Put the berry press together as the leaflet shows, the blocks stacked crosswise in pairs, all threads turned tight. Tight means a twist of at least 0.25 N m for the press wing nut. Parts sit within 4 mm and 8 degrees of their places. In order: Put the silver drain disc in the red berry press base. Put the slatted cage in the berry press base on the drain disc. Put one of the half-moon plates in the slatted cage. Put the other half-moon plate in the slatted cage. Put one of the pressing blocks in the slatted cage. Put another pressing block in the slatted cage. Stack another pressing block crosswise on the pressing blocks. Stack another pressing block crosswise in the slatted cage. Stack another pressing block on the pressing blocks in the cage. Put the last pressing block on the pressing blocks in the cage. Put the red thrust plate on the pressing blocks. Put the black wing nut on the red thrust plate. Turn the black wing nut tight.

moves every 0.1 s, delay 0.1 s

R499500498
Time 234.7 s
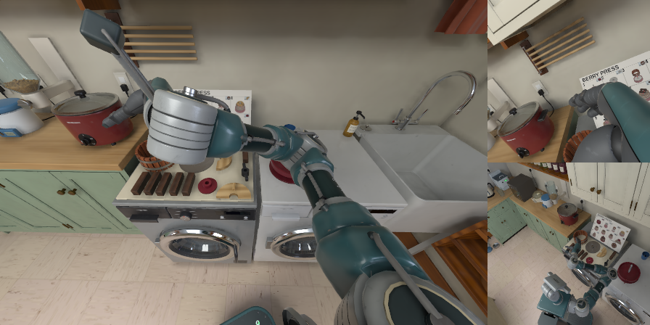C544 R443536331410535526523487597096t515488623i521606624m504606625r487607622l472604602e538568332

R499497498
R499490498e501491500
R499481498e502483500
R500477498e502479500
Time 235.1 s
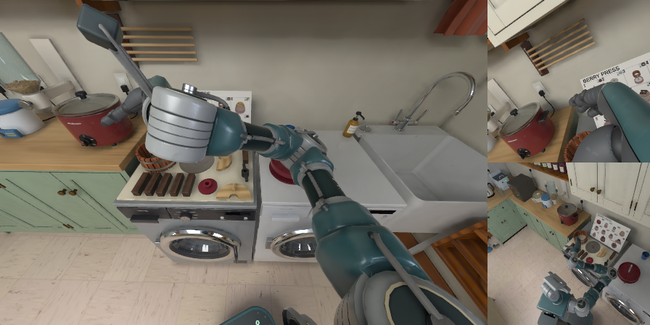C544 R443535331410534526523487597096t515488623i521606624m504606625r487607622l472604602e538569332

R500477498e501479500
R499479499e501481500
R499486498e503485499
R499495498
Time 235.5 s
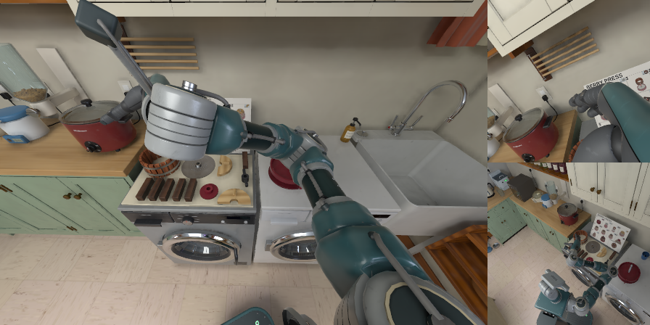C544 R443535332410535526523487597096t515488623i521606624m504606625r487607622l472604602e537568333

hold
hold
hold
hold
B501500500
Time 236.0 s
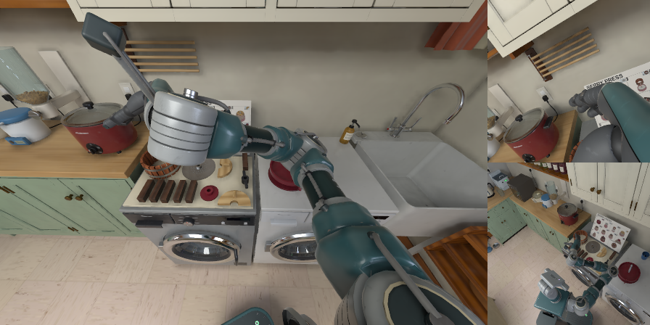C544 R443537331410535526523487597096t515488623i521606624m504606625r487607622l472604602e538568332

B506501498
B515502496
B525504493
B534505491
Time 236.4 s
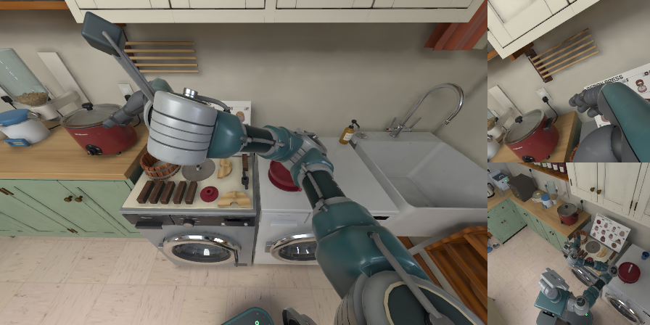C544 R443536332410534526523487597096t515488623i521606624m504606625r487607622l472604602e537568334

B541506489
B545507487
B547507486
B548507487
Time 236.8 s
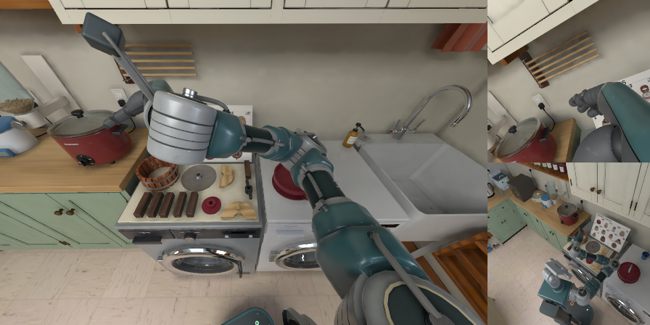C544 R443537332410535526523487597096t515488623i521606624m504606625r487607622l472604602e538568332

B547507487
B544506488
B538505489
B531505491
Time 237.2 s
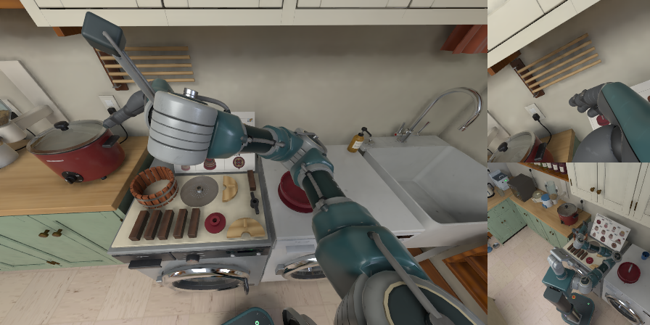C544 R443537331410535526523487597096t515488623i521606624m504606625r487607622l472604602e538568332

B523504493
B514502496
hold
hold
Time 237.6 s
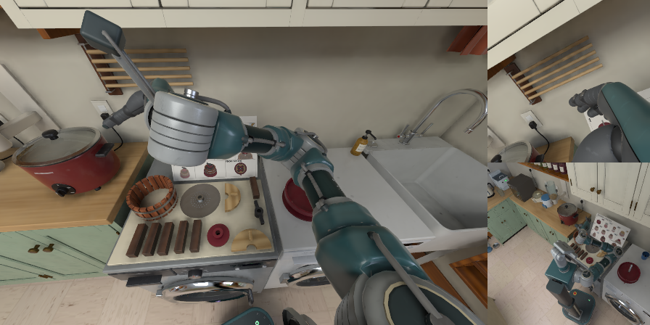C544 R443536331410535526523487597096t515488623i521606624m504606625r487607622l472604602e538568332

hold
hold
hold
hold
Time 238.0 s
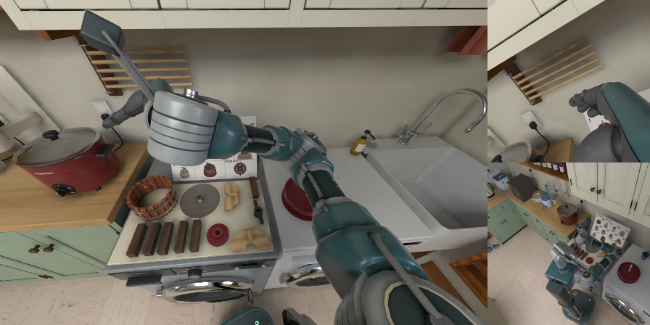C544 R443536331410534526523487597096t515488623i521606624m504606625r487607622l472604602e538568333

hold
hold
hold
Rr500498500
Ri501500500m501500500r500475500l501490505
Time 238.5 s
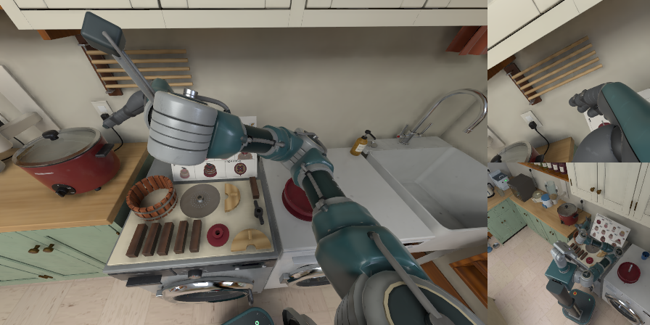C544 R443536331410535526523487597096t515488623i521606624m504606625r487607622l472604602e538568332

Ri502500500m502500500r501445484l504460505
Ri502500500r502442458l507438483
Rr502465448l506450456
Rr501489468l503479457
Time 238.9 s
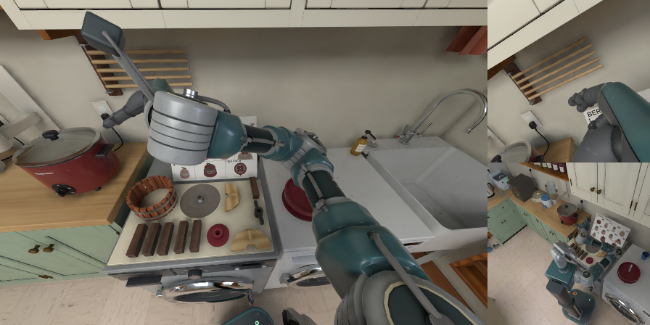C544 R443536331410535526523487597096t515488623i523605624m506606625r489550603l476560605e538568332

Rl500499478
Rr501500498l500501495
R499501499500500499500t500503501i500494501m500497500r500501495l500500496
R500506500499501497500t500509501i500488501m500491500
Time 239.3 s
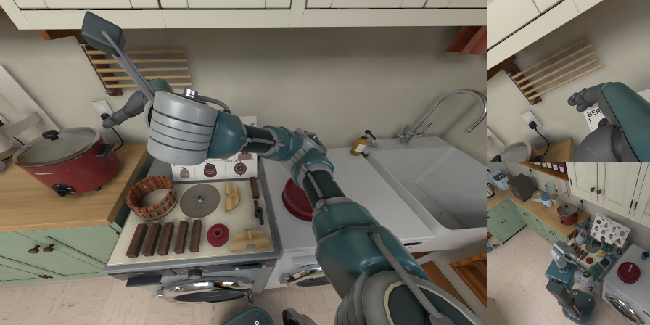C544 R443536331410535526523487597096t515488623i523606624m506606625r490540570l479539563e538568332

R501513501499503494500t500512501i500486501m500488500
R501524503498505489500t500512500i501488500m500488500
R502533505496506485500t500511500i501489500m500488500
R502540507496507483500t500513500i500489500m500488500e499502500
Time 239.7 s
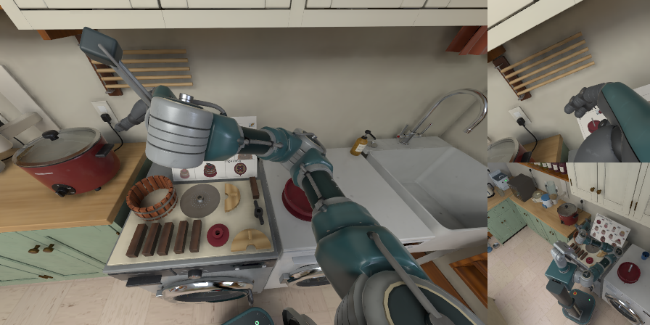C544 R444543333415543529525487596076t515500624i523590626m506594625r490540566l478539560e537569332

R503545508496508483500t500514500i500489500m500488500e500504500
R503547508496508485500t500511500i500495500m500489500e500509499
R503549508496507487500t500503500i500496500m501495500e500513497
R504551509497506489500t500502500m501497500e505518496
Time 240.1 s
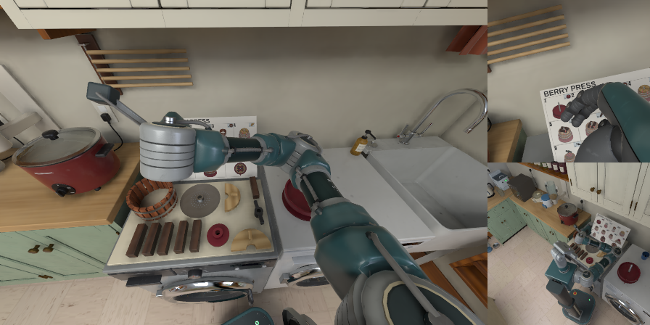C544 R446560336429562533532486594049t515514624i524577626m506580625r490540566l478539560e536571332

R505551509497506491500t500503499i500496499m500498499e506520495
R504551508497505492500t500511499i499494499m500494499r500500498l501501498e507520495
R504551508497504494500t500502500i500499500m500499500r501500500l501500500e509520494
R504551509496503495500t500497501i500503501m500502501r500500501e511521493
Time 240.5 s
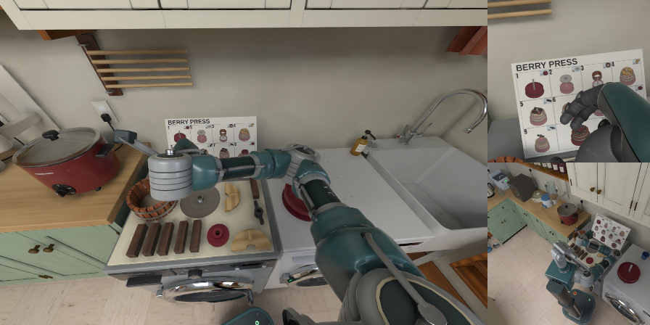C544 R449586341444575536539485591037t515521624i524572625m506574625r490540565l479539559e538579330

R505551510496503496500l500500501e512521492
R505551509495502496500t500497500i500502500m500501500e511519492
R504551509494502496500e509518492
R504551509493502495500e507516493
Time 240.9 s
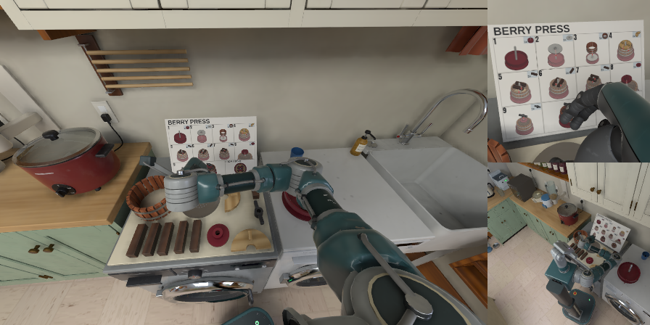C544 R451609346451581533541489590042t515518625i524575626m506575625r490540566l479539560e543588327

R504550509492502494500e506513494
R504545509491501494500e502511494
R503539507492501494500e499509495
R502527504494501495500e497506497
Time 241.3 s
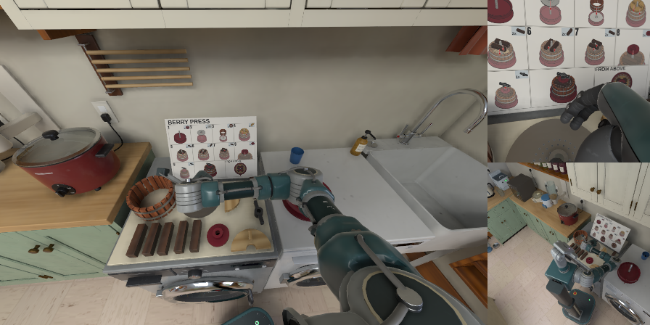C544 R453631350459588524543496590042t515518624i524575625m506575625r490540566l479539560e545594324

R501516501496501497500e497503499
R500506500498500498500e499501500
hold
R499499499500500500500
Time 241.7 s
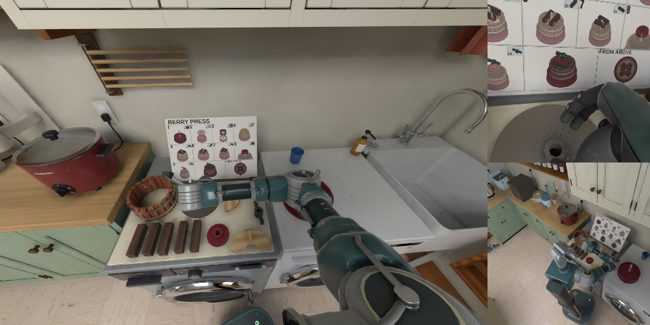C544 R454640352464591518544500590042t515518624i524575625m506575625r490540566l479539560e544596323

hold
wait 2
R499499497
hold
hold
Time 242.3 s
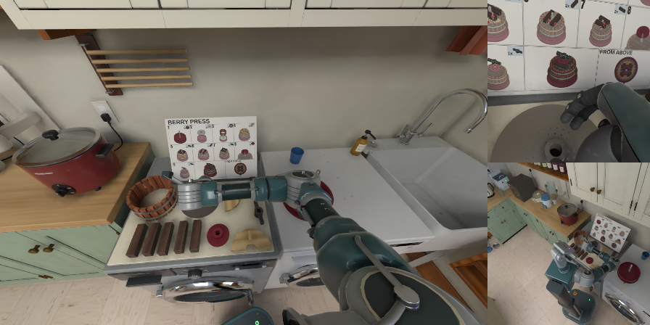C544 R454640351464591518544500590042t515518624i524575625m506575625r490540566l479539560e543596323

hold
R499505499
R498512499
R497518499
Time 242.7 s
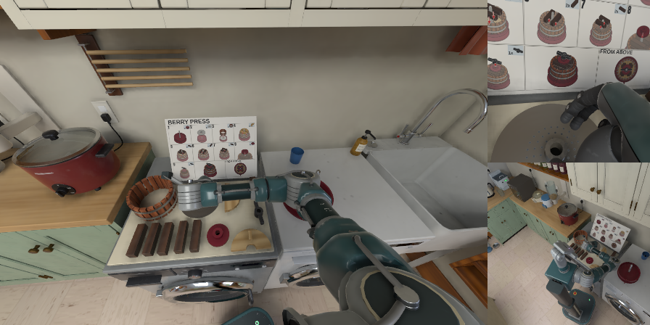C544 R454641351464591518544500590042t515518624i524575625m506575625r490540566l479539560e543596323

R498521499500501500500
R499518499
R499513498
R500506499
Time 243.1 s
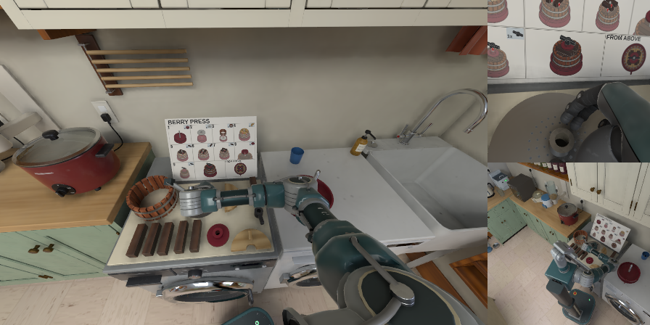C544 R453649351464592518544500590042t515518624i524575625m506575625r490540566l479539560e542600320

hold
hold
Rt500503500i500497500m500498500
Rt500505500i500495500m500495500
Rt500505500i500495500
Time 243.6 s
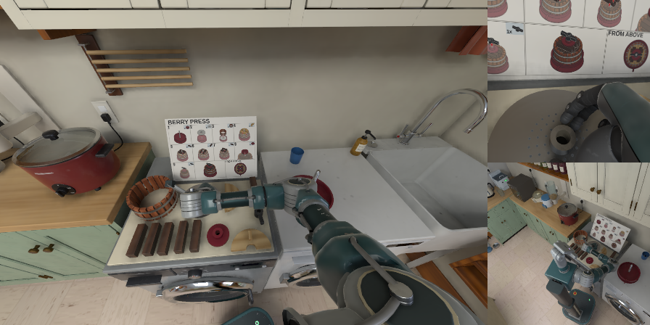C544 R453651351464591518545500590041t515519624i524574625m507575625r490540566l479539560e542601320

Rt500504500i500495500m500495500
Rt500504500i500495500m500495500
R499500498t500504500i500499500
R499500498t500504500i500501500m500495500e500497502
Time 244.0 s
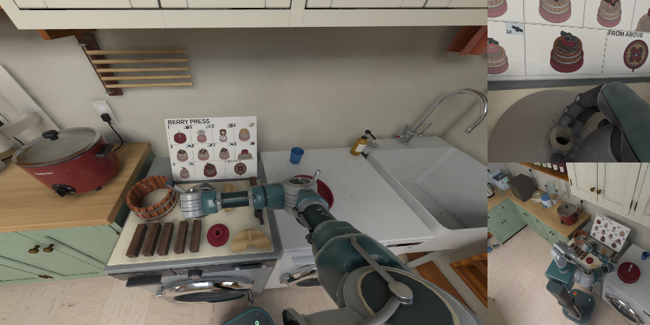C544 R453651351464592518545500590029t515524624i524569626m507568625r490540566l479539560e542601320

Rt500504500m499500500
Rt499500500i500498500
Rt500508498i499493499m500495499r500500499l500500499
Rt502517495i499489497m500490497r500500497l500500497
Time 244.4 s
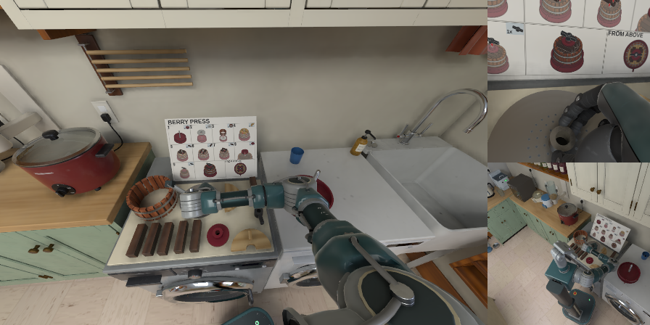C544 R453651351464591518544500590025t515528624i524568626m506567625r490540566l479539560e542600321

Rt503523492i499487496m500488495l501500497
Rr500500497
Rt502523492i498488497m499488495r500500497l501501497
hold
Rm499487495r500500497l500500498
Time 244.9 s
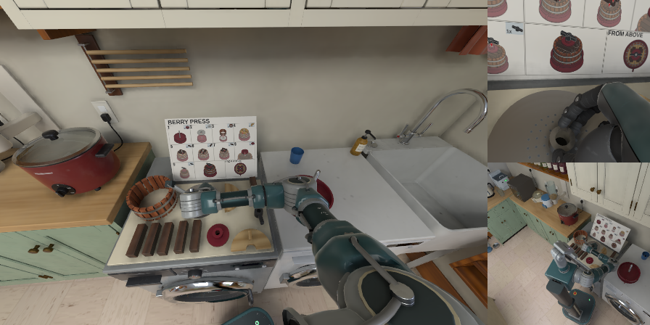C544 R453651351464592518545500590023t515529624i524567625m507566625r490540562l479539556e542600321

Rr500501497l500500498
hold
Rr500501497l500501498
R499499498
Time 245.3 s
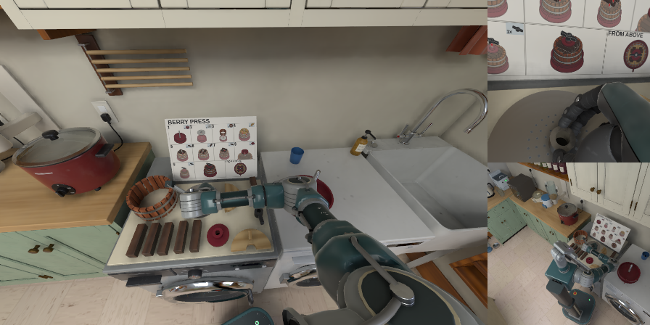C544 R453651351464591518545500590023t515529624i524567626m506566625r490541558l479540553e542600321

R499494498
R501486499t503523492r500501499l500501499
R507473500501503500500
R515464499501506500500
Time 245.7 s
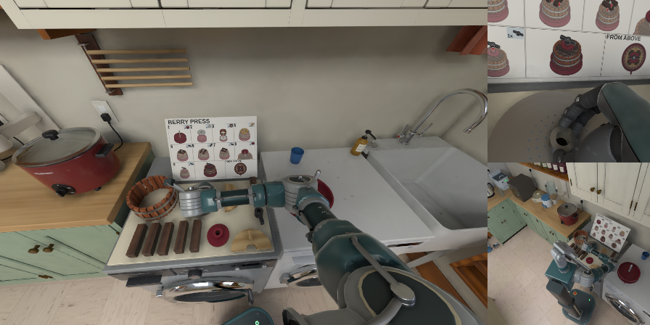C544 R454647351464592518545500589023t514529624i523567626m506566625r490542556l478541551e543599321

R526462498500508500500e517485506
R534463499500508500500e524484505
R539466499500509500500e528486503
R542470499500509500500e530487501
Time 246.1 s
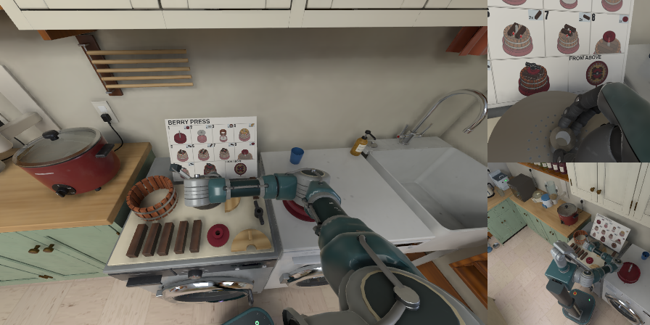C544 R466631351466591522555500584023t514529624i523567626m506566625r490542556l478542551e549594323

R544472499500509500500e533487498
R545474499500509500500e534488495
R545475498500509500500e535486494
R546476499500509499500e536483493
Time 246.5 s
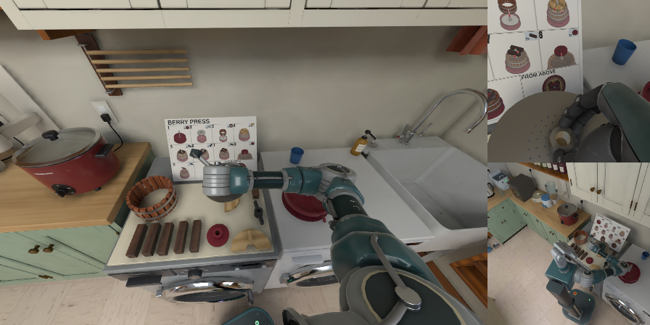C544 R486620351469591527566500575023t514529624i523567626m506566625r490542556l478542551e563589322

R546477499500509499500
R547478499500509500500t505522492r499501500
R547480499500508500500
R547480499500509499500
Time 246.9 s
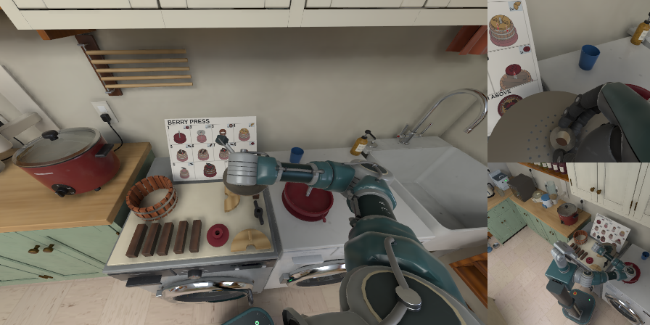C544 R506610352473591530575500566023t515529624i523567626m506566625r490543556l478542551e578582318

R547480498500509499500
R547481498501509500500e538473475
R548482498501509500500
R548483499500508500500
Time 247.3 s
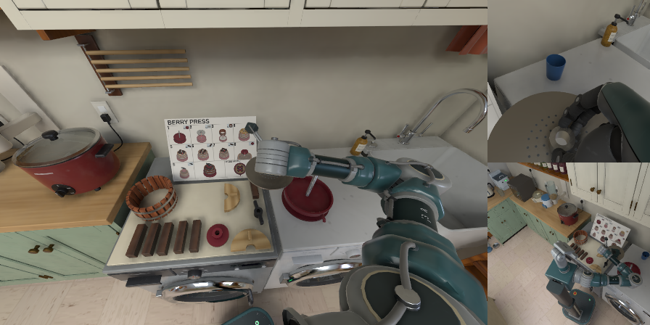C544 R527603352477591534583500555023t516529624i523567626m506566625r489543556l478542551e594573308

R548484499499508499500t502522493i499487496
R548484499500509499500
R548486499501509500500
R548488498500509500500
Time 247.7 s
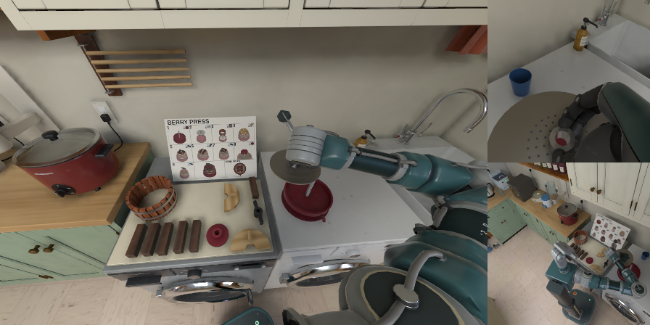C544 R549596352482591536590500544023t515529624i524567626m506566625r489543556l478542551e608561294

R544491498500508499500
R537495499500506499500
R524500499500505500500
R513503498
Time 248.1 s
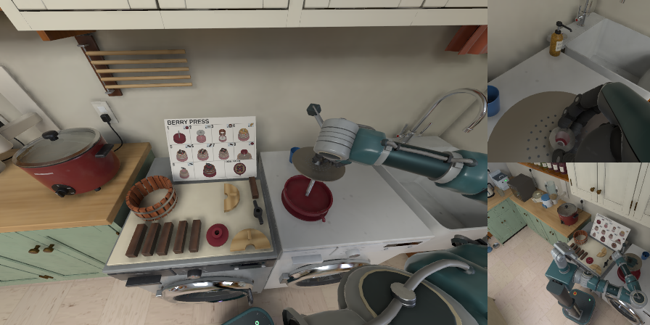C544 R567594352487591538594500534023t515528624i524567625m506566625r489543556l478542551e616550278

R505502499
R501500499
hold
hold
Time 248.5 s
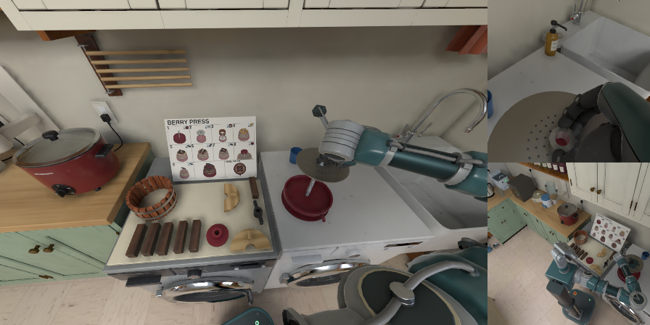C544 R570595352487591538595500533023t515528624i524567625m506566625r489543556l478542551e617548275

R499499498501497500500
R500500499501494500500
R501505500501490499500
R501511501501487499500
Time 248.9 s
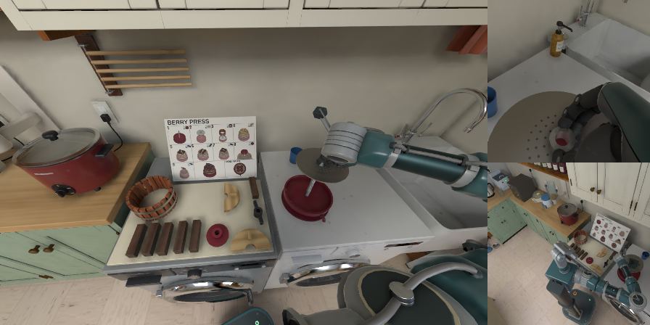C544 R570596353485591538592500539023t515528624i524567625m506566625r489543556l478542551e618546273

R501512500501489499500
R500508499501492500500
R499503498501495500500
hold
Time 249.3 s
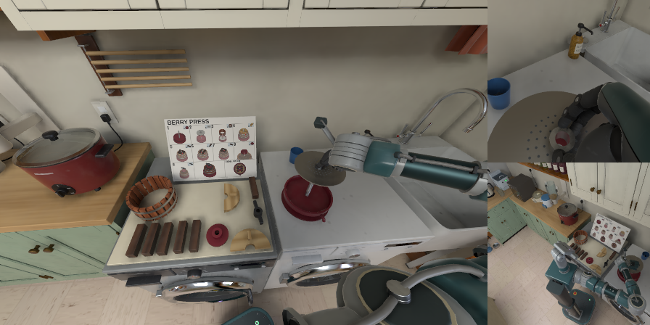C544 R570601353480591536585498552023t515528624i524567625m506566625r489543556l478542551e618542268

hold
R499499499
hold
R500501499
R500504499
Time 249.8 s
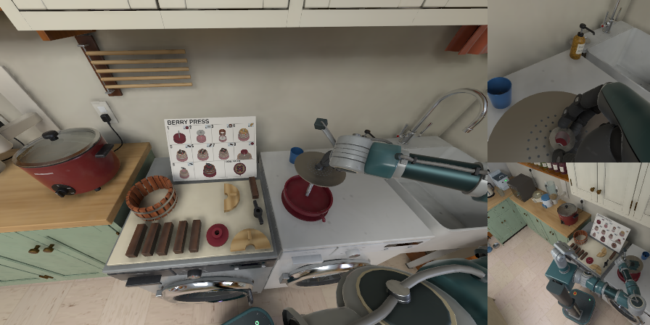C544 R570601353479591536585498553023t515528624i524567625m506566625r489543556l478542551e618542267

R499507498
R499509498
R499510499
R499511499
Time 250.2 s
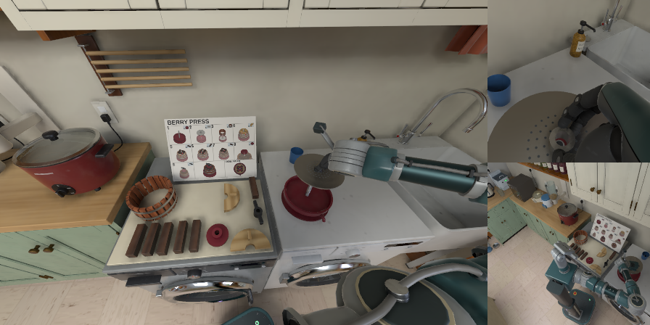C544 R570604353480591536585498553023t515528624i524567625m506566625r489543556l478542551e618542268

R499516498
R500523498
R499530499
R499534499
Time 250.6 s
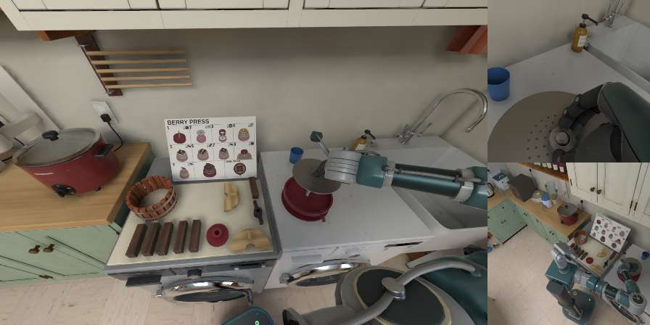C544 R570611353480591536585498553023t515528624i524567625m506566625r489543556l478542551e618543271

R499536499
R499537499
R499536499
R500534498
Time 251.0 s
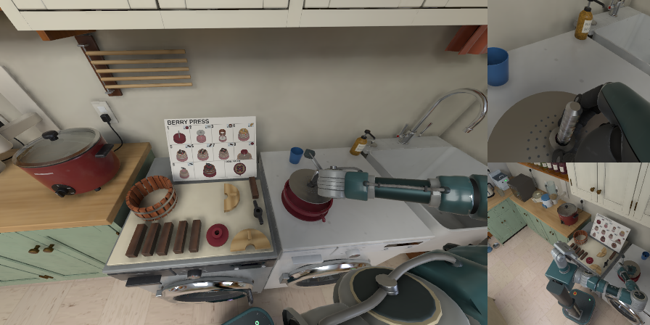C544 R570629353480591536585498553023t515528624i524567625m506566625r489543556l478542551e616549277

R500527498
R500519498
R499510498
R499506499t502518495i498491497m500490496
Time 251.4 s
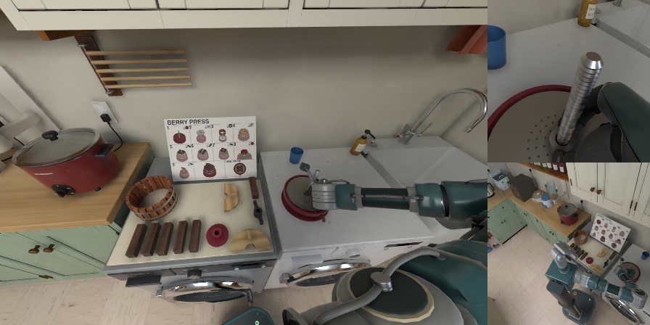C544 R570642353479591536585498553023t515528624i524567625m506566625r489543556l478542551e615555282

R499502499t501506499i499497499m500497499
Rt500499500i500501500m500501500
Rt500499500i501501500m500502500
Rt500498500i500502500m500502500
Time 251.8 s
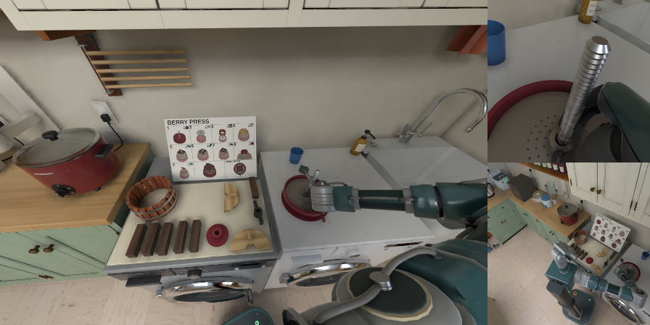C544 R570644353480591536585498553025t515527624i524568625m506566625r489543556l478542551e615556283

Rt500498500i500502500m500503500
Rt500494500i500505500m500505500r500499501l500499501
Rt500493500i500505500m500507500r500498504l500500503
Rm500505500r500499503l500499503
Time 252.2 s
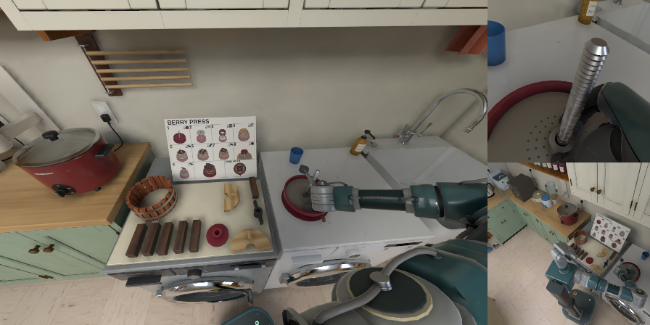C544 R570643353480591536585498553034t515522624i524572626m506571625r490542557l478541552e615556283

Rr500499506l501498506
hold
Rr500499505l500500503
Rr500500502l501500502
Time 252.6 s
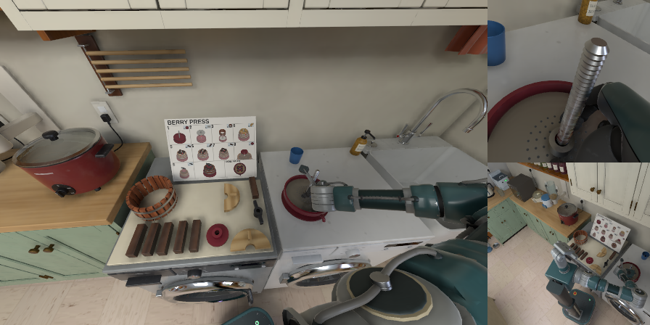C544 R570643353480591536585498553041t515519624i524574626m506575625r490541564l478539558e615556283

Rr500500502
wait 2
R499492499
R499483499
R500468498
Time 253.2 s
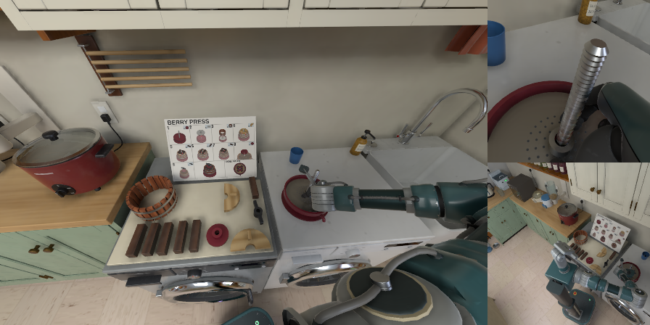C544 R570642353480591536585498553041t515519624i524575626m506575625r490540566l479539559e615555282

R500456498
R499448498e507480478
R499447498e506484477
R499446499
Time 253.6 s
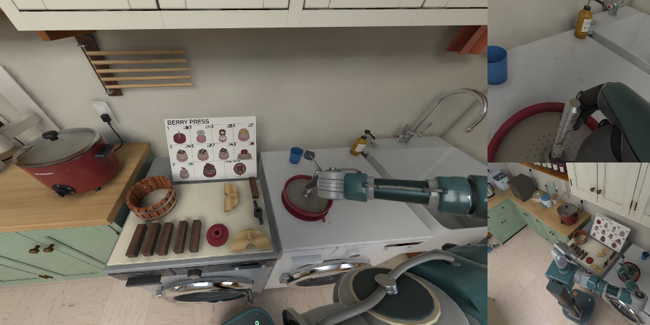C544 R570625353480591537585498553041t515519624i524575626m506575625r490540566l479539559e617548275

R498448499500499500500t500503500i500498500m500497500
R490454498500492498500t501506499i499497499m500497499
R480463498500486496500t500502500i500498500m500498500
R469474498501483494500t500506499i500497499m500497499r500500499
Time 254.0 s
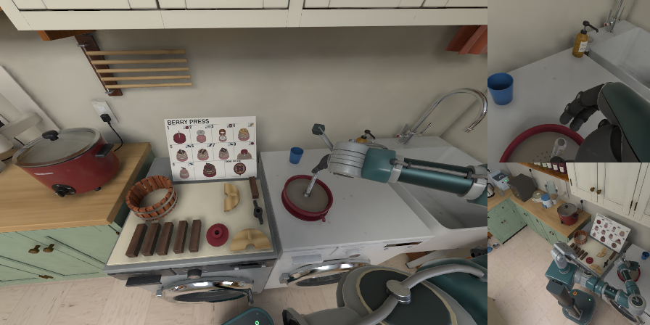C544 R568603353479591535582497557037t515521624i524573625m506573625r490540566l479539559e619542268

R461485498501482494500t500499500i500500501m500500501r501500500
R457493497502482494500i500501500
R456497497502482495500
R457499497502482495500
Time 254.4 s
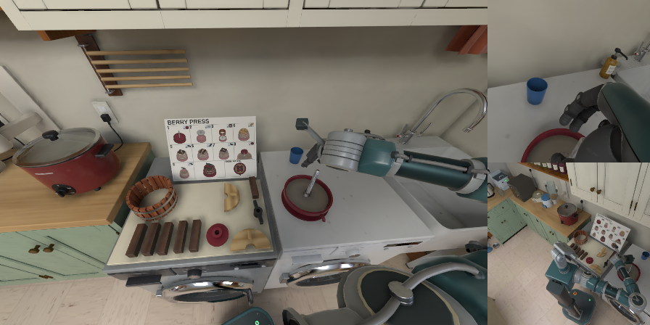C544 R555595352478592531567491574033t515524624i524572625m506572625r490540566l479539559e618546274

R457501496503482495500r499500500
R456503496504483495500
R456504496504483496500
R457505496504482496500
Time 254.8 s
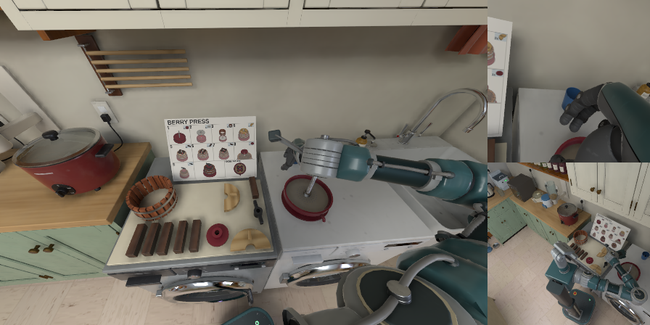C544 R534595351478593529540482590036t515522624i524572625m506572626r490540566l479539559e613556286

R457506496504482496500
R457507496504482496500e484518522
R458507496504482496500
R458507495505483497500
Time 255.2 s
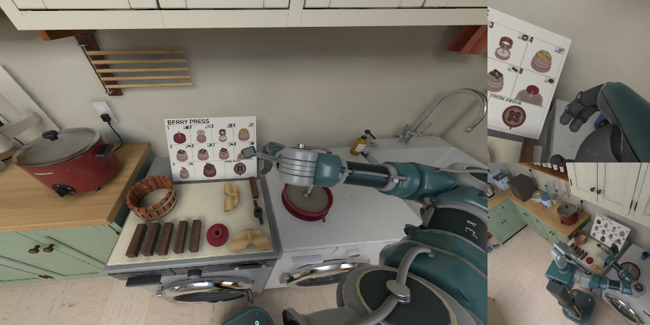C544 R516598350476593528513475596036t515522624i524572625m506572626r490540566l479539559e606566298

R458508495505483498500
R458509496505482498500
R458509496506482498500
R458510495506482498500
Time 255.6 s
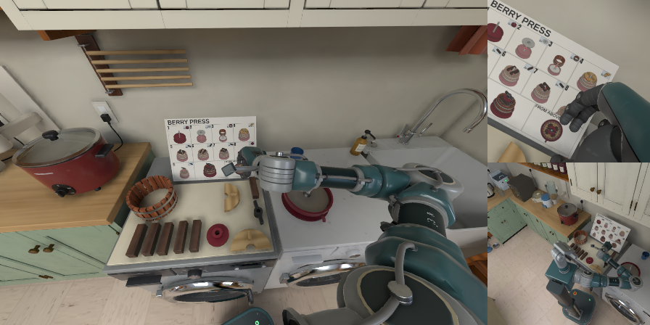C544 R497602348473592527486468594036t515522624i524572625m506572626r490540566l479539559e597574306

R458509496506482498500e481511513
R459510496506483499500
R459510496506483500500
R459511496505482500500
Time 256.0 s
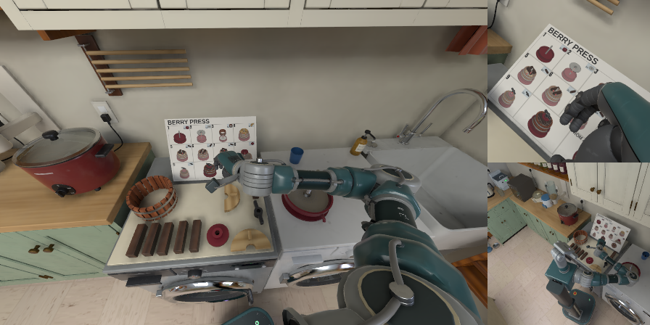C544 R479606347468591527461461583036t515522624i524572625m506572626r490540566l479539559e587581312

R460511496505482500500
R460511496506482501500
R459511496506482502500e480507509
R459511497506482502500e478504510
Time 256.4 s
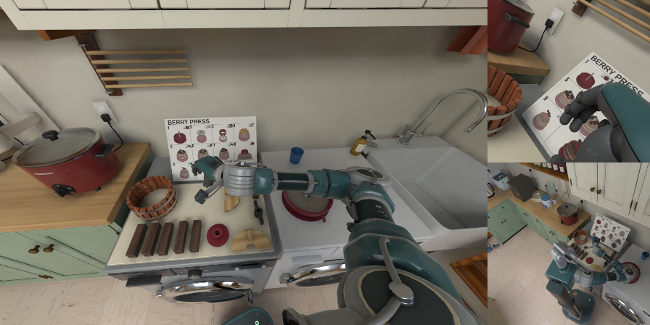C544 R461612346461589525440455566036t515522624i524572625m506572626r490540566l479539559e578587316

R460511497506483502500
R460513497505483502500
R460513497505482503500
R462513497505483503500
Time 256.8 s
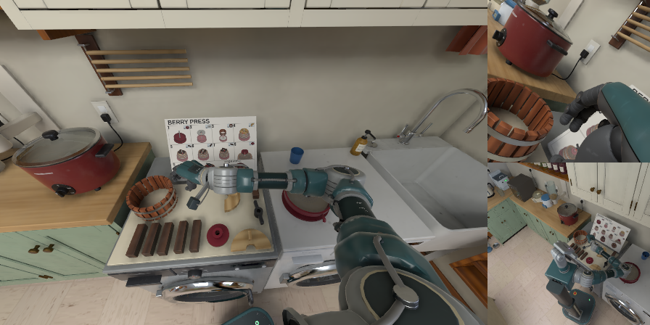C544 R443617344453586521426449544036t515522624i524572625m506572626r490540566l479539559e567589321

R465512498505484503500
R474510498503488502500
R484507499502493502500
R494503499501497501500
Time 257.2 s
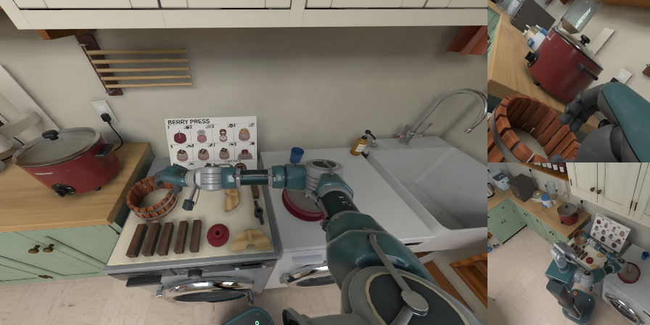C544 R428623343446583515420444523036t515522624i524572625m506572626r490540566l479539559e556587325

hold
R500499499
hold
R499501499
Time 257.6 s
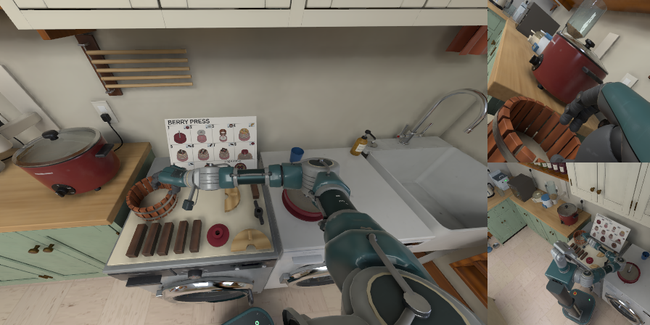C544 R426623343445582514420443520036t515522624i524572625m506572626r490540566l479539559e554586326

R500506499
R501511499
R501517500500500501500
R501522500
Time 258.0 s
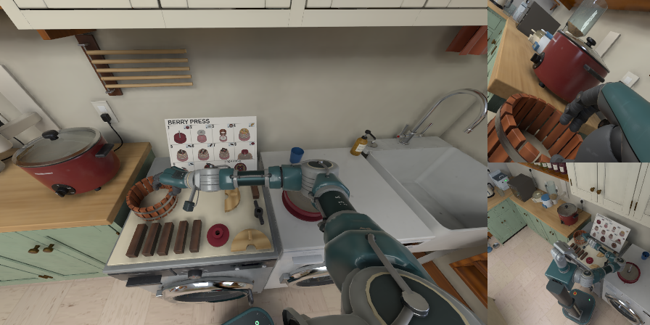C544 R427626343445582514420443520036t515522624i524572625m506572626r490540566l479539559e554588325

R500523500
R499521499500500500500
R499517498
R500512498
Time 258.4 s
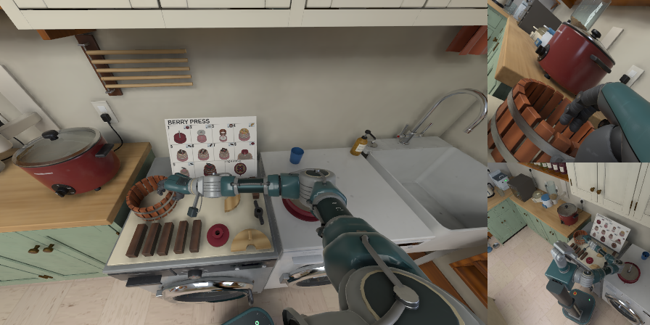C544 R427636344444582513421442520036t515522624i524572625m506572626r490540566l479539559e553595322

R500506499
hold
hold
Rt500502500i500498500m500496499
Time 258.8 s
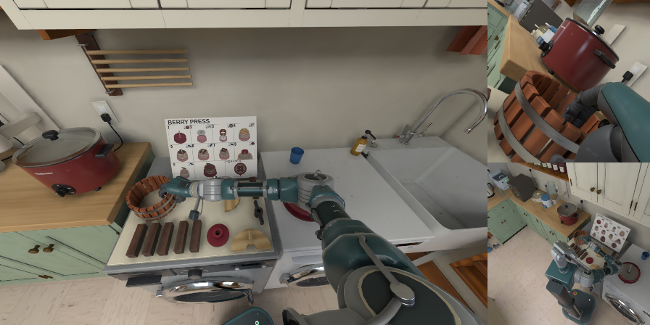C544 R427639344444582513421442520036t515522624i524572625m506572626r490540566l479539559e553597321

Rt500504500i500496500m500494499
hold
Rt500503500i500496500m500496500
Rt500503500i500496500m500496500
Ri500496500m500496500
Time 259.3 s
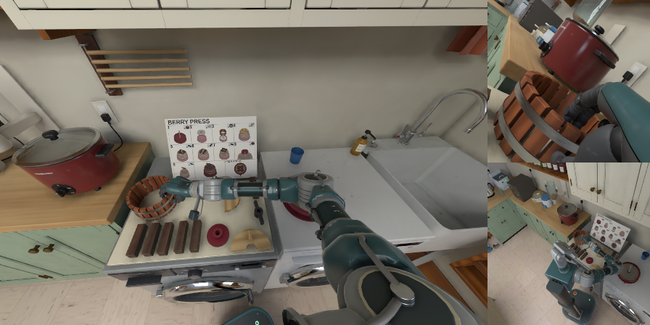C544 R427639344444582513421442520027t515526624i524568625m506566625r490540566l479539559e553597321

Rt500503500i500496500m500501500
Rt500503500i500496500m500501500
Rt500503500i500501500
Rt500503500
Rt500503500
Rt499503500
Rt499503500
Rt500499500
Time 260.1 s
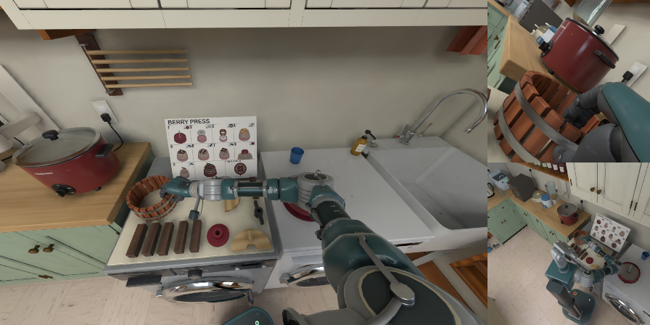C544 R427639344444582513421442520018t515533624i524566625m506566625r490540566l479539559e553597321

Rt501507498i499496499m500496499r500500499l500500499
Rt502515495i499492498m500492497r500500497l500500497
Rt502521492i499489497m499489496
Rt502519493i499490497r500500497l501500497
Rr500500497
Ri498490497m500490496l501501498
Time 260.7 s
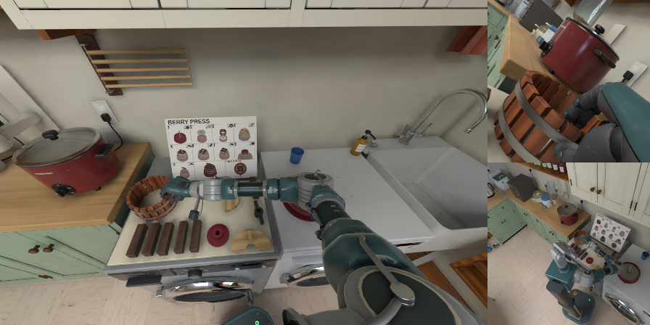C544 R427639344444582513421443520013t516535623i524564625m506564625r490540563l479539556e553597321

Rr500500497l500501498
Rl500500498
Rr500501497l500500498
R500498499
R502493499500501500500
R506486498500502500500t501519493r500501499l500501499
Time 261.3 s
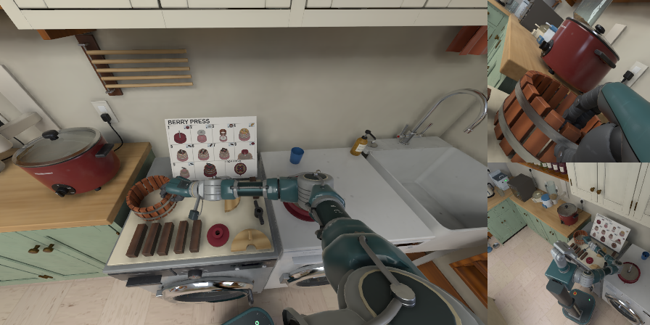C544 R427639344444582513420443520013t516535623i523563625m506563625r490541558l479540552e553596321

R516476497500503501500
R527469496501504501500
R536467496501505501500t503519493r500501499l500501499e537487494
R542468496500506501500e541485491
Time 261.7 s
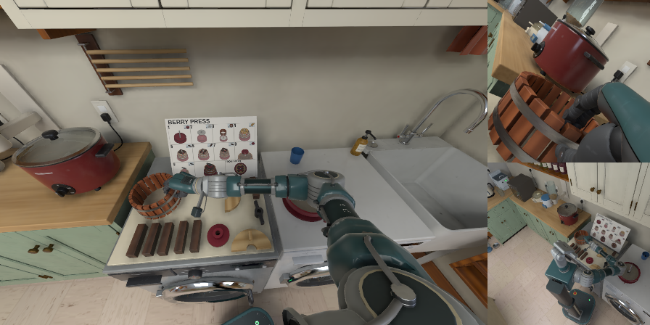C544 R434630343446582516421443524014t514535623i523563625m507564626r490542557l478541552e561593320

R545471496500506501500e543485487
R546473495500506501500e544485483
R546474495501506501500e543481481
R546475496501506501500e543477479
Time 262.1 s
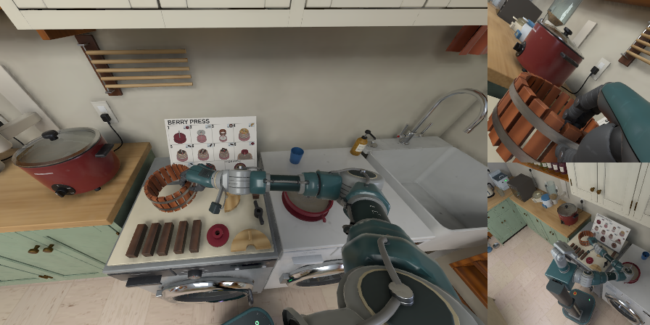C544 R454618342447583521424444532014t514535623i523563625m507564626r490542556l478542551e579587315

R547477496500506501500e543476474
R548478496500506501500t504519493i499491497m499488494r499501499e541471471
R549479496500506501500
R549479496501506501500
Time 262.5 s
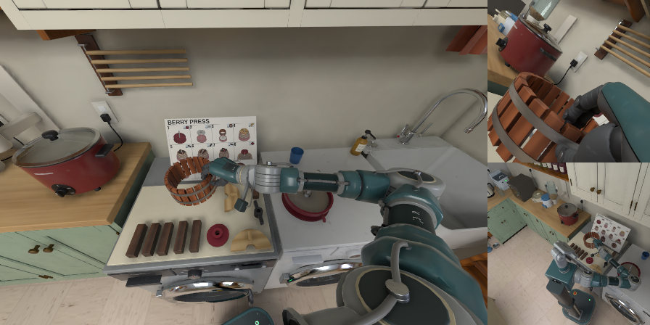C544 R475608341450582526427443539014t514535623i523563625m507564626r490543556l478542551e598576305

R549480496501506501500
R549480496500506501500
R549481496500506501500
R549482496501507500500
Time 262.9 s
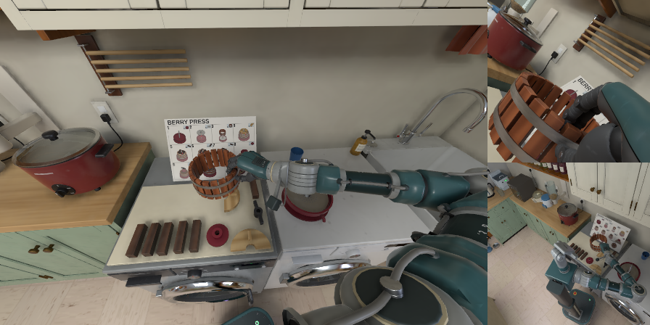C544 R496600340452582531431443545014t514535623i523563625m506564625r489543556l478542551e612559287

R549483496500507500500
R549483497500506501500
R550484497501506501500
R551485497501506501500
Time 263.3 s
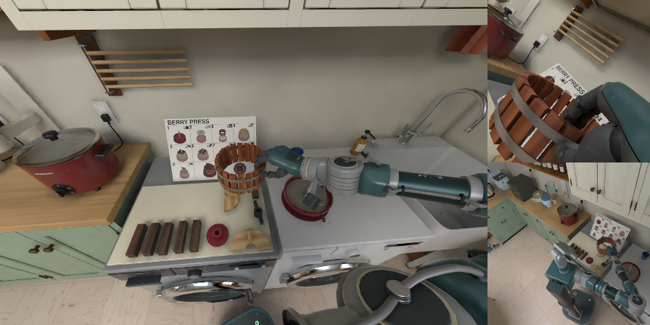C544 R516594339455582535435443551014t514535623i523563625m506564625r489543556l478542551e619542265

R551486497500506501500
R551488497500507500500
R551490497501507500500
R552492497501506501500
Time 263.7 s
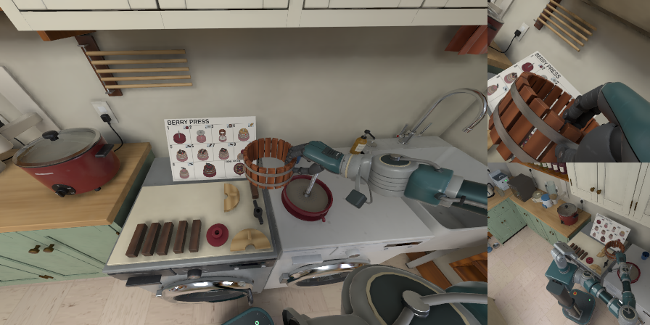C544 R541588338459583539441444558014t514535623i523563625m506564625r489543556l478542551e619536242

R552495497501506501500
R551498497501506500500
R550505497501507500500t505519493
R547514497500507500500
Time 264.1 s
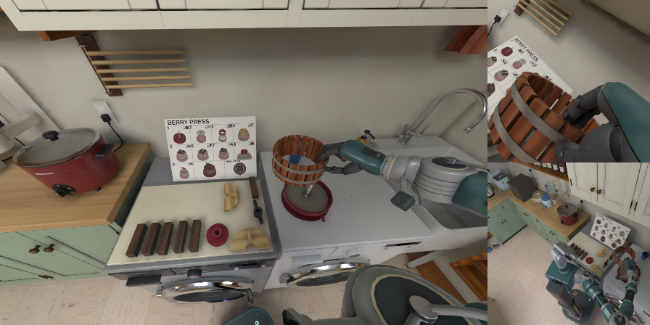C544 R565586337463582543447443563014t515535623i523564625m506564625r489543556l478542551e616535228

R535528498500505501500
R520541499501504501500
R508548501501503500500
R501549501
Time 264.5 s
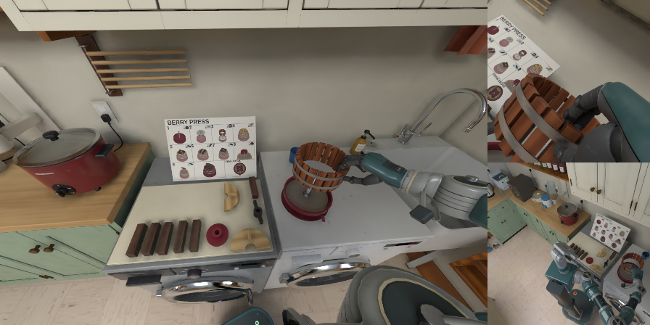C544 R581598337466582546453443567014t517535624i523564625m506563625r489543556l478542551e617543224

R498545500t501519493m499490495
R498538499
R499526499
R499515499e500516502
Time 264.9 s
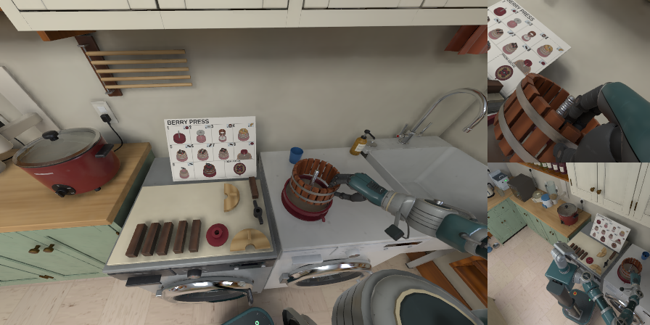C544 R581619337467582546453443568014t516535624i523564625m506563625r489543556l478542551e619556227

R499506499e499512500
Re499507500
hold
hold
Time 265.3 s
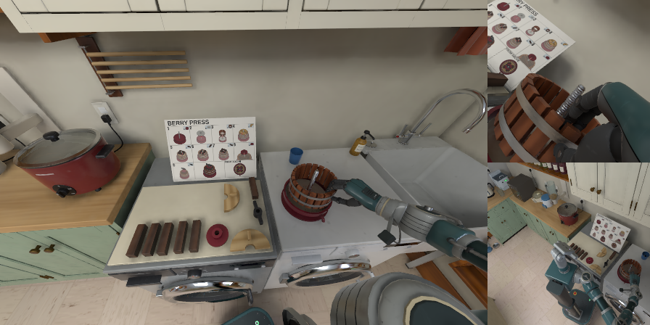C544 R581624337468582546453443568014t516535624i523564625m505563625r489543556l478542551e619561228

hold
Rt500519493i500491497
R498497500502500501500
hold
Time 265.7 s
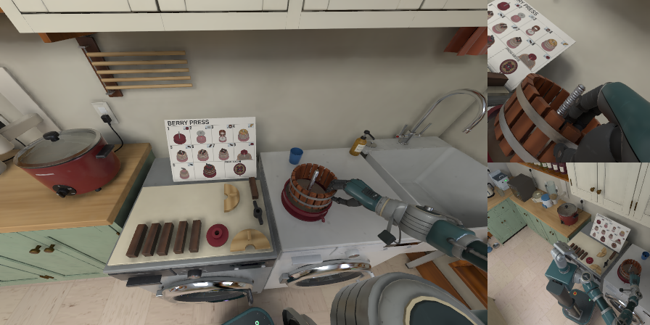C544 R581624337468583546453444568014t516535624i523564625m505563625r489543556l478542551e619561228

R499498500
hold
hold
hold
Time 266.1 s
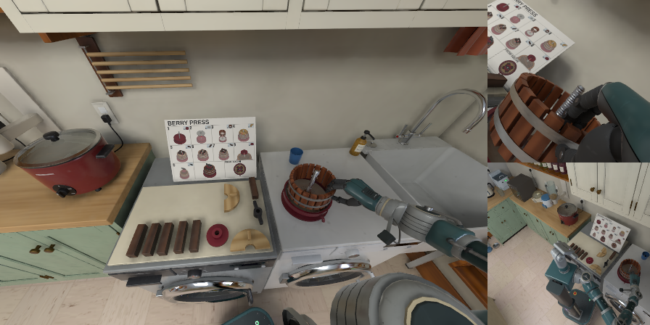C544 R581624337467582547453443567014t514535623i524563625m506564625r489543556l478542551e619561228

R499501499501502503500
R499506499502505505500
R500512499503505505500t504518494i499492498
R500516499502504504500
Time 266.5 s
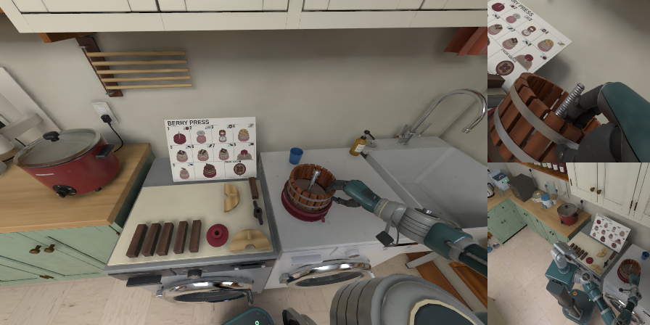C544 R581625337466581548456442568014t514535623i524563625m506564625r489543556l478542551e618564226

R499513499
R498508500t502514495i499493498m500491496
R498503500t501505499i500498500m500497499
R499500499500500500500t500499500i500501500m500501500
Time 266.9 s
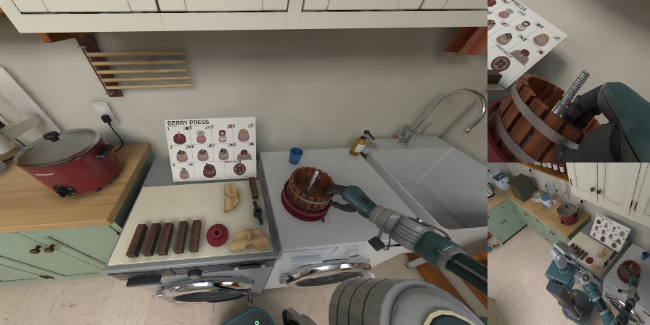C544 R581631337466579551462439569014t515535623i524564625m506564625r489543556l478542551e617571225

Rt500499500i500501500m500501500
Rt500498500i500501500m500502500
Rt500498500i500502500m500502500
Rt500494500i500504499m500504499r500499501l500499501
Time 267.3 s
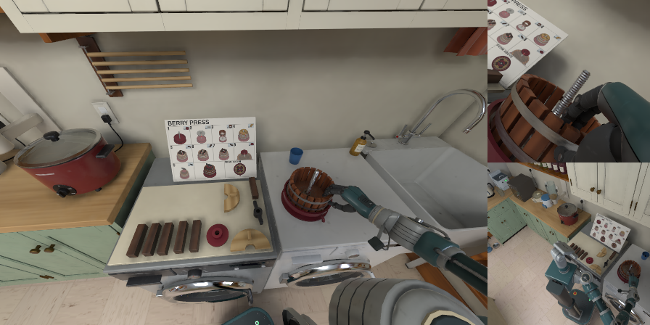C544 R581631337466579551462439569019t514532624i524566626m506567626r489543556l478542551e617571226

R499500500t500493500i500505499r500499502
Ri500503500m500502500r500498506l501498505
Ri500500501m500500501r500499504l501499504
Rm500499500l501499506
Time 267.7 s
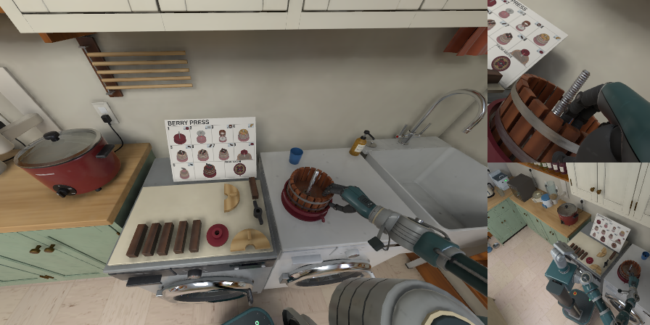C544 R581632337466579551462439569030t514525624i524571625m506570625r490541560l478540554e617571225

Rt501499501r501498503
Rr501498503l501499503
Rr500499503
Rl500500501
hold
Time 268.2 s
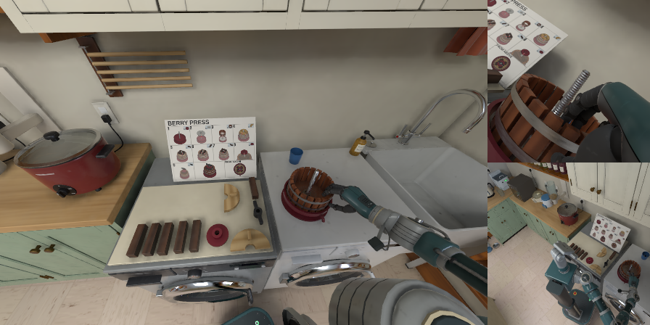C544 R581632337466579551462439569030t515524625i524570626m506569625r491539563l479539559e617571225

Rr500501501
R499500500r500501501
R499501500r500501501
hold
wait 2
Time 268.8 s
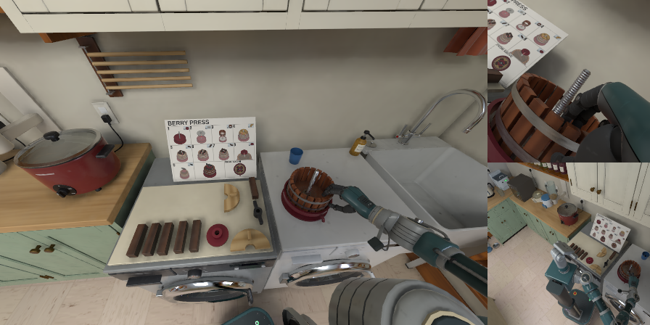C544 R581632337466579551462439569030t515524625i524570626m506569625r490540566l478539560e617571226

R498493500
R498484500
R499472500
R496461500499501499500t500503500i500497500m500498501
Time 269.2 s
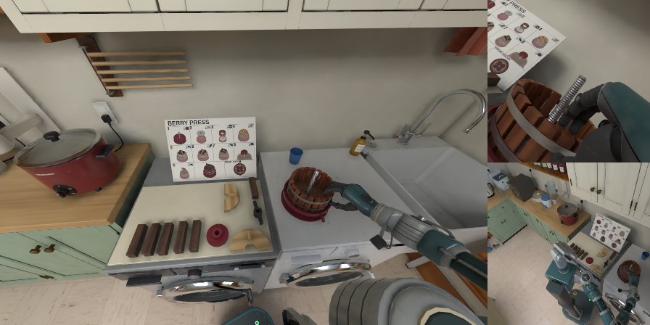C544 R581629337466579551462439569030t515524625i524570626m506569625r490540566l478539560e617569225

R485457503496503497500t500505499i499497499m500499500
R472460506493505495500t501512497i499493498m500495498r500500498l501500498
R458474509492507495500t500501500i500499500m500499500r500500501l501500500
R449488511493507495500t500497501r500500501
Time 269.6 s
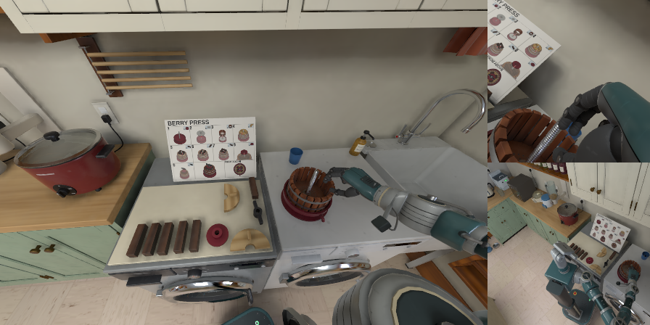C544 R574610339473584546463447576018t516532623i523564624m506566624r490540565l479539559e618552226

R447498511493507495500l500500501
R447504511492507495500
R447508511492506496500e502506564
R448511511492506496500
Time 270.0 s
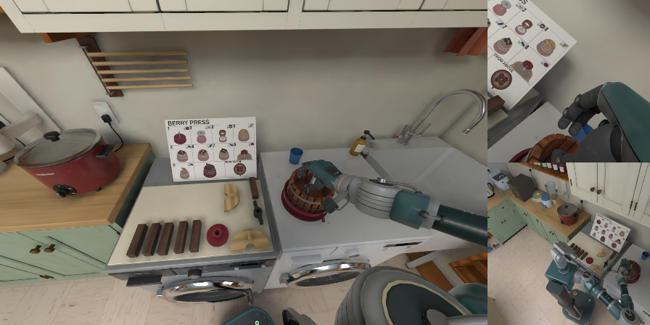C544 R551610343483591538468459585024t515528625i524566625m506567626r490540566l479539560e621548245

R448514510491507495500
R449515510491507495500
R449517510492507496500
R450518510492507496500
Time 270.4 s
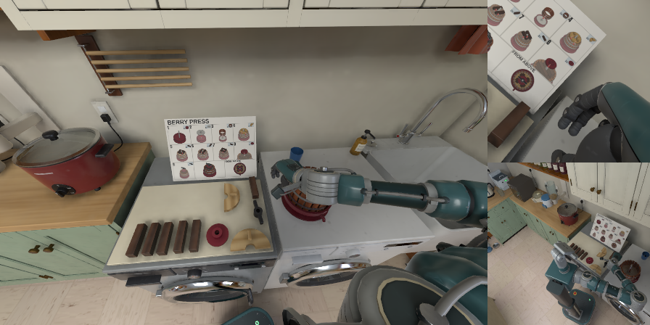C544 R529616347492596526474472593024t515527625i524566625m506567626r490540566l479539560e617555278

R450518510491507497500
R451519509491506497500e452517557
R452521509491506497500
R453521509492507497500
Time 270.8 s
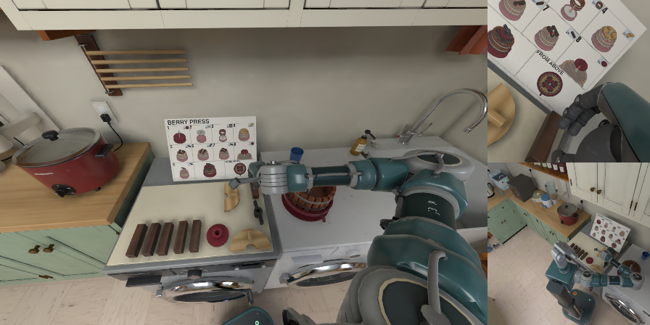C544 R508625351499599513483487598024t515527625i524566625m506567626r490540566l479539560e598565307

R457520508492506498500
R464519506493505499500
R476514503495504499500
R485509501
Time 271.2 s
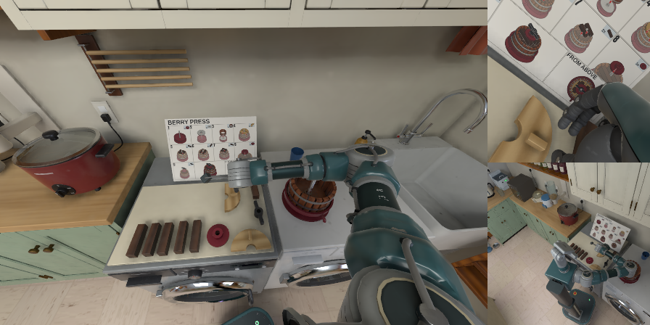C544 R492634354502600501492499600024t515527625i524566625m506567626r490540566l479539560e577572322

R493504500499501500500e493499504
hold
hold
hold
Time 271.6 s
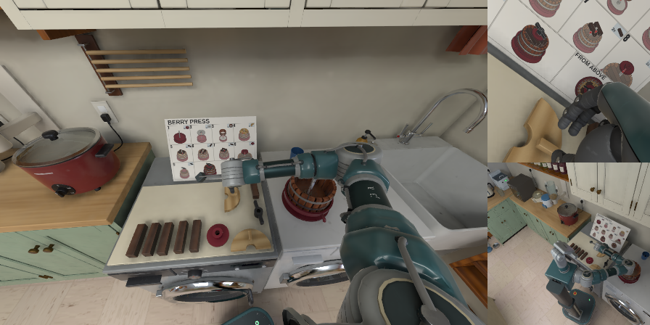C544 R489636355503600500493501600024t515527625i524566625m506567626r490540566l479539560e572572324

hold
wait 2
R500499498
hold
hold
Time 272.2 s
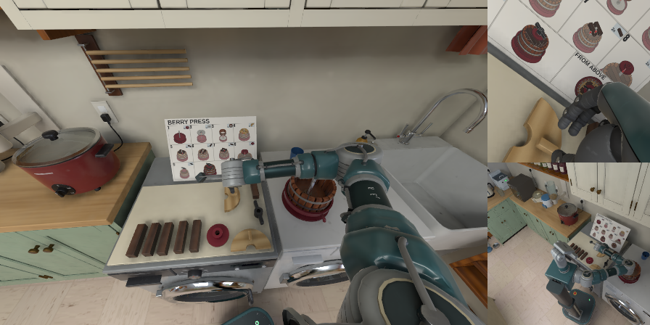C544 R489636355503600500493501600024t515527625i524566625m506567626r490540566l479539560e572572324

R500500499
R500501499
R500505499
R500511499
R500518499
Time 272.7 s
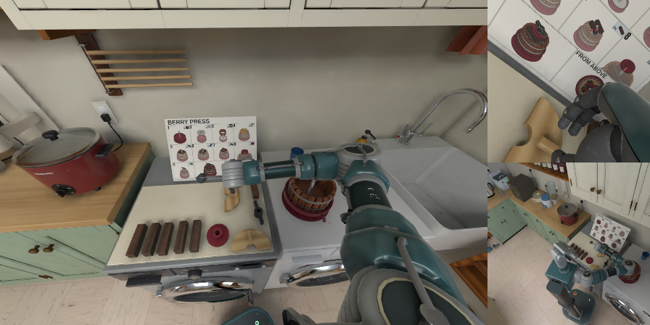C544 R490637355503600500493501600024t515527625i524566625m506567626r490540566l479539560e572573324

R500521500
R500519499
R499513499
R500506498
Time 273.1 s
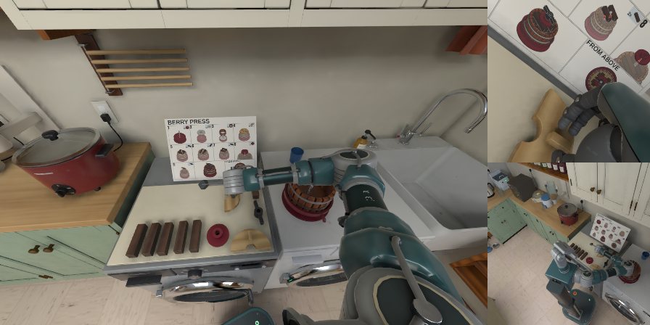C544 R490646355503600499493501600024t515527625i524566625m506567626r490540566l479539560e571576323

R499501498501501500500
hold
Rt500504500i500497500m500497500
R500499499t500506500i500495500m500495500
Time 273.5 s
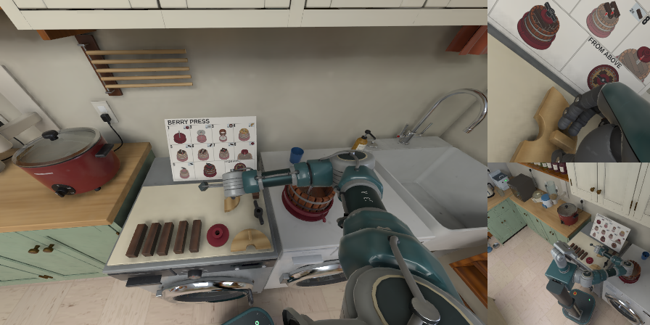C544 R490647355503600500494500600024t515528625i524566625m506567626r490540566l479539560e571578323

Rt500506500i500495500m500495500
Rt500505500i500495500m500494500
Rt500505500i500495500m500495500
Rt500505500i500494500m500494500
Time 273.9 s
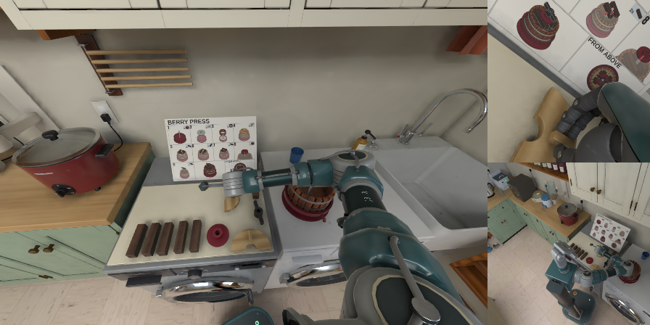C544 R490647355503600500494500600011t515534625i524560626m506560626r490540566l479539560e571578323

Rt500504499i499498499m500498499
Rt501511496i499495498m500495497r500500498l500500498
Rt502519492i498492496m500492495r500500497
Rt502520492i498491496m500491495r500500497l501500497
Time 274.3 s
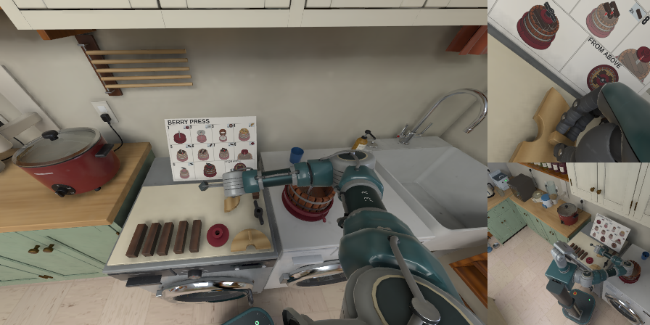C544 R490647355503600500494500600008t516536625i524558626m506559626r490540565l479539559e571577323

Rt502520492i498490496m499490495r500500497
Rm499490496r500500497l501501497
Rr500500497
Rr500500497l500500498
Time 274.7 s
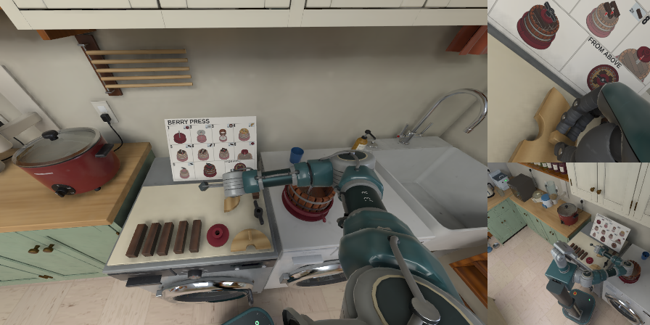C544 R490647355503600500494500600007t516537624i524558625m506558625r490540561l479540555e571578323

Rr500501497l500500498
hold
Rr500501498l500501498
R500498499
R501493499500499500500
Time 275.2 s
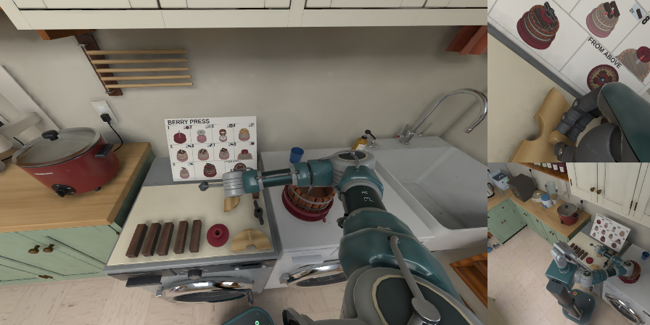C544 R490647355503600500494500600007t516537624i524558625m506558625r490541558l479540553e571578323

R503486499r499501499l500501499
R510475499500498499500
R519466499500498499500e522478494
R527462499500497499500
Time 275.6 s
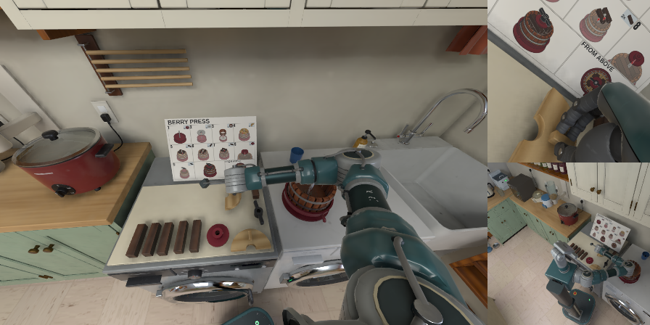C544 R492641355503600500492500600007t516537624i524558625m506558625r490542556l478541551e574575322

R533461499500497499500
R536462499500497499500
R538464499500496498500
R539466500500496498500
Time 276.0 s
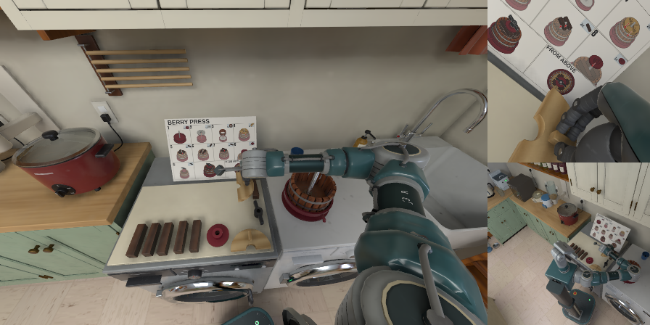C544 R506624355504600500488500599007t516537624i524558625m506558625r490542556l478542551e589565315

R540468500500497499500
R542469499500497499500
R543470499500497498500
R543471500500497498500
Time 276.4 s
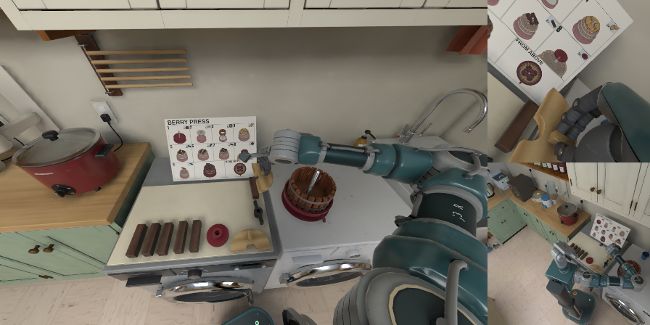C544 R524610356506600501482500598007t516537624i524558625m506558625r490542556l478542551e604558301

R544473500499497499500
R545475500500497499500
R546477499500497499500
R547479499500497499500
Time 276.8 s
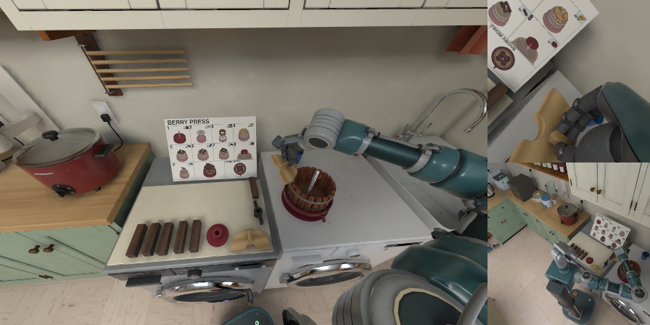C544 R544599356508600501478501597007t516537624i524558625m506558625r490542556l478542551e614555285

R548482500500497498500e513502465
R549489500500496498500e511503466
R549499500500496499500t501519493i498490497r500501499e509502468
R540516499500497499500e507501473
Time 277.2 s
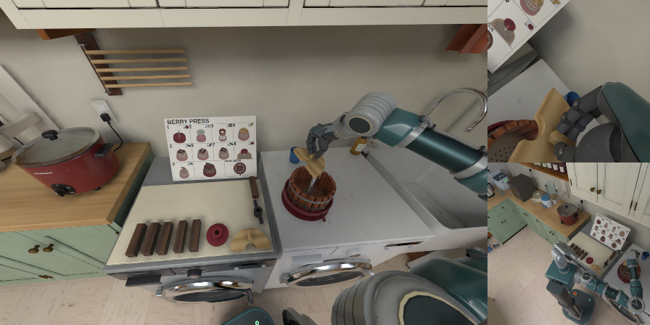C544 R565591357510599501473502596007t516537624i524558625m506558625r490542556l478542551e619554269

R529532499500498498500e505501480
R514539500501498499500
R504537500
R499528499
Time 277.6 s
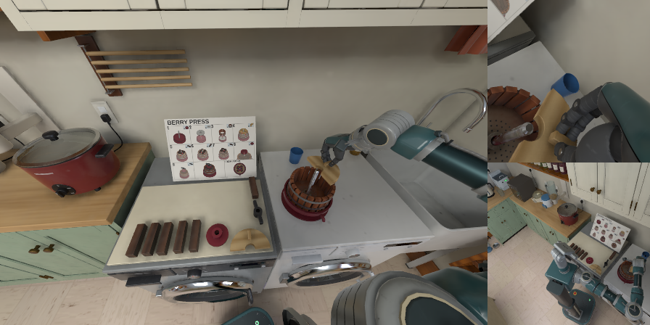C544 R578603357511599502469502595007t516537624i523558626m506558625r490543556l478542551e621555261

R498517498
R498507499
hold
hold
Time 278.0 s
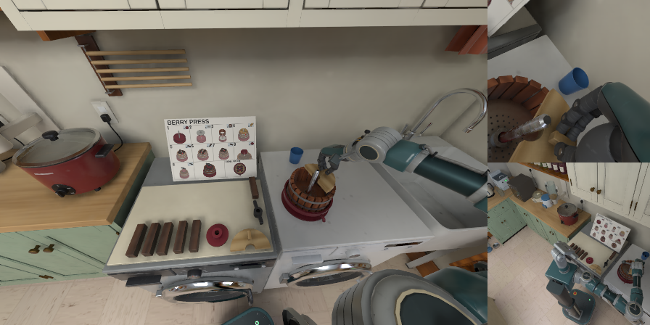C544 R578612357511599502469501595007t516537624i523558626m506558625r490543556l478542551e621554261

hold
R500502499501500500500
R500506499502500501500
R500512499502500501500
R499518499503500501500
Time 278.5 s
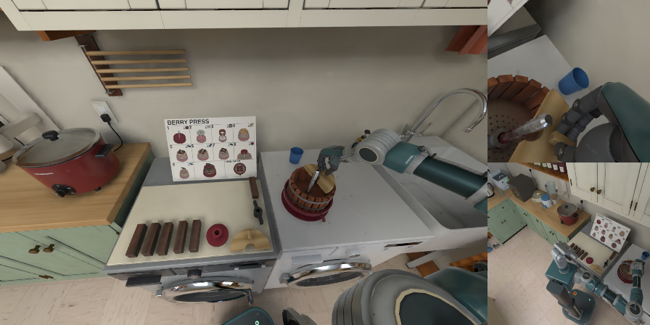C544 R579614357510599504469500595007t516537624i523558626m506558625r490543556l478542551e621554260

R499524499
R499526499
R499526499
R499523499e499503507
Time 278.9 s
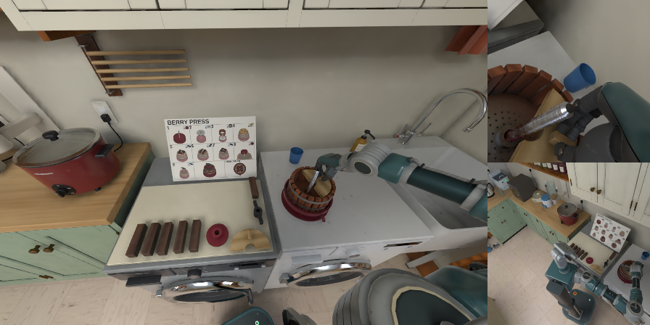C544 R579622358510599506469497595007t516537624i523558626m506558625r490543556l478542551e621554262

R499519499e500504506
R499515499
R499512499
R499511498
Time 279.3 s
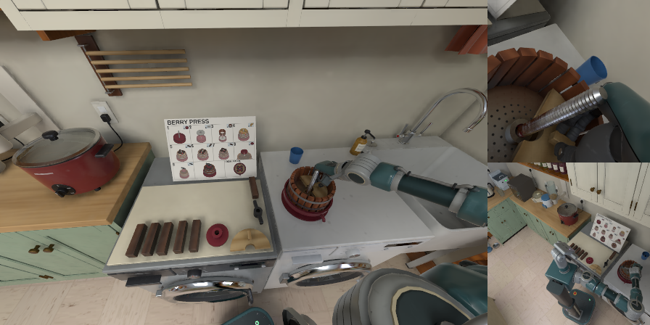C544 R579633358510599506469497595007t516537624i523558626m506558625r490543556l478542551e620555264

R498508498
R498506499t500515495i499492498m500493497
Rt500505499i500497499m500497499
Rt500499500i500501500m500501500
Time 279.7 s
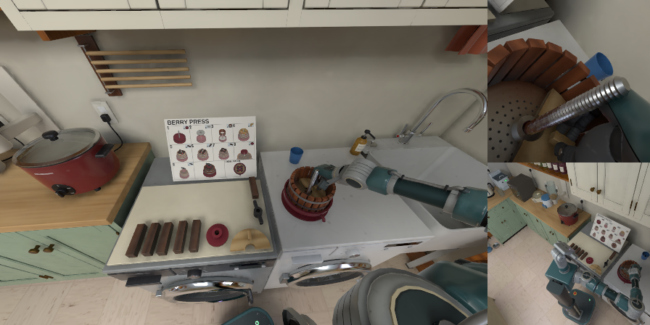C544 R578637357510599506469497595007t515536624i524558626m506558625r490543556l478542551e620555266

Rt500499500i500502500
Rt500499500i499502500m500502500
Rt500499500i500503500m500502500
Rt500498500i500502500r500499502l500499501
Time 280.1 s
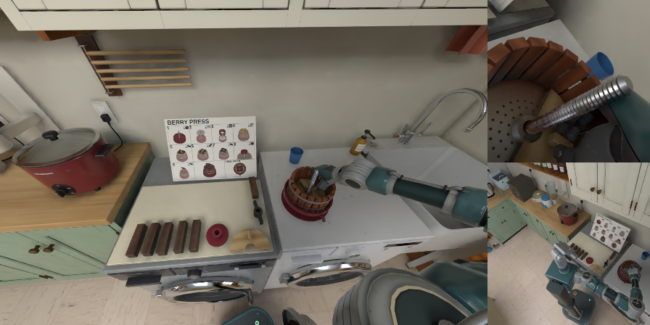C544 R578637358510599506469497595011t515534625i524560626m506560626r490543556l478542551e620555266

Rr500498506l501497503
Rr500499504l501498505
Rr500499503l500499503
Rr500499505l500500502
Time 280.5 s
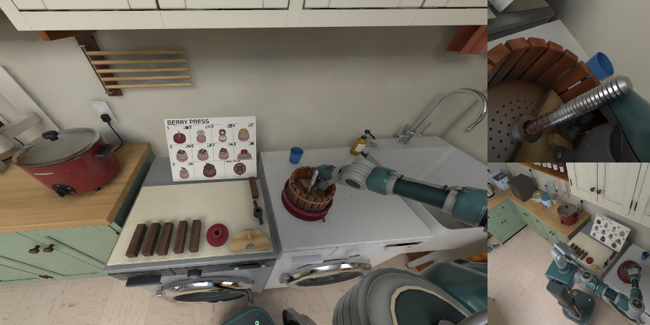C544 R578637358510599506469497595015t515532625i524562626m506562626r490541560l479539554e620555266

Rl500500502
Rr500500502
Rr500501501l501500502
hold
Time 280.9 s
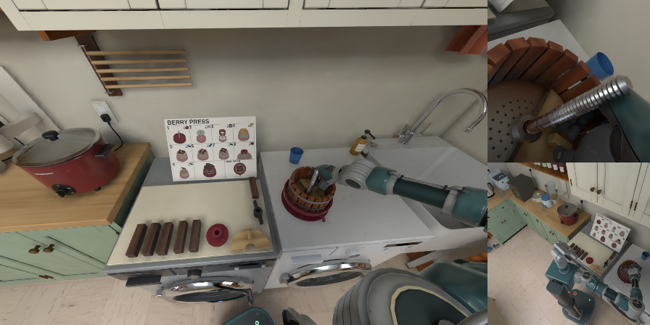C544 R578637358510599506469497595015t515532625i524562626m506562626r490540565l479539558e620555266

R499499499
R499493499l500500501
R499484498
R499470498
R499459498
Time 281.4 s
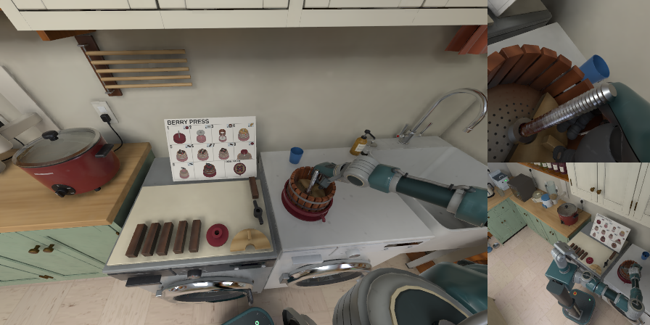C544 R578632357510599506469497595015t515532625i524562626m506562626r490541565l479539559e620555265

R499451499r500500501e502501487
R499449498500499500500t500498500i500501500m500502500l500500501e501503487
R495452495503493499500t500495500i500504500m500505500e503503487
R489459491506488498500
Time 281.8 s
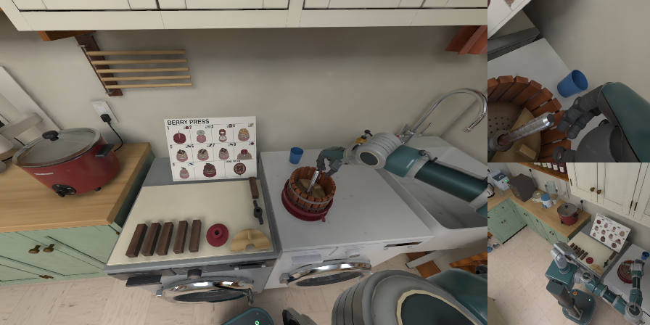C544 R578612357510599507467496594017t515531625i524563626m506563626r490541566l478539559e621555259

R479470485507485498500
R470482479507483498500
R464494475506483498500
R462503474505483497500
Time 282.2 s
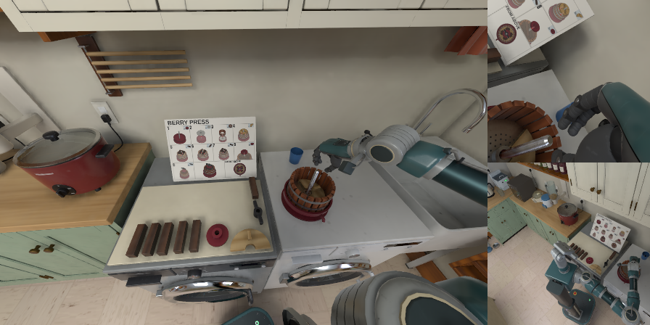C544 R568600351510598520446488583024t515527625i524566626m506566626r490541566l478539560e622555253

R461509474505482498500e500502494
R460513474504482499500e501504497
R461517474502482499500
R461519475501482498500
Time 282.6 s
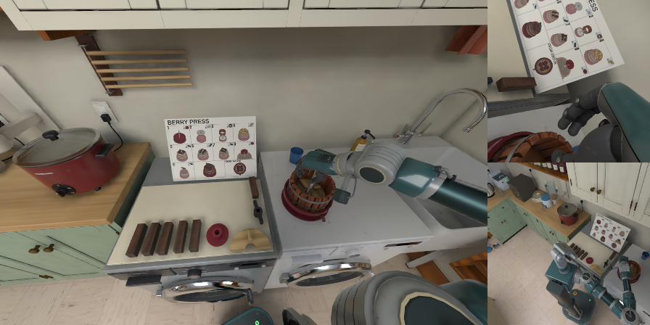C544 R551604340506596529425485565024t515527625i524566626m506567626r490541566l478539560e622555250

R461521475499482498500
R461521476497482499500
R463522477496482499500
R464523478495482499500
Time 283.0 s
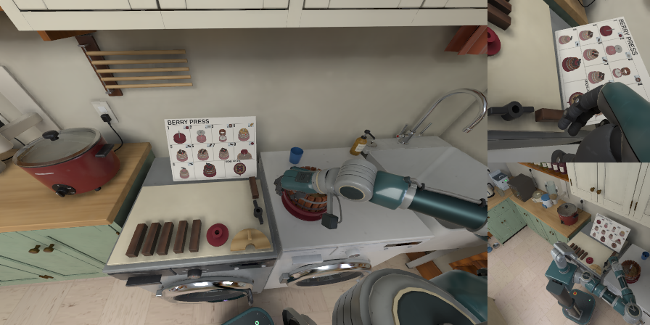C544 R535613329501596528410488542024t515527625i524566626m506567626r490541566l478539560e621554258

R465523479493483499500
R466523479493484498500
R467523480492484498500
R468523480491484498500
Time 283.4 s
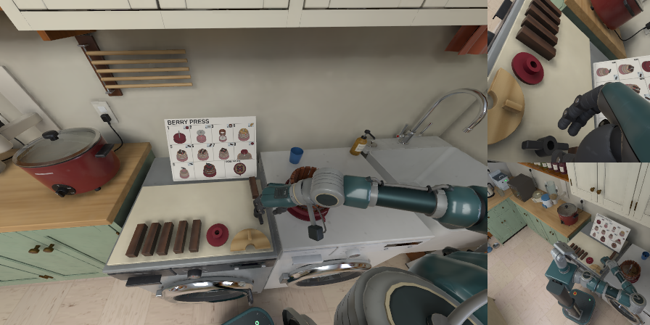C544 R520624320497598518402494519024t515527625i524566626m506567626r490541566l478539560e618555274

R470522481492484497500
R473521483492486497500
R480517488494490497500
R487511492496493498500e487502520
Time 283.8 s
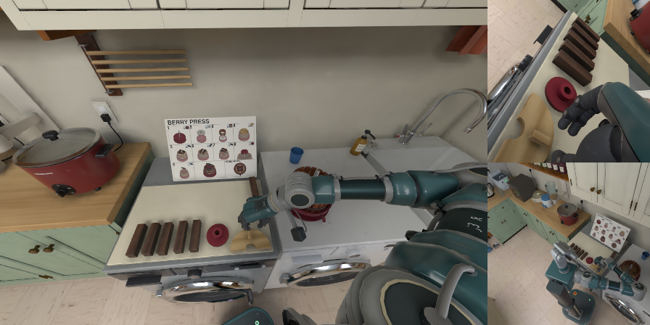C544 R508634312499600505400499497024t515527625i524566626m506567626r490541566l478539560e609560293

R494505495
hold
R500500498
hold
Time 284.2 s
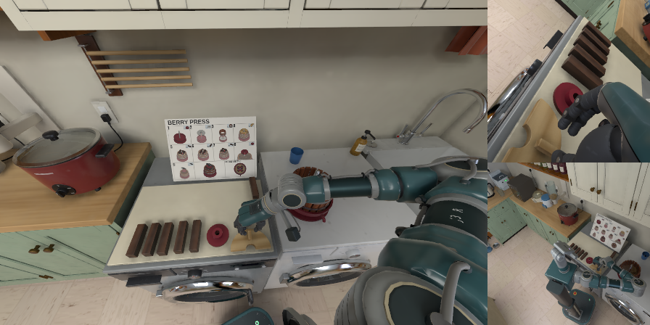C544 R506636310500600502400500492024t515527625i524566626m506567626r490541566l478539560e606561298

R499500499
R499505499
R500512499
R500518500
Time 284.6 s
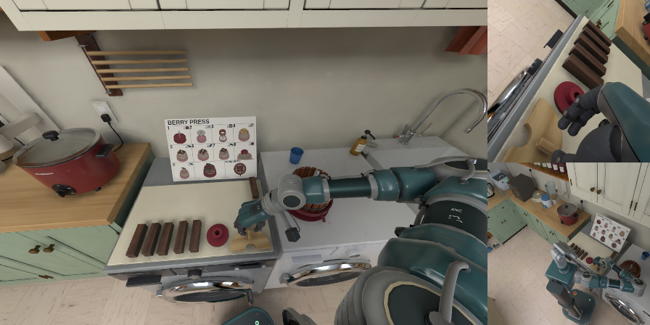C544 R506638311500600502400500493024t515527625i524566626m506567626r490541566l478539560e605561299

R500521499500500501500
R500518499500501501500
R500513499
R499507498
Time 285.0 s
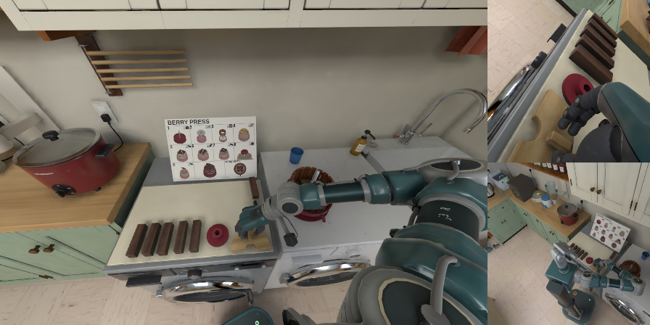C544 R507646311499600502400499493024t515527625i524566626m506567626r490541566l478539560e604563300

hold
hold
Rt500505500i500496500m500496500
Rt500507500i500493500m500494500
Rt500507500i500493500m500494500
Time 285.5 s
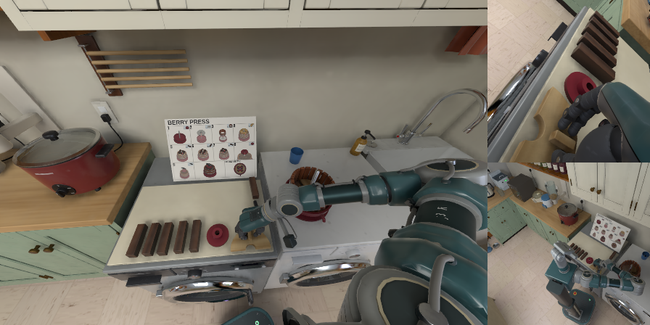C544 R507647311499600502400499493022t515528625i524565626m506566626r490541566l478539560e604564301

Rt500506499i500493499m500494499
Rt500505499i500498499m500494499
Rt500501500m500496500
Rt501508497i499495498m500497498r500500499l501500499
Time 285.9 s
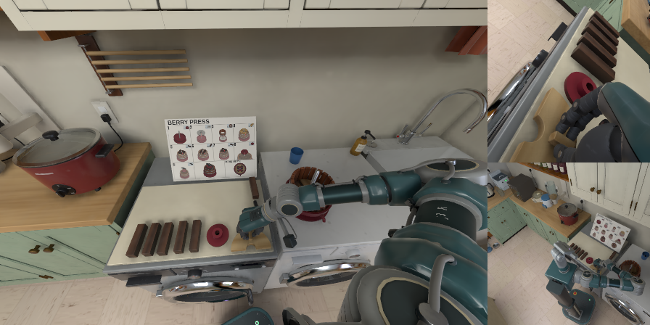C544 R507647311499600502400499493010t515534625i524559626m506559626r490541566l478539560e604564301

Rt501515494i498491497m499494496r500500497l501500497
Rt502521492i498489497m499491495
Rr500500497l501500497
Rr500500497l501501497
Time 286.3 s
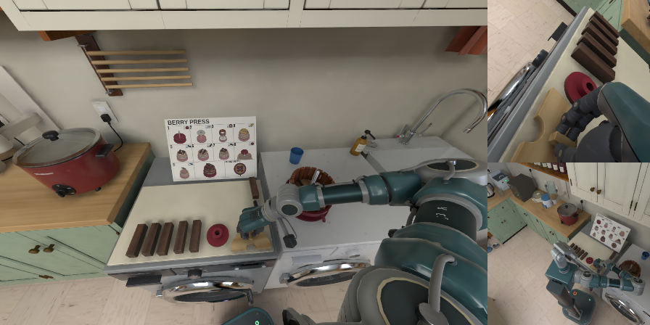C544 R507647311499600502400499493007t515536624i523557625m506558625r490541563l479539557e604564301

Rr500500497
Rr500500497l500500498
Rr500500497l500500498
hold
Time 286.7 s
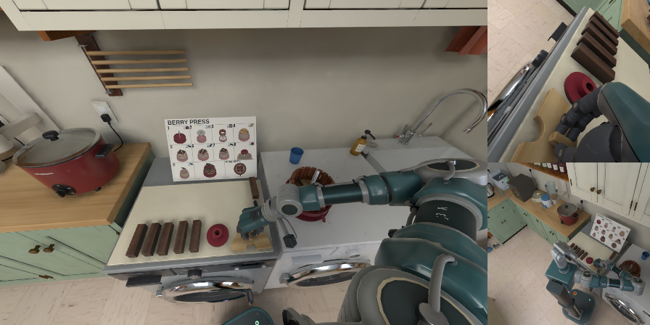C544 R507647311499600502400499493007t515536624i524557626m506558625r490540560l479540554e604564301

R499499499500499500500r500501498l500501498
R500493499500496500500
R501487500501493500500
R505478503502488500500i498490496r499501499l500501499
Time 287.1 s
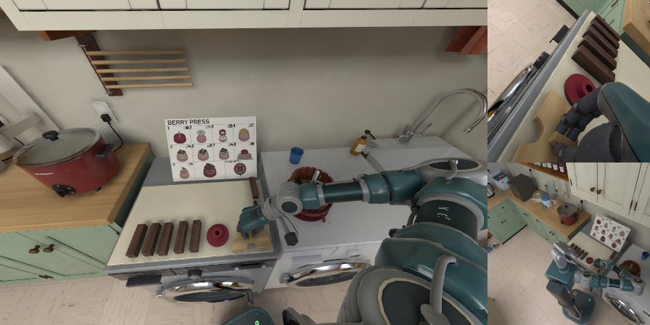C544 R507645311499600502401499489007t515536624i524557626m506558625r490541558l479541552e604564300

R509472506502484499500
R512470508501482500500
R514471509501482500500r500501499
R516473511501482500500
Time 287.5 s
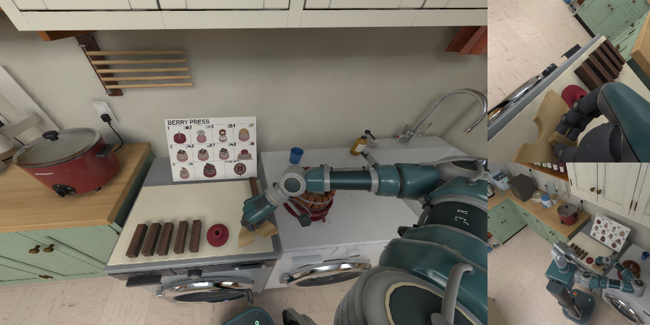C544 R511633314498600504406499466007t515536624i523557626m506558625r490542557l478541551e606560298

R517474511501482500500
R518474512501482500500
R519475513501482500500
R519477513501482500500
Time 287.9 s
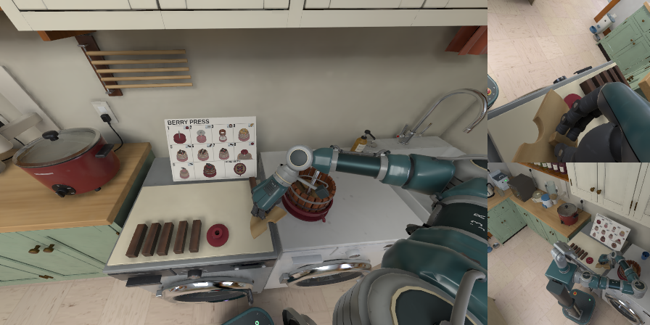C544 R519622320496600505419500442007t515536624i523557626m506558625r490543556l478541551e608558295

R519477514501482500500
R520478515501482500500
R521479515501482500500
R522480515500482500500
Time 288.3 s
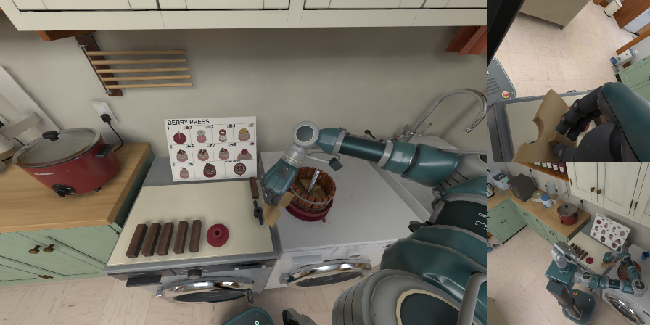C544 R528612327492600505437499422007t515536624i523557626m506558625r490543556l478541551e607557296

R522480515501482500500
R522481516501482500500
R522482516501482500500
R523483517501482500500
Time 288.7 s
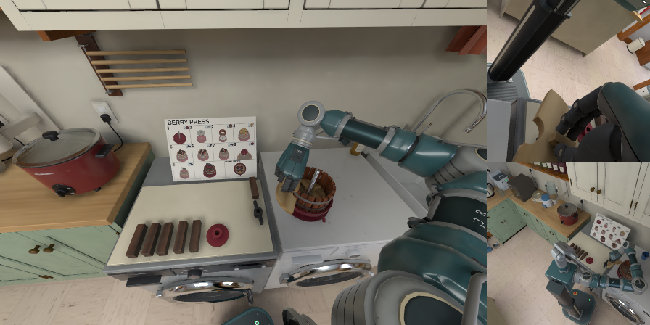C544 R538604334489599504461499408007t515536624i523557626m506558625r490543556l478541551e605556299

R524484517501482499500
R525487518501482499500
R524490518500482500500
R521494516500484500500
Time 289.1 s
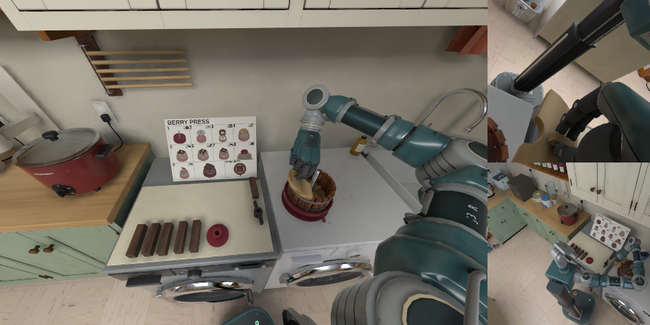C544 R548597341487599501488500401007t515536624i523557626m506558625r490543556l478541551e603555302

R518497513501487499500e493473505
R517499512501488499500e492468505
R518507512501486500500e492477505
R518517512501484500500e492491507
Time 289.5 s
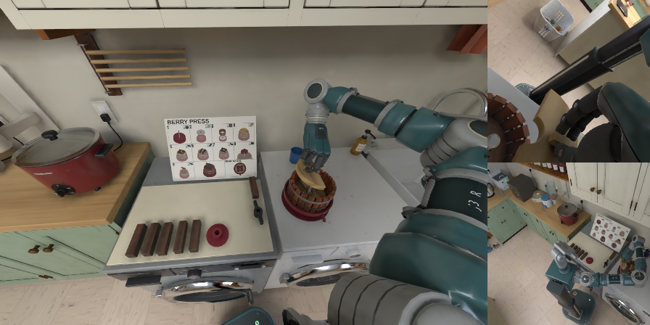C544 R555596347486599499506499400007t515536624i523557626m506558625r490543556l478541551e599545305

R512527508500485500500
R505530503500488500500
R501525500
R499516498501498500500
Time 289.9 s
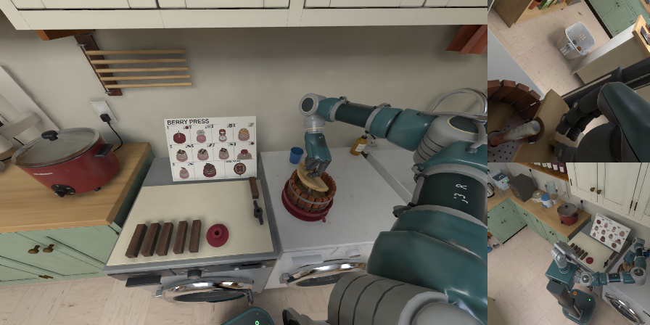C544 R561607351486599495527499404007t515536624i523557625m506558625r490543556l478541551e597545307

R499508498
hold
hold
hold
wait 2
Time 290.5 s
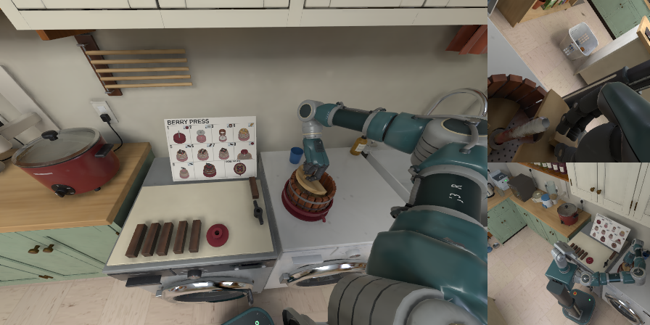C544 R561612351486599496529500404007t515536624i523557626m506558625r490543556l478541551e596546308

R499498498
hold
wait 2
R500502499499500498500
R501505500499500497500
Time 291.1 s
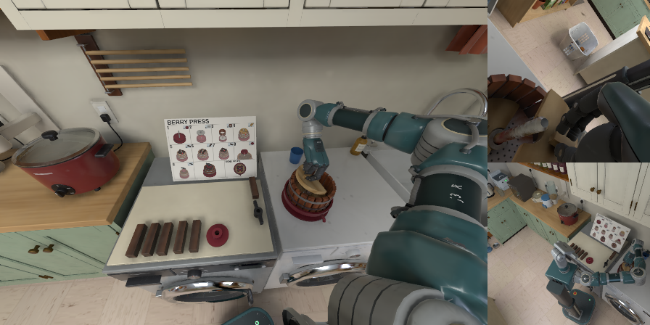C544 R561611351486599496529500404007t515536624i523557626m506558625r490543556l478541551e596546308

R501511501499500496500
R501517500498500496500
R499523499e491502508
R498527499
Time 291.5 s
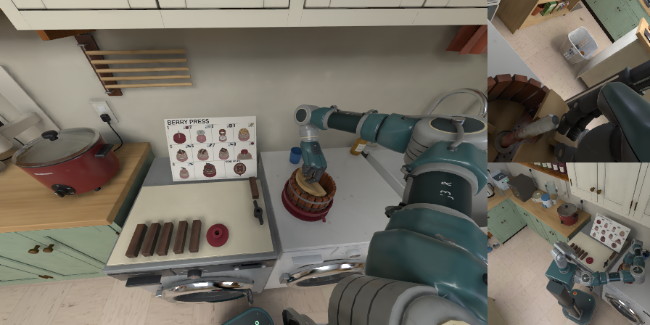C544 R562617351491599493529496404007t515536624i523557626m506558625r490543556l478541551e594547311

R497526498
R497525497
R497520498
R498515498e498512503
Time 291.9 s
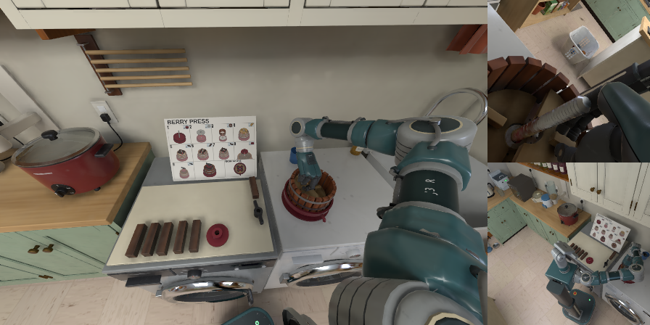C544 R561628351491599493529496404007t515536624i523557625m506558625r490543556l478541551e591549313

R499513498
R500512498
R500509499
R500506499t501515495i499492497m500494497
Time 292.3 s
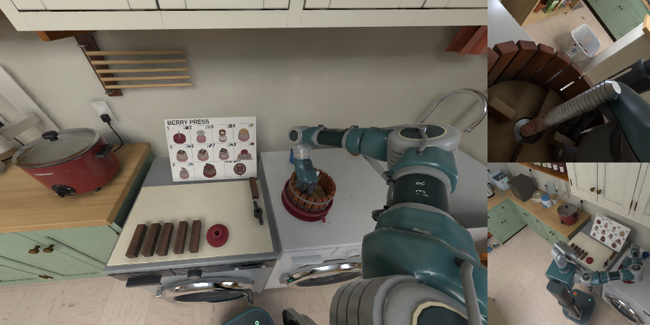C544 R561636351491599493529496404007t515536624i523557625m506558625r490543556l478541551e590554314

Rt500505499i500497499m500498499
Rt500499500i500501500m500501500
Rt500499500m500501500
Rt500499500i499502500m500502500
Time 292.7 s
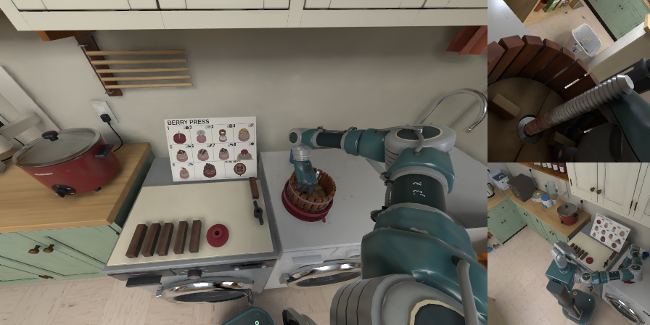C544 R561637351491599493529496404009t515534624i524558626m506559625r490543556l478541551e590554315

Rt500499500i500502500m500502500
Ri500502500
hold
hold
hold
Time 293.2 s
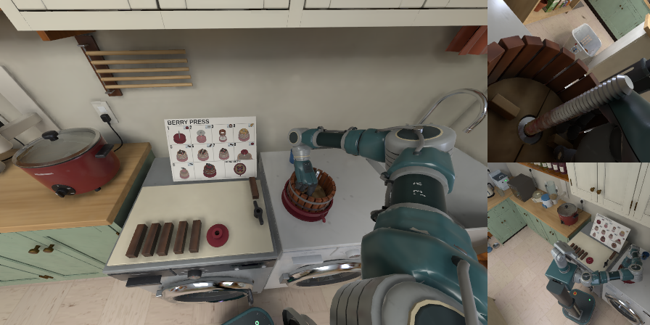C544 R561637351491599493529496404013t514533624i523561626m506561625r490543556l478541551e590554315

R499493498
R499483498
R499470499
R499459498501501499500t500498500i500502500m500502500r500498502l500499503
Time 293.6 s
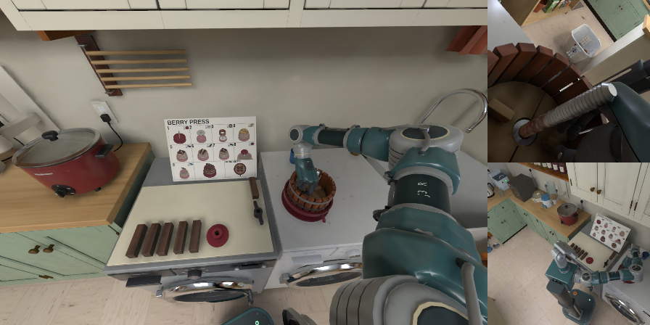C544 R561632351491599493529496404013t514533624i523561626m506561625r490543556l478541551e591553314

R494455496504505498500t500492500i500508500m500507500r500498506e510486490
R486457494507510498500t501489500i500511500m500510500r500500505l501498506e511486488
R473466490509513498500m500508500r500500503l500499503e508490491
R462476488510514498500r500500502l500500502
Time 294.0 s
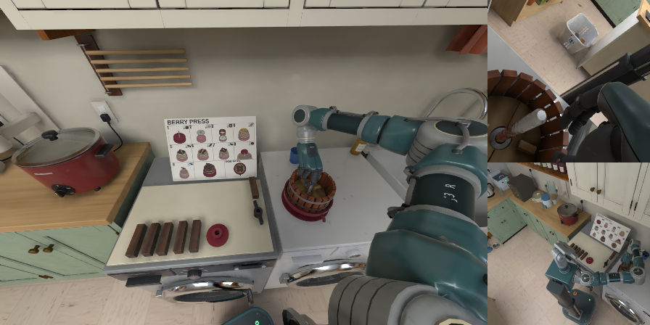C544 R557614350493600502519503402031t515524624i523570626m506570625r490541561l479539556e595547309

R455486487510515500500r500500502l500500502
R452492486510516502500r500500502
R450497485510516504500r500500502e497495502
R449500485509516506500r500500502l501500502
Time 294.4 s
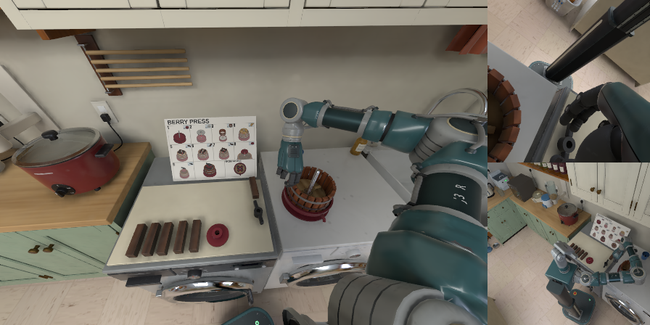C544 R537608346496598519496519402036t515521624i523572626m506572625r490541564l478539558e596545308

R449502485507515508500
R448504486506515510500r500499501
R447506486505515512500r500499501
R447507486503515512500e490500509
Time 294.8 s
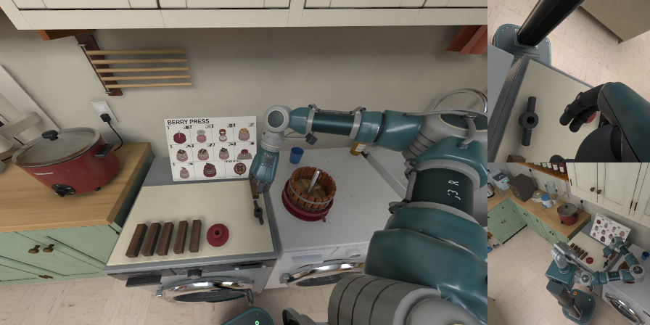C544 R515609340491595531471527408036t515521624i523572626m506572625r490541566l479539559e593544311

R448508486500514512500e487499511
R448509486499514513500e485503512
R448511486497514513500e481506514
R448511487496514512500e477506516
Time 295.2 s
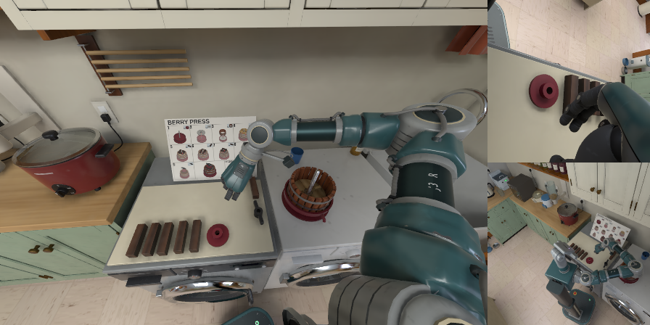C544 R492613335482592534447520417036t515521624i523572626m506572625r490540566l479539559e587544316

R447511488494514511500e474506517
R447511487493514510500e468507518
R448513487492514508500e464505518
R448513487490514507500e459505517
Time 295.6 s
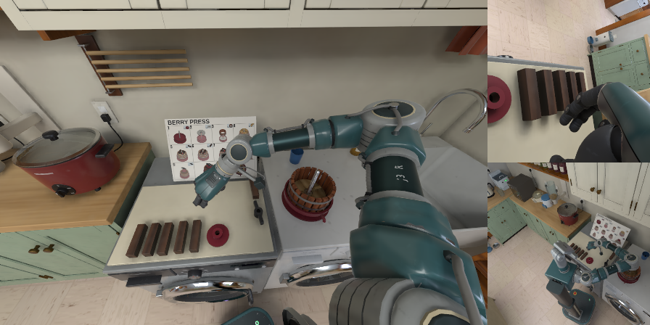C544 R469618329476592529429504430036t515521624i523572626m506572625r490540566l479539559e575546324

R447514488490514505500e454502516
R447514488489514503500e449497513
R447513488489515501500e444494510
R448514488490515499500e438490505
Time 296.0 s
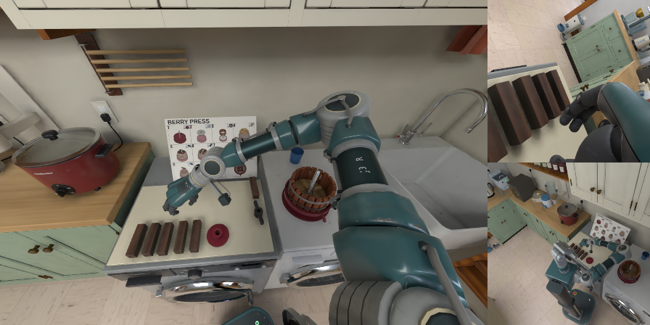C544 R447623324476595519416489447036t515521624i523572626m506572625r490540566l479539559e554544331

R449514488490515498500e434487500
R450515488490515496500e433487494
R451515489491515494500e436495490
R452515490492514493500e442506488
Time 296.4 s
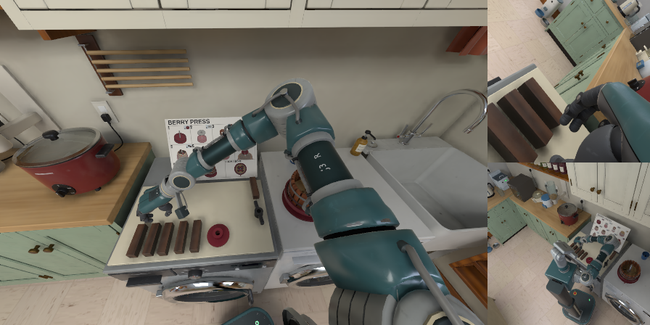C544 R426630319485599508406488469036t515521624i523572626m506572625r490540566l479539559e527539331

R455515491492514493500e452518489
R460514491494513493500e461525490
R471512493496509495500e474526493
R482508496498506497500e485521496
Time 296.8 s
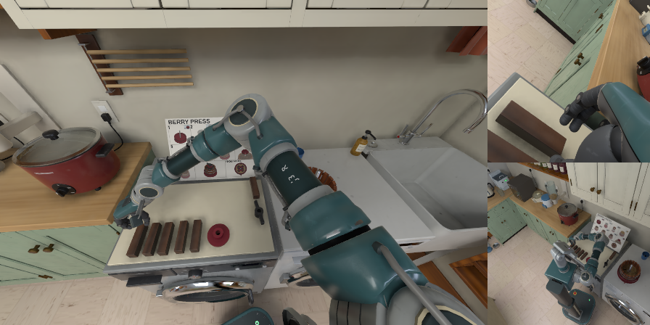C544 R410635316495600499401495488036t515521624i523572626m506572625r490540566l479539559e506545326

R492504498
hold
R500500499500500500500
hold
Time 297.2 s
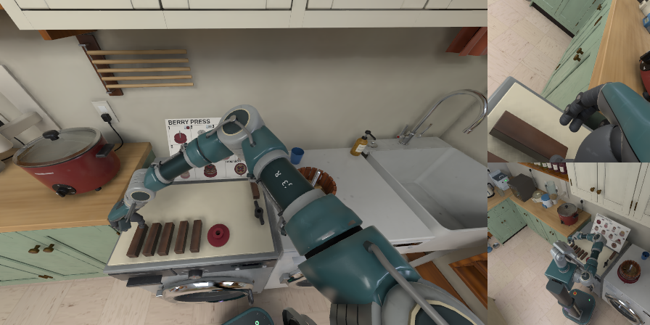C544 R405638315498600497400498493036t515521624i523572626m506572625r490540566l479539559e502550325

hold
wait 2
R501500499
R501501499
hold
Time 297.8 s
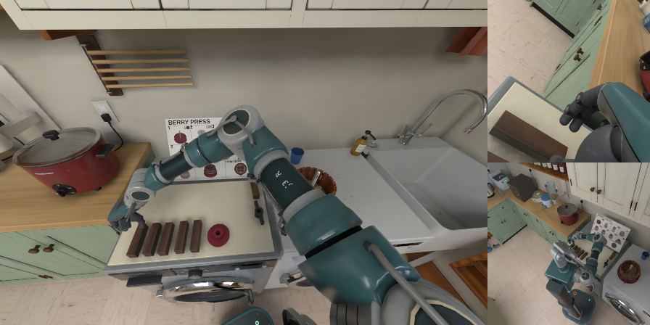C544 R405638315498600497400498493036t515521624i523572626m506572625r490540566l479539560e502550325

hold
hold
R500505499
R500511500e500516501
R500518501501500500500
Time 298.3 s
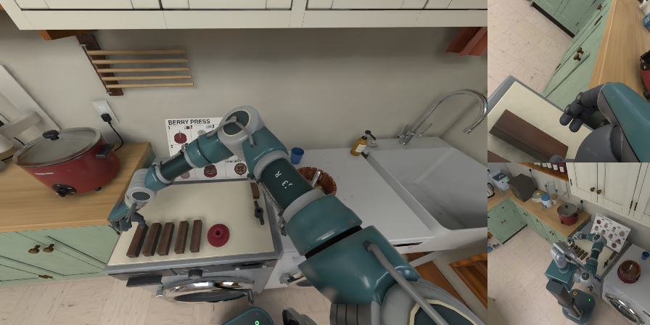C544 R406639315498600497400498493036t515521624i523572626m506572625r490540566l479539560e502551325

R500521501
R500518500e504528501
R500513499e505526501
R501506500500501500500e502512500
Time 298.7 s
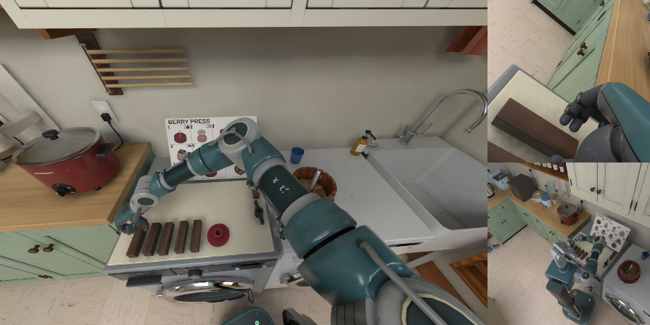C544 R405646315498600498400498493036t515521624i523572626m506572625r490540566l479539559e503560326

R500501498e501505500
Re500503500
Rt500503500i500496500m500497500
Rt500505500i500494500m500495500
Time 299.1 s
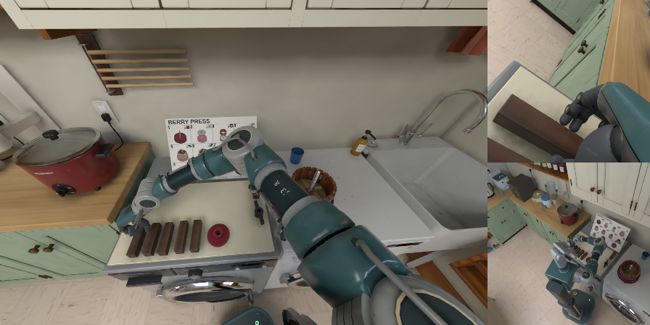C544 R406648316498600497400498494036t515521624i523572626m506572625r490540566l479539560e504563326

Rt500505500i500494500m500495500
Rt500504500i500494500m500495500
Rt500501500i500499500m500495500
Ri500498500m500499500
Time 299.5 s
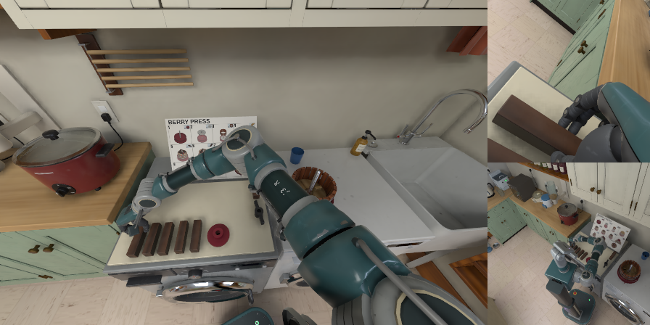C544 R405648316498600497400498494026t515526625i524566626m506567626r490540566l479539559e504563326

Rt500509498i500495498m500497498r500500499l500500499
Rt501517495i499491497m499494497r500500497l500500497
Rt502521493i499489496m499491496
Rt502520494i498490497r500500497l501500497
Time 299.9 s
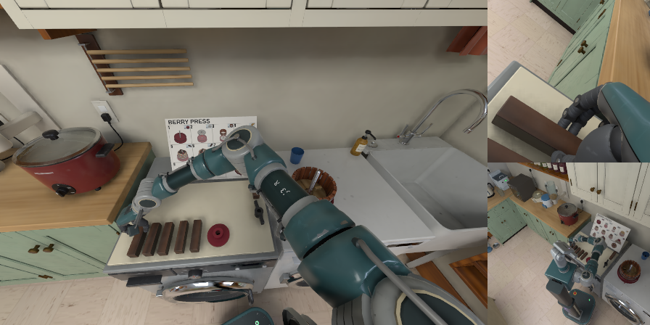C544 R406648316498600497400498494023t515527624i524565625m506565625r490540564l479539558e504563326

Rr500500497
Rr500500497l501501498
Rr500500497l500500498
hold
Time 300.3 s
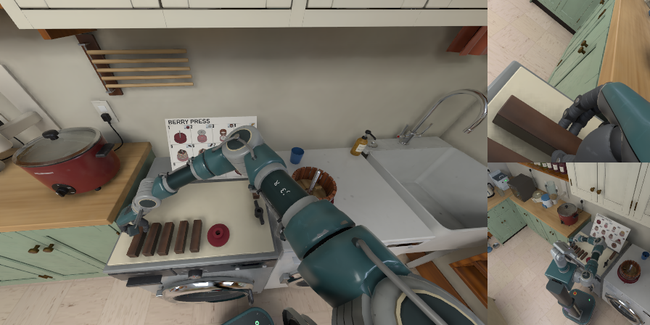C544 R406648316498600497400498494023t515527624i523565625m506565625r490540561l479540555e503563326

Rr500501497l500500498
R500498499
R500493499
R501485498i499489497r499501499l500501499
R504473499500496500500
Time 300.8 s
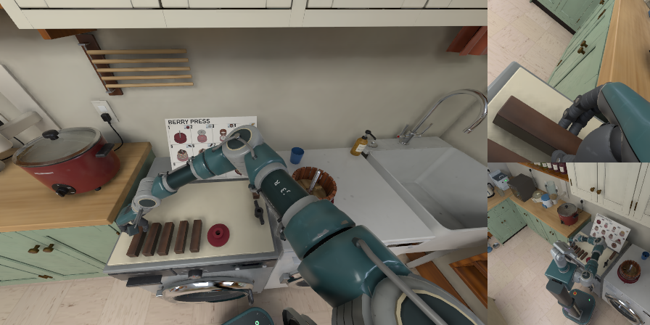C544 R406647316498600497400498493023t515527624i523565625m506565625r490541558l479540552e504562326

R509462501500492500500
R521459505500489500500r500501499l500501499
R531461508500486499500e535490512
R539465510500485499500e539493511
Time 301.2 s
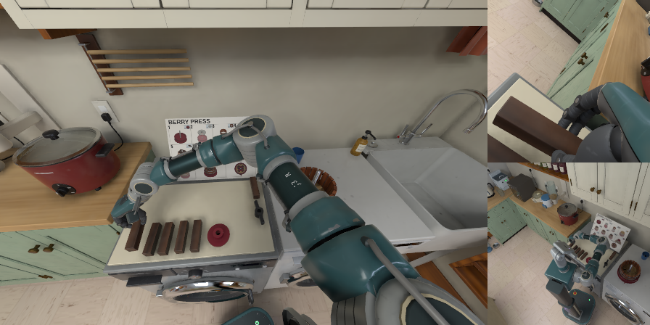C544 R410633317499600498401498483023t515527624i524565625m506565625r490542557l478541552e512557329

R542469510500484499500e541497509
R544473511500484499500
R545475511500485499500
R546477511500485498500
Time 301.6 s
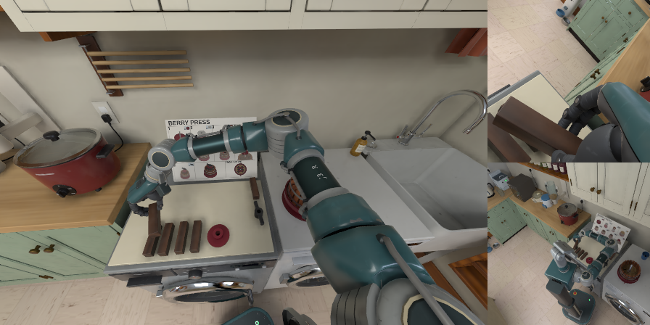C544 R428620322500600498408499461023t515527624i524565625m506565625r490542556l478542551e529555333

R547479511500484498500
R547480512500484499500
R548481512500485499500
R548483512500485498500
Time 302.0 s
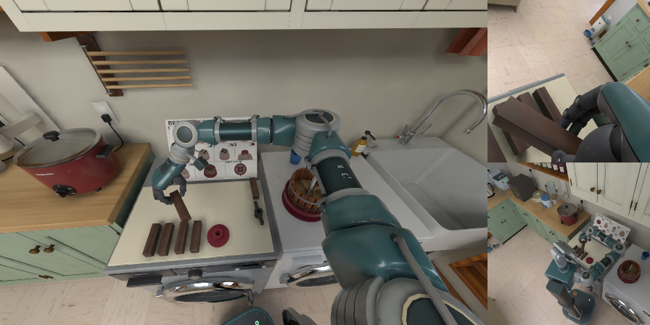C544 R448610327501600499419500441023t515527624i524565625m506565625r490542556l478542551e546555333

R548484512500485498500
R549484512500485498500
R549485512500484498500
R549486513500484498500e523487492
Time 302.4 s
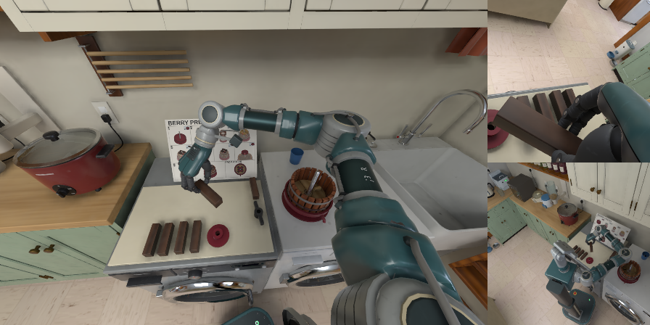C544 R470603333502600500435501424023t515527624i524565625m506565625r490542556l478542551e559555330

R549488513500485499500e522486492
R550488513500485499500e523493491
R551488513500485498500e521496491
R550490513501485498500e520499491
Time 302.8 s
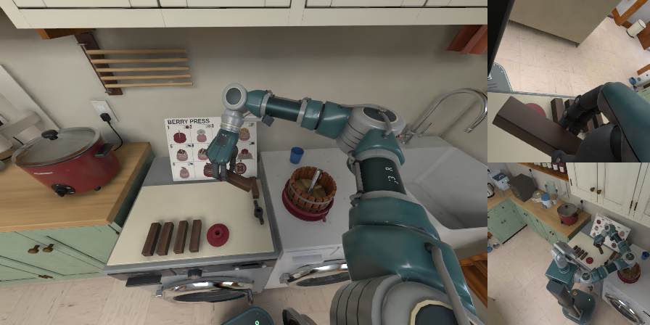C544 R491596339502600501454502411023t515527624i524565625m506565625r490542556l478542551e570550326

R550491513501485498500e520499490
R551492513500485498500e517498491
R551494513500485498500e517499490
R551495513501485499500e517500490
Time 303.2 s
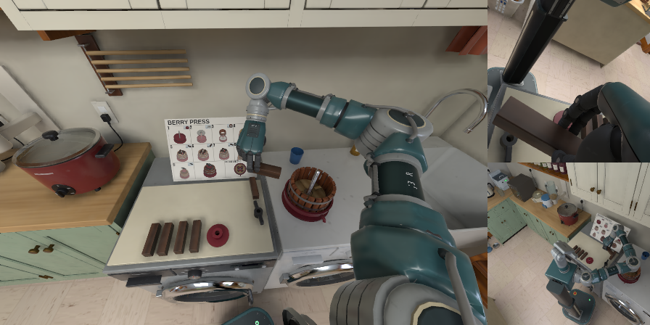C544 R513592346503600503476503403023t515527624i524565625m506565625r490542556l478542551e579549322

R551497513501484499500e516491489
R551499513501484499500e513475488
R551502513501485498500e511470487
R551506513501485498500e509476488
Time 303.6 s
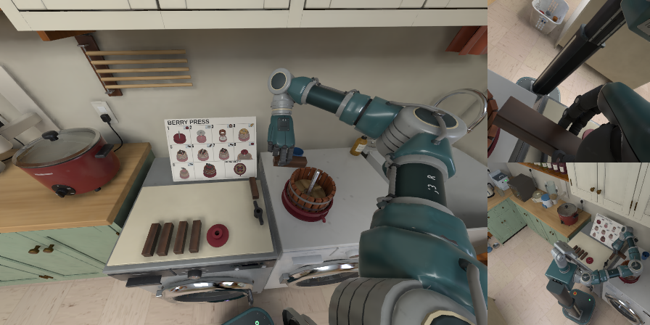C544 R535591352501600504499504400023t515527624i524565625m506565625r490542556l478542551e586544317

R549512513501485499500e508486490
R542523511501485499500e507499494
R533534508501486499500e506510498
R519539505500491498500e501512502
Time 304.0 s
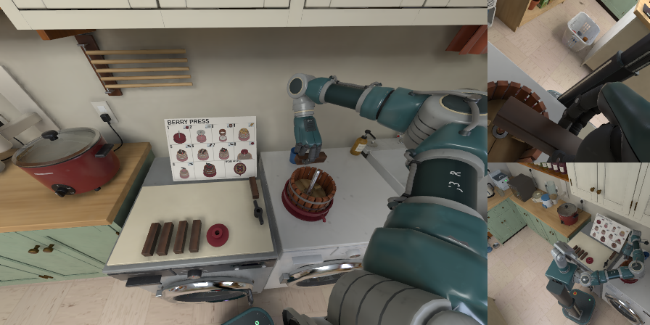C544 R556596358500600506522506403023t515527624i524565625m506565625r490542556l478542551e590538312

R506538501e497511505
R500529499501499499500e497508504
R500518498
R500507498
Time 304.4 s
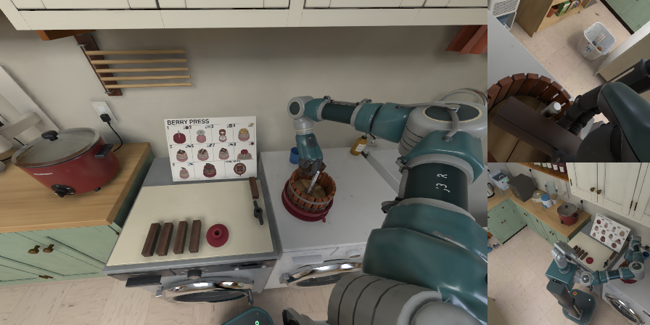C544 R561612359501600505530505405023t515527624i524565625m506565625r490542556l478542551e590542313

hold
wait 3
R499499498
R498499498
hold
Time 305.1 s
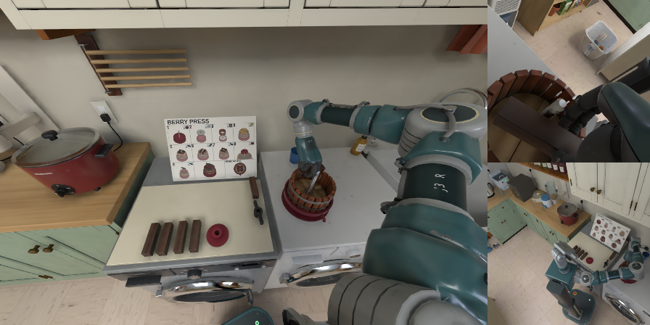C544 R561614359501600506530505405023t515527624i524565625m506565625r490542556l478542551e590543313

hold
hold
R500501498
R500504497
R500509497
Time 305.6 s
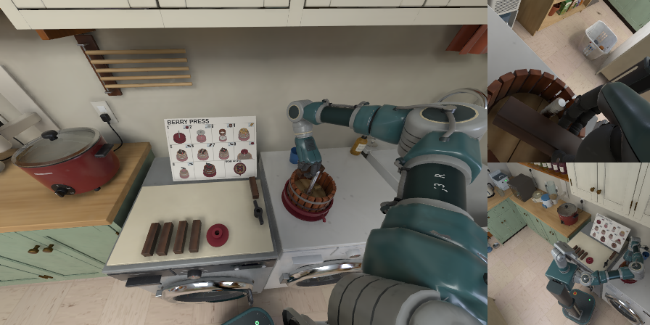C544 R561614359501600506530505405023t515527624i524565625m506565625r490542556l478542551e590543313

R500513497500501500500
R500519497
R500524498
R499526499
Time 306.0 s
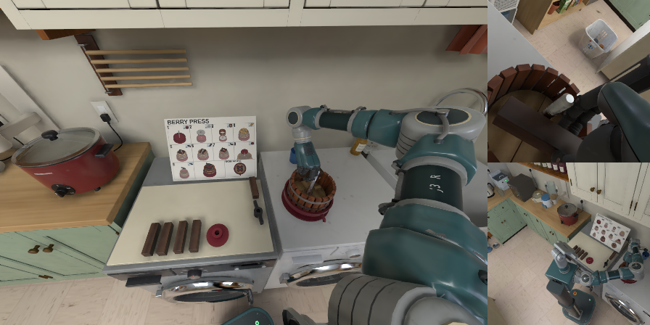C544 R561620358501600506529505404023t515527624i524565625m506565625r490542556l478542551e590545314

R499526499
R499521498
R500515498m500492498r500501499
R500509498
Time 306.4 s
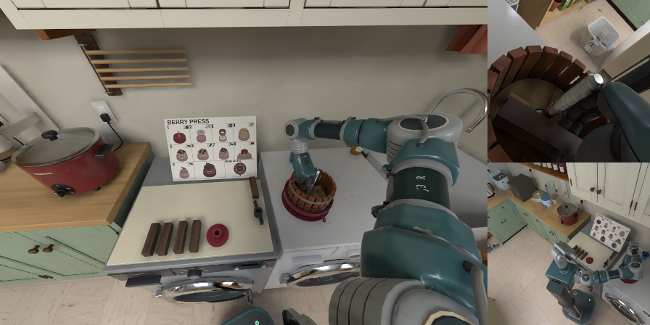C544 R561631358501600506529505404023t515527624i524565625m506565625r490542556l478542551e588549316

R500505499t501515496i499491498m500494498r500501500
R499502499t500505499i500497499m500498499r500500501
Rt500499500i500501500m500500499r500499500
Rt500499500i500501500m500501500r500499500
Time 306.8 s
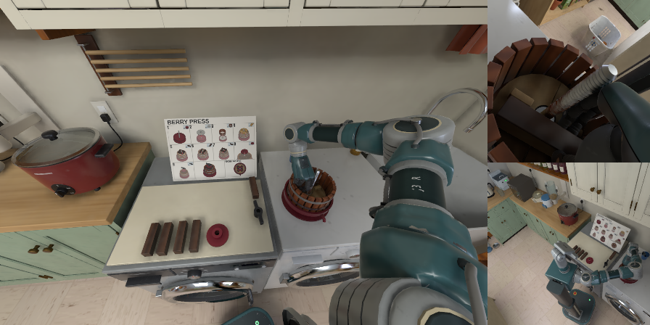C544 R561635358501600506529505405024t515527624i524565626m506565625r490543556l478542551e587550316

Rt500498500i500502500m500502500
hold
hold
hold
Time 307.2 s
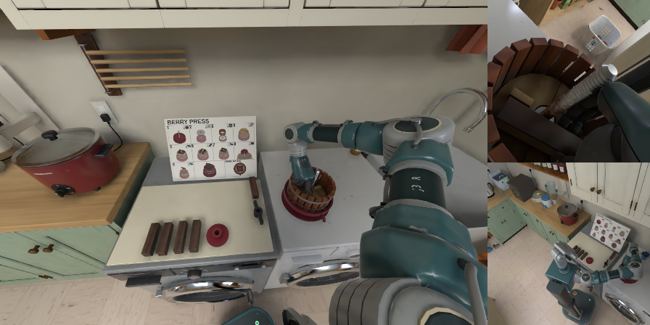C544 R561635358501600506529505405028t515525624i524567626m506568625r490542556l478542551e587550316

R500492498
R500483498t500497500i500502500m500501500
R499470498500501500500t500498500
R495460497501504499500t500499500i500503500m500502500r500499504l500499504
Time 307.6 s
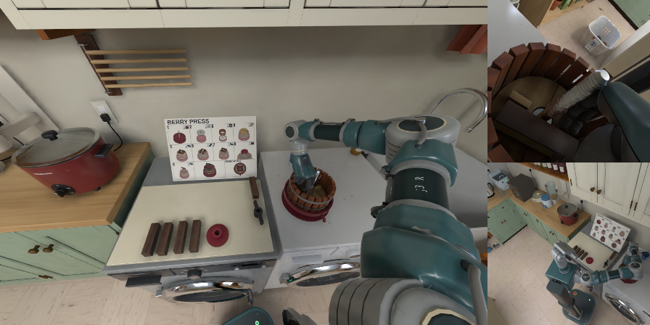C544 R561631358501600506529506405029t515524624i524568626m506568625r490542556l478542551e588549315

R482458493504510499500l500499503
R468464488506515500500r500499507l501498506
R457475484507517501500m500501500l500499503
R450486483507518502500r500499504l500500503e497492501
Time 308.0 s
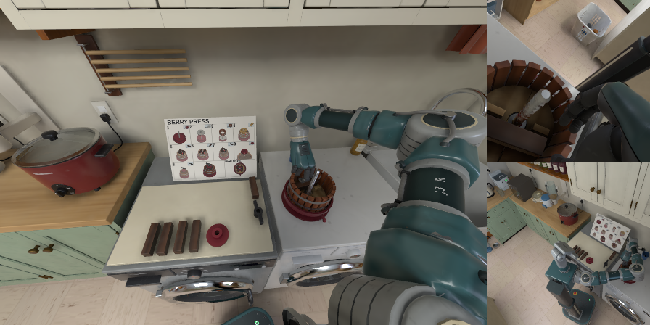C544 R554615356503599511516511402033t515523624i524571626m506570625r490541561l478540555e591545313

R447493483506518504500r500500502l500500502
R447497482505517506500r500500502l501499502
R447501482504517508500l501500501
R447504483504517509500l501500501e494500505
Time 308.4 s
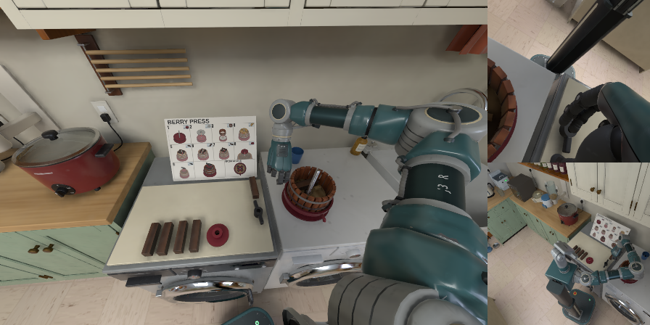C544 R532611350502598520489520403033t515523624i524571626m506571625r490540565l478539559e590543314

R447506483503517509500l500500501e491499507
R447506483501517510500e489500508
R448507483500517510500
R448509483499517510500
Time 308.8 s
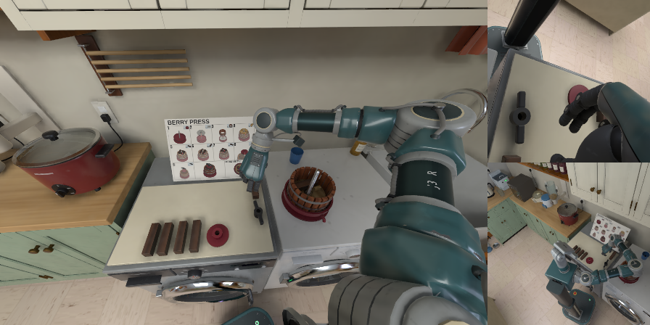C544 R509613343496597524462521410033t515523624i524571626m506571625r490540566l479539560e585543317

R448510484497517510500e484505511
R448510484496517510500e480503512
R448511484495517508500
R448512484494516507500
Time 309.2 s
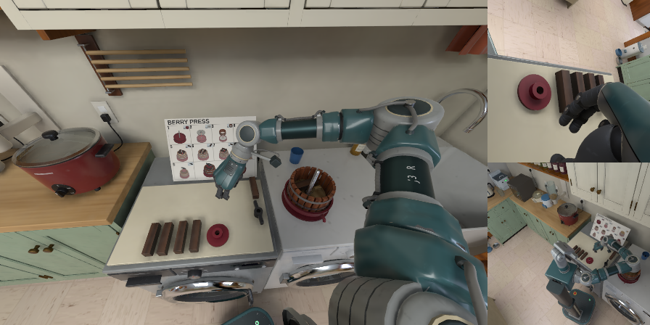C544 R486617336490597523438511423033t515523624i524571626m506571625r490540566l479539560e577544322

R448512485493517506500e469504514
R448513485493517505500e462502514
R448513485493517504500e457500513
R449514485493517502500e452497511
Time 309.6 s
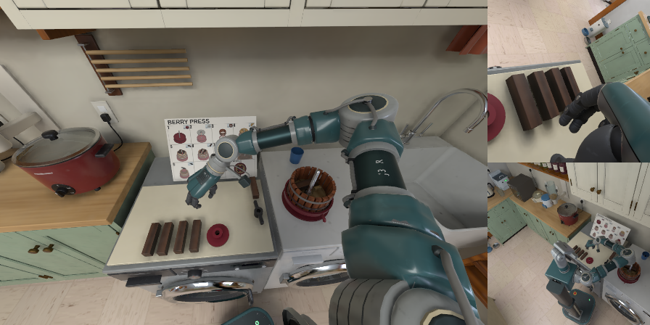C544 R464622330487598515420499440033t515523624i524571626m506571625r490540566l479539560e563545329

R449515485493518500500e446491507
R449515485492518499500e440488503
R449515485493517498500e434484497
R449515485494517497500e429482490
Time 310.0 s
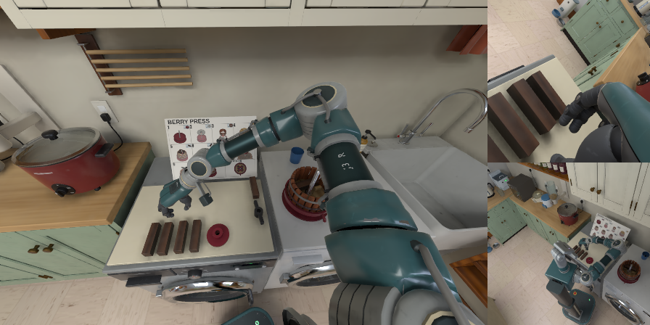C544 R442628323490599506407493464033t515523624i524571626m506571625r490540566l479539560e539540332

R453515487495516496500e433487485
R459514489496514496500e444495484
R471512492497510497500e462502488
R483508494499506499500e477503492
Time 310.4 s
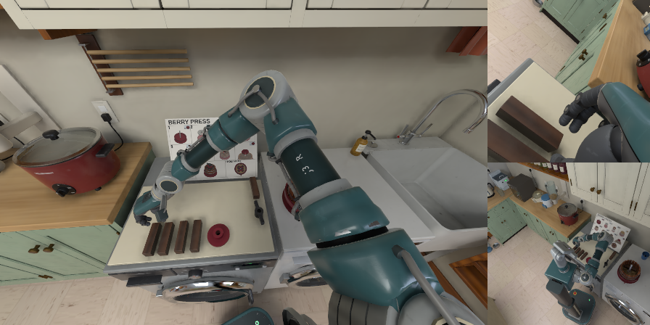C544 R423634318497600499401497487033t515523624i524571626m506571625r490540566l479539560e512535326

R493504497500503500500e490504497
Re497504500
hold
hold
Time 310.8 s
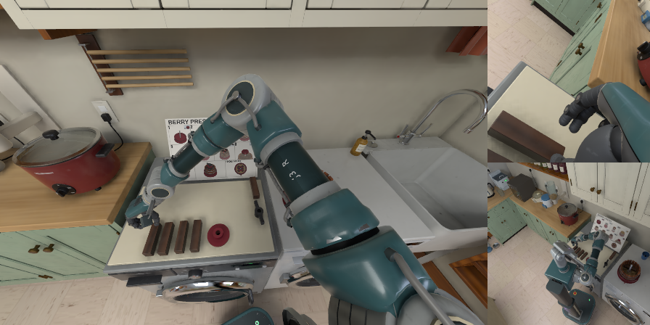C544 R418637316498600497400498493033t515523624i524571626m506571625r490540566l479539560e506535324

hold
hold
R500501498
hold
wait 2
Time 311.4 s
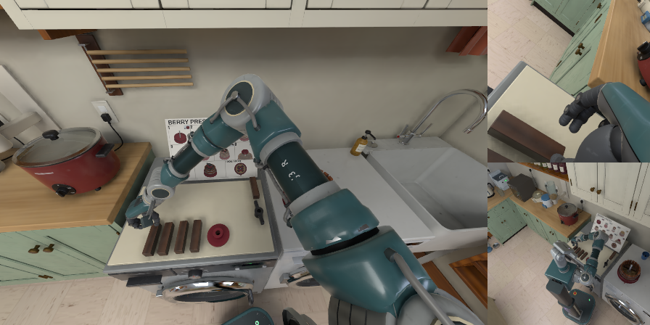C544 R418637316498600498400498493033t515523624i524571626m506571625r490540566l479539560e505535324

R500506498
R500513498e497510501
R500519499e496516502
R500521499e497520503
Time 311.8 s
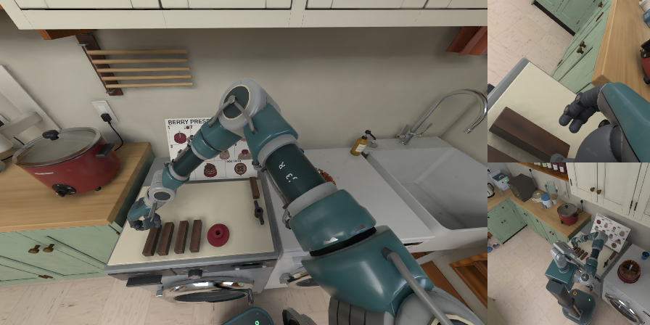C544 R418641316498600498400498493033t515523624i524571626m506571625r490540566l479539560e504537324

R500519499e498520503
R500514499501501500500e499515502
R500507499e501510502
Re500505501
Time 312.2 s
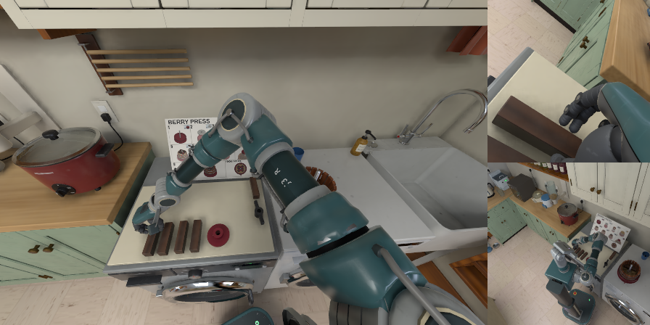C544 R418648317498600498400498494033t515523624i524571626m506571625r490540566l479539560e503543325

Re501502501
Rt500502500i500496500m500497500e501503501
Rt500504500i500494500m500495500e501503501
Rt500504500i500494500m500495500e501503501
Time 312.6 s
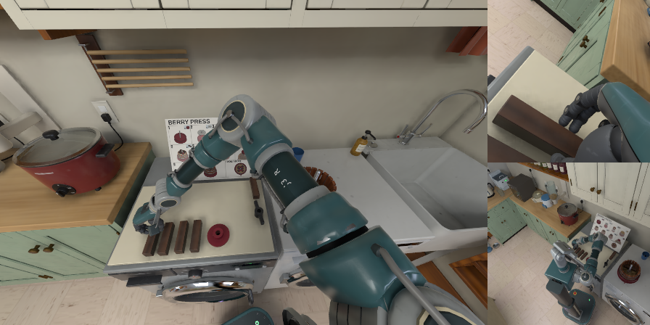C544 R418648317498600498400498494032t515523624i524570626m506570625r490540566l479539560e503544325

Rt500504500i500494500m500495500e501503501
Rt499500500i500498500m500499500e501503501
Rt500507498i499496498m500497498r500500499l500500499e501503501
Rt501516496i498493497m500494497r500500497l501500497e501504501
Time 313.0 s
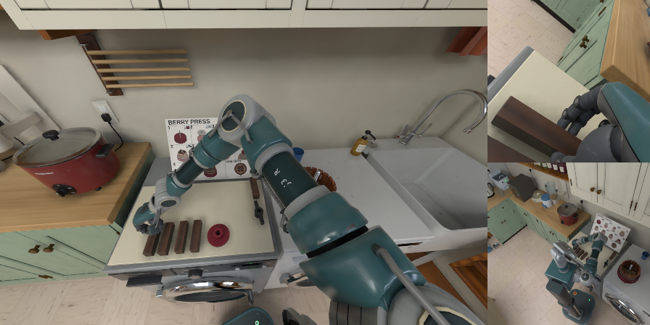C544 R418648317498600498400498494026t515525625i524565626m506566626r490540566l479539560e503544325

Rt502521494i498490497m500491497e501504501
Rr500500497l501501497e501503501
Rm499491497r500500497e501502501
Rr500500497l500500498e501503501
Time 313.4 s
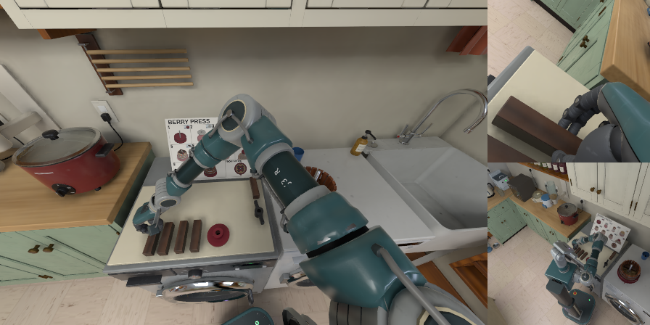C544 R418648317498600498400498494023t515527624i523565625m507565625r490540562l479540556e503544325

Ri499490497r500500497l500500498e501503501
Re501503501
Rr500501497l500501498e501503501
Re501504501
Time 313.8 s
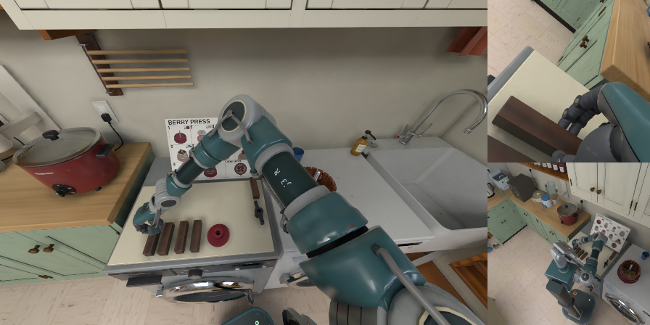C544 R418648317498600498400498494023t515527624i524565625m506565625r491540559l479540554e503544325

Re501503501
Rr499501498l500501498e501503501
Re502502501
R500499498
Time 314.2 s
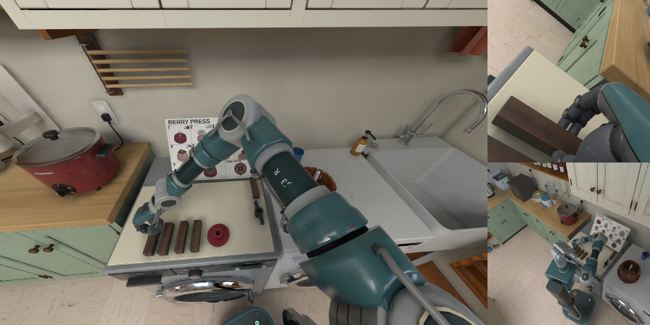C544 R418648317498600498400498494023t515527624i524565625m506565625r490541557l478541551e503544325

R500493497r500502499
R501485497e515504507
R505472498500502500500e526502511
R512463500500506499500e535496512
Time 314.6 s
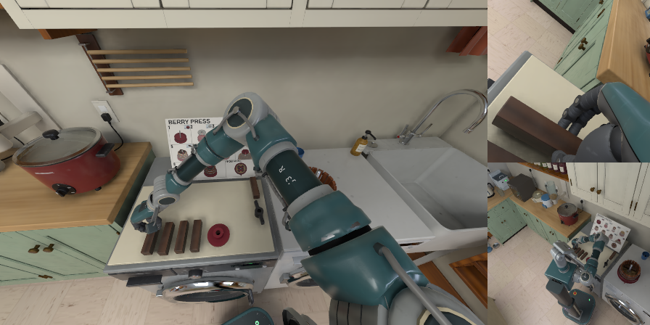C544 R419644317498600498400498494023t515527624i524565625m506565625r490543555l478542551e506544326

R522459503500509500500e541492511
R532461505500510500500e545486508
R540466506500511499500
R543470506499511499500
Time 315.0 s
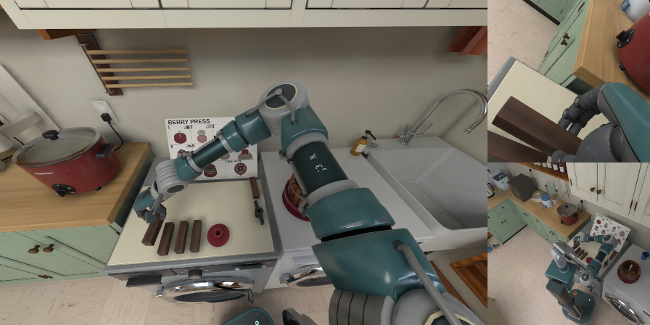C544 R429626319498600499400498508023t515527624i524565625m506565625r490543555l478542551e523539330

R545473506499511499500
R546475507500511499500
R547478508500511499500e551485491
R548480508499511499500e550485487
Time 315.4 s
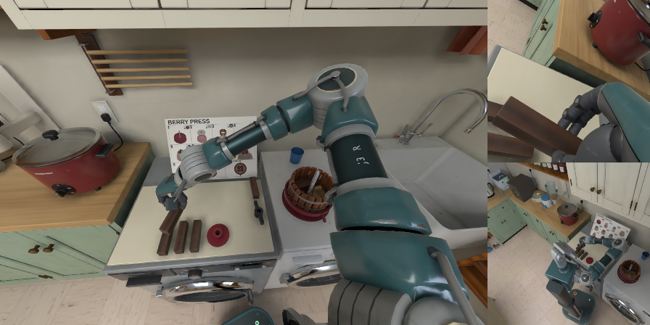C544 R449615323498600499403498525023t515527624i524565625m506565625r490543555l478542551e546533330

R548481508499511499500e551488483
R549482508499511498500e553497481
R550483508499511498500e557510479
R550484508500511499500
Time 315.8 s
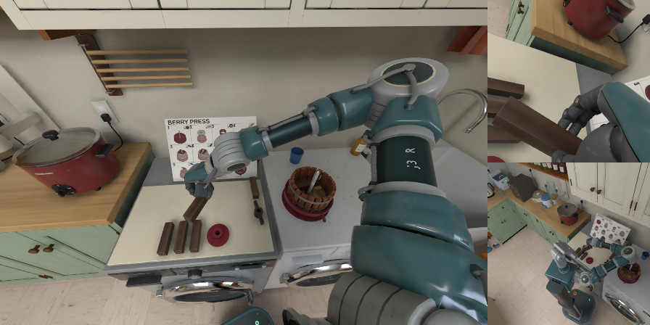C544 R468607327498600498408499539023t515527624i524565625m506565625r490543555l478542551e569529323

R550485508500511499500
R550486508499511499500e550521467
R550487509499511498500e548527465
R551488510499511498500e543527462
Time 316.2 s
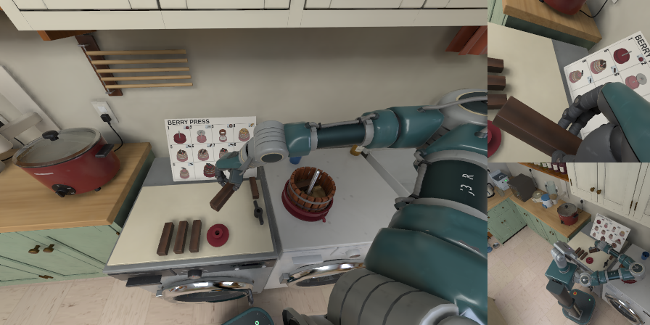C544 R490600331498600499416499554023t515527624i524565625m506565625r490543555l478542551e592536310

R551488509499511499500e538526459
R551489509499511499500
R551490509499510499500
R551491509499510499500
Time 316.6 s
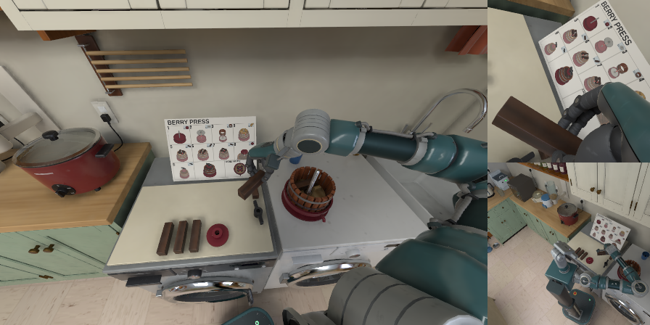C544 R513595336499600498427500568023t515527624i524565625m506565625r490543555l478542551e609548293

R551492510499511499500
R552494510499511499500
R552495510499511499500
R552497509499511499500e505527472
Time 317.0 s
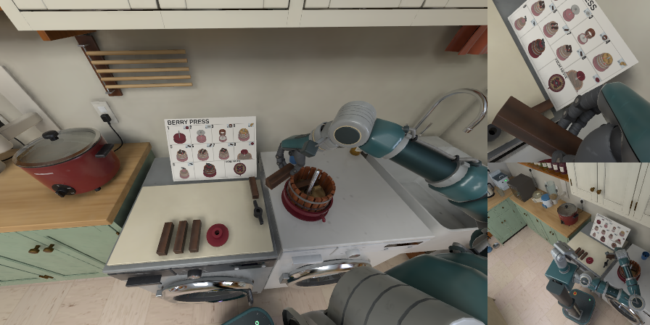C544 R538591341499600497441501581023t515527624i524565625m506565625r490543555l478542551e617563277

R552499510499511499500e503525475
R552502510499511499500e502521477
R551506510499511499500e501516480
R549511510499511499500e501515480
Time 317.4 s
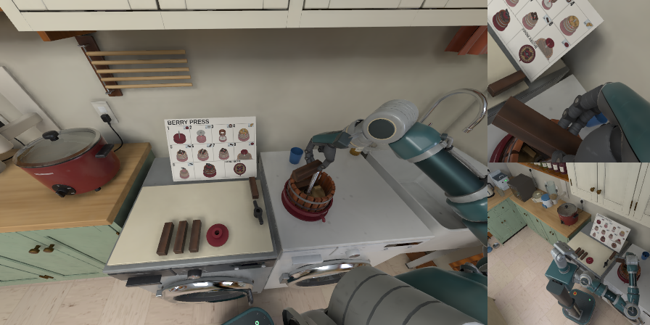C544 R561592346499600497456503590023t515527624i524565625m506565625r490543555l478542551e618573266

R543523508500511499500e500513479
R533533506500510500500e499513480
R518538503500506500500e499510483
R505538501500503499500e499508488
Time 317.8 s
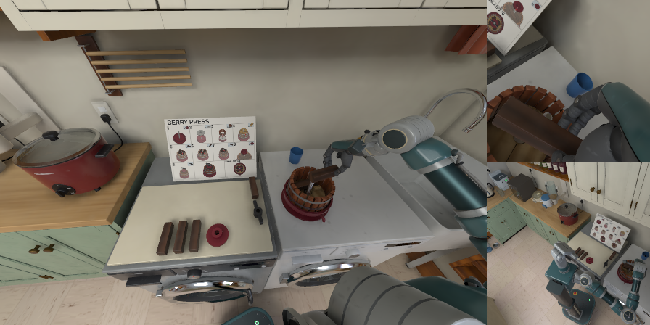C544 R578603349498600496470504595023t515527624i524565625m506565625r490543555l478542551e618579257

R499529500
R498518500
R499508499
hold
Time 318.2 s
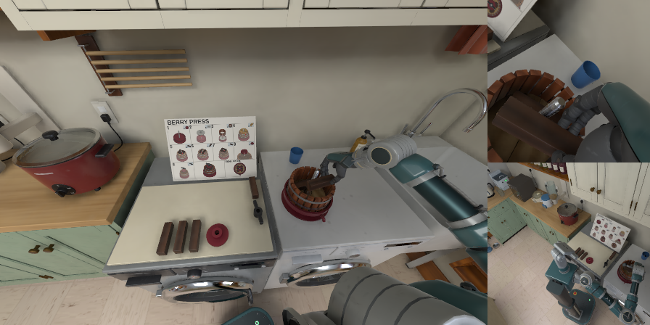C544 R579614349499600495471504596023t515527624i524565625m506565625r490543555l478542551e618581254

hold
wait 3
R498499500
hold
R498499500
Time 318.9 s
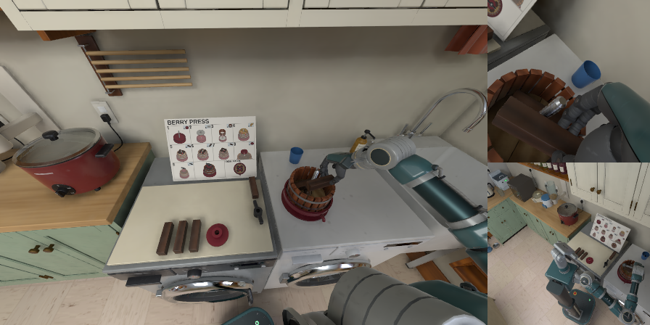C544 R579614350499600496471504596023t515527624i524565625m506565625r490543555l478542551e618581254

hold
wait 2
R499501500
R499505501
R498509501
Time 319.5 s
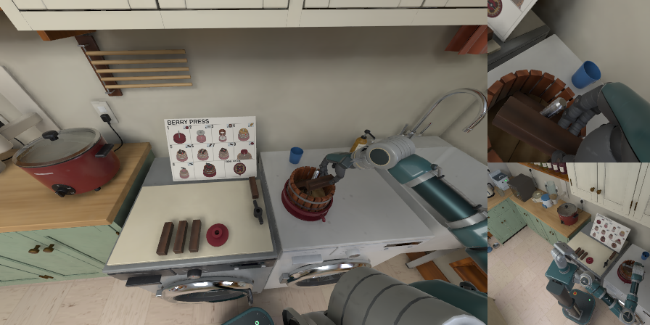C544 R579615350499600496471504596023t515527624i524565625m506565625r490543555l478542551e618580254

R498514501
R499520501e498505499
R499524500
R499526499
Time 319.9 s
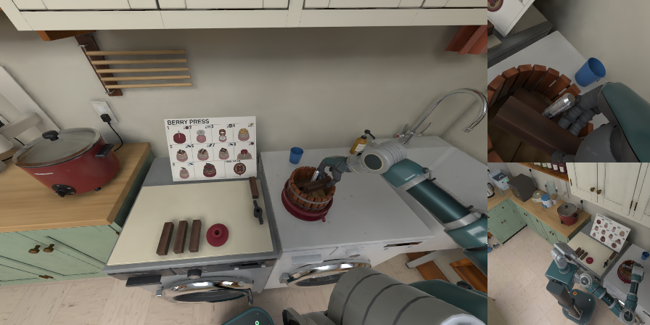C544 R579621351499600495471504596023t515527624i524565625m506565625r490543555l478542551e618581254

R499526499
R499521499e499505498
R499515499
R499509499
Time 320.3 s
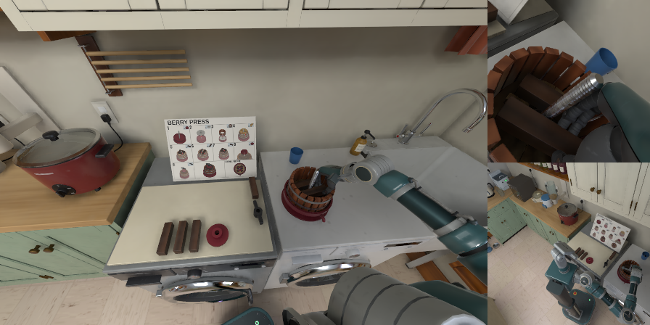C544 R578632351499600496471504596023t515527624i524565625m506565625r490543555l478542551e617582253

R499506499t502515496i499492498m500493497
Rt501505499i500497499m500498499
Rt500499500i500501500m500501500
Ri500501500m500501500
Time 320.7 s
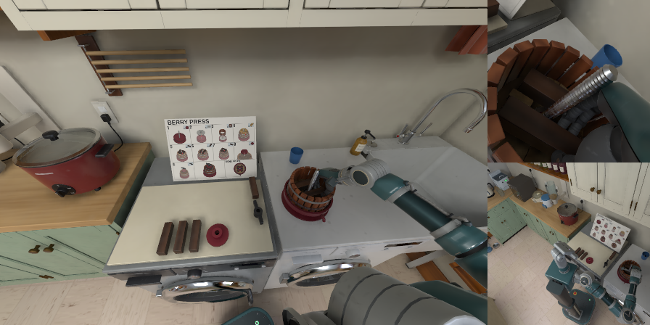C544 R578635351499600496471504596024t515527624i524565626m506565625r490543555l478542551e617582253

Rt500498500i500502500m500502500
hold
hold
hold
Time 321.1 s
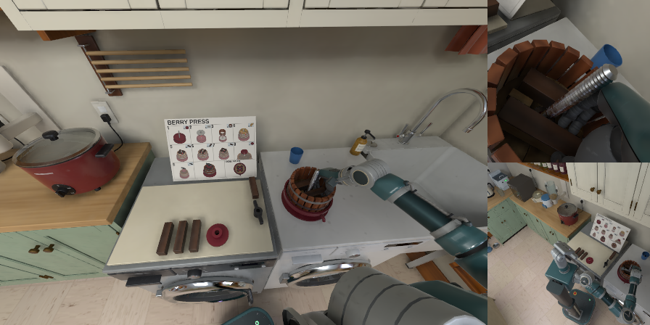C544 R578635351499600496471504596028t515525624i524568626m506568625r490543555l478542551e617582253

R499492499t499498500
R499483499
R499468498t499499500i500501500m500501500r500499501l500499501e500499500
R499456499t500501500r500499502e500499503
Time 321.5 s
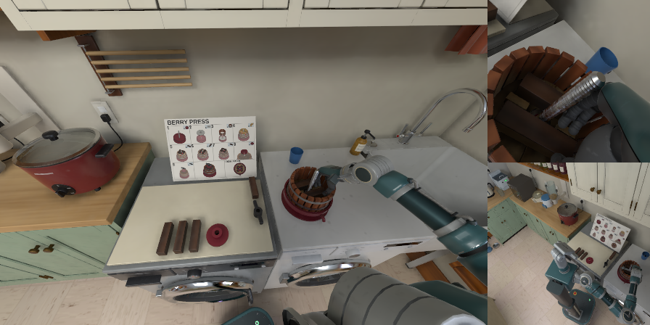C544 R578630351499600496471504596030t515523624i524568626m506568625r490543555l478542551e617582253

R499449499r500498506l501498505e501495507
R499447499r500499504l501499504e502492509
R499446499r500499507e502491512
R497447498t500497500i500503500m500503500l500500502e501490516
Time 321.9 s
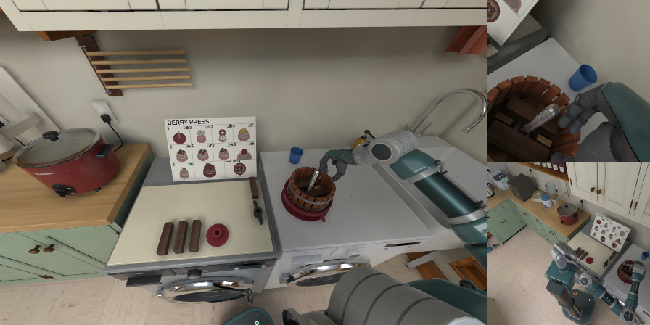C544 R579608351499600496471503596029t515524624i524569626m506569625r490541561l479540555e618580255

R485453496500495500500i500504500r500499504e501489517
R471463493500490500500l500500502e500489519
R458479490500488500500m500501500l500500502
R450494488500488500500
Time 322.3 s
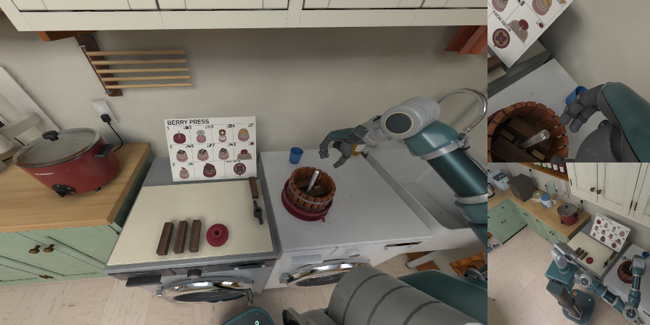C544 R570590349499600497462503593035t515522624i524572626m506572625r490540566l478540557e618576263

R447503488501487500500l500500501
R447507488501487500500l501500501
R447509488501487500500e498486518
R448512487500487501500e496484521
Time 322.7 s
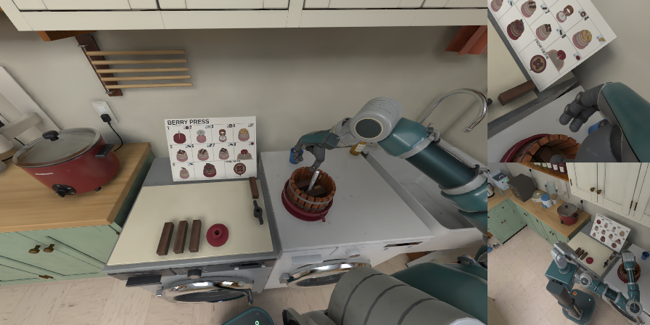C544 R547591344501600497445503583036t515522624i524573626m506572625r490540566l479540559e618568270

R448513488500488501500e494480524
R448514488501488501500
R449514488501487501500
R450516487501487501500
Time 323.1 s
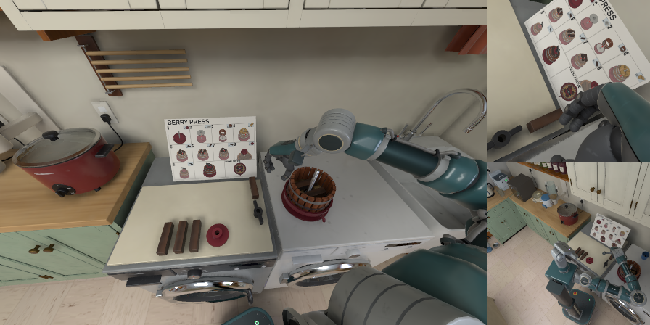C544 R525597339501600498430502571036t515522624i524573626m506572625r490540566l479540559e615558282

R449516488501488501500
R449517488501488501500
R449518488501487501500
R450518488501487501500
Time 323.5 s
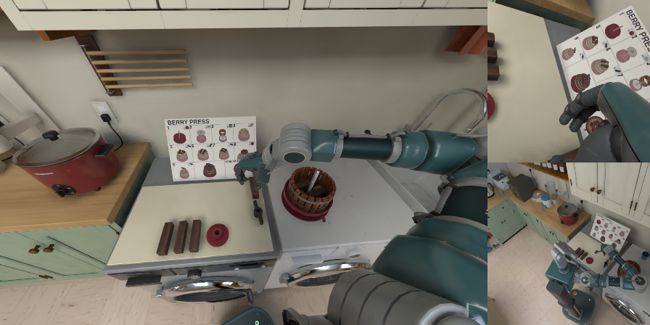C544 R503605334501600499418502557036t515522624i524573626m506572625r490540566l479540559e605546299

R450517488501488502500
R450518489501488502500
R450519489501487501500
R450519489501487501500e451499529
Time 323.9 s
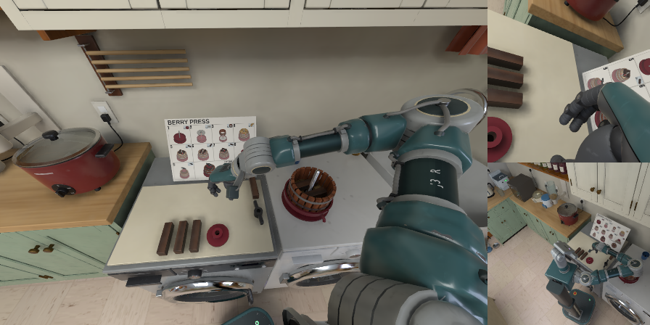C544 R485612329500600499409500542036t515522624i524573626m506572625r490540566l479540559e586540316

R450519489501488501500e450503526
R451520489501488501500e450508522
R451521489501488502500e451510518
R451521489500488502500
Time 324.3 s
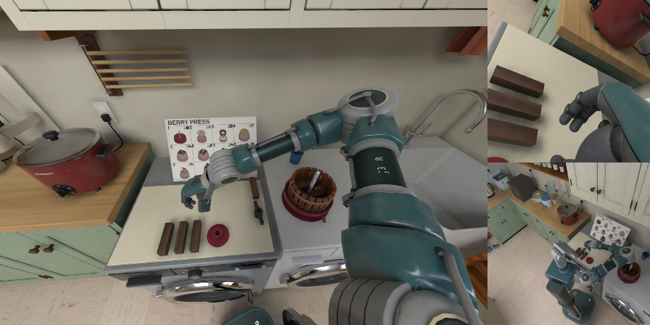C544 R461622324500600500402500522036t515522624i524573626m506572625r490540566l479540559e564542328

R451521490500487502500
R452521490501487501500
R456520491501489501500e451511502
R462518492501491502500e460511500
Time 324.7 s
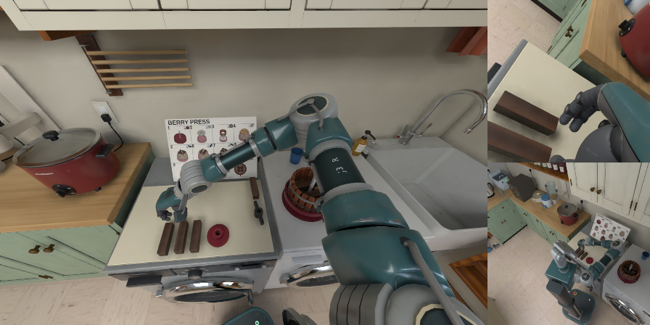C544 R440631319499600499400499503036t515522624i524573626m506572625r490540566l479540559e541546333

R474513494501493502500e473509499
R485508497501496501500
R494505498
R497501499
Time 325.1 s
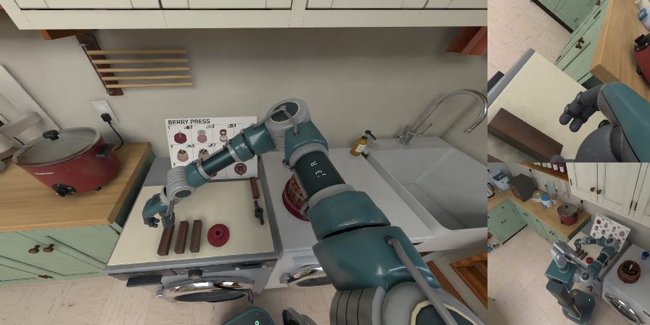C544 R431637317498600500400498494036t515522624i524573626m506572625r490540566l479540559e528550332

R499500499
hold
R500500498500499500500
hold
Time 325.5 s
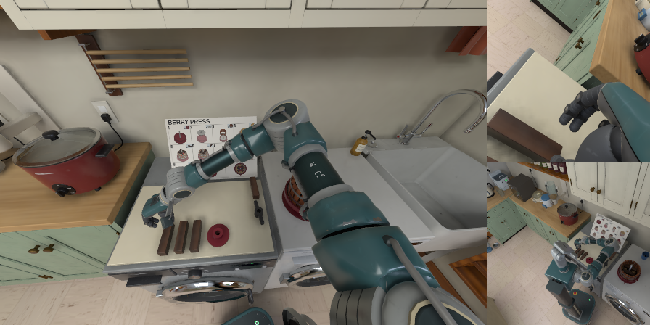C544 R430637317497600500400497494036t515522624i524573626m506572625r490540566l479540559e527550332

R500503499
R500508499500501500500
R500515498
R499521498
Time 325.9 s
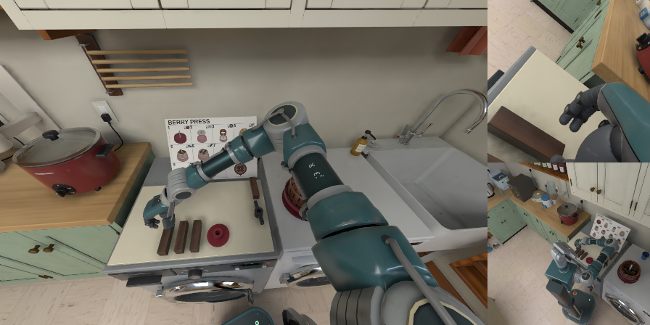C544 R430639318497600500400497494036t515522624i524573626m506572625r490540566l479540559e527551332

R499522499
R500517499
R500510499
hold
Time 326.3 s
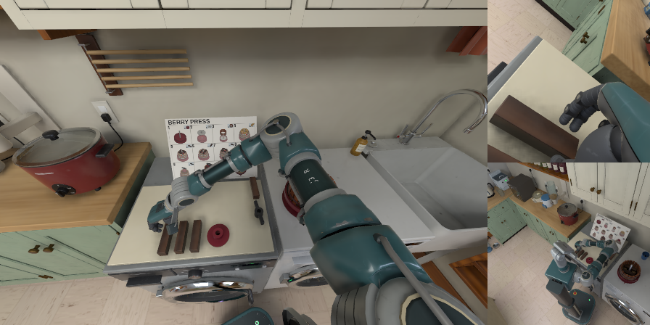C544 R430648318498600499400498494036t515522624i524573626m506572625r490540566l479540559e526558332

hold
Rt500502500i500496500m500497500
Rt500505500i500494500m500495500
Ri500494500m500495500
R500500498t500504500i500494500m500495500
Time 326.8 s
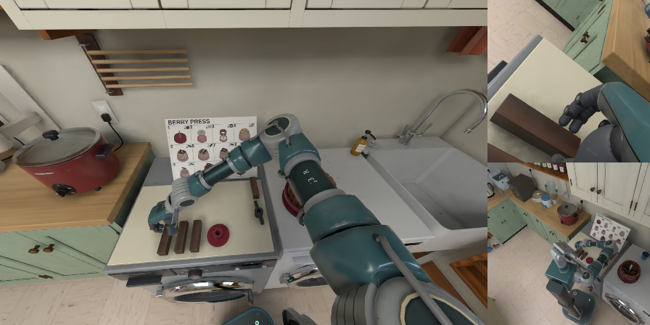C544 R430648318497600500400497494031t515524624i524569626m506569625r490540566l479540559e526559332

Rt500504500i500494500m500495500
Rt501500500i499498500m500499500
Rt501508498i499496498m500497498r500500499l500500499
Rt502516496i498492497m500494497r500500497l500500497
Rt502521494i499490497m500491497
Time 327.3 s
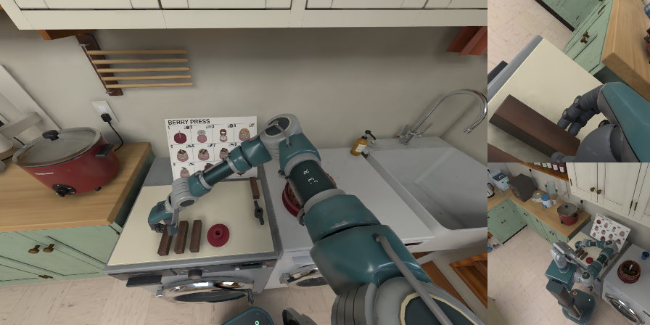C544 R430648318497600500400497494025t515525624i524565626m506566625r490540566l479540559e526559332

Rr500500497l500500498
Ri499489497m499491497r500500497l501501498
Rr500500497l501501498
Rr500500497l500501498
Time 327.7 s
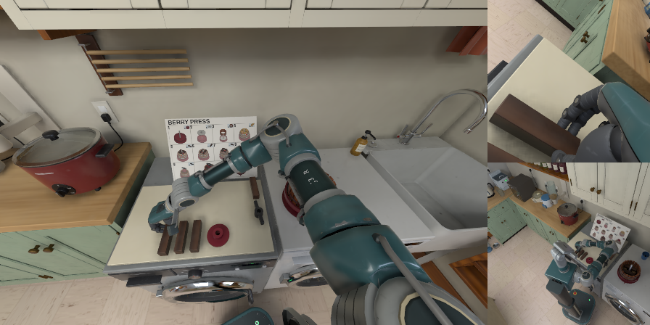C544 R430648318497600500400497494023t515527624i524565625m507565625r490540562l479540556e526559332

hold
Rr500501497l500500498
hold
Rl500501498
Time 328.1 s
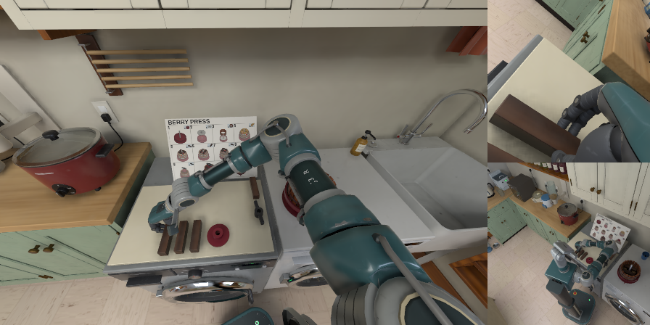C544 R430648318497600500400497494023t515527624i524564625m506565625r491540558l479541553e526559332

Rr499501499
R500500498
hold
Rr500502499
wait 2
R500494498
R500485498e500487501
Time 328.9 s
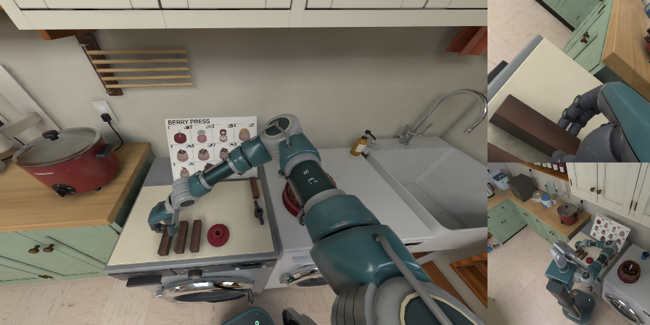C544 R431648317498600499400497494023t515527624i524564625m506565625r490543556l478542551e526559332

R503472499e504476500
R508463501500499500500
R519459504500498500500
R529460507500498500500
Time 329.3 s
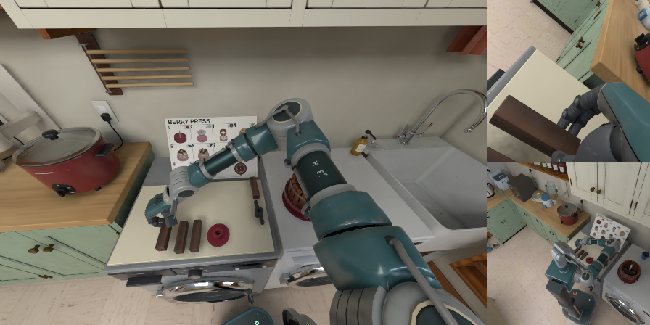C544 R433635318497600500400497493023t515527624i524564626m506565625r490543556l478542551e529549333

R536463509500498500500
R539467511500498499500e546485495
R541471512500498499500e548492493
R542473512500498499500e550497490
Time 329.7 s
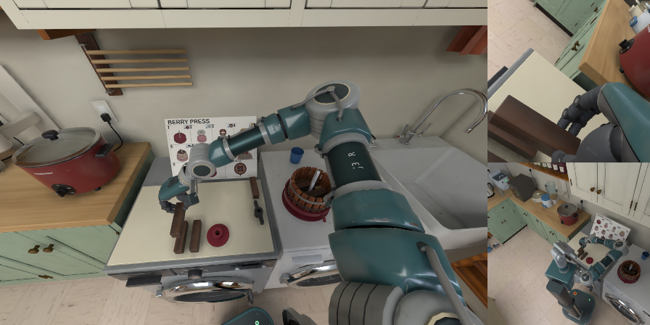C544 R447621323497600500400497491023t515527624i524564625m506565625r490543556l478542551e547540331

R543475512500498499500e551501487
R544476513500498500500e549504484
R545478513499498500500e549506481
R546479514499498499500e545506479
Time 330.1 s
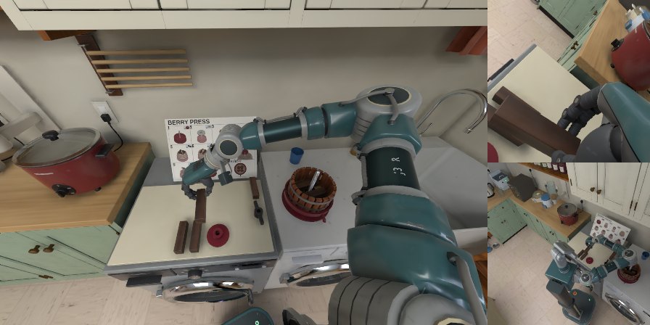C544 R466610329497600500401497488023t515527624i524564625m506565625r490543556l478542551e569539325

R546480514500497499500
R546481514
R547482514500498499500
R547482515500498499500
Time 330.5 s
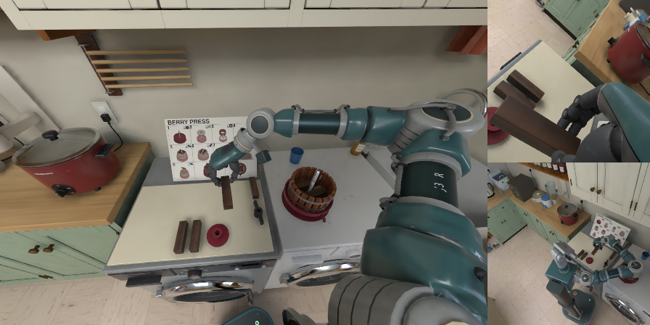C544 R488600336497600500401497485023t515527624i524564625m506565625r490543556l478542551e587543316

R547484515500498499500e526506477
R548485515500498499500e524506477
R549486515499498499500e520506479
R549487515499498499500
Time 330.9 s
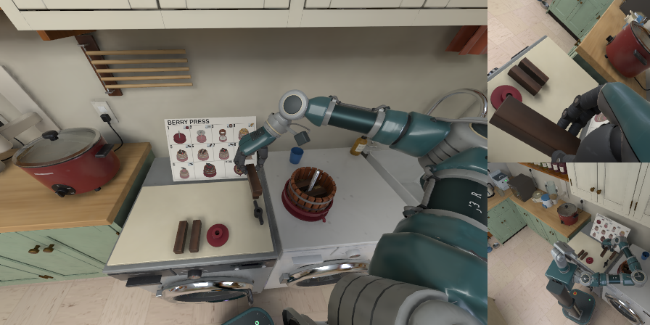C544 R509593343497600500402497481023t515527624i524564625m506565625r490543556l478542551e600546305

R549488515500498499500
R549489515500498499500
R549490516
R550492516500498499500
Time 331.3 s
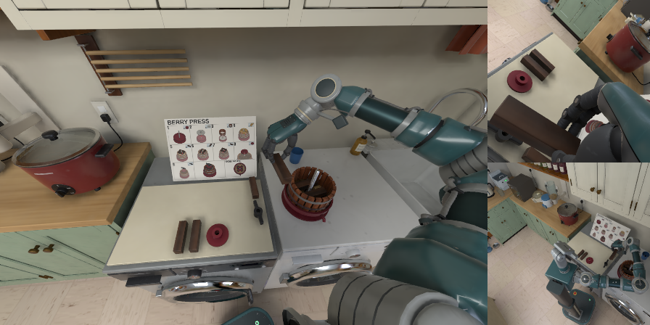C544 R531587349496600499402496478023t515527624i524564625m506565625r490543556l478542551e606549297

R550494515
R550497515499498498500
R550500516499498498500
R550504516500498499500
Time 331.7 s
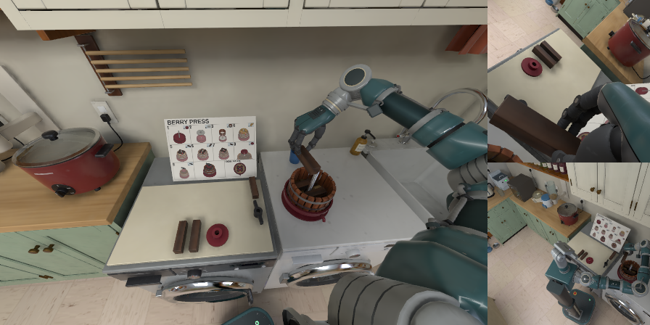C544 R552585357497600499403497475023t515527624i524564625m506565625r490543556l478542551e609551294

R548512514e498498502
R544521513500498499500
R530533509
R516545504
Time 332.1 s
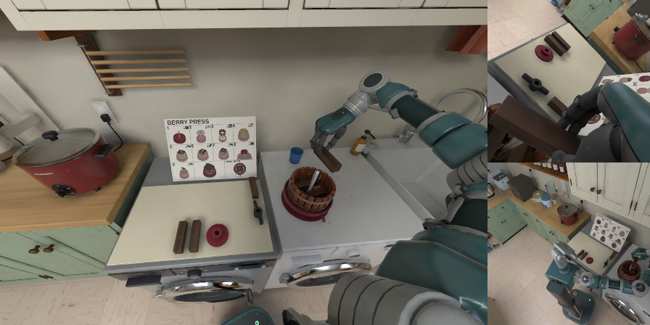C544 R572592363496600499404496473023t515527624i524564625m506565625r490543556l478542551e608551294

R506545501
R501539499
R499527499
R499517498
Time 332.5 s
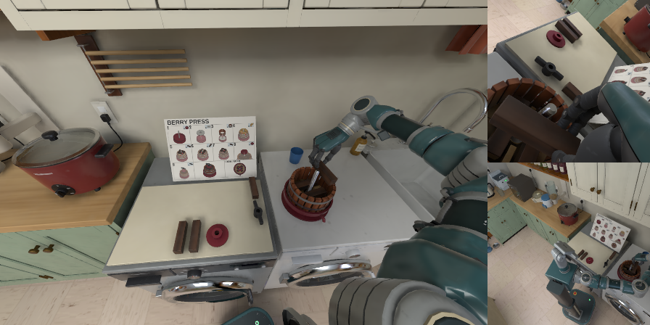C544 R575609364497600499404497472023t515527624i524564625m506565625r490543556l478542551e608554295

R500507498
R500501498
hold
hold
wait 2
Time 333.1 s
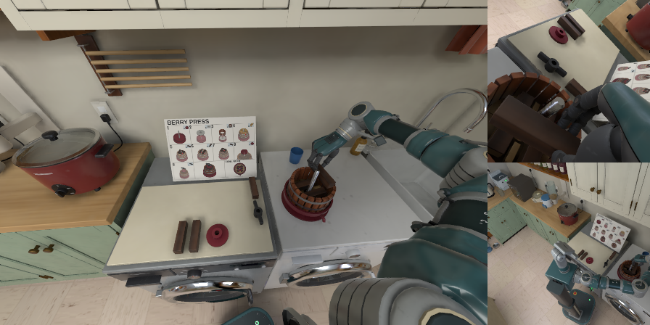C544 R575614364497600499404497472023t515527624i524564625m506565625r490543556l478542551e608554295

hold
R499498498
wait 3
R498502499500499500500
R497505499
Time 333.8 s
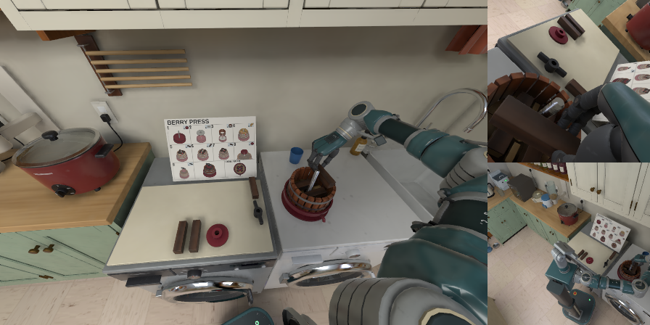C544 R575614364497600499404497472023t515527624i524564625m506565625r490543556l478542551e608554295

R497508498
R497511498t501520494
R497517498500500500500
R498521498
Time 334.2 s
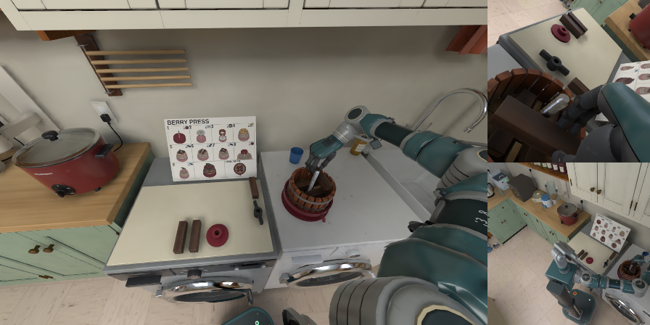C544 R574619364497600499404497472023t514527624i524564625m506565625r490543556l478542551e607555296

R500519499
R500514499e496500507
R499509498e497499506
R499505498t502515496i498492498m500493498
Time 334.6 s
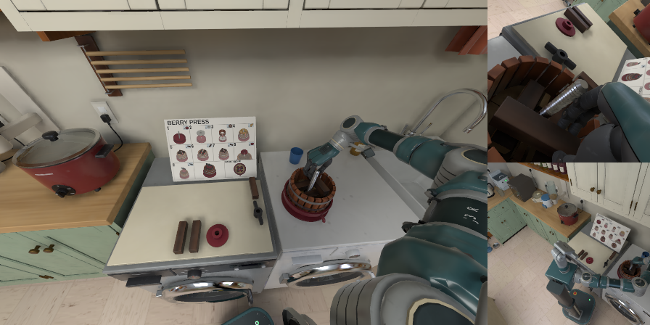C544 R574627364497600498404497471023t514527624i524564625m506565625r490543556l478542551e606556298

R499502498t501505499i499497499m500498499
Rt500499500i500501500m500501500
Rt500499500m500501500
Rt500499500i500502500m500502500
Rt500498500i500502500m500502500
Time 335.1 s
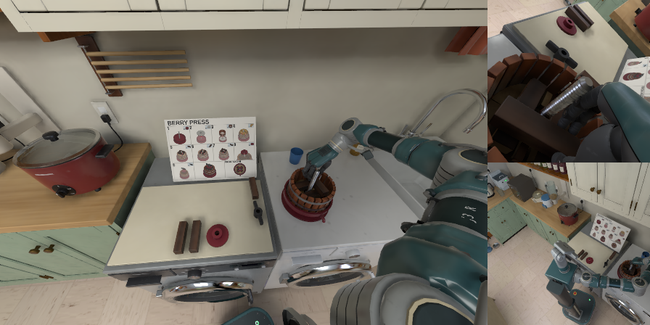C544 R574629364497600499404497471027t514525624i524566626m506567626r490543556l478542551e606556298

Ri500502500m500502500
Ri500502500m500502500
Rt501500500i500502500r500499502l500500503
Rt501501500r500498506l501498505
Rr500499504l500499503
Rr500497504l500498504
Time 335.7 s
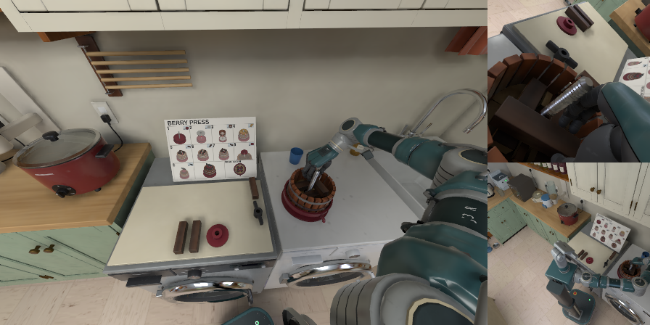C544 R574629364497600499404497471031t515524624i524569626m506570626r490542559l478541554e606556298

Rr500498504l501498503
R499498499l501499503
R499492499
R499484498r500501501l500500501
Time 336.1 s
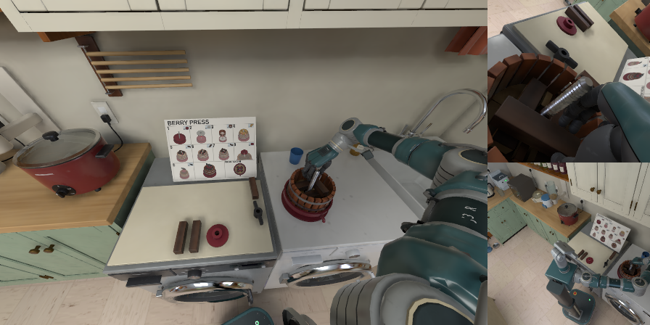C544 R574628364497600499404497471030t515524624i524570626m506570626r490539564l479539558e605556298

R499470498502500499500r500501501l500500501
R496459496504500498500t500499500i500501500m500501500r500501501
R483458490510501497500
R468465484515502496500r500500501
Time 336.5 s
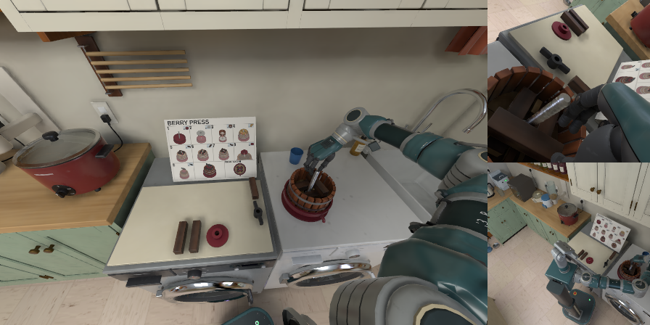C544 R573617364499600502404499472031t515524624i524570626m506570626r490540565l479539560e608555294

R456477480517503497500
R450489479517503499500e511508478
R447497479516502502500e507509483
R447502479515502504500e504506488
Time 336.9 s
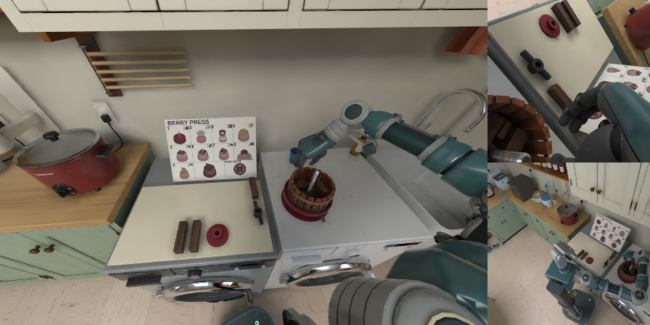C544 R556606358504597526403510477032t515523624i524571626m506571626r490540566l479539560e615556283

R448506479513501505500e502503493
R449509478511501507500e500501498
R449511479508501509500e497499504
R449512479505500510500
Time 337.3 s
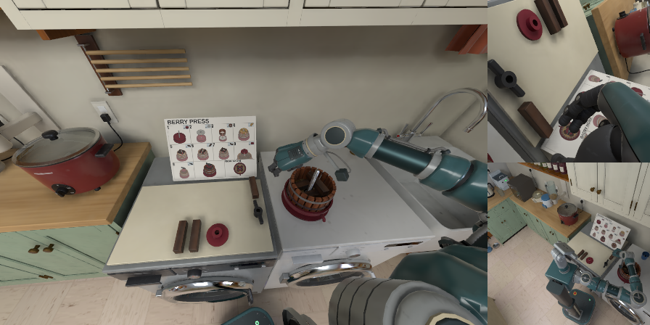C544 R533607350499590544402508481032t515523624i524571626m506571626r490540566l479539560e616557280

R449513480503500510500
R449514481500500509500
R449515482497499509500e482495533
R450516481495499508500
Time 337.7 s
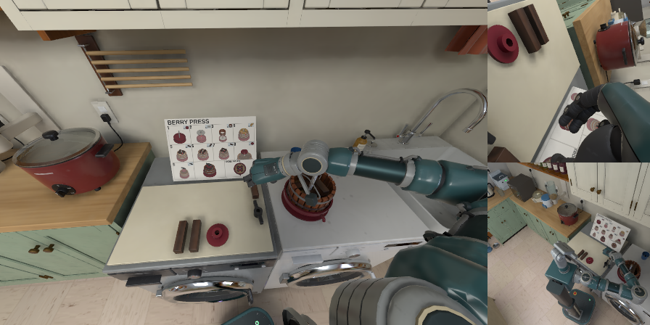C544 R511612342487586549402495482032t515523624i524571626m506571626r490540566l479539560e612556289

R450516481493500507500
R449517481491500505500
R449517482489500503500e461502542
R450517483487501501500e457502540
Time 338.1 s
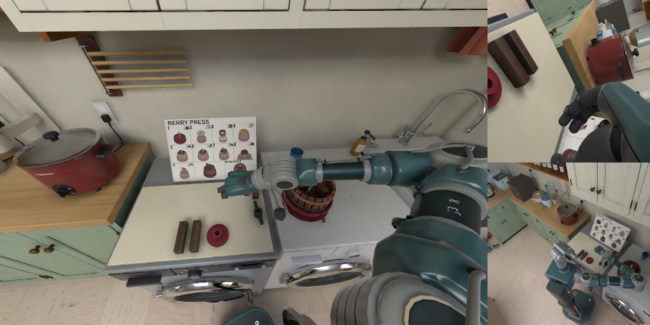C544 R489620334478589540403484482032t515523624i524571626m506571626r490540566l479539560e600557306

R450516483486501499500
R450517483486501496500
R449517483486502494500
R450518483487502492500
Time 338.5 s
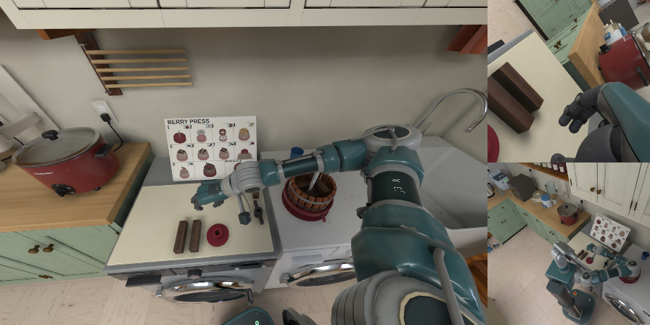C544 R467626326480596521402482487032t515523624i524571626m506571626r490540566l479539560e578559323

R454517485488502491500
R461516487490501491500e447502513
R473512490493501493500e460501507
R484508493496501496500e477502503
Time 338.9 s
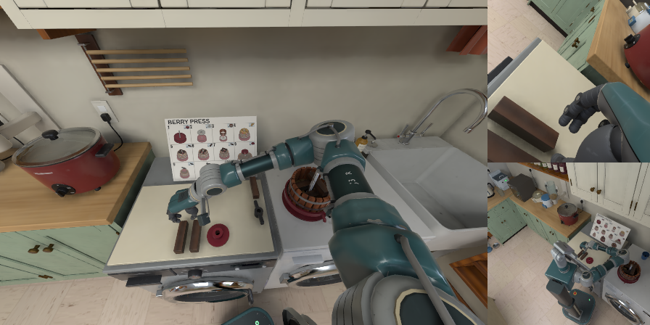C544 R448635320493600503401494492032t515523624i524571626m506571626r490540566l479539560e553561332

R493504496e491502501
hold
hold
hold
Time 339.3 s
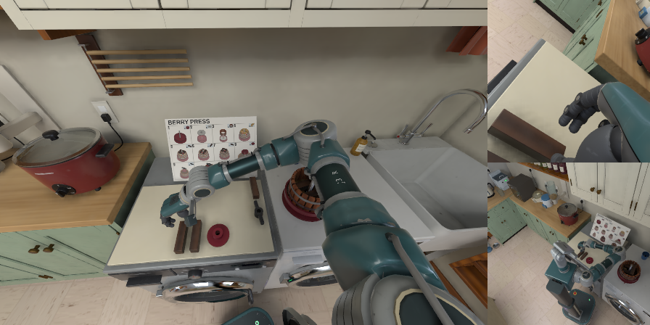C544 R444637318497600499400497493032t515523624i524571626m506571626r490540566l479539560e546562333

hold
hold
hold
R500501499
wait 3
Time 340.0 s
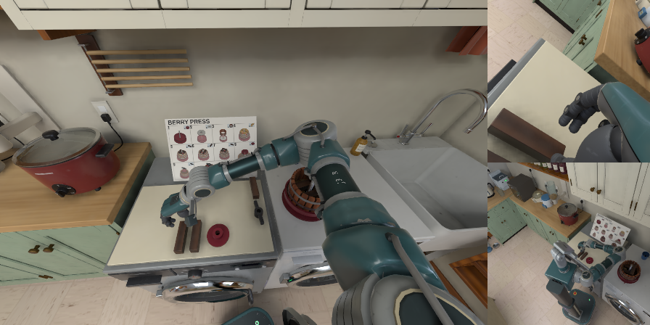C544 R444637318497600499400497493032t515523624i524571626m506571626r490540566l479539560e546562333

R499505499500500499500
R499512500
R499518500
R499521500501500500500
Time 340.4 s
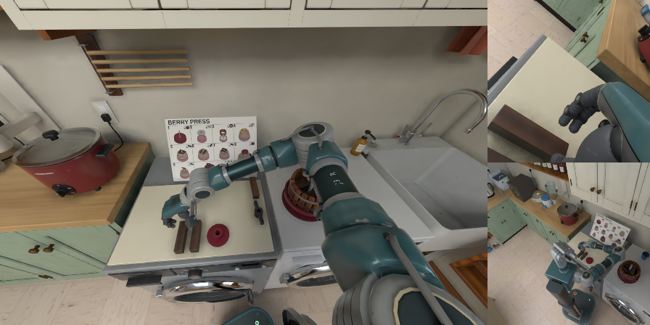C544 R444641319498600499400498493032t515523624i524571626m506571626r490540566l479539560e546564332

R499519499
R499513498
R500506499
hold
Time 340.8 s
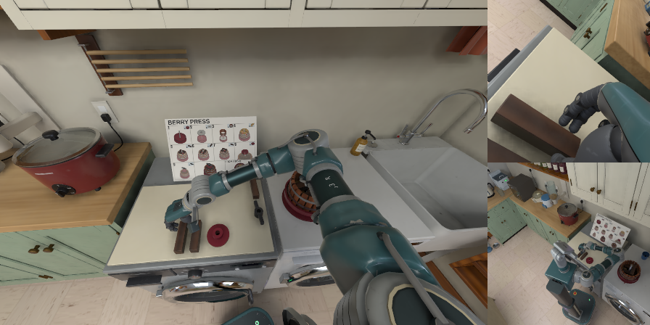C544 R444648319498600499400498493032t515523624i524571626m506571626r490540566l479539560e544569332

hold
Rt500503500i500496500m500497500
Rt500505500i500494500m500494500
Ri500494500
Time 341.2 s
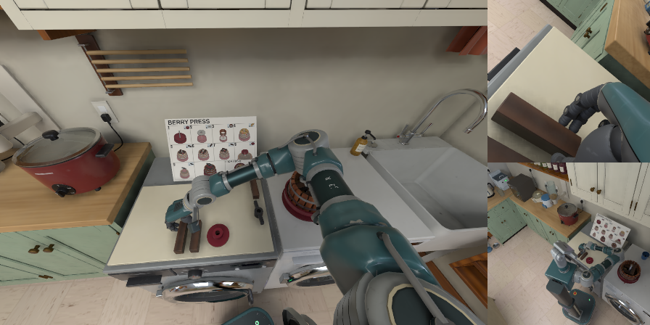C544 R444648319498600500400498493029t515525624i524568626m506569626r490540566l479539560e544569332

Rt500501500i500498500m500494500
Rt501505499i499496499m500498499
Rt501513497i499493498m500495498r500500497l500501498
Rt502521494i498490497m499492496l501500497
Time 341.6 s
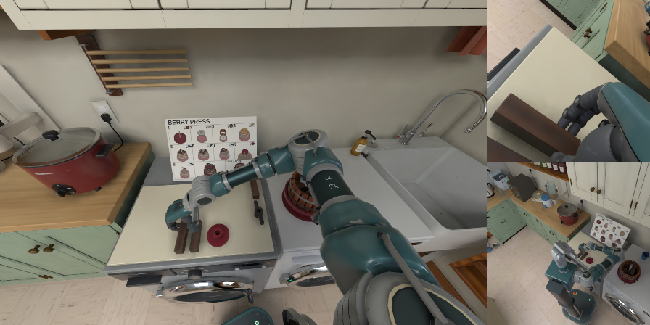C544 R444648319498600500400498493025t515526625i524566626m506565626r490540566l479539560e544569332

Rt502521494r500500497l501500497
Rt502521494i498489497m499490496r500500497l501501498
Rm500490496r500500497l501500498
Rr500500497l500500498
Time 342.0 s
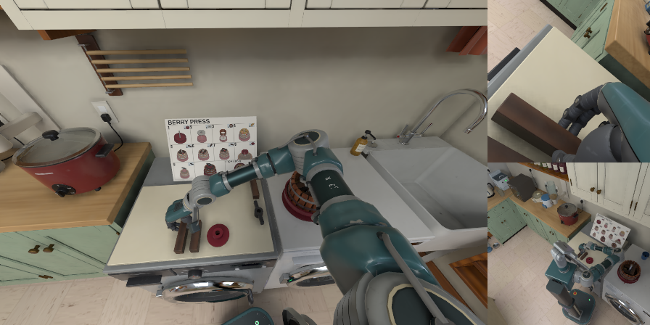C544 R444648319498600500400498493023t515527624i523565626m506565625r490540562l479540556e544569332

Rr500500497l500500498
hold
Rr500501498l500501498
hold
R499499498
R499493498500501500500r499501499l500501498
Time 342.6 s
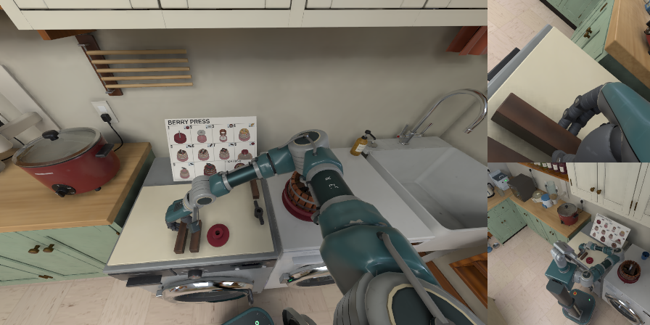C544 R444648319498600500400498493023t515527624i523565626m506565625r491541558l479541553e544569332

R500486499500502500500
R505478500500509500500
R510473500500515500500r500501499e516492499
R516473502501518500500e521492498
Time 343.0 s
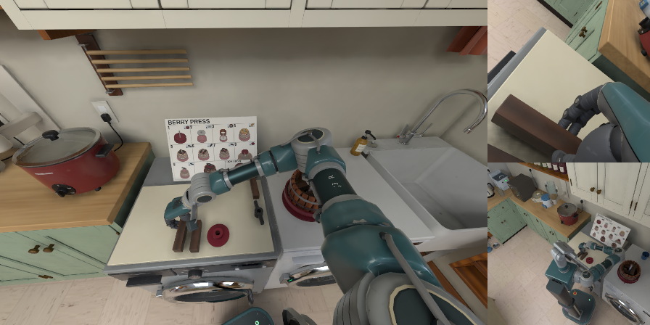C544 R445643319498600499400498499023t515527624i523565626m506565625r490541557l478542551e547567332

R520476503500519500500
R523479503500519499500
R524481504500519499500
R524482504500519500500
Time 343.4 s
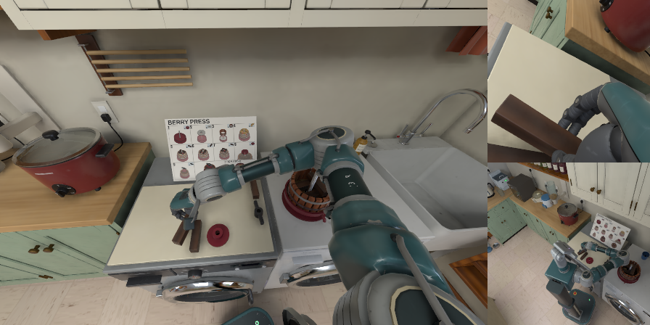C544 R453632321498600500404498527023t515527624i523565626m506565625r490542556l478542551e557565330

R526483504500519500500
R527485504500519499500
R527486504500518499500
R527486504500518499500e521492493
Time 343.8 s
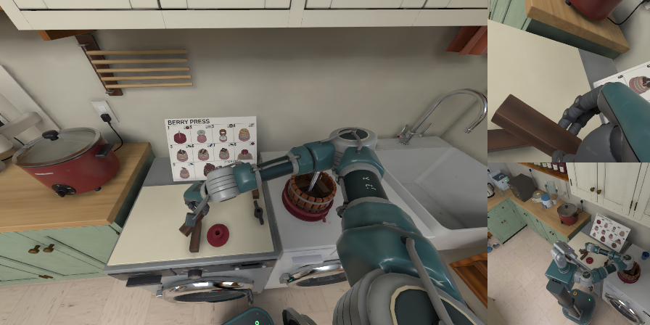C544 R465625323498600501416498554023t515527624i523565626m506565625r490542556l478542551e567564328

R527486505501519500500e519493492
R527487505501519499500e518493493
R528488504500518499500
R528488504500518499500
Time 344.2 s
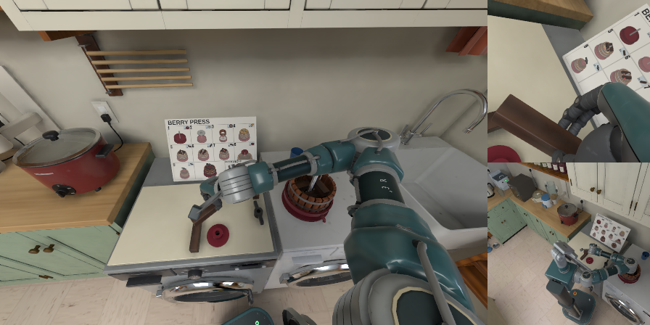C544 R477618326498600502434497575023t515527624i523565626m506565625r490542556l478542551e575561324

R528488505500519500500
R528490505500519500500
R529490505500519499500
R529490505500519499500
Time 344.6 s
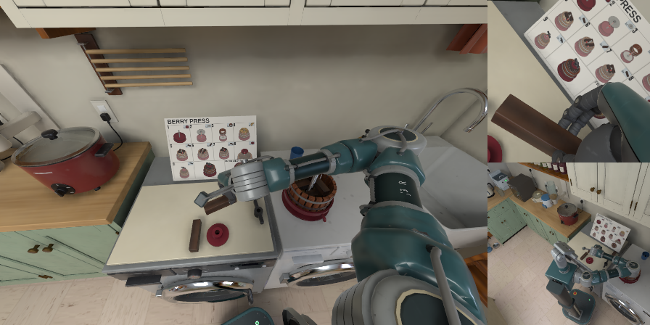C544 R490613329499600502458497591023t515527624i523565626m506565625r490542556l478542551e583559320

R528490505500518499500t501521494i499489497m499491497r500501499e516492490
R529490505500518499500
R529491505500519500500
R529492505500519500500
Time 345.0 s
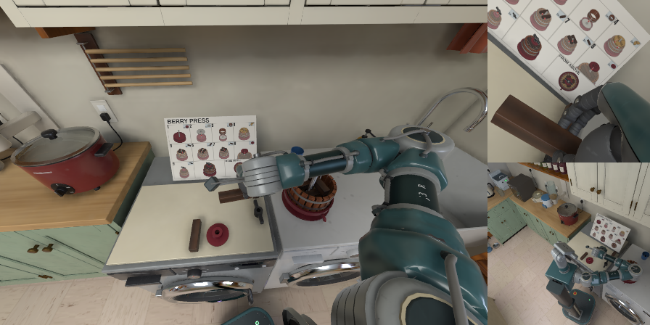C544 R503608332500600503486497599023t514528624i524565626m506565625r490543556l478542551e589556316

R529492505500519499500
R529492505500519499500
R529493505500519500500
R529493505500518500500
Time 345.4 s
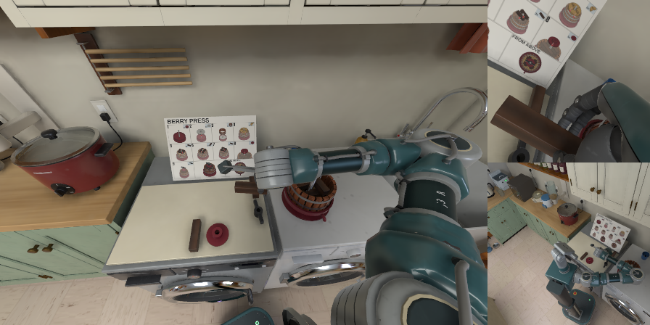C544 R516605334501600502515498599023t514528624i524565626m506565626r490543556l478542550e595555311

R530493505500518499500e514495486
R530494505501519499500
R530496505501519499500
R530496505500519500500
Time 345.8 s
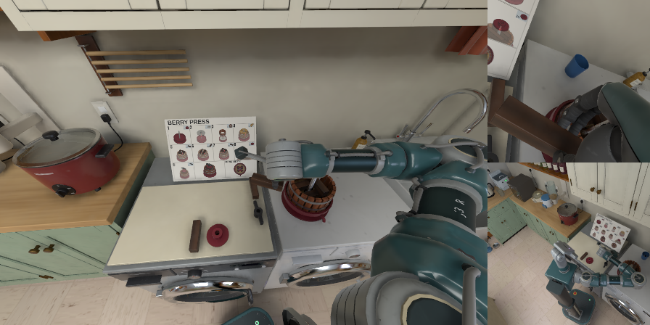C544 R530604337502600503542497591023t514528624i524565626m506565626r490543556l478542550e601555305

R530496505500519500500
R530497505500519500500
R530498505500519499500
R530500505500518499500
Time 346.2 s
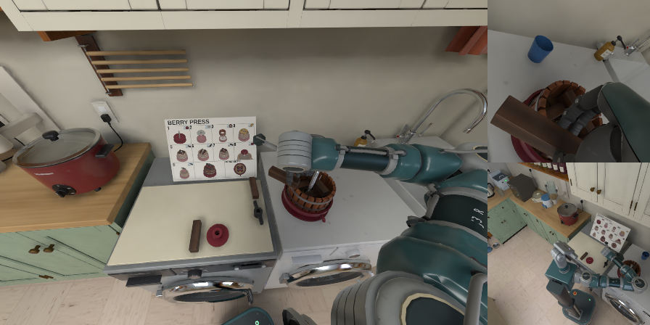C544 R543603340502600502566497575023t514528624i524565626m506565626r490543556l478542550e605555299

R529502505500518500500
R529505505501519500500
R528509505501519500500
R523516504500519500500
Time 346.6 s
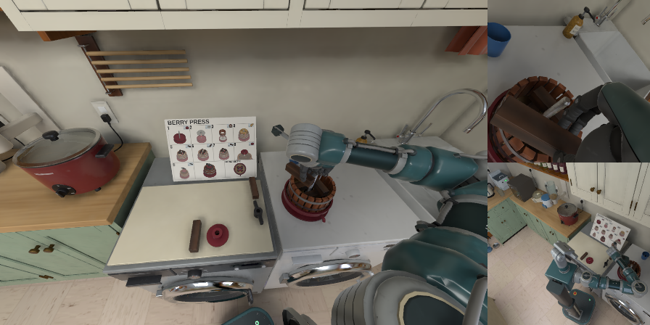C544 R555603343502600501582497556023t514528624i524565626m506565626r490543556l478542550e609556294

R516521503500517499500
R508520501500511499500
R502514500
R500507498
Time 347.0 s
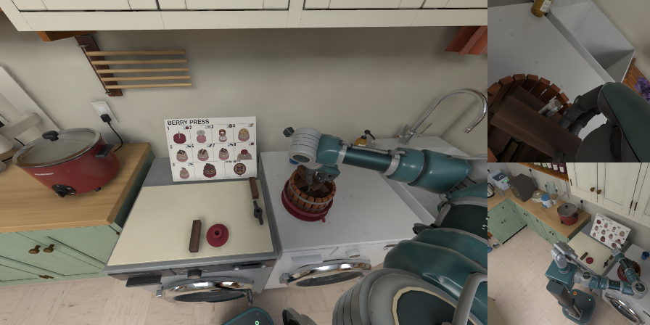C544 R564612345503600500595497532023t514528624i524565626m506565626r490543556l478542550e609557294

hold
hold
R499499499t503521493
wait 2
R500501499501501500500
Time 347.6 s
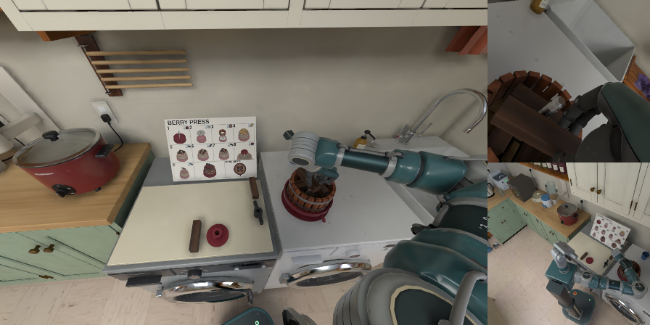C544 R564614345503600500595497532023t514528624i524565626m506565626r490543556l478542550e609557294

R501504499
R501508499501502500500
R501512500501503500500
R500518500
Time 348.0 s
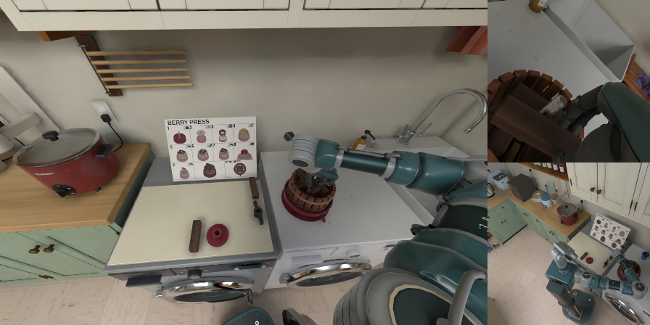C544 R565616345503600501595496530023t514528624i524565626m506565626r490543556l478542550e609558294

R500522499
R499519498
R499514498
R499509499
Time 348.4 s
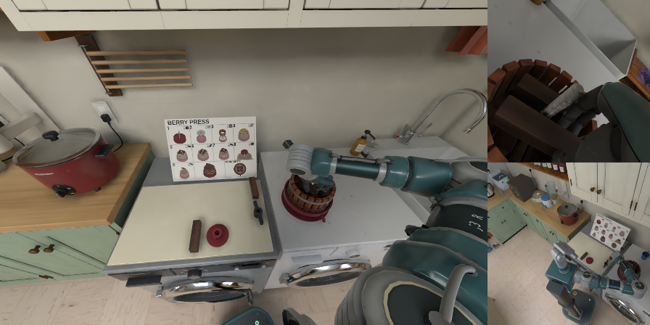C544 R565625345504600502596496528023t514528624i524565626m506565626r490543556l478542550e608559295

R500505499t502515496i499491498m500492498
Rt501505499i500497499m500497499
Rt500499500i500501500m500501500
Rt500499500
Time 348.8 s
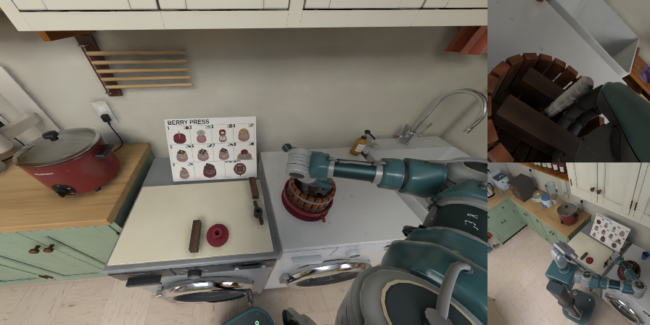C544 R565628345503600502596496528024t514527624i524565626m506566626r490543556l478542550e607560296

Rt500499500i500502500m500502500
R499500499t500498500i500502500m500502500
Rt500497500i500503500m500503500
Rt500498500i500503500r500500501l500500501
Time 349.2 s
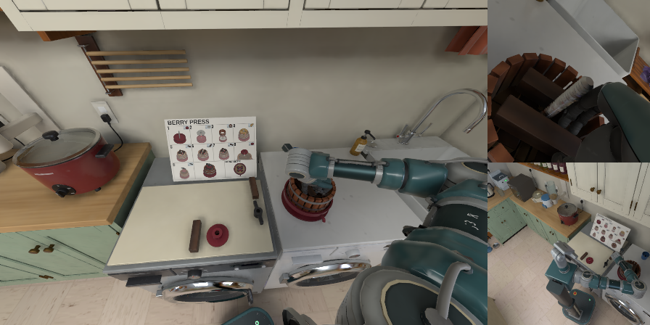C544 R565628345503600502596496528029t514524624i524568626m506568626r490543556l478542550e607560296

Rt501500500r500498504l500499503
Ri500500499m500500499r500499503
Rr500497504l501497503
Rr500499505l501498503
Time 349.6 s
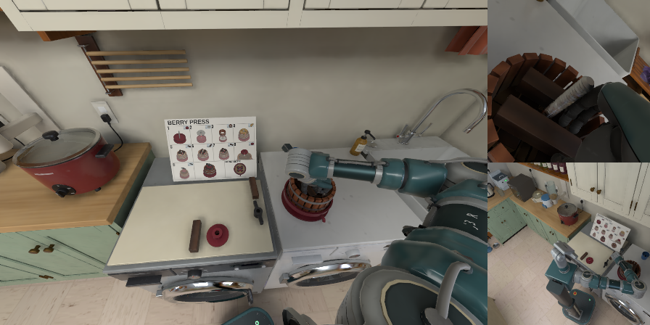C544 R565628345503600502596496528031t514524624i524570625m506570625r490541559l478540553e607560296

Rl501498503
Rr500501503l500501504
Rr500500502l500501503
R499498498r500500502
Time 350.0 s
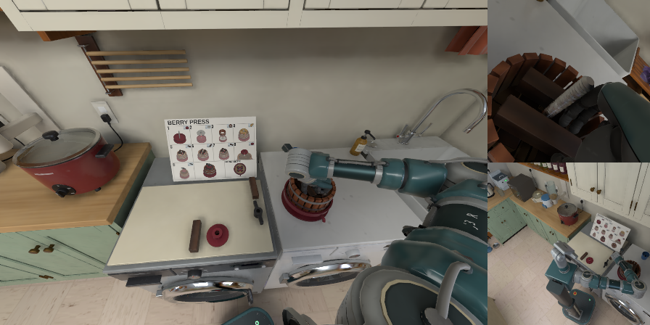C544 R565628345503600502596496528031t515524624i524570625m506570625r490541564l479539558e607560296

R499492498l500500501
R500484499r500500501
R500471499
R499462498t500498500i500502500m501503500
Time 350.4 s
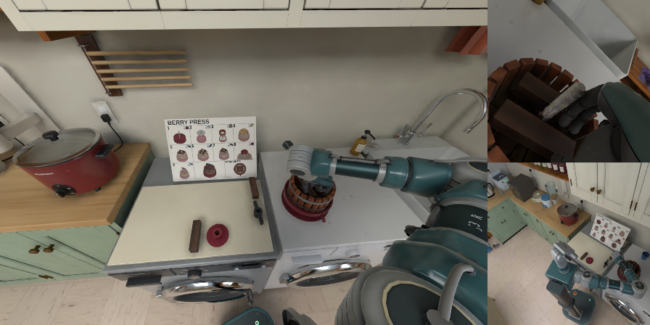C544 R565623345503600502596496528031t515524624i524570625m506570625r490540566l478539559e608559295

R497469497499500500500
R496480498498500500500i500502500m500502500
R496486499
R495488499499501499500
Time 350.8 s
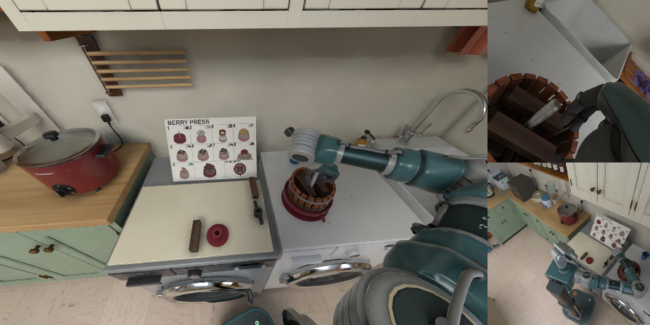C544 R564611345503600500596497528035t514522624i524572625m506573625r490540566l478539559e608558294

R494488498498501499500
R495487498
R495486497499500500500
R488487495497501500500e492475508
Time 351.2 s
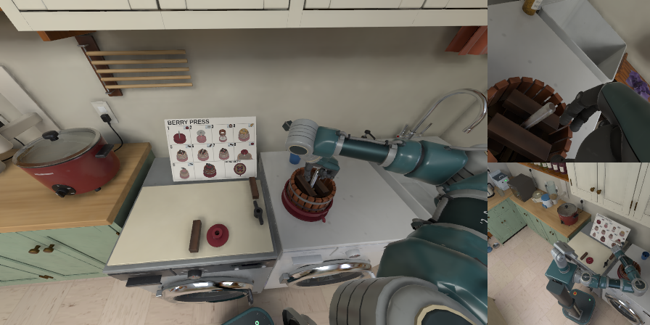C544 R563606345504600498596497527035t514522624i524572625m506573625r490540566l478539559e607554297

R470486493495502499500e478463523
R455487491494503498500e463461534
R448495489493503498500e457471536
R447504488492503499500e454482535
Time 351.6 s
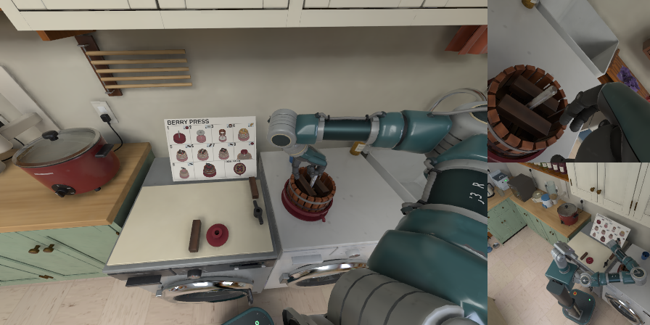C544 R549601342506599491597496524036t514522624i524572625m506573625r490540566l478539559e597539306

R448510488492503499500e451489533
R449513488492503500500e448487528
R448515488492503500500e447489524
R449516488492503500500e446499522
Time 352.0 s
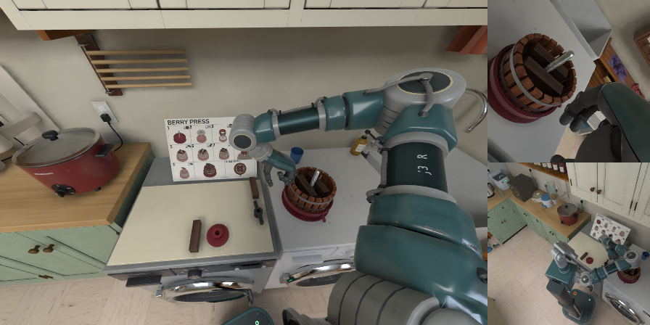C544 R527605336507598479598497520036t514522624i524572625m506573625r490540566l478539559e575532320

R449518488492502500500e445500518
R451519488493502500500e445503514
R451519489493503500500e449511511
R452520489492503500500e452518509
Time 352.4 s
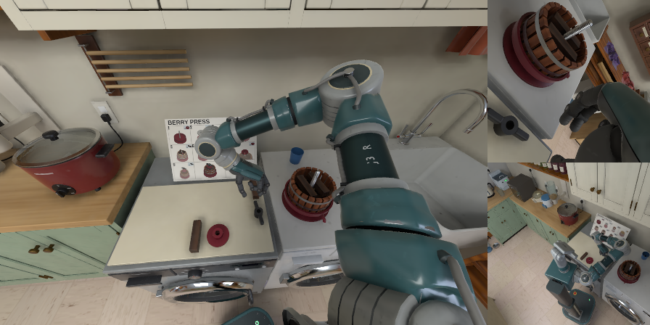C544 R505613331508595468599498516036t514522624i524572625m506573625r490540566l478539559e551531328

R452521489493503500500
R452522489493503500500
R453522489493503500500
R454523489493503500500
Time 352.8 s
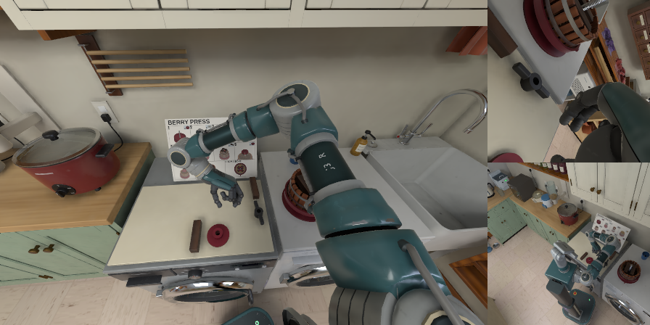C544 R484623327507590457599498512036t514522624i524572625m506573625r490540566l478539559e529540331

R454524489493503500500
R456524490493502501500
R460522491494502501500
R468519492495502501500
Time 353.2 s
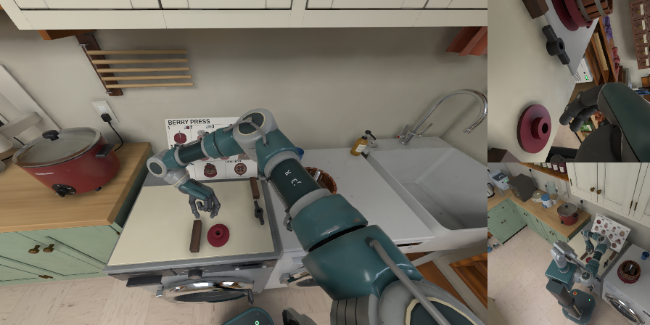C544 R465633322505585447600499508036t514522624i524572625m506573625r490540566l478539559e510554328

R479514494497502500500
R489509497499501500500
R496504498
R500501499500500501500
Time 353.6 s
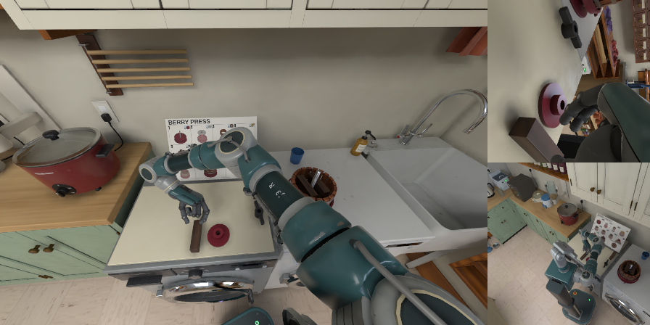C544 R457639321504582443600499506036t514522624i524572625m506573625r490540566l478539559e500562324

hold
hold
hold
R499505498500500499500
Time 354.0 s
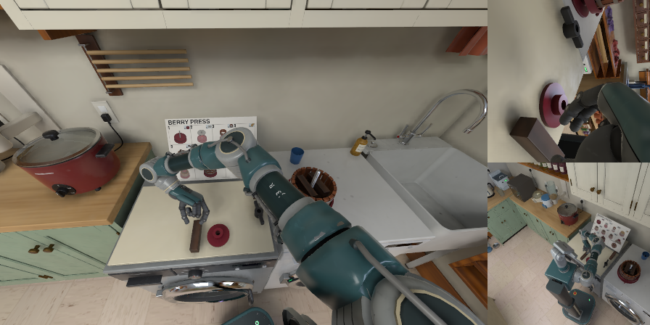C544 R457639321503582443600500506036t514522624i524572625m506573625r490540566l478539559e500563324

R500511497e497515497
R500518496500499499500e497523496
R500521497501499499500e497524494
R500519497e497520494
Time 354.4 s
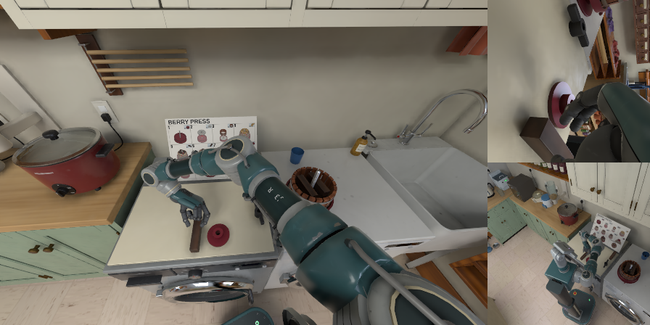C544 R457644320505582443600499507036t514522624i524572625m506573625r490540566l478539559e499568323

R500513498e498514495
R500507499
hold
hold
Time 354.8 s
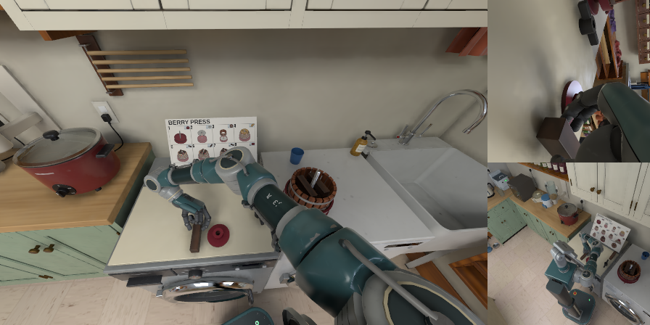C544 R457650320505582443600498507036t514522624i524572625m506573625r490540566l478539559e499575321

Rt501503500i500498500m500498500
Rt501506500i500496500m500495500
Ri500496500
Rt500505500i500496500m500495500
Rt500504500i500496500m500498500
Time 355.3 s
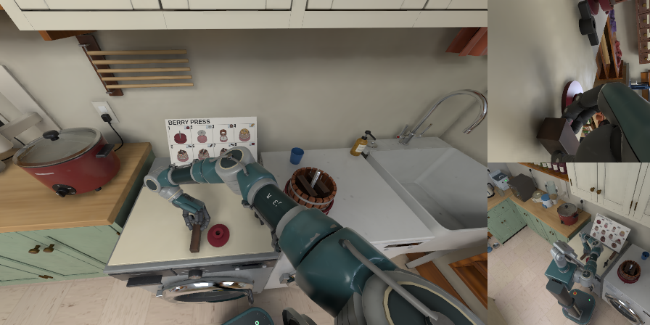C544 R457650320505582444600498507026t515527625i524568625m506568625r490540566l478539559e499575321

Rt499500500i499500500m500499500
Rt500508498i499498500m500497499r500500499
Rt501515495i499494498m500493497r500500497l501500497
Rt502520493i499491497m500490496
Rt502518494i499490497r500500497
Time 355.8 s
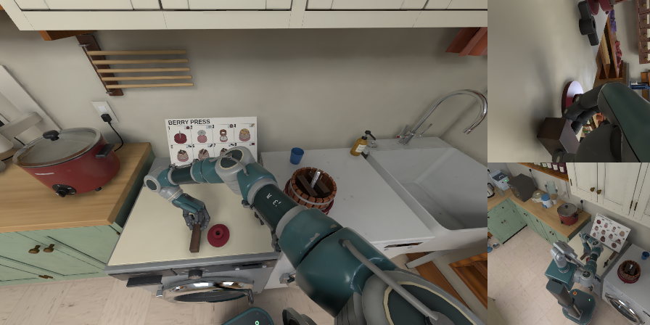C544 R457650320505582444600498507023t515529624i523567625m506567625r490540564l479539558e499575321

R500499498t502518495m499490497r500500497l501501498
Rl501501498
Rr500500497l500500498
Rt501519494l500500498
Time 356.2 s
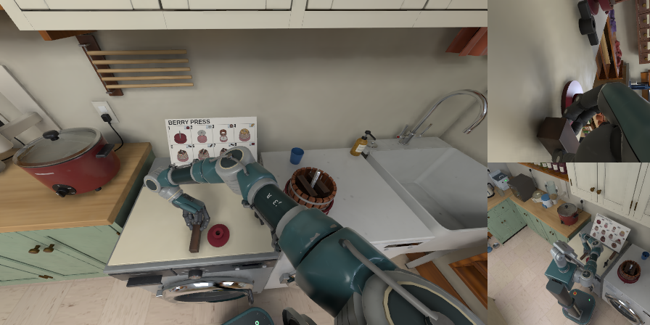C544 R457650320505582444600498507023t516529624i523567625m506567625r490540561l479540555e499574321

Rr500501497l500500498
R500499499
R500493499l500501498
R501486499500499500500r499501498
R506476500500493500500
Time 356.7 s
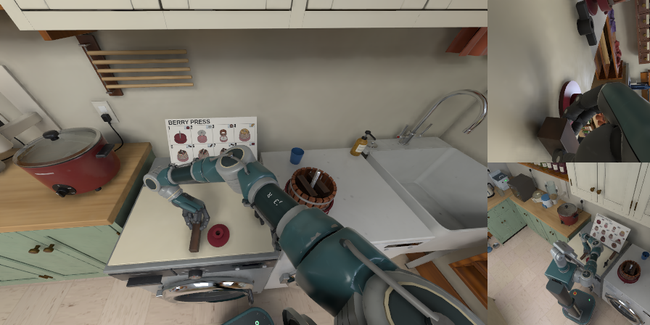C544 R457649320505582444600498507023t515529624i523567625m506567625r491541557l479540552e499574321

R513468501500486500500e506467509
R521466504500483500500m500490496r500502499l500501500e508456510
R528469505499482499500e515459510
R533474506499482499500e521468509
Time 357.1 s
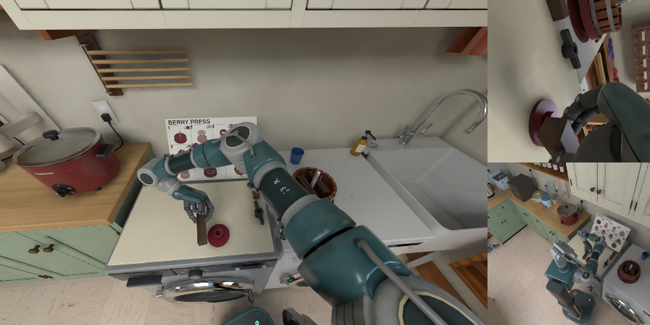C544 R464635322517582446596499528023t515529624i523567625m506567625r490543556l478542551e503560325

R535477506500482500500e527472509
R536479506500482500500e529476508
R537480507499482499500e528474505
R537482507499482499500e524468501
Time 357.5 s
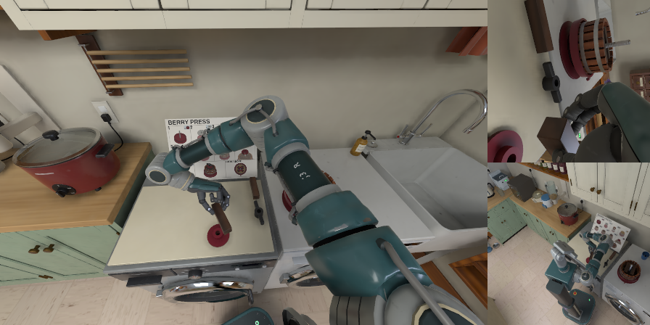C544 R480625325531582452585499553023t515529624i523567625m506567625r490543556l478542551e514547329

R537483506500483499500e526467499
R538483506500483499500e531473499
R539485506500482500500e536479499
R540487507500482500500e537481497
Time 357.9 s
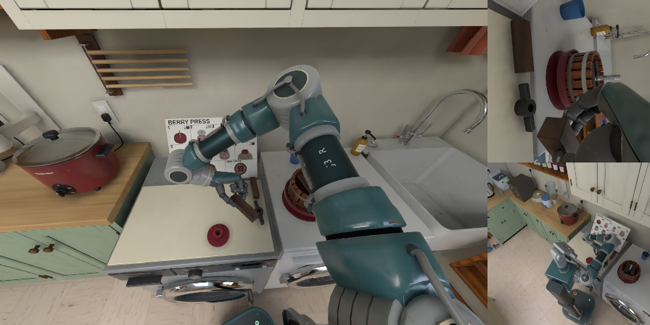C544 R498618329543582461568499573023t515529624i523567625m506567625r490543556l478542551e527533330

R540487507500482499500e539483495
R539488506500482499500
R539489506500482500500
R540490506500482500500e553495489
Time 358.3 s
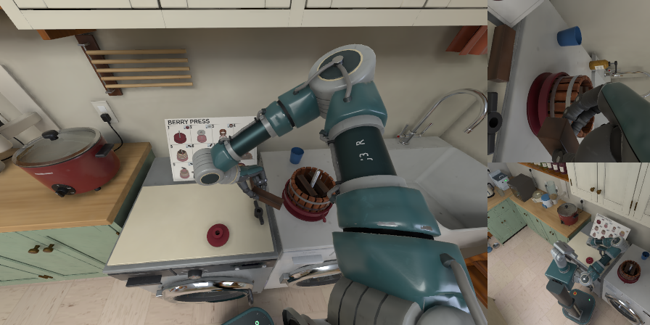C544 R516612333552582474545500589023t515529624i523567625m506567625r490543556l478542551e545525327

R541490507500483500500
R542492507500483500500
R541493506500482499500e567514475
R541495506501482499500e576533468
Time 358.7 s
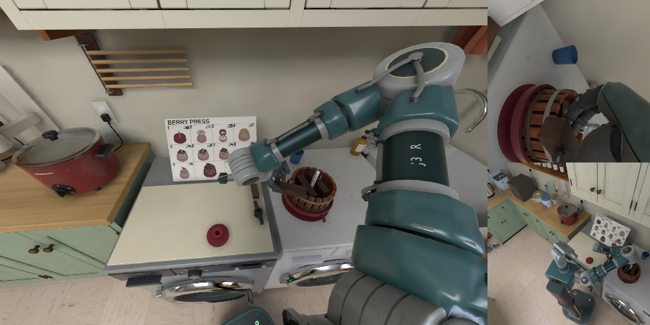C544 R534609337556582488520500598023t515529624i523567625m506567625r490543556l478542551e569524320

R542497507501482500500e579548456
R541499506500482500500e574557444
R540501506501483500500e564563434
R537506506501484499500e550560429
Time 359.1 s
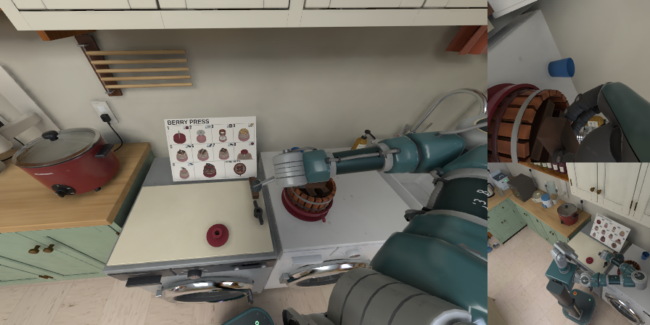C544 R552608341557582504492501600023t515529624i523567625m506567625r490543556l478542551e601542302

R534512505501485499500e535549432
R522514503500488499500e521529450
R511513501500492499500e511510471
R502507500
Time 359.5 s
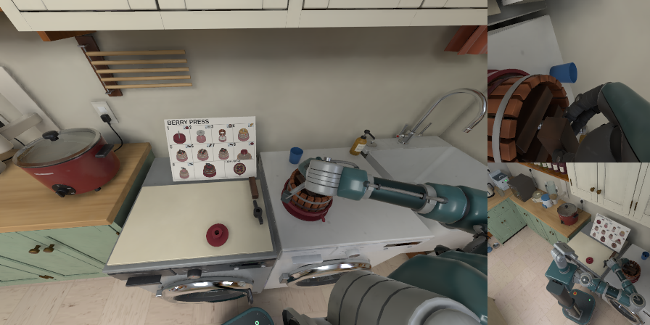C544 R564613344556582515473501596023t515529624i523567625m506567625r490543556l478542551e617562277

hold
R499500499
hold
R499500499
R499502500501499500500
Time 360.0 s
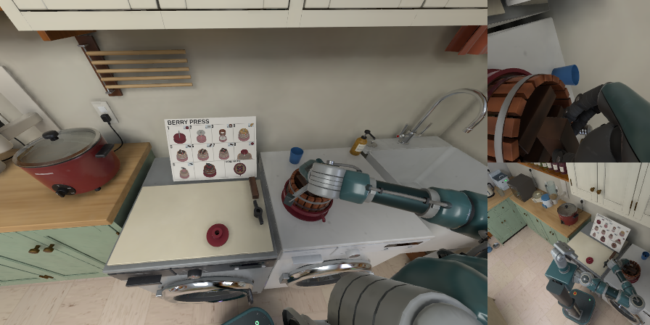C544 R565614344555582516471500596023t515529624i523567625m506567625r490543556l478542551e618562274

R499504501
R499506501500499501500t500518494
R499508502500499501500
R499511501e500495502
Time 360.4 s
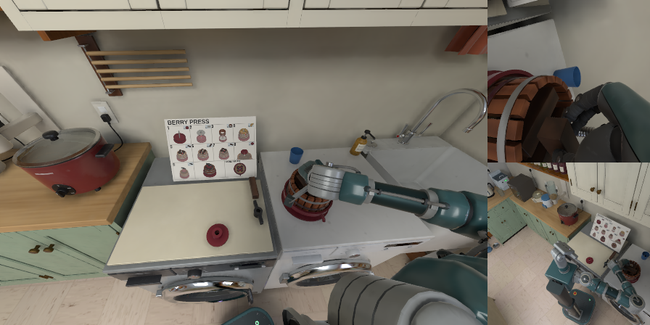C544 R565617345554582517470500595023t515529624i523567625m506567625r490543556l478542551e618562274

R498513500e499493505
R498510499e499495504
R499506499t501515496i500493499m500492497e500497501
Rt500506499i500497500m500497499e501498499
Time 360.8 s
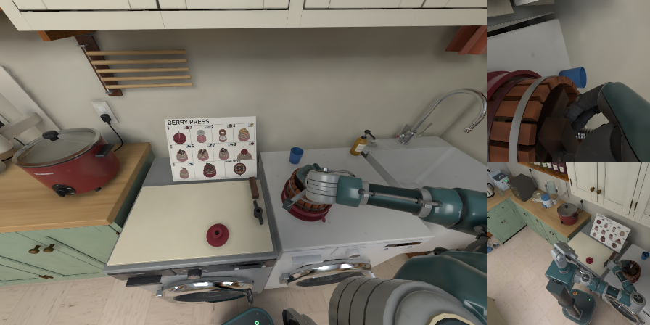C544 R564622345554582518469500595023t515529624i523567625m506567625r490543556l478542551e617560276

Rt500499500i500501500m500501500
Rt500499500m500501500
Rt500499500i500502500m500502500
Rt500498500i500502500m500502500
Ri500503500m500502500
Ri500501500
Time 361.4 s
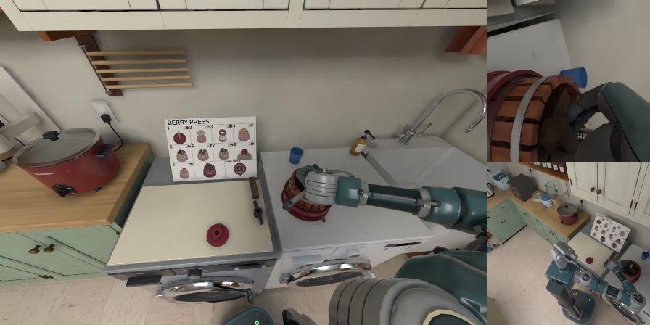C544 R564622345554582518469499595029t515526624i524570625m506570625r490543556l478542551e617560277

Rt500498500r500498504l501498502
Rl500499503
Rr500498507l500498506
Rr500500504
Rr500500504l500500503
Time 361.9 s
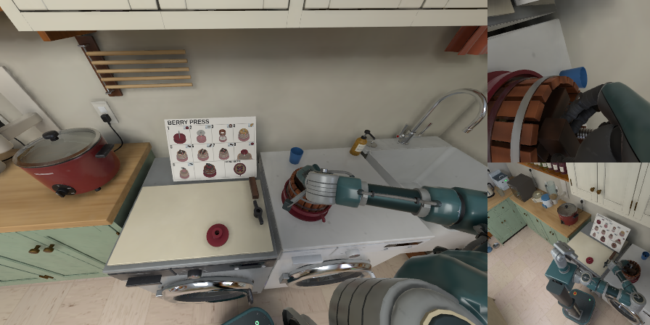C544 R564622345554582518469499595032t515524624i524570625m506571625r490541560l478540555e617560277

Rl501500502
Ri500501500r500500502
R499499499
R499494499501499500500r500499501l500500501
R499488499501498501500t501498500i500501500m500502500r500499501
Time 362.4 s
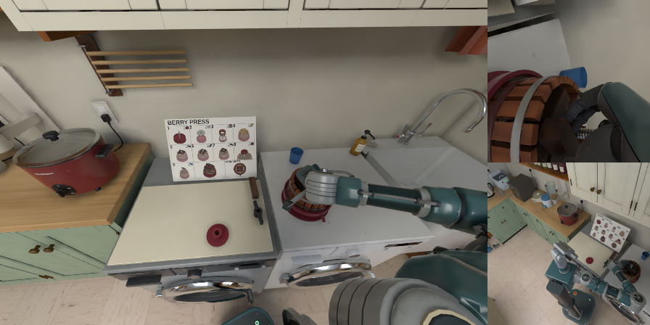C544 R564622345554582518469499595032t514524624i524571625m506571625r490541565l479539559e617560277

R499483498503493503500i500501500
R499481497505487505500t500498500
R496481497506484507500
R492482499506483507500
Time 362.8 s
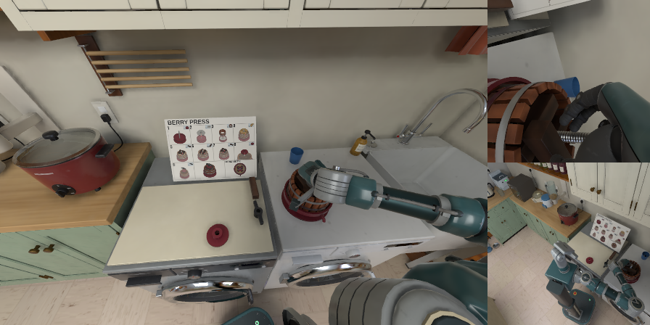C544 R564616346548584527459494591035t515522624i524572625m506572625r490540566l479539559e620562266

R487485502505483507500
R483489503504483506500
R480493505504483506500e501502489
R478497505504482506500
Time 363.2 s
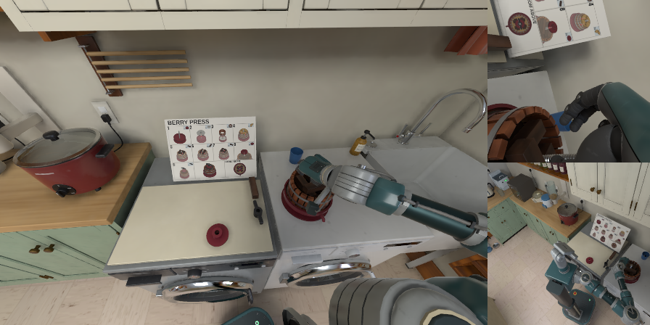C544 R558610347530585543439483577036t515521624i524572625m506573625r490540566l479539559e621563255

R476501506504482505500
R474504506503482504500
R471508507501481502500
R469510508501481500500
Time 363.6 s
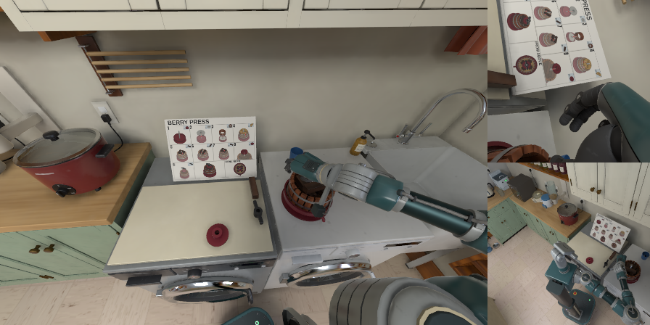C544 R547610350511584553422474557036t515521624i524572625m506573625r490540566l479539559e621562257

R467514509501481497500
R466517508501482494500
R465520508501483492500
R466522508501484491500
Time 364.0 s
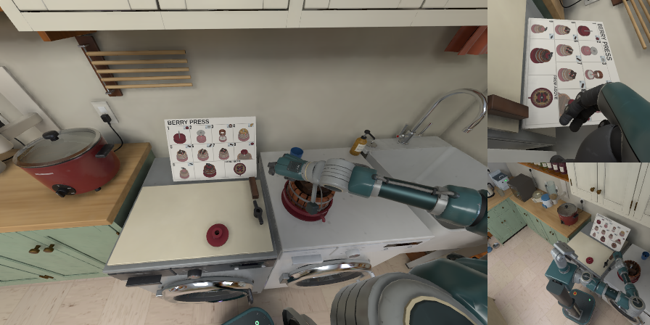C544 R533616354499583555408477532036t515521624i524572625m506573625r490540566l479539559e618558272

R468526507501484490500
R470528506501485490500
R475531505502484491500
R481532503502484492500
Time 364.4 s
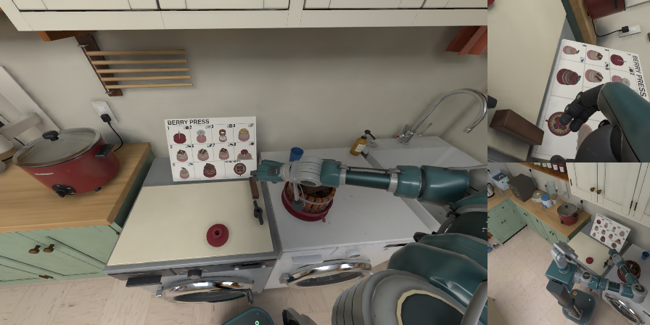C544 R519627358498583556401491509036t515521624i524572625m506573625r490540566l479539559e610558291

R488526501501487495500e485499522
R494518499501491498500e490496514
R498508499501496499500
hold
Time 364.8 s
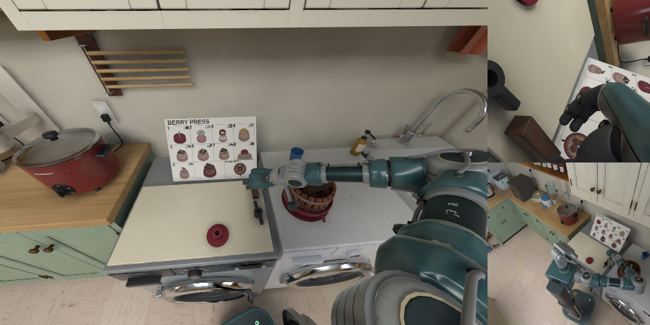C544 R514638359493582557401499489036t515521624i524572625m506573625r490540566l479539559e604558301

hold
R499500498
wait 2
R498500497
hold
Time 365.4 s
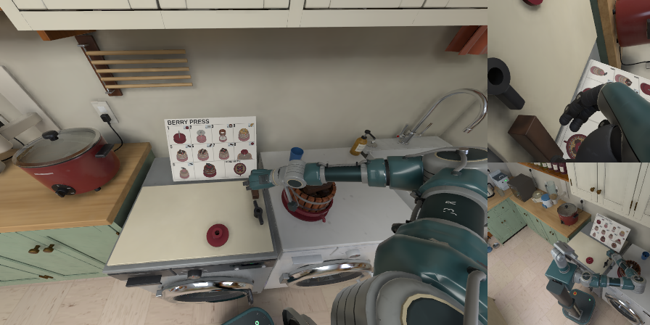C544 R514639360493582557401500488036t515521624i524572625m506573625r490540566l479539559e603558302

hold
hold
R499506498500499500500
R498513498
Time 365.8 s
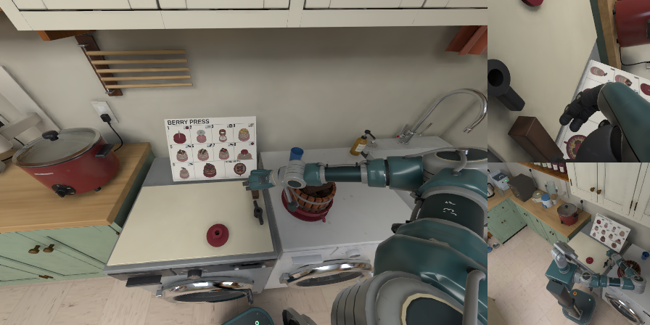C544 R514639359493582557401500488036t515521624i524572625m506573625r490540566l479539559e603558302

R498519499
R498522499500499500500
R498519498
R499513498
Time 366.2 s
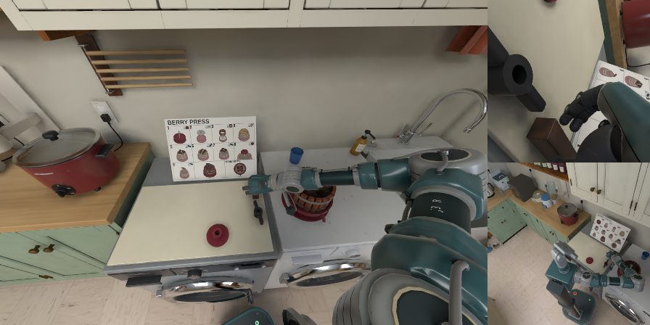C544 R513648360492582556401500486036t515521624i524572625m506573625r490540566l479539559e601561304

R499506498
R499502498
hold
Rt500503500i500497500m500497500
Rt500506500i500495500m500495500
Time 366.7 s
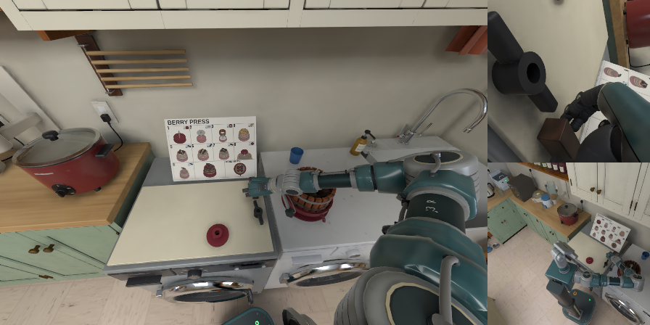C544 R513650359492582556401499486036t515521624i524572625m506573625r490540566l479539559e600563305

Ri500495500m500495500
Rt500505500i500495500m500495500
Rt500502500i500495500m500495500
Ri500499500m500499500
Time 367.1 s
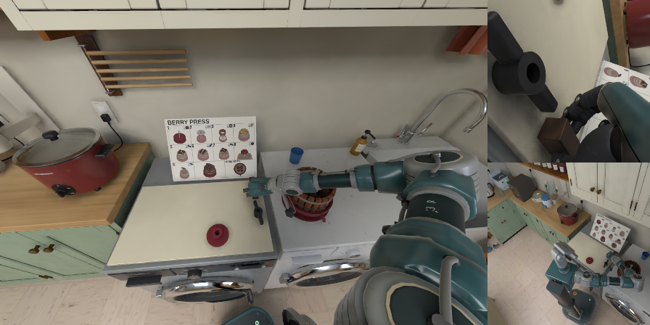C544 R513650359492582556401499486026t515526625i524567626m506567626r490540566l479539559e600563305

Rt501509498i499497499m500497498r500500499l500500499
Rt502518495i499494498m500494497r500500497l501500497
Rt502521493i499491497m500491496
Rr500500497l501501497
Rt501520494i498489497m499490496r500500497
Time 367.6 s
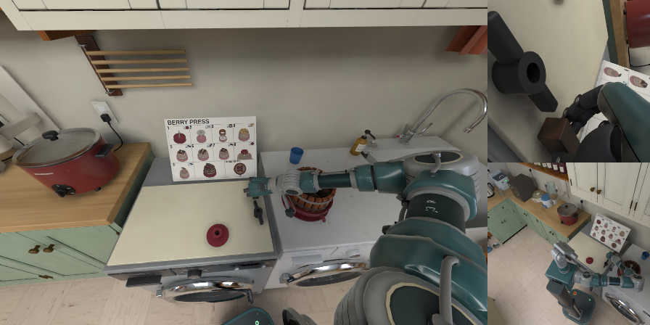C544 R513650359492582556401499486023t515528624i524566625m507566625r490540563l479539557e600563305

Rr500500497l500500498
Rr500500497l500500498
hold
Rt502520494r500501497l500501498
R499498498500501500500
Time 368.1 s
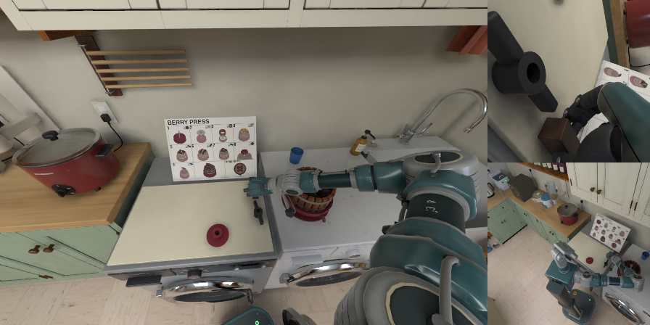C544 R513650359492582556401499486023t515528624i523566625m506566625r490540559l479540554e600563305

R500493498500504500500
R503487497500508500500r499501499l500501498
R508479497500513500500
R513472498500517500500
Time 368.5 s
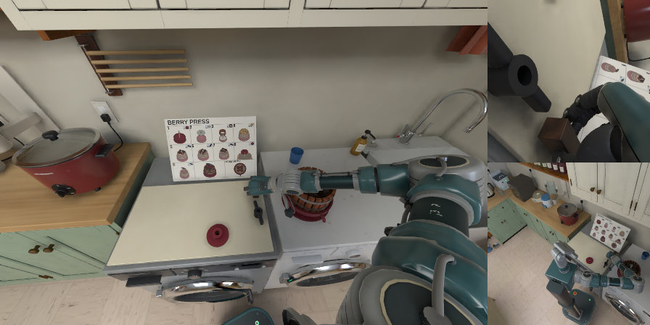C544 R514648359495583556400499492023t515528624i523566625m506566625r490541557l478541552e602564302

R516470499501519500500r500502499
R517471500501519500500
R518472499500519500500
R519472499500519500500
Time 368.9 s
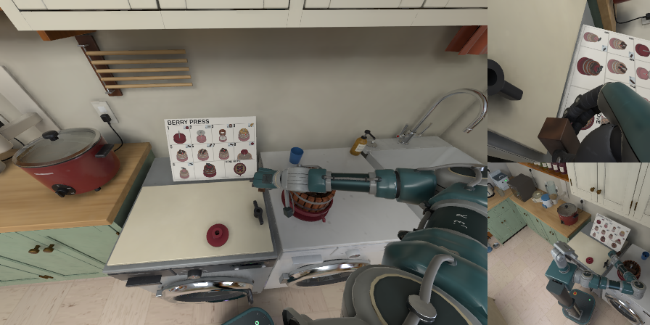C544 R520637359509582556401499516023t515528624i523566625m506566625r490543556l478542551e608563295

R520473499500519499500
R521474499500520499500
R522475499500520500500
R522475500500519500500
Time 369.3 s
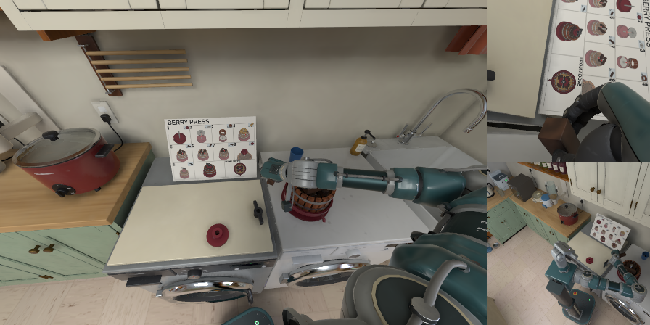C544 R531624359527582550412500548023t515528624i523566625m506566625r490543556l478542550e611559290

R523476500500519499500
R523477500500519499500
R525478500500519500500
R526480499500519500500
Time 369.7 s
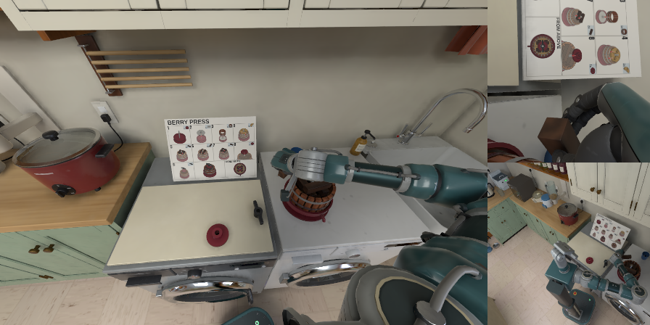C544 R542614360540583540429500571023t515528624i523566625m506566625r490543556l478542550e613557287

R528485499500519499500
R529491500501519499500
R524506501501520499500
R515520501500518500500
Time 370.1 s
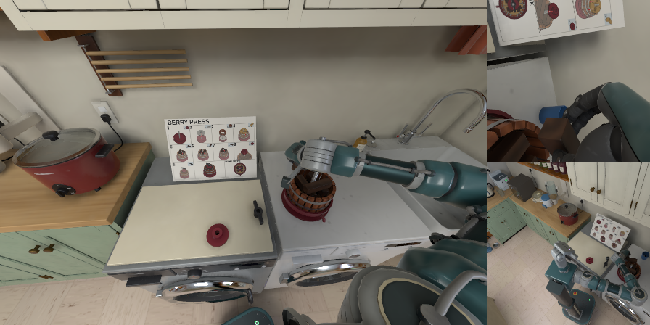C544 R555607360550582527453499588023t515528624i523566625m506566625r490543556l478542550e614556284

R506522500500511500500
R501517499500504499500
R499508498500501499500
R499502498
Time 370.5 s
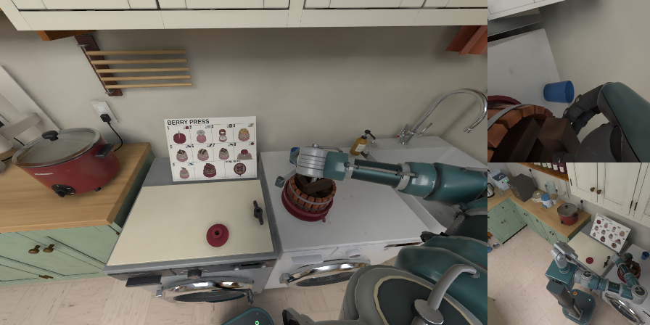C544 R560615360554582518469500595023t515528624i523566625m506566625r490543556l478542550e612557287

hold
hold
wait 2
R500498499t501519494i499489497m500490497
hold
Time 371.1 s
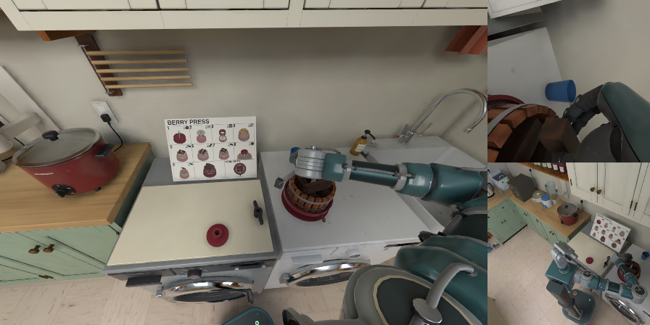C544 R560616360554582518469500595023t515528624i523566625m506566625r490543556l478542550e612558288

hold
R499499499
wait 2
R500502498
R500506498500501500500
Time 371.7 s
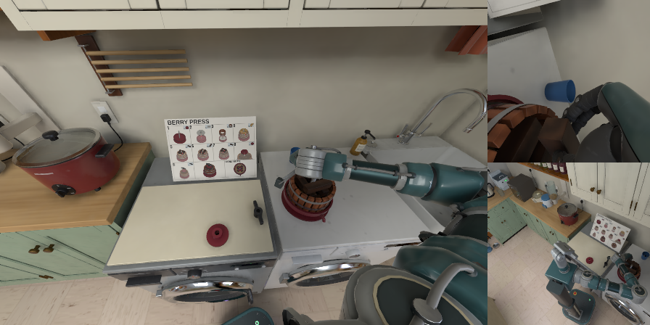C544 R560616360554582518469500595023t515528624i523566625m506566626r490543556l478542550e612558288

R501511498
R500514498500501500500
R500513497
R499508498t501515496i499492498m500492497
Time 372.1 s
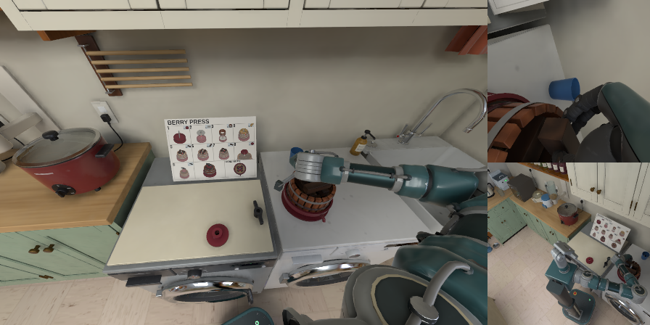C544 R560621360554582517471500596023t515528624i523566625m506566626r490543556l478542550e612558289

Rt500505499i500497499m500497499
Rt500499500i500501500m500501500
Rt500499500
Rt500499500i500502500m500502500
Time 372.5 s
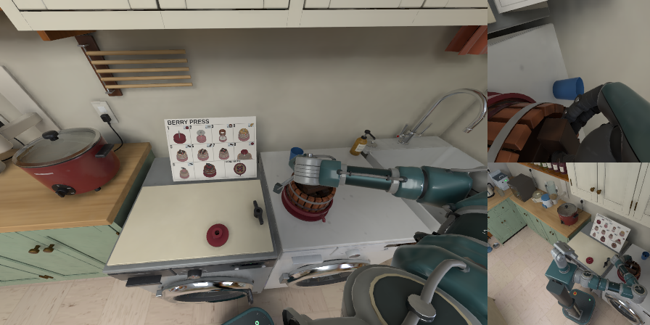C544 R560623359554582517471500596025t515526624i524566625m506566626r490543556l478542550e611559289

Rt500498500i500503500m500503500
Rt500497500i500503500m500504500
hold
Rr500499502l500499501
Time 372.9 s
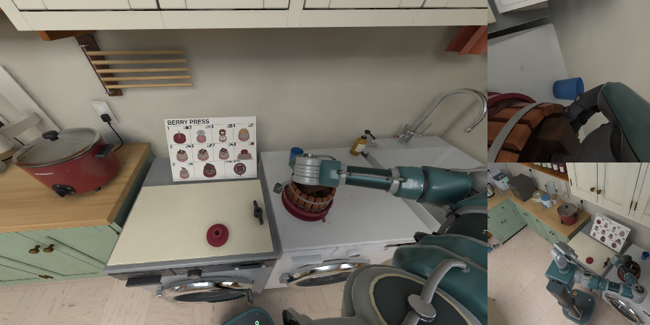C544 R560623359554582517471500596031t515524624i524570625m506570626r490543556l478542550e611559289

Rr500498506l501498505
Rr500499504l500498504
Rm500499500r500499506l501499506
Rr500499505
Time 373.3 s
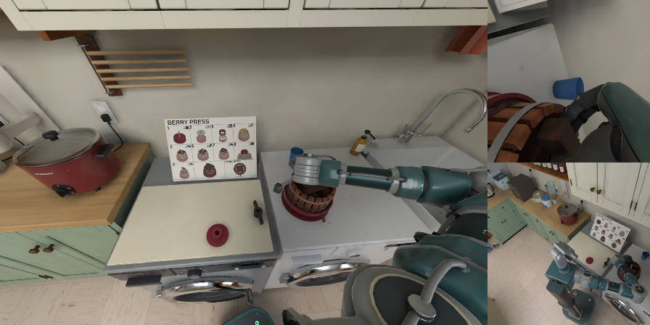C544 R560623359554582517471500596033t514523624i524570625m506571626r490542560l478540554e611559289

Rr500498503l501500504
Rr500500502l500500502
Rr500500501
R500493499
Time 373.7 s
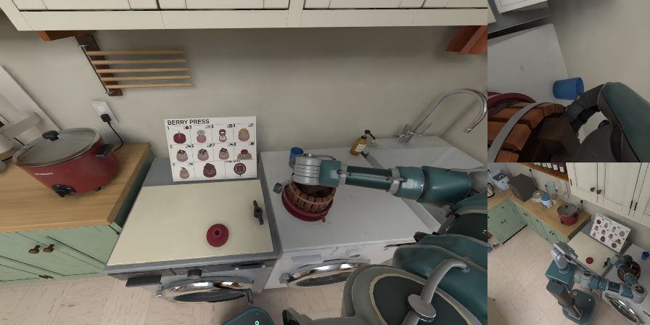C544 R560623359554582517471500596033t514523624i524570625m506571626r490540565l479539559e611559289

R498485498500500501500t501498500i500503500m500503500
R490477493499500505500t500493500i500508500m500508500
R480473487498500509500t500493500
R468479481496499511500
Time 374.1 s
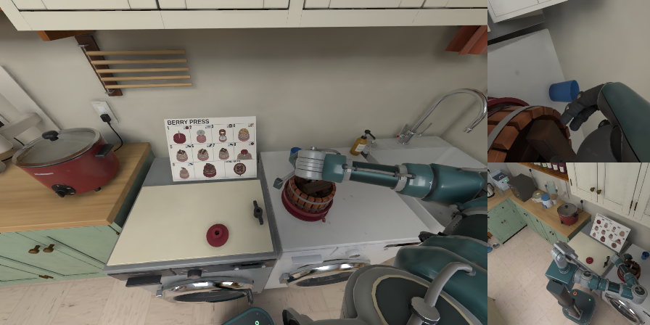C544 R557616358550585516471499596042t515519624i524576626m506576626r490540566l479539560e612558288

R459490476496499513500
R455500475496499513500
R455506474495500513500
R455509474495500513500e490504518
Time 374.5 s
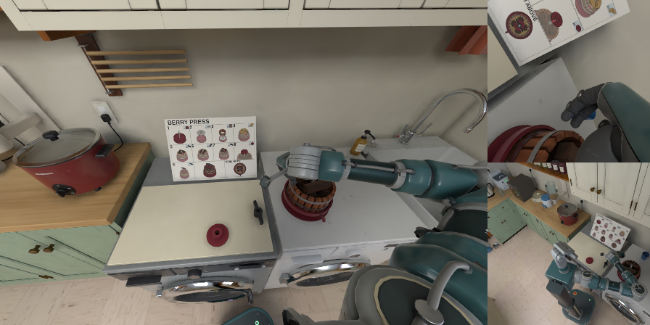C544 R542612349535593512470499595048t515515624i524578625m506578626r490540566l479539560e610558291

R456511474496499513500e487503518
R456513475496499513500
R456515474495499514500
R457516475495500514500
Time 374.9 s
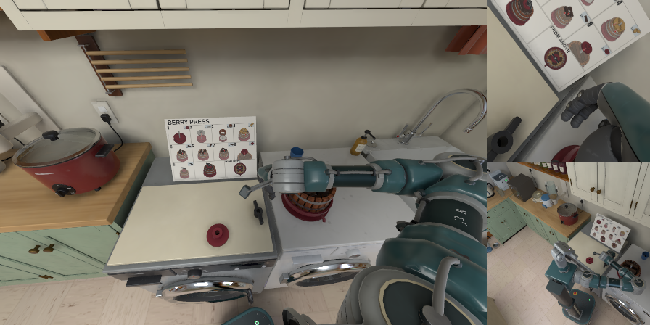C544 R519618337514599505469500595048t515515624i524578625m506578626r490540566l479539560e604561300

R457517475496500513500
R457518475496499513500
R458519475495499513500
R459520476495499513500
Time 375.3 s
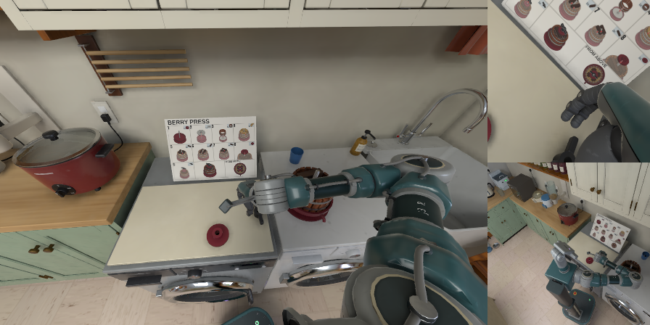C544 R500626326494600498468500595048t515515624i524578625m506578626r490540566l479539560e595569309

R459520476496499513500e478524511
R463519478496500512500e479522509
R468518481496500511500e483521505
R478514487498500508500
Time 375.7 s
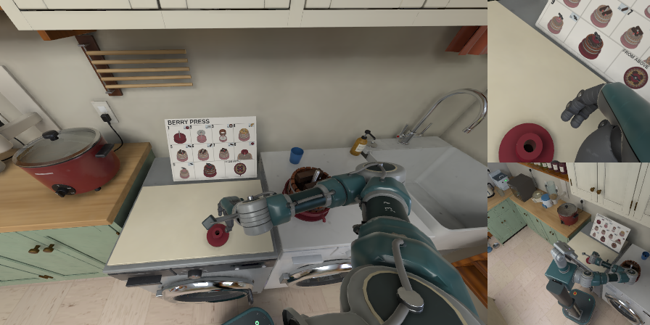C544 R484634317477597492468501595048t515515624i524578625m506578626r490540566l479539560e585580315

R487510492499500505500
R494505495
R498501498
hold
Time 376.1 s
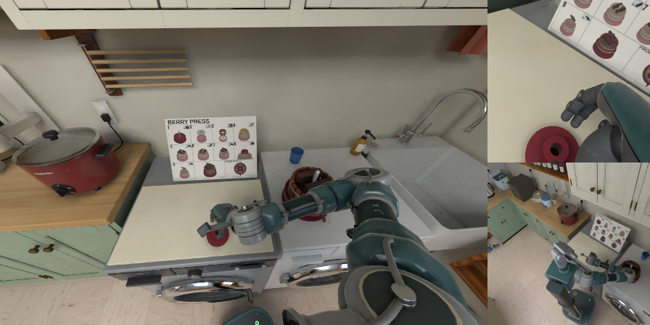C544 R477638313469595489468500595048t515515624i524578625m506578626r490540566l479539560e581585315

hold
R500506499
R500513499
R500519499
R499521499
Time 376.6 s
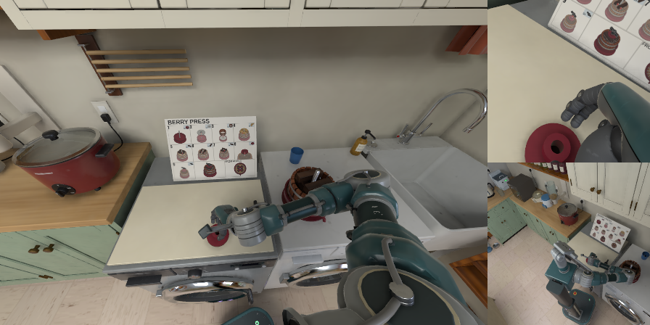C544 R478642314469595489468500595048t515515624i524578625m506578626r490540566l479539560e581587314

R500519499
R500513498
R500507499
hold
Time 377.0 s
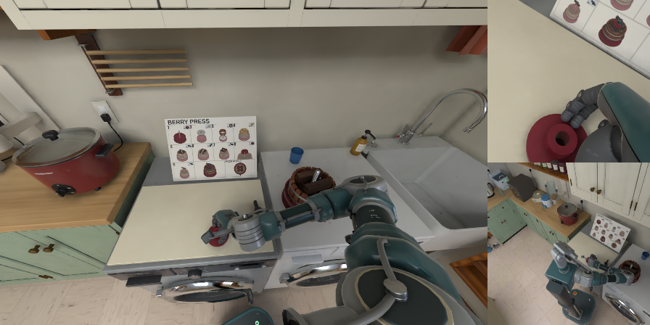C544 R478650314469595489467500595048t515515624i524578625m506578626r490540566l479539560e581590313

hold
Rt500504500i500497500m500497500
Rt500507500i500495500m500495500
Ri500495500m500495500
Rt500505500i500495500m500495500
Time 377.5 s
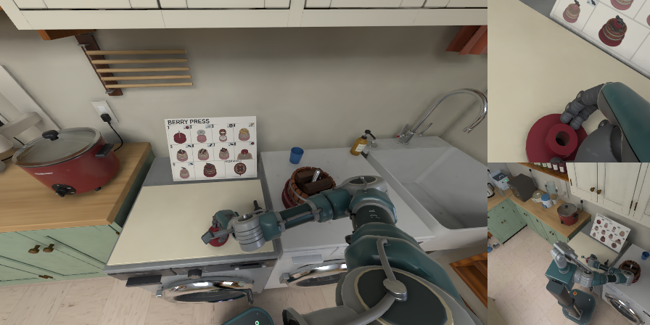C544 R478650314469595489468500595042t515519624i524576626m507576625r490540566l479539560e581590313

R499500498t500504500i500495500m500495500
Rt500504500i500495500m500495500
Rt500504500i500499500m500495500
Rt501504499i500497499m500498499
Rt501513497i499493498m499495498r500500498l500500498
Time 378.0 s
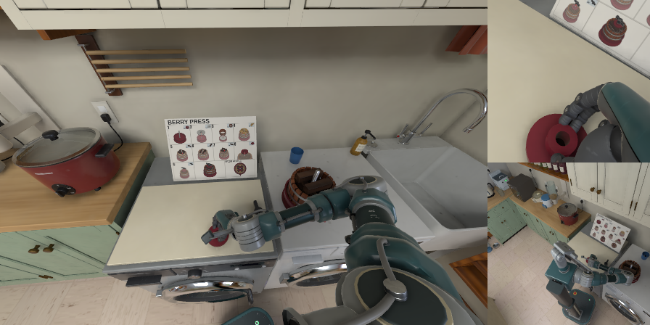C544 R478650314469595489468500595031t515524625i524571626m507570625r490540566l479539560e581590313

Rt502521493i499488497m499491496r500500497
Rt502517496i499490498m499492498r500500497l501500497
Rt502515496r500500497
Rr500500497l501501498
Rr500500497l501500498
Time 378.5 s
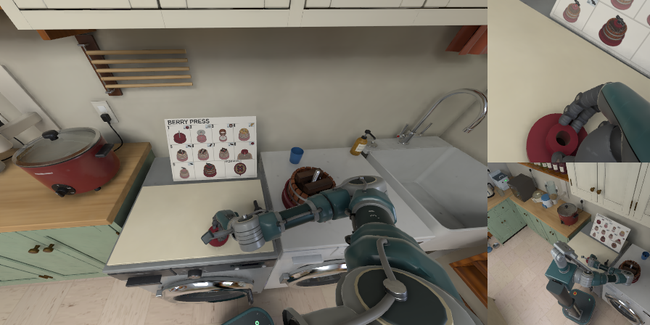C544 R478650314469595489468500595029t515526624i524570625m506569625r490540562l479539556e581590313

Rr500500497l500500498
hold
Rt502516496r500501498l500500498
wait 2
Rr499501499l500501499
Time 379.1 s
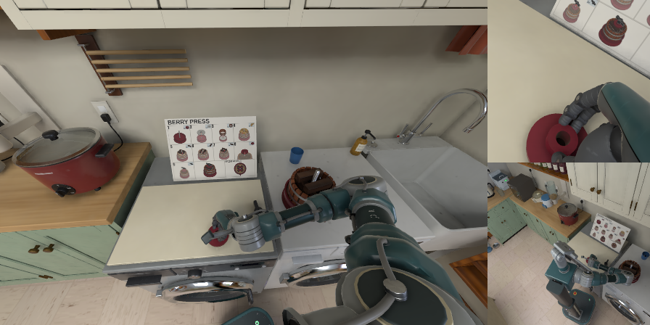C544 R478650314469595489468500595029t514526624i524570625m506569625r490541557l479540552e581590313

R500501498
hold
Rt502517495r500501499l500501499
Rt502519494i498489497m500491497
Rt502522494i498487497m500490497r500501499
R500497499t503522493m500489496
R501491499500498500500
R507481503500496500500e513479501
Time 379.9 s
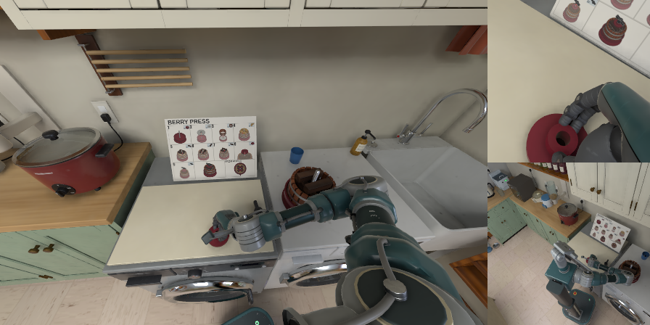C544 R478649314470595489467500594028t514526624i524570626m506569625r490543556l478542551e581590312

R516471507500494500500
R526465512500492500500
R534464514500490500500
R538466516500490500500
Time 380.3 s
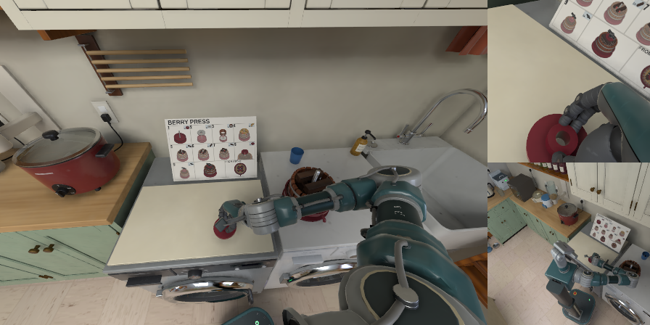C544 R487638317471595486458501591028t514526624i524570626m506569625r490543556l478542551e591579310

R540469517500490500500
R540471518500490500500
R541472519500491501500
R542473519500491501500
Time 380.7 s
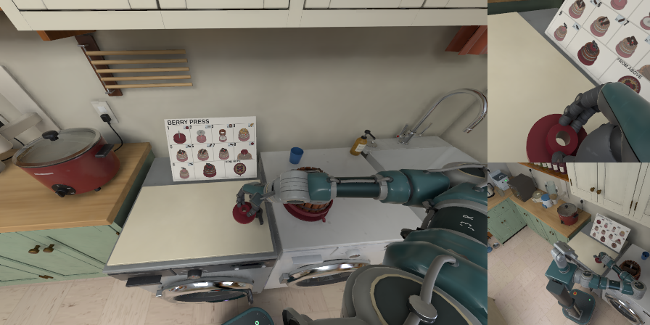C544 R504625326473595481445501583028t514526624i524570626m506569625r490543556l478542551e608562295

R542475518500490500500
R542476518501490500500
R543477519500490500500
R543478519500490500500
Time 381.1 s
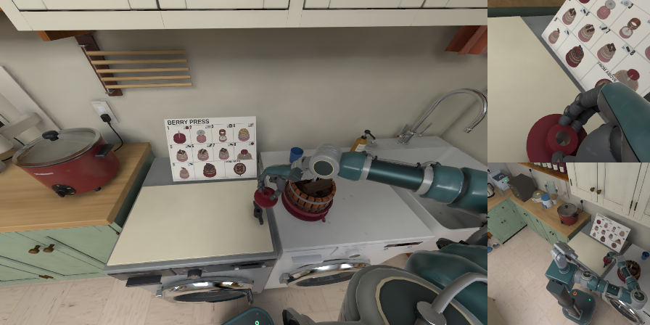C544 R524614335475595479434500575028t514526624i524570626m506569625r490543556l478542551e616554280

R543478518500490500500e505499487
R543479518500489500500e503503492
R544480519500489501500
R544482519500490500500
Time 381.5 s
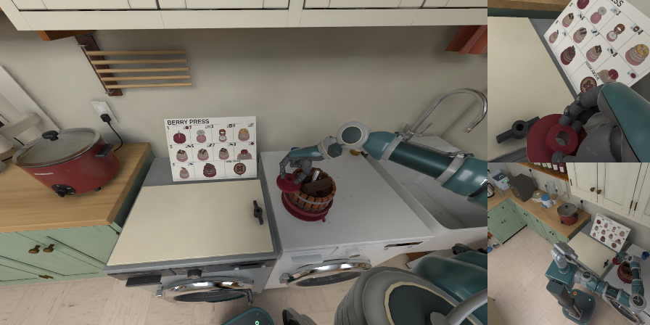C544 R543605343479594475423499564028t514526624i524570626m506569625r490543556l478542551e618553273

R545483519500490500500
R542486518500491500500
R538491517500492499500
R529497512500493499500
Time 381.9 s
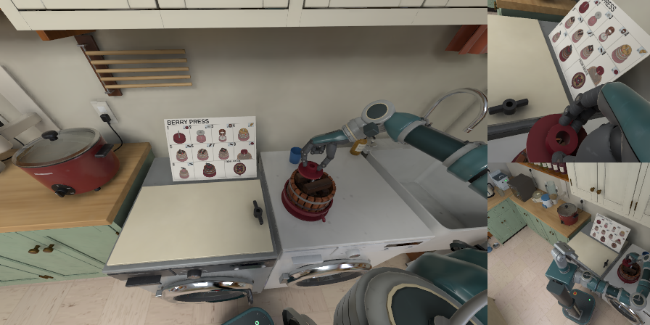C544 R563599352481594472415498553028t514526624i524570626m506569625r490543556l478542551e617554276

R517502507500495500500
R508503502
R502501499500499499500
R500499499
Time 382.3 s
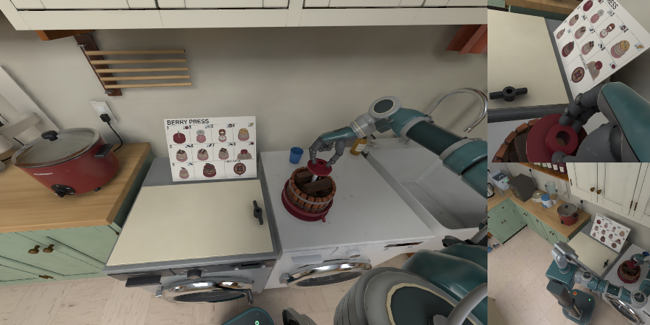C544 R570600355483594471412499547028t514526624i524570626m506569625r490543556l478542551e616554279

hold
hold
R499501498
R500504498
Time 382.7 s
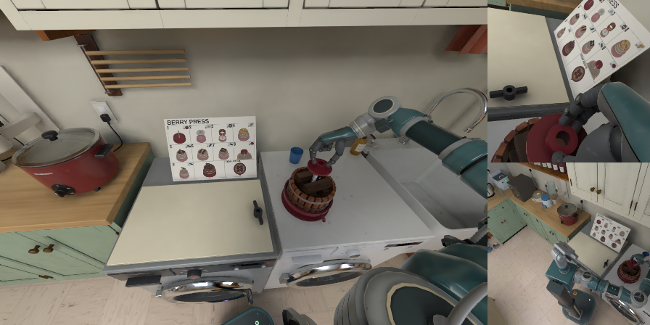C544 R570600355484594471412499547028t514526624i524570626m506569625r490543556l478542551e615554280

R500507499
R500510499500501501500
R499512499
R499513498
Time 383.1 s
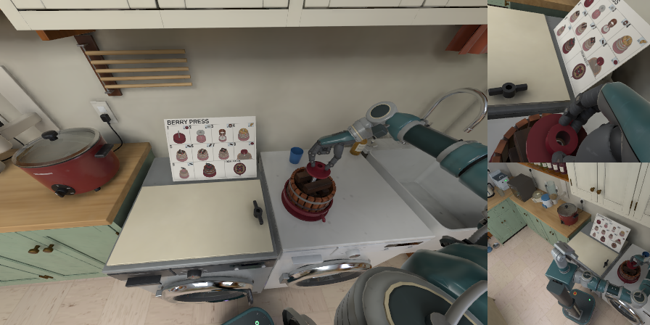C544 R570605355483594471412498548028t514526624i524570626m506569625r490543556l478542551e615555280

R499517498
R499522499
R499517499
R499509498t502517495i499490497m500492497
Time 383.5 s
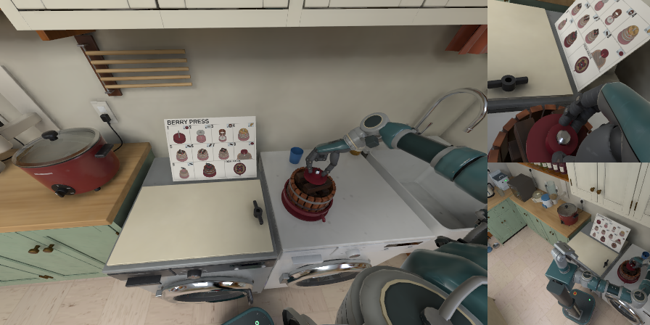C544 R570613355483594471412498548028t514526624i524570626m506569625r490543556l478542551e615555281

R499502498t501506499i500496499m500497499
R500500498t500499500i500501500m500501500
Rt500499500i500501500m500502500
Rt500498500i500502500m500502500
Rt500498500i500502500m500502500
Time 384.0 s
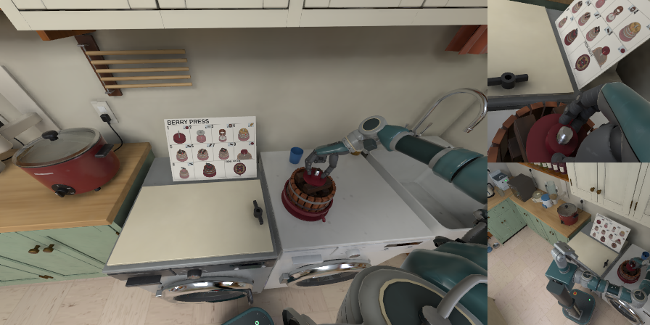C544 R570615355483594472412498548033t514524624i524572626m506571625r490543556l478542551e615555281

Rt500494500i499505500m500506500r500499501l500499501
Rt501493500i500505500m500509500r500497503l500499504
Rm500509500r500498506l500499503
Rm500506501l501499505
Rr500500503l501499504
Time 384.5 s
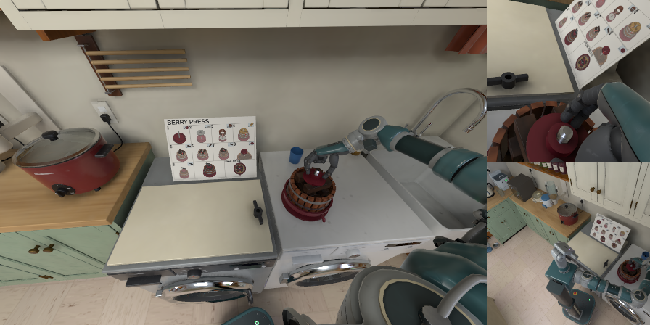C544 R570615355483594471412498548046t515517624i524577626m507579625r490540559l478540554e615555281

Rr500500502l501499504
Rr500500502l500500502
Rr500500502
Rm499500501r500500502l500500501
R499499499r500500502
R499493499m499500500
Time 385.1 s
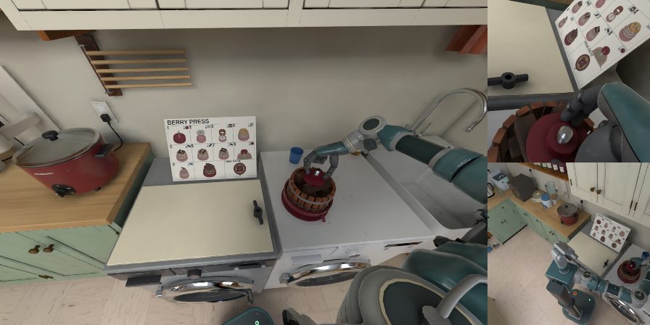C544 R570615356482594472412498548048t515516624i524578626m507580625r490540564l478539559e615555281

R498487498502499499500
R495479496507496497500m500498500
R490474493512494494500m501498500
R482477489515493494500
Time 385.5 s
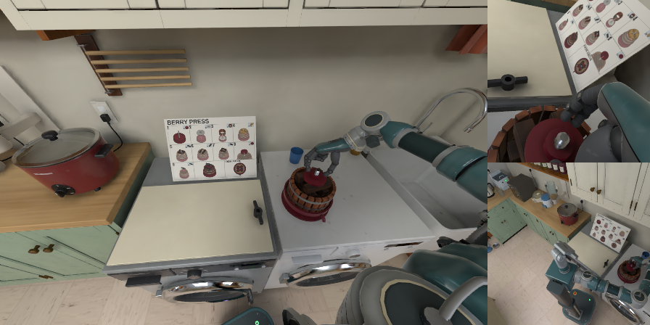C544 R569610355485596475411498545047t515516624i524578626m506580625r490540566l478539560e616554279

R474484487516492494500
R468493485515491495500
R465501484514491496500e503501491
R461509483514490496500e503503495
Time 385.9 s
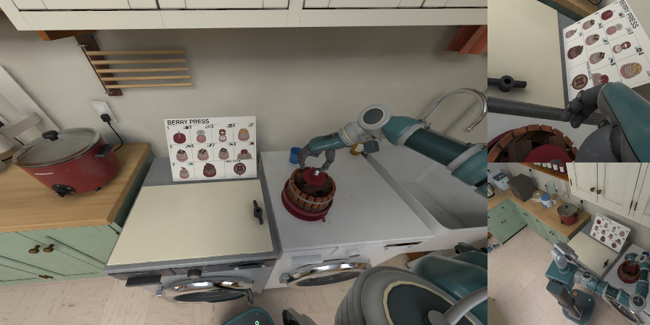C544 R560603352496600497406497533047t515516624i524578626m506578626r490540566l478539560e618553273

R458514482513488497500
R456519482509487499500
R456524482505486499500
R458527484501486499500
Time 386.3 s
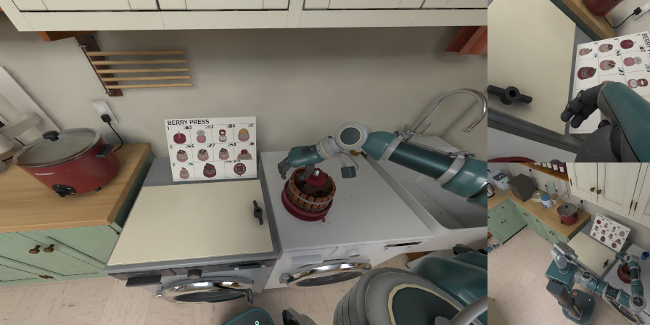C544 R542609345499599515401497516047t515516624i524578626m506578626r490540566l478539560e618554274

R460530485498486500500
R462534486495486499500
R465536488493487498500
R472536491492488498500
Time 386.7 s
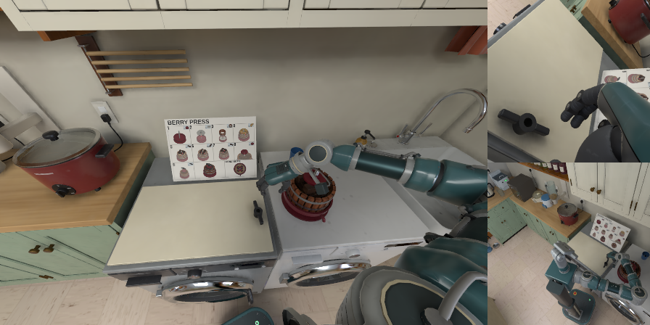C544 R525623339498599512400498495047t515516624i524578626m506578626r490540566l478539560e612557288

R480533493493489498500
R489525495495492499500
R496516497497495499500
R499507498
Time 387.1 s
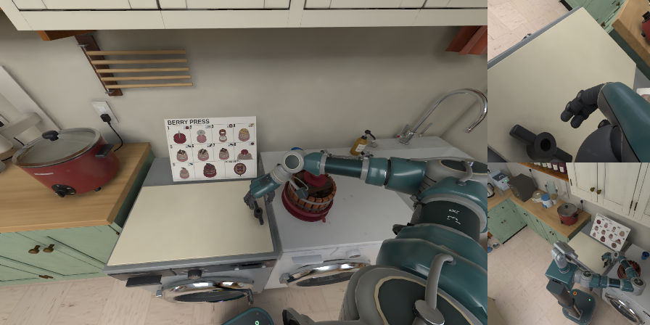C544 R516637335500600501402500479047t515516624i524578626m506578626r490540566l478539560e604563300

R499501498
R499499499500500500500
hold
hold
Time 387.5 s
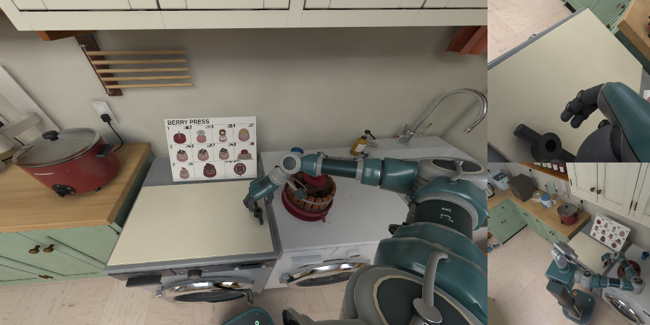C544 R516639335500600500403500477047t515516624i524578626m506578626r490540566l478539560e603564302

hold
hold
R499505499
R499512499
R499519499500499500500
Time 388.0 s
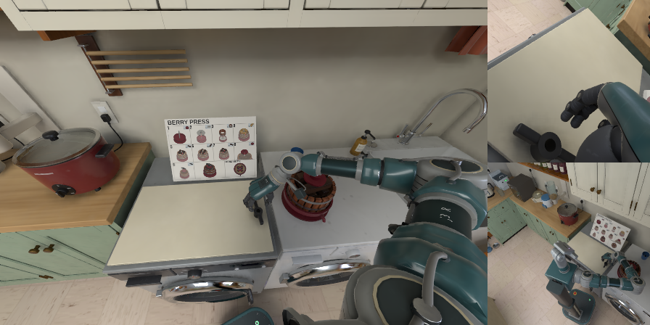C544 R516640335500600500403500477047t515516624i524578626m506578626r490540566l478539560e602565302

R499522499e494505506
R499519499e495503505
R499513499
R500507498
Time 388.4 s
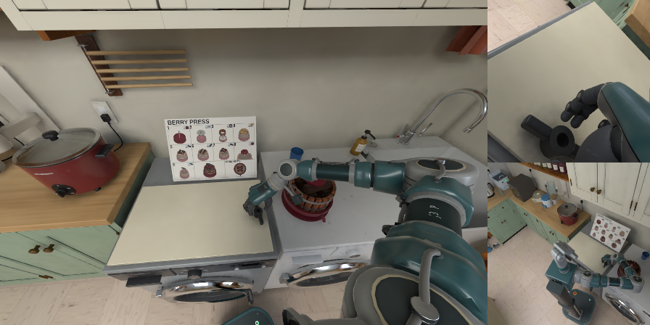C544 R515649336500600499403500476047t515516624i524578626m506578626r490540566l478539560e600567304

hold
hold
R499499499t500502501i500496500m500497500
Rt500504501i500494500m500495500
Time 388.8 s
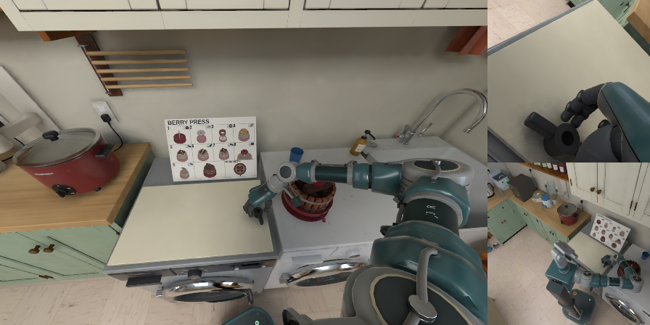C544 R516651335500600500403500476047t515516624i524578626m506578626r490540566l478539560e600568304

Rt500505500i500494500m500495500
Rt500505500i500494500m500495500
Rt500505500i500494500m500495500
Rt500505500i500494500m500495500
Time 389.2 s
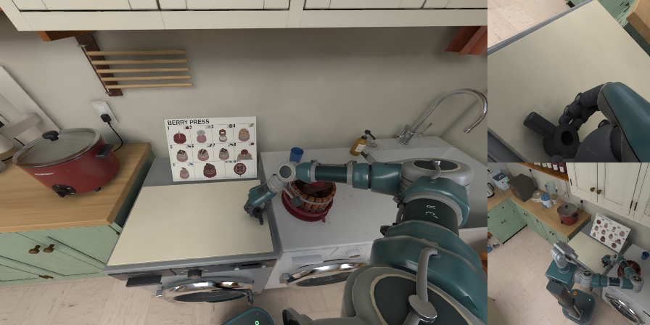C544 R515651336500600500403500476034t515522625i524570626m506571626r490540566l478539560e600568304

Rt500501500i500498500m500494500
Rm500494499
Rt500503499i499496499m500499499
Rt501513497i499492498m500497498r500500499l501500499
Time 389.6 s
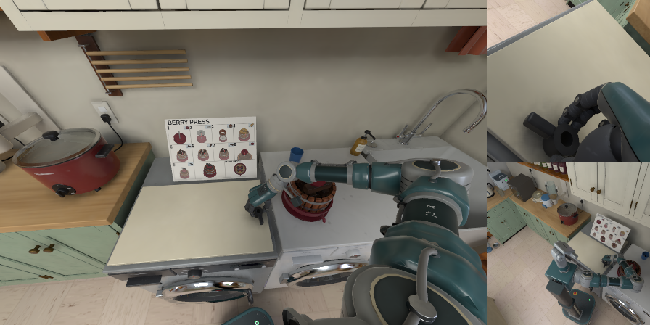C544 R515651336500600500403500476030t515522625i524568626m506566626r490540566l478539560e600568304

Rt502521495i498489497m499493497r500500497l501500497
Rt502523494i498488497m499491497
Ri498487497r500500497l501500497
Rr500500497
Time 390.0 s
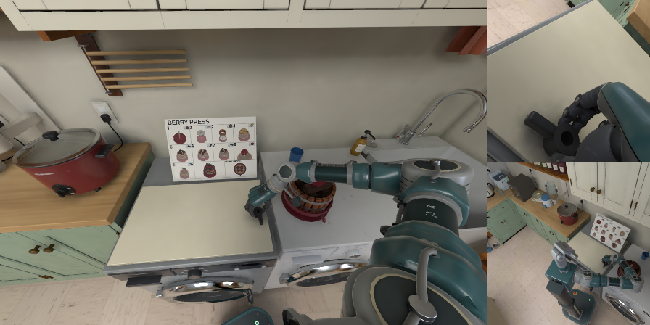C544 R515651336500600499403500476027t515525624i524567626m506566625r490540563l479539557e600568304

Rl500500498
Rr500500497l500500498
hold
Rr500501497l500501498
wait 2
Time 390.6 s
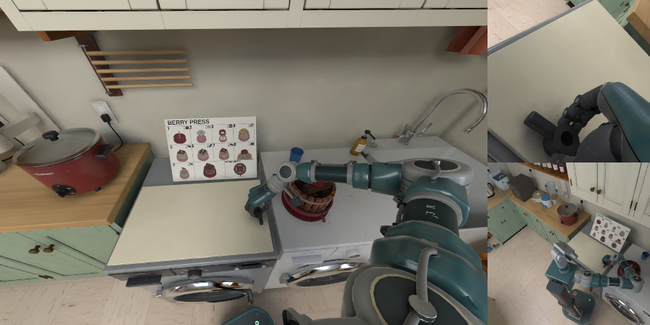C544 R515651336500600499403500476027t515525625i524567626m506565625r490540558l479540553e600568304

R501494499500502500500r500501499l500501498
R504486500500505500500
R512474503500510500500
R520464506500514500500t502524493i498486496m500491497r499501499l500501500
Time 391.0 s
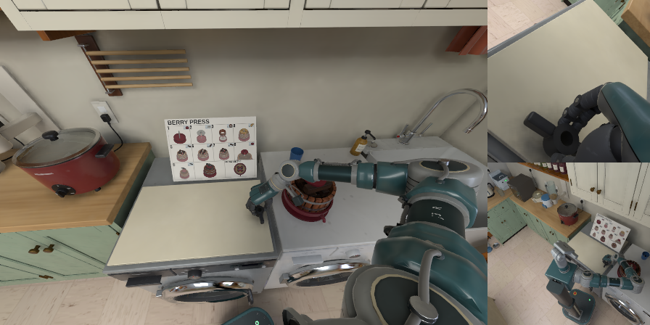C544 R517647336500600499402500481027t515525625i524567626m506566625r490541557l478541551e601566303

R526459508500516500500l500501500
R530457509501517500500i498486495r500501499
R532458510500518500500m500491496r500501499
R534459511500519500500
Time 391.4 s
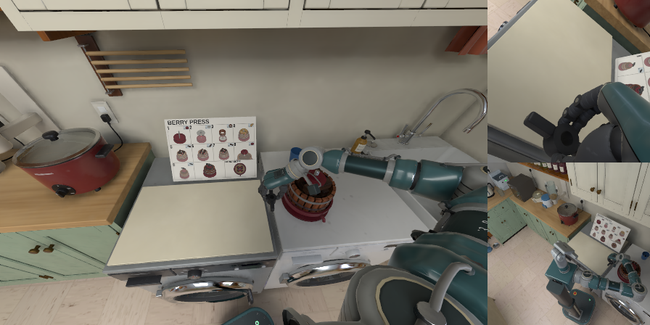C544 R527632340500600500400500503026t514525625i524567626m506566625r490542556l478542551e610559291

R534460512500519500500
R535461511500518499500
R536462511500518499500e510496474
R538464512500518500500e508499475
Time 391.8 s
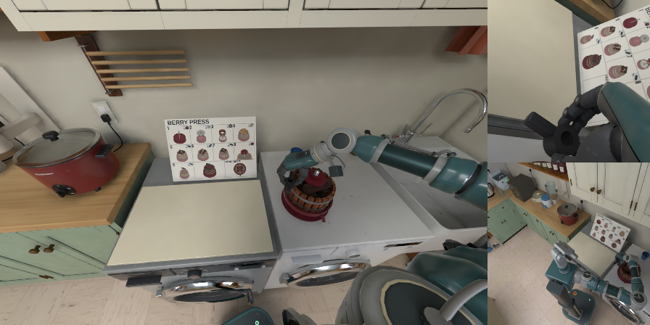C544 R545612346500600500406500534026t514525625i524567626m506565625r490543556l478542551e617554277

R539467513500518500500
R539470513500518500500
R537480512500516499500
R532491510501513499500
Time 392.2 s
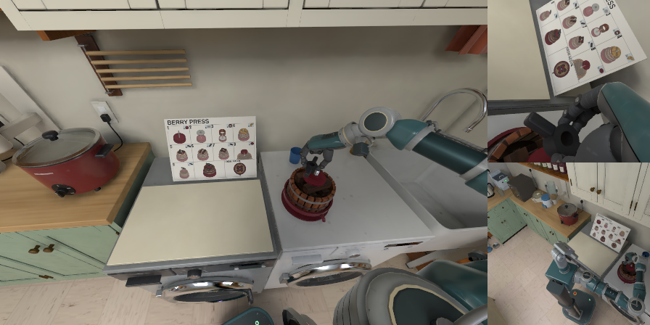C544 R562599352499600500419499558026t514525625i524567626m506565625r490543556l478542551e619553268

R519502506501510500500
R508508502500506500500
R501507500
R499502499500501499500
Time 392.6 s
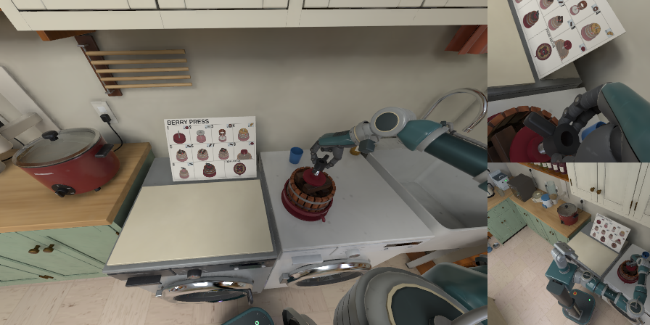C544 R570600355500600500427500568026t514525625i524567626m506565625r490543556l478542551e620552264

hold
hold
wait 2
R499501499
R499503499
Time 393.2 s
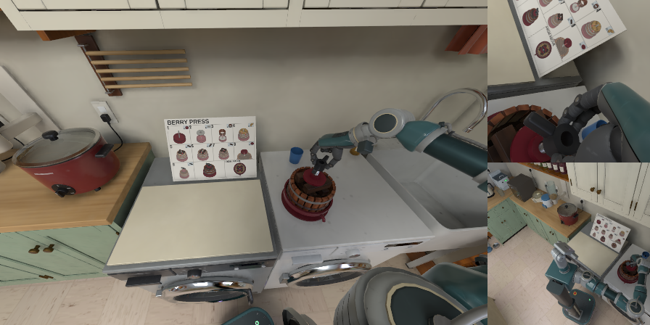C544 R570601355500600500427500569026t514525625i524567626m506565625r490543556l478542551e620552264

R499506499499500500500
R499507499
R499506499499500500500
R500505499
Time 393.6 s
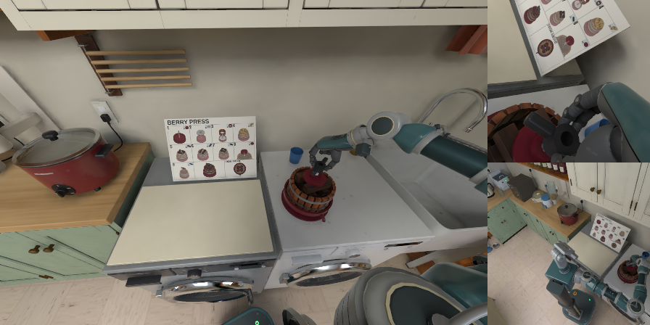C544 R570604355500600499427501569026t514525625i524567626m506565625r490543556l478542551e620552265

R500503498
R499502498
hold
hold
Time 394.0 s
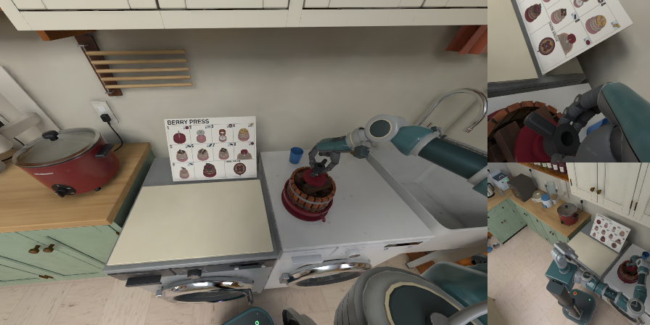C544 R570605355500600499427501569026t514525625i524566625m506565625r490543556l478542551e620552265

R499501499500516499500t504524492m500492497
R499501499500532499500e502495489
R499501498500538500500
R499501498500539500500
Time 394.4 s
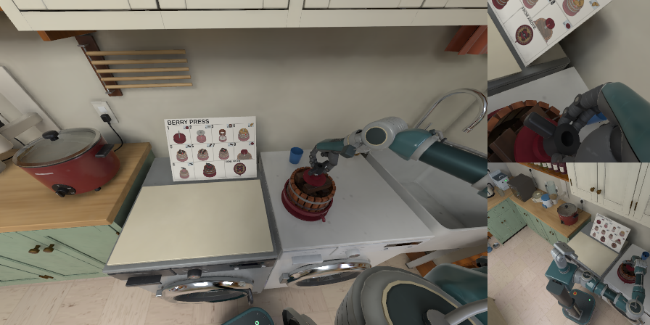C544 R570606355501600498451502587026t514525624i524566625m506565625r490543556l478542551e620550263

R499501499500540499500e500502504
R498501499500542499500
R498501499501545499500
R498501500500549499500
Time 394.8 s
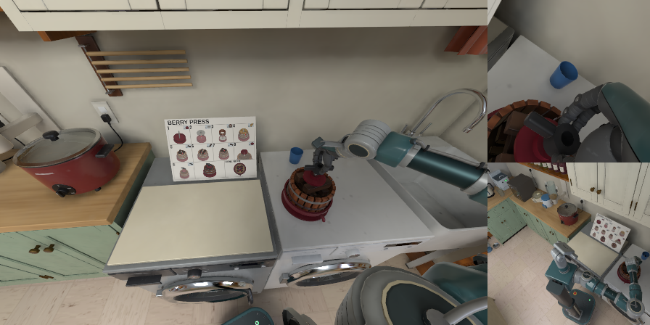C544 R570606355500600498510502599026t514525624i524567625m506566625r490543556l478542551e620551265

R498501500500552499500
R499501500500541499500t502512498i499493499m500496499
R499501500500520499500t501500500i500501500m500500501
R499501500t501500500m500501500
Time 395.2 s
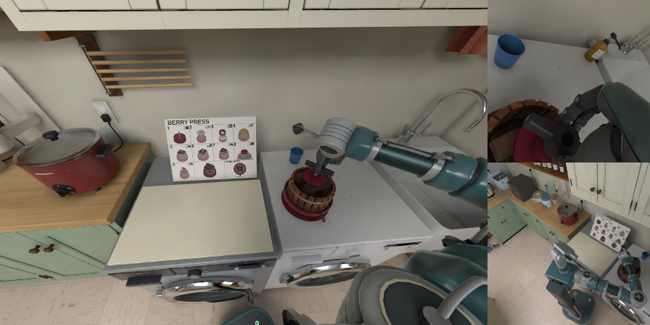C544 R570606355500600499567501574027t513524624i524566626m506566625r490543556l478542551e616554280

R499501500500501500500t501500500i500502500m500502500
Rt501499500i500503500m500502500
Rt502499500i500503500m500503500
Rt502493500i500509500m500509500r500500503l501498502
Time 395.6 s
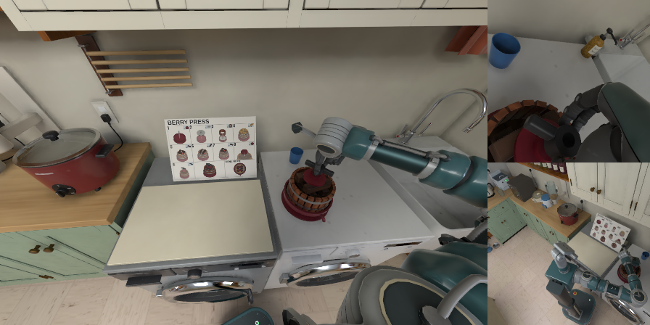C544 R570606355500600499568501573033t513521624i524569625m506568625r490543556l478542551e615554282

Rt502493500r500499504l500499503
Rt501495500m500506500r500498507l501498505
Rt501500500l500499504
R499497498t500502500r500501503
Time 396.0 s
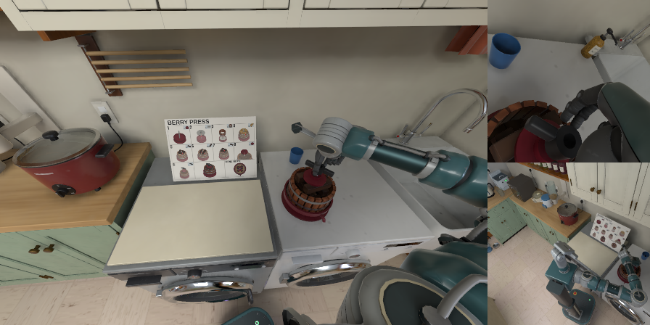C544 R570606355500600499568501573048t515514624i524577625m506577625r490541562l478540555e615554282

R499492498r500500502l500500502
R499486498r500500502
R497481498r500499502l501500502
R490482498
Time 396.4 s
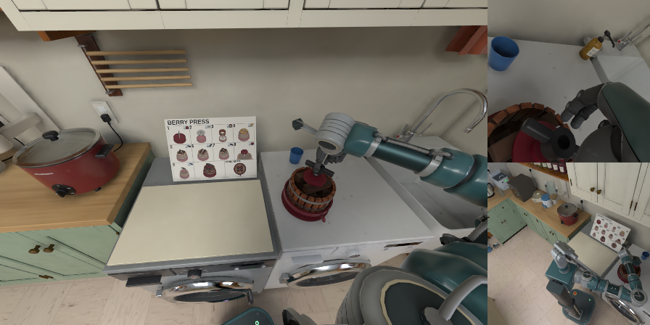C544 R570602355500600499568501573046t515516624i524578625m506577625r490541565l478540558e615554281

R478489497
R474494496r500500501l500499501
R478497497
R486498498
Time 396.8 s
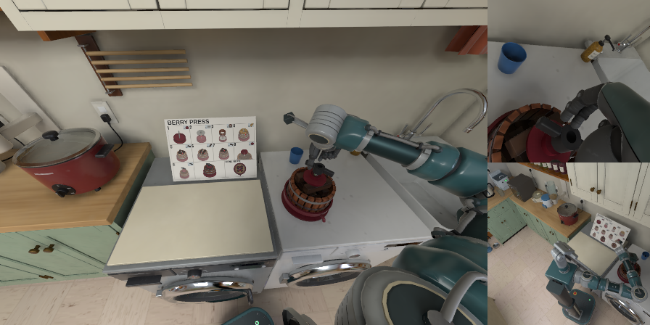C544 R561598354500600499568501573046t515516624i524578625m506577625r490540566l479539559e613555287

R494498498
hold
hold
hold
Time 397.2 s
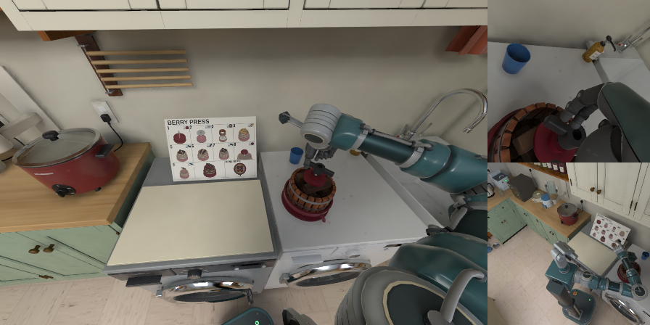C544 R559597354500600499568501573046t515516624i524578625m506577625r490540566l478539560e611556290

Rt504502500i500504500m500501500
Rt530517498i501519499m500513503r500499504l500500501
Rt549539486i502541491m500539500r498509534l500500514
Rt546558468i502555475m499559488r493551553l492523540
Rt517564456i501539477m498556476r493595530l482566535
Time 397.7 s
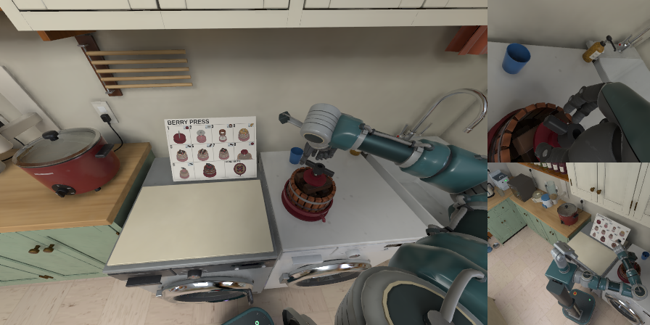C544 R559598354500600499568501573050t547533622i525600624m506595628r490539578l479538564e611556290

Rt488551463i500520484m498534478r495586498l481579508
Rt486527480i500509491l489557484
Rt495507495i499501500m500503497l498518489
Rt500493506i493479518m499483513r501494504l500504496
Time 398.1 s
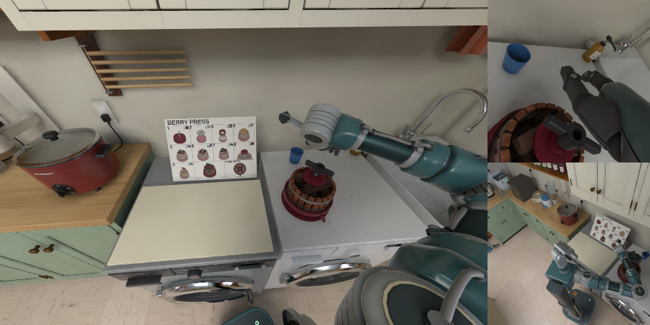C544 R559598354500600499568501573030t560601576i526641599m504651604r483636606l460616592e611556290

Rt494478513i490445530m499429520r502456517l502484510
Rt482465511i493421522m501400487r505415497l510443511
Rt470457500i498435507m503421458r506418459l516424483
Rt473467493i500465498m502467457r505454447l514444462
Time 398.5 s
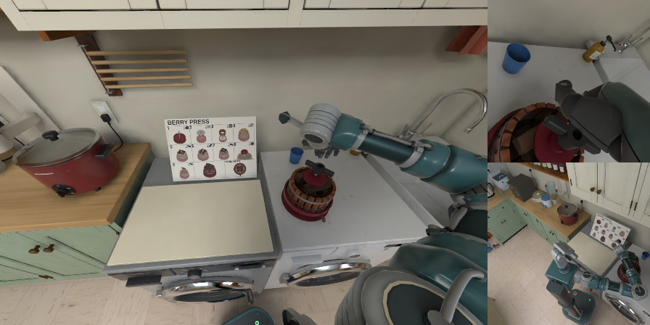C544 R559598354500600499568501573000t551581588i516588628m504577621r485586619l464595602e611556290

Rt483479495
Rt491490496i500496499m500498493
Rt496497497i500497499m500500495l501499494
R499506498t497498498i500497499l500500497
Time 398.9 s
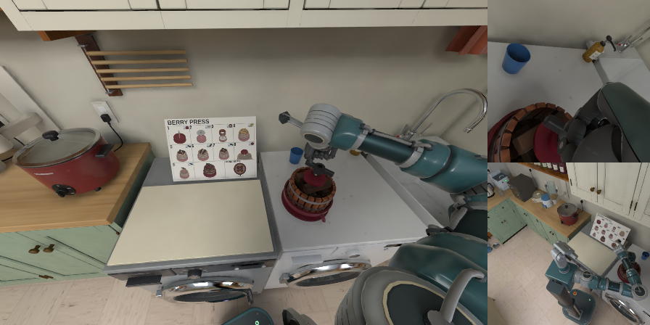C544 R559598354500600499568501573000t524546582i516553626m506544578r490540567l478539564e611556290

R498519497i501496499l500500497
R497522497i500499500
R498516497i500499500
R500508503
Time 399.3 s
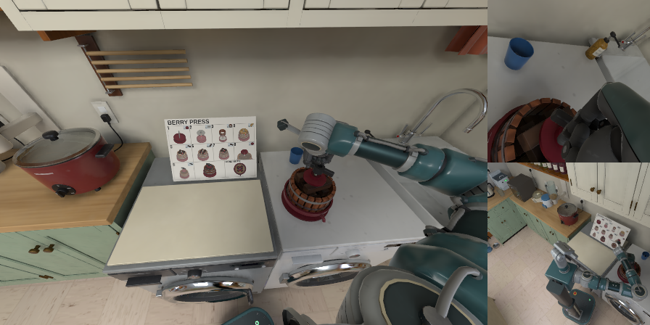C544 R559604354501600499568501573000t521545580i517548625m506544574r490540566l478538560e611557290

R503502513
R511500521
R523500524
R534500516
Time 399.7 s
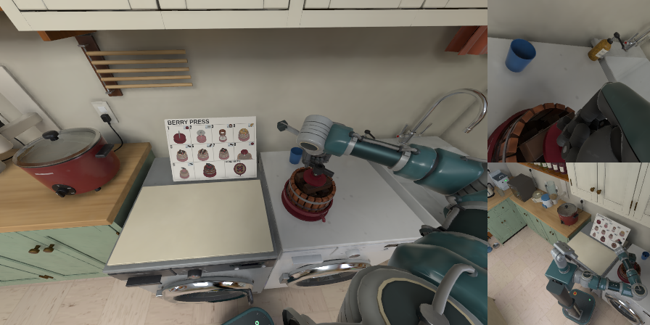C544 R561606359500600498568501573000t521545580i517546624m506544574r490540566l478538560e611557291

R540499500
R536499482i500502501
R525500467e516490461
R508500461i499503501e512495466
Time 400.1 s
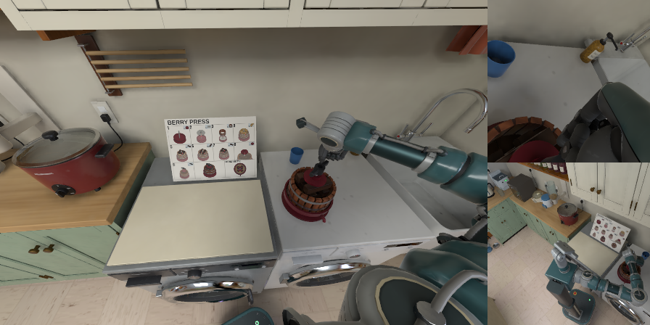C544 R575606362500600498568501573000t521545580i518546624m506544574r490540566l478538560e616554280

R490500461e507497477
R475500469e501497495
R463501482i500499500e495504518
R460501499i500497499
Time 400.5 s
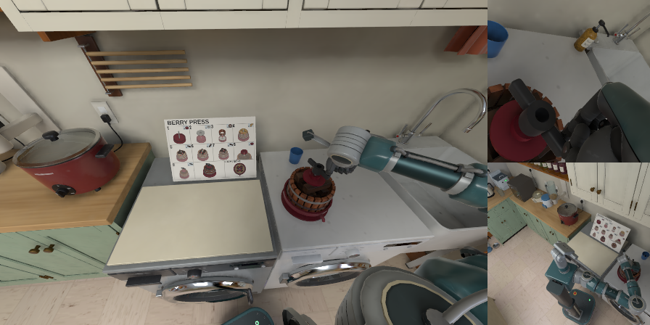C544 R574607345500600499568500573000t521545580i517551625m506544574r490540566l478538560e618552271

R463500518
R475500531
R490500538i500498499
R509500536i500498499
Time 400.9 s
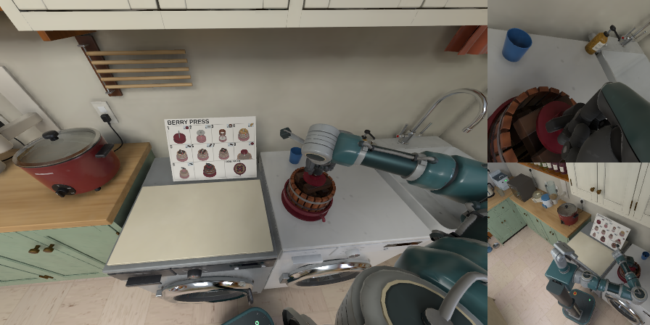C544 R560607351500600499568501573000t521545580i517548625m506544574r490540566l478538560e612556288

R526500528i500500501
R536500513
R539500496
R533499480
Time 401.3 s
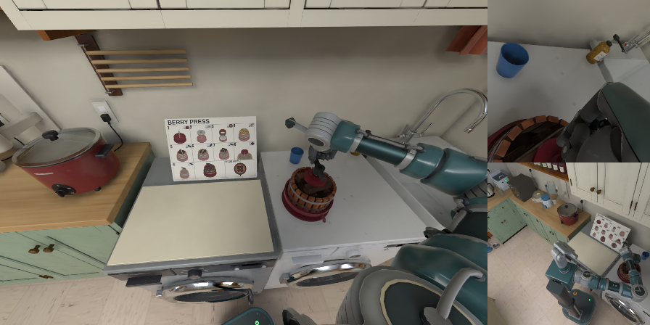C544 R569607363500600498568501573000t521544580i518546624m506544574r490540566l478538560e613556287

R522499466
R506500460i499502501
R488501460i499502501
R472500471
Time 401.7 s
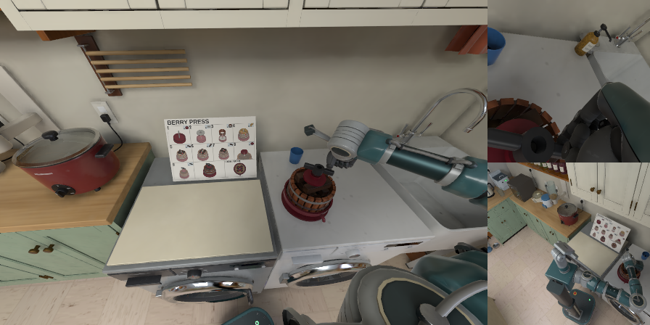C544 R579607351500600499568501573000t521544580i517547624m506544574r490540566l478538560e618551272

R462500486
R460501504
R465501520
R477500532
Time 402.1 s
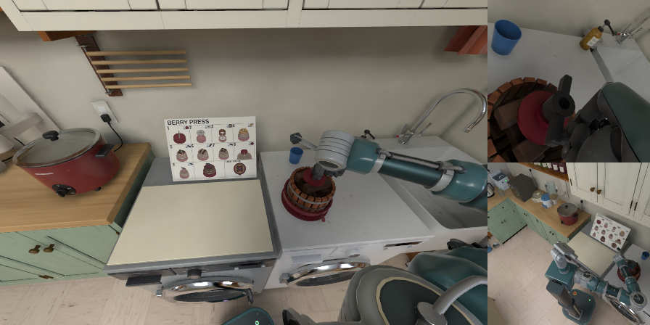C544 R565608345500600499568500573000t521544580i517548625m506544574r490540566l478538560e616554280

R493500538
R512500535
R528500526
R538500510i499503501
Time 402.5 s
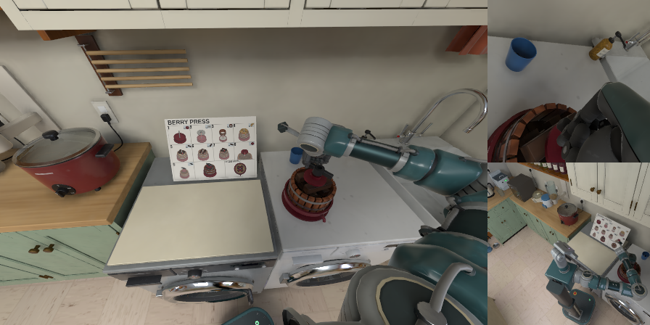C544 R562608360501600498568501573000t521544580i517546624m506544574r490540566l478538560e611557291

R540500493
R532500477
R519500464e515491462
R502500460
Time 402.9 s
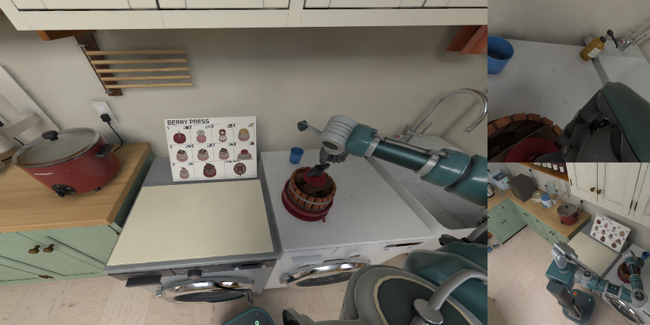C544 R577609359500600499568501573000t521544580i517548625m506544574r490540566l478538560e616553279

R484500462
R470500473
R461500488
R460501507i500497499
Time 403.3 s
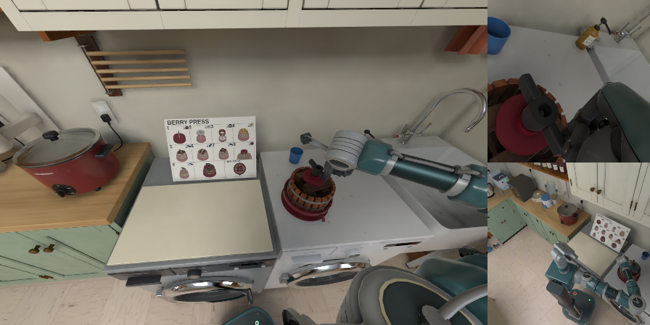C544 R573608345500600499568500573000t521544580i517551625m506544574r490540566l478538560e618552272

R466501523
R480500534i500497499
R497500539
R516500534
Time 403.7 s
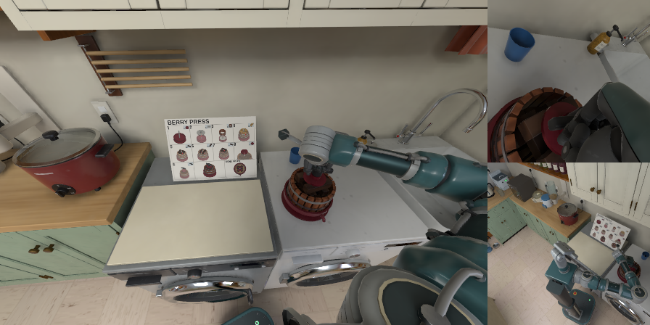C544 R560609350500600499568501573000t521544580i517548625m506544574r490540566l478538560e612557289

R531500523i500501500
R538500507
R538500489i500501501
R530500474
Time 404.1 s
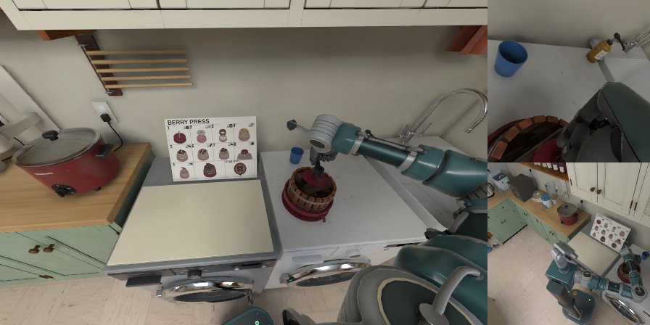C544 R571609363500600498568501573000t521544580i518545623m506544574r490540566l478538560e613556286

R517500463
R499500460i499502501
R481500463e504499487
R471500474i499502501
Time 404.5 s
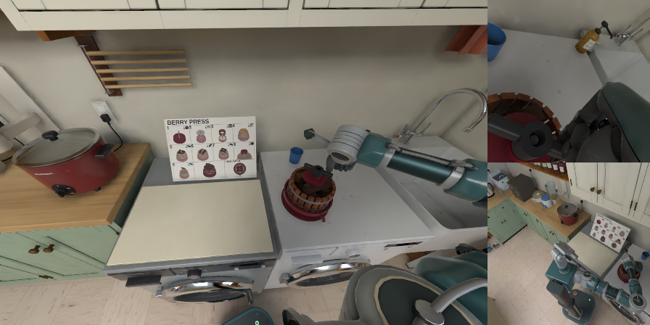C544 R578610350500600499568500573000t521544580i517547624m506544574r490540566l478538560e618551272

R470500488
R478500496i500498499
R489500499
hold
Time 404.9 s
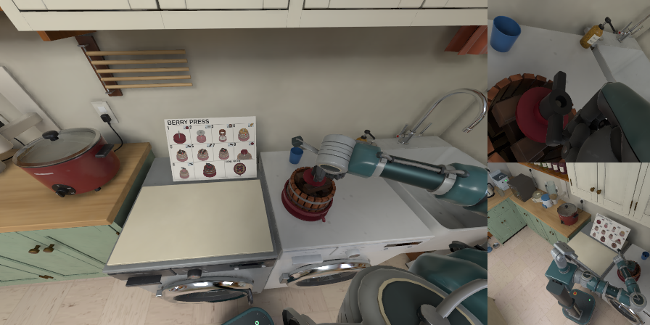C544 R568610343501600499568500573000t521544580i517548625m506544574r490540566l478538560e617553276

hold
hold
R497499500
R495499501
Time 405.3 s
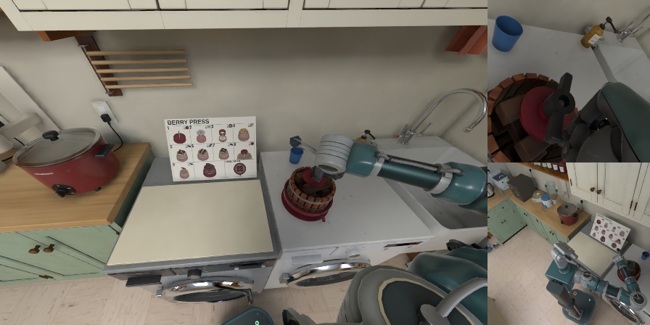C544 R567610343500600499568501573000t521544580i517546624m506544574r490540566l478538560e617553277

R494500502
R494500501
R494499501
R493499502i499503501
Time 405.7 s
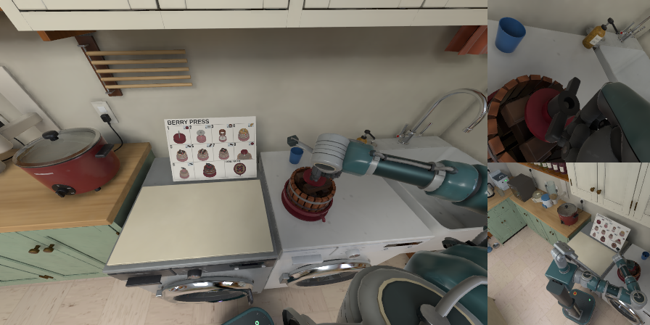C544 R565610344500600499568501573000t521544580i517546624m506544574r490540566l478538560e616554279

R494499502
R494500502i499504501
R494500503
R495500504
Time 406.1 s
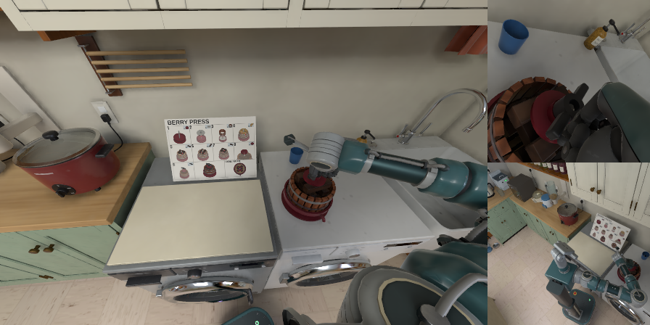C544 R563610345500600499568501573000t521544580i517548624m506544574r490540566l478538560e615555282

R495500504
R494500504i499504501
R494500504
R494500505
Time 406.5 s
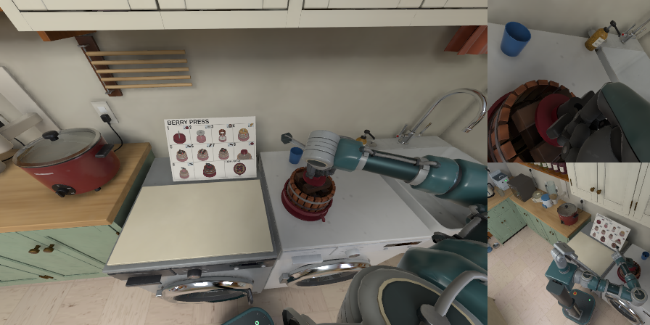C544 R561610347500600499569501573000t521544580i517547624m506544574r490540566l478538560e614555285

R494500506i499504501
R494500507
R494500508
R494500508i499505501
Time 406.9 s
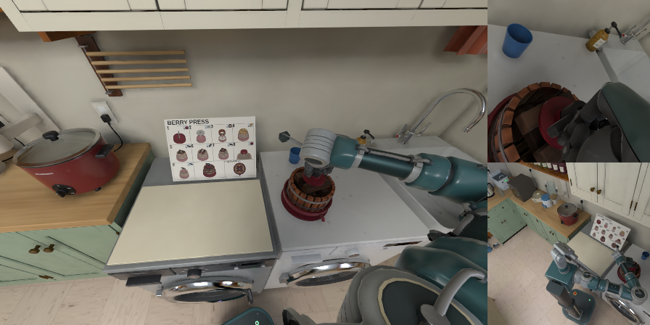C544 R560610349500600499569501573000t521544580i517548624m506544574r490540566l478538560e612556287

R498500500500500500500
R497500499
hold
Ri499505501
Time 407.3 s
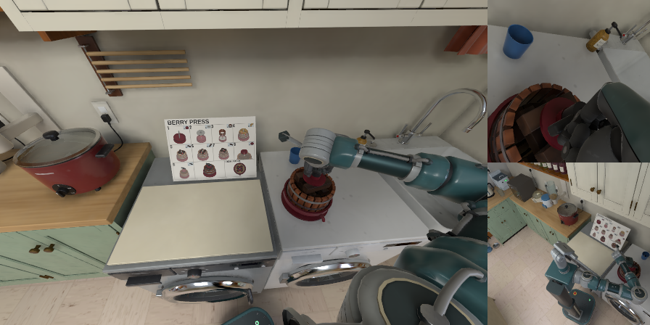C544 R560610349500600499569501572000t521544580i517548625m506544574r490540566l478538560e612556287

hold
Ri499505501
hold
R499499497
R501496494i499506501
R502485493i499504501
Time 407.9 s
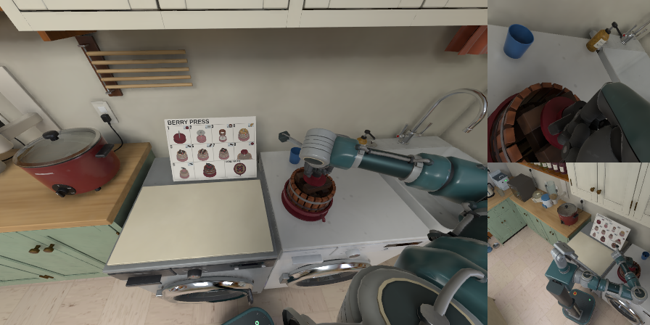C544 R560609348500600499569501573000t521544580i517549625m506544574r490540566l478538560e613556287

R503473494i500500501
R507468496i500499500
R512468497501499499500
R521475498507499498500i500499500
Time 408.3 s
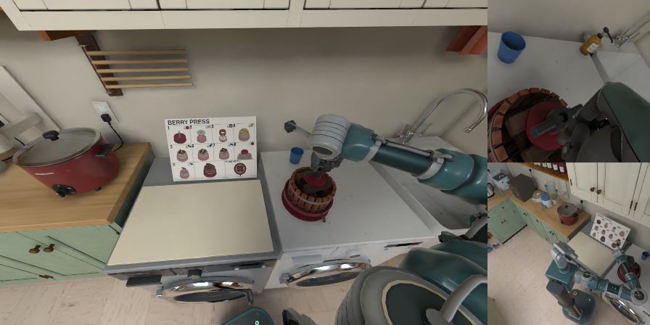C544 R563598346500600499569501573000t521544580i517549625m506544574r490540566l478538560e614554283

R528483497514500497500
R531488496517500496500
R531490496518500496500
R530491497518500496500e508492450
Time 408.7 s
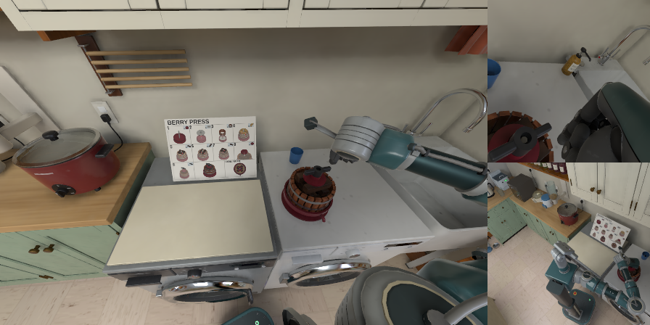C544 R575591347505598519568483572000t521544580i517548625m506544574r490540566l478538560e619551269

R530491497518500495500e505493451
R530491498518500495500e502495454
R529492498517500496500
R524493498514500497500
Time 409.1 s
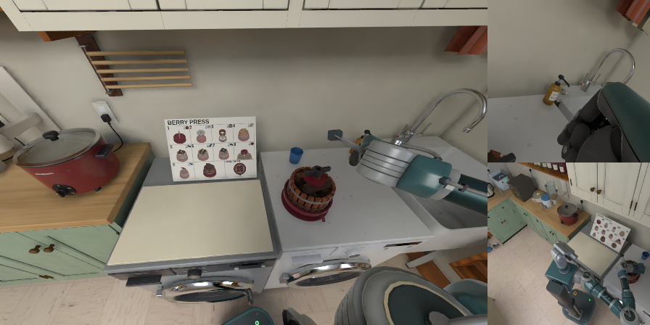C544 R589587347512589544566460564000t521544580i517548625m506544574r490540566l478538560e621548248

R516495498510500498500
R508498499505500499500
hold
hold
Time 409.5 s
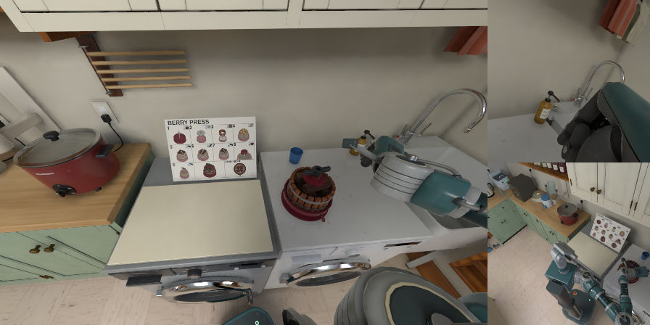C544 R596585347514583555564451559000t521544580i517548625m506544574r490540566l478538560e621547238

hold
hold
hold
R499499500
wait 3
Rt500500502i500503501m500499501
Rt499498518i499517504m500500512
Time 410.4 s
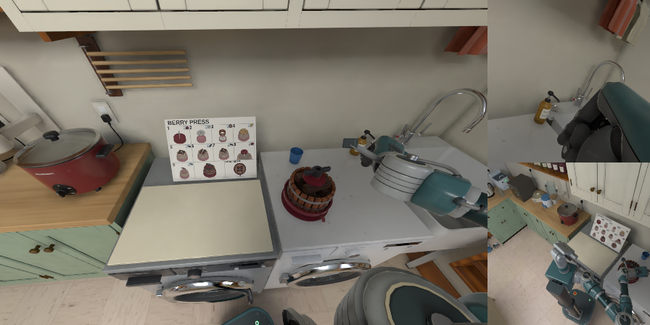C544 R596585347514583554564451559000t521544580i517548625m506544574r490540566l478538560e621547238

Rt497481538i501537504m499511533
Rt495458540i504544500m499542546
Rt496449522i505537496m501554536l501501499
Rt498464505i506523495m502547515
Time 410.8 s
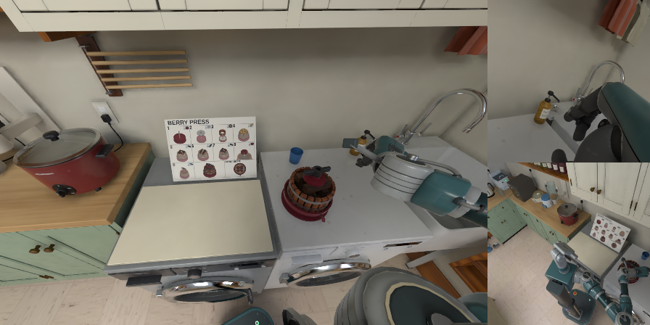C544 R596585347514583554564451559048t517515624i519588628m505569619r490540566l478538560e621547238

Rt499483498m501526501
Rt499493499l501500500
hold
Rm500501500
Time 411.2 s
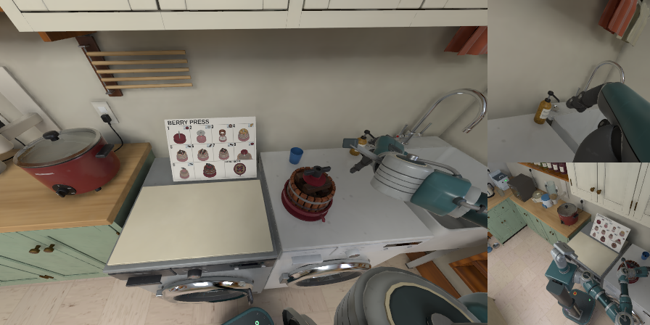C544 R596585347514583554564451559096t515488623i524601626m506606625r490540566l479539559e621547238

hold
hold
hold
hold
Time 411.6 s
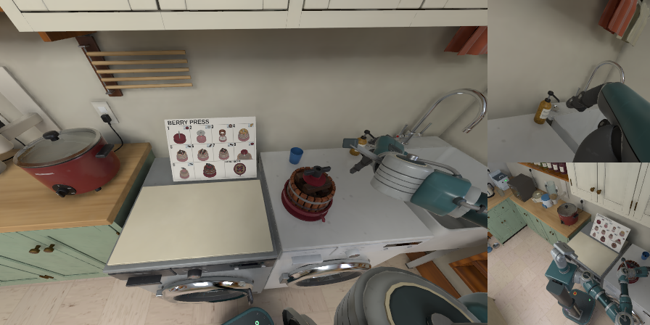C544 R596585347514583554564451559096t515488623i524601626m506607625r490540566l479539559e621547238

hold
hold
hold
hold
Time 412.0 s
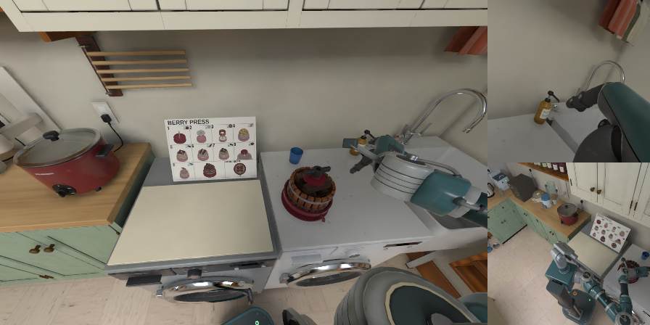C544 R596585347514583554564451559096t515488623i524601626m506607625r490540566l479539559e621547238

done
